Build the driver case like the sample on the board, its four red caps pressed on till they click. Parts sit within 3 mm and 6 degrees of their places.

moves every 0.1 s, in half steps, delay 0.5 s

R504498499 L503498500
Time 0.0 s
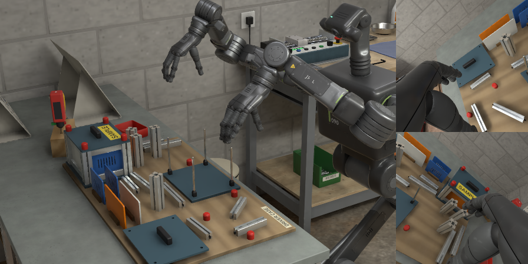C523 R487653736500600500413500450096t515488623i521606624m504606625r487607622l472604602e529651809 L526662633500600500587500550096t515512623i521394624m504394625r487393622l472396602e609649610

hold
Li501500500r500511501l500502501
Li502500500m501500500r500542494l502524507
Lm502500500r502564467l506554496
R502496499 Li502500500r503552448l507562468
Lr502525453l504539454
Lr501504475
Ll500499483
Lr500499497
Ll501500497
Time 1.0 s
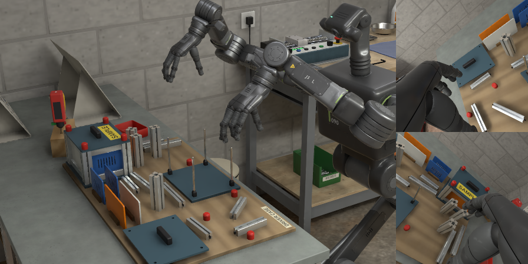C523 R487653736501600500413500450096t515488623i521606624m504606625r487607622l472604602e529651809 L526662633500600500587500550096t515512623i523395624m505394625r488436615l474421609e609649611

Ri501500500r500489501l500498501
Ri502500500m501500500r500458494l502476507
Rm502500500r502436467l506446496
Rm502500500r503448447l507438468
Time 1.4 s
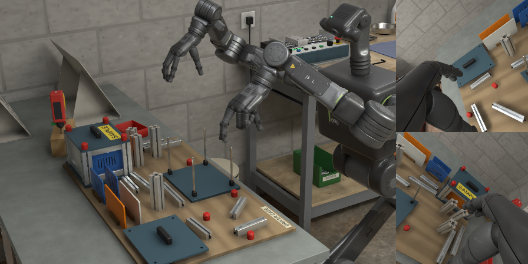C523 R487653736501600500413500450096t515488623i521606624m504606625r487607622l472604602e529651808 L526662633500600500587500550096t515512623i524395624m506394625r490460568l478461563e609649611

Ri501500500r502475456l504461454
Rl502488462
hold
Rr500501495l501500494
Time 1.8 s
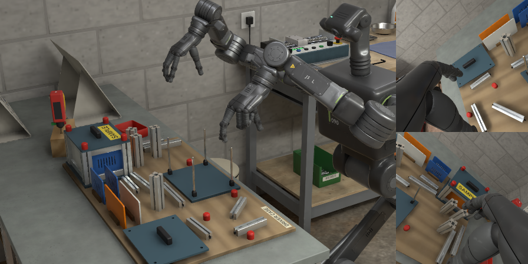C523 R487653736501600500413500450096t515488623i522605624m504606625r487591623l472598605e529651808 L526662633500600500587500550096t515512623i524395624m506394625r490460566l479461560e609649611

Rr500500498l500500498 B504498500
Rr500500498 B513491500
Rr500500498 B526482500
R493504501r500500498 B538474500
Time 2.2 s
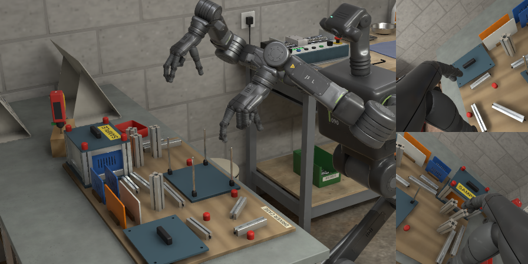C523 R487653736500600500413500450096t515488623i524605624m506606625r490539571l478539565e529651808 L526662633500600500587500550096t515512623i524395624m506394625r490460566l479461560e609649611

B546469500
Rr500501499 L490502500 B550465499
B550465500
B547467500
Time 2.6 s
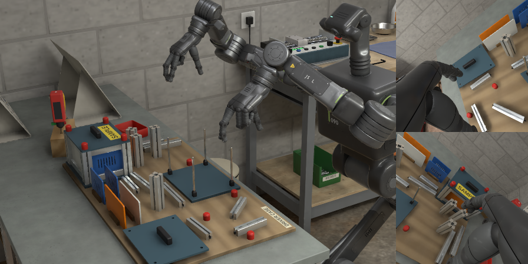C523 R486652736500600500413500450096t515488623i524605624m506606625r490539568l479539560e526651809 L525661633500600500587500550096t515512623i524395624m506394625r490460566l479461560e607649611

B539474500
B528481499
B515490500
hold
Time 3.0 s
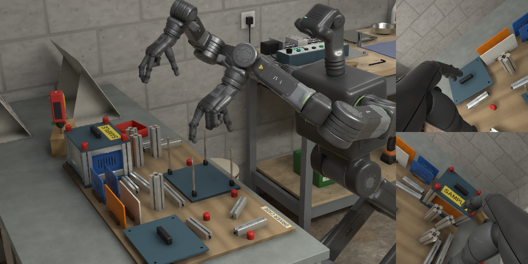C523 R463654738501600500413501450096t515488623i524605624m506606625r490540566l478539560e505651810 L502662635500600500587500550096t515512623i524395624m506394625r490460566l479461560e585650612

hold
hold
hold
hold
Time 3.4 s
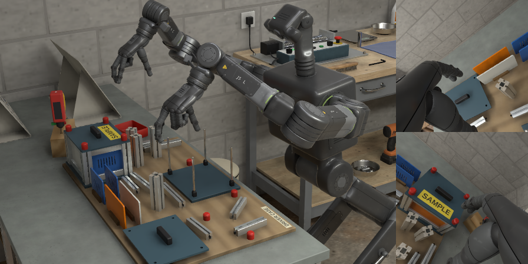C523 R442654740501600500413501450096t515488623i524605624m506606625r490540566l478539560e486651812 L482662637501600500587499550096t515512623i524395624m506394625r490460566l479461560e566649614

hold
hold
hold
hold
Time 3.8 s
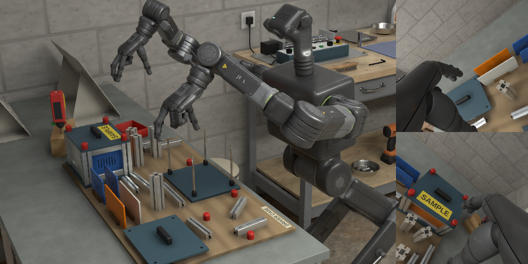C523 R444652740500600500413500450096t515488623i524605624m506606625r490540566l478539560e484651812 L483661637500600500587500550096t515512623i524395624m506394625r490460566l479461560e565649614

L504498499
Ri500498501 Li500502501
R500506497500508500500t500506501i500491501m500494500 L498502501500508500500t500494501i500509501m500506500
R501518492500520500500t500511501i500486501m500488500 L492508503500518500500t500489501i500514501m500512500
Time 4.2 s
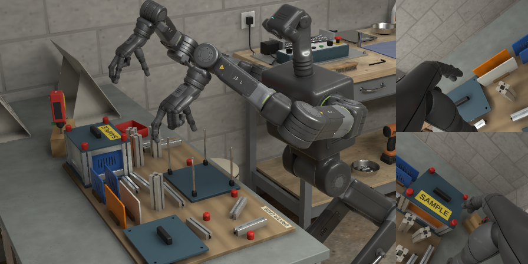C523 R442653740501600500413501450096t515488623i524605624m506606625r490540566l478539560e484651812 L481662637500600500587500550096t515512623i524395624m506394625r490460566l479461560e564649614

R498542484500540500500t500511501i500488500m500488500 L483518508500536500500t500489501i500512500m500512500
R494564477500558500500t500513500i500490499m500488500 L473530511501554502500t500487500i500510499m500512500
R492586473501570502500t500513500i500489500m500488500 L466542515501568502500t500487500i500511500m500512500
R492596471501574502500t500513500i500489500m500488500 L461548515501574502500t500487500i500511500m500512500
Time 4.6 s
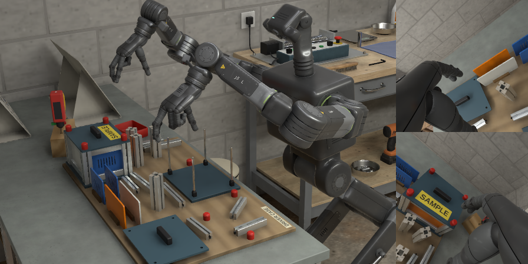C523 R442653740500600500413500450096t515488623i524605624m506606625r490540566l478539560e484651812 L481661637500600500587500550096t515512623i524395624m506394625r490460566l479461560e564649614

R493606472501572502500t500506500i500494500m500489500 L461554518500576500500t500494500i500506500m500511500
R494610477500564500500t500504500i500496500m500495500e480512459 L462558517500574500500t500496500i500504500m500505500
R495600484500546500500t500503500m500496500e488510472 L464568516500570503500t500497500m500503500
R498576491498526501500t500504500e493508485 L468578515500566503500t500496500
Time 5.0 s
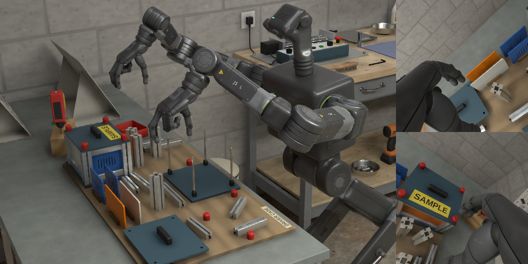C523 R441661738501600500404501472076t515500624i524590625m506593625r490540566l478539560e483652810 L478665639500600500595500530076t515500624i524410625m506407625r490460566l479461560e563653613

R503544498498510501500t500506500i500497500m500496499l501500499 L479576512500548503500t500495500i500503500m500504500r500500499l500500499
R503520500t500502500i500499500m501500500l501500500 L488562507500528500500t500498500i500501500m500501500r500501500
Rm500501500 L497536502500512500500e500516503
Ri500501500 L503516500t500501500i500499500r500500501
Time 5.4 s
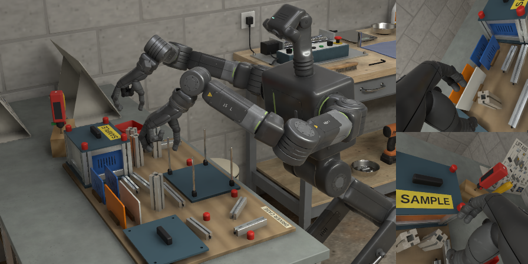C523 R439681733500600500402500518054t515512624i524580625m506580625r490540566l478539560e479655803 L470675642501600500598499482053t515488624i524420625m506420625r490460566l479461560e559662615

Rt500499500
hold
hold
hold
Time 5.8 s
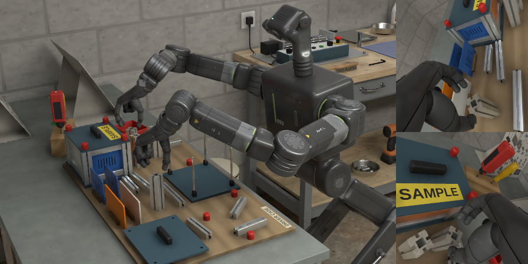C523 R439692732500600500404500529046t515517624i524577625m506577625r490540566l479539559e478657801 L465690644500600500587500450046t515484624i524423625m506423625r490460566l479461559e555671617

hold
R504494499 L504496499
R506494498 L504494499
hold
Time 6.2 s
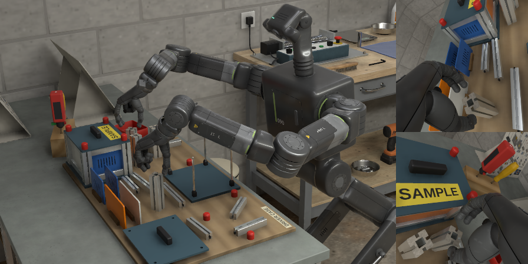C523 R439692732500600500404500529048t515516624i524578625m506579625r490540566l479539560e478657801 L465692644500600500586500448048t515485624i524422625m506422625r490460566l479461559e555672617

R504496499
hold
hold
R503516500t500503500i500497500m500497500
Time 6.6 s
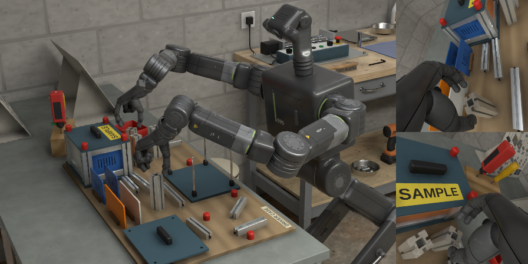C523 R439692732500600500404500529048t515515624i524578625m506579625r490540566l479539560e478657801 L465692644500600500586500449048t515485624i524422625m506422625r490460567l479461559e555672617

R502534503t500505500i500495500m500495500
R502544503i500495500
R501536502t500504500i500495500m500495500 L503498500
R502524499t500504500i500495500m500495500
R503512500t500504500i500495500m500495500
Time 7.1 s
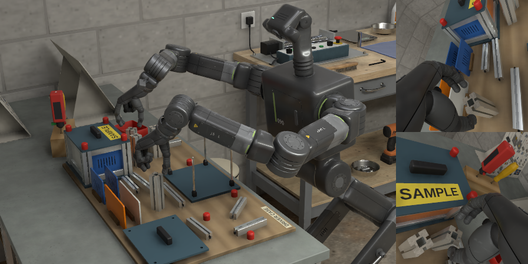C523 R439692732500600500404500529048t515516624i524578625m506579625r490540566l479539560e478656801 L465692644500600500586500449048t515485624i524422625m506422625r490460567l479461559e555671617

R504502499t500504500i500495500m500495500
Rt500504500i500495500m500495500
Rt500504500i500495500m500495500
R502498499t500501500i500499500m501500500
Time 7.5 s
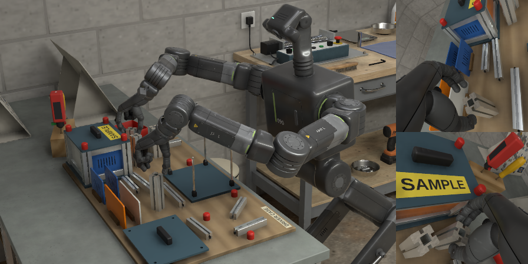C523 R439699732500600500404500529037t515521624i524572625m506573625r490540566l479539560e478659802 L465692644500600500586500449048t515485624i524422625m506422625r490460567l479461559e555671617

Rt501510498i499496499m500497499r500500499l500500499
Rt502520494i499492497m500492496r500500497l500500497
R503492500t502527491i498488496m499488495
R503484500t502525492r500500497
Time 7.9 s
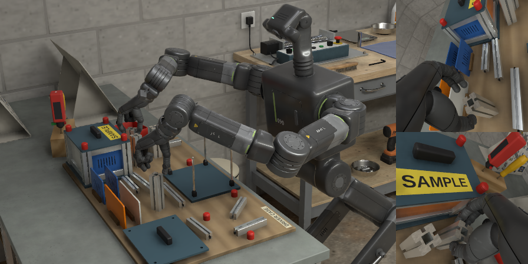C523 R439701732500600500404500529028t515524625i524566626m506567625r490540566l479539560e478660803 L465692644500600500586500449048t515485624i524422625m506422625r490460567l479461559e555671617

R503468500t502525492i498486496m499488495r500500497l501501498
R504452499l501501498
R503420498501502502500i499486496r500500497l501501498
R503396498r500500497l500500498e510438484
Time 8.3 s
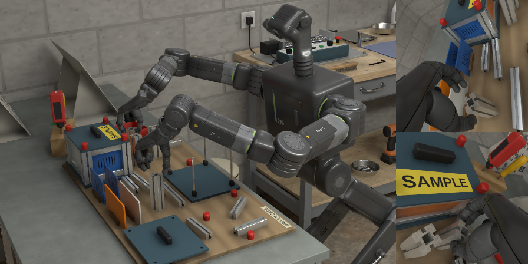C523 R439701732500600500404500529025t515526624i524566625m506566625r490540564l479539558e478660802 L465692644500600500586500449048t515485624i524422625m506422625r490460567l479461559e555671617

R505380496502500499500e519414485
R509380493500496500500m500488496r500501497l500500498e527404486
R526390474500484500500e522424480
R544408452500472500500e514446473
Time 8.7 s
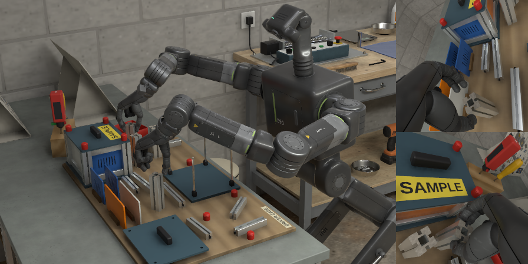C523 R439695732500600500404500529024t515526624i523565625m506565625r490540561l479540555e478659802 L465692644500600500586500449048t515485624i524422625m506422625r490460567l479461559e555671617

R561432432500460500500r500501499l500501499e507464467
R570450421500454500500e504472463
R577468416500450500500e501480463
R580476414500450500500r499501499l500501499e499484460
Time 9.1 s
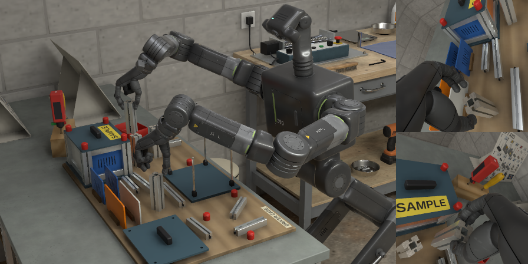C523 R440673731500600500404500528024t515526624i524565625m506565625r490541558l479540553e481645800 L465691644500600500586500449048t515485624i524422625m506422625r490460567l479461559e555672617

R577486413500450500500e498488458
R578496412500448500500e495494455
R570506421500452500500e495500458
R562512433499460498500e494504464
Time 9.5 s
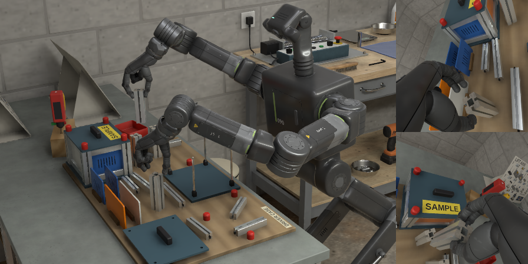C523 R451661718500600501400500502024t515526624i524565625m506565625r490542557l478541552e483636794 L465692644500600500586500449048t515485624i524422625m506422625r490460567l479461559e555671617

R540520458499474498500
R521522481
R508514497498496501500
hold
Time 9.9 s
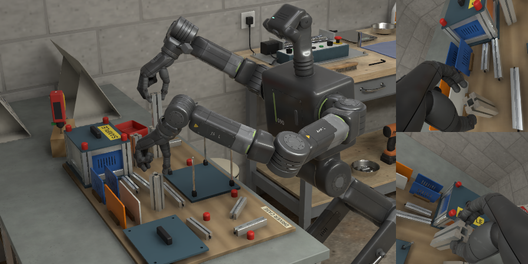C523 R465660701500600501405500468024t515526624i524565625m506565625r490542556l478542551e483633786 L465692644500600500586500449048t515485624i524422625m506422625r490460567l479461559e555671617

R501498502
hold
hold
hold
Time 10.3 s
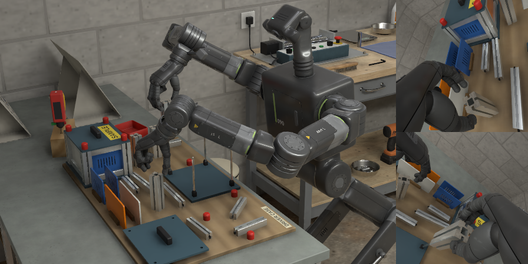C523 R472664694500600501411500454024t515526624i524565625m506565625r490542556l478542551e482634781 L465692644500600500586500449048t515485624i524422625m506422625r490460567l479461559e555672617

hold
R501496502
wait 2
R502500503
R502504503498502501500
R502510503
R503518500
R503536500
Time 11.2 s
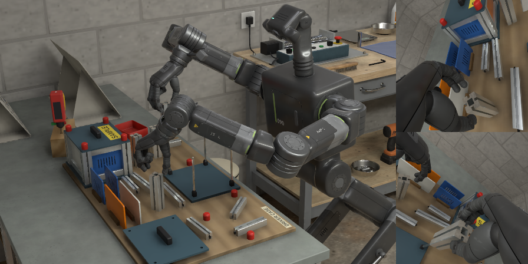C523 R472664694500600500411500454024t515526624i524565625m506565625r490542556l478542551e482635781 L465692644500600500586500449048t515485624i524422625m506422625r490460567l479461559e555672617

R503554500
R501572502
R501582502
R502588503
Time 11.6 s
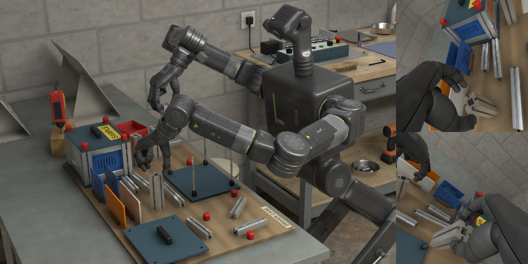C523 R472666694499600500411499455024t515526624i524565625m506565625r490542556l478542551e481635782 L465692644500600500586500449048t515485624i524422625m506422625r490460567l479461559e555672617

R504584502
R504570502e490528503
R503554500e493520501
R501534502
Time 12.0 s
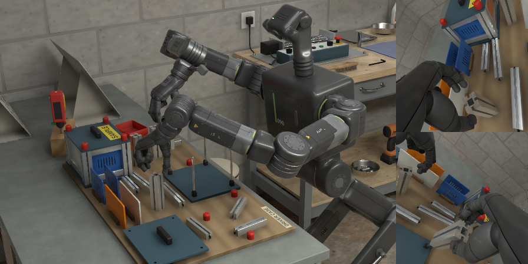C523 R472677694499600500411499455024t515526624i524565625m506565625r490542556l478542551e479640783 L465692644500600500586500449048t515485624i524422625m506422625r490460567l479461559e555672617

R503524500
R500512500
R502508499
hold
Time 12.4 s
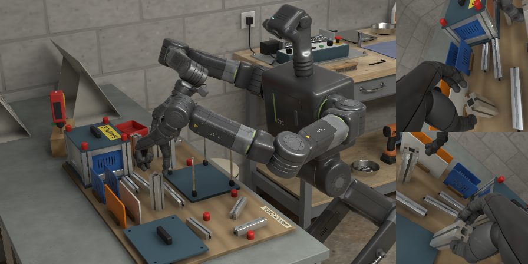C523 R472693694499600500411499455024t515526624i524565625m506565625r490542556l478542551e477647783 L465692644500600500586500449048t515485624i524422625m506422625r490460567l479461559e555671617

hold
hold
Rt502519494i499490497m500491496 L502518503t500497500i500503500m500503500
R503498500t501507499i500497499m500497499 L501536504t500495500i500505500m500505500
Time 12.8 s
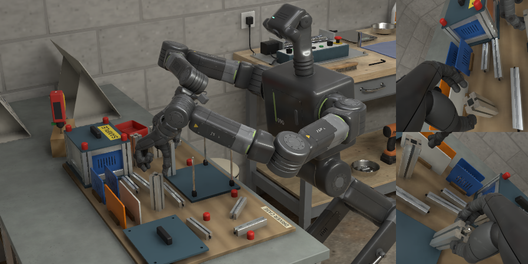C523 R472698694499600500411499455024t515526624i524565625m506565625r490542556l478542551e476649783 L465692644500600500586500449048t515485624i524422625m506422625r490460567l479461559e555671617

Rt500499500i500501500m500501500 L502546503500498500500i500505500
R503494500t500499500i500501500m500501500 L503536500t500495500i500505500m501505500
R501484502t500498500i500502500m500502500 L503524500t500496500i500505500m501505500
R501468502t500498500i500502500m500502500 L503512500t500496500i500505500m500505500
R493452508500510500500t500495500i500506500m500506500r500499501l500499501 Lt500496500i500505500m500505500
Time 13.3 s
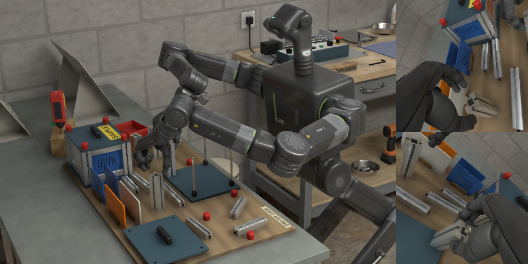C523 R472698694499600500411499455024t515526624i524565625m506565625r490542556l478542551e476649783 L465692644500600500586500449047t515484624i524423625m506422625r490460567l479461559e555672617

R487444516500522500500t500491500i500511500m500511500r501497503l500500503 Lt500496500i500505500m500505500
R473452527500542500500m500509500r500498506l500499504 Lt500496500i500505500m500505500
R459466538500558500500t500496500r500499505l501498506 Lt500496499i500502499m500502499r500500499
R451482544500568500500 Lt501486496i499506498m499506497r500500497l500500498
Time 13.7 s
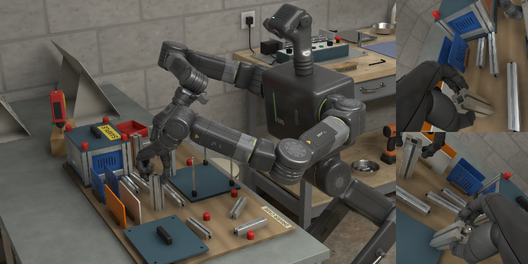C523 R472697694499600500411499455029t515524625i524567626m506567625r490542556l478542551e476649783 L465700644500600500586500449035t515479624i524429625m507429625r490460567l479461559e557676616

R448490547500572500500r500500502l501499502 Lt502476493i498510497m499509496
R449494545503572500500r500500502l500500502e509474483 L501492502t502474492i498512497m499511496r500500497l501500497
R451498544503572500500r500500502e518456481 L501484502i498513496m500512495r500500497
R449500545500572500500r500500502e525442477 L501468502r500500497l501499498
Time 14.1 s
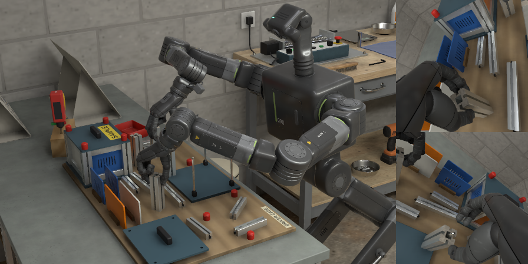C523 R469688697499600500406499467046t515516625i524577626m506577626r490540559l478541553e477645783 L465701644500600500586500449027t515476625i524434626m507434626r490460567l479461559e557677616

R449504545500570500500r500500502l501500501e526446474 L503448500r500500497l501499498
R451508544500568500500e519462472 L507418502500502503500r500500497l500500498
R455514540501562502500e506488472 L513394507498504501500l500500498
R468520530501546502500 L530378515500508500500r500499497l500500498
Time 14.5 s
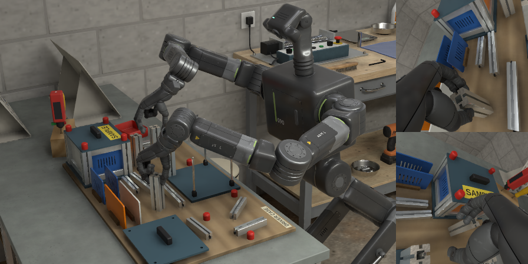C523 R459686705500600500401500513049t515515625i524579626m506578626r490540563l478540558e478642781 L465701644500600500586500449024t516473624i523434625m506434625r490460564l478461557e557677616

R482524519500526500500 L547384524500512500500
R495518509500512500500 L569396535500520500500l500499498
L585412540500524500500
L599428547500528500500r500499499e532476480
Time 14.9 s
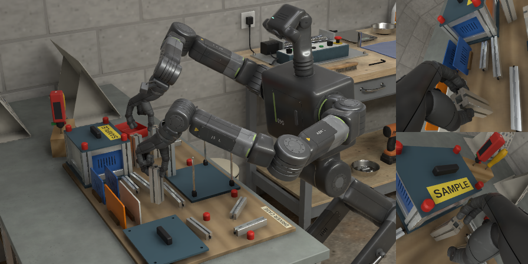C523 R449687714501600500417500556049t515515625i524579626m506578626r490540565l479540559e483632777 L465693644500600500586500449024t515474624i523434625m507435625r490460560l479460554e556672617

L605444549500528500500e533484477
L610458555500532500500e533494477
R502498499 L613472556502532499500i499513496r499499499e531502478
L616482556502532499500
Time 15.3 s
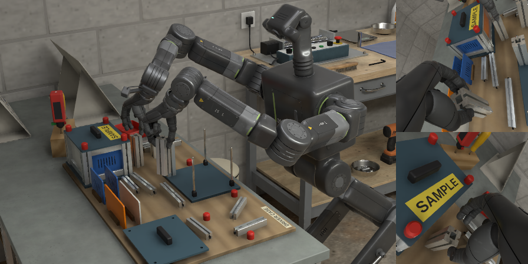C523 R444692718501600500432500574049t515515625i524579626m506578626r490540565l479540560e482634775 L473671648500600500582500443024t515474624i523434625m507435625r490459558l479460552e556662617

L615494554500532497500
L604512550500530497500
L589524544500526497500
L556530529502516499500
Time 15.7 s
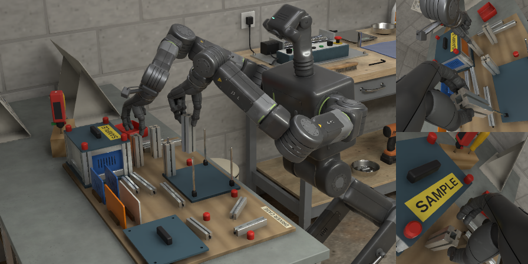C523 R444692718500600500433500574049t515515625i524579626m506578626r490540565l479540560e482634775 L492660658499600499569500428024t515474624i523434625m507435625r490458557l478459551e562659613

L528530516502508499500
L509520505
hold
hold
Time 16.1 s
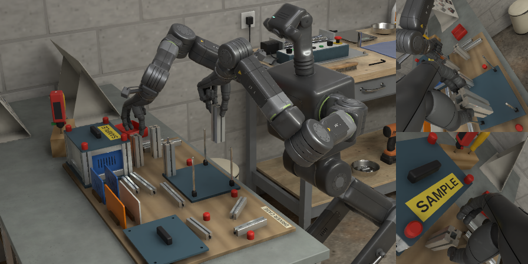C523 R444692718500600500433500574049t515515625i524579626m506578626r490540565l479540560e482633775 L513659668499600499553500415024t515474624i524435625m507435625r490458556l478459551e568661609

hold
hold
L501498502
L500498503
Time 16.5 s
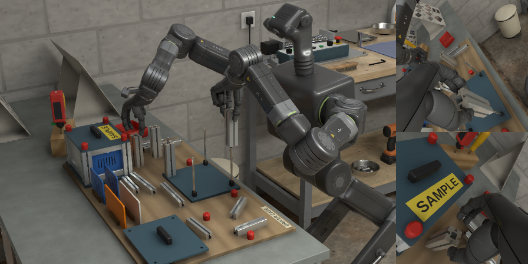C523 R444692718500600500432500574049t515515625i524579626m506578626r490540565l479540560e482633774 L521664672500600500546500411024t515474624i524435625m507435625r490458556l478459551e570665607

hold
hold
hold
L501502502500502500500
L501506502500502497500
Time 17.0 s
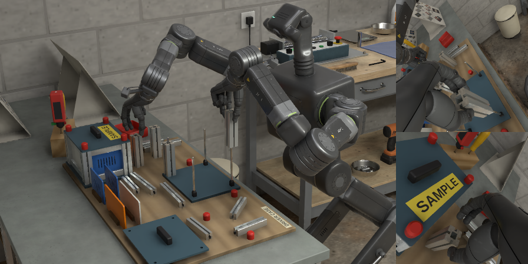C523 R444692718500600500432500574049t515515625i524579626m506578626r490540565l479540560e482633775 L521664672500600500547500412024t515474624i524435625m507435625r490458556l478459551e570665607

L501512502
L503520500
L503536500
L503554500
L501572502e523540487
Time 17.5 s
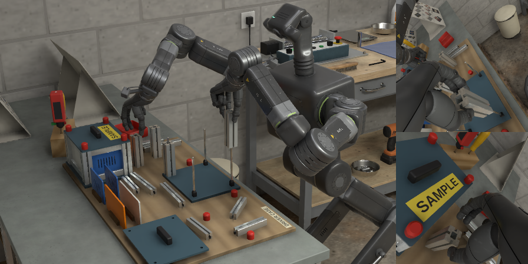C523 R444692718500600500432500574049t515515625i524579626m506578626r490540565l479540560e482633775 L520665672500600500546500411024t515474624i524435625m507435625r490458556l478459551e570666607

L501582502
L503586500
L503584500
L503572500
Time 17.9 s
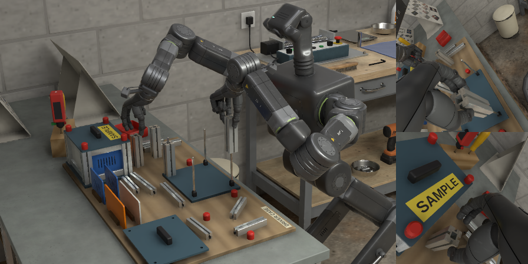C523 R444692718500600500432500574049t515515625i524579626m506578626r490540565l479540560e482633775 L520671672501600500546500411024t515474624i524435625m507435625r490458556l478459551e571668606

L501554502
L501534502
L501524502
L501514502t503475491m499511496r500499500l500499500
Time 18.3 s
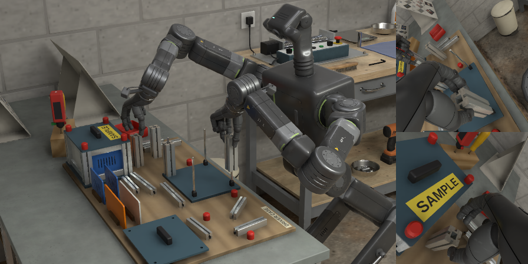C523 R444692718500600500432500574049t515515625i524579626m506578626r490540565l479540560e482634775 L521687672501600500546500411024t515474624i524435625m507435625r490458556l478459551e575677604

L501508502
hold
hold
R501518502t500505500i500495500m500495500 Lt501487497i499507498m500506498
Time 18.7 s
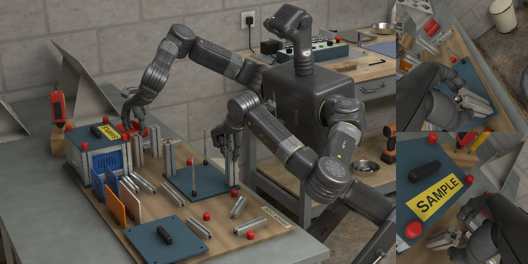C523 R444692718500600500432500574049t515515625i524579626m506578626r490540565l479540560e482634775 L520697672501600500546500411024t515474624i524435625m507435625r490458556l478459551e579684604

R501536502 L501498502t500500501i500501500m500501500
R501544502t500505500i500495500m500495500 Lt500501500i500499500m500499500
R501536502t500505500i500494500m500494500 L501496502t500501500i500498500m500498500
R503522500t500504500i500494500m500495500 L503482500t500501499i500497500m500497500
R503512500t500504500i500494500m500494500 L503462500t500502500i500497500m500497500
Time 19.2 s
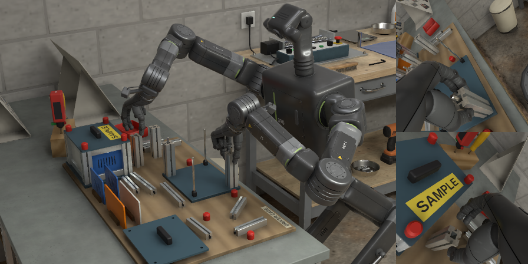C523 R444692718500600500432500574049t515515625i524579626m506578626r490540565l479540560e482634775 L520699672501600500546500411024t515473624i524435625m506434625r490457556l478458551e579685603

R501502502t500505500i500494500m500494500 L502432493501496502500t500507500i500492500m500492500r500502503l501502502
Rt500505500i500494500m500494500 L505412483500488500500t500506500r500503504l500501503
Rt500501500i499499500m500499500 L507426461500474500500r500502507l500501504
Rt501511497i499496498m500496498r500500499l500500499 L511460437498458501500m500498500l500501502
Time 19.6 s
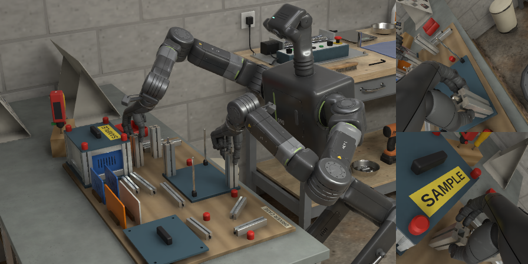C523 R444699718500600500432500574037t515521625i524573626m506572626r490540565l479540560e480637774 L520698672501600500546500411028t515476625i524433625m506433625r490457556l478458551e579685604

Rt502521494i498492497m499492496r500500497l500500497 L514510418498448501500r500500504l501502504
Rt502527491i498488496m499488495 L515544406498440501500e612510470
R503492500i498487496r500500497 L513574408500442500500r500500502l501501504e615524478
R503484500i499486496m500488495r500500497l501501498 L512590416500446500500r500500502l500500502e610528487
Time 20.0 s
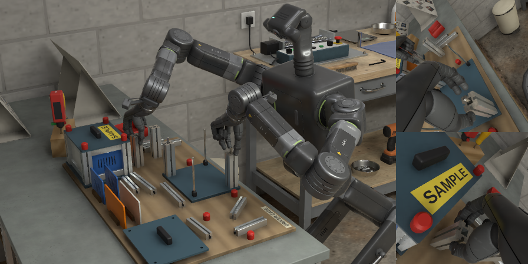C523 R444701718500600500433500574027t515524625i524566626m506566626r490540565l479540560e480637774 L521688671501600501548500412040t515481624i524426625m507426625r490459559l478459553e578680603

R503466500m500487495l501501498 L509600431500454500500
R503448500500498500500r500500497l501501498 L509602444498462501500
R511416491500492500500i498487496r500501497l500500498 L506586469498478501500
R520392477500484500500e534442491 L504564486
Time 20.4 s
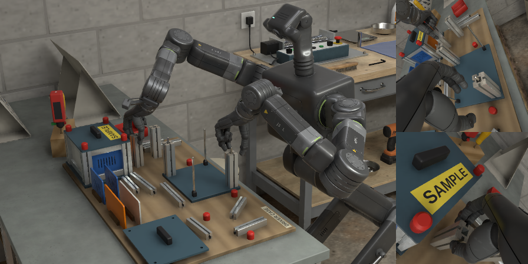C523 R444701718500600500432500574025t515526624i523566625m506565625r490540563l479540557e480638774 L522687656500600500573500432044t515483624i524424625m507424625r490460564l478461557e592678599

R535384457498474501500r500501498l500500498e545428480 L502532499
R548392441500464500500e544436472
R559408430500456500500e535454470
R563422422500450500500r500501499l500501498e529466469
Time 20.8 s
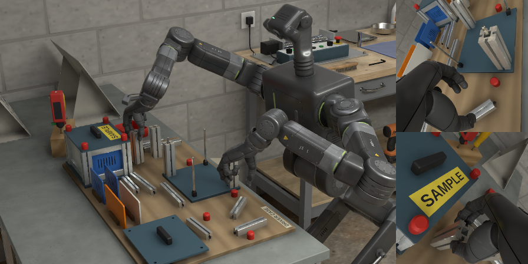C523 R444696718500600500432500574024t515526624i524565625m507565625r490540560l479541555e481636774 L524705642500600501591500459044t515483624i524424625m507424625r490460566l478461559e611683597

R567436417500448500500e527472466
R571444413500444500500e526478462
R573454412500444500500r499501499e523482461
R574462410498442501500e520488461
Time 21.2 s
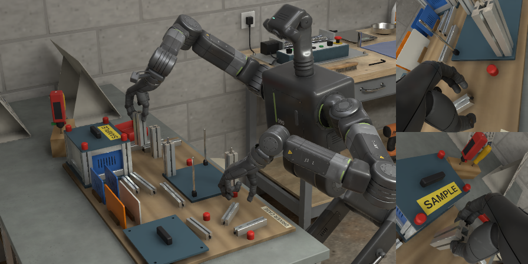C523 R450676710500600500422500562024t515526624i524565625m507565625r490541558l479541553e488624772 L525714640500600500593500462044t515483624i524424625m507424625r490460566l478461559e615686598

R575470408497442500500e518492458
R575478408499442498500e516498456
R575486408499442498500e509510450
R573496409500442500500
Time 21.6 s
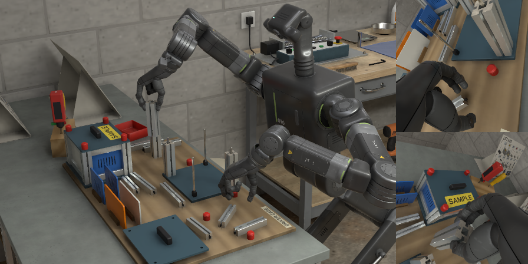C523 R463663694500600501405500532024t515526624i524565625m507565625r490542557l478542551e493618765 L525714640500600500593500462044t515483624i524424625m507424625r490460566l478461559e615686598

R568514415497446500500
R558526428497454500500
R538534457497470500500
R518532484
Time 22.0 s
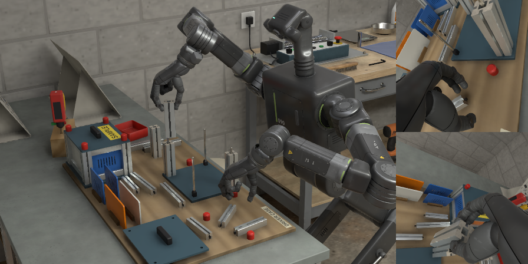C523 R477657676500600501400500494024t515526624i524565625m507565625r490542556l478542551e497616757 L525714640500600500593500462044t515483624i524424625m507424625r490460566l478461559e615686598

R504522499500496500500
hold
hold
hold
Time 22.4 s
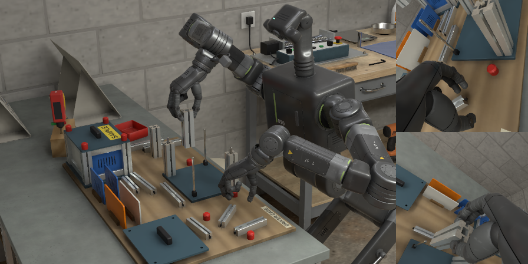C523 R490659659500600500409500460024t515526624i524565625m507565625r490542556l478542551e498620747 L525714640500600500593500462044t515483624i524424625m507424625r490460566l478461559e614686598

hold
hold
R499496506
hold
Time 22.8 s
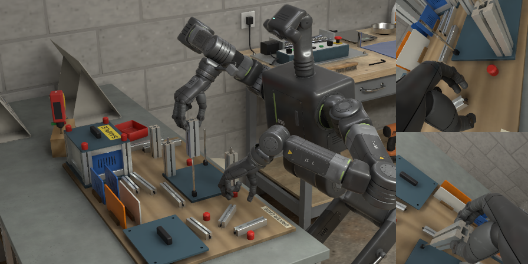C523 R492664656500600500411500454024t515526624i524565625m507565625r490542556l478542551e497622746 L525714640500600500593500462044t515483624i524424625m507424625r490460566l478461559e614686598

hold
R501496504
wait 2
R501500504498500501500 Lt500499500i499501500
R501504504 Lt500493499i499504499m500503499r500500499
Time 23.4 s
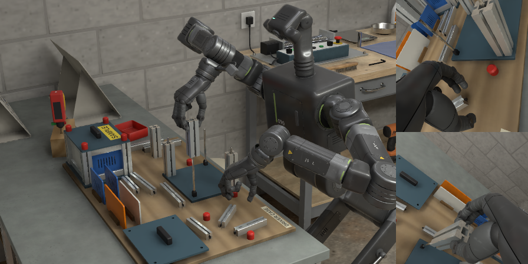C523 R492664656500600500411500454024t515526624i524565625m507565625r490542556l478542551e497622746 L525714640500600500593500462044t515483624i524424625m507424625r490460566l478461559e614686598

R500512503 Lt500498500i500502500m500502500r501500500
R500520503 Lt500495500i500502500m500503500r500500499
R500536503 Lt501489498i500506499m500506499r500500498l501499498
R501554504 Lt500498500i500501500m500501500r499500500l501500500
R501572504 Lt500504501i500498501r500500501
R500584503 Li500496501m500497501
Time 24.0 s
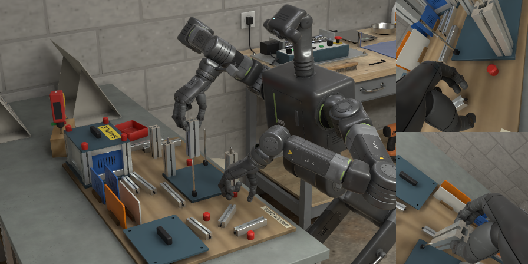C523 R492665657499600500411499454024t515526624i524565625m507565625r490542556l478542551e496622746 L525714640500600500593500462041t515481624i523426625m507425625r490460566l478461559e614686598

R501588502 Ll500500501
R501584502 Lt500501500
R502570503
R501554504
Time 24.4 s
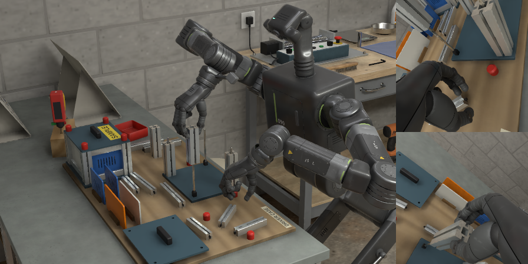C523 R492672657499600500411499454024t515526624i524565625m507565625r490542556l478542551e495624746 L525714640500600500593500462028t516473623i524431624m507430624r490460565l479460558e614686598

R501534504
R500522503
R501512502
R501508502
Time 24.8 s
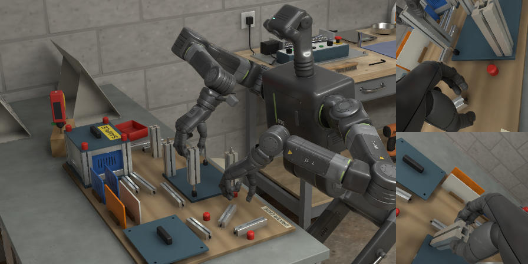C523 R492688656500600500411500454024t515526624i524565625m507565625r490542556l478542551e491630744 L525714640500600500593500462038t515480625i524427626m507427625r490460566l479461560e614686598

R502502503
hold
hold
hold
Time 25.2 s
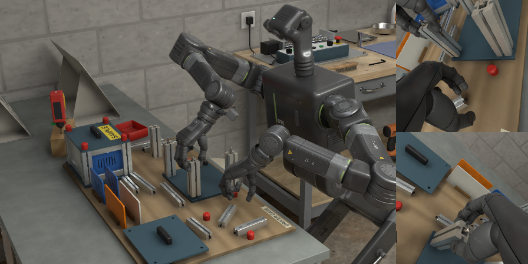C523 R492697657499600500411499454024t515526624i524565625m507565625r490542556l478542551e489634743 L525714640500600500593500462038t515479624i524427626m507427625r490460566l479461560e614686598

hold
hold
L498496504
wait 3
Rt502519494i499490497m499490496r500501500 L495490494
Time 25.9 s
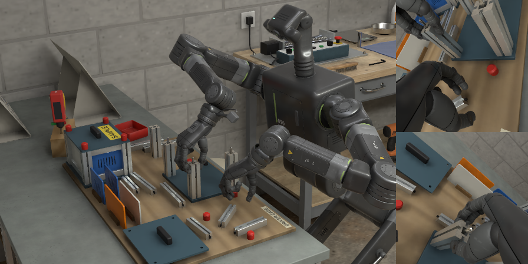C523 R492698657499600500411499454024t515526624i524565625m507565625r490542556l478542551e489635743 L525714640500600500593500462038t515479624i524427626m507427625r490460566l479461560e614686598

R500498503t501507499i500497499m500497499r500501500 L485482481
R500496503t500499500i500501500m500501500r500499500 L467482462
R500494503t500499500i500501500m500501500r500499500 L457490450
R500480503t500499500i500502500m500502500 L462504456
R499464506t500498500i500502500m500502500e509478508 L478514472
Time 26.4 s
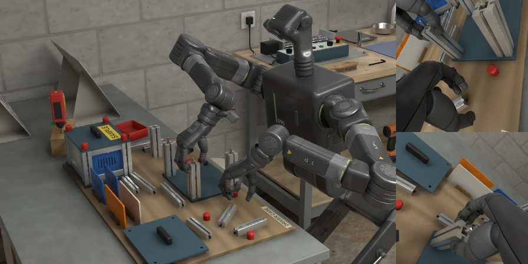C523 R492698657499600500411499454024t515526624i524565625m507565625r490542556l478542551e489635743 L524714640500600500593500462038t515479624i524427626m507427625r490460566l479461560e614686598

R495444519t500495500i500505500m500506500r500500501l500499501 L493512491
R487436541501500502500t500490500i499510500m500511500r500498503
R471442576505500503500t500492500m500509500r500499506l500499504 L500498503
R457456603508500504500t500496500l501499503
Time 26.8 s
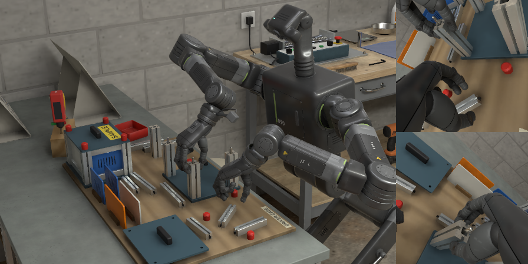C523 R492698657500600500411500454028t515524624i524567625m507567626r490542556l478542551e489635743 L519712633500600500593500462038t515479624i524427626m507427625r490460566l479461560e610686598

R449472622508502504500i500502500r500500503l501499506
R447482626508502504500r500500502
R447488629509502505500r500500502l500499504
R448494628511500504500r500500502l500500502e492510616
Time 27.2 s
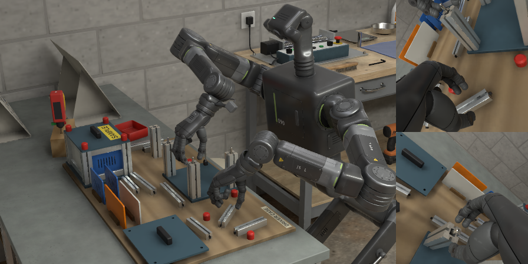C523 R491690659499600500411499454039t515519625i524572625m507573626r490541557l478541551e490630747 L516714629500600500593500462038t515479624i524427626m507427625r490460566l479461560e609687598

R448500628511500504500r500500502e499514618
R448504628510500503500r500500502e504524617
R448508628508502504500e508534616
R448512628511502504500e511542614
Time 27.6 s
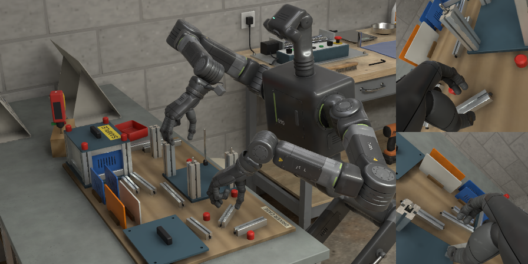C523 R481683681496600505411499454048t515515625i524578625m507578626r490540562l479539557e486627767 L516714629500600500593500462038t515479624i524427626m507427625r490460566l479461560e609687598

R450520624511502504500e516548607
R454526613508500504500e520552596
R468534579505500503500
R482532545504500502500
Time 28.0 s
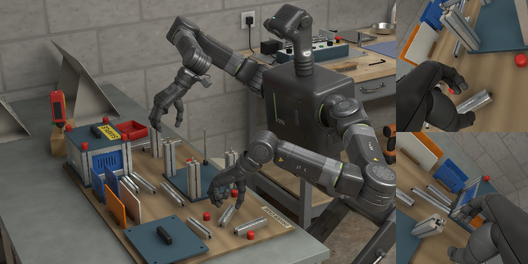C523 R471683705494599511411499454048t515515625i524578625m507578626r490540565l478539559e485630790 L516714629500600500593500462038t515479624i524427626m507427625r490460566l479461560e609687598

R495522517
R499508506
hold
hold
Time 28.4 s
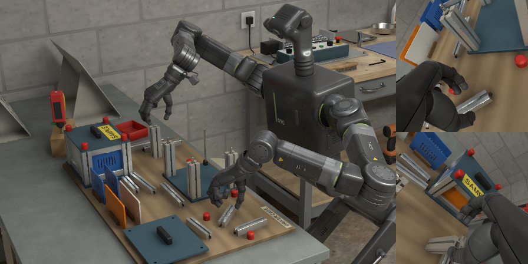C523 R461687729492598517411500455048t515515625i524578625m507578626r490540566l478539559e488640811 L516714630500600500593500462038t515479624i524427626m507427625r490460566l479461560e609687598

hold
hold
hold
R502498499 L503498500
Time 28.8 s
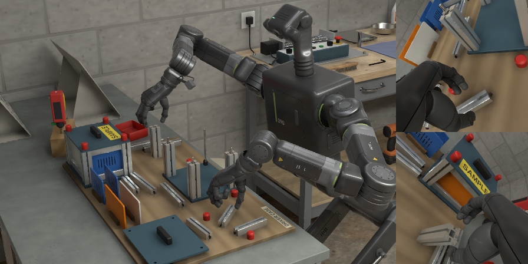C523 R459692734491598518411500455048t515515625i524578625m507578626r490540566l478539559e489644816 L516714629500600500593500462038t515479624i524427626m507427625r490460566l479461560e609687598

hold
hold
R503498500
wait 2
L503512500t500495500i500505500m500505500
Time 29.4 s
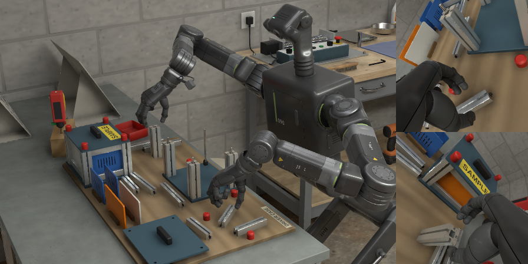C523 R459692734491598519411500455048t515515625i524578625m507578626r490540566l478539559e489644816 L516714629500600500593500462038t515479624i524427626m507427625r490460566l479461560e609687598

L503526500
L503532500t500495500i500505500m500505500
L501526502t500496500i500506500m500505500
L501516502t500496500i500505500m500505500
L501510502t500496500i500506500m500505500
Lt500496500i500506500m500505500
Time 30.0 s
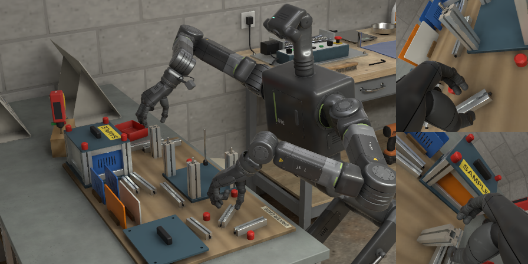C523 R459692734491598519411500455048t515515625i524578625m507578626r490540566l478539559e489644816 L516715629500600500593500462034t515477624i524429626m507429625r490460566l479461560e609687598

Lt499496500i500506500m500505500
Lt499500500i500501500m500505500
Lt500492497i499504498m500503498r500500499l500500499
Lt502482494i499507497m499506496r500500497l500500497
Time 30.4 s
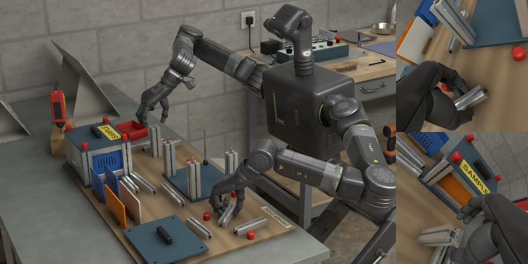C523 R459692734491598519411500455048t515515625i524578625m507578626r490540566l478539559e489644816 L516720629500600500593500462022t515472624i524436626m507435625r490460566l479461560e610689598

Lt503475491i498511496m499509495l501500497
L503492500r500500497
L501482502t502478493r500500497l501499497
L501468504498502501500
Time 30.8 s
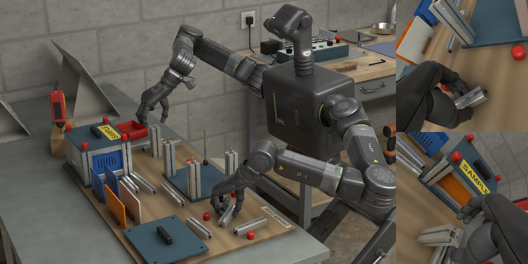C523 R459692734491598519411500455048t515515625i524578625m507578626r490540566l478539559e489644816 L516720629500600500593500462018t515472625i524439626m507439626r490460566l479461560e611689598

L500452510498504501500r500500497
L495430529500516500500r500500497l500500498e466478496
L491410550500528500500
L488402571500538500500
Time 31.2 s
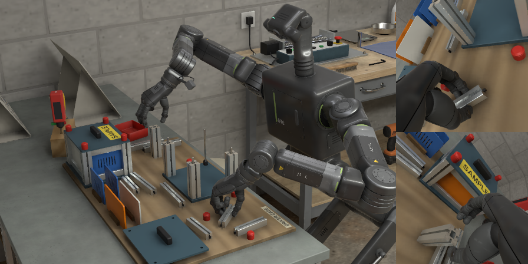C523 R459692734491598519411500455048t515515625i524578625m507578626r490540566l478539559e489644816 L516720629500600500593500462015t515469624i523439625m506439625r490460563l479461557e611689598

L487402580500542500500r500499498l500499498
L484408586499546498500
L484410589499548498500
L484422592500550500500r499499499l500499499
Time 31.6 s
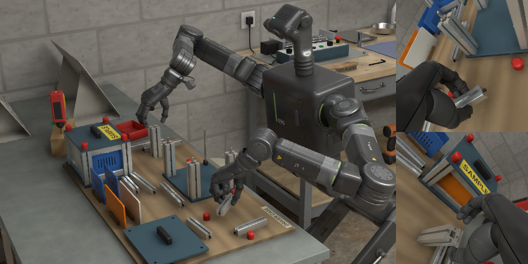C523 R459692734491598519411500455048t515515625i524578625m507578626r490540566l478539559e489644816 L515710633500600500590500456015t515469624i523439625m506439625r490460559l479460554e608687598

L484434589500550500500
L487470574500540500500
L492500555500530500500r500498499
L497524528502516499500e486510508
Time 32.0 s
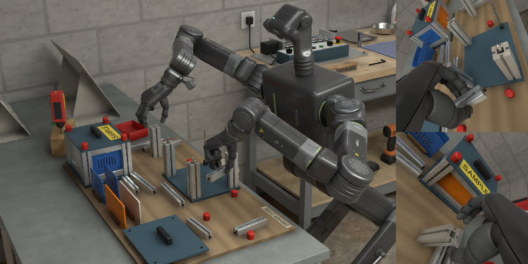C523 R459692734491598519411500455048t515515625i524578625m507578626r490540566l478539559e489644816 L512692648500600499574500433015t515469624i523439625m506439625r490459557l479459552e592682599

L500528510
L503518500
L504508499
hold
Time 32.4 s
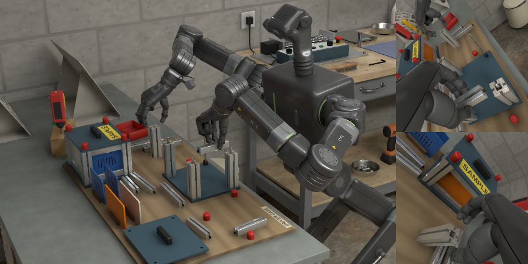C523 R459692734491598518411500455048t515515625i524578625m507578626r490540566l478539559e489644816 L509683664500600499551499414015t515469624i523439625m506439625r490458556l478458551e573676605

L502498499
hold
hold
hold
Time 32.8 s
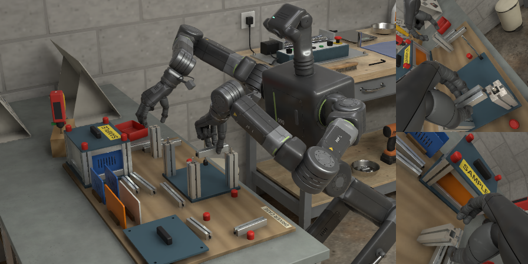C523 R459692734491598518411500455048t515515625i524578625m507578626r490540566l478539559e489643816 L509687666501600500546499411015t515469624i523439625m506439625r490457556l478458551e572678606

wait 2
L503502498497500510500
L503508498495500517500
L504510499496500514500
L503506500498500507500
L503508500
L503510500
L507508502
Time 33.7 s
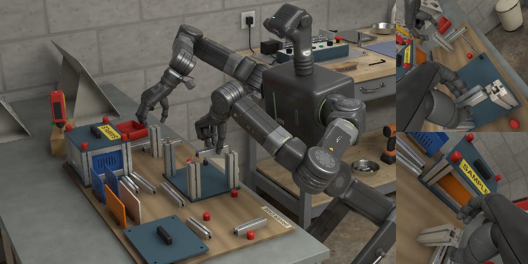C523 R459692734491598518411500455048t515515625i524578625m507578626r490540566l478539559e489643816 L509688666499600499547500412015t515469624i523439625m506439625r490457556l478458551e572679606

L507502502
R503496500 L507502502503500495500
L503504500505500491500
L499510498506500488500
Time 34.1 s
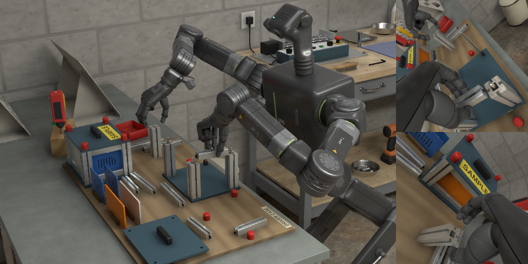C523 R459692734491598518411500455048t515515625i524578625m507578626r490540566l478539559e489643816 L509690665492600497547501412015t515469624i523439625m506439625r490457556l478458551e575680605

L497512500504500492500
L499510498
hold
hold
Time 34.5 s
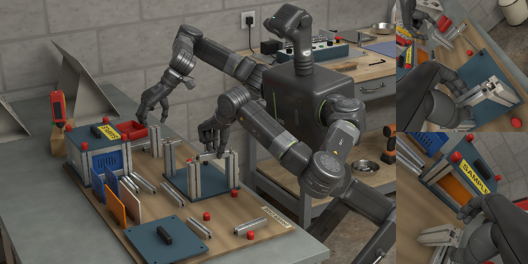C523 R459692734491598518411500455048t515515625i524578625m507578626r490540566l478539559e489643816 L509691666493600498547501412015t515469624i523439625m506439625r490457556l478458551e575681605

L503496500
hold
hold
L503520500
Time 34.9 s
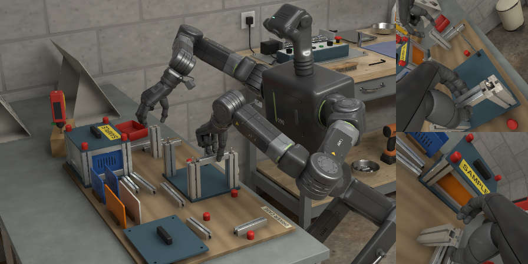C523 R459692734491598518411500455048t515515625i524578625m507578626r490540566l478539559e489643816 L509694666499600501547501412015t515469624i523439625m506439625r490457556l478458551e574682605

L503544500
L502564499
L502564499
L503564500
L503562500
L503552500
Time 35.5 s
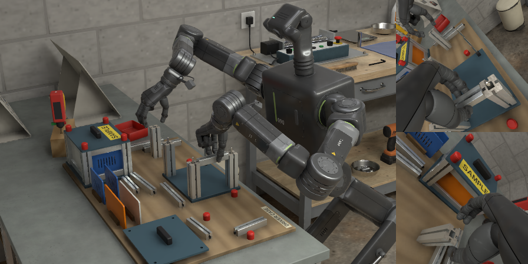C523 R459692734491598518411500455048t515515625i524578625m507578626r490540566l478539559e489643816 L509694666499600501547501412015t515469624i523439625m506439625r490457556l478458551e574683605

L502542499
L503528500
L503520500
L503512500
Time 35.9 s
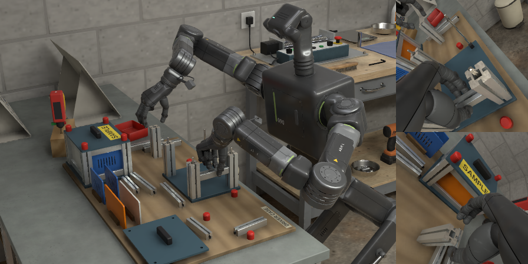C523 R459692734491598518411500455048t515515625i524578625m507578626r490540566l478539559e489643816 L509707666499600501547501412015t515469624i523439625m506439625r490457556l478458551e578690605

L501508502
hold
hold
R502518499t500505500i500495500m499494500 L502500499t501489497i499506498m500505498
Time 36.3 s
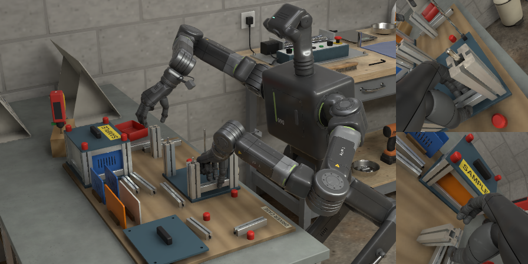C523 R459692734491598518411500455048t515515625i524578625m507578626r490540566l478539559e489643816 L509716666499600501547501412015t515469624i523439625m506439625r490457556l478458551e580695605

R502536499 L502498499t500499500i500500501m500501500
R503544500t500505500i500495500m500494500 Lt500501500i500499500m500499500
R503534500t500505500i500495500m500494500 L503496500t500501500i500498500m500498500
R503522500t500504500i500495500m500494500 L503484500t500502499i500498499m500498499
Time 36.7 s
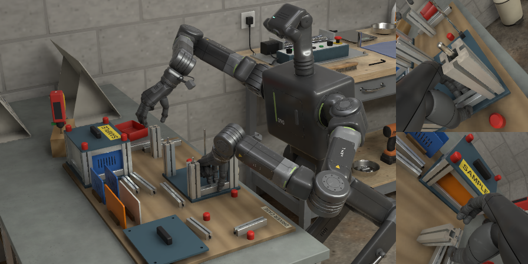C523 R459692734491598518411500455048t515515625i524578625m507578626r490540566l478539559e489643816 L509718666499600501547501412015t515469624i523439625m506439625r490457556l478458551e581696606

R503512500t500504500i500495500m500494500 L503464500t500502500i500497500m500497500
Rt500505500i500495500m500494500 L501428502t500507500i500492500m500492500r500502504l500501503e483462495
Rt500505500i500495500m500494500 L498400501500498500500r500501504e475444494
Rt500500499i500495500m500500499 L483382501501488502500r500502507l501502506
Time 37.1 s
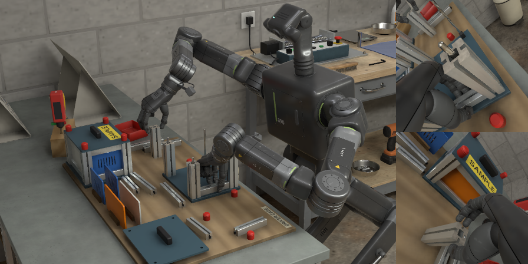C523 R459698734491598519411500455038t515520625i524573625m506572626r490540566l478539559e488645816 L509718666499600501547501412018t515471624i523438626m506438625r490457556l478458551e581695606

Rt500507498i499498499m500496498 L464384500503478500500l500501504
Rt501517495i499494498m500492496r500500498l501500498 L436400503504462502500r500500504l500500503
Rt502527492i498490496m499488495r500500497 L414428504502450503500r500500502l500500502
R502492499t502527492i499489497m499487495l501500497 L400454506502442503500r500500502
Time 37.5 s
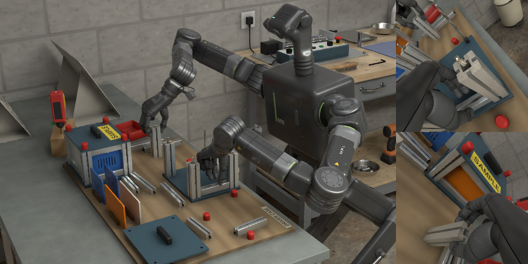C523 R459701734491598518411500455028t515524625i524567626m506566626r490540566l478539559e487647816 L509710666499600501547501412028t515475624i523432626m506432625r490458558l478459552e579693605

R502484499r500500497 L394472505504438505500
R504466499r500500497l501500498 L391488505502436506500l501500501
R510448497t502525492i498488496l500500498e509474495 L390498503501436507500r500501501
R527418486r500500497l500500498 L390506503501436507500
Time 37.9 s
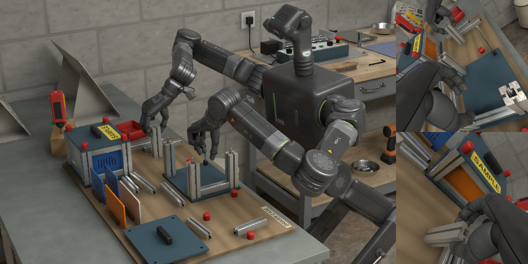C523 R459701734491598519411500455026t515525624i524565625m506565625r490540565l479539558e487647816 L500689666498600502562503421034t515478624i523429626m506429625r490459564l478460557e571681606

R546400474 L393512503501436507500l500501501
R567392459r500501497l500501498 L391518505501436507500
R583400450 L390522503501436507500e438482573
R593412444 L391528505499438508500
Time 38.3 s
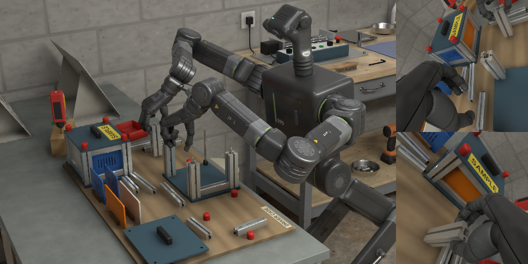C523 R459698734491598519411500455024t515526624i524566625m506565626r490540561l479539556e488646816 L479685667495600503588505452035t515478624i523429626m506429625r490459565l479460558e561674613

R599420442500498500500r500501498l500501498e523422433 L393532503499438508500
R604430441e528424429 L398538507498440507500e437484611
R607438438e534428424 L406542503497444505500e445472623
R599458442r499502499e532440424 L433536502497460505500e460476601
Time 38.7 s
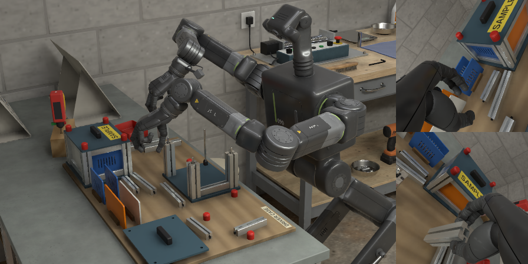C523 R468680729491598518411500455024t515526624i523565625m506565625r490541558l479540553e490637812 L458687668492600501599509492035t515478624i523429626m506429625r490460566l479461560e549670623

R587478449e528454432 L460532498497476505500e477494567
R558500464 L485522497498488504500
R531516481500498500500
R509518495
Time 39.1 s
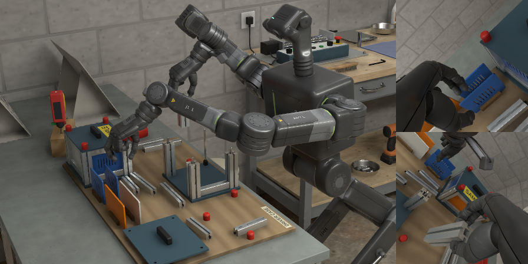C523 R486665718490598518411500454024t515526624i523565625m506565625r490542556l478541551e494622799 L437694669489599497594512532035t515478624i523429626m506429625r490460566l479461560e537667641

R503508500
hold
hold
hold
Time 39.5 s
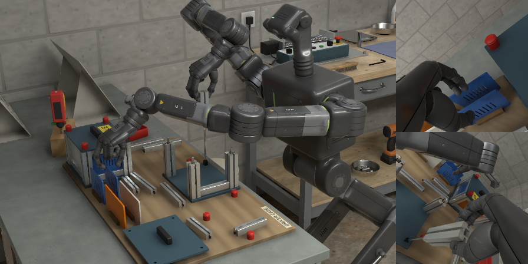C523 R501662709490598519411500454024t515526624i523565625m506565625r489543556l478541551e499612786 L429699669487599493588514546035t515478624i523429626m506429625r490460566l479461560e531664655

hold
hold
R503498498
hold
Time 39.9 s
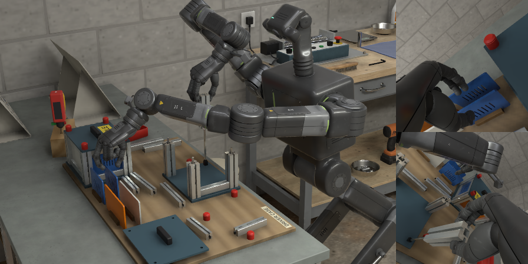C523 R501664709490598518411500454024t515526624i523565625m506565625r489543556l478541551e499613785 L429699669487599493588515546035t515478624i523429626m506429625r490460566l479461560e531664655

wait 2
R504500499500498500500 Lt500497500i500504500m500503500
R503502500501496502500 Lt500495500i500506500m500505500
R503510500
R503518500 Lt500499500i500501500m500501500
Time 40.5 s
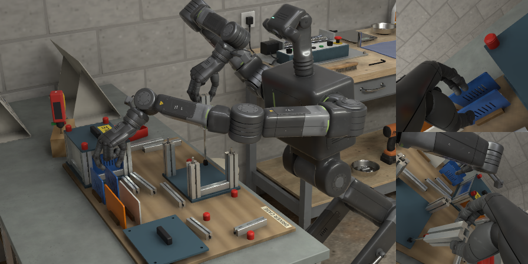C523 R501665709490598518411500454024t515526624i523565625m506565625r489543556l478541551e499613785 L429699669487599493588515546035t515478624i523429626m506429625r490460566l479461560e531664655

R502536499 Lt500494499i500504499m500503499l500500499
R502552499 Lt500499500i500501500m500502500l501500500
R503572498e482516484 Lt500497499i500503499
R504584499t501525492e481518477 Lt501492498i500504499m500504499r500499498l500499498
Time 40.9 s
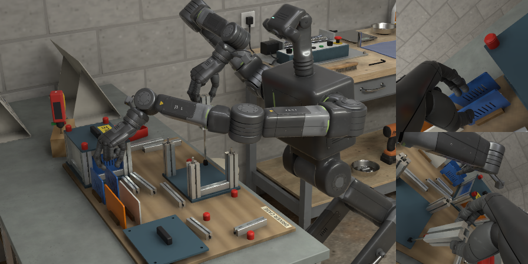C523 R501665709490598518412500452024t515526624i523565625m506565625r489543556l478541551e498613785 L429699669487599493588515546028t515475624i523433626m506432625r490460566l479461560e531664655

R504588499e479520473 Lt500500501i500499500m500499500r500499500l500499500
R504584499e476522470 Lt500502501m500499500l500500501
R503570500e480522472 Lm500498501r500500501
R503554500e484518477
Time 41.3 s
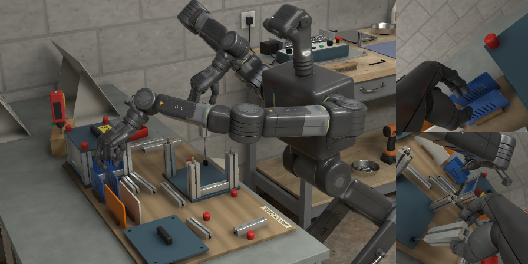C523 R501673709489598519412500452024t515526624i523565625m506565625r489543556l478541551e496615784 L429699669487599493588515546021t515471624i523436625m506435625r490460566l479461559e531664655

R503536500
R504522499 L503496500
R503512498
R502508499
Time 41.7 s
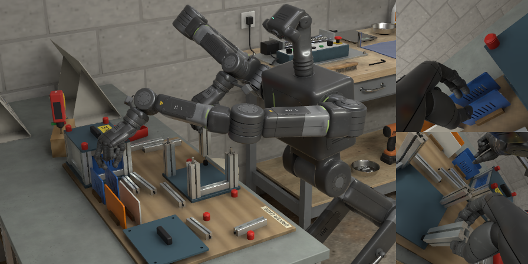C523 R501690709489598519412500452024t515526624i523565625m506565625r489543556l478541551e492618779 L429699669487599493588515546020t515470624i523436625m506435625r490459566l479461559e531664655

hold
hold
hold
Rt501519494i499491497m500490496 L503518500502500499500t500497500i500502500m500503500
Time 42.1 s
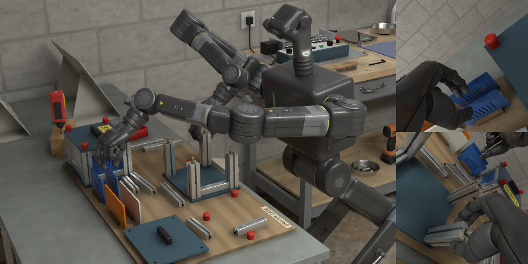C523 R501698709489598519412500452024t515526624i523565625m506565625r489543556l478541551e490621775 L429699669487599493588515546022t515471624i523435625m506435625r490459566l479461560e531664655

R503498500t500507499i500497499m500497499 L503536500t500495500i500504500m500505500
Rt500499500i500501500m500501500 L504544499i500505500m500505500
R504494499t500499500m500501500 L503532498t500496500i500505500m500505500
R504480499t500499500i500502500m500502500 L504522499t500496500i500505500m500505500
R501464502500502500500t500498500i500502500m500502500 L503510500t500496500i500505500m500505500
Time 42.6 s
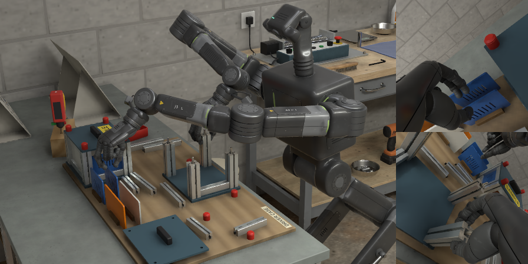C523 R501698709489598519412500452024t514526624i523565625m506565625r489543556l478541551e490622775 L429699669487599493588515546022t515471624i523435625m506435625r490459566l479461560e531664656

R492450512500510500500t500495500i500506500m500506500r500499501l500499501 Lt500496500i500505500m500505500
R480448526500524500500t501492499i500508500m500509499r500499502l501498503 Lt500496500i500505500m500506500
R460464547497544500500t501495500i500507500m500507500r500498506l501498505e509492544 Lt500496500i500505500
R445488566497560500500m500504500r500499504e503502546 Lt500496499i500502499m500502499
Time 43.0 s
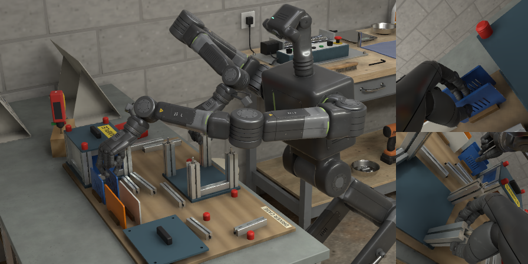C523 R501698709490598519412500452028t514524624i523567625m506567626r489543556l478541551e490622775 L429706669488599494588514546012t515467624i523440625m506440625r490460566l479461560e531668655

R434508578497570500500r500499507e496512547 Lt501489496i499504498m499504497r500500498l500500498
R434518581497572500500l500500502e492520545 Lt502483493i498506497m499506496r500500497
R434524581497572500500r500499504e490524542 L502492499t502483493i498507497m499507496l501500497
R435528579498572501500l500500502e488528540 L503484498i498509497m499509496r500500497l501499497
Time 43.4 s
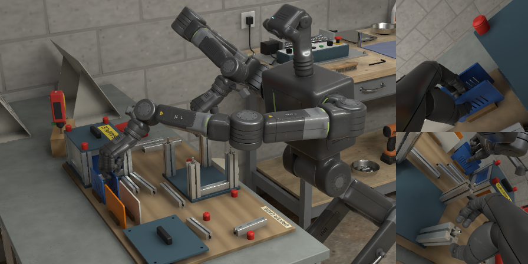C523 R499691711491598519409500458038t514520624i523572625m506572626r490542557l478540552e491620780 L429708669488599494588514546002t515463625i524445626m506446626r490460566l479461560e531669655

R435532579498572501500r500500501e487532538 L504466499r500500497
R434534581498572504500l501500502e487536541 L504450499500502500500l500500498
R435534582498570504500e488536540 L507414499500504500500r500500497l500500498
R438538580498570504500e489538537 L517392499500508500500
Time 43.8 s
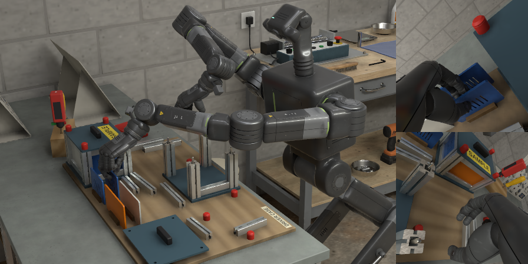C523 R488691725500598519400500500045t515517624i524576625m506576626r490541564l478539556e491621789 L429708669488599494588514546000t515461624i524446625m506447625r490460564l479461558e531669655

R440540578498568504500e489538534 L542382498500522500500t501483494r500499497l500499498e528430452
R443538573500564503500e490538529 L568396492500538500500e547440411
R455532556500550503500e492530522 L592414488500552500500r500499498l500499498e563458383
R470524536500534503500 L607432489502558499500e569488384
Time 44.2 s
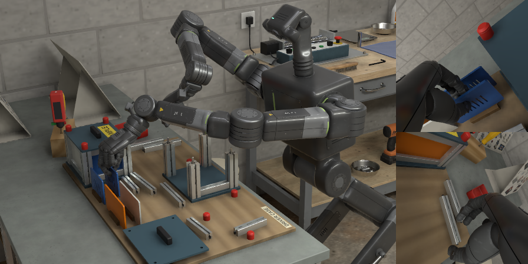C523 R475697740508599514411501546044t515517624i524576625m506576626r490540566l478539558e489627797 L429703669488599494588514546000t515461624i524447626m505447625r490460561l479460555e531666655

R488514517500518503500 L612446490502562499500r499499498l500499498e569508394
R498504507 L612456490502564499500e569522407
L613464492502566499500
L613472492502566499500
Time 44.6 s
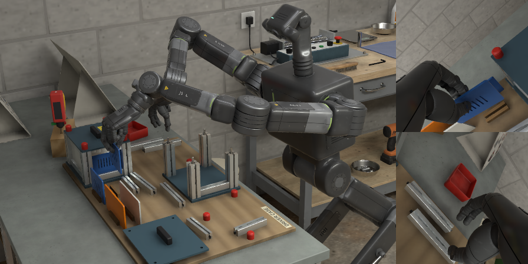C523 R463705755512599508440500580044t515517624i524576625m506576626r490541566l479539559e487635804 L435683669487599495593514534000t515461624i524447626m505447625r490459558l479460553e536655647

L615476490502568499500
L615480490502568499500
L617486489502568499500
L613492492502566499500
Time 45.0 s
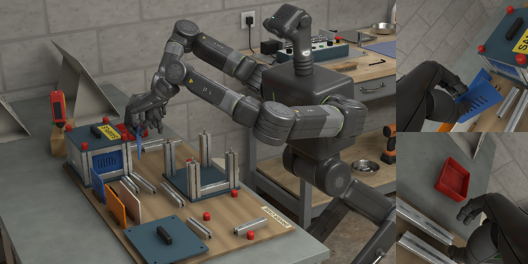C523 R458708760512599506454500589044t515517624i524576625m506576626r490541566l479539559e487637806 L455672667486599500599514495000t515461624i524447626m505447625r490458556l478458551e549654626

L613498492502566499500
L609506493502564499500e542530472
L592520493502554499500e535532477
L565534495500540497500
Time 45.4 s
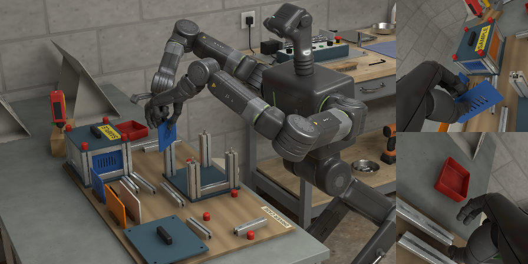C523 R458709760512599506454500589044t515517624i524576625m506576626r490541566l479539559e486637806 L477667666488599506588514454000t515461624i524447626m505447625r490458556l478458551e561660614

L536540497500522497500
L514538499
L506524501
hold
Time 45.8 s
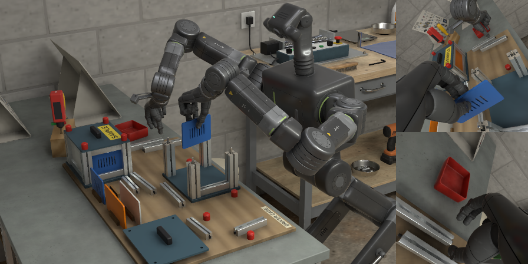C523 R458709760512599506454500589044t515517624i524576625m506576626r490541566l479539559e486637806 L498667664491599511561514422000t515461624i524447626m505447625r490458556l478458551e570666607

hold
hold
Rt500502500m500499500 L500504500500502500500
Rt500507499i500497500m500497499r500500499 L500510503502504499500
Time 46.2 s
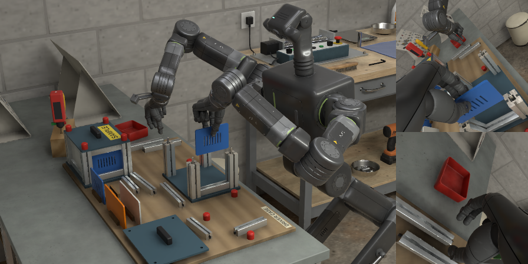C523 R458709760512599506454500589044t515517624i524576625m506576626r490541566l479539559e486637806 L506673664494599513545514412000t515461624i524447626m505447625r490458556l478458551e574672605

Rt500502500i500498500m500497500r500499500 L500512503
Rt500504499m500498499 L501508502
Rt500509499i500496500m500495499r500500498l500500498 L502504499
Rt500499500i500499500m501500500r500501500l500500501 L504502499
Rm500501501r500500501l500500501 L503502500
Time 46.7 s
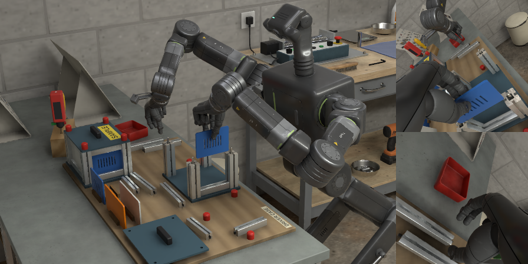C523 R459709760512599506454500589044t515517624i524576625m506576626r490541566l479539559e486637806 L506675664494599513545514412000t515461624i524447626m505447625r490458556l478458551e574673605

Rr500500501 L503502500
L503502500i498509496r500499500
L503502500
L500500503
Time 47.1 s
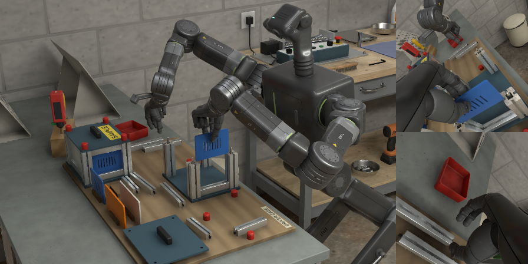C523 R458709760512599506454500589035t515523624i523573625m506573625r490540566l479539559e486637806 L506677664495599513544514411000t515461624i524447626m505447625r490458556l478458551e574674605

hold
L503498500
L507498492
L506500495
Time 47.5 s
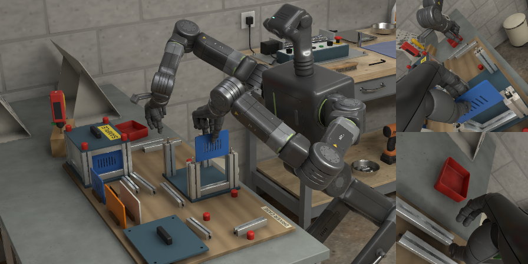C523 R459709760512599506454500589038t515520624i524573625m506573625r490540566l478539560e486637806 L506678664495599513544514411000t515461624i524447626m505447625r490458556l478458551e574675605

L503500500
L501502504
L500504503
L501504502
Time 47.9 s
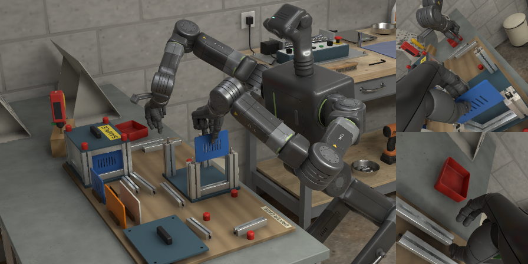C523 R458709760512599506454500589038t515520624i524573625m506573625r490540566l478539560e486637806 L506678664495599513544514411000t515461624i524447625m505447625r490457556l478458551e574675605

hold
hold
hold
L503512500498500501500
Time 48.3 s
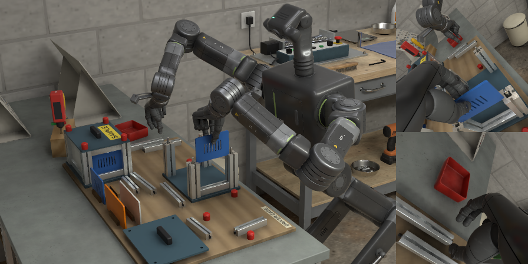C523 R459709760512599506454500589038t515520624i524573625m506573625r490540566l478539560e486637806 L506679664495599513544514411000t515461624i524448625m505447625r490457556l478458551e574675605

L503528500
L503548500498498501500
L503558500
L503564500e521530494
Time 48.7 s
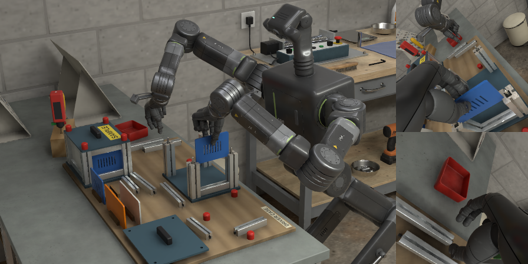C523 R459709760512599506454500589038t515520624i524573625m506573625r490540566l478539560e486637806 L506680664495599513544514411000t515461624i524447625m505447625r490457556l478458551e574676605

L502562499
L502552499
L503540500
L503530500
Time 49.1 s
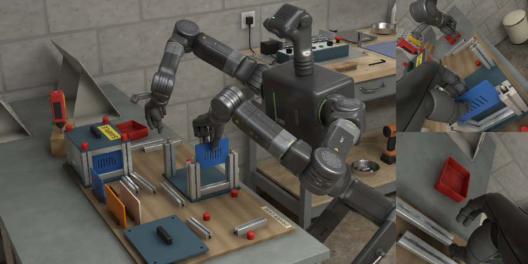C523 R458709760512599506454500589038t515520624i524573625m506573625r490540566l478539560e486637806 L506686664494599512545514412000t515461624i524448625m505447625r490457556l478458551e576678604

L503522500
L503514500
L501508502
hold
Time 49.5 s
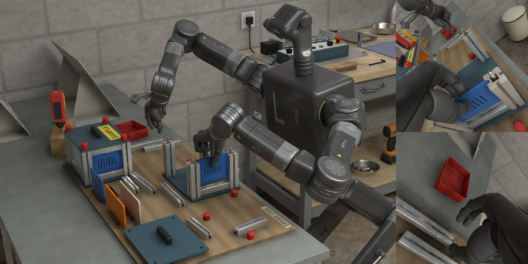C523 R459709760512599506454500589038t515520624i524573625m506573625r490540566l478539560e486637806 L506697664494599513545514412000t515461624i524448625m505447625r490457556l478458551e579684603

hold
L502500499
hold
hold
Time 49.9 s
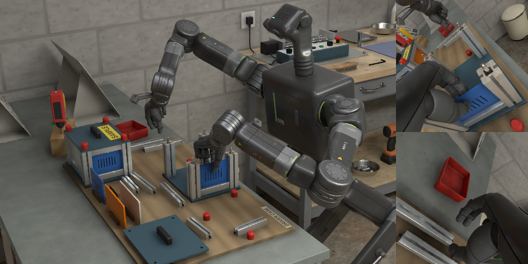C523 R459709760512599506454500589038t515520624i524573625m506573625r490540566l478539560e486637806 L506702664494599512545514412000t515461624i524447625m505447625r490457556l478458551e580687603

R481496489 Lt501491497i499505498m500504498
R459496477 L503498500t499500500i500501500m500501500
R429502462 Lt500501500i500499500m500499500
R413510454 L502496499t500501500i500498500m500498500
R429522462 L502482499t500502500i500497500m500497500
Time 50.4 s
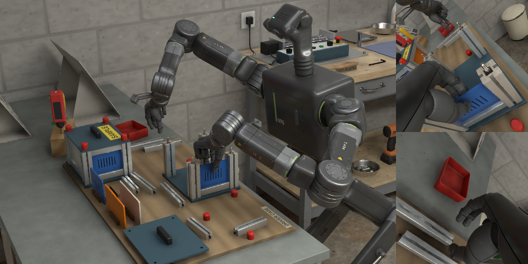C523 R459709760512599506454500589038t515520624i524573625m506573625r490540566l478539560e486637806 L506702664494599512545514412000t515461624i524448625m505447625r490457556l478458551e580687603

R456528476 L500462500t500502500i500497500m500497500
R485520491 L493432498498492501500t500508500i500491500m500491500r500500503l500501503
L482412494498482501500i500491500m500491500r500501504
L459416481497460500500m501492500r500502507l501502506
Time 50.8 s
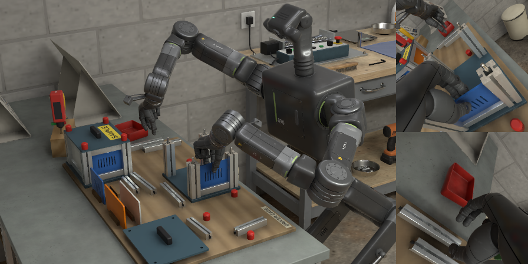C523 R451709756512599506454500589038t515520624i524573625m506573625r490540566l478539560e484638801 L506702664494599512545514412002t515463625i524447626m505447626r490457556l478458551e580687603

L439438472496444495500e478442505
Re501496494 L423466464495430494500r500499503l500500503
L416484462495428497500r500500502l500500502
L416498462495426497500r500500502l500500502
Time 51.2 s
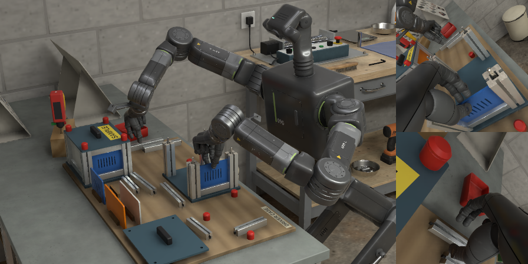C523 R441713751512599506454500589038t515520624i524573625m506573625r490540566l478539560e480641792 L505696664494599512546513412009t515466625i524442625m505442626r490457556l478459551e579684603

L418506461496426495500l501501502
R501498502 L419512462498426494500
L416520462498426494500r500501501
L416524462498426494500
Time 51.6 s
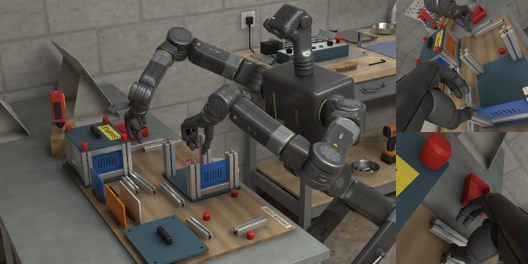C523 R441714751512599506454500589038t515520624i524573625m506573625r490540566l478539560e480641792 L495683659493599508572510432022t515471625i524435626m506434626r490459563l479461557e574673604

L416528462498426494500
L420532461498428494500
L426534464499434493500e438486560
L444530471499446496500
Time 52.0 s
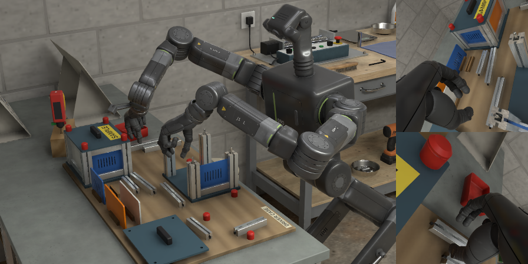C523 R441714751512599506454500589038t515520624i524573625m506573625r490540566l478539560e481640792 L479684651495600503596505473022t515472625i524435626m506434626r490459565l479461559e567668608

L461522480499464498500
L484514490500482500500
L496506495
L503500498500498500500
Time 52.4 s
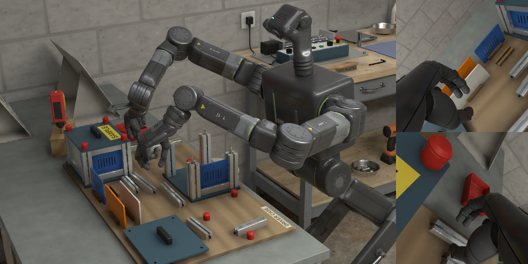C523 R441714751512599506454500589038t515520624i524573625m506573625r490540566l478539560e481640792 L462689644499600501598501521022t515472625i524435626m506434626r490460566l479461559e556665617

hold
hold
R503512500t500505500i500496500m500495500
R502526499 L503498500
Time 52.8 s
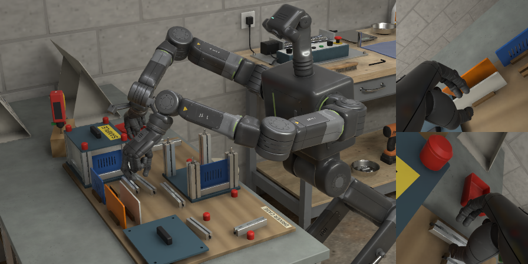C523 R441714751512599506454500589038t515520624i524573625m506573625r490540566l478539560e481640792 L454694640502600501589498546022t515472625i524435626m506434626r490460566l479461559e548663625

R502532499t500505500i500496500m500494500
R502524499t500504500i500496500m500494500
R503514500500500500500t500503500i500496500m500495500
R504508499t500503500i500496500m500494500
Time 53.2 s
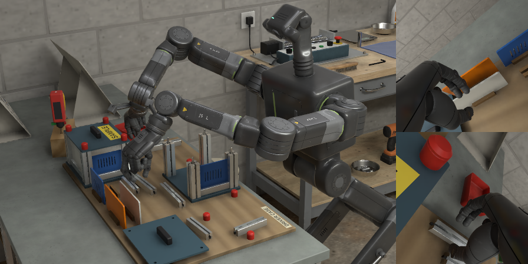C523 R441714751512599506454500589038t515520624i524573625m506573625r490540566l478539560e481640792 L454694639502600501588498547022t515472625i524435626m506434626r490460566l479461559e548663625

Rt500504500i500496500m500494500
Ri500496500m500494500
R502498499t500501500i500496500m500499499
Rt500499500i500495500
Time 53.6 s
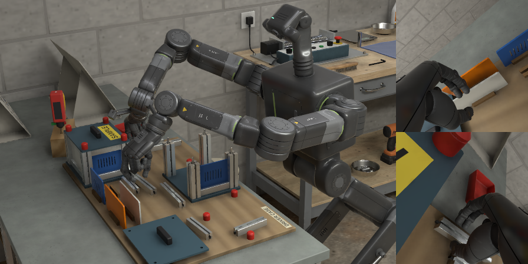C523 R440719751512599506454500589027t515526624i523568625m506567626r490540566l478539560e479642791 L453694639502600501588498547022t515472625i524435626m506434626r490460566l479461559e548663625

Ri500495500m500501499
R503496500t500502500i500500499m500499500
R503492500t501512497i499498498m500495498r500500499l501500499
R503484500t502521494i499494498m500491497r500500497l501500497
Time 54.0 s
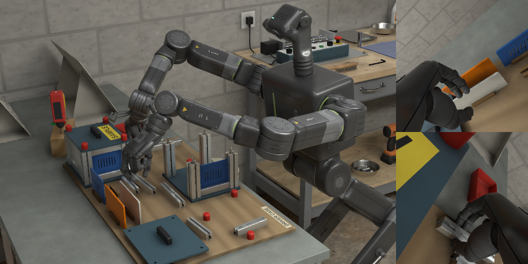C523 R441720751512599506454500589019t515528624i524563625m506561626r490540566l478539560e479643791 L454694640502600501588498547022t515472625i524435626m506434626r490460566l479461559e548663625

R504466499500498500500t502524492i498490497m499489495
R508448494500496500500t502522493r500500497l501500497
R527424476500486500500i498488496m499488495r500500497l501500497
R549412456500472500500
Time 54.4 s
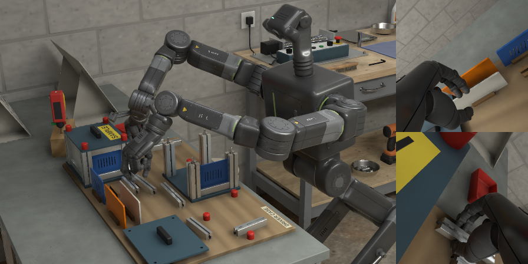C523 R440720751512599506454500589019t515527625i524559625m506561625r490540566l478539560e479643791 L454694639502600501588498547022t515472625i524435626m506434626r490460566l479461559e548663625

R571410436500460500500r500500497l500500498e524446486
R582420427502452499500r500501497l500500498e524448479
R586432422502448499500e522452470
R589440419502448499500t501522492r500501497l500501498e521458468
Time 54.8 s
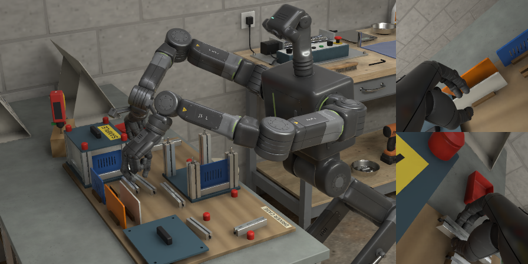C523 R441715751512599506453500588015t516531624i523561625m506560625r490540563l479539557e480641792 L453694640502600501588498547022t515472625i524435626m506434626r490460566l479461559e548663625

R591446418500448500500e520460464
R595450417500446500500e522462460
R595454417500444500500m500488494r500501499l500501499e522464457
R595458417499444498500e523468451
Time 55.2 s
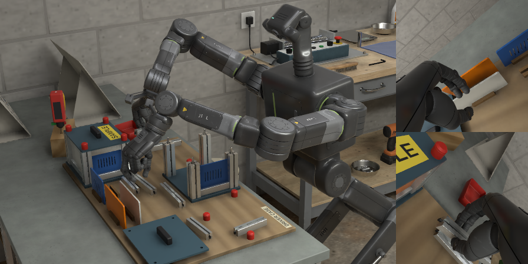C523 R452700740510599509434500575015t516530624i523560625m506560626r490540560l479539554e485632790 L454694639502600501588498547022t515472625i524435626m506434626r490460566l479461559e548663625

R594462415499444498500e521470450
R594466415499444498500r499501499l500501500e522474447
R597472416500444500500e521478443
R598476414500444500500e522482441
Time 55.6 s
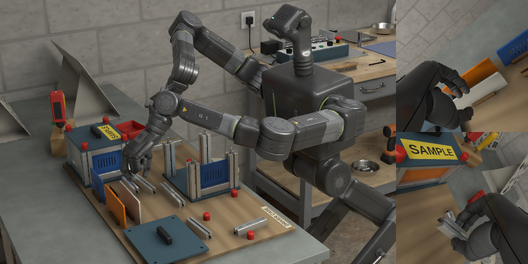C523 R469689725506599512412500548015t515531624i523560625m506560626r490541557l479540552e489623784 L454694639502600501588498547022t515472625i524435626m506434626r490460566l479461559e548663625

R597482416500444500500e523486439
R595492414499444498500e520492435
R587510423499448498500e514500438
R573528437499456498500
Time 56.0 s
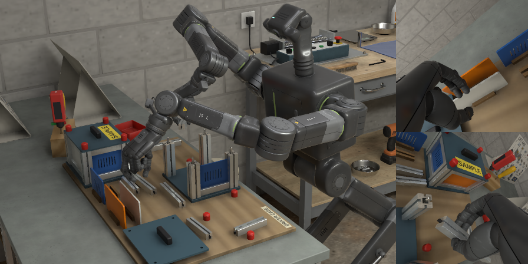C523 R486682709501599514401500512015t515530624i523560625m507560626r490542556l478541551e493617774 L454694639502600501588498547022t515472625i524435626m506434626r490460566l479461559e548663625

R546540461500472500500
R522536483500486500500
R506524498
R500508503499500498500
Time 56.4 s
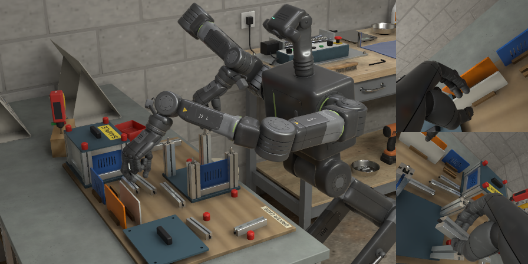C523 R505679692496599514403500474015t515530624i523560625m507560626r490542556l478542551e498614762 L454694639502600501588498547022t515472625i524435626m506434626r490460566l479461559e548663625

hold
hold
hold
hold
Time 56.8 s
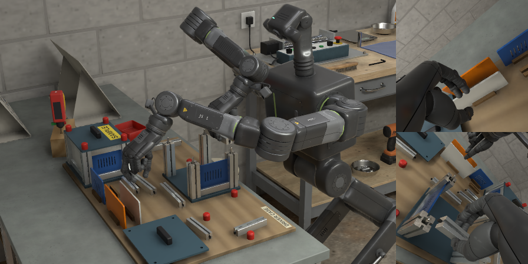C523 R515686683493599513411500454015t515530624i523560625m507560626r490542556l478542551e499616753 L454694639502600501588498547022t515472625i524435626m506434626r490460566l479461559e548663625

hold
R501498504
Rt503522492i499490496m498487493r500501500
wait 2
R501496502
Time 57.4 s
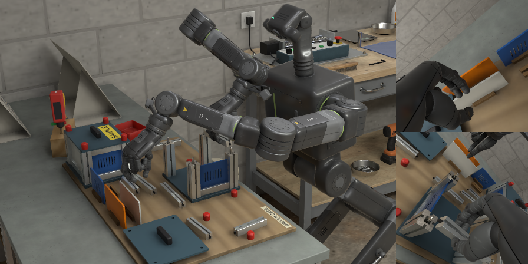C523 R514687683494599512411500454015t515530624i523560625m507560626r490542556l478542551e498617753 L454694639502600501588498547022t515472625i524435626m506434626r490460566l479461559e548663625

hold
R500500503507498505500
R500506503518496513500
R500508503522496515500
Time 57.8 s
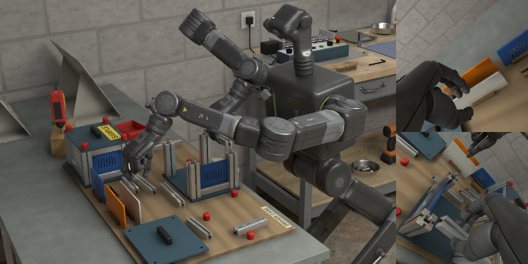C523 R514687684494599512411500454015t516530624i524560625m506560625r490543556l478542551e498617753 L454694639502600501588498547022t515472625i524435626m506434626r490460566l479461559e548663625

R502506499
R500506500
R501510502
R502510503t501522493i498490497
R504504499
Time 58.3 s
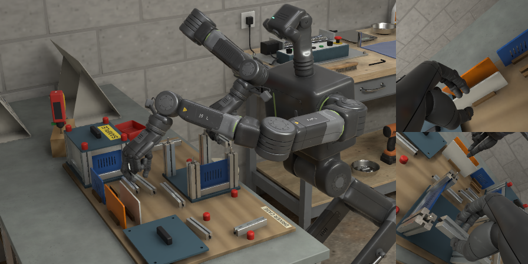C523 R514688684491598517412500453015t516530624i524560625m506559625r490543556l478542551e499616751 L454694639502600501588498547022t515472625i524435626m506434626r490460566l479461559e548663625

R505502496497500500500
R503500498493500498500
R500506503492500496500
R499510506
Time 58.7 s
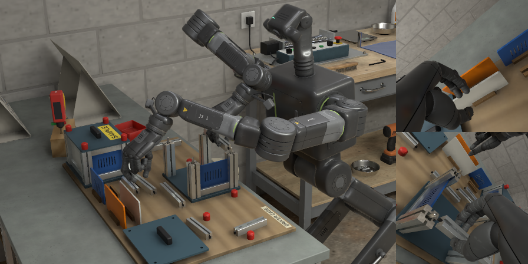C523 R514690684486596523412499452015t516530624i524560625m506559625r490543556l478542551e501616747 L454694639502600501588498547022t515472625i524435626m506434626r490460566l479461559e548663625

R499512506496500498500
hold
hold
Rt501522492m500489495
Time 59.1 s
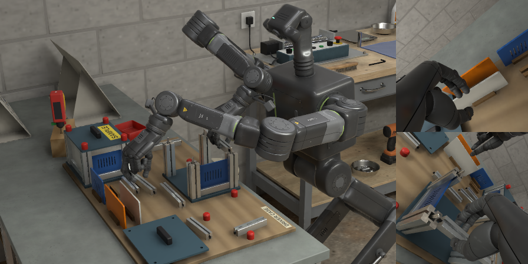C523 R514691683487597521412498452015t516530624i524560625m506559625r490543556l478542551e501617747 L454694639502600501588498547022t515472625i524435626m506434626r490460566l479461559e548663625

hold
R501500502
R501520502500500497500
R501544502499500496500e488518489
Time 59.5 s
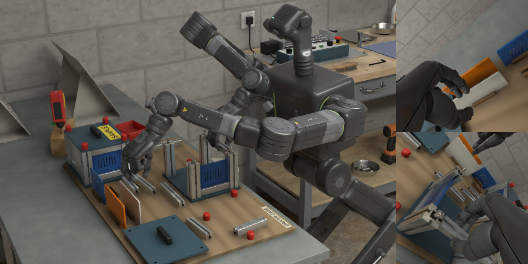C523 R514693684489598518412498452015t516530625i524560625m506559625r490543556l478542551e499618748 L454694639502600501588498547022t515472625i524435626m506434626r490460566l479461559e548663625

R500560503499500496500e486524483
R498564501e489526476
R501562502e490528472
R501560502e490528472
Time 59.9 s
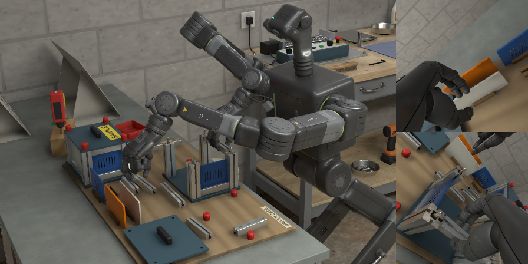C523 R514693684489598518412498452015t516530624i524560625m507560625r490543556l478542551e499618748 L454694639502600501588498547022t515472625i524435626m506434626r490460566l479461559e548663625

R501552502e493526475
R501542502e494522479
R501530502e496516485
R501520502
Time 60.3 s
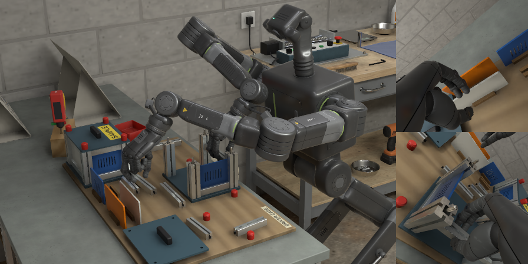C523 R514703684491598518412501452015t516530624i524560625m507560625r490543556l478542551e497622745 L454694639502600501588498547022t515472625i524435626m506434626r490460566l479461559e548663625

R501512502
R501508502
hold
hold
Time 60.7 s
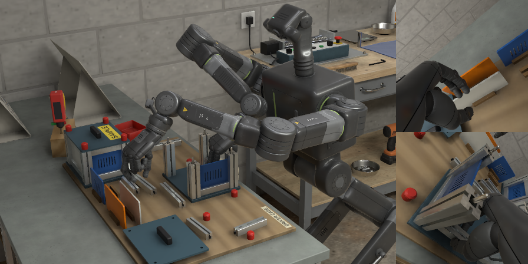C523 R514714684491598518412501452015t516530624i524560625m507560625r490543556l478542551e496627740 L454694639502600501588498547022t515472625i524435626m506434626r490460566l479461559e548663625

hold
R501498502t500511497i499495498m499494497
R501496502t500499500i500499500m500499500
Ri500501500m500501500
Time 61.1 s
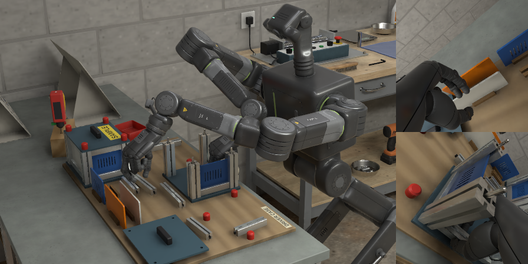C523 R514718684491598518412500452015t516530624i524560625m507560625r490543556l478542551e496629738 L454694639502600501588498547022t515472625i524435626m506434626r490460566l479461559e548663625

R501494502t500499500i500502500m500502500
R501480502t500499500i500503500m500503500
R500460503t500498500i500503500m500503500
R498424504499500498500t500493500i500508500m500509500r500498503l501498502
R495396509t499495500r500499503l500499503 L498498501
R481376521497500500500t499498500r500498506l501498506 L481498492
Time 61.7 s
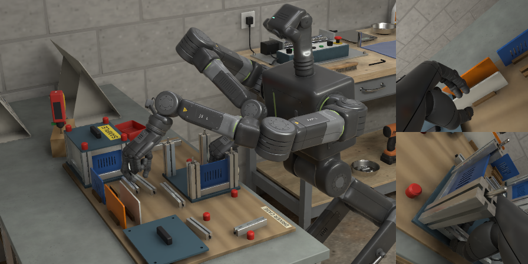C523 R514718684491598518412500452018t516528625i524560625m507560626r490543556l478542551e496629738 L454694639502600501588498547022t515472625i524435626m506434626r490460566l479461559e548663625

R465380533496500498500r500500504e497458599 L461498483
R449408545496500498500l500500503 L443500474
R444440552495500497500r500500502l500500502 L435502470
R441460554495500497500r500500502l500500502 L435506467
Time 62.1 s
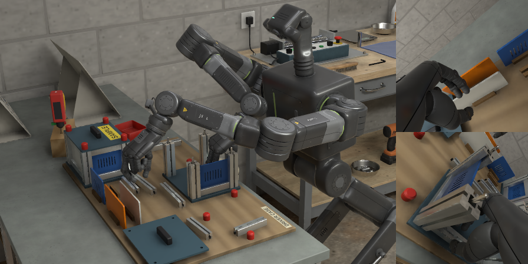C523 R514711684491598517412501452025t516525625i524565625m507565626r490543557l478541552e496625741 L454694639502600501588498547022t515472625i524435626m506434626r490460566l479461559e548663625

R429476564492502496500r500500502 L450516473
R411492578492502496500r500500502 L467526481
R402516588492502496500e469558635 L483522491
R400532587492502496500r500499501e476570631
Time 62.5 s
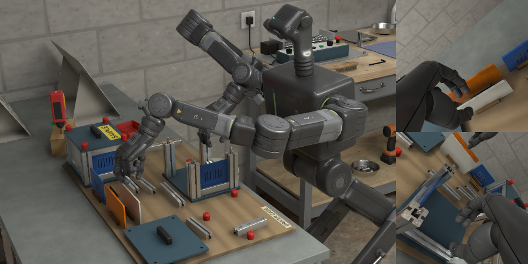C523 R508689689492599515412500452033t515523625i524570625m507571625r490541562l478539557e495618759 L447695636502600501588498547022t515472625i524435626m506434626r490460566l479461559e544663630

R403548584492502496500r500499501e486578624
R408558581492500496500e494586615
R416568572492500496500
R426576564493500498500
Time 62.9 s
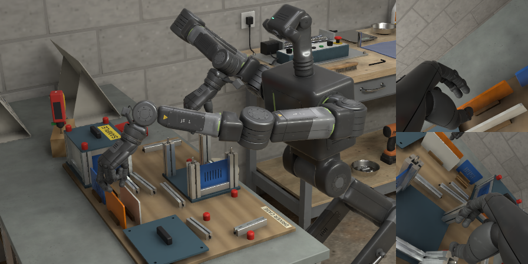C523 R494684701495599510412500453033t515523625i524570625m507571625r490541565l478539559e489622780 L437698631502600501588497547022t515472625i524435626m506434626r490460566l479461559e536663644

R446574548494502499500
R470558529
R490532510
R498512501
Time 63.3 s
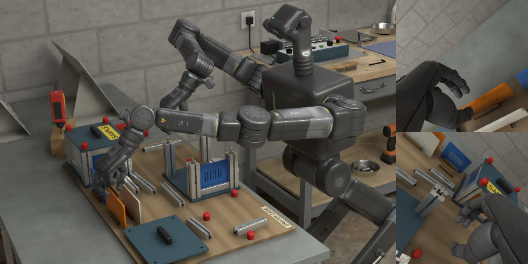C523 R474693717498600505411501454033t515523625i524570625m507571625r490540566l478539559e486637805 L436699630502600501588498547022t515472625i524435626m506434626r490460566l479461559e535663646

R502500499500500500500
hold
hold
hold
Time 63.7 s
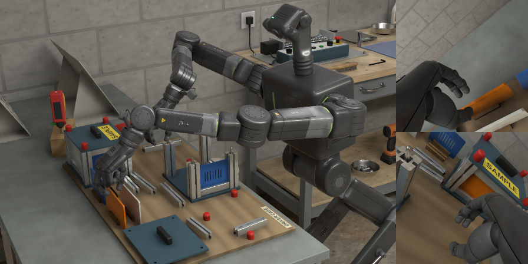C523 R463707727500600500411500454033t515523625i524570625m507571625r490540566l478539559e487650817 L436699630502600501588498547022t515472625i524435626m506434626r490460566l479461559e535663646

hold
R505496496
hold
hold
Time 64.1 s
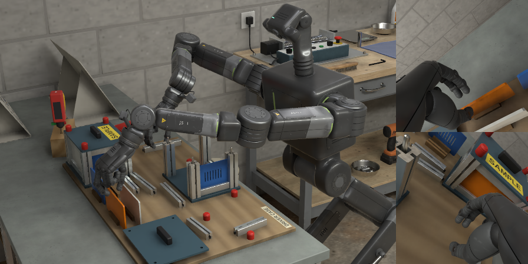C523 R462709727500600500411500454033t515523625i524570625m507571625r490540566l478539559e487651817 L436699630502600501588498547022t515472625i524435626m506434626r490460566l479461559e535663646

hold
L508516501500502500500t500498500i500502500m500503500
L508534501t500494500i500506500m500506500
L510544500
L506534501t500495500i500506500m500506500
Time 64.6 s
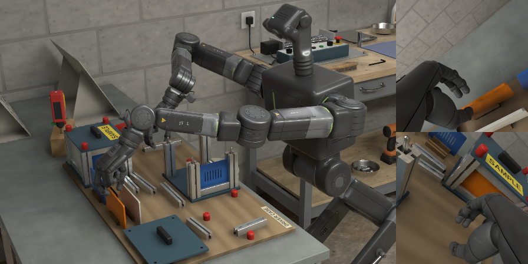C523 R463709727500600500411500454033t515523625i524570625m507571625r490540566l478539559e487651817 L436699630502600501588498547022t515472625i524435626m506434626r490460566l479461559e535663646

L504522499t500495500i500506500m500506500
R503496500 L503510500t500495500i500506500m500506500
L503504500t500495500i500506500m500506500
Lt500495500i499505500m500505500
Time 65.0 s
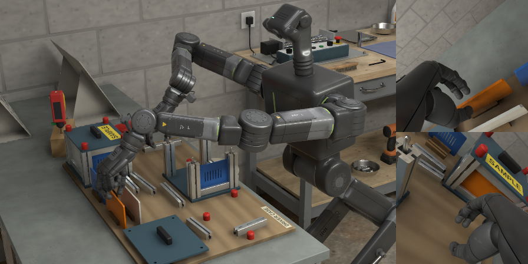C523 R463709727500600500411500454033t515523625i524570625m507571625r490540566l478539559e487651817 L436704630502600501589498546015t515469625i524439626m506438626r490460566l479461559e536665644

Lt501495498i499503498m500502498
Lt501489495i498505497m499504496r500500498l500499498
Lt502482492i498507496m499507495r500500497l501500497
L503496500i498508496
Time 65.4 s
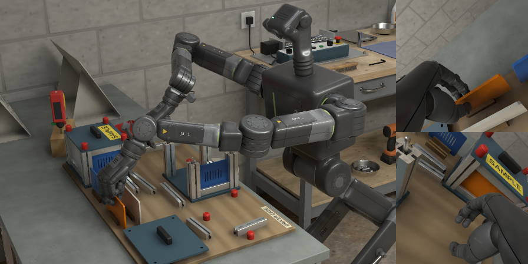C523 R463708727500600500411500454033t515523625i524570625m507571625r490540566l478539559e487651817 L436708630502600501589498546003t515463625i524445626m506445626r490460566l479461559e536668642

L504490502t502484494r500500497l501500497
L506482501r500500497
L504466499l500500498
L507450499r500500497l500500498
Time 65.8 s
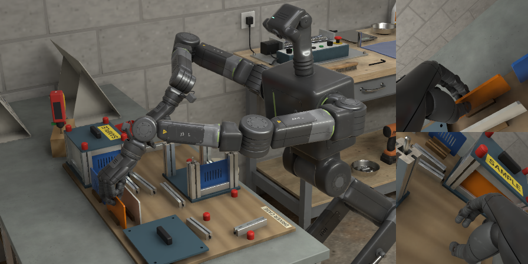C523 R463708727500600500411500454033t515523625i524570625m507571625r490540566l478539559e487651817 L436708630502600501589498546000t515461624i524447625m506446625r490460565l479461558e536669642

L513420507
L526396517i498508497r500499497l500499498
L546386532e527446466
L566396547e540452448
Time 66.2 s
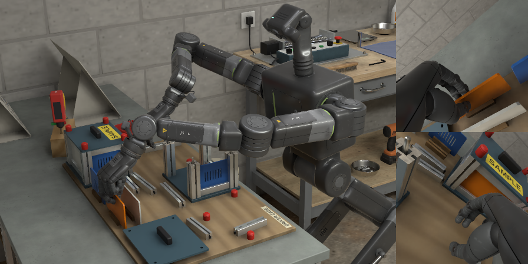C523 R463708727500600500411500454033t515523625i524570625m507571625r490540566l478539559e487651817 L436707630502600501589498546000t515461624i524447625m506447625r490460561l479461555e536668642

L583416559500500500500r500499499l500499499e548460439
L590428569
L598442575
L599450577500500500500r499499499l500499499
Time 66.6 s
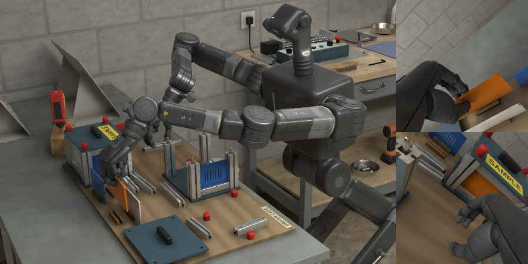C523 R462708727500600500411500454033t515523625i524570625m507571625r490540566l478539559e487651817 L439691633502600501589498546000t515461624i524447625m506446625r490460558l479460553e537662642

L602460580
L603466582e528480478
L606476582e522480485
L606480582e518474488
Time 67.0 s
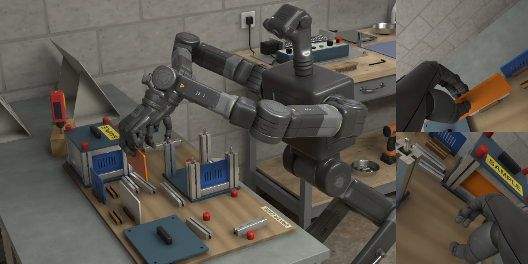C523 R463708727500600500411500454033t515523625i524570625m507571625r490540566l478539559e487651817 L454675644501600500589499546000t515461624i524447625m506446625r490459557l478459552e545654631

L606486582e528452496
L606492582502500499500e536434500
L607500583e537424509
L606508582e530434515
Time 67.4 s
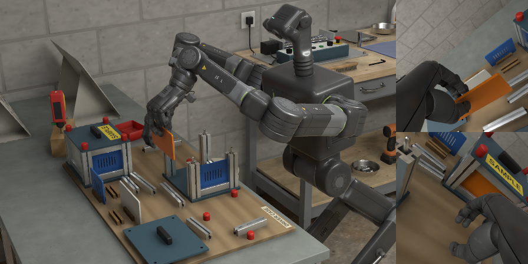C523 R463708727500600500411500454033t515523625i524570625m507571625r490540566l478539559e487651817 L473668660500600500589500546000t515461624i524447625m506446625r490458556l478458551e552650625

L595524575500500500500e525440519
L581536563e512458521
L554540542
L528534519
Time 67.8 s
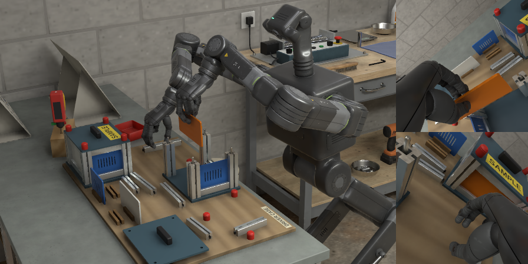C523 R463708727500600500411500454033t515523625i524570625m507571625r490540566l478539559e487651817 L493666675500600500589500546000t515461624i524447625m506446625r490458556l478458551e557642623

L508520504
hold
L503500500
hold
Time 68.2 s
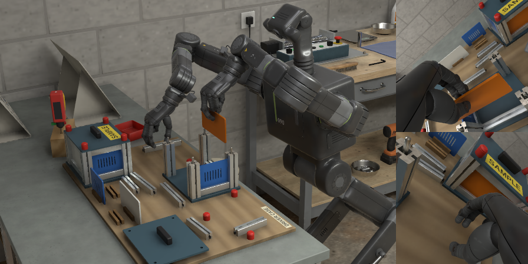C523 R463708727500600500411500454033t515523625i524570625m507571625r490540566l478539559e487651817 L510671689499600499589501546000t515461624i524447625m506446625r490458556l478458551e562630627

hold
hold
L502504499497500502500
L502512499495500504500
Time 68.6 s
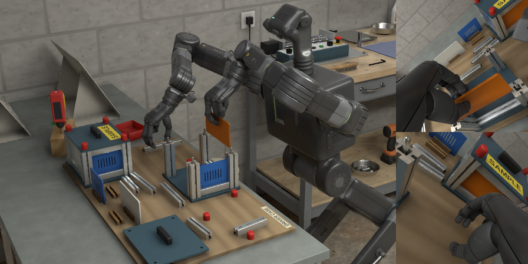C523 R463708727500600500411500454033t515523625i524570625m507571625r490540566l478539559e487651817 L511675690500600500589501546000t515461624i524447625m506446625r490458556l478458551e561630627

L502512499495498504500
L502508499
L503504498
L504504499
L504502499
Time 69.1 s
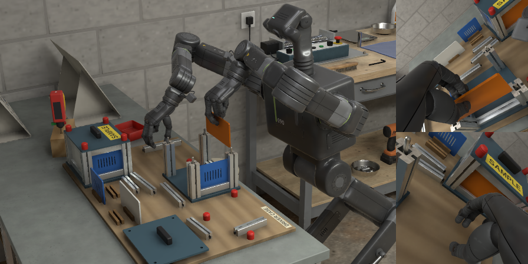C523 R463708727500600500411500454033t515523625i524570625m507571625r490540566l478539559e487651817 L511675690499600499589501546000t515461624i524447625m506446625r490458556l478458551e561630627

L503502500
L502502499
hold
L500500497
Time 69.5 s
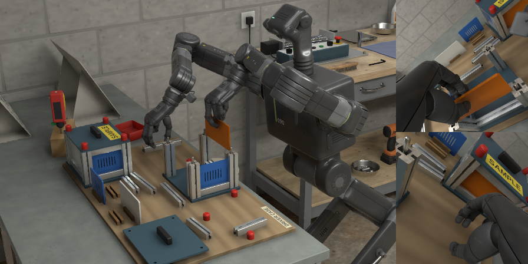C523 R463708727500600500411500454033t515523625i524570625m507571625r490540566l478539559e487651817 L511678690498600497588503547000t515461624i524447625m506446625r490458556l478458551e560631628

L500498497
L504498499
L510498503
hold
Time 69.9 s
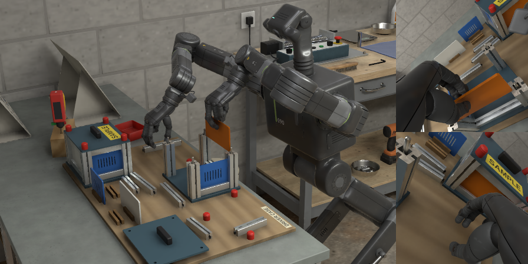C523 R463708727500600500411500454033t515523625i524570625m507571625r490540566l478539559e487651817 L511679690498600497588503547000t515461624i524447625m506446625r490458556l478458551e560631628

L503500500
L500502497
L500504497
hold
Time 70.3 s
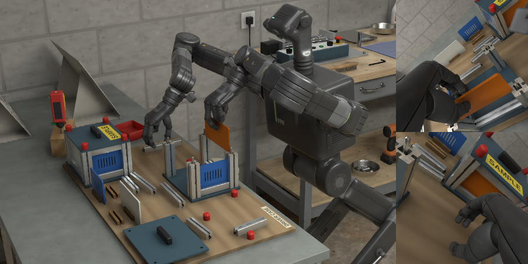C523 R463708727500600500411500454033t515523625i524570625m507571625r490540566l478539559e487651817 L511679690498600497588503547000t515461624i524447625m506446625r490458556l478458551e560631628

L502500499
hold
hold
hold
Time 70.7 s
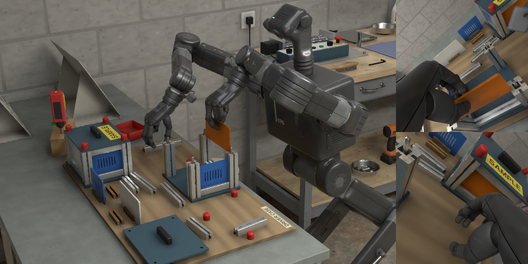C523 R463708727500600500411500454033t515523625i524570625m507571625r490540566l478539559e487651817 L511679690498600497588503547000t515461624i524447625m506446625r490458556l478458551e560631628

L504512499
L504528499
L504548499
L502558499
L503564500e483526498
L503560500e485524497
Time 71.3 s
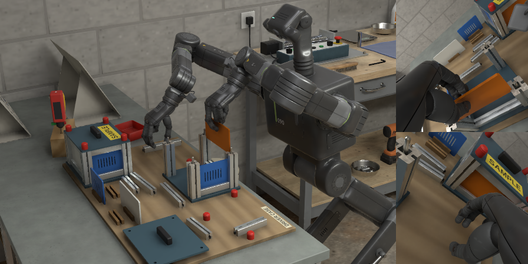C523 R463708727500600500411500454033t515523625i524570625m507571625r490540566l478539559e487651817 L511680690498600497588503547000t515461624i524447625m506446625r490458556l478458551e560632628

L503552500e486520501
L503542500
L504530499
L504520499
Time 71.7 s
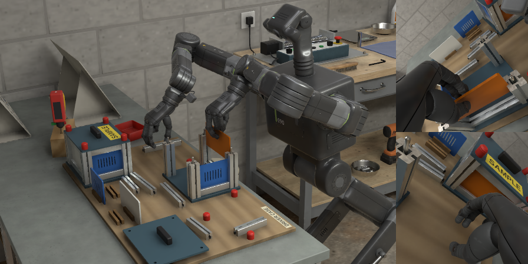C523 R463708727500600500411500454033t515523625i524570625m507571625r490540566l478539559e487651817 L511688690498600497588503547000t515461624i524447625m506446625r490458556l478458551e557636627

L503512498
L502508499
L503504500
L503500500
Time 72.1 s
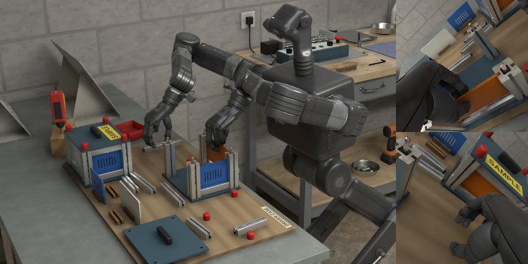C523 R463708727500600500411500454033t515523625i524570625m507571625r490540566l478539559e487651817 L511699690498600497588503547000t515461624i524447625m506446625r490458556l478458551e554640627

hold
hold
Lt501492498i499505499m500504499
L502498499t500499500i500500501m500501500
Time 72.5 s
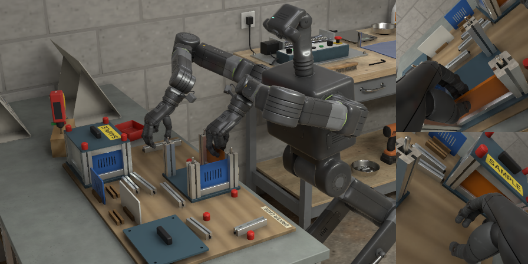C523 R463708727500600500411500454033t515523625i524570625m507571625r490540566l478539559e487651817 L511702690498600497588503547000t515461624i524447625m506446625r490458556l478458551e553642627

Lt500501500i500499500m500499500
L503496500t500501499i500498499m500498499
L503484500t500502499i500497499m500497499
R503494498 L503466498t500502500i500497500m500497500
R503476498 L504436492500504503500t500509500i500491500m500491500r500500503l500501503
R504452492e506474498 L508418481501510502500t500514501i500486500m500486501r500501504
R509422475 L515418455500524500500t501514500i500485500m500486500r501503505l501502506
R511400453 L520432425502538499500r500501505l500501503
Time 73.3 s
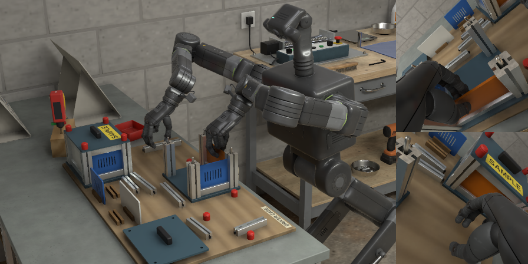C523 R463708727500600500411500454033t515523625i524570625m507571625r490540566l478539559e487651817 L511702690498600497588503547003t514463624i524445626m506445625r490458556l478458551e553642627

R517398422 L526458400502552499500t500504500m500496500r500500504l500500503
R520414400 L528480391502558499500r500499503l500500502e635566403
R525438383e489436386 L530498390499560498500r500500502e639574415
R526460375e492444374 L530506390500560500500r500500502e637578437
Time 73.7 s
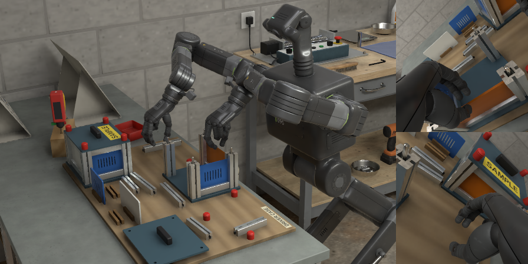C523 R463705726500600500411500454033t515523625i524570625m507571625r490540566l478539559e487649817 L511692689497600497590504544019t514470624i524437625m506436625r490458559l478459553e558638625

R528482371e494460367 L528516391500560500500l501500501e628578455
R526504369e495478366 L528522391500560500500r500500501
R525526373 L526530395499560498500
R523542377 L528532396499560498500l500501501
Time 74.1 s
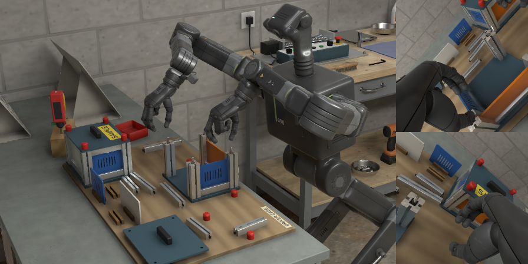C523 R465687714500600501411500454033t515523625i524570625m507571625r490540566l478539559e486638804 L515683673498600499599503516037t515479624i524427625m506427625r490459564l478460557e579645608

R521566389 L526540398499560498500
R518582404 L524544399499558498500
R514600428 L524552402497556500500
R510606451 L525562406497554500500
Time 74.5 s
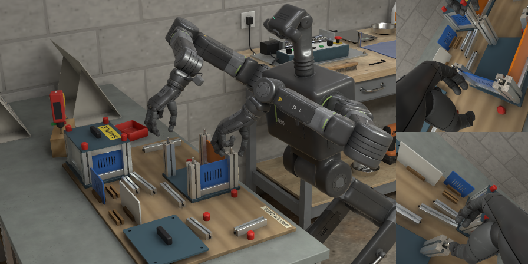C523 R470683689500600501411501454033t515523625i524570625m507571625r490540566l478539559e484629779 L521686651498600501597502477038t515479624i524427625m506427625r490459566l479460559e604659598

R505588478 L522572419497548500500
R502562493e495528481 L518574432497542500500
R501530502e500510490 L510566458497528500500
L506550482e497508500
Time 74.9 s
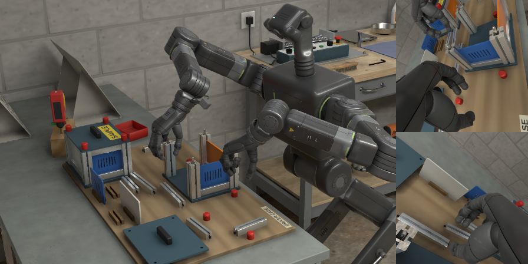C523 R474694666500600501411501454033t515523625i524570625m507571625r490540566l478539559e485633756 L525693631499600501582501442038t515479624i524427625m506427625r490460566l478461560e615668597

L503528498
hold
hold
hold
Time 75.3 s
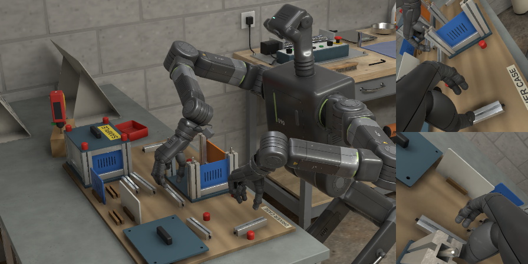C523 R475712659500600501411500454033t515523625i524570625m507571625r490540566l478539559e484642747 L530707614500600501559501419038t515479624i524427625m506427625r490460566l478461560e616673597

hold
hold
R501498504 L498496504500502500500
R499498506
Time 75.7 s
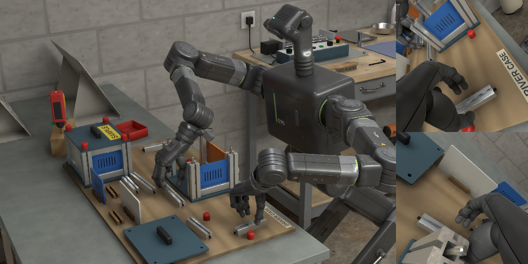C523 R475713659500600501411500454033t515523625i524570625m507571625r490540566l478539559e484642746 L530714611500600500554500416038t515479624i524427625m506427625r490460566l478461560e616674597

L498496504
R498498504
hold
hold
R502506503
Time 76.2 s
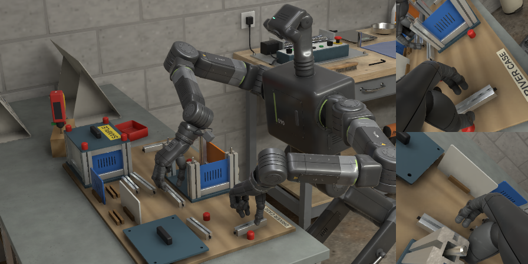C523 R475713659500600501411500454033t515523625i524570625m507571625r490540566l478539559e484642746 L530714611500600500554500416038t515479624i524427625m506427625r490460566l478461560e616674597

R502516503
R502524503
R500524503
R500520503
R501516502
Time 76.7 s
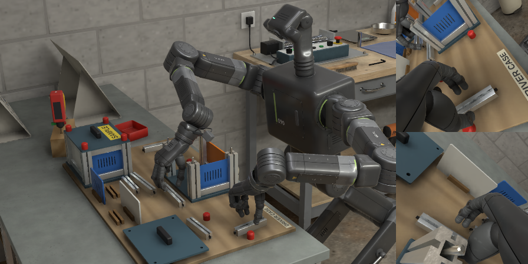C523 R475713660500600501411500454033t515523625i524570625m507571625r490540566l478539559e484642747 L530714612500600500554500416038t515479624i524427625m506427625r490460566l478461560e616674597

R501508502 L501498504
hold
hold
hold
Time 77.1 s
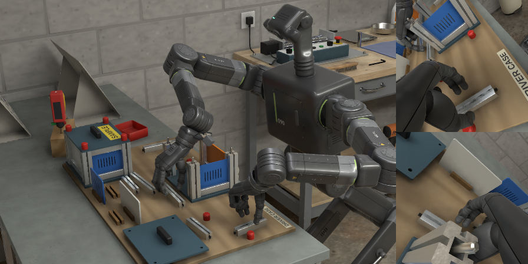C523 R475717660500600501411500454033t515523625i524570625m507571625r490540566l478539559e483644746 L530714612500600500554500416038t515479624i524427625m506427625r490460566l478461560e616674597

R500500503t500506500i500495500m500495500
R500502503
Rt500506500i500495500m500494500
Rt500505500i500495500m500494500
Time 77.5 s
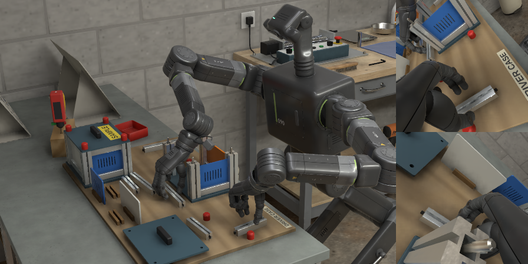C523 R475720660500600501411500454033t515523625i524570625m507571625r490540566l478539559e483645745 L530714612500600500554500416038t515479624i524427625m506427625r490460566l478461560e616674597

Rt500505500i500495500m500494500
Rt500505500i500495500m500494500
Rt500505499i499498500m499498499
Rt501514495i498495498m499494497r500500498l501500499
R502494503t502522492i498491497m499491495r500500497l501500497
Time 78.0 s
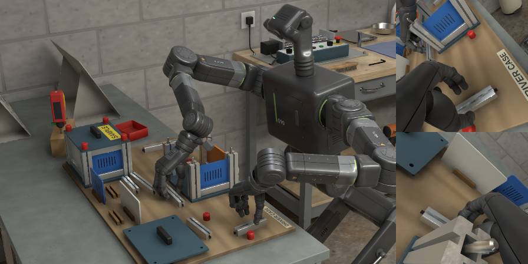C523 R475720660500600501411500454022t515529625i524565625m507565626r490540566l478539559e483645745 L530714612500600500554500416038t515479624i524427625m506427625r490460566l478461560e616674597

R502484503t503524491i498489496m499489495
R501466502i498488496m499488495r500500497
R500446503t502523492r500500497l501501498
R501412504m500488495l501501498
R502384509i499488496r500500497l500500498
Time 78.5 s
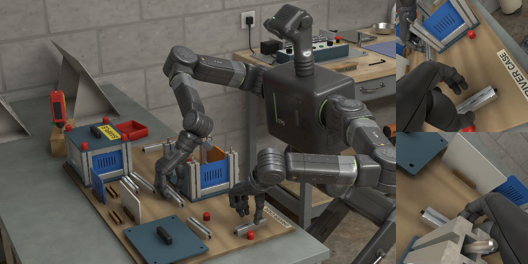C523 R475720660500600501411500454017t515531625i524562626m506562626r490540566l478539559e483645745 L530714612500600500554500416038t515479624i524427625m506427625r490460566l478461560e616674597

R508366517l500500498
R514368530r500501497l500500498
R523382551
R529410566r500501498l500501498
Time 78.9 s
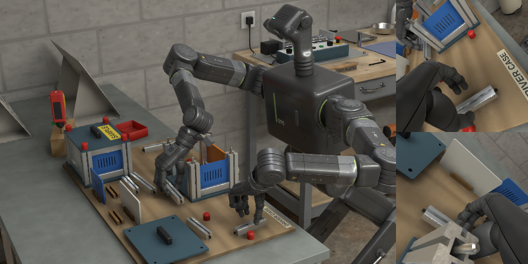C523 R475716660500600501411500454015t515532624i523562626m505562625r490540562l479540556e483643746 L530714612500600500554500416038t515479624i524427625m506427625r490460566l478461560e616674597

R529458569e504470560
R525498557r500501498e499486547
R515530534500500500500e495502522
R506534513e492510506
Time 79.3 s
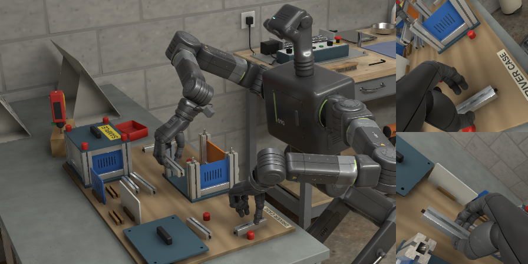C523 R476692662500600500411500454015t515532624i524562626m506562626r490540559l479540553e486633752 L530714612500600500554500416038t515479624i524427625m506427625r490460566l478461560e616674597

R502524503r499502499l500501500e495508497
hold
hold
hold
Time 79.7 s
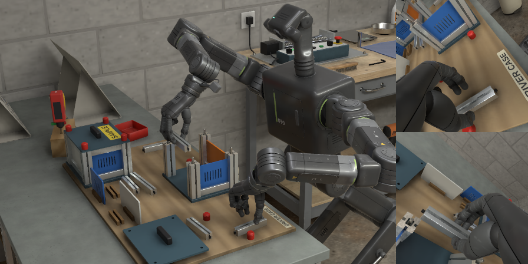C523 R481682674500600500411500454015t515532624i524562626m506562626r490541557l478541551e487626764 L530714612500600500554500416038t515479624i524427625m506427625r490460566l478461560e616674597

hold
R500500503493498498500
R502504503485496497500
R502506503
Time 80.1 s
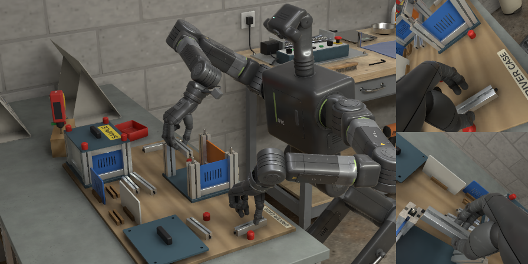C523 R482687675500600500411500454015t515532624i524562626m506562626r490543556l478542551e486627764 L530714612500600500554500416038t515479624i524427625m506427625r490460566l478461560e616674597

R502504503
R501506502
R502508503
R501508507
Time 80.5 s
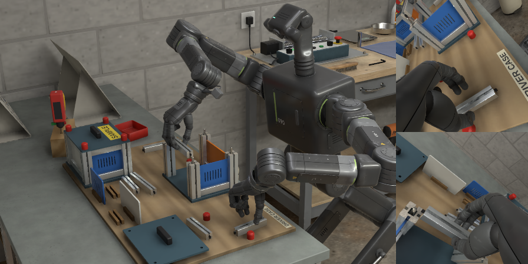C523 R482687675500600499411500454015t515532624i524562626m506562626r490543556l478542551e486628765 L530714612500600500554500416038t515479624i524427625m506427625r490460566l478461560e616674597

R497504510
R498502507501500502500
R500504503505500503500
R503510500508500504500t501522492
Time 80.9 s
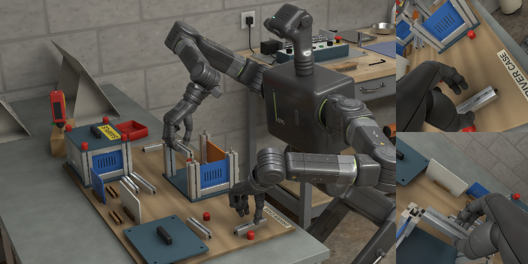C523 R482689675501600493412498453015t515532624i524562626m506562626r490543556l478542551e485630767 L530714612500600500554500416038t515479624i524427625m506427625r490460566l478461560e616674597

R503514500
R503510500504500502500
R501502502501500502500
hold
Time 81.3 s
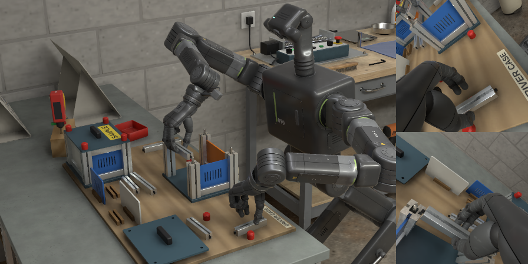C523 R482691676501600494412498452015t515532624i524562626m506562626r490543556l478542551e484630768 L530714612500600500554500416038t515479624i524427625m506427625r490460566l478461560e616674597

hold
R502520503
R501544502501500502500
R501564502
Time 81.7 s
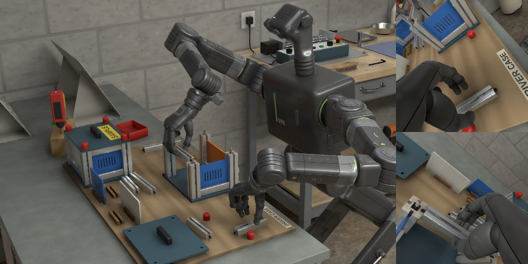C523 R482693676499600498412498452015t515532624i524562626m506562626r490543556l478542551e484630765 L530714612500600500554500416038t515479624i524427625m506427625r490460566l478461560e616674597

R500564503
R501564504e490524485
R501560504
R501552502
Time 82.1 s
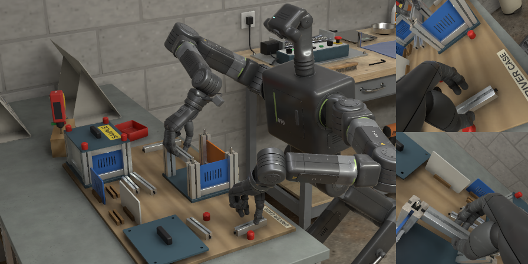C523 R482694676499600498412498452015t515532624i524562626m506562626r490543556l478542551e484631764 L530714612500600500554500416038t515479624i524427625m506427625r490460566l478461560e616674597

R501542502
R501528502
R501520504
R502512503
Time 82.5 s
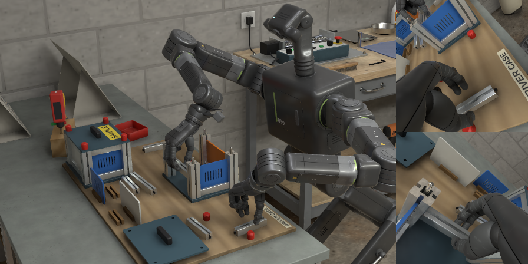C523 R482707676498600499412498452015t515532624i524562626m506562626r490543556l478542551e482636761 L530714612500600500554500416038t515479624i524427625m506427625r490460566l478461560e616674597

R501508504
hold
hold
hold
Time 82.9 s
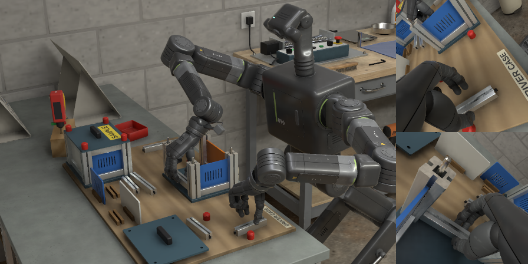C523 R482716676498600499412498452015t515532624i524562626m506562626r490543556l478542551e481640759 L530714612500600500554500416038t515479624i524427625m506427625r490460566l478461560e616674597

R501498502t500511497i499494498m500494498
R501496502t499500500i500499500m500499500
Rt500499500i500501500m500501500
Rt500499500i500502500m500502500
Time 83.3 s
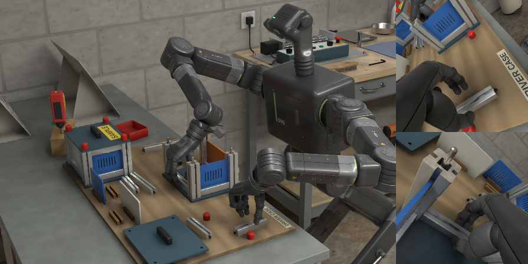C523 R482718676498600499412498452015t515532624i524562626m506562626r490543556l478542551e480641758 L530714612500600500554500416038t515479624i524427625m506427625r490460566l478461560e616674597

R500484503t500499500i500502500m500502500
R500468503t500498500i500503500m500503500
R497440502t500492500i500508500m500508500r500498504l501498502
R490422503t500492499m500507499r500499503l500499503
R461416503t500495499r500498507l501498505
R434430501i500501500r500500504l500499503
R404456502500500497500r500499503
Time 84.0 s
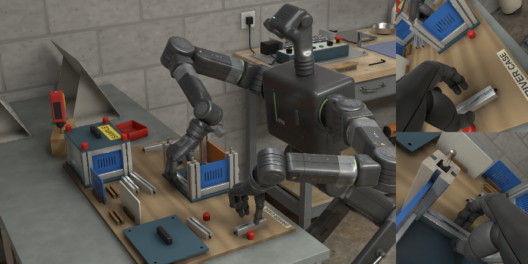C523 R482716676498600499412498452020t515529625i524564626m507564626r490543556l478542551e480641758 L530714612500600500554500416038t515479624i524427625m506427625r490460566l478461560e616674597

R389480501r500500502l500500502e491514517
R382508502r500500502
R386528501500500500500r500500502
R402550502r500500502l501500502
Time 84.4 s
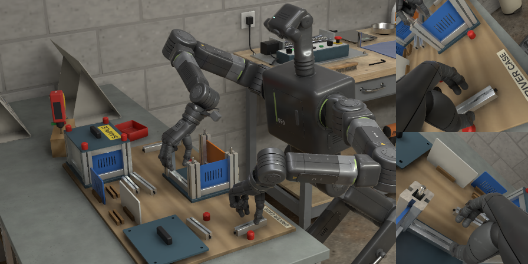C523 R478703676498600499412498452035t515522624i524572626m507571625r490541561l478540555e482635762 L530714612500600500554500416038t515479624i524427625m506427625r490460566l478461560e616674597

R420560502500500500500
R453560502
R477546503r500499501l500499501
R497524502
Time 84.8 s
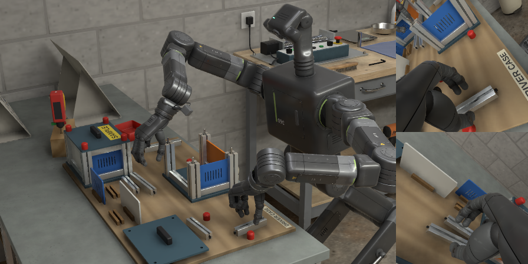C523 R457701675500600499412499452034t515522624i524571626m507572625r490541564l478540557e480637766 L530714612500600500554500416038t515479624i524427625m506427625r490460566l478461560e616674597

hold
hold
hold
R501508502t500502500i500497499m500498500
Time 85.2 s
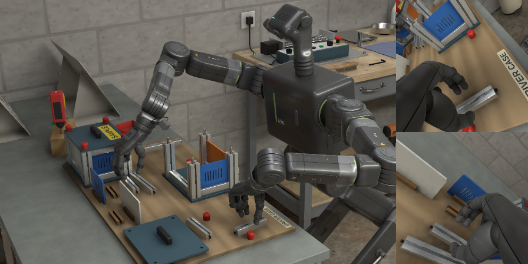C523 R443712675500600500412500452034t515522624i524571626m507572625r490541565l479540559e477646765 L530714612500600500554500416038t515479624i524427625m506427625r490460566l478461560e616674597

R501516502t501502500m500499500
R501522502t501509499i499494499m499496499r500500498l501501498
R501522502500502500500t500500501i500501500m500499500r501500500l501500500
R502520503t501507499i499497500m500496499r500500499l501500499
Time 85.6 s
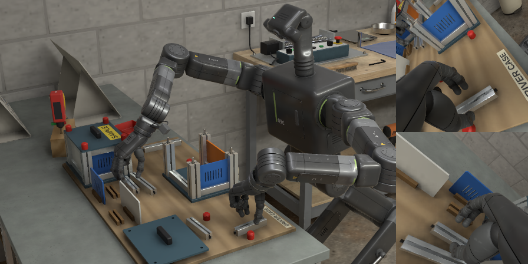C523 R443714675500600500412500452034t515522624i524571626m507572625r490540566l478539560e477648765 L530714612500600500554500416038t515479624i524427625m506427625r490460566l478461560e616674597

R502516503t500497501i500502501m500500501r500500501l500500501
hold
R500502503
Rt499497500
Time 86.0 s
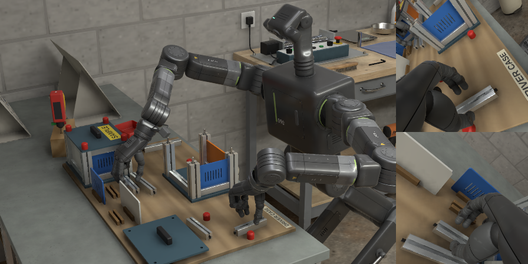C523 R443717675500600500412500452026t515527624i524567625m506569625r490540565l479539559e476649764 L530714612500600500554500416038t515479624i524427625m506427625r490460566l478461560e616674597

hold
Rt499498500
hold
Rt500504501i500494500m500495500
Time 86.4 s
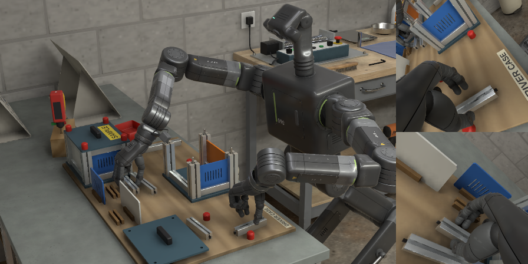C523 R443720675500600500412500453027t515527624i523568626m506568625r490540566l479539559e476651764 L530714612500600500554500416038t515479624i524427625m506427625r490460566l478461560e616674597

R501500502t500505500
R501502502t500505500i500494500m500494500
Rt500506500i500494500m500494500
Rt500505500i500494500m500494500
Rt500501499i500498499m500499499
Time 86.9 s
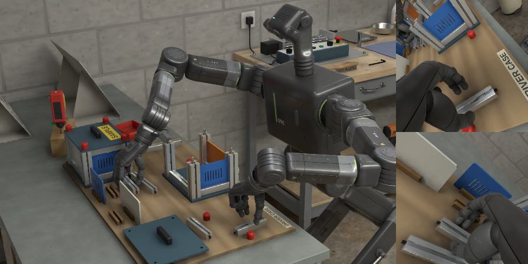C523 R443720675500600500412500453029t515525624i523569626m506568626r490540566l479539560e476651763 L530714612500600500554500416038t515479624i524427625m506427625r490460566l478461560e616674597

Rt501509497i499495498m500496498r500500499l500500499
Rt502519494i499492497m500493496r500500497l501500497
R501494504t503525491i498489496m499489495
R501488504t502523492r500500497
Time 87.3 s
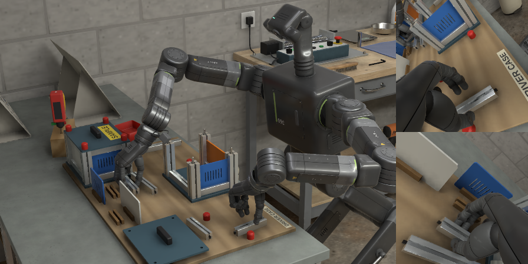C523 R443720675500600500412500453018t515529625i524562626m506562626r490540566l479539560e476651763 L530714612500600500554500416038t515479624i524427625m506427625r490460566l478461560e616674597

R500476503t502523492i498488496m499489495r500500497l501500498
R501462502l501500498
R504440505500504500500r500500497l500500498
R513412510500512500500r500500497l500500498
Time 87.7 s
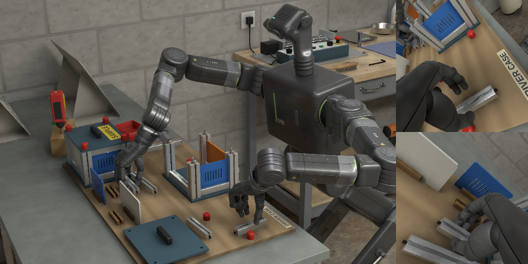C523 R443721675500600500412500453016t515531624i524561626m506561625r490540564l479539558e476651763 L530714612500600500554500416038t515479624i524427625m506427625r490460566l478461560e616674597

R524392517500526500500e524434501
R540390527500542500500r500501497l500501498
R552404533500554500500
R558418538500562500500
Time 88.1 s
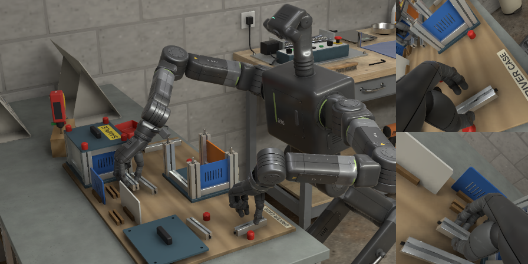C523 R443716675500600500412500453015t515531624i524560626m506561625r490540561l479539555e476650764 L530714612500600500554500416038t515479624i524427625m506427625r490460566l478461560e616674597

R560432540502566499500t503523492r499501499l500501499
R561442541502568499500
R564450541502570499500
R565456543502572499500r500501499l500501499
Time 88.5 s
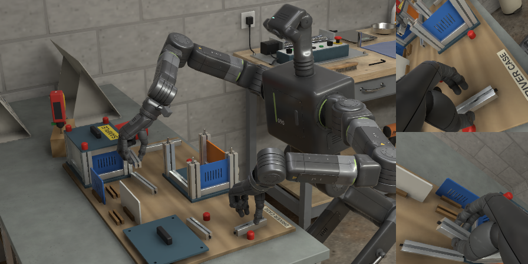C523 R448697678500600499404500471015t515531624i524560626m506561625r490540558l479540553e480639765 L530714612500600500554500416038t515479624i524427625m506427625r490460566l478461560e616674597

R566466542502572499500e535464470
R565474543502572499500e546454471
R565484543500572500500e543458474
R565494543500574500500e531474478
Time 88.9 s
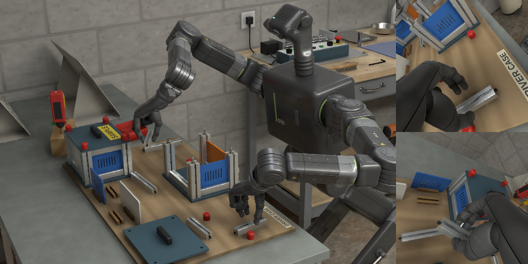C523 R459685685500600500401500514015t515531624i524560626m506561625r490541557l478541552e486628762 L530714612500600500554500416038t515479624i524427625m506427625r490460566l478461560e616674597

R560512540500568497500e513492482
R550534534500558497500e503504485
R536546525502540499500
R520546515502522499500
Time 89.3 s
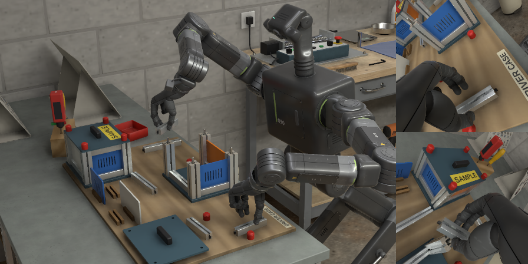C523 R472678693500600500418500558015t515531624i524560626m506561625r490542556l478542551e493621757 L530714612500600500554500416038t515479624i524427625m506427625r490460566l478461560e616674597

R508528507
R502514503
hold
R500498503
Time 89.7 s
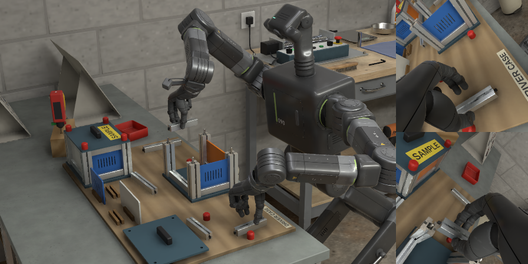C523 R482682700500600499449500586015t515531624i524560626m506561625r490542556l478542551e497617755 L530714612500600500554500416038t515479624i524427625m506427625r490460566l478461560e616674597

hold
R500498503
R500502503505502493500i498487495r500501500
R500506503511502488500
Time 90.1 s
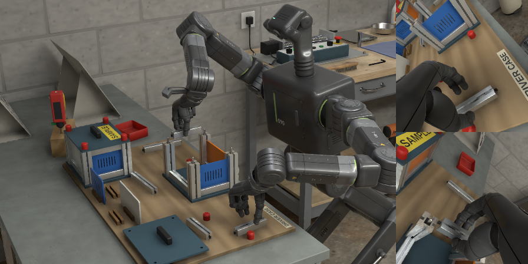C523 R484687701500600500454500589015t515531624i524560626m506561625r490542556l478542551e496619753 L530714612500600500554500416038t515479624i524427625m506427625r490460566l478461560e616674597

R500508503511502488500
R501508502
R502508503
R502508503
R497508502
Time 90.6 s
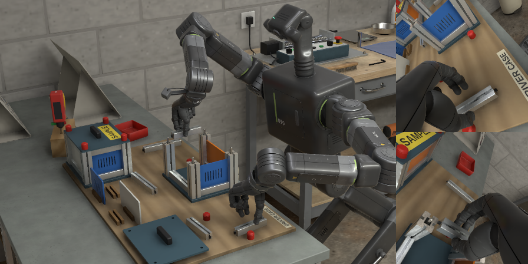C523 R484688701503600502455499589015t515531624i524560626m506561625r490542556l478542551e496620753 L530714612500600500554500416038t515479624i524427625m506427625r490460566l478461560e616674597

R494504499498500501500
R496502501497500505500
R502504503495500509500
R504508505495500509500
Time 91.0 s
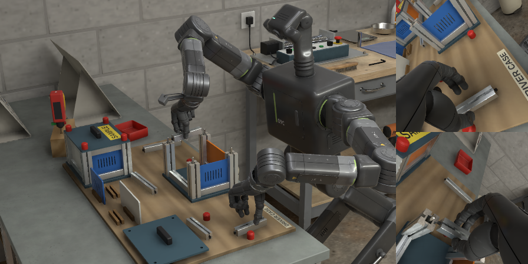C523 R484690701506600506455497589015t515531624i524560625m506561625r490543556l478542551e495622750 L530714612500600500554500416038t515479624i524427625m506427625r490460566l478461560e616674597

R504512505496500508500
R504510505
R502504503t504523492
hold
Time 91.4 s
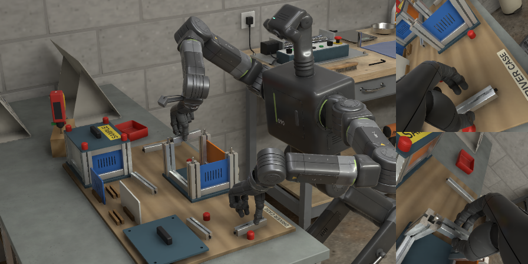C523 R483691700505600505455498589015t515531624i524560625m506561625r490543556l478542551e494622750 L530714612500600500554500416038t515479624i524427625m506427625r490460566l478461560e616674597

hold
R501520504497500500500
R501546504496502498500e489516493
R500564503e486524486
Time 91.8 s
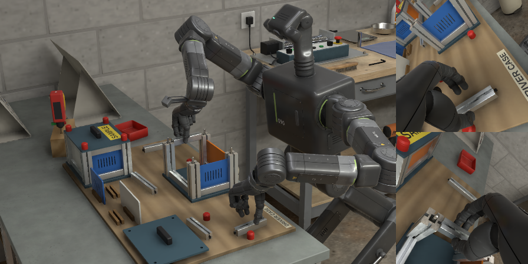C523 R484693701500600503455497589015t515531624i524560625m506561625r490543556l478542551e494622750 L530714612500600500554500416038t515479624i524427625m506427625r490460566l478461560e616674597

R500564503e488526482
R501564502
R501560504
R500550503
R500540503
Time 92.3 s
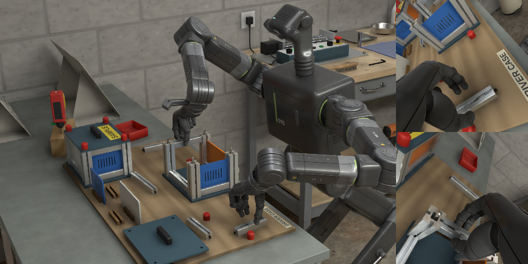C523 R484697701500600502455499589015t515531624i524560625m506561625r490543556l478542551e493624750 L530714612500600500554500416038t515479624i524427625m506427625r490460566l478461560e616674597

R501530502
R501522502
R500512503
R500508503
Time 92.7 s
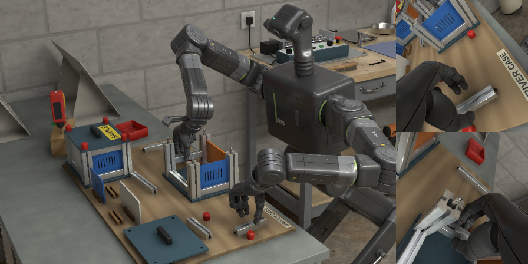C523 R484710701501600501456499590015t515531624i524560625m506561625r490543556l478542551e491629747 L530714612500600500554500416038t515479624i524427625m506427625r490460566l478461560e616674597

hold
hold
hold
R501498502t502512497i498493498m500495498 L500512503500498500500t500496500i500505500m500505500
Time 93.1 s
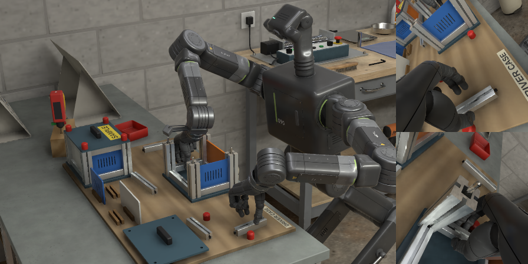C523 R484717701501600501456499590015t515531624i524560625m506561625r490543556l478542551e489633745 L530714612500600500554500416038t515479624i524427625m506427625r490460566l478461560e616674597

Rt501500500i500499500m500499500 L500524503
Rt500499500i500501500m500501500 L501530502t500496500i500505500m500505500
R501494502t500499500i500502500m500502500 L501524502t500496500i500505500m500505500
R501484502t500499500i500502500m500502500 L502516503i500505500m500505500
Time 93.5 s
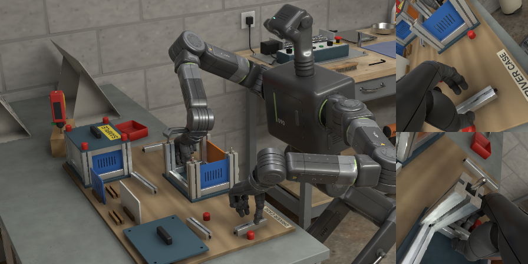C523 R484718701501600501456499590015t515531624i524560625m506561625r490543556l478542551e489633745 L530714612500600500554500416038t515479624i524427625m506427625r490460566l478461560e616674597

R499468506t500498500i500503500m500503500 L501510504t500497500i500505500m500505500
R491450525t500492500i500509500m500508500r500498503l501498502 Lt500496500i500505500m500505500
R483440549t500491500i500510500m500510500r500497504l500499503 Lt500496500i500505500m500505500
R469448580t500494500r500498506l501498506e496462585 Lt500496500i500505500m500505500
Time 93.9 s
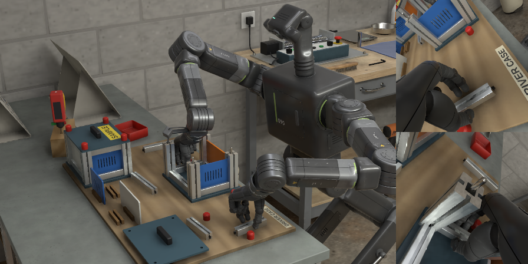C523 R484718701501600501456499590018t515529625i524561626m506562626r490543556l478542551e489633745 L530718612500600500554500416028t515475624i524432625m506432625r490460566l478461560e616675597

R460462604500502500500l500500504e492470603 Lt500497499i499502499m500502499
R452478620l500500502e490482616 Lt501488496i499505498m500505497r500500498l501500498
R452490623498502501500r500500502l500500502e491496620 Lt502479493i498508496m499508495r500500497
R452500623498502501500i499500500r500500502e493504620 L501492502t502477492i498510496m499510495l501499497
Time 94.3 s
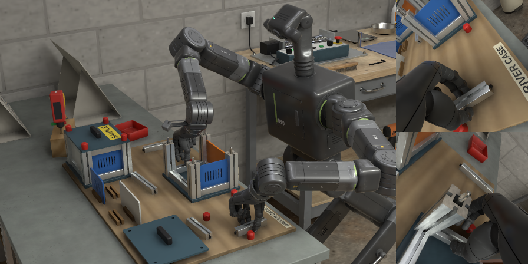C523 R483712703501600501456499590029t515524625i524568626m506568626r490542557l478541552e489631747 L530721612500600501554500416019t515472624i524438626m506438626r490460566l478461560e616676597

R454510619r500500502e498512614 L501484502i498511496m499511495r500500497
R454520613r500500502l500500501 L500468503r500500497l501500497
R460532604501502502500r500500502e495542596 L498454507l500500498
R472536571l501500501e488550571 L490428526r500500497l500500498
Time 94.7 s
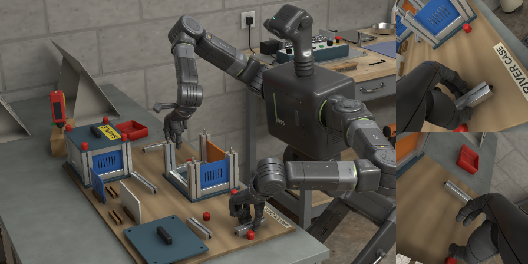C523 R475705722501600501456500590039t515520625i524573626m506574626r490540562l478540556e488625766 L530721612500600500554500416016t515471624i524440625m506440625r490460565l479461559e616676597

R485536540e486542537 L480408546500502500500l500500498
R496522514 L471402569500504500500
Rl500499501 L465410581500506500500r500499497l500499498
L461420592e438466503
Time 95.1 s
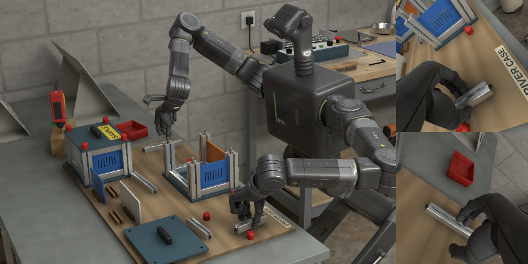C523 R466708744501600500457501590039t515520625i523573626m506574626r490540565l478540558e487627789 L530717612500600500554500416015t515470624i524440625m506440625r490460561l479461555e616676597

L457428600500504500500
L454436606500506500500
L453444609500506500500m500510496r499499499l500499499
L452452610500506500500e415466522
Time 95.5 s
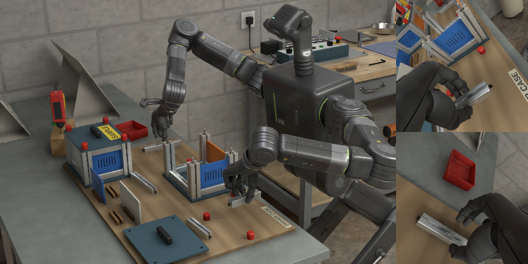C523 R463714752500600500458500591039t515520625i523573626m506574626r490540566l479540559e485634799 L526701621500600500553500415015t515470624i524440625m506440625r490460559l479460553e611672597

R501498502 L453462611500504500500e419464526
L459484599500504500500r500498499
L467506580501504502500
L480524549
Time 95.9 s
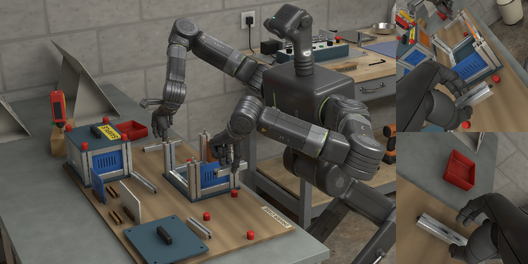C523 R463714752500600500458500591039t515520625i523573626m506574626r490540566l479539560e485634799 L517688640500600500550500413015t515470624i524440625m506440625r490459557l478459552e598665598

L492528522
L500518503
hold
hold
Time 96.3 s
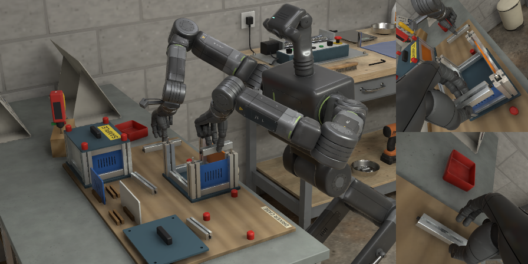C523 R463714752500600500458500591039t515520625i523573626m506574626r490540566l479539560e485634799 L508683660501600499547499412015t515469624i524440625m506440625r490457556l478458551e582659602

hold
hold
hold
R502498499 L504498499
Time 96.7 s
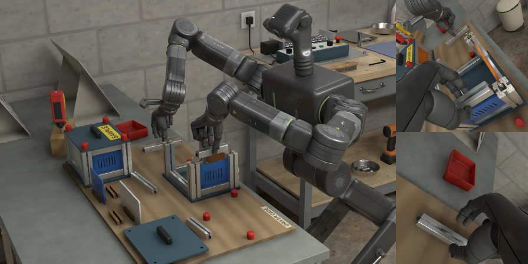C523 R463714752500600500458500591039t515520625i523573626m506574626r490540566l479539560e485634799 L506687664500600500546500411015t515469624i524440625m506440625r490457556l478458551e578661604

R503498498 L505498496
hold
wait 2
L501502502496502508500
L502506503494502515500
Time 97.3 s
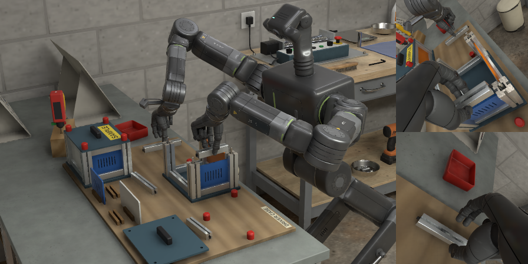C523 R463714752500600500458500591039t515520625i523573626m506574626r490540566l479539560e485634799 L506687664500600500546500411015t515469624i524440625m506440625r490457556l478458551e578661604

L502508503496502514500
L503506500
L500508500
L503510500
L505508503
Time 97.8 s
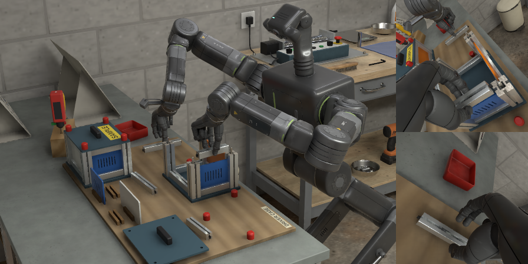C523 R463714751500600500458500591039t515520625i523573626m506574626r490540566l479539560e485634798 L506688664499600500546500411015t515469624i524440625m506440625r490457556l478458551e579662603

L508504504
L507502502502500496500
L503504500505500491500
L499506498507500489500
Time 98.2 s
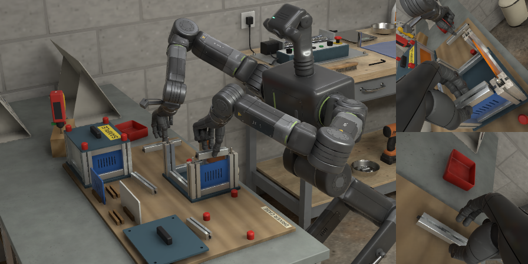C523 R463714751500600500458500591039t515520625i523573626m506574626r490540566l479539560e485634798 L506689664493600498545501411015t515469624i524440625m506440625r490457556l478458551e580663603

L496508498504500492500
L499518498502500496500e496506501
L501524502e502506499
L503520500
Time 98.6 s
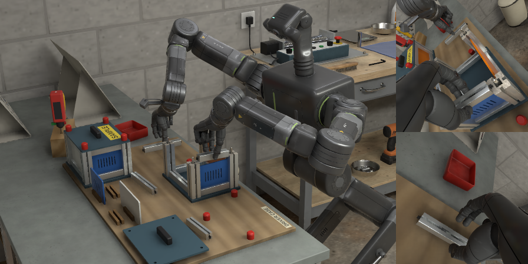C523 R463714751500600500458500591039t515520625i523573626m506574626r490540566l479539560e485634798 L507691665494600498545501411015t515469624i524440625m506440625r490457556l478458551e580664602

hold
hold
hold
R503512500t500504500i500496500m500497500 Lt501484495i499508498m499509496
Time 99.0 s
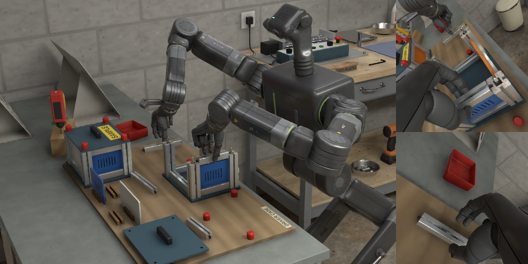C523 R463714751500600500458500591039t515520625i523573626m506574626r490540566l479539560e485634798 L506693664499600501545501411015t515469624i524440625m506440625r490457556l478458551e579665603

R503526500t500506500i500494500m500494500 L503498500t500495499i500503499m500503499
R503532500t500506500i500494500 Lt500501500i500499500m500499500
R502526499t500505500i500493500m500494500e487524500 L503496500t500501500i500499500
R503516500t500505500i500493500m500494500e489526506 L503482500t500501500i500498500m500498500
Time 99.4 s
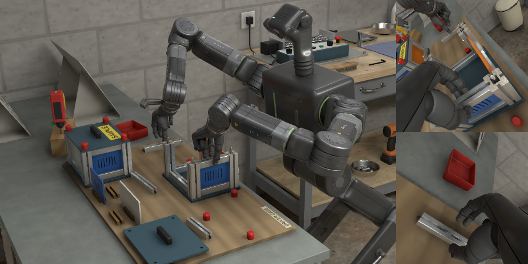C523 R463714751500600500458500591039t515520625i523573626m506574626r490540566l479539560e485634798 L506696664499600501545502411015t515469624i524440625m506440625r490457556l478458551e579666603

R503508500t500505500i500493500m500494500e491524507 L499464498500498500500t500502500i500498500m500498500
R501502502t500505500i500493500m500494500 L483442491500486500500t500506500i500494500m500493500r500501501l500501501
Rt500500499i500498500m500494500 L462434481500470500500t500507500i500492500m500491500r500501502
Rt500502499i500497499m500499499 L435448470500450500500t500504500m500493500r500502506l501502505
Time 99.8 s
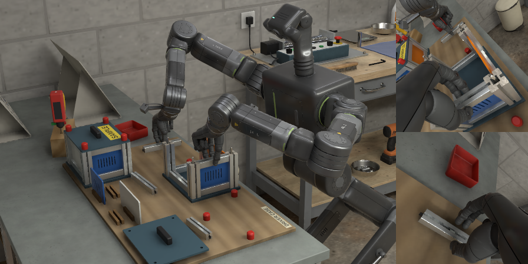C523 R463719751500600500458500591027t515526625i523567626m506568626r490540566l479539560e484636797 L506696664499600501545502411018t515471624i524439625m506439625r490457556l478458551e579665603

Rt501512497i499494498m500496498r500500499l500500499 L418468461498436501500r500501504l501501504
Rt502521494i499490496m500494496r500500497l501500497 L407488457498430501500r500502507e477462519
Rt503526491i498487495m499490495 L406496455498428501500r500501505l501501503e472464522
R501492502r500500497l501501497 L408504455498428501500
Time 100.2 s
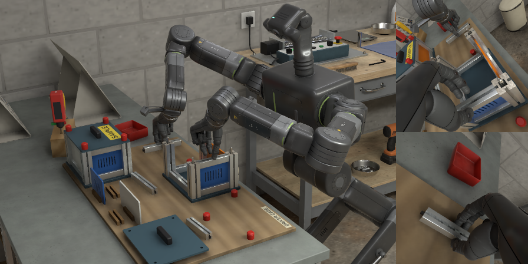C523 R463720751500600500458500591018t515529625i524561627m506562626r490540566l479539560e482640798 L504688663499600501550501413026t515475624i524434625m506434625r490457556l478459551e579663603

R503484500r500500497l501500497 L408512455498426501500r500500502l500501503
R503466498 L407518454498426501500
R509450493500496500500r500500497l500500498 L408522455500428500500
R521426475500480500500 L408526455500428500500e434486552
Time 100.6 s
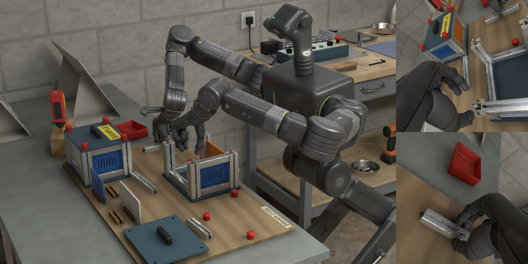C523 R463721751500600500458500591015t515530624i524560626m506561625r490540564l479539558e482640798 L488683656499600501580501441034t515477624i524429625m506429625r490460563l479460556e575656606

R538410455500464500500r500501497l500500498e524450489 L408534455497428500500e427490563
R553408435500450500500e530434474 L411540456497430500500e425500573
R562414423500444500500r500501498l500501498e529434466 L419544459498436501500
R566426419500440500500e524448463 L444546471498454501500
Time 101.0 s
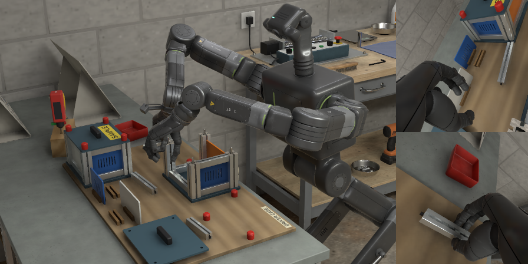C523 R463717751500600500458500591015t514531624i524560626m506561625r490540561l479539555e483639799 L470686647500600500599500485034t515477624i524429625m506429625r490460566l478462559e567651612

R567434417500438500500r499501498e520458464 L466544483498474501500
R568442418500436500500e520464464 L489526493498490501500
R568446415500436500500m500490496l500501499e519468462 L499512498
R570452414499436498500r500502499e516474462
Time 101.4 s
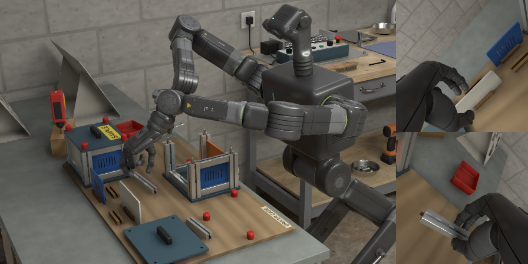C523 R470701742500600500437500578015t514531624i524560626m506561625r490541558l479539553e487631797 L452692639501600500595499530034t515477624i524429625m506429625r490460566l478462559e554650623

R570456414499436498500e513476462
R570462414499434498500e502490458
R570468411500432500500
R570476411500432500500
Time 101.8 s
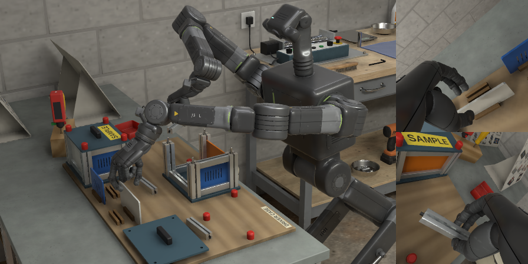C523 R482690726500600500411500546015t514531624i524560626m506561625r490542556l478540552e492621790 L446699636501600500589499546034t515477624i524429625m506429625r490460566l478462559e546653631

R568486412499434498500
R562508423497442500500
R551528436497450500500
R535538460498468501500
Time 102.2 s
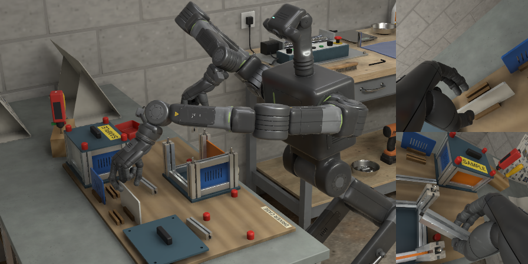C523 R495682710500600500400500504015t514531624i524560626m506561625r490543556l478541551e494617782 L446699636500600500589500546034t515477624i524429625m506429625r490460566l478462559e546653631

R515536483499486498500e494512479
R504524499
R501508502
hold
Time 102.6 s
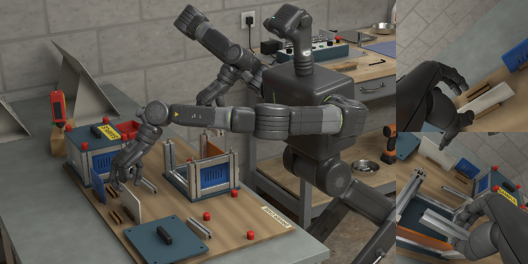C523 R508681694500600500407500463015t514531624i524560626m506561625r490543556l478541551e493617772 L446699636500600500589500546034t515477624i524429625m506429625r490460566l478462559e546653631

hold
hold
R503502500494506499500t505524492i497487495 Lt500496500i499505500m500505500
R503506500489510499500
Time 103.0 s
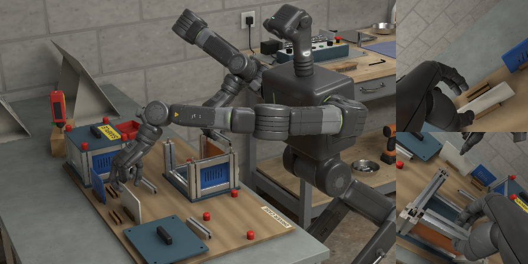C523 R511687690500600500411500454015t514531624i524560626m506561625r490543556l478541551e492619767 L446700635500600500589500546034t515477624i524429625m506429625r490460566l478462559e546653631

R503508500 Lm500505500
R500506500494504499500 Lt500501500i501500500m500501500
R501506502 Lt501495499i500503499m500503499r500500499l501499500
R501508502 Lt500499500i500501500m500501500r500500501l501499501
R501506504 Lt501497500m500502499r499500500
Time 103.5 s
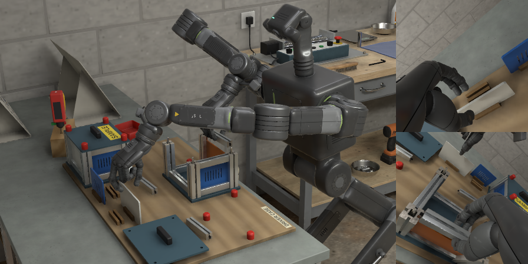C523 R511687690501600499411500455015t514531624i524560626m506561625r490543556l478541551e492619767 L446699636500600500589500546032t515477624i524430625m506430625r490460566l478462559e546653631

R499504506501500502500 Lt501491498i499504499m500505498r500500498l500500498
R501502504504500502500 Lt500500501i500500501m500501500r500500499l500501500
R501504502508500504500t503524491i498486495 Lt500495499i500503499m500502499r500500499l500500499
R503506498508500504500 Lt499505502i501498501m500496502r500500501l500500501
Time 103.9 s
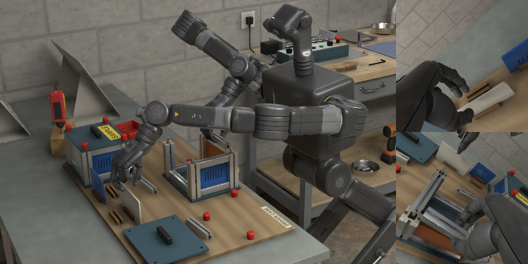C523 R511689690501600494409499458015t516531624i523560626m506560625r490543556l478541551e491620767 L446699636500600500589500546025t515474624i524434625m506434625r490460566l479461559e546653631

R503510498505500503500 Lm500497501r500500501
R504518499 Lt500504501
R503528500 Li500499500
R501528502
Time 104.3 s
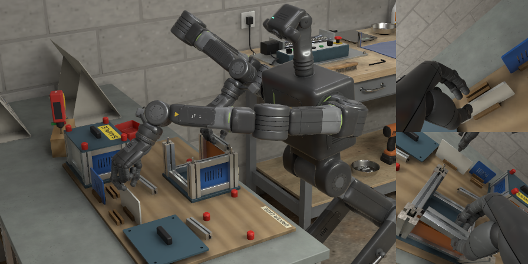C523 R510691691501600495409498458015t516531624i523560626m506560625r490543556l478541551e491621767 L446699636500600500589500546015t516467623i523437625m506438624r490460565l479461558e546653631

Rt502523492
hold
hold
R502500503
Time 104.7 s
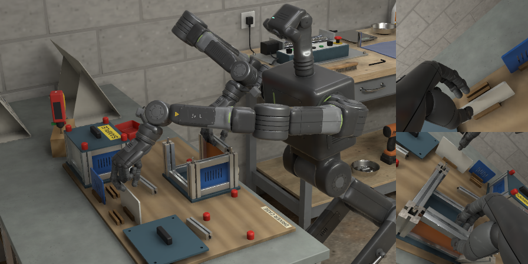C523 R510692690498600498409498458015t515531624i524560626m506560625r490543556l478541551e492620764 L446699636500600500589500546021t515471625i524435626m506435625r490460566l478461559e546653631

R502484503
R504470502
R504460502
R504470502
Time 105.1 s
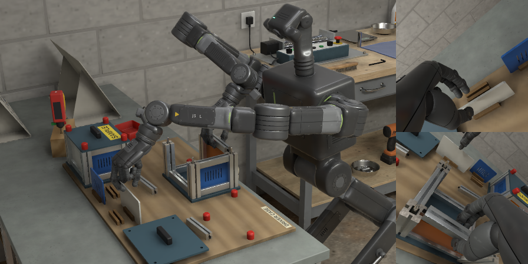C523 R510694690498600498409498458015t515530624i524559626m506560625r490543556l478541551e491621763 L446700636500600500589500546022t515472625i524435625m506435625r490460566l478461559e546653631

hold
hold
hold
hold
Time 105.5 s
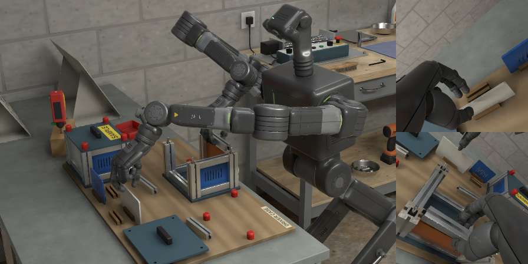C523 R510691690499600499409498458015t515531624i524560626m506560625r490543556l478541551e492620764 L446700635501600500589500546022t515472625i524435625m506435625r490460566l478461559e546653631

R503504500494496499500
R504510499490494500500t503524492i498487495m500489495
R504512499492494499500
R503510500
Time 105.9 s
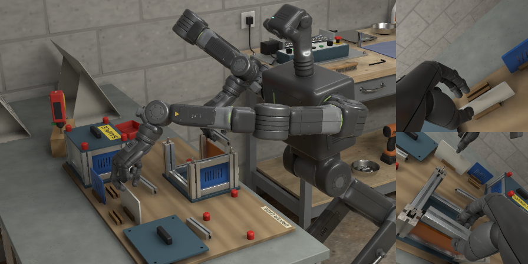C523 R511688690499600499409498458015t515531624i524560626m506560625r490543556l478541551e492619765 L446699636500600500589500546022t515472625i524435625m506435625r490460566l478461559e546653631

R502508499
R501508502e500500497
R501506504e501498502
R501504507
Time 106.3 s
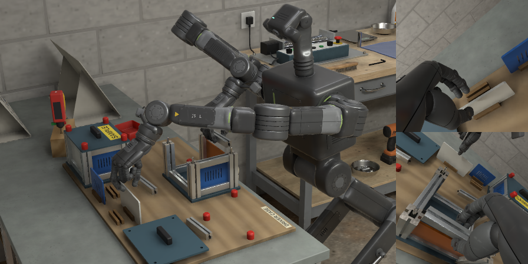C523 R511690690499600495410497456015t515530624i524560626m507560625r490543556l478541551e491620766 L446699636500600500589500546022t515472625i524435625m506435625r490460566l478461559e546653631

R499504506502500503500
R501504502505500503500
R503506498508500504500
R503508498
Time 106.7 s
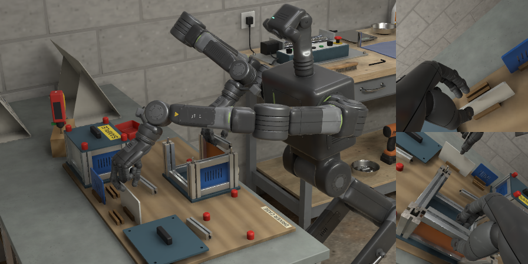C523 R511692690499600494411497455015t515530624i524559626m507560625r490543556l478541551e491621766 L446699636500600500589500546022t515472625i524435625m506435625r490460566l478461559e546653631

R503518500504500502500
R503524500
R503520500
hold
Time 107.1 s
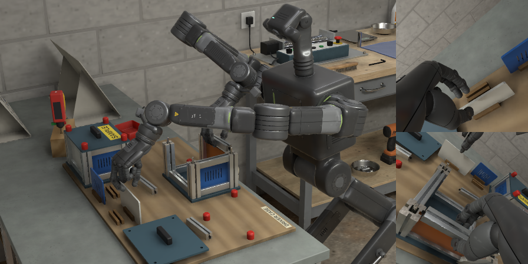C523 R510693690498600496411496455015t515530624i524559626m507560625r490543556l478541551e491621766 L446699636500600500589500546022t515472625i524435625m506435625r490460566l478461559e546653631

R501500502
hold
hold
R501498502t502512497i499494498m499494498 L503516500500498500500t500494500i500505500m500505500
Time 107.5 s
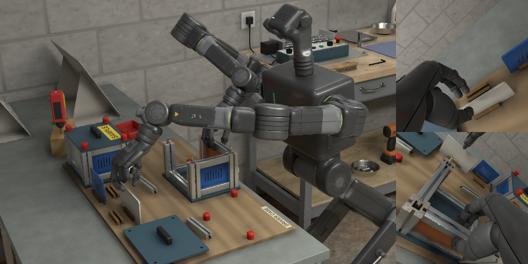C523 R511697690497600499411497455015t515530624i524559626m507560625r490543556l478541551e491622762 L446699636500600500589500546022t515472625i524435625m506435625r490460566l478461559e546653631

Rt499500500i500499500m500499500 L503534500
Rt500499500i500501500m500501500 L503542500t500494500i500505500m500505500
R503494500t500499500i500502500m500502500 L501534502t500495500i500505500m500505500
R503482500t500499500i500502500m500503500 L501522502t500495500i500505500m500505500
R500466503t500498500i500503500m500503500 L501512502t500495500i500506500m500505500
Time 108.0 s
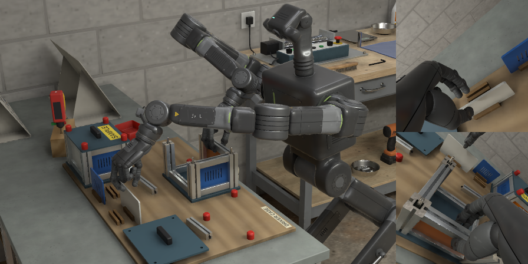C523 R511697690497600499411497455015t515530624i524559626m507560625r490543556l478541551e491622762 L446699636500600500589500546022t515472625i524435625m506435625r490460566l478461559e546653631

R488446514t500493500i500509500m500508500r500498504l500500502 Lt500495500i500506500m500506500
R474436531i499509500m500508500r500499503l500499503 Lt500495500i500506500m500505500
R448440557t500496500r500498507l501498506 Lt500495498i499502499m500502499
R426456577r500500504l500499504e485522626 Lt501488495i498504497m499503497r500499498l500500498
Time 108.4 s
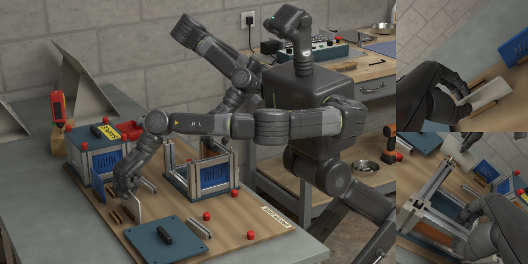C523 R511697690497600499411497455019t515528625i524561626m507562625r490543556l478541551e491622762 L446707636501600500589500546008t515465625i524442626m506441626r490460566l478461559e546657630

R413478590500500497500m499501500r500500504e484542638 Lt502482492i497507495m499506495r500500497l501500497
R413492592r500500502l500500502e490554636 L501498502t502482493
R413502592502498499500t500501500r500500502e495566629 L503492500i498509496m500508496r500500497l501499497
R413508592e503572623 L503482500i498510497r500500497
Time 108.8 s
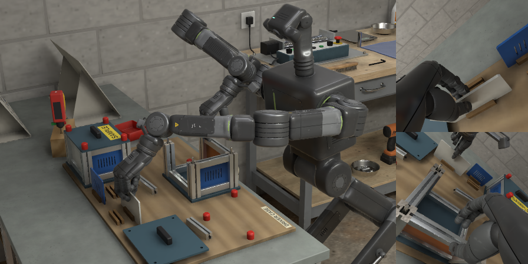C523 R507687694497600499411497455033t515522625i524570626m507570625r490542559l478541553e491620769 L446708635500600500589500546001t515462626i525447627m507446626r490460566l478461559e545657630

R413516590502498499500r500500502l501500501e510578612 L503466500l500499498
R414520588r500499501l501500501e518578600 L505452503r500500497l500500498
R416526587502500499500r500499501e524576588 L518434516
R426528577r500499501l500500501 L533420532r500499497l500499498
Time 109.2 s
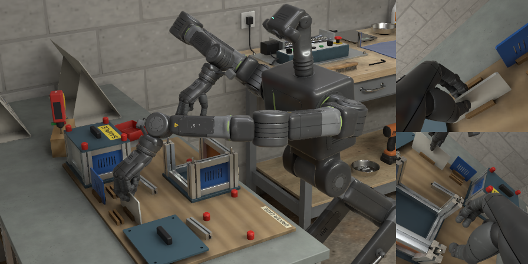C523 R491683710498600499411498455035t515522625i523571626m506571625r490541564l478540557e489627794 L446708636501600500589500546000t515459624i523445625m506445625r490460563l479461556e545658629

R443528560 L552410553
R466524537 L565414566e532438492
R485512517 L571422574r500499499l500499499e530440496
R497504505 L574424577e533442499
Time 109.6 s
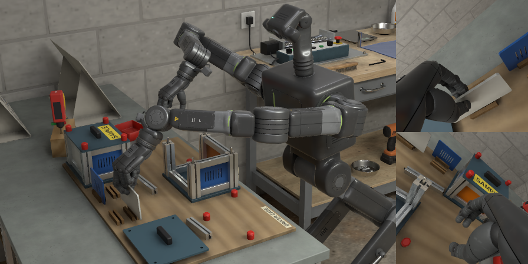C523 R473687728500600499411499454034t515522625i523571626m506572625r490541565l479539559e490641817 L446702636500600500589500546000t515460624i523446626m507446625r490460560l479460554e546655630

L576432583e528450503
L577434584i498510496r499499499l500500499e526448510
R503496498500500500500 L581442586e523452513
L579456583e520456515
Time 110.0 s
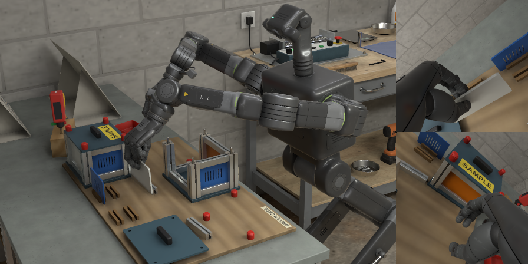C523 R463692738500600499411500454034t515522625i523571626m506572625r490540566l478539559e494652828 L456686647500600499589500546000t515460624i523446626m507446625r490459557l478459552e551646628

L567482572
L548508551502498499500
L527528527
R502498499 L512530508
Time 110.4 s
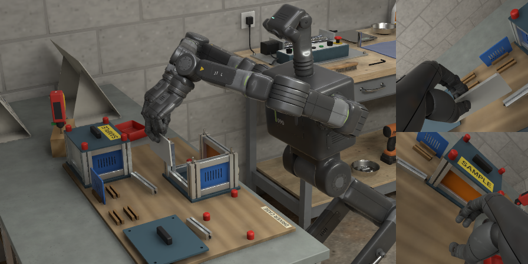C523 R463693739500600500411500454034t515522625i523571626m506572625r490540566l478539559e495653829 L470673662500600499589501546000t515460624i523446626m507446625r490458556l478458551e557635628

L504522499
hold
hold
hold
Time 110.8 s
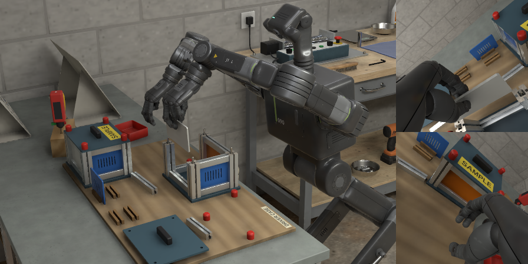C523 R463693739500600500411500454034t515522625i523571626m506572625r490540566l478539559e495653828 L481671675500600499588500547000t515460624i524446626m507446625r490458556l478458551e560629630

L503496500
Rt500505500i500495500m500497500 L503498500
Rt500506500i500494500m500495500 L504504499497500505500
Rm500495500 L507510499495500509500
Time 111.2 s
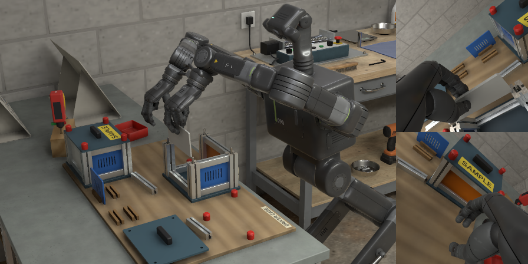C523 R463693739500600500411500454034t515522625i523571626m506572625r490540566l478539559e495653829 L482675675500600500588500547000t515460624i524446626m507446625r490458556l478458551e559630630

Rt500504499i500497499m500498499 L507510499495500509500
Rt500501500m500498500 L506506501
L503504500
Rt500499500i500501500 L503504500
L502504499
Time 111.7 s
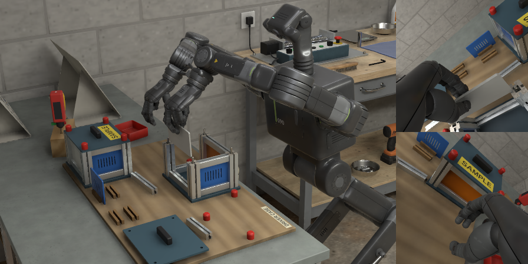C523 R463693739500600500411500454028t515526625i523568626m506569625r490540566l478539559e495653829 L482675676500600499588501547000t515460624i524446626m507446625r490458556l478458551e559630630

L503502498
L503502498
hold
L500500500
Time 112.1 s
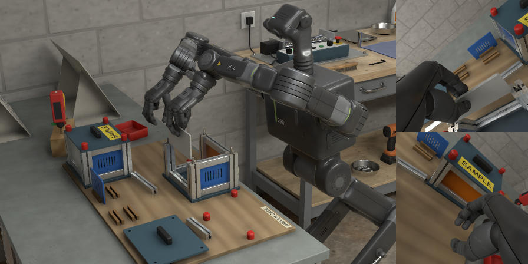C523 R463693739500600500411500454022t515529625i523565625m506566625r490540566l478539559e495653829 L482677676496600497588505547000t515460624i524446626m507446625r490458556l478458551e559630629

L499498498
L503498500
L510498503
L508498501
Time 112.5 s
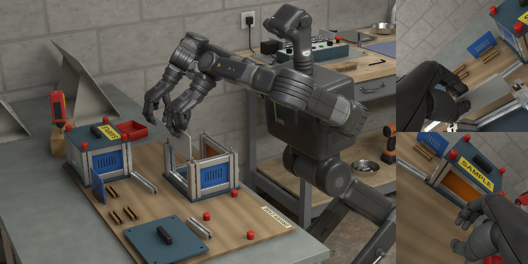C523 R463693739500600500411500454023t515528624i523565625m506565625r490540566l478539559e495653829 L482678675496600497588505547000t515460624i524446626m507446625r490458556l478458551e559631629

L503498498
L500502497
L502506499
hold
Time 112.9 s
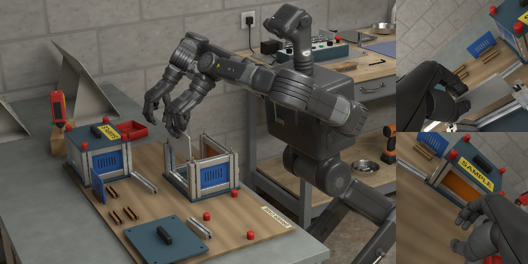C523 R463693739500600500411500454023t515528624i523565625m506565625r490540566l478539559e495653829 L482679675496600497588505547000t515460624i524446626m507446625r490458556l478458551e559631629

hold
hold
hold
hold
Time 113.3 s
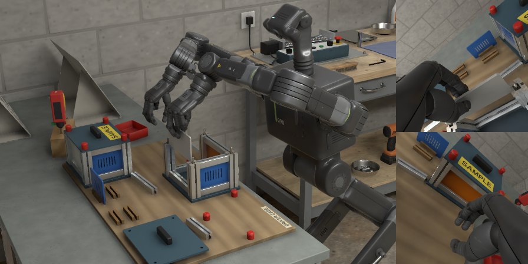C523 R463693739500600500411500454023t515528624i523565625m506565625r490540566l478539559e495653829 L482679675496600497588505547000t515460624i524446626m507446625r490458556l478458551e559631629

hold
R503496498
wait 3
L503512500
L504528499500500503500e496508498
L503548498e492516496
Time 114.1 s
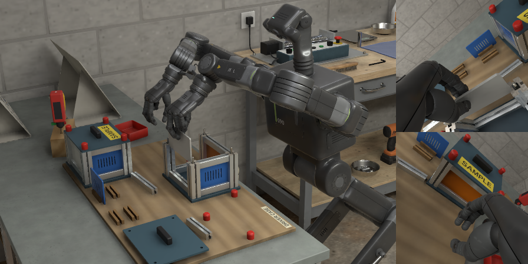C523 R463693739500600500411500454023t515528624i523565625m506565625r490540566l478539559e495653829 L482680676496600497588505547000t515460624i524446626m507446625r490458556l478458551e559632628

L503556498e489518499
L503562500
L503560500
L503552500
L503542498
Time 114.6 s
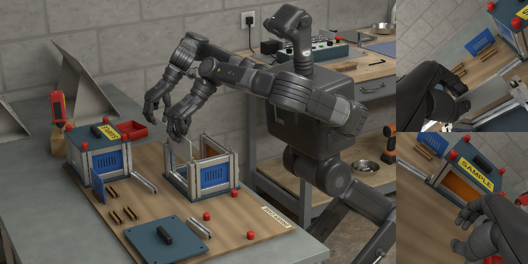C523 R463693739500600500411500454023t515528624i523565625m506565625r490540566l478539559e495653828 L482683676495600497588506547000t515460624i524446626m507446625r490458556l478458551e559632628

L503530498
L502520499
L503512500
L503508500
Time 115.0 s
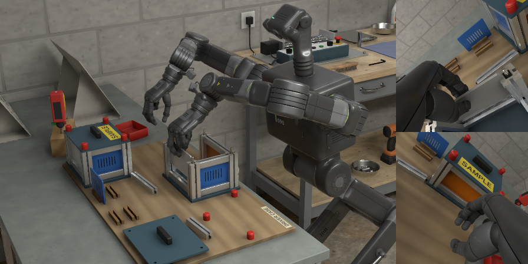C523 R463693738500600500411500454023t515528624i523565625m506565625r490540566l478539559e495653828 L482695676495600497588506547000t515460624i524446626m507446625r490458556l478458551e557637627

R503498500
hold
hold
Lt501492498i499505498m499504499
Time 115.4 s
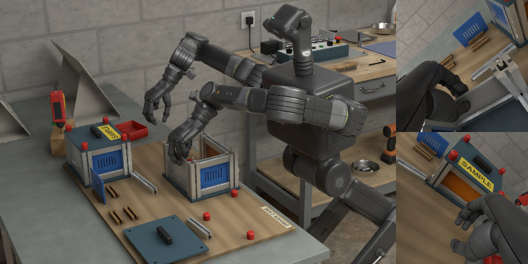C523 R463692738500600500411500454023t515528624i523565625m506565625r490540566l478539559e495653828 L482701675495600497588506547000t515460624i524446626m507446625r490458556l478458551e555640626

L502498499t500501500i500501500m500501500
Li500499500m500499500
L502496499t500501500i500498500m500498500
L504484499t500501500i500497500m500497500
L503464498t500502500i500497500m500497500e509476505
L505434491t500509500i500491500m500492500r500500503l500501503
R503494498 L510412477500498500500t500514500i500487500m500487500r500501504
R497484487 L519414447t500515500i500486500m500486500r501503504l501502506
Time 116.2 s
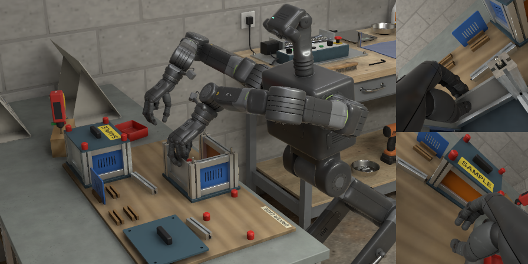C523 R463693739500600500411500454023t515528624i523565625m506565625r490540566l478539559e495653828 L482702675495600497588506547002t515462624i524446626m507445625r490458556l478458551e555641626

R486470470 L527430415500496497500r500501505l501501504
R467460436 L533458387502496496500r500501505l500500503e575502440
R451458409 L537484376503494498500m499498500r500500504l500500502e578516438
R440462392 L539508375503494498500e578528438
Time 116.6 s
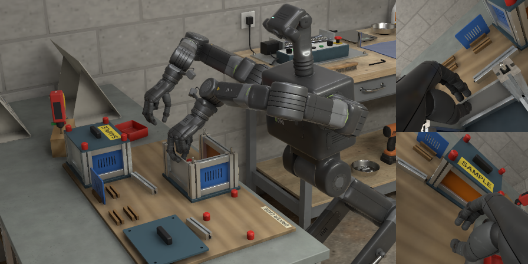C523 R463692739500600500411500454023t515528624i523565625m506565625r490540566l478539559e495653829 L482696675495600497588506547009t515465624i524441626m507441625r490458557l478458551e556637627

R436468387 L537526376503496498500r500500502l501500501e575538443
R435474386 L536538382502496496500l501500501e571544448
R435480386 L536550387500496497500e569544455
R432486383 L535564393500496497500
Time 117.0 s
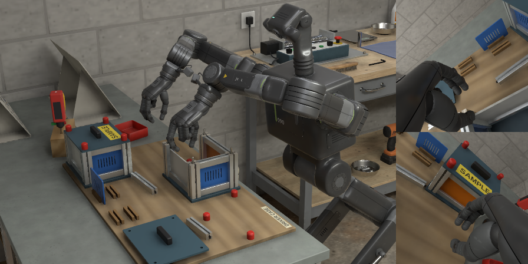C523 R460688734500600500411500454023t515528624i523565625m506565625r490540566l478539559e492648823 L486683661496600497587505549037t515479624i524428626m507427625r490460563l478460557e568634619

R432490383 L530576402502496499500l500501501
R434500384 L525592422502496499500
R433506387 L519596444
R433520390 L512580470e514534489
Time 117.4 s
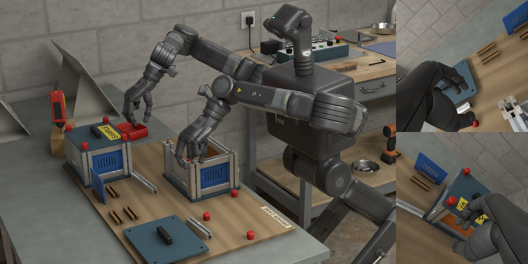C523 R448682712501600500411501454023t515528624i523565625m506565625r490540566l478539559e484639802 L493687638498600499586502552038t515480624i524427626m506426625r490460566l479460558e582641608

R434534394 L504556489500500500500
R446558413 L500526500
R458574434 L501508504
R474574464
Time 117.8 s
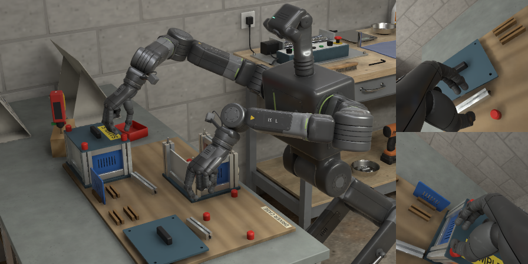C523 R434681689501600500411501454023t515528624i523565625m506565625r490540566l478539559e479638777 L499701618500600500584500554038t515480624i524427626m506426625r490460566l479461559e593651601

R488558489
R497532502
hold
R501500504
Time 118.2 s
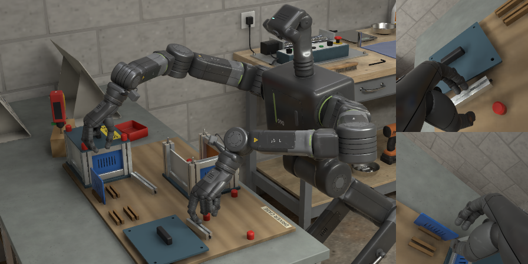C523 R422687668501600500411501454023t515528624i523565625m506565625r490540566l478539559e481646750 L500714614500600501584500554038t515480624i524427626m506426625r490460566l478461559e595656599

hold
hold
hold
hold
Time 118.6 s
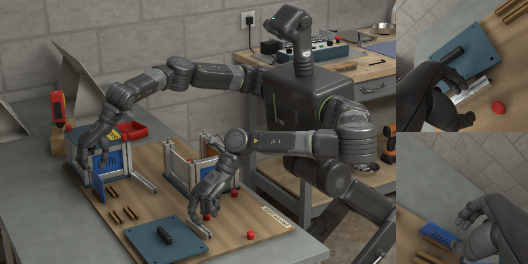C523 R419699663500600500411500454023t515528624i523565625m506565625r490540566l478539559e481653744 L500714614500600500584500554038t515480624i524427626m506426625r490460566l478461559e595656599

R501498507 L499496506
R499498508
hold
hold
hold
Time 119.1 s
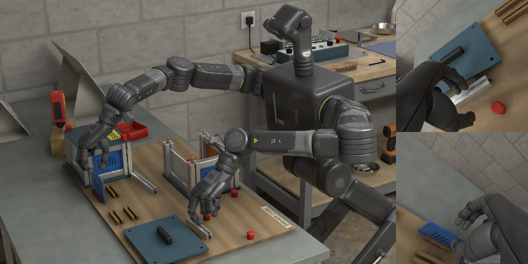C523 R419699663500600500411500454023t515528624i523565625m506565625r490540566l478539559e481654744 L500714614500600500584500554038t515480624i524427626m506426625r490460566l478461559e595656599

R503516500t500501500m500499500
R503534500t500505500i500496500m500495500
R501544502
R500534503500500500500t500505500i500496500m500495500
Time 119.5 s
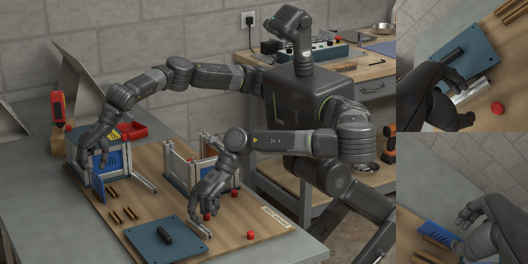C523 R419699664500600500411500454023t515528624i523565625m506565625r490540566l478539559e480653745 L500714615500600500584500554038t515480624i524427626m506426625r490460566l478461559e595656599

R502522503t500505500i500496500m500495500
R502514503t500504500i500496500m500495500
Rt500504500i500496500m500495500
Rt500505500i500495500m500495500
Ri500496500m500495500
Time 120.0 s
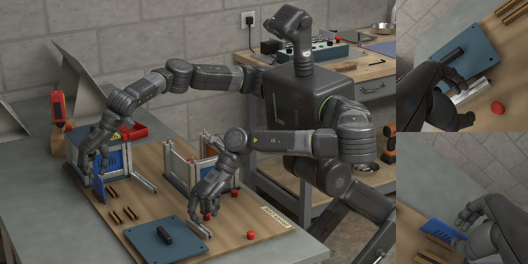C523 R419704664500600500411500454016t515532624i523563625m506562625r490540566l478539559e480656745 L500714614500600500584500554038t515480624i524427626m506426625r490460566l478461559e595656599

Rt499500500i500495500m500499500
Ri500495500m500500499
R502496503t500507498i500499499m500496498
R502492503t501515495i499497498m500493497r500500497l501500498
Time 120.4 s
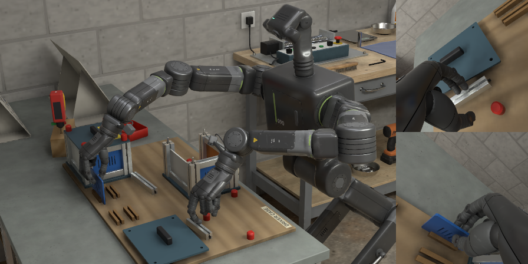C523 R419708664500600500411500454006t515537624i523558625m506556626r490540566l478539559e479657745 L500714615500600500584500554038t515480624i524427626m506426625r490460566l478461559e595656599

R502484503t502521493i498495497m500491496
R502470503i498493497m499491495r500500497l501500497
R504454505500502500500m499490495r500500497
R518434513500510500500r500500497l500500498e508456504
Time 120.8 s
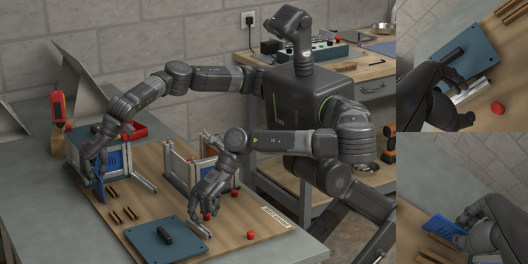C523 R419708664500600500411500454003t515537625i524554626m506554626r490540566l478539559e480657745 L500714614500600500584500554038t515480624i524427626m506426625r490460566l478461559e595656599

R536420523500522500500i499492497r500500497l500500498
R559416535500538500500r500500497l500500498
R574424546500548500500
R583432549500554500500r500501497l500501498
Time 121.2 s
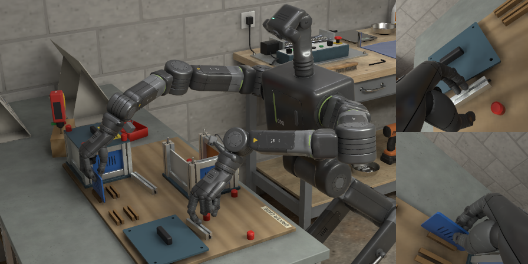C523 R419706664500600500411500454000t515540625i523554625m507554626r490540564l479539557e480656745 L500714614500600500584500554038t515480624i524427626m506426625r490460566l478461559e595656599

R587436551500558500500
R587442551502560499500
R588446553502560499500r499501498l500501498
R591450553502560499500
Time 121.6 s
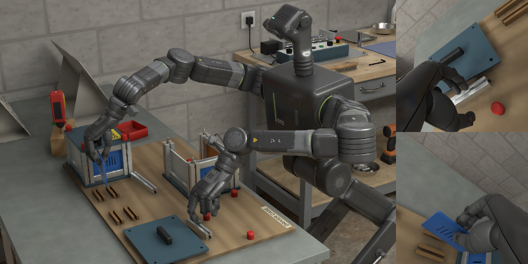C523 R425692667500600500406500466000t516540625i524554625m507553626r490540560l479540555e481646748 L500714615500600500584500554038t515480624i524427626m506426625r490460566l478461559e595656599

R591454553500560497500
R592456555500560497500t502517493r500502499
R594460553500560497500e536456497
R594466553502560499500e547446495
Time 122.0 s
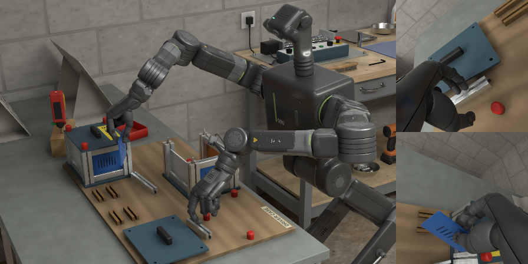C523 R441680676499600500400499502000t516540625i524554625m507553626r490541558l479541553e486633754 L500714615500600500584500554038t515480624i524427626m506426625r490460566l478461559e595656599

R594472553502562499500e557440495
R594482553502562499500e556446499
R591494553500562497500e542462502
R574518546500550497500
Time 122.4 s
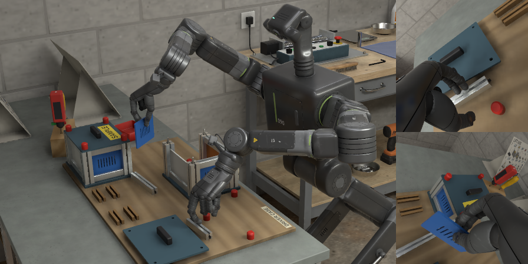C523 R458672686500600500409500541000t516540625i524554625m507553626r490542556l478541551e491624755 L500714614500600500584500554038t515480624i524427626m506426625r490460566l478461559e595656600

R553538532500536497500
R529546518500520497500
R512538508
R502520503
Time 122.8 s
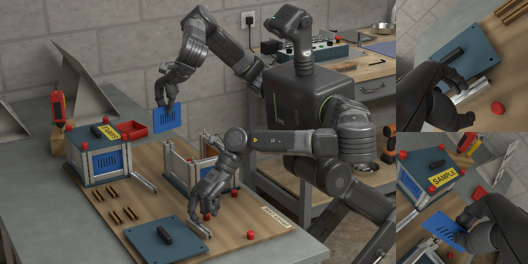C523 R475666696499600500432499573000t516540624i524554625m507553626r490543556l478541551e501613755 L500714614500600500584500554038t515480624i524427626m506426625r490460566l478461559e595656600

hold
R501498502i498493497m498489494
hold
hold
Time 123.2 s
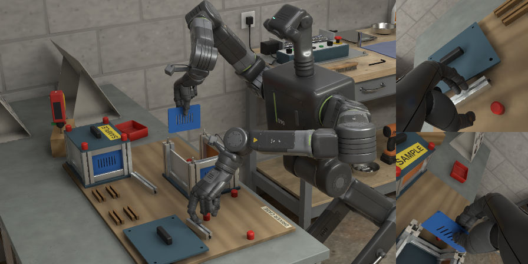C523 R486672702499600500453500588000t516540624i524554625m507553626r490543556l478541551e503611756 L500714615500600500584500554038t515480624i524427626m506426625r490460566l478461559e595656600

hold
hold
R501500502
hold
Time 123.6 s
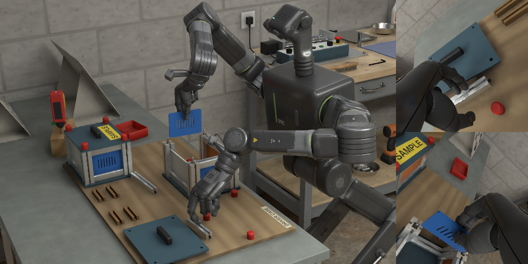C523 R486675702500600500454500589000t516540624i524554625m507553626r490543556l478541551e502612756 L500714614500600500584500554038t515480624i524427626m506426625r490460566l478461559e595656600

hold
hold
R502504503506488501500
R502510503508478501500
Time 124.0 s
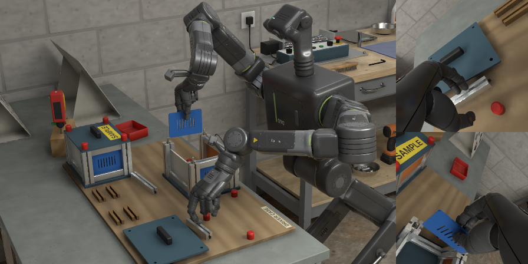C523 R486675702500600500454500589000t516540624i524555625m506553625r490543556l478541551e502612756 L500714614500600500584500554038t515480624i524427626m506426625r490460566l478461559e595656600

R501512502508480501500
R501508502
R501504502
R501502504
R501502504
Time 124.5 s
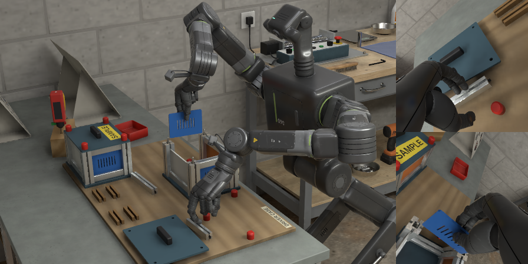C523 R487675702500600501452499588000t516540624i524555625m506553625r490543556l478541551e502612755 L500714614500600500584500554038t515480624i524427626m506426625r490460566l478461559e595656600

R501502504
R501502502
R500502503
R499500506
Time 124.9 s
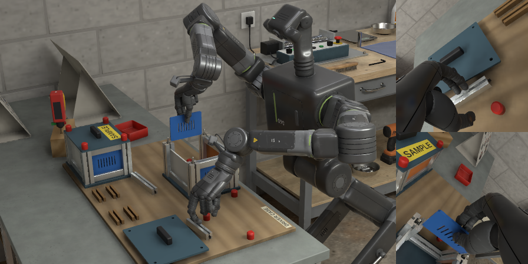C523 R487677702500600505445496583000t516540624i524555625m506553625r490543556l478541551e502613754 L500714614500600500584500554038t515480624i524427626m506426625r490460566l478461559e595656600

R499500508
R502498503
R505498496
R505498496
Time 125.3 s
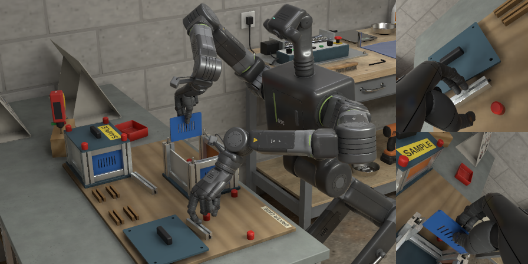C523 R487678702500600505445496583000t516540624i524555625m506553625r490543556l478541551e502613754 L500714615500600500584500554038t515480624i524427626m506426625r490460566l478461559e595656600

R500500503
R498502507
R499504506
R501504504
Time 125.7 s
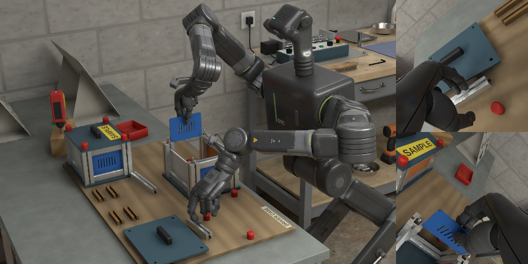C523 R487678702500600505445496583000t516540624i524555625m506553625r490543556l478541551e501613755 L500714615500600500584500554038t515480624i524427626m506426625r490460566l478461559e595656600

hold
hold
hold
R501512502
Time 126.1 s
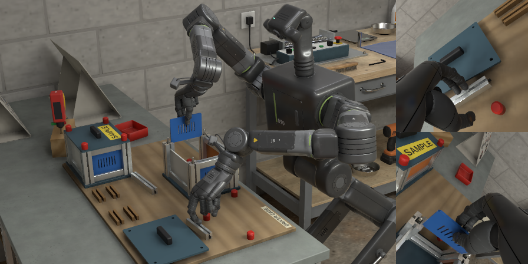C523 R487679702500600505445496583000t516540624i524555625m506553625r490543556l478541551e501613754 L500714614500600500584500554038t515480624i524427626m506426625r490460566l478461559e595656600

R501528502e497506490
R500548503e492512486
R500558503
R501564504
R500560503t501517494
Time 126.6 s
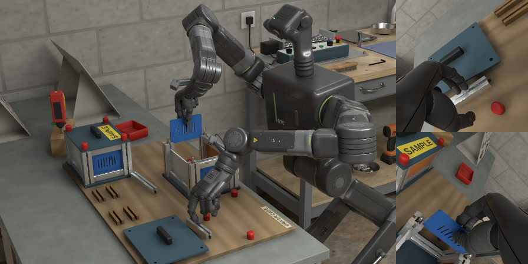C523 R487680702500600505445496583000t516540624i524555625m506553625r490543556l478541551e501614754 L500714614500600500584500554038t515480624i524427626m506426625r490460566l478461559e595656600

R501552504
R501542502
R502530503
R502520503
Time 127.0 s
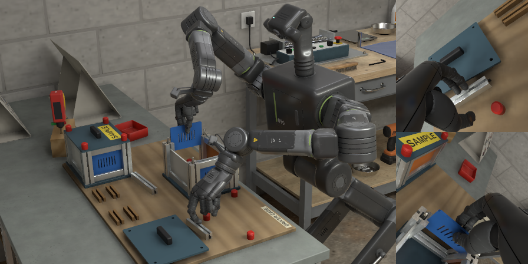C523 R487688702500600505445496583000t516540624i524555625m506553625r490543556l478541551e499616752 L500714614500600500584500554038t515480624i524427626m506426625r490460566l478461559e595656600

R500512503
R500508503
R500504503
hold
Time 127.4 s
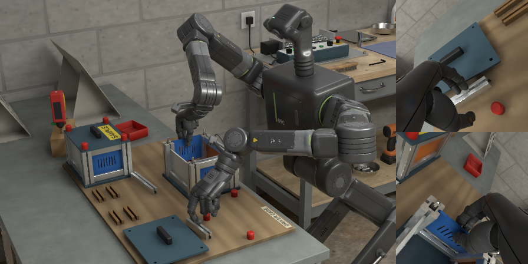C523 R487698702500600505445496583000t516540625i524555625m506553625r490543556l478541551e496620749 L500714615500600500584500554038t515480624i524427626m506426625r490460566l478461559e595656600

hold
Rt500509497i499496498m500495497 L490502497
R500498503t499500500i500499500m500499500 L483506491
Rt500499500i500501500m500501500 L483508491
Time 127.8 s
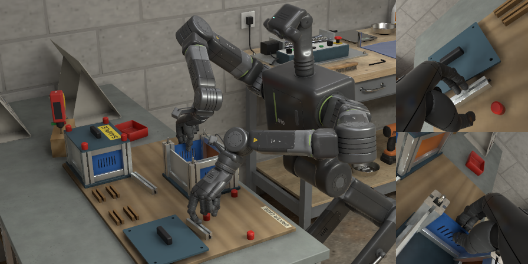C523 R487702702500600505445496583000t516540625i524555625m506553625r490543556l478541551e495622748 L500714615500600500584500554038t515480624i524427626m506426625r490460566l478461559e595656600

R501494502t500498500i500502500m500502500 L491508495
R501482502t500498500i500503500m500502500 L497506500
R501462502500498500500t500498500i500503500m500503500e513482507 L500506503
R493436498500492500500t500492500i500508500m500509500r500498504l500500502e518472516 L505504506
R481416492500482500500t500488499i500513500m500514499l500499503 L509500508
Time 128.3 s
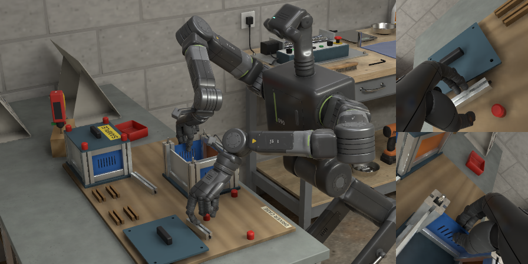C523 R487702702500600505445496583000t516539625i524555625m506553625r490543556l478541551e495622748 L498715614500600500584500554038t515480624i524427626m506426625r490460566l478461559e593656600

R458418480500464500500t500485499i500515500m500516500r500498507l501498506 L514496512
R438432467500446500500i500509500r500499505 L518498513
R422452457497434500500r500500504l500500503 L521498517i500500499
R417466453497430500500r500500502l500500502e483510524 L522496515
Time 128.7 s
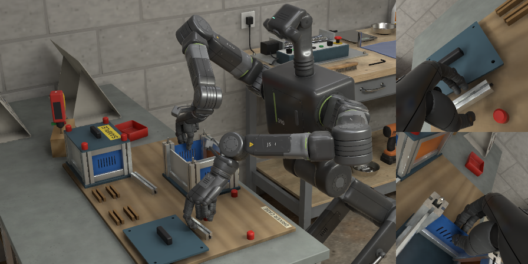C523 R486699702500600505444496583006t515536625i524558625m506555626r490543556l478541551e496620749 L497717612500600500584500554038t515480624i524427626m506426625r490460566l478461559e592657600

R414478453497428500500r500500502l500500502e477516526 L517492512
R417482453497426500500r500500502e474520526 L509486508
R416486452497426500500 L501470504
R417492453497426500500r500500501 L500462503
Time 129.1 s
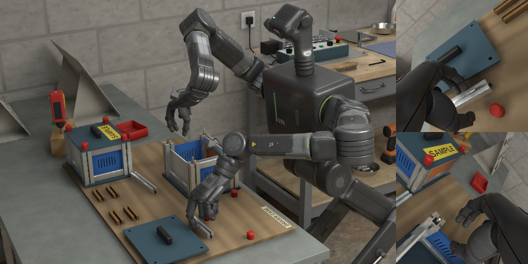C523 R480685698499600505428496569036t515522624i524573625m506572625r490541562l479539556e498616754 L499717614500600500584500554038t515480624i524427626m506426625r490460566l478461559e594658599

R414496453497426500500l501500501 L500468503
R416498455496428498500 L501484502
R417498453496430498500
R424500456497434500500
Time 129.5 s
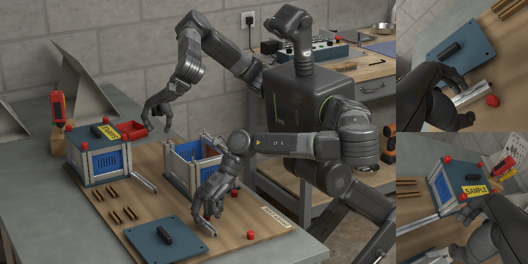C523 R464679688499600503404498529039t515520624i524573625m506573625r490541565l478539559e494619758 L502716616500600500584500554038t515480624i524427625m506426625r490460566l478461559e596657599

R440502466497446500500
R459502477497462500500 L502498503
R480500488497480500500
R495500497
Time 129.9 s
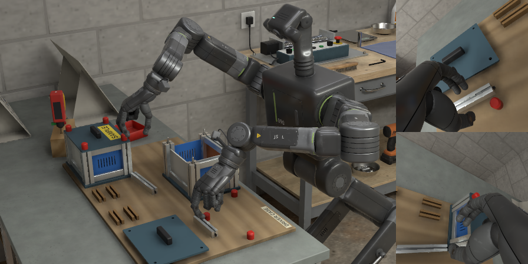C523 R447678679499600502402499482039t515520624i524573625m506573625r490541566l479539560e487627762 L502711616500600500584500554038t515480624i524427625m506426625r490460566l478461559e597656599

hold
hold
hold
L499498498503500508500
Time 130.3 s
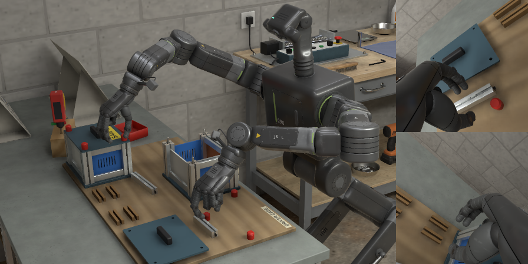C523 R435679672500600501415500448039t515520624i524573625m506573625r490541566l479539560e482636760 L502711616500600500584500554038t515480624i524427625m506426625r490460566l478461559e597656599

L496496495508502517500
L496496488514504527500
L494500487519504533500
L496510488516504530500
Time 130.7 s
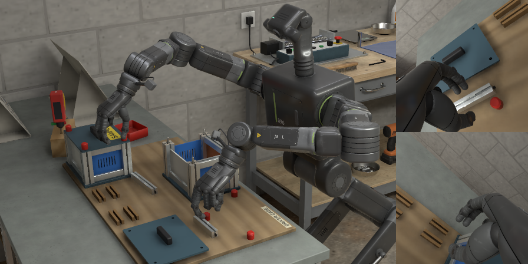C523 R434679671500600500416500445039t515520624i524573625m506573625r490541566l479539560e482637759 L502711616500600500584500554038t515480624i524427625m506426625r490460566l478461559e597656599

L496516495511502520500e528516496
L497512500e509508498
Le502504499
L500500503500500500500
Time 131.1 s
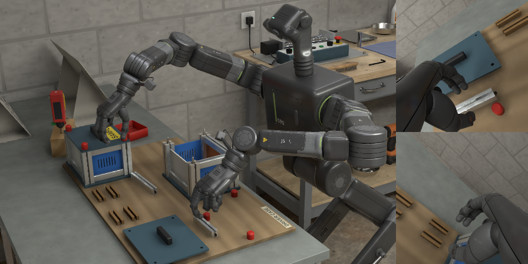C523 R434679671500600500416500445039t515520624i524573625m506573625r490541566l479539560e482637759 L501711615488599507584507553038t515480624i524427625m506426625r490460566l478461559e601658598

L501496502
hold
L504506502t500495500i500504500m500505500
L502520503
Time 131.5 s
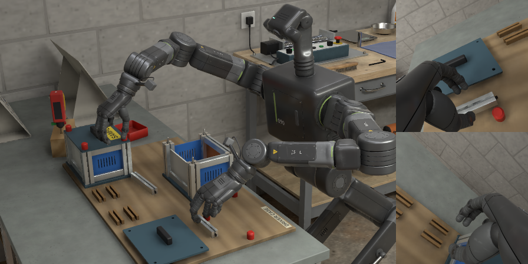C523 R434679671500600500416500445039t515520624i524573625m506573625r490541566l479539560e482637759 L500713613476596513584513553038t515480624i524427625m506426625r490460566l478461559e608662597

L502530503t500495500m500505500
L501528502501500502500t500496500i500504500m500505500
L501520502t500496500m500505500
L501512502t500496500i500504500m500505500
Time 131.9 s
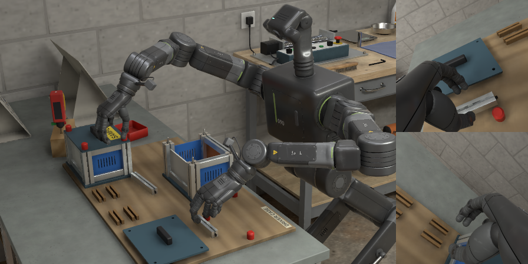C523 R434679671500600500416500445039t515520624i524573625m506573625r490541566l479539560e482637759 L500713613476596514584513553038t515480624i524427625m506426625r490460566l478461559e608663597

Lt500496500i500504500m500505500
Lt500496500m500505500
Lt500496500i500504500m500502500
Lt500501500i500504501m500499500
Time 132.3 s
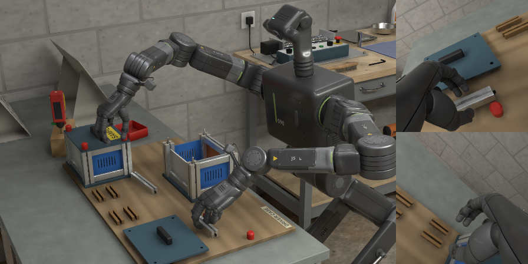C523 R434679671500600500416500445039t515520624i524573625m506573625r490541566l479539560e482637759 L500719613476596514584513553026t515474624i524432625m506433625r490460566l478461559e608665597

Li500504500
Lt500490497i499502499m500506498r500500499l500500499
L500496503t501480494i498505497m500510496r500500497l501500498
L500490503t502474491i498508496m500512495l501499497
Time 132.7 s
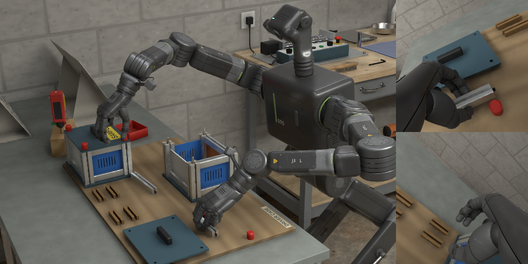C523 R434679671500600500416500445039t515520624i524573625m506573625r490541566l479539560e482637759 L500720613476596514584513553018t515470625i524436625m506438626r490460566l478461559e608666597

L501476504i499510496r500500497e498488501
L501460504t502478492i499510497r500500497l501500497e501482502
L502436509498504501500m499512495r500500497l500500498e502474503
L498408517498510501500r500500497l500500498e501466504
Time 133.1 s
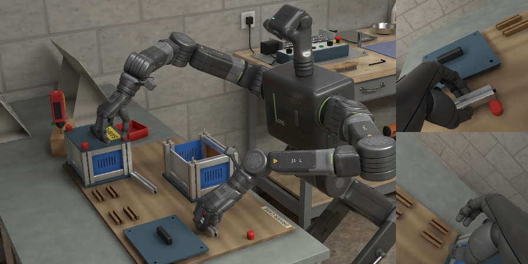C523 R434679671500600500416500445039t515520624i524573625m506573625r490541566l479539560e482637759 L500720613476596514584513553017t515470624i524438625m506438625r490460566l478461559e608666597

L496390534500518500500r500500497l500500498e495460504
L491384553499526498500e486456508
L490396571499536498500r500499497l500499498
L486410585500544500500
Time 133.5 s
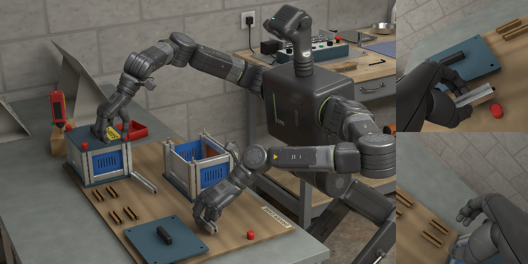C523 R434679671500600500416500445039t515520624i524573625m506573625r490541566l479539560e482637759 L500716614476596514584513553015t515468624i524438625m507438625r490460562l479461556e608664597

L485424594500550500500
L483436601500552500500r500499499l500499499
L483446608500556500500e446478512
L483456611501558502500e440482514
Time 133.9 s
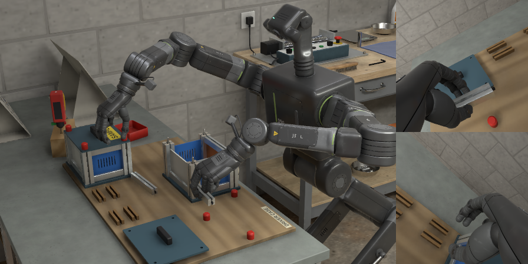C523 R434679671500600500416500445039t515520624i524573625m506573625r490541566l479539560e482637759 L499696621478596517590514541015t515468624i524438625m507439625r490460559l479460553e608657598

L481464612501558502500r499499499
L483474611500558500500
L483482613500558500500
L481486615500560500500
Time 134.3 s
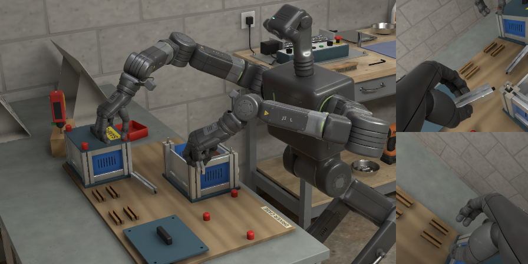C523 R434679671500600500416500445039t515520624i524573625m506573625r490541566l479539560e482637759 L496682638485596522599513510015t515468624i524438625m507439625r490459557l478459552e601652600

L480494613500558500500e407508538
L481500615502560499500e402512547
L484508615501558502500e400520554
Re502498496 L484516615501558502500e399528562
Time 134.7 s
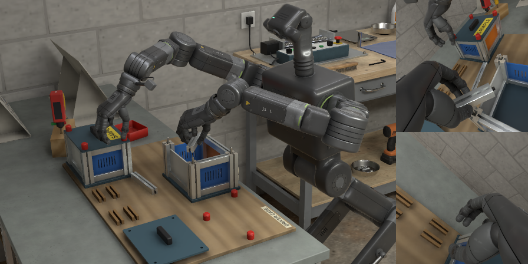C523 R434679671500600500416500445039t515520624i524573625m506573625r490541566l479539560e482637759 L493676660495596527595513472015t515468624i524438625m507439625r490458556l478459551e588649603

R501496502 L484526602500554500500e409532565
L487538587500546500500e423532561
L493546559500530500500e447536542
L498542530501514502500e477530516
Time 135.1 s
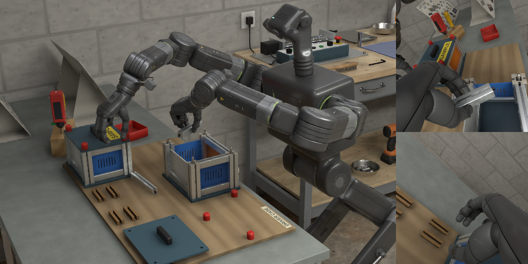C523 R434679671500600500416500445039t515520624i524573625m506573625r490541566l479539560e482637759 L489675681506596527577513437015t515468624i524438625m507439625r490458556l478459551e570651610

L501528507e494518502
hold
L503502498
hold
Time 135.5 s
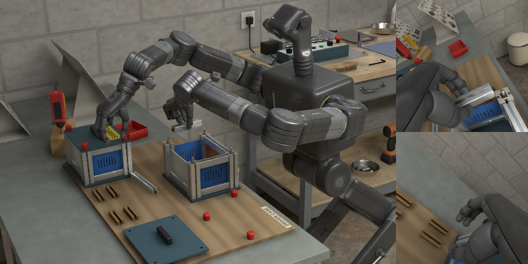C523 R434679671500600500416500445039t515520624i524573625m506573625r490541566l479539560e482636759 L487682700514596523552513415015t515468624i524438625m507439625r490458556l478459551e552656622

hold
hold
hold
L504496499
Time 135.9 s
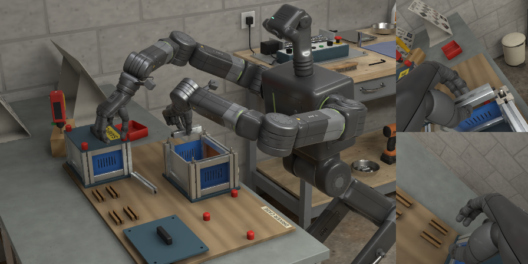C523 R434679671500600500416500445039t515520624i524573625m506573625r490541566l479539560e482636759 L486687702515596524549514414015t515468624i524438625m507439625r490458556l478459551e550660624

L506496498
hold
hold
hold
L499500498492502506500
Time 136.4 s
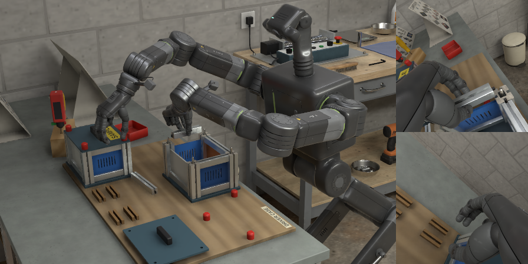C523 R434679671500600500416500445039t515520624i524573625m506573625r490541566l479539560e482636759 L486687702515596524549514414015t515468624i524438625m507439625r490458556l478459551e550660624

L497504500487504513500
L498506501487506513500
L501506502
L503508500
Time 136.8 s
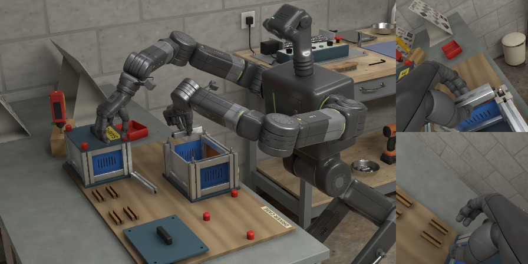C523 R434679671500600500416500445039t515520624i524573625m506573625r490541566l479539560e482636759 L487687702515596524549514414015t515468624i524438625m507439625r490458556l478459551e550660623

L503510500
L506508501
L507504502
L506502501503498495500
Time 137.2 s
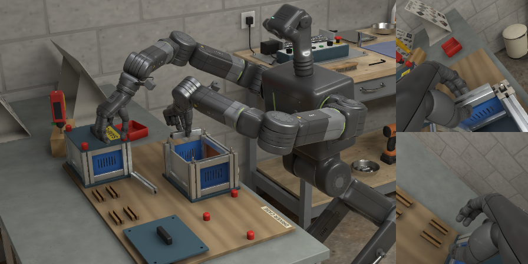C523 R434679671500600500416500445039t515520624i524573625m506573625r490541566l479539560e482636759 L486688701509598517546511412015t515468624i524438625m507439625r490458556l478459551e550659624

L503504500505498491500
L499506498504500489500
L499510498504500492500
L500518500
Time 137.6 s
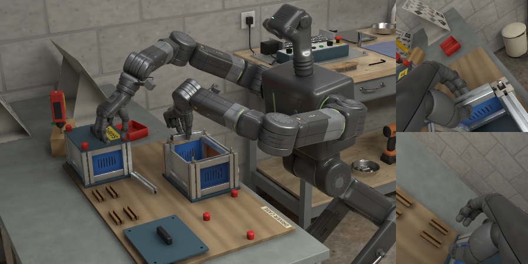C523 R434679671500600500416500445039t515520624i524573625m506573625r490541566l479539560e482636759 L486690701509598517545511412015t515468624i524438625m507439625r490458556l478459551e550660624

L502524499502500499500
L503518500
hold
hold
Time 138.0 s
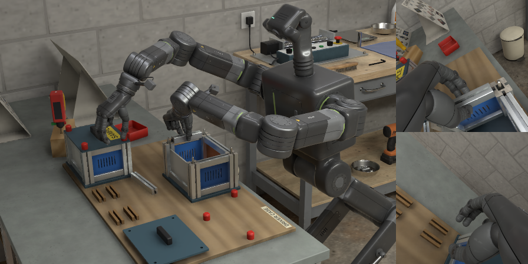C523 R434679671500600500416500445039t515520624i524573625m506573625r490541566l479539560e482636759 L486692701514597519546510412015t515468624i524438625m507439625r490458556l478459551e549661624

Lt502483495i499507498m499509496r500499500
L503498500t501494499i500502500m500503499
Lt500501500i500499500m500499500r500501500
L503496500t500501500i500499500r500501500
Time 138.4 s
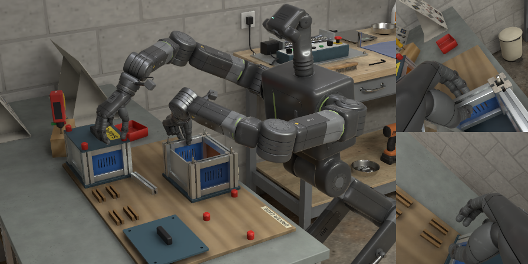C523 R434679671500600500416500445039t515520624i524573625m506573625r490541566l479539560e482636759 L486695701516597520547511412015t515468624i524438625m507439625r490458556l478459551e549664624

L503484500t500501500i500498500m500498500e500486503
L502468496500498500500t500502500i500498500m500498500
L499448480498490501500t500506500i500494500m500493500r500500501l500501501
L498440456497480502500t500507500i500493500m500493500r500501502l500501504
L493446421495466504500i500495500r500501506l500501503
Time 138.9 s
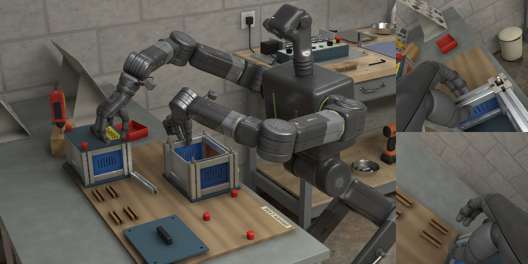C523 R434679671500600500416500445039t515520624i524573625m506573625r490541566l479539560e482636759 L486695701516597520547511412018t516470625i524437625m507437625r490458556l478459551e549664624

L490462398494456505500r500501505l501501506e560468453
L488478382492450503500i500499500e570470450
L488490379491448502500r500500502l501501504
L487496380491448502500r500500502
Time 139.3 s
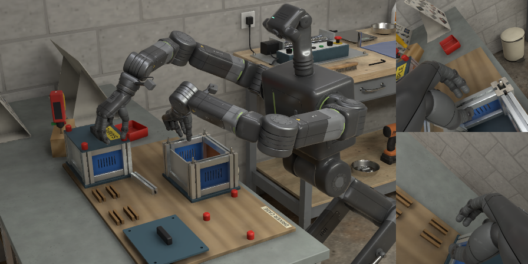C523 R434679671500600500416500445039t515520624i524573625m506573625r490541566l479539560e482636759 L486689699515597520550510414026t515474625i524433625m507433626r490459557l478459552e550661624

R504500502 L488502382491448502500r500500502
R513510507 L488508382491448502500r500500502e553486473
R524526514 L488512385490450500500r500500502e543486481
R541550523 L486514383490448500500e537484486
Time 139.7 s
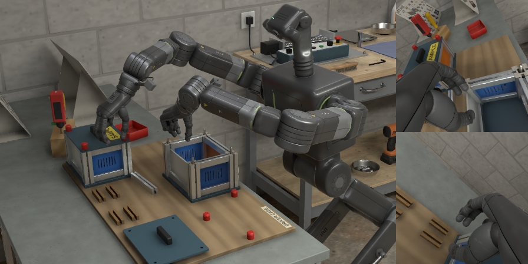C523 R434679671500600500416500445039t515520624i524573625m506573625r490541566l479539560e482636759 L483683680507598519572509431034t515477625i524429625m507429626r490460562l478461558e560654616

R554572529 L486518386490450497500
R562588533 L486520386490450497500
R560596534502500499500 L486526386490450497500
R551600529 L486530386490448497500
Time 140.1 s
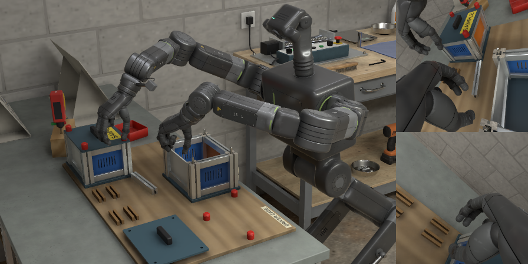C523 R435680672500600500416500445039t515520624i524573625m506573625r490541566l479539560e482636760 L480684656500599515591506460034t515477625i524429625m507429626r490460565l479461559e571651609

R539596520 L486534386492448496500e496502501
R524578514 L486540386492450496500e485502504
R512552506 L485546392492452496500e479504506
R502522503 L486554402493456495500
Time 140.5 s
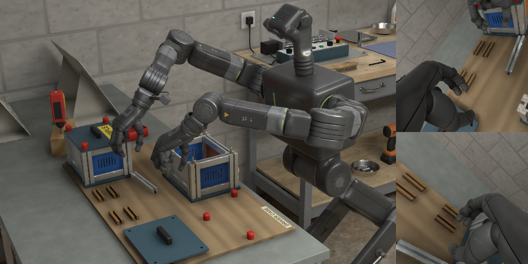C523 R445694677499600500416499445039t515520624i524573625m506573625r490541566l479539560e481637768 L477688634498600509600503492034t515478625i524429625m507429626r490460566l479461559e577649607

L489564419495464497500
R501500502 L493560447496476498500
L499548476497488500500
L501526494
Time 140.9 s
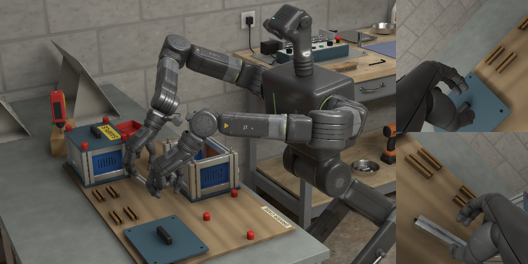C523 R452712680500600501416500445039t515520624i524573625m506573625r490541566l479539560e478642771 L474695611498600503597501525034t515478625i524429625m507429626r490460566l479461559e578650606

hold
hold
hold
hold
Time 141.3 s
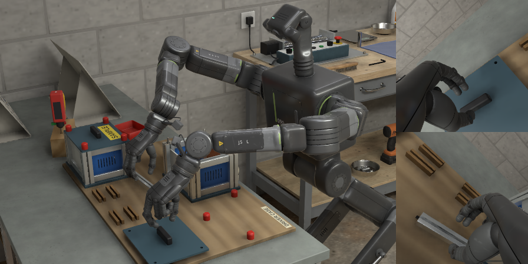C523 R452714680500600501416500445039t515520624i524573625m506573625r490541566l479539560e478643771 L472707596500600500589500545034t515478625i524429625m507429626r490460566l479461559e574653607

hold
L499496506
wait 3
R502512503t500502500i500498500m500497500
R502526503498500501500t500504500i500496500m500495500
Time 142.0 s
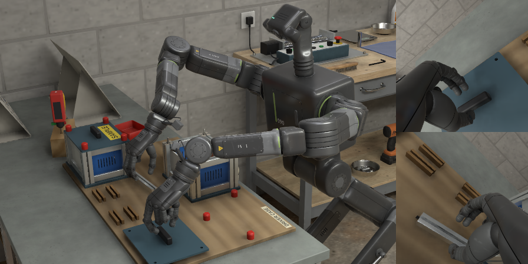C523 R452714680500600501416500445039t515520624i524573625m506573625r490541566l479539560e478643770 L472709596500600500589500546034t515478625i524429625m507429626r490460566l479461559e573655607

R502532503i500496500m500495500
R501526502t500504500i500496500m500495500
R501516502t500503500i500496500m500495500
R501510502t500503500i500496500m500495500
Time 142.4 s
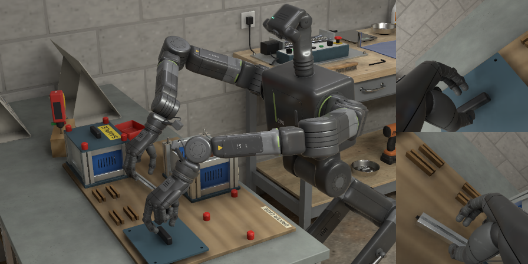C523 R452714680500600501416500445039t515520624i524573625m506573625r490541566l479539560e478643770 L472709596500600500589500546034t515478625i524429625m507429626r490460566l479461559e573655607

R501502502t500503500i500496500m500495500
Rt499503500i500496500m500494500
Rt499503500i500496500m500494500
Rt500504500i500496500m500499499
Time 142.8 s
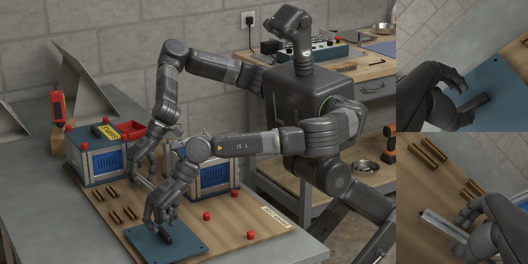C523 R452720680500600500416500445029t515524624i524568625m506567625r490541566l479539560e477646770 L472709596500600500589500546034t515478625i524429625m507429626r490460566l479461559e573655607

Rt500499500i500495500m500501499
Ri500495500
R501492502t500504499i500499499m500497499
R501484502t501515497i499496498m500493498r500500498l500500498
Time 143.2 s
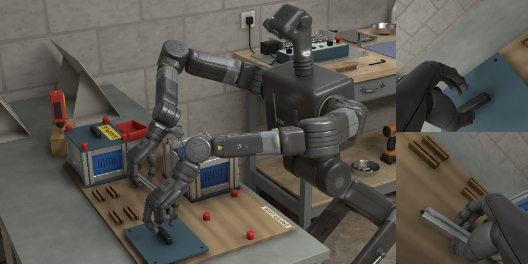C523 R452721680500600500416500445020t515527624i524563625m506561626r490541566l479539560e476646770 L472709596500600500589500546034t515478625i524429625m507429626r490460566l479461559e573655607

R501470502t502524493i498493497m499490496r500500497
R504454502t502524492i498490496m499489495l500500497
R508426501i498489496m499488495r500500497e515460506
R518402501500502500500t502521493r500500497l501500498
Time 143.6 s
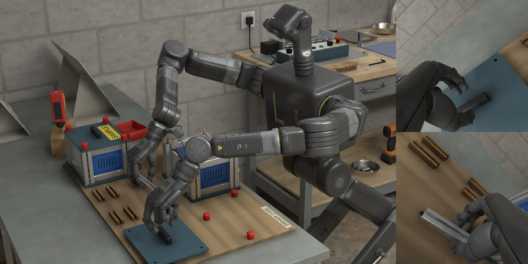C523 R452720680500600500416500445019t515526624i524559626m506561625r490541566l479539560e476646770 L472709596500600500589500546034t515478625i524429625m507429626r490460566l479461559e573655607

R535388495500504500500l501501498
R551390493r500500497l501501498
R567398491500506500500
R578406489500506500500r500501497l500500498
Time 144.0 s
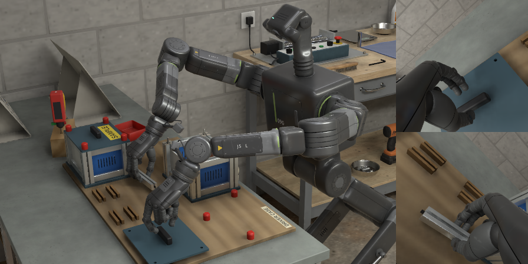C523 R452715680500600500416500445015t515530624i524560625m506560625r490540563l479539557e477644771 L472709596500600500589500546034t515478625i524429625m507429626r490460566l479461559e573655607

R591426486500508500500
R594446487500508500500r500501497l500500498e536452471
R583482488502508499500
R562510491
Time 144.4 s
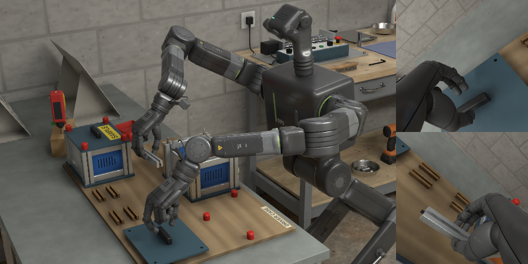C523 R459694679500600500415500447015t515530624i523560625m506559625r490541560l479540555e481634772 L472709596500600500589500546034t515478625i524429625m507429626r490460566l479461559e573655607

R533530497r499501499l500501499
R514530502
R502518503
hold
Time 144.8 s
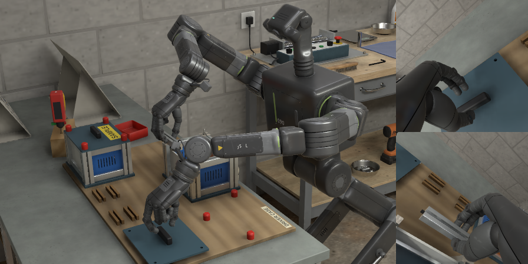C523 R476682677499600500412499452015t515530624i523560625m506559625r490541557l479540552e488625768 L472709596500600500589500546034t515478625i524429625m507429626r490460566l479461559e573655607

hold
hold
hold
R500500503493498501500
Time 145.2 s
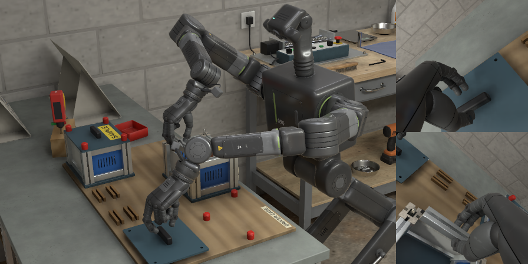C523 R482687675500600500412500453015t515530624i523560625m506559625r490542556l478541551e490623765 L472709596500600500589500546034t515478625i524429625m507429626r490460566l479461559e573655607

R500502503490496500500
R501504502490496500500
R501502502
R501506502
R500508503
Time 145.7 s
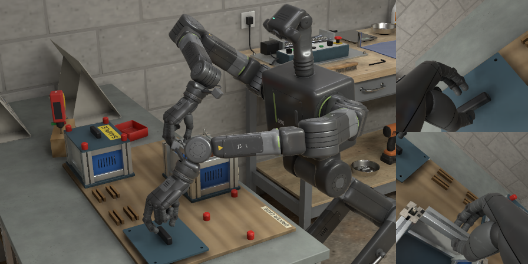C523 R482687675500600500412500453015t515530624i523560625m506559625r490542556l478541551e489623764 L472709596500600500589500546034t515478625i524429625m507429626r490460566l479461559e573655607

R499508506
R499502508
R501502507504500502500
R501504504508500504500
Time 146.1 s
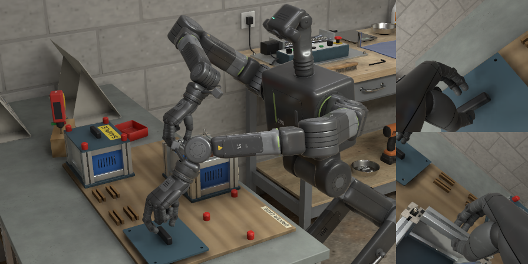C523 R482688675500600495413497451015t515530624i523560625m506559625r490542556l478541551e488625766 L472709596500600500589500546034t515478625i524429625m507429626r490460566l479461559e573655607

R503506500508500504500
R503508498505502503500
R502516499
R501524502
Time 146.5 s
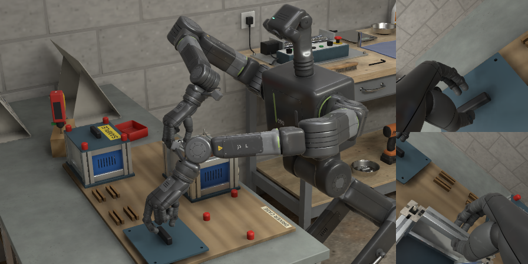C523 R482690676500600495413497451015t515530624i523560625m506559625r490542556l478541551e488625767 L472709596500600500589500546034t515478625i524429625m507429626r490460566l479461559e573655607

R501520504
Rt501522493m499488494r500501500
hold
hold
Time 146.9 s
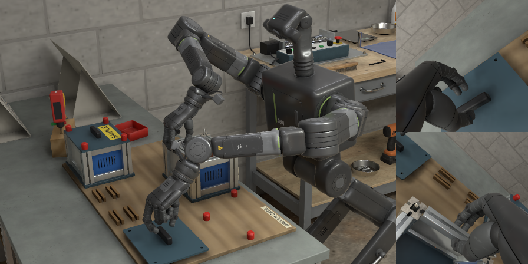C523 R482692675497600500413498451015t515530624i523560625m506559625r490542556l478541551e488625764 L472709596500600500589500546034t515478625i524429625m507429626r490460566l479461559e573655607

Rt500511497i499495499m500494498 L502514503t500494500i500505500m500506500
R501496502t501500500i501500500m501500500r500499500 L502530503
Rt500499500i500501500m501501500 L502536503t500494500i500505500m500506500
R501494502t500499500i500502500m500502500 L501528502t500495500i500505500m500506500e491506502
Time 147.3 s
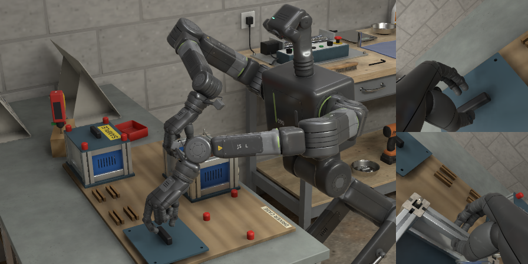C523 R482695675497600500412497452015t515530624i523560625m506559625r490542556l478541551e488626763 L472709596500600500589500546034t515478625i524429625m507429626r490460566l479461559e573655607

R502480503t500499500i499502500m500502500 L501518502t500495500i500505500m500506500e494502502
R501460507500496500500t500498500i500503500m500503500 L502508503t500495500i500505500m500506500
R501432530500486500500t500492500i500509500m500510500r500500503l500500502e509480549 L502502503t500497500i500505500m500506500
R501412556500474500500i500510500m500511500r500499504l500499503e506482587 Lt500500499i500505500m500501499
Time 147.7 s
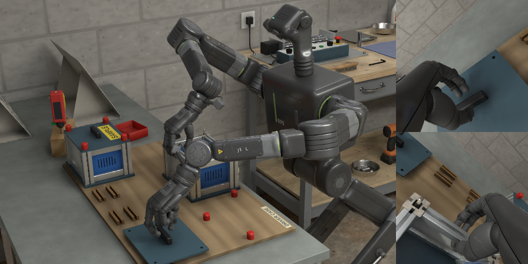C523 R482695675497600500412498452017t515529625i524561625m506560625r490542556l478541551e488626763 L472713597500600500589500546024t515473625i524433625m507434626r490460566l479461559e573656607

R502406583499460498500i500508500r500497505l501497504e501496624 Li500505500
R501414601500450497500t500498500r500499506l501498505 Lt500493498i499502499m499504498
R500424612500444497500l500500503 Lt501483496i498506498m499509497r500500498l500500498
R502432616502442499500r500501503l500500503 Lt502474491i498510496m499513495r500500497l501500497
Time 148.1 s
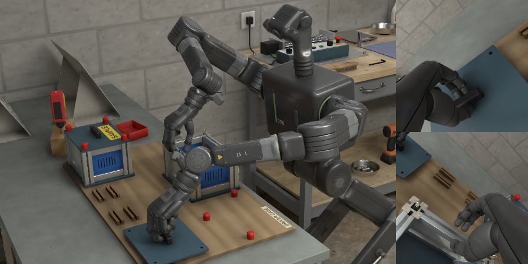C523 R482690676497600500413498450022t515527625i523564625m506563625r490542556l478541551e488625764 L472717596500600500589500546014t515468625i524438625m507440626r490460566l479461559e573657607

R501440614502442499500r500500502 L501492502t503472489i498512495m499514494
R502446608502444499500 L501484502r500500497l501499497
R503460587502454499500r500500501l500500501e512544573 L501464502r500500497
R504472560502468499500e510526545 L501440504l500500498
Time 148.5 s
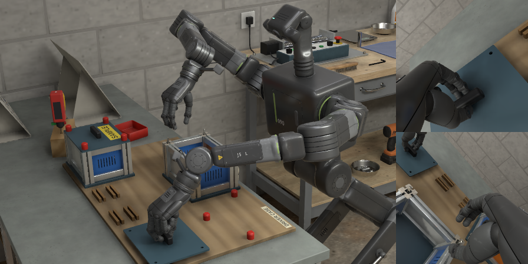C523 R482674692498600499430498429039t515520625i523573625m506573625r490540563l479539557e489624785 L472717597500600500589500546013t515469624i524441626m506441625r490460566l479461559e573657607

R505484532503482500500 L506410518t503474490m500514493r500500497l500500498
L513386538
L518380565r500499497l500499498
L524390588e512438516
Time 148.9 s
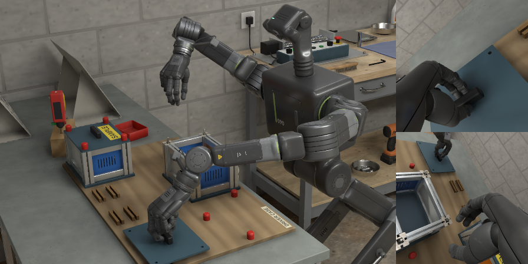C523 R482663712499600499460498408039t515520625i524573625m506574625r490540565l479539559e490635809 L472716597500600500589500546011t515467624i524441625m505442626r490460562l479460556e573657607

L531410606e512438518
L534422616t502474490r500499499l500499499
R501498502 L535438621
L537448627
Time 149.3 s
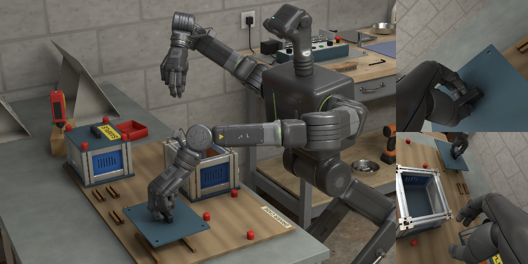C523 R482660718499600500471499404039t515520625i524573625m506574625r490540566l478539559e491638816 L473699601500600500589500546011t516467624i524441625m506442626r490460559l479460553e574651608

L538456628r499499499l500499499
L539464633e487452536
L539470633e482452542
L540478634e476454547
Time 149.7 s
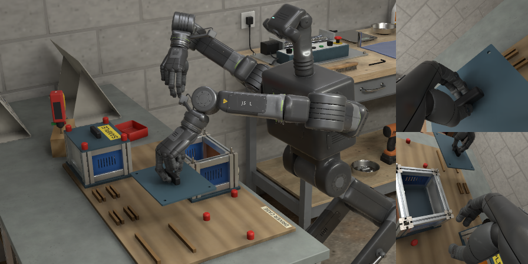C523 R482660718499600500471500404039t515520625i524573625m506574625r490540566l478539559e491638815 L479683621500600500589500546011t516467624i524441625m506442626r490459557l478459552e577640610

L540488634e470462549
L538498631e467462555
L536514622e461470557
L532526605e463478553
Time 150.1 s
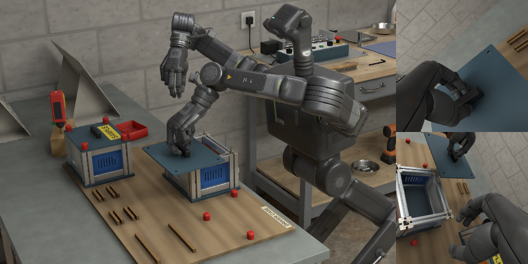C523 R482660718499600500471500404039t515520625i524573625m506574625r490540566l478539559e491638815 L486676646500600500589500546011t516467625i524441625m506442626r490458556l478458551e577632615

L522532567
L512532531
L505518506
L504506499
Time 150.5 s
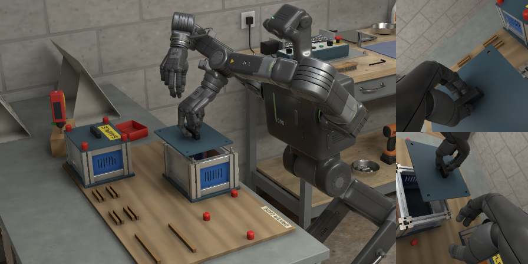C523 R482660718499600500471500404039t515520625i524573625m506574625r490540566l478539559e491638815 L493675671500600500589500546011t516467625i524441625m506442626r490458556l478458551e572623625

L503494498500500500500
L503494500t501475490m499515492r500499499
hold
hold
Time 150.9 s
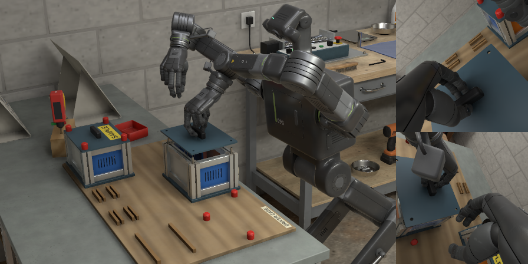C523 R482660719499600500471499404039t515520625i524573625m506574625r490540566l478539559e491638815 L496682683500600500589500546011t516467625i524441625m506442626r490458556l478458551e566621632

L503496498
R505498496 L503496495
R506498495
hold
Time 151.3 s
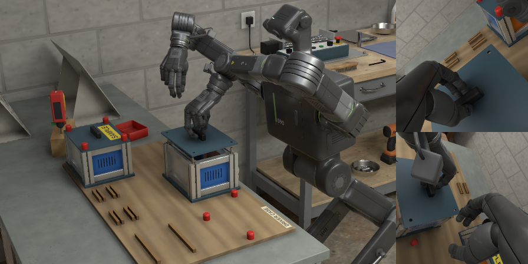C523 R482660718499600500471499404039t515520625i524573625m506574625r490540566l478539559e491638815 L496682683500600500589500546011t516467625i524441625m507442626r490458556l478458551e566621632

L504496499
hold
hold
L503500500497502500500
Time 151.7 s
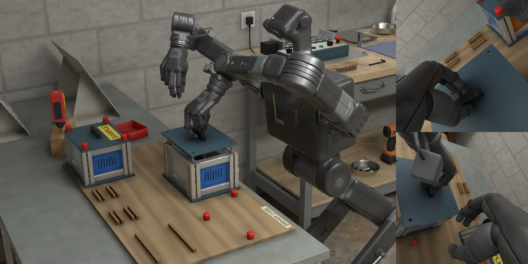C523 R482660718499600500471499404039t515520625i524573625m506574625r490540566l478539559e491638815 L496682683500600500589500546010t515467625i524441625m507442626r490457556l478458551e566621632

L504506499497506500500
L504508499497506500500
L503504498
L503502500
L503504500
L503506500
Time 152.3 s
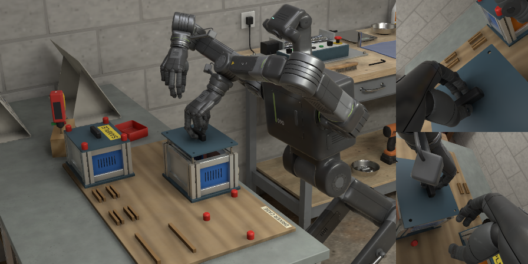C523 R482660718499600500471499404039t515520625i524573625m506574625r490540566l478539559e491638815 L496683683500600499589500546010t516467625i524441625m507442626r490457556l478458551e566622631

L502508499
hold
hold
L504494499
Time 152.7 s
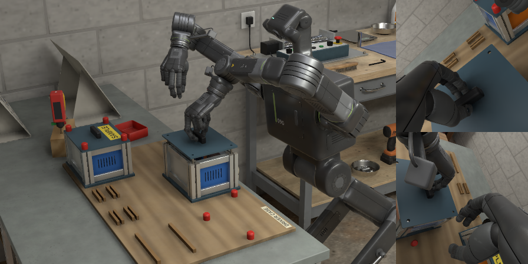C523 R482660718499600500471499404039t515520625i524573625m506574625r490540566l478539559e491638815 L496684683501600498590500544010t515467625i524441625m507442626r490457556l478458551e565622631

hold
Li498511496m498516491
hold
L503496500
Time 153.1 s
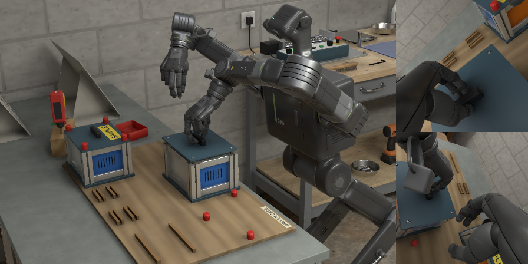C523 R482660718499600500471499404039t515520625i524573625m506574625r490540566l478539559e491638815 L496687683501600498590500544010t515467625i524441625m507442626r490457556l478458551e564623631

L502504499
L503514498
L503514498
L504508499
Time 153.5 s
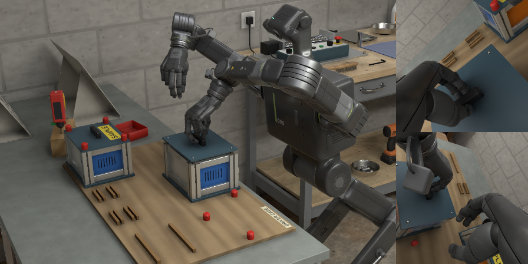C523 R482660718499600500471499404039t515520625i524573625m506574625r490540566l478539559e491638815 L496687683501600498590500544010t515467624i523441625m505442626r490457556l478458551e564623631

L503502500
hold
hold
hold
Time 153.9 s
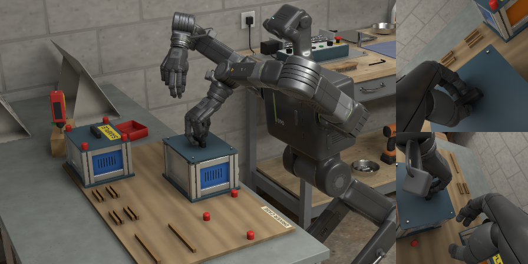C523 R482660718499600500471499404039t515520625i524573625m506574625r490540566l478539559e491638815 L496689683501600498590500543010t515467625i523441625m504442625r490457556l478458551e564624631

L504498499t501487496i499506498m501508496
L504496499t501500500i500501500m500501500
Lt500501500i500499500m500499500
L504494499t500501500i500498500m499499500
L503482500t500501500i500498500m500498500
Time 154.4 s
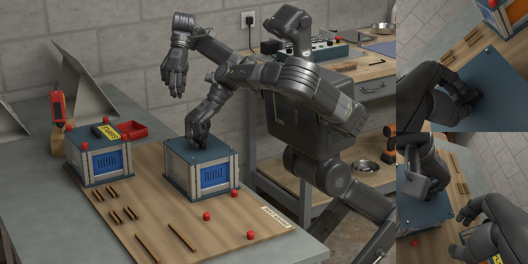C523 R482660718499600500471499404039t515520625i524573625m506574625r490540566l478539559e491638815 L496690683501600498590500543010t514467624i523441625m504442625r490457556l478458551e563624631

R505496496 L505468496t500502500i500497500m500498500e512484503
R508496481 L509458480498506501500t500508500i500492500m501491500r500501504l501502503
R512498457 L521460455500514500500t500511500i500489500m501488500r500501503l500501503
R518508419 L535476421500526500500t500508500m502489500r500502507l500501504
R524518389502500499500e480462411 L543496394503536500500r500501504l501502504
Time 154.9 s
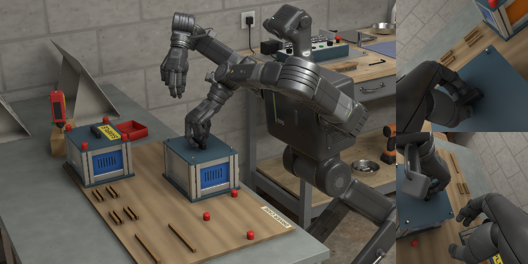C523 R482660718499600500471499404039t515520625i524573625m506574625r490540566l478539559e491638815 L496689683501600498590500543015t515469625i523439625m503440626r490457556l478458551e563624631

R528530371e482460394 L549516379501542502500l501502504e614568396
R529536370e486466389 L551524378503544500500r500500502l501501504e619578408
R529540375e488478385 L552530385500542500500m501500500r500500502l500500502e617580425
R528544378e492486381 L549532387500542500500r500500502l500500502e612586439
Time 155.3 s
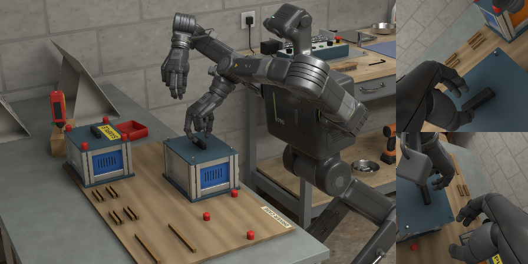C523 R483660713499600500471499404039t515520625i524573625m506574625r490540566l478539559e490636812 L498682678501600498592500538033t515478625i523430626m504430626r490458559l478459553e568623628

R525548378e497492377 L549538387500542500500r500500502e609586457
R525550378e503500378 L547540386500542500500e599580470
R525554380e508508379 L547542386500542500500e588570482
R526558382 L547544389499542498500
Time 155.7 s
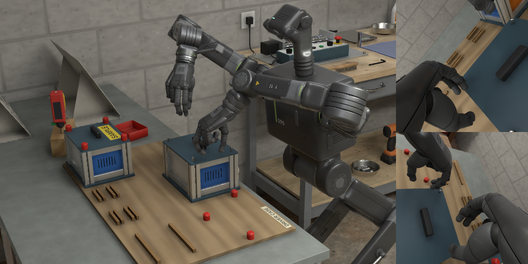C523 R488666689500600501471501404039t515520625i524573625m506574625r490540566l478539559e487629793 L507685656500600499599500512038t514480625i523427626m506426626r490459563l479461558e589634609

R523562385 L547548391499540498500
R521568389 L545550393499540498500
R519576393 L543554397500538500500
R520584400 L539556408500536500500
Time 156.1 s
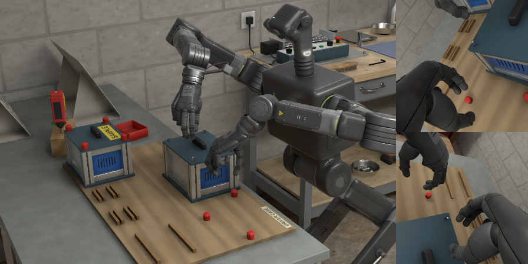C523 R493676665500600501471501404039t515520625i524573625m506574625r490540566l478539559e486627769 L516693634499600500599500485038t514480625i523427626m506426626r490459565l478461559e610650600

R517594415e518576409 L529552436498526501500
R511598437e502596432 L517542466498514501500e504512502
R505584468e492592461 L505524491497506500500
R500560490e489572480
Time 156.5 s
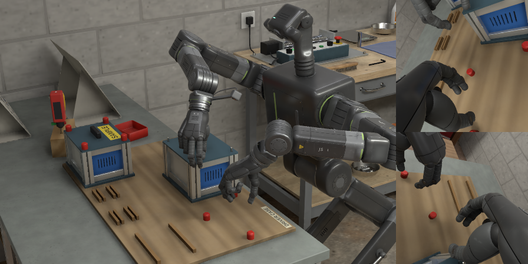C523 R498689643500600501471501404039t515520625i524573625m506574625r490540566l478539559e489632746 L525703612500600500592500460038t514480625i523427626m506426626r490459565l478461559e622661598

R498530501e494538492
Re498518497
R501498502498500501500
hold
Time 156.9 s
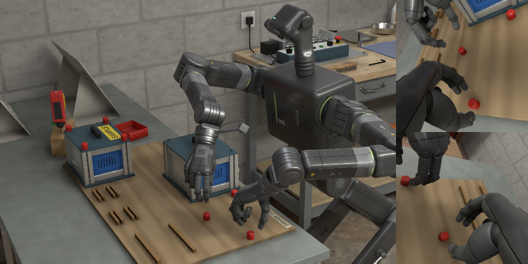C523 R501707627500600501471501404039t515520625i524573625m506574625r490540566l478539559e492646729 L530713601500600501585501447038t514480625i523427626m506426626r490459565l478461559e625666598

hold
hold
R501498504
R498498507 L499496506
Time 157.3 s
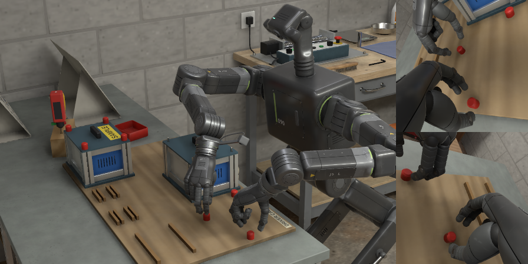C523 R501713626500600500471500404039t515520625i524573625m506574625r490540566l478539559e490655727 L530713601500600500584500446038t514480625i523427626m506426626r490459565l478461559e624666598

hold
L499496506
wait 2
R502512503t500502500i500499500m500499500e498520497
R501526504t500506500i500495500m500495500e493538498
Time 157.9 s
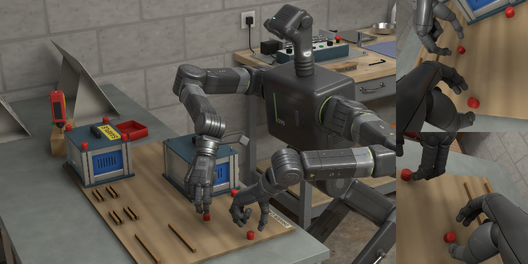C523 R500713626500600500470500404039t515520625i524573625m506574625r490540566l478539559e490655727 L530713601500600500584500446038t514480625i523427626m506426626r490459565l478461559e624666598

R501532504e493544498
R500524503t500505500i500495500m500495500e496536498
R502516503t500505500i500495500m500495500e498528497
R502510503t500505500i500495500m500495500e499524496
Rt500505500i500495500m500495500
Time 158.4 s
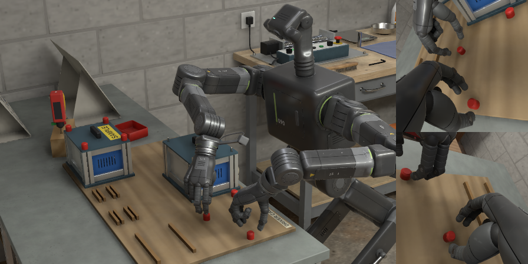C523 R500713627499600500471500404038t515520625i524573625m506573625r490540566l478539559e490656727 L530713601500600500584500446038t514480625i523427626m506426626r490459565l478461559e624666598

Rt500505500i500495500m500495500 L500496503
Rt500505500i500495500m500495500
Rt500505500i500495500m500494500
R500498503t500503499i500498499m500498499
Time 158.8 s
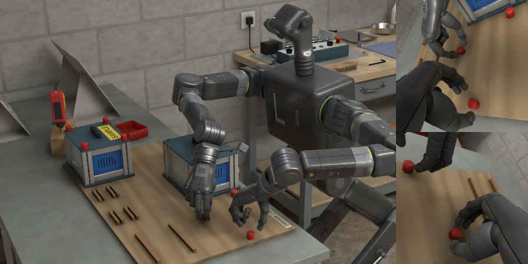C523 R501719627500600500471500404026t515527625i524567625m506567626r490540566l478539559e488663727 L530713601500600500584500446038t514480625i523427626m506426626r490459565l478461559e624666598

Rt501510497i499497499m500496498r500500499l501500499
R500492503t501516494i499494497m500494496r500500497l501500497
R500484503t501517494i499493497m500493496e500506497
R501466504i499492497m500491496r500500497e500498500
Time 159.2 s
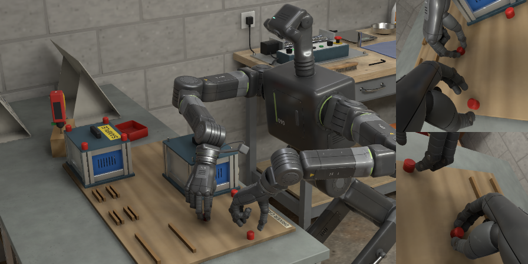C523 R501720627500600500471500404015t515531625i524561626m506562626r490540566l478539559e488665727 L530713601500600500584500446038t514480625i523427626m506426626r490459565l478461559e624666598

R499448508500502500500r500500497l501501498
R495416522500506500500l501501498
R491392540500510500500r500500497l501501498
R486380562500514500500r500500497l500500498
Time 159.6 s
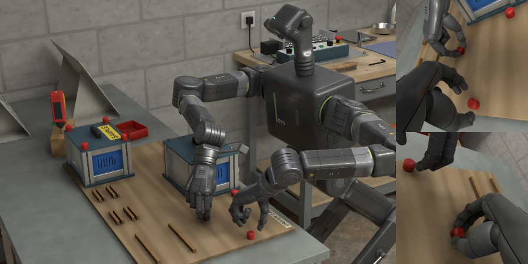C523 R501720627500600500471500404013t515533624i524560625m506561626r490540565l479539558e488665727 L529713601500600500584500446038t514480625i523427626m506426626r490459565l478461559e624666598

R480384577500518500500
R475396591500522500500t502515495r500501497l500500498
R475410597502524499500
R477436593500524497500
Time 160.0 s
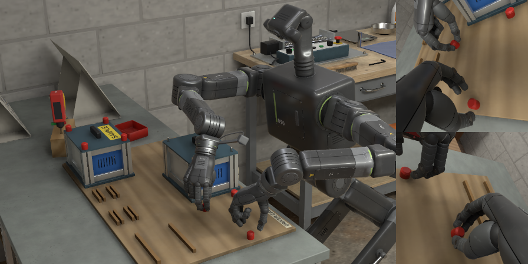C523 R500711628500600500469500405011t515534624i524559625m507561625r490540561l479540555e488661729 L529713601500600500584500446038t514480625i523427626m506426626r490459565l478461559e624666598

R479464580502520499500r499501499l500501499
R485496552500514500500
R493518526
R499520508r500502499l500501499
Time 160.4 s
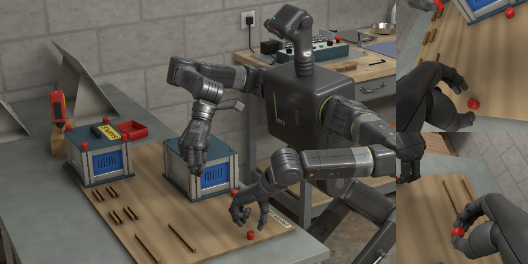C523 R496689641499600500458499409011t515534624i524559625m507561625r490540558l479540553e484649740 L529713601500600500584500446038t514480625i523427626m506426626r490459565l478461559e624666598

R500510503
hold
hold
hold
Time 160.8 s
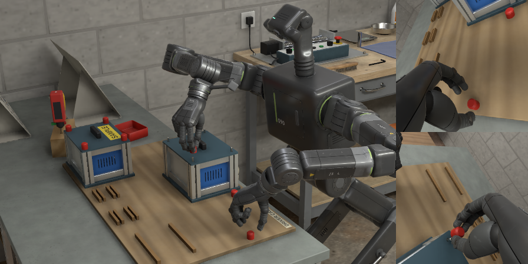C523 R492681656500600500447499415011t516534624i524559625m507560625r490542557l479541551e481643752 L529713601500600500584500446038t514480625i523427626m506426626r490459565l478461559e624666598

hold
R501498502
hold
hold
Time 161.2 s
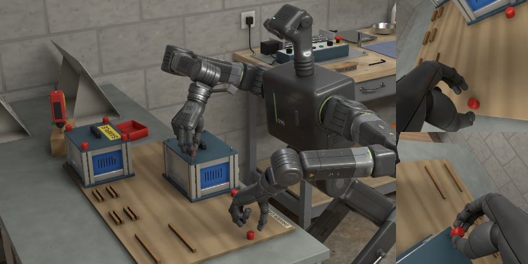C523 R492684657500600500446500416011t516534624i524559625m507560625r490543556l478542551e480645753 L529713601500600500584500446038t514480625i523427626m506426626r490459565l478461559e624666598

R502498503
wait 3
R501502504
R501504504
R501506504
hold
R500504503
R500504503
R500508503
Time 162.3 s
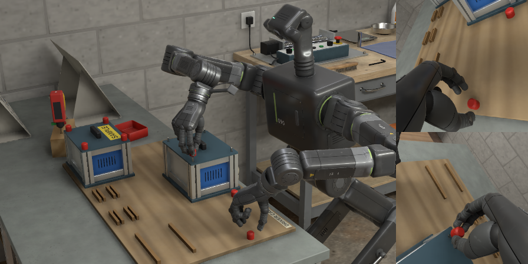C523 R492684657500600500446500416011t516534624i524559625m507560625r490543556l478542551e480645753 L529713601500600500584500446038t514480625i523427626m506426626r490459565l478461559e624666598

R502506503
R502504503
hold
hold
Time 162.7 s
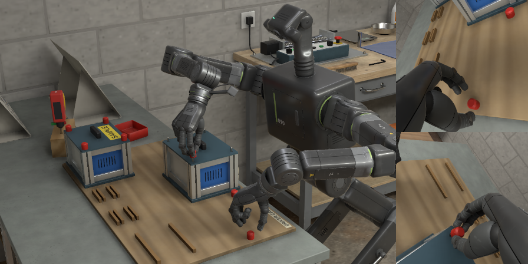C523 R492685657500600500446500416011t516534624i524559625m507560625r490543556l478542551e480645753 L529713601500600500584500446038t514480625i523427626m506426626r490459565l478461559e624666598

hold
R500502503t503523491i498489496m499488494l500500501
R500508503t504529488i497486495m499485493
R500510503t504530487i497485495
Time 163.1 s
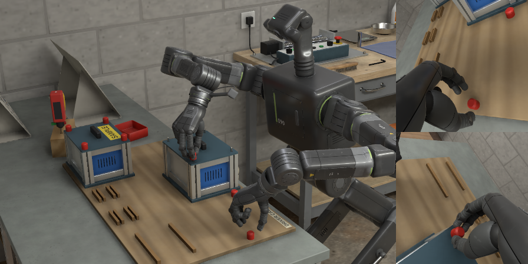C523 R492687657500600500446500416011t516534624i524559625m507560625r490543556l478542551e480646753 L529713601500600500584500446038t514480625i523427626m506426626r490459565l478461559e624666598

R501510502m499485493
R501514502t503529487
R502520503
R502528503502500499500
R500532503
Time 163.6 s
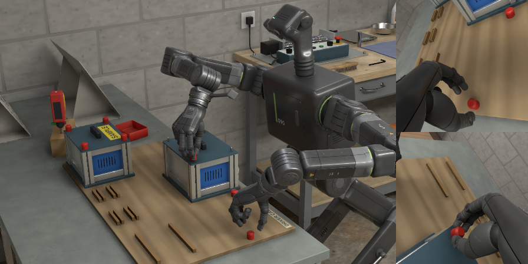C523 R492688657500600500446500416010t516535624i524559625m507560625r490543556l478542551e479647753 L529713601500600500584500446038t514480625i523427626m506426626r490459565l478461559e624666598

R500532503
hold
hold
R501518502
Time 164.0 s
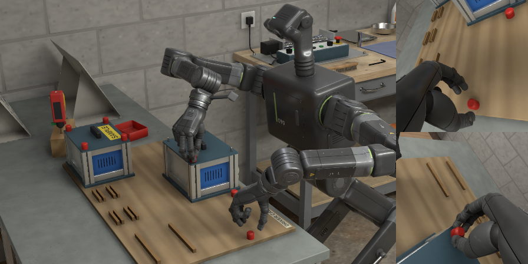C523 R492689657499600499446499416010t516535624i524558625m507560625r490543556l478542551e479647753 L530713601500600500584500446038t514480625i523427626m506426626r490459565l478461559e624666598

R501508502
R501500502
R502494503
R502494503
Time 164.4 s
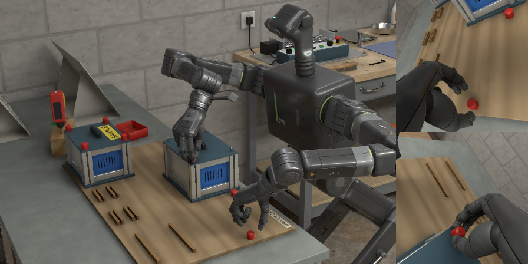C523 R492689657499600498446498416009t515535624i524558625m506560624r490543556l478542551e479648753 L530713601500600500584500446038t514480625i523427626m506426626r490459565l478461559e624666598

R502494503
hold
hold
R501496502t502523491i497490496m499489495 L502512503t501495500i500503500m500504500
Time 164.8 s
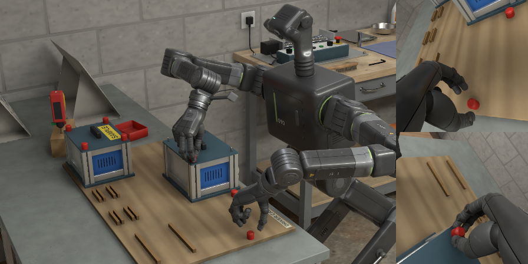C523 R492689657500600500446500416010t515534624i524558625m507560625r490543556l478542551e479647753 L529713601500600500584500446038t514480625i523427626m506426626r490459565l478461559e624666598

Rt501508498i499496499m500496499 L501526504t501493500i500505500m500506500
Rt500499500i500501500m500501500 L502532503i500505500m500506500
Rt500499500 L500526503t500494500i500506500m500506500
R501482504t500499500i500502500m500502500 L500516503t500495500i500506500m500506500
R502466509t500499500i500502500m500503500 L500510503t500495500i500506500m500506500
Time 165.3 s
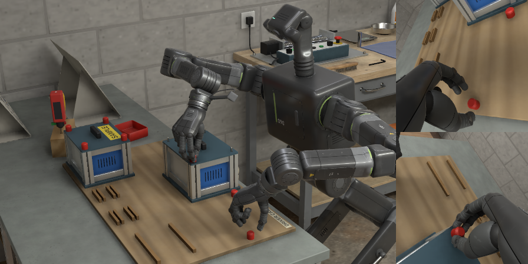C523 R492689657500600500446500416010t516535624i524558625m507560625r490543556l478542551e479647753 L529713601500600500584500446038t514480625i523427626m506426626r490459565l478461559e624666598

R499446531500506500500t500495500i500506500m500506500r500499501l500499501 Lt500494500i500506500m500506500
R494442561500514500500t500490500i500511500m500511500r500500503l500500503 Lt500494500i500506500m500506500
R493452597500524500500t500490500i499511500r500499504l500499504 Lt499499499m500501499
R492472621500530500500r500498507l501497504 Lt500493498i500503499m500504498
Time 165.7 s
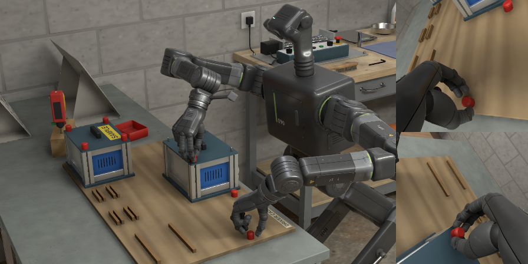C523 R492689657500600500446500416014t515532625i525560625m506561625r490543556l478542551e479647753 L529719601500600500584500446023t515472625i523434626m506434626r490459565l478461559e624667598

R490490636500534500500l501498505 Lt501486495i499505497m500506496r500500497l501500498
R490502638500536500500r500500503l501499503 Lt502484495m499507497
R490514636502534499500r500500502e503500607 L501492502t502488496i499504498m499506497r500500497l501499497
R492524634502534499500r500500502l501500502 L501484502i499505499r500500497l501499497
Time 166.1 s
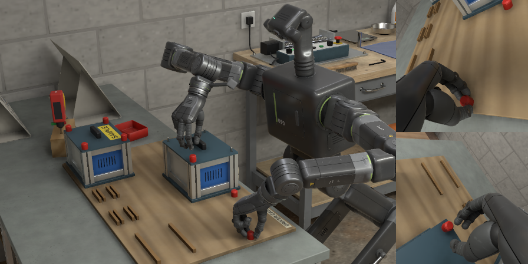C523 R492679664500600500441500419029t515525625i525568625m506570625r490543558l478541553e480643757 L530720601500600500584500446014t515468626i524440626m506439627r490459565l478461559e624668598

R491538630502532499500 L499470506t501490497
R492554619502530499500r500499501 L500460516i499506498m500505498r500500497l500500498
R494576586502522499500r500499501 L495444542r500499497l500500498e500478500
R497594548503512500500 L492432570
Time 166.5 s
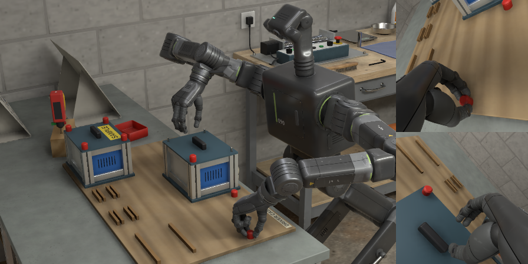C523 R490678689500600499425499434038t515521625i524573625m506573625r490541564l478539558e478641776 L529720601500600500584500446012t515466624i524440625m506440625r490459563l479461558e624668598

R499610518 L488426594r500499497l500499498
R501614507e486550496 L488430604
R501596504 L487434610
R501566502 L487436612r500499499l500499498
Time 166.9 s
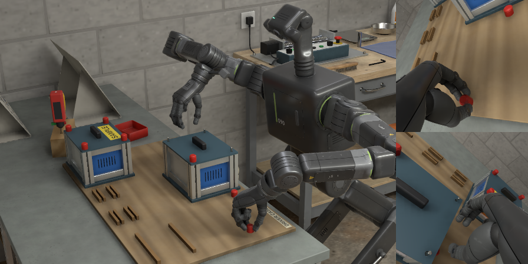C523 R488686712500600499413500451038t515520625i524573625m506573625r490541566l479539560e480644796 L529714603500600500584500446012t516466624i524440625m506440625r490459560l479460555e624667598

R501534502 L488440614
L488442614
L488444614e452450507
L487446615e444440514
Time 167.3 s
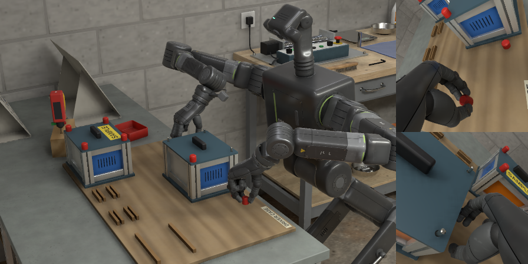C523 R488707716500600500412500453038t515520625i524573625m506573625r490540566l479539560e478654800 L527701620500600500584500446012t516466624i524440625m506440625r490458557l478459552e623662598

L486450618
L488458617
R501498502 L489472606
L492488583
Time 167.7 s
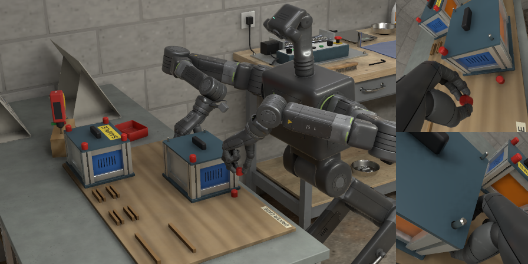C523 R488713716500600500412500453038t515520625i524573625m506573625r490540566l479539560e477658799 L524690641500600499584500446012t516466624i524440625m506440625r490458556l478458551e616656598

L496508549e470478514
L500518523
L504516505
L503508500
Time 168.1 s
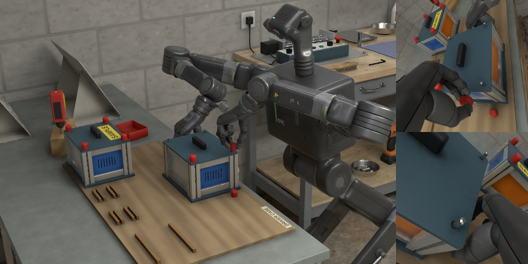C523 R488713716500600500412500453038t515520625i524573625m506573625r490540566l479539560e477658799 L522681663500600499584500446012t516466624i524440625m506440625r490458556l478458551e604644602

hold
hold
hold
Lt499490497
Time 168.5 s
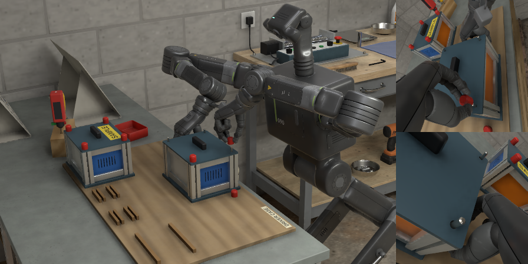C523 R488713716500600500412500453038t515520625i524573625m506573625r490540566l479539560e477658799 L521683672500600500584500446012t516466624i524440625m506440625r490458556l478458551e597639605

L503498500
L504498499
R502498499
hold
R503498500
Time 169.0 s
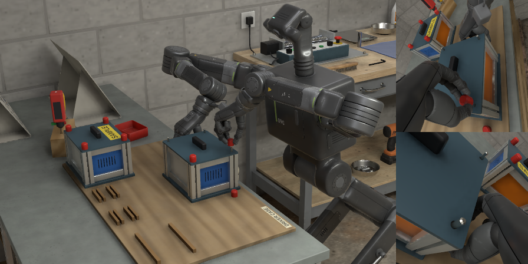C523 R488713716500600500412500453038t515520625i524573625m506573625r490540566l479539560e477658799 L521684672500600500584500446012t516466624i524440625m506440625r490458556l478458551e597640604

hold
hold
L503502500
L503506500
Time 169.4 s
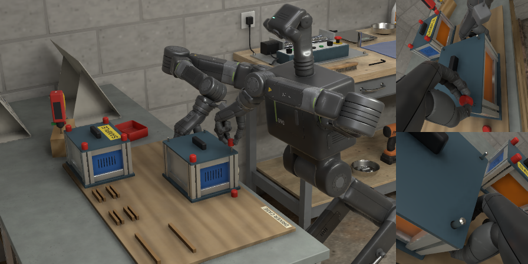C523 R488713716500600500412500453038t515520625i524573625m506573625r490540566l479539560e477658799 L521684672500600500584500446012t515466624i524440625m506440625r490458556l478458551e597640604

L503506500
L503504500t502490497
L501504502
L501506502
L501508502
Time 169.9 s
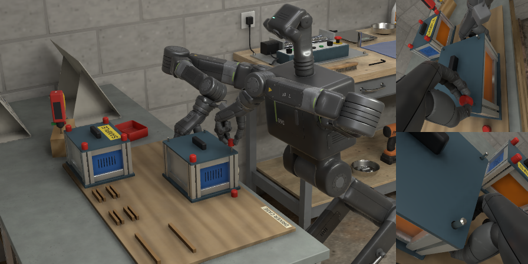C523 R488713716500600500412500453038t515520625i524573625m506573625r490540566l479539560e477658799 L521684672500600500584500446012t515466624i524440625m506440625r490458556l478458551e597640604

L503508500
hold
hold
hold
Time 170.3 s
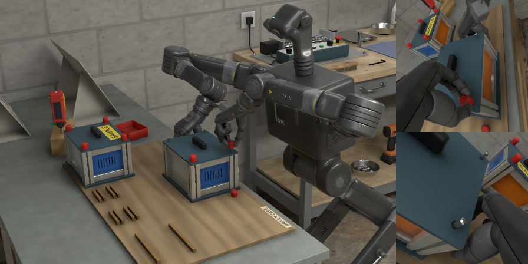C523 R488713716500600500412500453038t515520625i524573625m506573625r490540566l479539560e477658799 L521685672500600500584500446012t515467624i524440625m506440625r490458556l478458551e597641604

L503504500t501487496i499507498m500506498
L502508499t502480493i498511496m500509496l500500501
L502510499t502479492m500510496
L501508502i498511496
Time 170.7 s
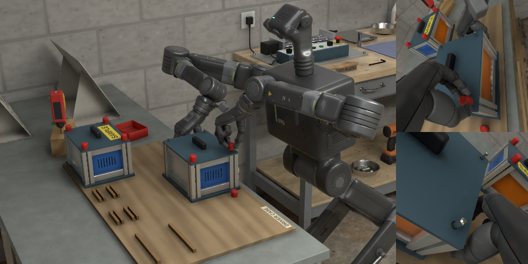C523 R488713716500600500412500453038t515520625i524573625m506573625r490540566l479539560e477658799 L521687672500600500584500446012t515467624i524440625m506440625r490458556l478458551e597641604

L501514502l501500500
L501522502t502477491i498513495m499511495
L503528500t503474489i497513495m499512495
L503532500t503471487i497513495m499514493
hold
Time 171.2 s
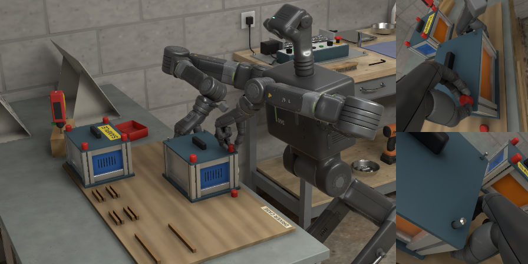C523 R488713716500600500412500453038t515520625i524573625m506573625r490540566l479539560e477658799 L521688671500600500584500446011t515466624i524440625m506440625r490457556l478458551e597642603

Lm500513494
hold
hold
L502516499
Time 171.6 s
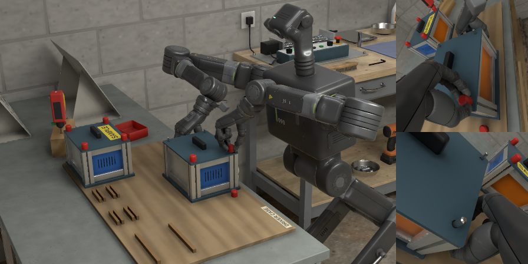C523 R488713716500600500412500453038t515520625i524573625m506573625r490540566l479539560e477658799 L521689672499600500584501447009t515466624i524442624m506441624r490457556l478458551e597643603

L502508499
L502500499
L500496500500500497500e498492504
L500496500
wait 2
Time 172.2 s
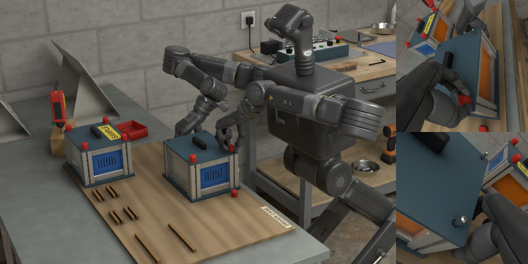C523 R488713716500600500412500453038t515520625i524573625m506573625r490540566l479539560e477658799 L521690672498600500584501447009t515466623i523442624m505441624r490457556l478458551e597643603

R500512500t500504500i500497500m500497500 Lt502480493i499509497m500509496
R500526500500502500500t500506500i500495500m500495500 Lt501493498i500503499m500503499
R501532502i500495500m500495500 Lt500501500i500499500m500499500
R503526500t500505500i500495500m500495500 Lt500501500
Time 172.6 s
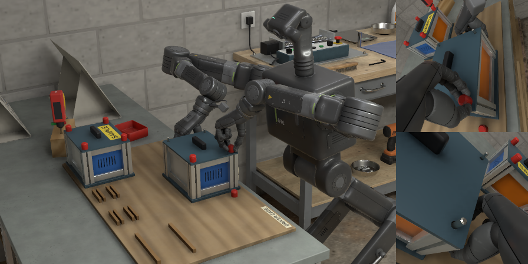C523 R488713716500600500412500453038t515520625i524573625m506573625r490540566l479539560e477658799 L521689672500600500584500446010t515466624i523441625m505441625r490457556l478458551e597642603

R503518500t500505500i500495500m500495500 L503484500t500501500i499498500m500498500
R503512500t500505500i500495500m500495500 L502468499500496500500t500501500i499497500m500497500
R500504500t500505500i500495500m500495500 L502456493500478500500t500505500i500494500m500494500r500501501l500501501
Rt500505500i500495500m500495500 L503458485500458500500t500512500i500488500m500488500r500501504l500502504
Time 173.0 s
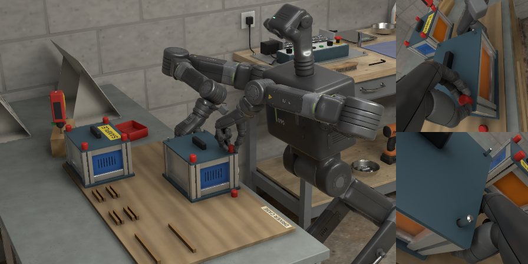C523 R488716716500600500411500454031t515524625i524569625m506570625r490540566l479539560e477659799 L521689672500600500584500446011t515467624i524441625m505441625r490457556l478458551e597642603

Rt500505500i500495500m500495500 L507472477500438500500t500510500i500490500m501490500l500501503e525460516
Rt500501500i500498500m500499500 L508488471500428500500i500494500r500501507l501501506e523456520
Rt500507498i499497499m500497499r500500499l500500499 L506502469500422500500
R501498502t501513495i499495498m500495497r500500497l500500497 L504512469500422500500r500501505l501501504
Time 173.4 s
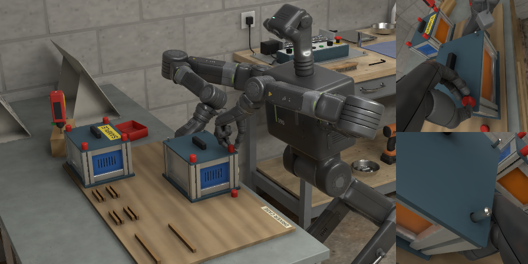C523 R488720716500600500411500454019t515530625i524564625m506564625r490540566l479539560e476662798 L521686671500600500585500448016t515469624i523438625m505438625r490457556l478458551e597641604

R501492502t501518494i499493497m499492496 L502522470500422500500l500500502
R501486502t502516494r500500497 L503534472500426500500l500500501e473464527
R503472500t501516495i499492497m499491496r500500497l501501497 L504560479500440500500
R503456500t501511497i499494499m500494498r500500497 L503584485498460501500
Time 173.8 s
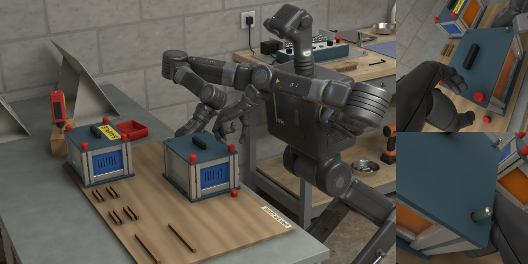C523 R488720715500600500411500454015t515531625i524560626m506561626r490540566l479539560e476662798 L522681666500600501599500486037t515479624i523427625m506427625r490459562l479460556e602634606

R502428499r500500497 L502608493500480500500
R500402500r500500497l500500498 L503614498e444536494
R500384500l500500498e517440512 L503594500500498500500
R499378496500498500500e517440509 L503566500
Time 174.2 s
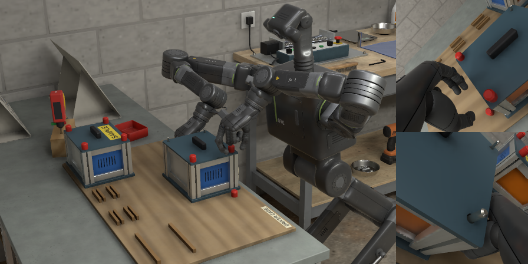C523 R488718716500600500411500454012t515534624i524560625m506561625r490540563l479539557e476661798 L522687661500600501593500536038t515479624i523427625m506427625r490460566l479461559e600628610

R487386480500492500500i499495498r500501498l500501498e515448496 L502532503
R473400460500484500500
R453428435500476500500
R443454418500472500500r499501499l500501499
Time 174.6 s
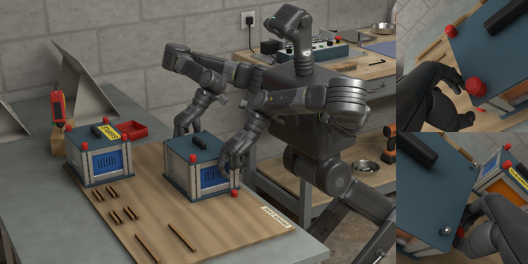C523 R488704716500600500411500454012t515533624i524560626m506561626r490540559l479540554e478655799 L522707659500600501588500548038t515479624i523427625m506427625r490460566l479461559e590631610

R441484416500472500500t502512496i499494498m500493497
R448504429498474501500t502514496r499502499
R468520456498484501500t502516495i498493497m500492496
R487524480498492501500i498492497
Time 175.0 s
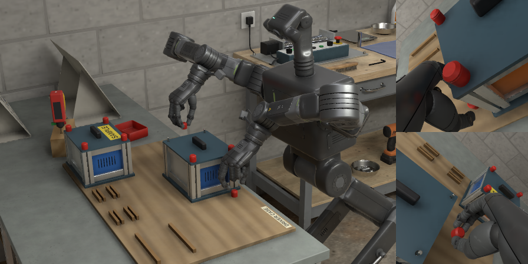C523 R484683711500600500415500448012t515533624i524560625m506561626r491541557l479541552e480645799 L522713659500600500588500548038t515479624i523427625m506427625r490460566l479461559e585634610

R500518497
R501508502t501511497i499495499m499494498
hold
hold
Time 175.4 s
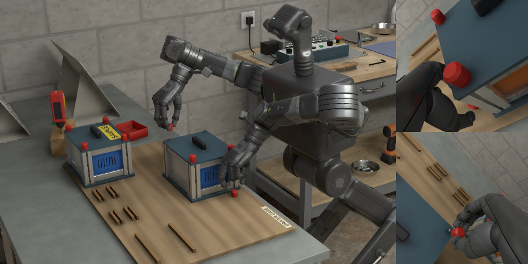C523 R473681696500600500425501434012t515534624i524559625m506561625r490542556l478542551e478646790 L522713659500600500588500548038t515479624i523427625m506427625r490460566l479461559e585634610

Ri499494498
R503498500
R504500499
R506502501
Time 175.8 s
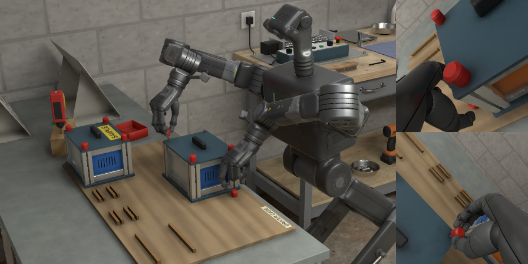C523 R472684694500600500426500432012t515533624i524560625m506561625r490543556l478542551e477648788 L522713659500600500588500548038t515479624i523427625m506427625r490460566l479461559e585634610

hold
R503502500
hold
R503504500
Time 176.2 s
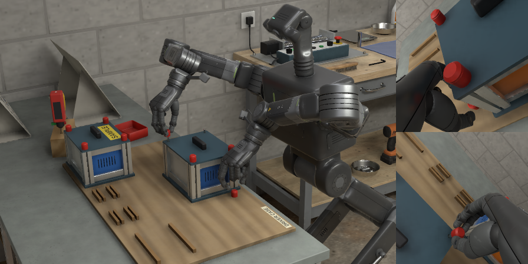C523 R472684694500600500426500432012t515533624i524559625m506561625r490543556l478542551e477648788 L522713659500600500588500548038t515479624i523427625m506427625r490460566l479461559e585634610

R501504502
R501506502
R501506502
R501506502
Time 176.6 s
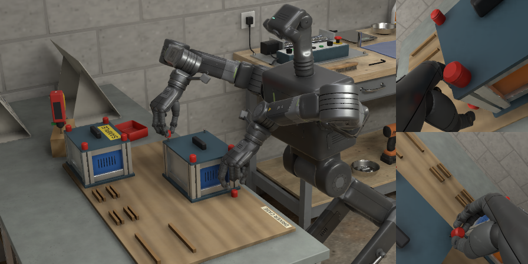C523 R473685694500600500426500432012t515533624i524559625m506561625r490543556l478542551e477649788 L522713659500600500588500548038t515479624i523427625m506427625r490460566l479461559e585634610

hold
hold
hold
R503502500t501514495i499493497m500493497
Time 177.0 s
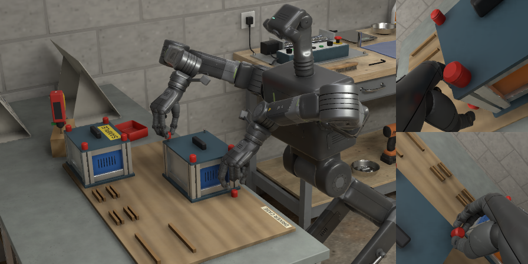C523 R473686694500600500426500432012t515533624i524559625m506561625r490543556l478542551e477649788 L522713659500600500588500548038t515479624i523427625m506427625r490460566l479461559e585634610

R503506500t502521492i498490496m500490495
R503510500t502522492m500489495
R501510502
R501514502i498490496e500502503
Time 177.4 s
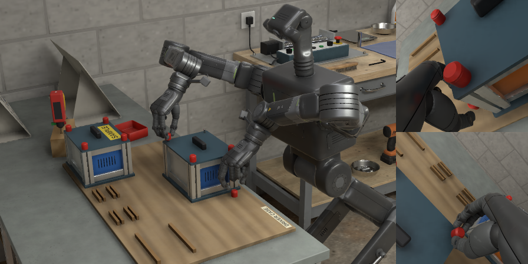C523 R473687694500600500426500432012t515533625i524559625m506561625r490543556l478542551e476650788 L522713659500600500588500548038t515479624i523427625m506427625r490460566l479461559e585634610

R501520502e498506501
R501526502t503525490i498489496m499488495e498506501
R501530502t503528488i498488495m499487494
Rt503530486i498487495m499486494
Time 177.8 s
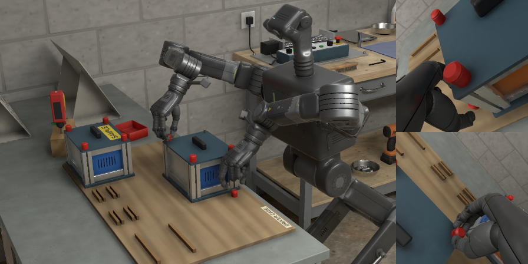C523 R473688694500600500426500432011t515534624i524559625m506560625r490543556l478542551e476650788 L522713659500600500588500548038t515479624i523427625m506427625r490460566l479461559e585634610

hold
R500522503t503529487
hold
hold
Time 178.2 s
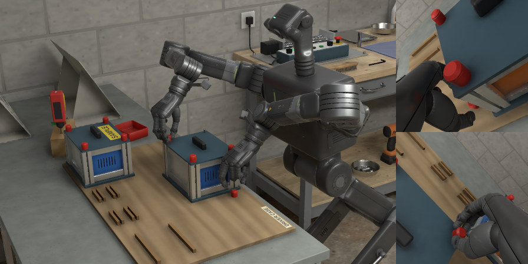C523 R473690694499600499426499432010t516534624i524557624m506560624r490543556l478542551e476650789 L522713659499600500588500548038t515479624i523427625m506427625r490460566l479461559e585634610

R498514501
R498506501
R498500501
R500494503
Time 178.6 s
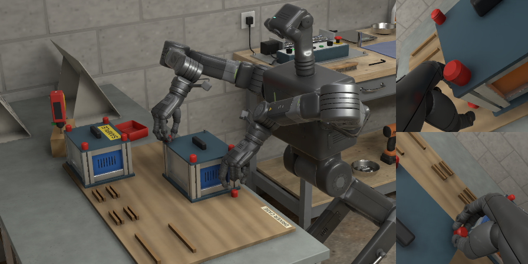C523 R473690694499600499426498432007t516535623i524555623m505560624r490543556l478542551e476651789 L523713659499600500588500548038t515479624i523427625m506427625r490460566l479461559e585634610

R500494503
hold
hold
Rt501522491i497492497m500489495 L501512502t500498500i500501500m500502500
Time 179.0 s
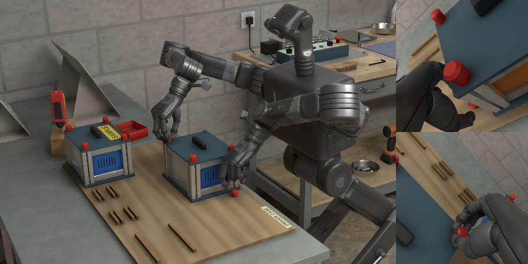C523 R473690694499600500426499432008t516535624i524555624m505560624r490543556l478542551e476650789 L522713659500600500588500548038t515479624i523427625m506427625r490460566l479461559e585634610

R498498501t500508498i499497499m500496499 L501526502t500496500i500504500m500504500
Rt500499500i500500499m500501500 L501532502t500496500
R500496503t500499500i501501500 L501526502t500496500i500504500m500504500
R500486503t500499499i500502500m500502500 L501516502t500497500i500504500m500504500
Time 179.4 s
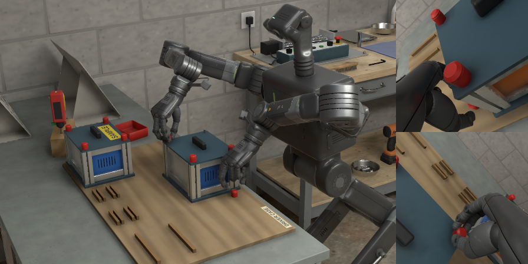C523 R473689694500600500426500432008t517535624i524555624m505560625r490543556l478542551e476650789 L522713659500600500588500548038t515479624i523427625m506427625r490460566l479461559e585634610

R501470504t500499499i500502500m500503500 L501510502t500497500m500504500
R503442513t500494500i500506500m500506500r500499501l500499501 Lt500497500i500504500m500504500
R508420529t499489500i500512500m501510500r500497503 Lt500497500i500504500m500504500
R513408551t499491501i499511501m501507501r500498506l501498505 Lt500496500m500504500
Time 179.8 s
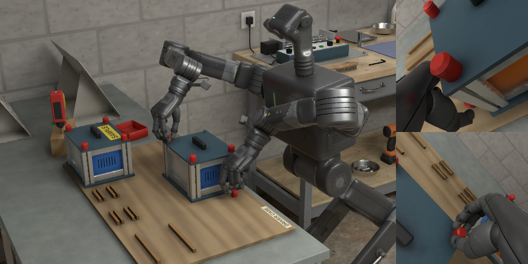C523 R473689694500600500426500432011t517533624i525556624m505561625r490543556l478542551e476650789 L522718659500600500588500548030t515476624i523431625m506431625r490460566l479461559e583637610

R518408570r500499504l501499503 Lt500496500i500504500m500504500
R519414585t499499500m501501500r500500503l500499503 Lt500496500i500504500m500504500
R518422590m501500500r500500502l500499504 Lt500496500i500504500m500504500
R519430592i500501500 L500494500t499500500i500499500m500499500
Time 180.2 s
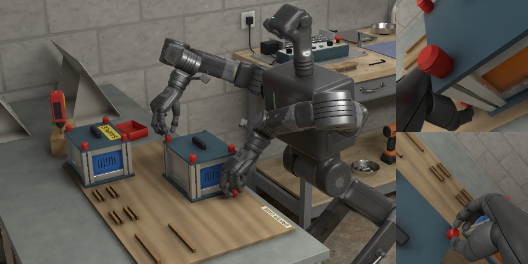C523 R473683695500600500426500432019t517529624i525561624m505566625r490542557l478541551e477648789 L522720659500600500588500548023t515472624i523435625m506435625r490460566l479461559e582638609

R519440585r500500502l501500504e531490562 L502486499t500494498i500502499m500502499r500500499
R515454567r500500502l501500502e526494549 L503468500t501488496i499504498m500505497r500500497l500500497
R512468547r500500502 L503448500t502484495i499507498m500507497
R507484522r500500502 L501414502t502486496r500500497l501500497e541452513
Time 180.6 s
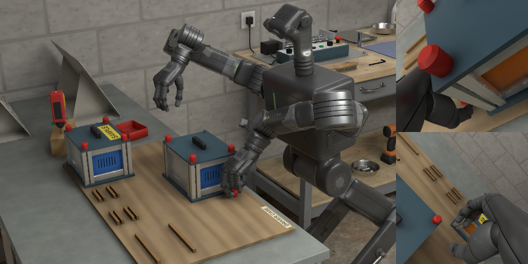C523 R476666709500600500426500433034t515522624i524570625m506571625r490540561l478540555e481643798 L522720659500600500588500548015t515469624i524439625m506440625r490460566l479461559e582638609

L500386500i499508498m499507498r500500497l501499498
R503498500 L500364500m499507497l501499498
L502362503r500500497l500500498
L495368519499502498500t501487496m500506497r500500497l500500498e532450528
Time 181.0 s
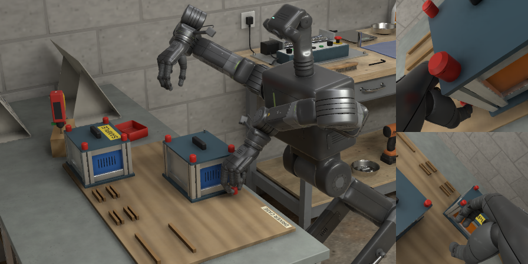C523 R479655724500600500426500432034t515522624i524571625m506571625r490540564l479539560e487642810 L522716659500600500588500548013t515467624i524439625m506440625r490460564l479461558e583637609

L487386541499506498500e504446540
L470414575500512500500r499499498l500499498e467446555
L458442602500516500500e437452563
L451472621500520500500e415458573
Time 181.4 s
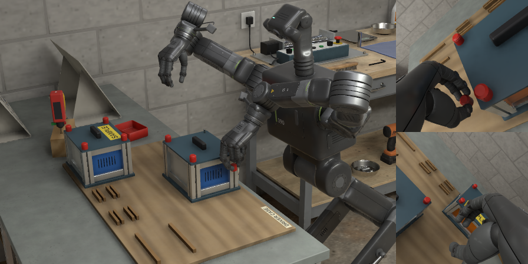C523 R479654726500600500426500432034t515522624i524571625m506571625r490540566l479539560e487642812 L522695659499600500588500548012t516467624i524439625m506441625r491460561l479460555e593628612

L447494626500520500500r500499498l500499499e409466578
L449514625500520500500e408478581
L452526623502520499500e409490582
L457534610501518502500e417500576
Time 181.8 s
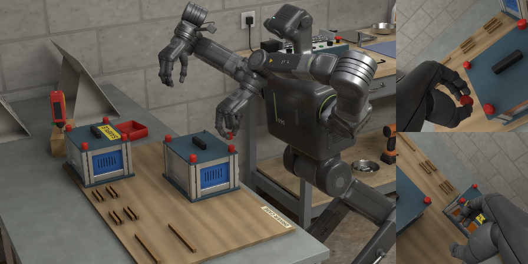C523 R479654726500600500426500432034t515522624i524571625m506571625r490540566l479539560e487642812 L518675669500600500590500543012t516467624i524440625m506441624r490459558l479459553e595618618

L463540595501516502500r500498499e428506567
L477542561501512502500e449510545
L490536529
L499520506
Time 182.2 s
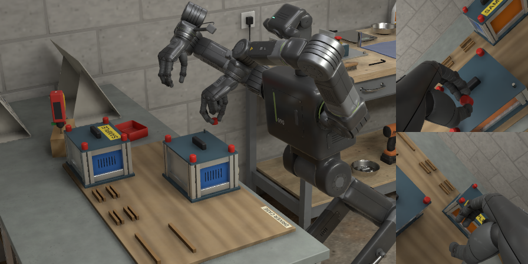C523 R479654726500600500426500432034t515522624i524571625m506571625r490540566l479539560e487642812 L508674693500600499595500531012t516467624i524440625m506441624r490458556l478458551e578611634

L503508498
L503500498
hold
hold
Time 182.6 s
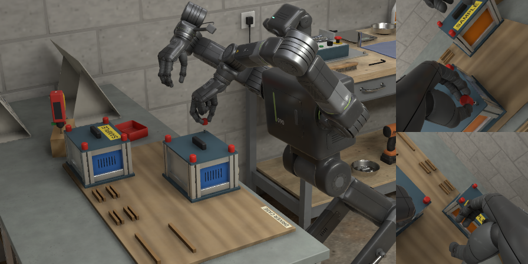C523 R479654726500600500426500432034t515522624i524571625m506571625r490540566l479539560e487642812 L501682709501600499598499522012t516467624i524440625m506441624r490457556l478458551e564612647

L503500500
L502502499
L502504499
hold
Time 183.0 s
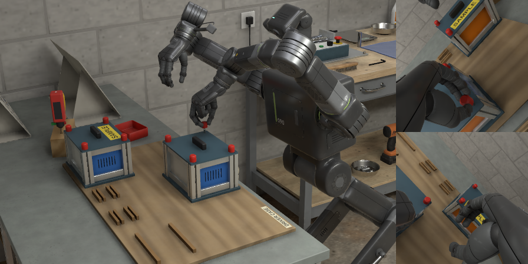C523 R479654726500600500426500432034t515522624i524571625m506571625r490540566l479539560e487642812 L501684709500600500598500521012t516467624i524440625m506441624r490457555l478458551e562613647

L504504499
L504504499
L504508499
L502508499
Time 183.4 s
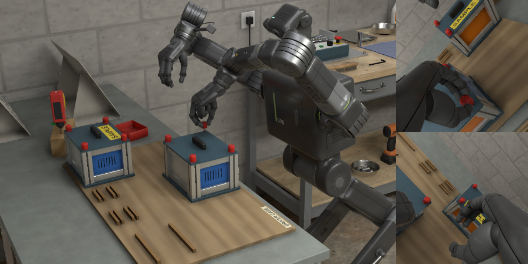C523 R479654726500600500426500432034t515522624i524571625m506571625r490540566l479539560e487642812 L501684710500600500598500522012t516467624i524440625m506441624r490457555l478458551e562613648

hold
hold
L503498500
hold
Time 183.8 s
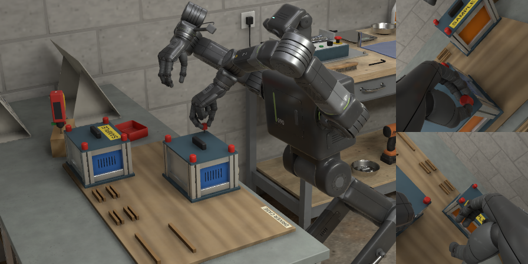C523 R479654726500600500426500432034t515522624i524571625m506571625r490540566l479539560e487642812 L501686710500600500598500522012t516467624i524440625m506441624r490457555l478458551e562613648

Lt500487496i498508497m500505498
L503500500t501479492i497512495m500509496r500500501
L503504500t502473489i497515494m499512495
L503508500t503473488
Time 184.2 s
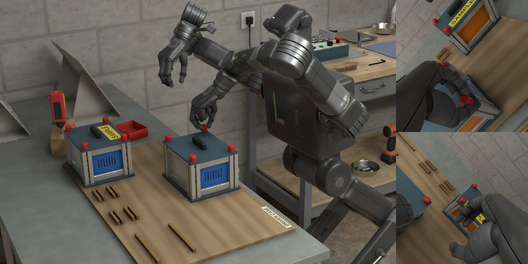C523 R479654726500600500426500432034t515522624i524571625m506571625r490540566l479539560e487642812 L501687709500600500598500521012t516467624i524440625m506441624r490457555l478458551e561614648

L503510500t504472488i498516494m499513494r499500500
L502514499
L502520499
L502524499
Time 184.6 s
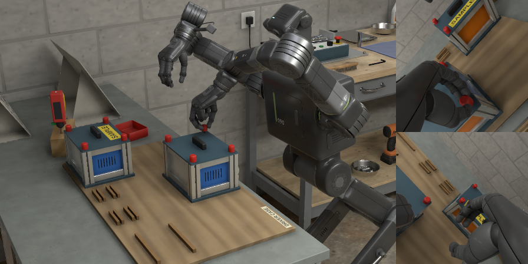C523 R479654726500600500426500432034t515522624i524571625m506571625r490540566l479539560e487642812 L501687710500600500598500522011t515467624i523440625m506441624r490457556l478458551e561614648

L502528499
L502528499t504472488i497511496m500513494
L502528499
L503526500500500497500
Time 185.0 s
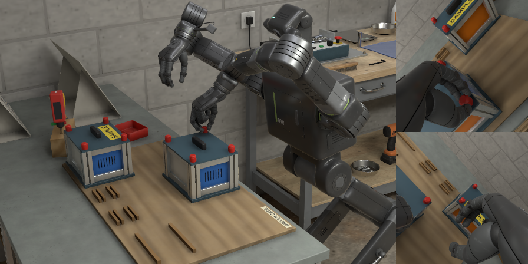C523 R479654726500600500426500432034t515522624i524571625m506571625r490540566l479539560e487642812 L501689710500600500598500522009t514466624i525442624m505442624r490457556l478458551e560614648

hold
hold
L502516499
L502506499
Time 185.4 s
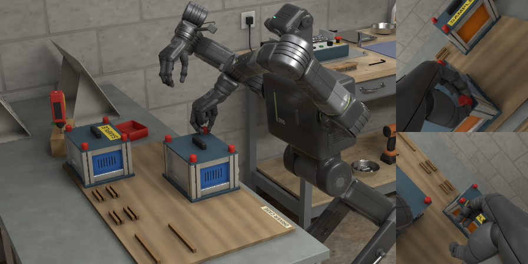C523 R479654726500600500426500432034t515522624i524571625m506571625r490540566l479539560e487642812 L501690710499600500598501522009t514466624i524443624m505442624r489457556l478458551e560615648

L500500500
L500494500e505494503
hold
hold
L502496499
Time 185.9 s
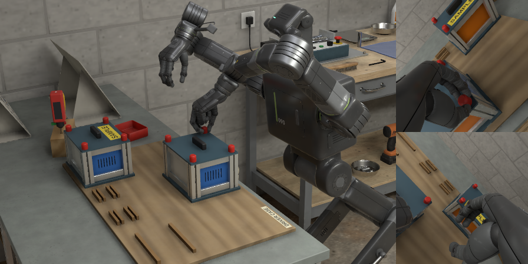C523 R479654726500600500426500432034t515522624i524571625m506571625r490540566l479539560e487642812 L501690710499600500598501522009t513466623i524443624m505441624r489457556l478458551e560615648

hold
hold
Lt502485495i498506498m500507497
L500498500t499500500i500501500m500501500
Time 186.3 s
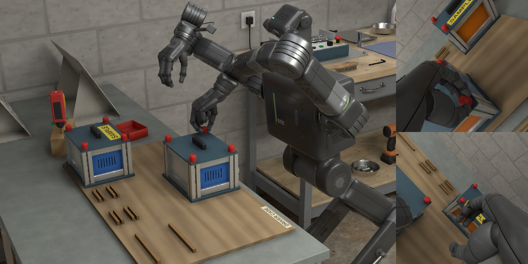C523 R479654726500600500426500432034t515522624i524571625m506571625r490540566l479539560e487642812 L501689710500600500598500522009t513466624i524443625m505441624r489457556l478458551e560614648

Lt500501500i500499500m500499500
L502498499t500501500i500498500m500498500
L503486500t500500499i500497500m500497500
L505470496t500501499i500497500m500497500
L509442485t501508500i500491500m500490500r500502503l501502502
L519422469t502513500i500487500m501487500r500501503l501502503
L528414452t502510501r500502507l501502506
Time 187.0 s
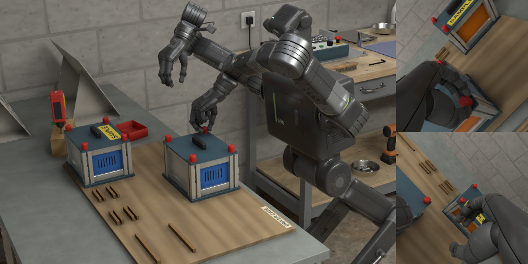C523 R479654726500600500426500432034t515522624i524571625m506571625r490540566l479539560e487642812 L501689710500600500598500522013t513469624i524442625m505441625r489457556l478458551e560614648

L536422439i499493500m501495500e566488448
L531442442r500500504
L523464459r500500502l500500502
L514484479r500500502l500500502
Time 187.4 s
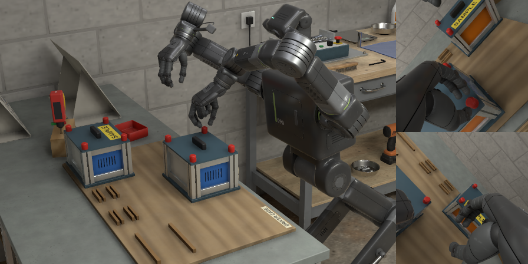C523 R479654726500600500426500432034t515522624i524571625m506571625r490540566l479539560e487642812 L502682708500600500598500522024t513473624i524435625m505434625r490458558l478459552e563613647

L507494492
hold
Lr500501501
hold
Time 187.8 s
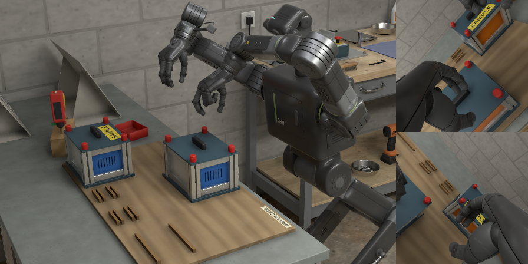C523 R479654726500600500426500432034t515522624i524571625m506571625r490540566l479539560e487642812 L507669698500600500598500522040t515481624i524426625m506426625r490459564l479461558e574611637

hold
hold
L503498498
hold
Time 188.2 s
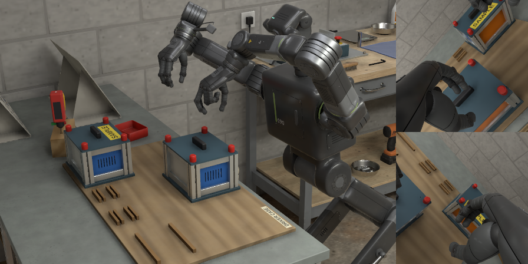C523 R479654726500600500426500432034t515522624i524571625m506571625r490540566l479539560e487642812 L508668696500600500598500522040t515481624i523426625m506426625r490459565l478461559e576611635

hold
hold
hold
hold
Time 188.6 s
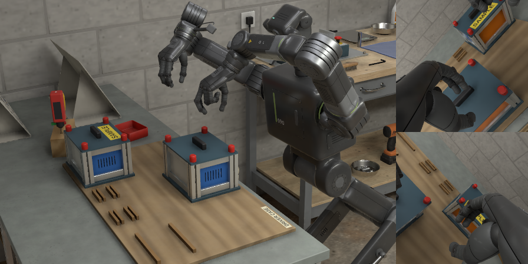C523 R479654726500600500426500432034t515522624i524571625m506571625r490540566l479539560e487642812 L508668696500600500598500522040t515481624i523426625m506426625r490460566l478461559e576611635

hold
hold
hold
hold
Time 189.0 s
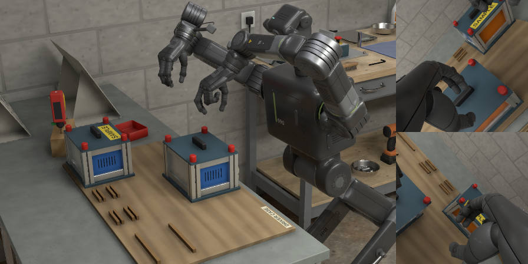C523 R479654726500600500426500432034t515522624i524571625m506571625r490540566l479539560e487642812 L508668696500600500598500522040t515481624i523426625m506426625r490460566l478461559e576611635

done
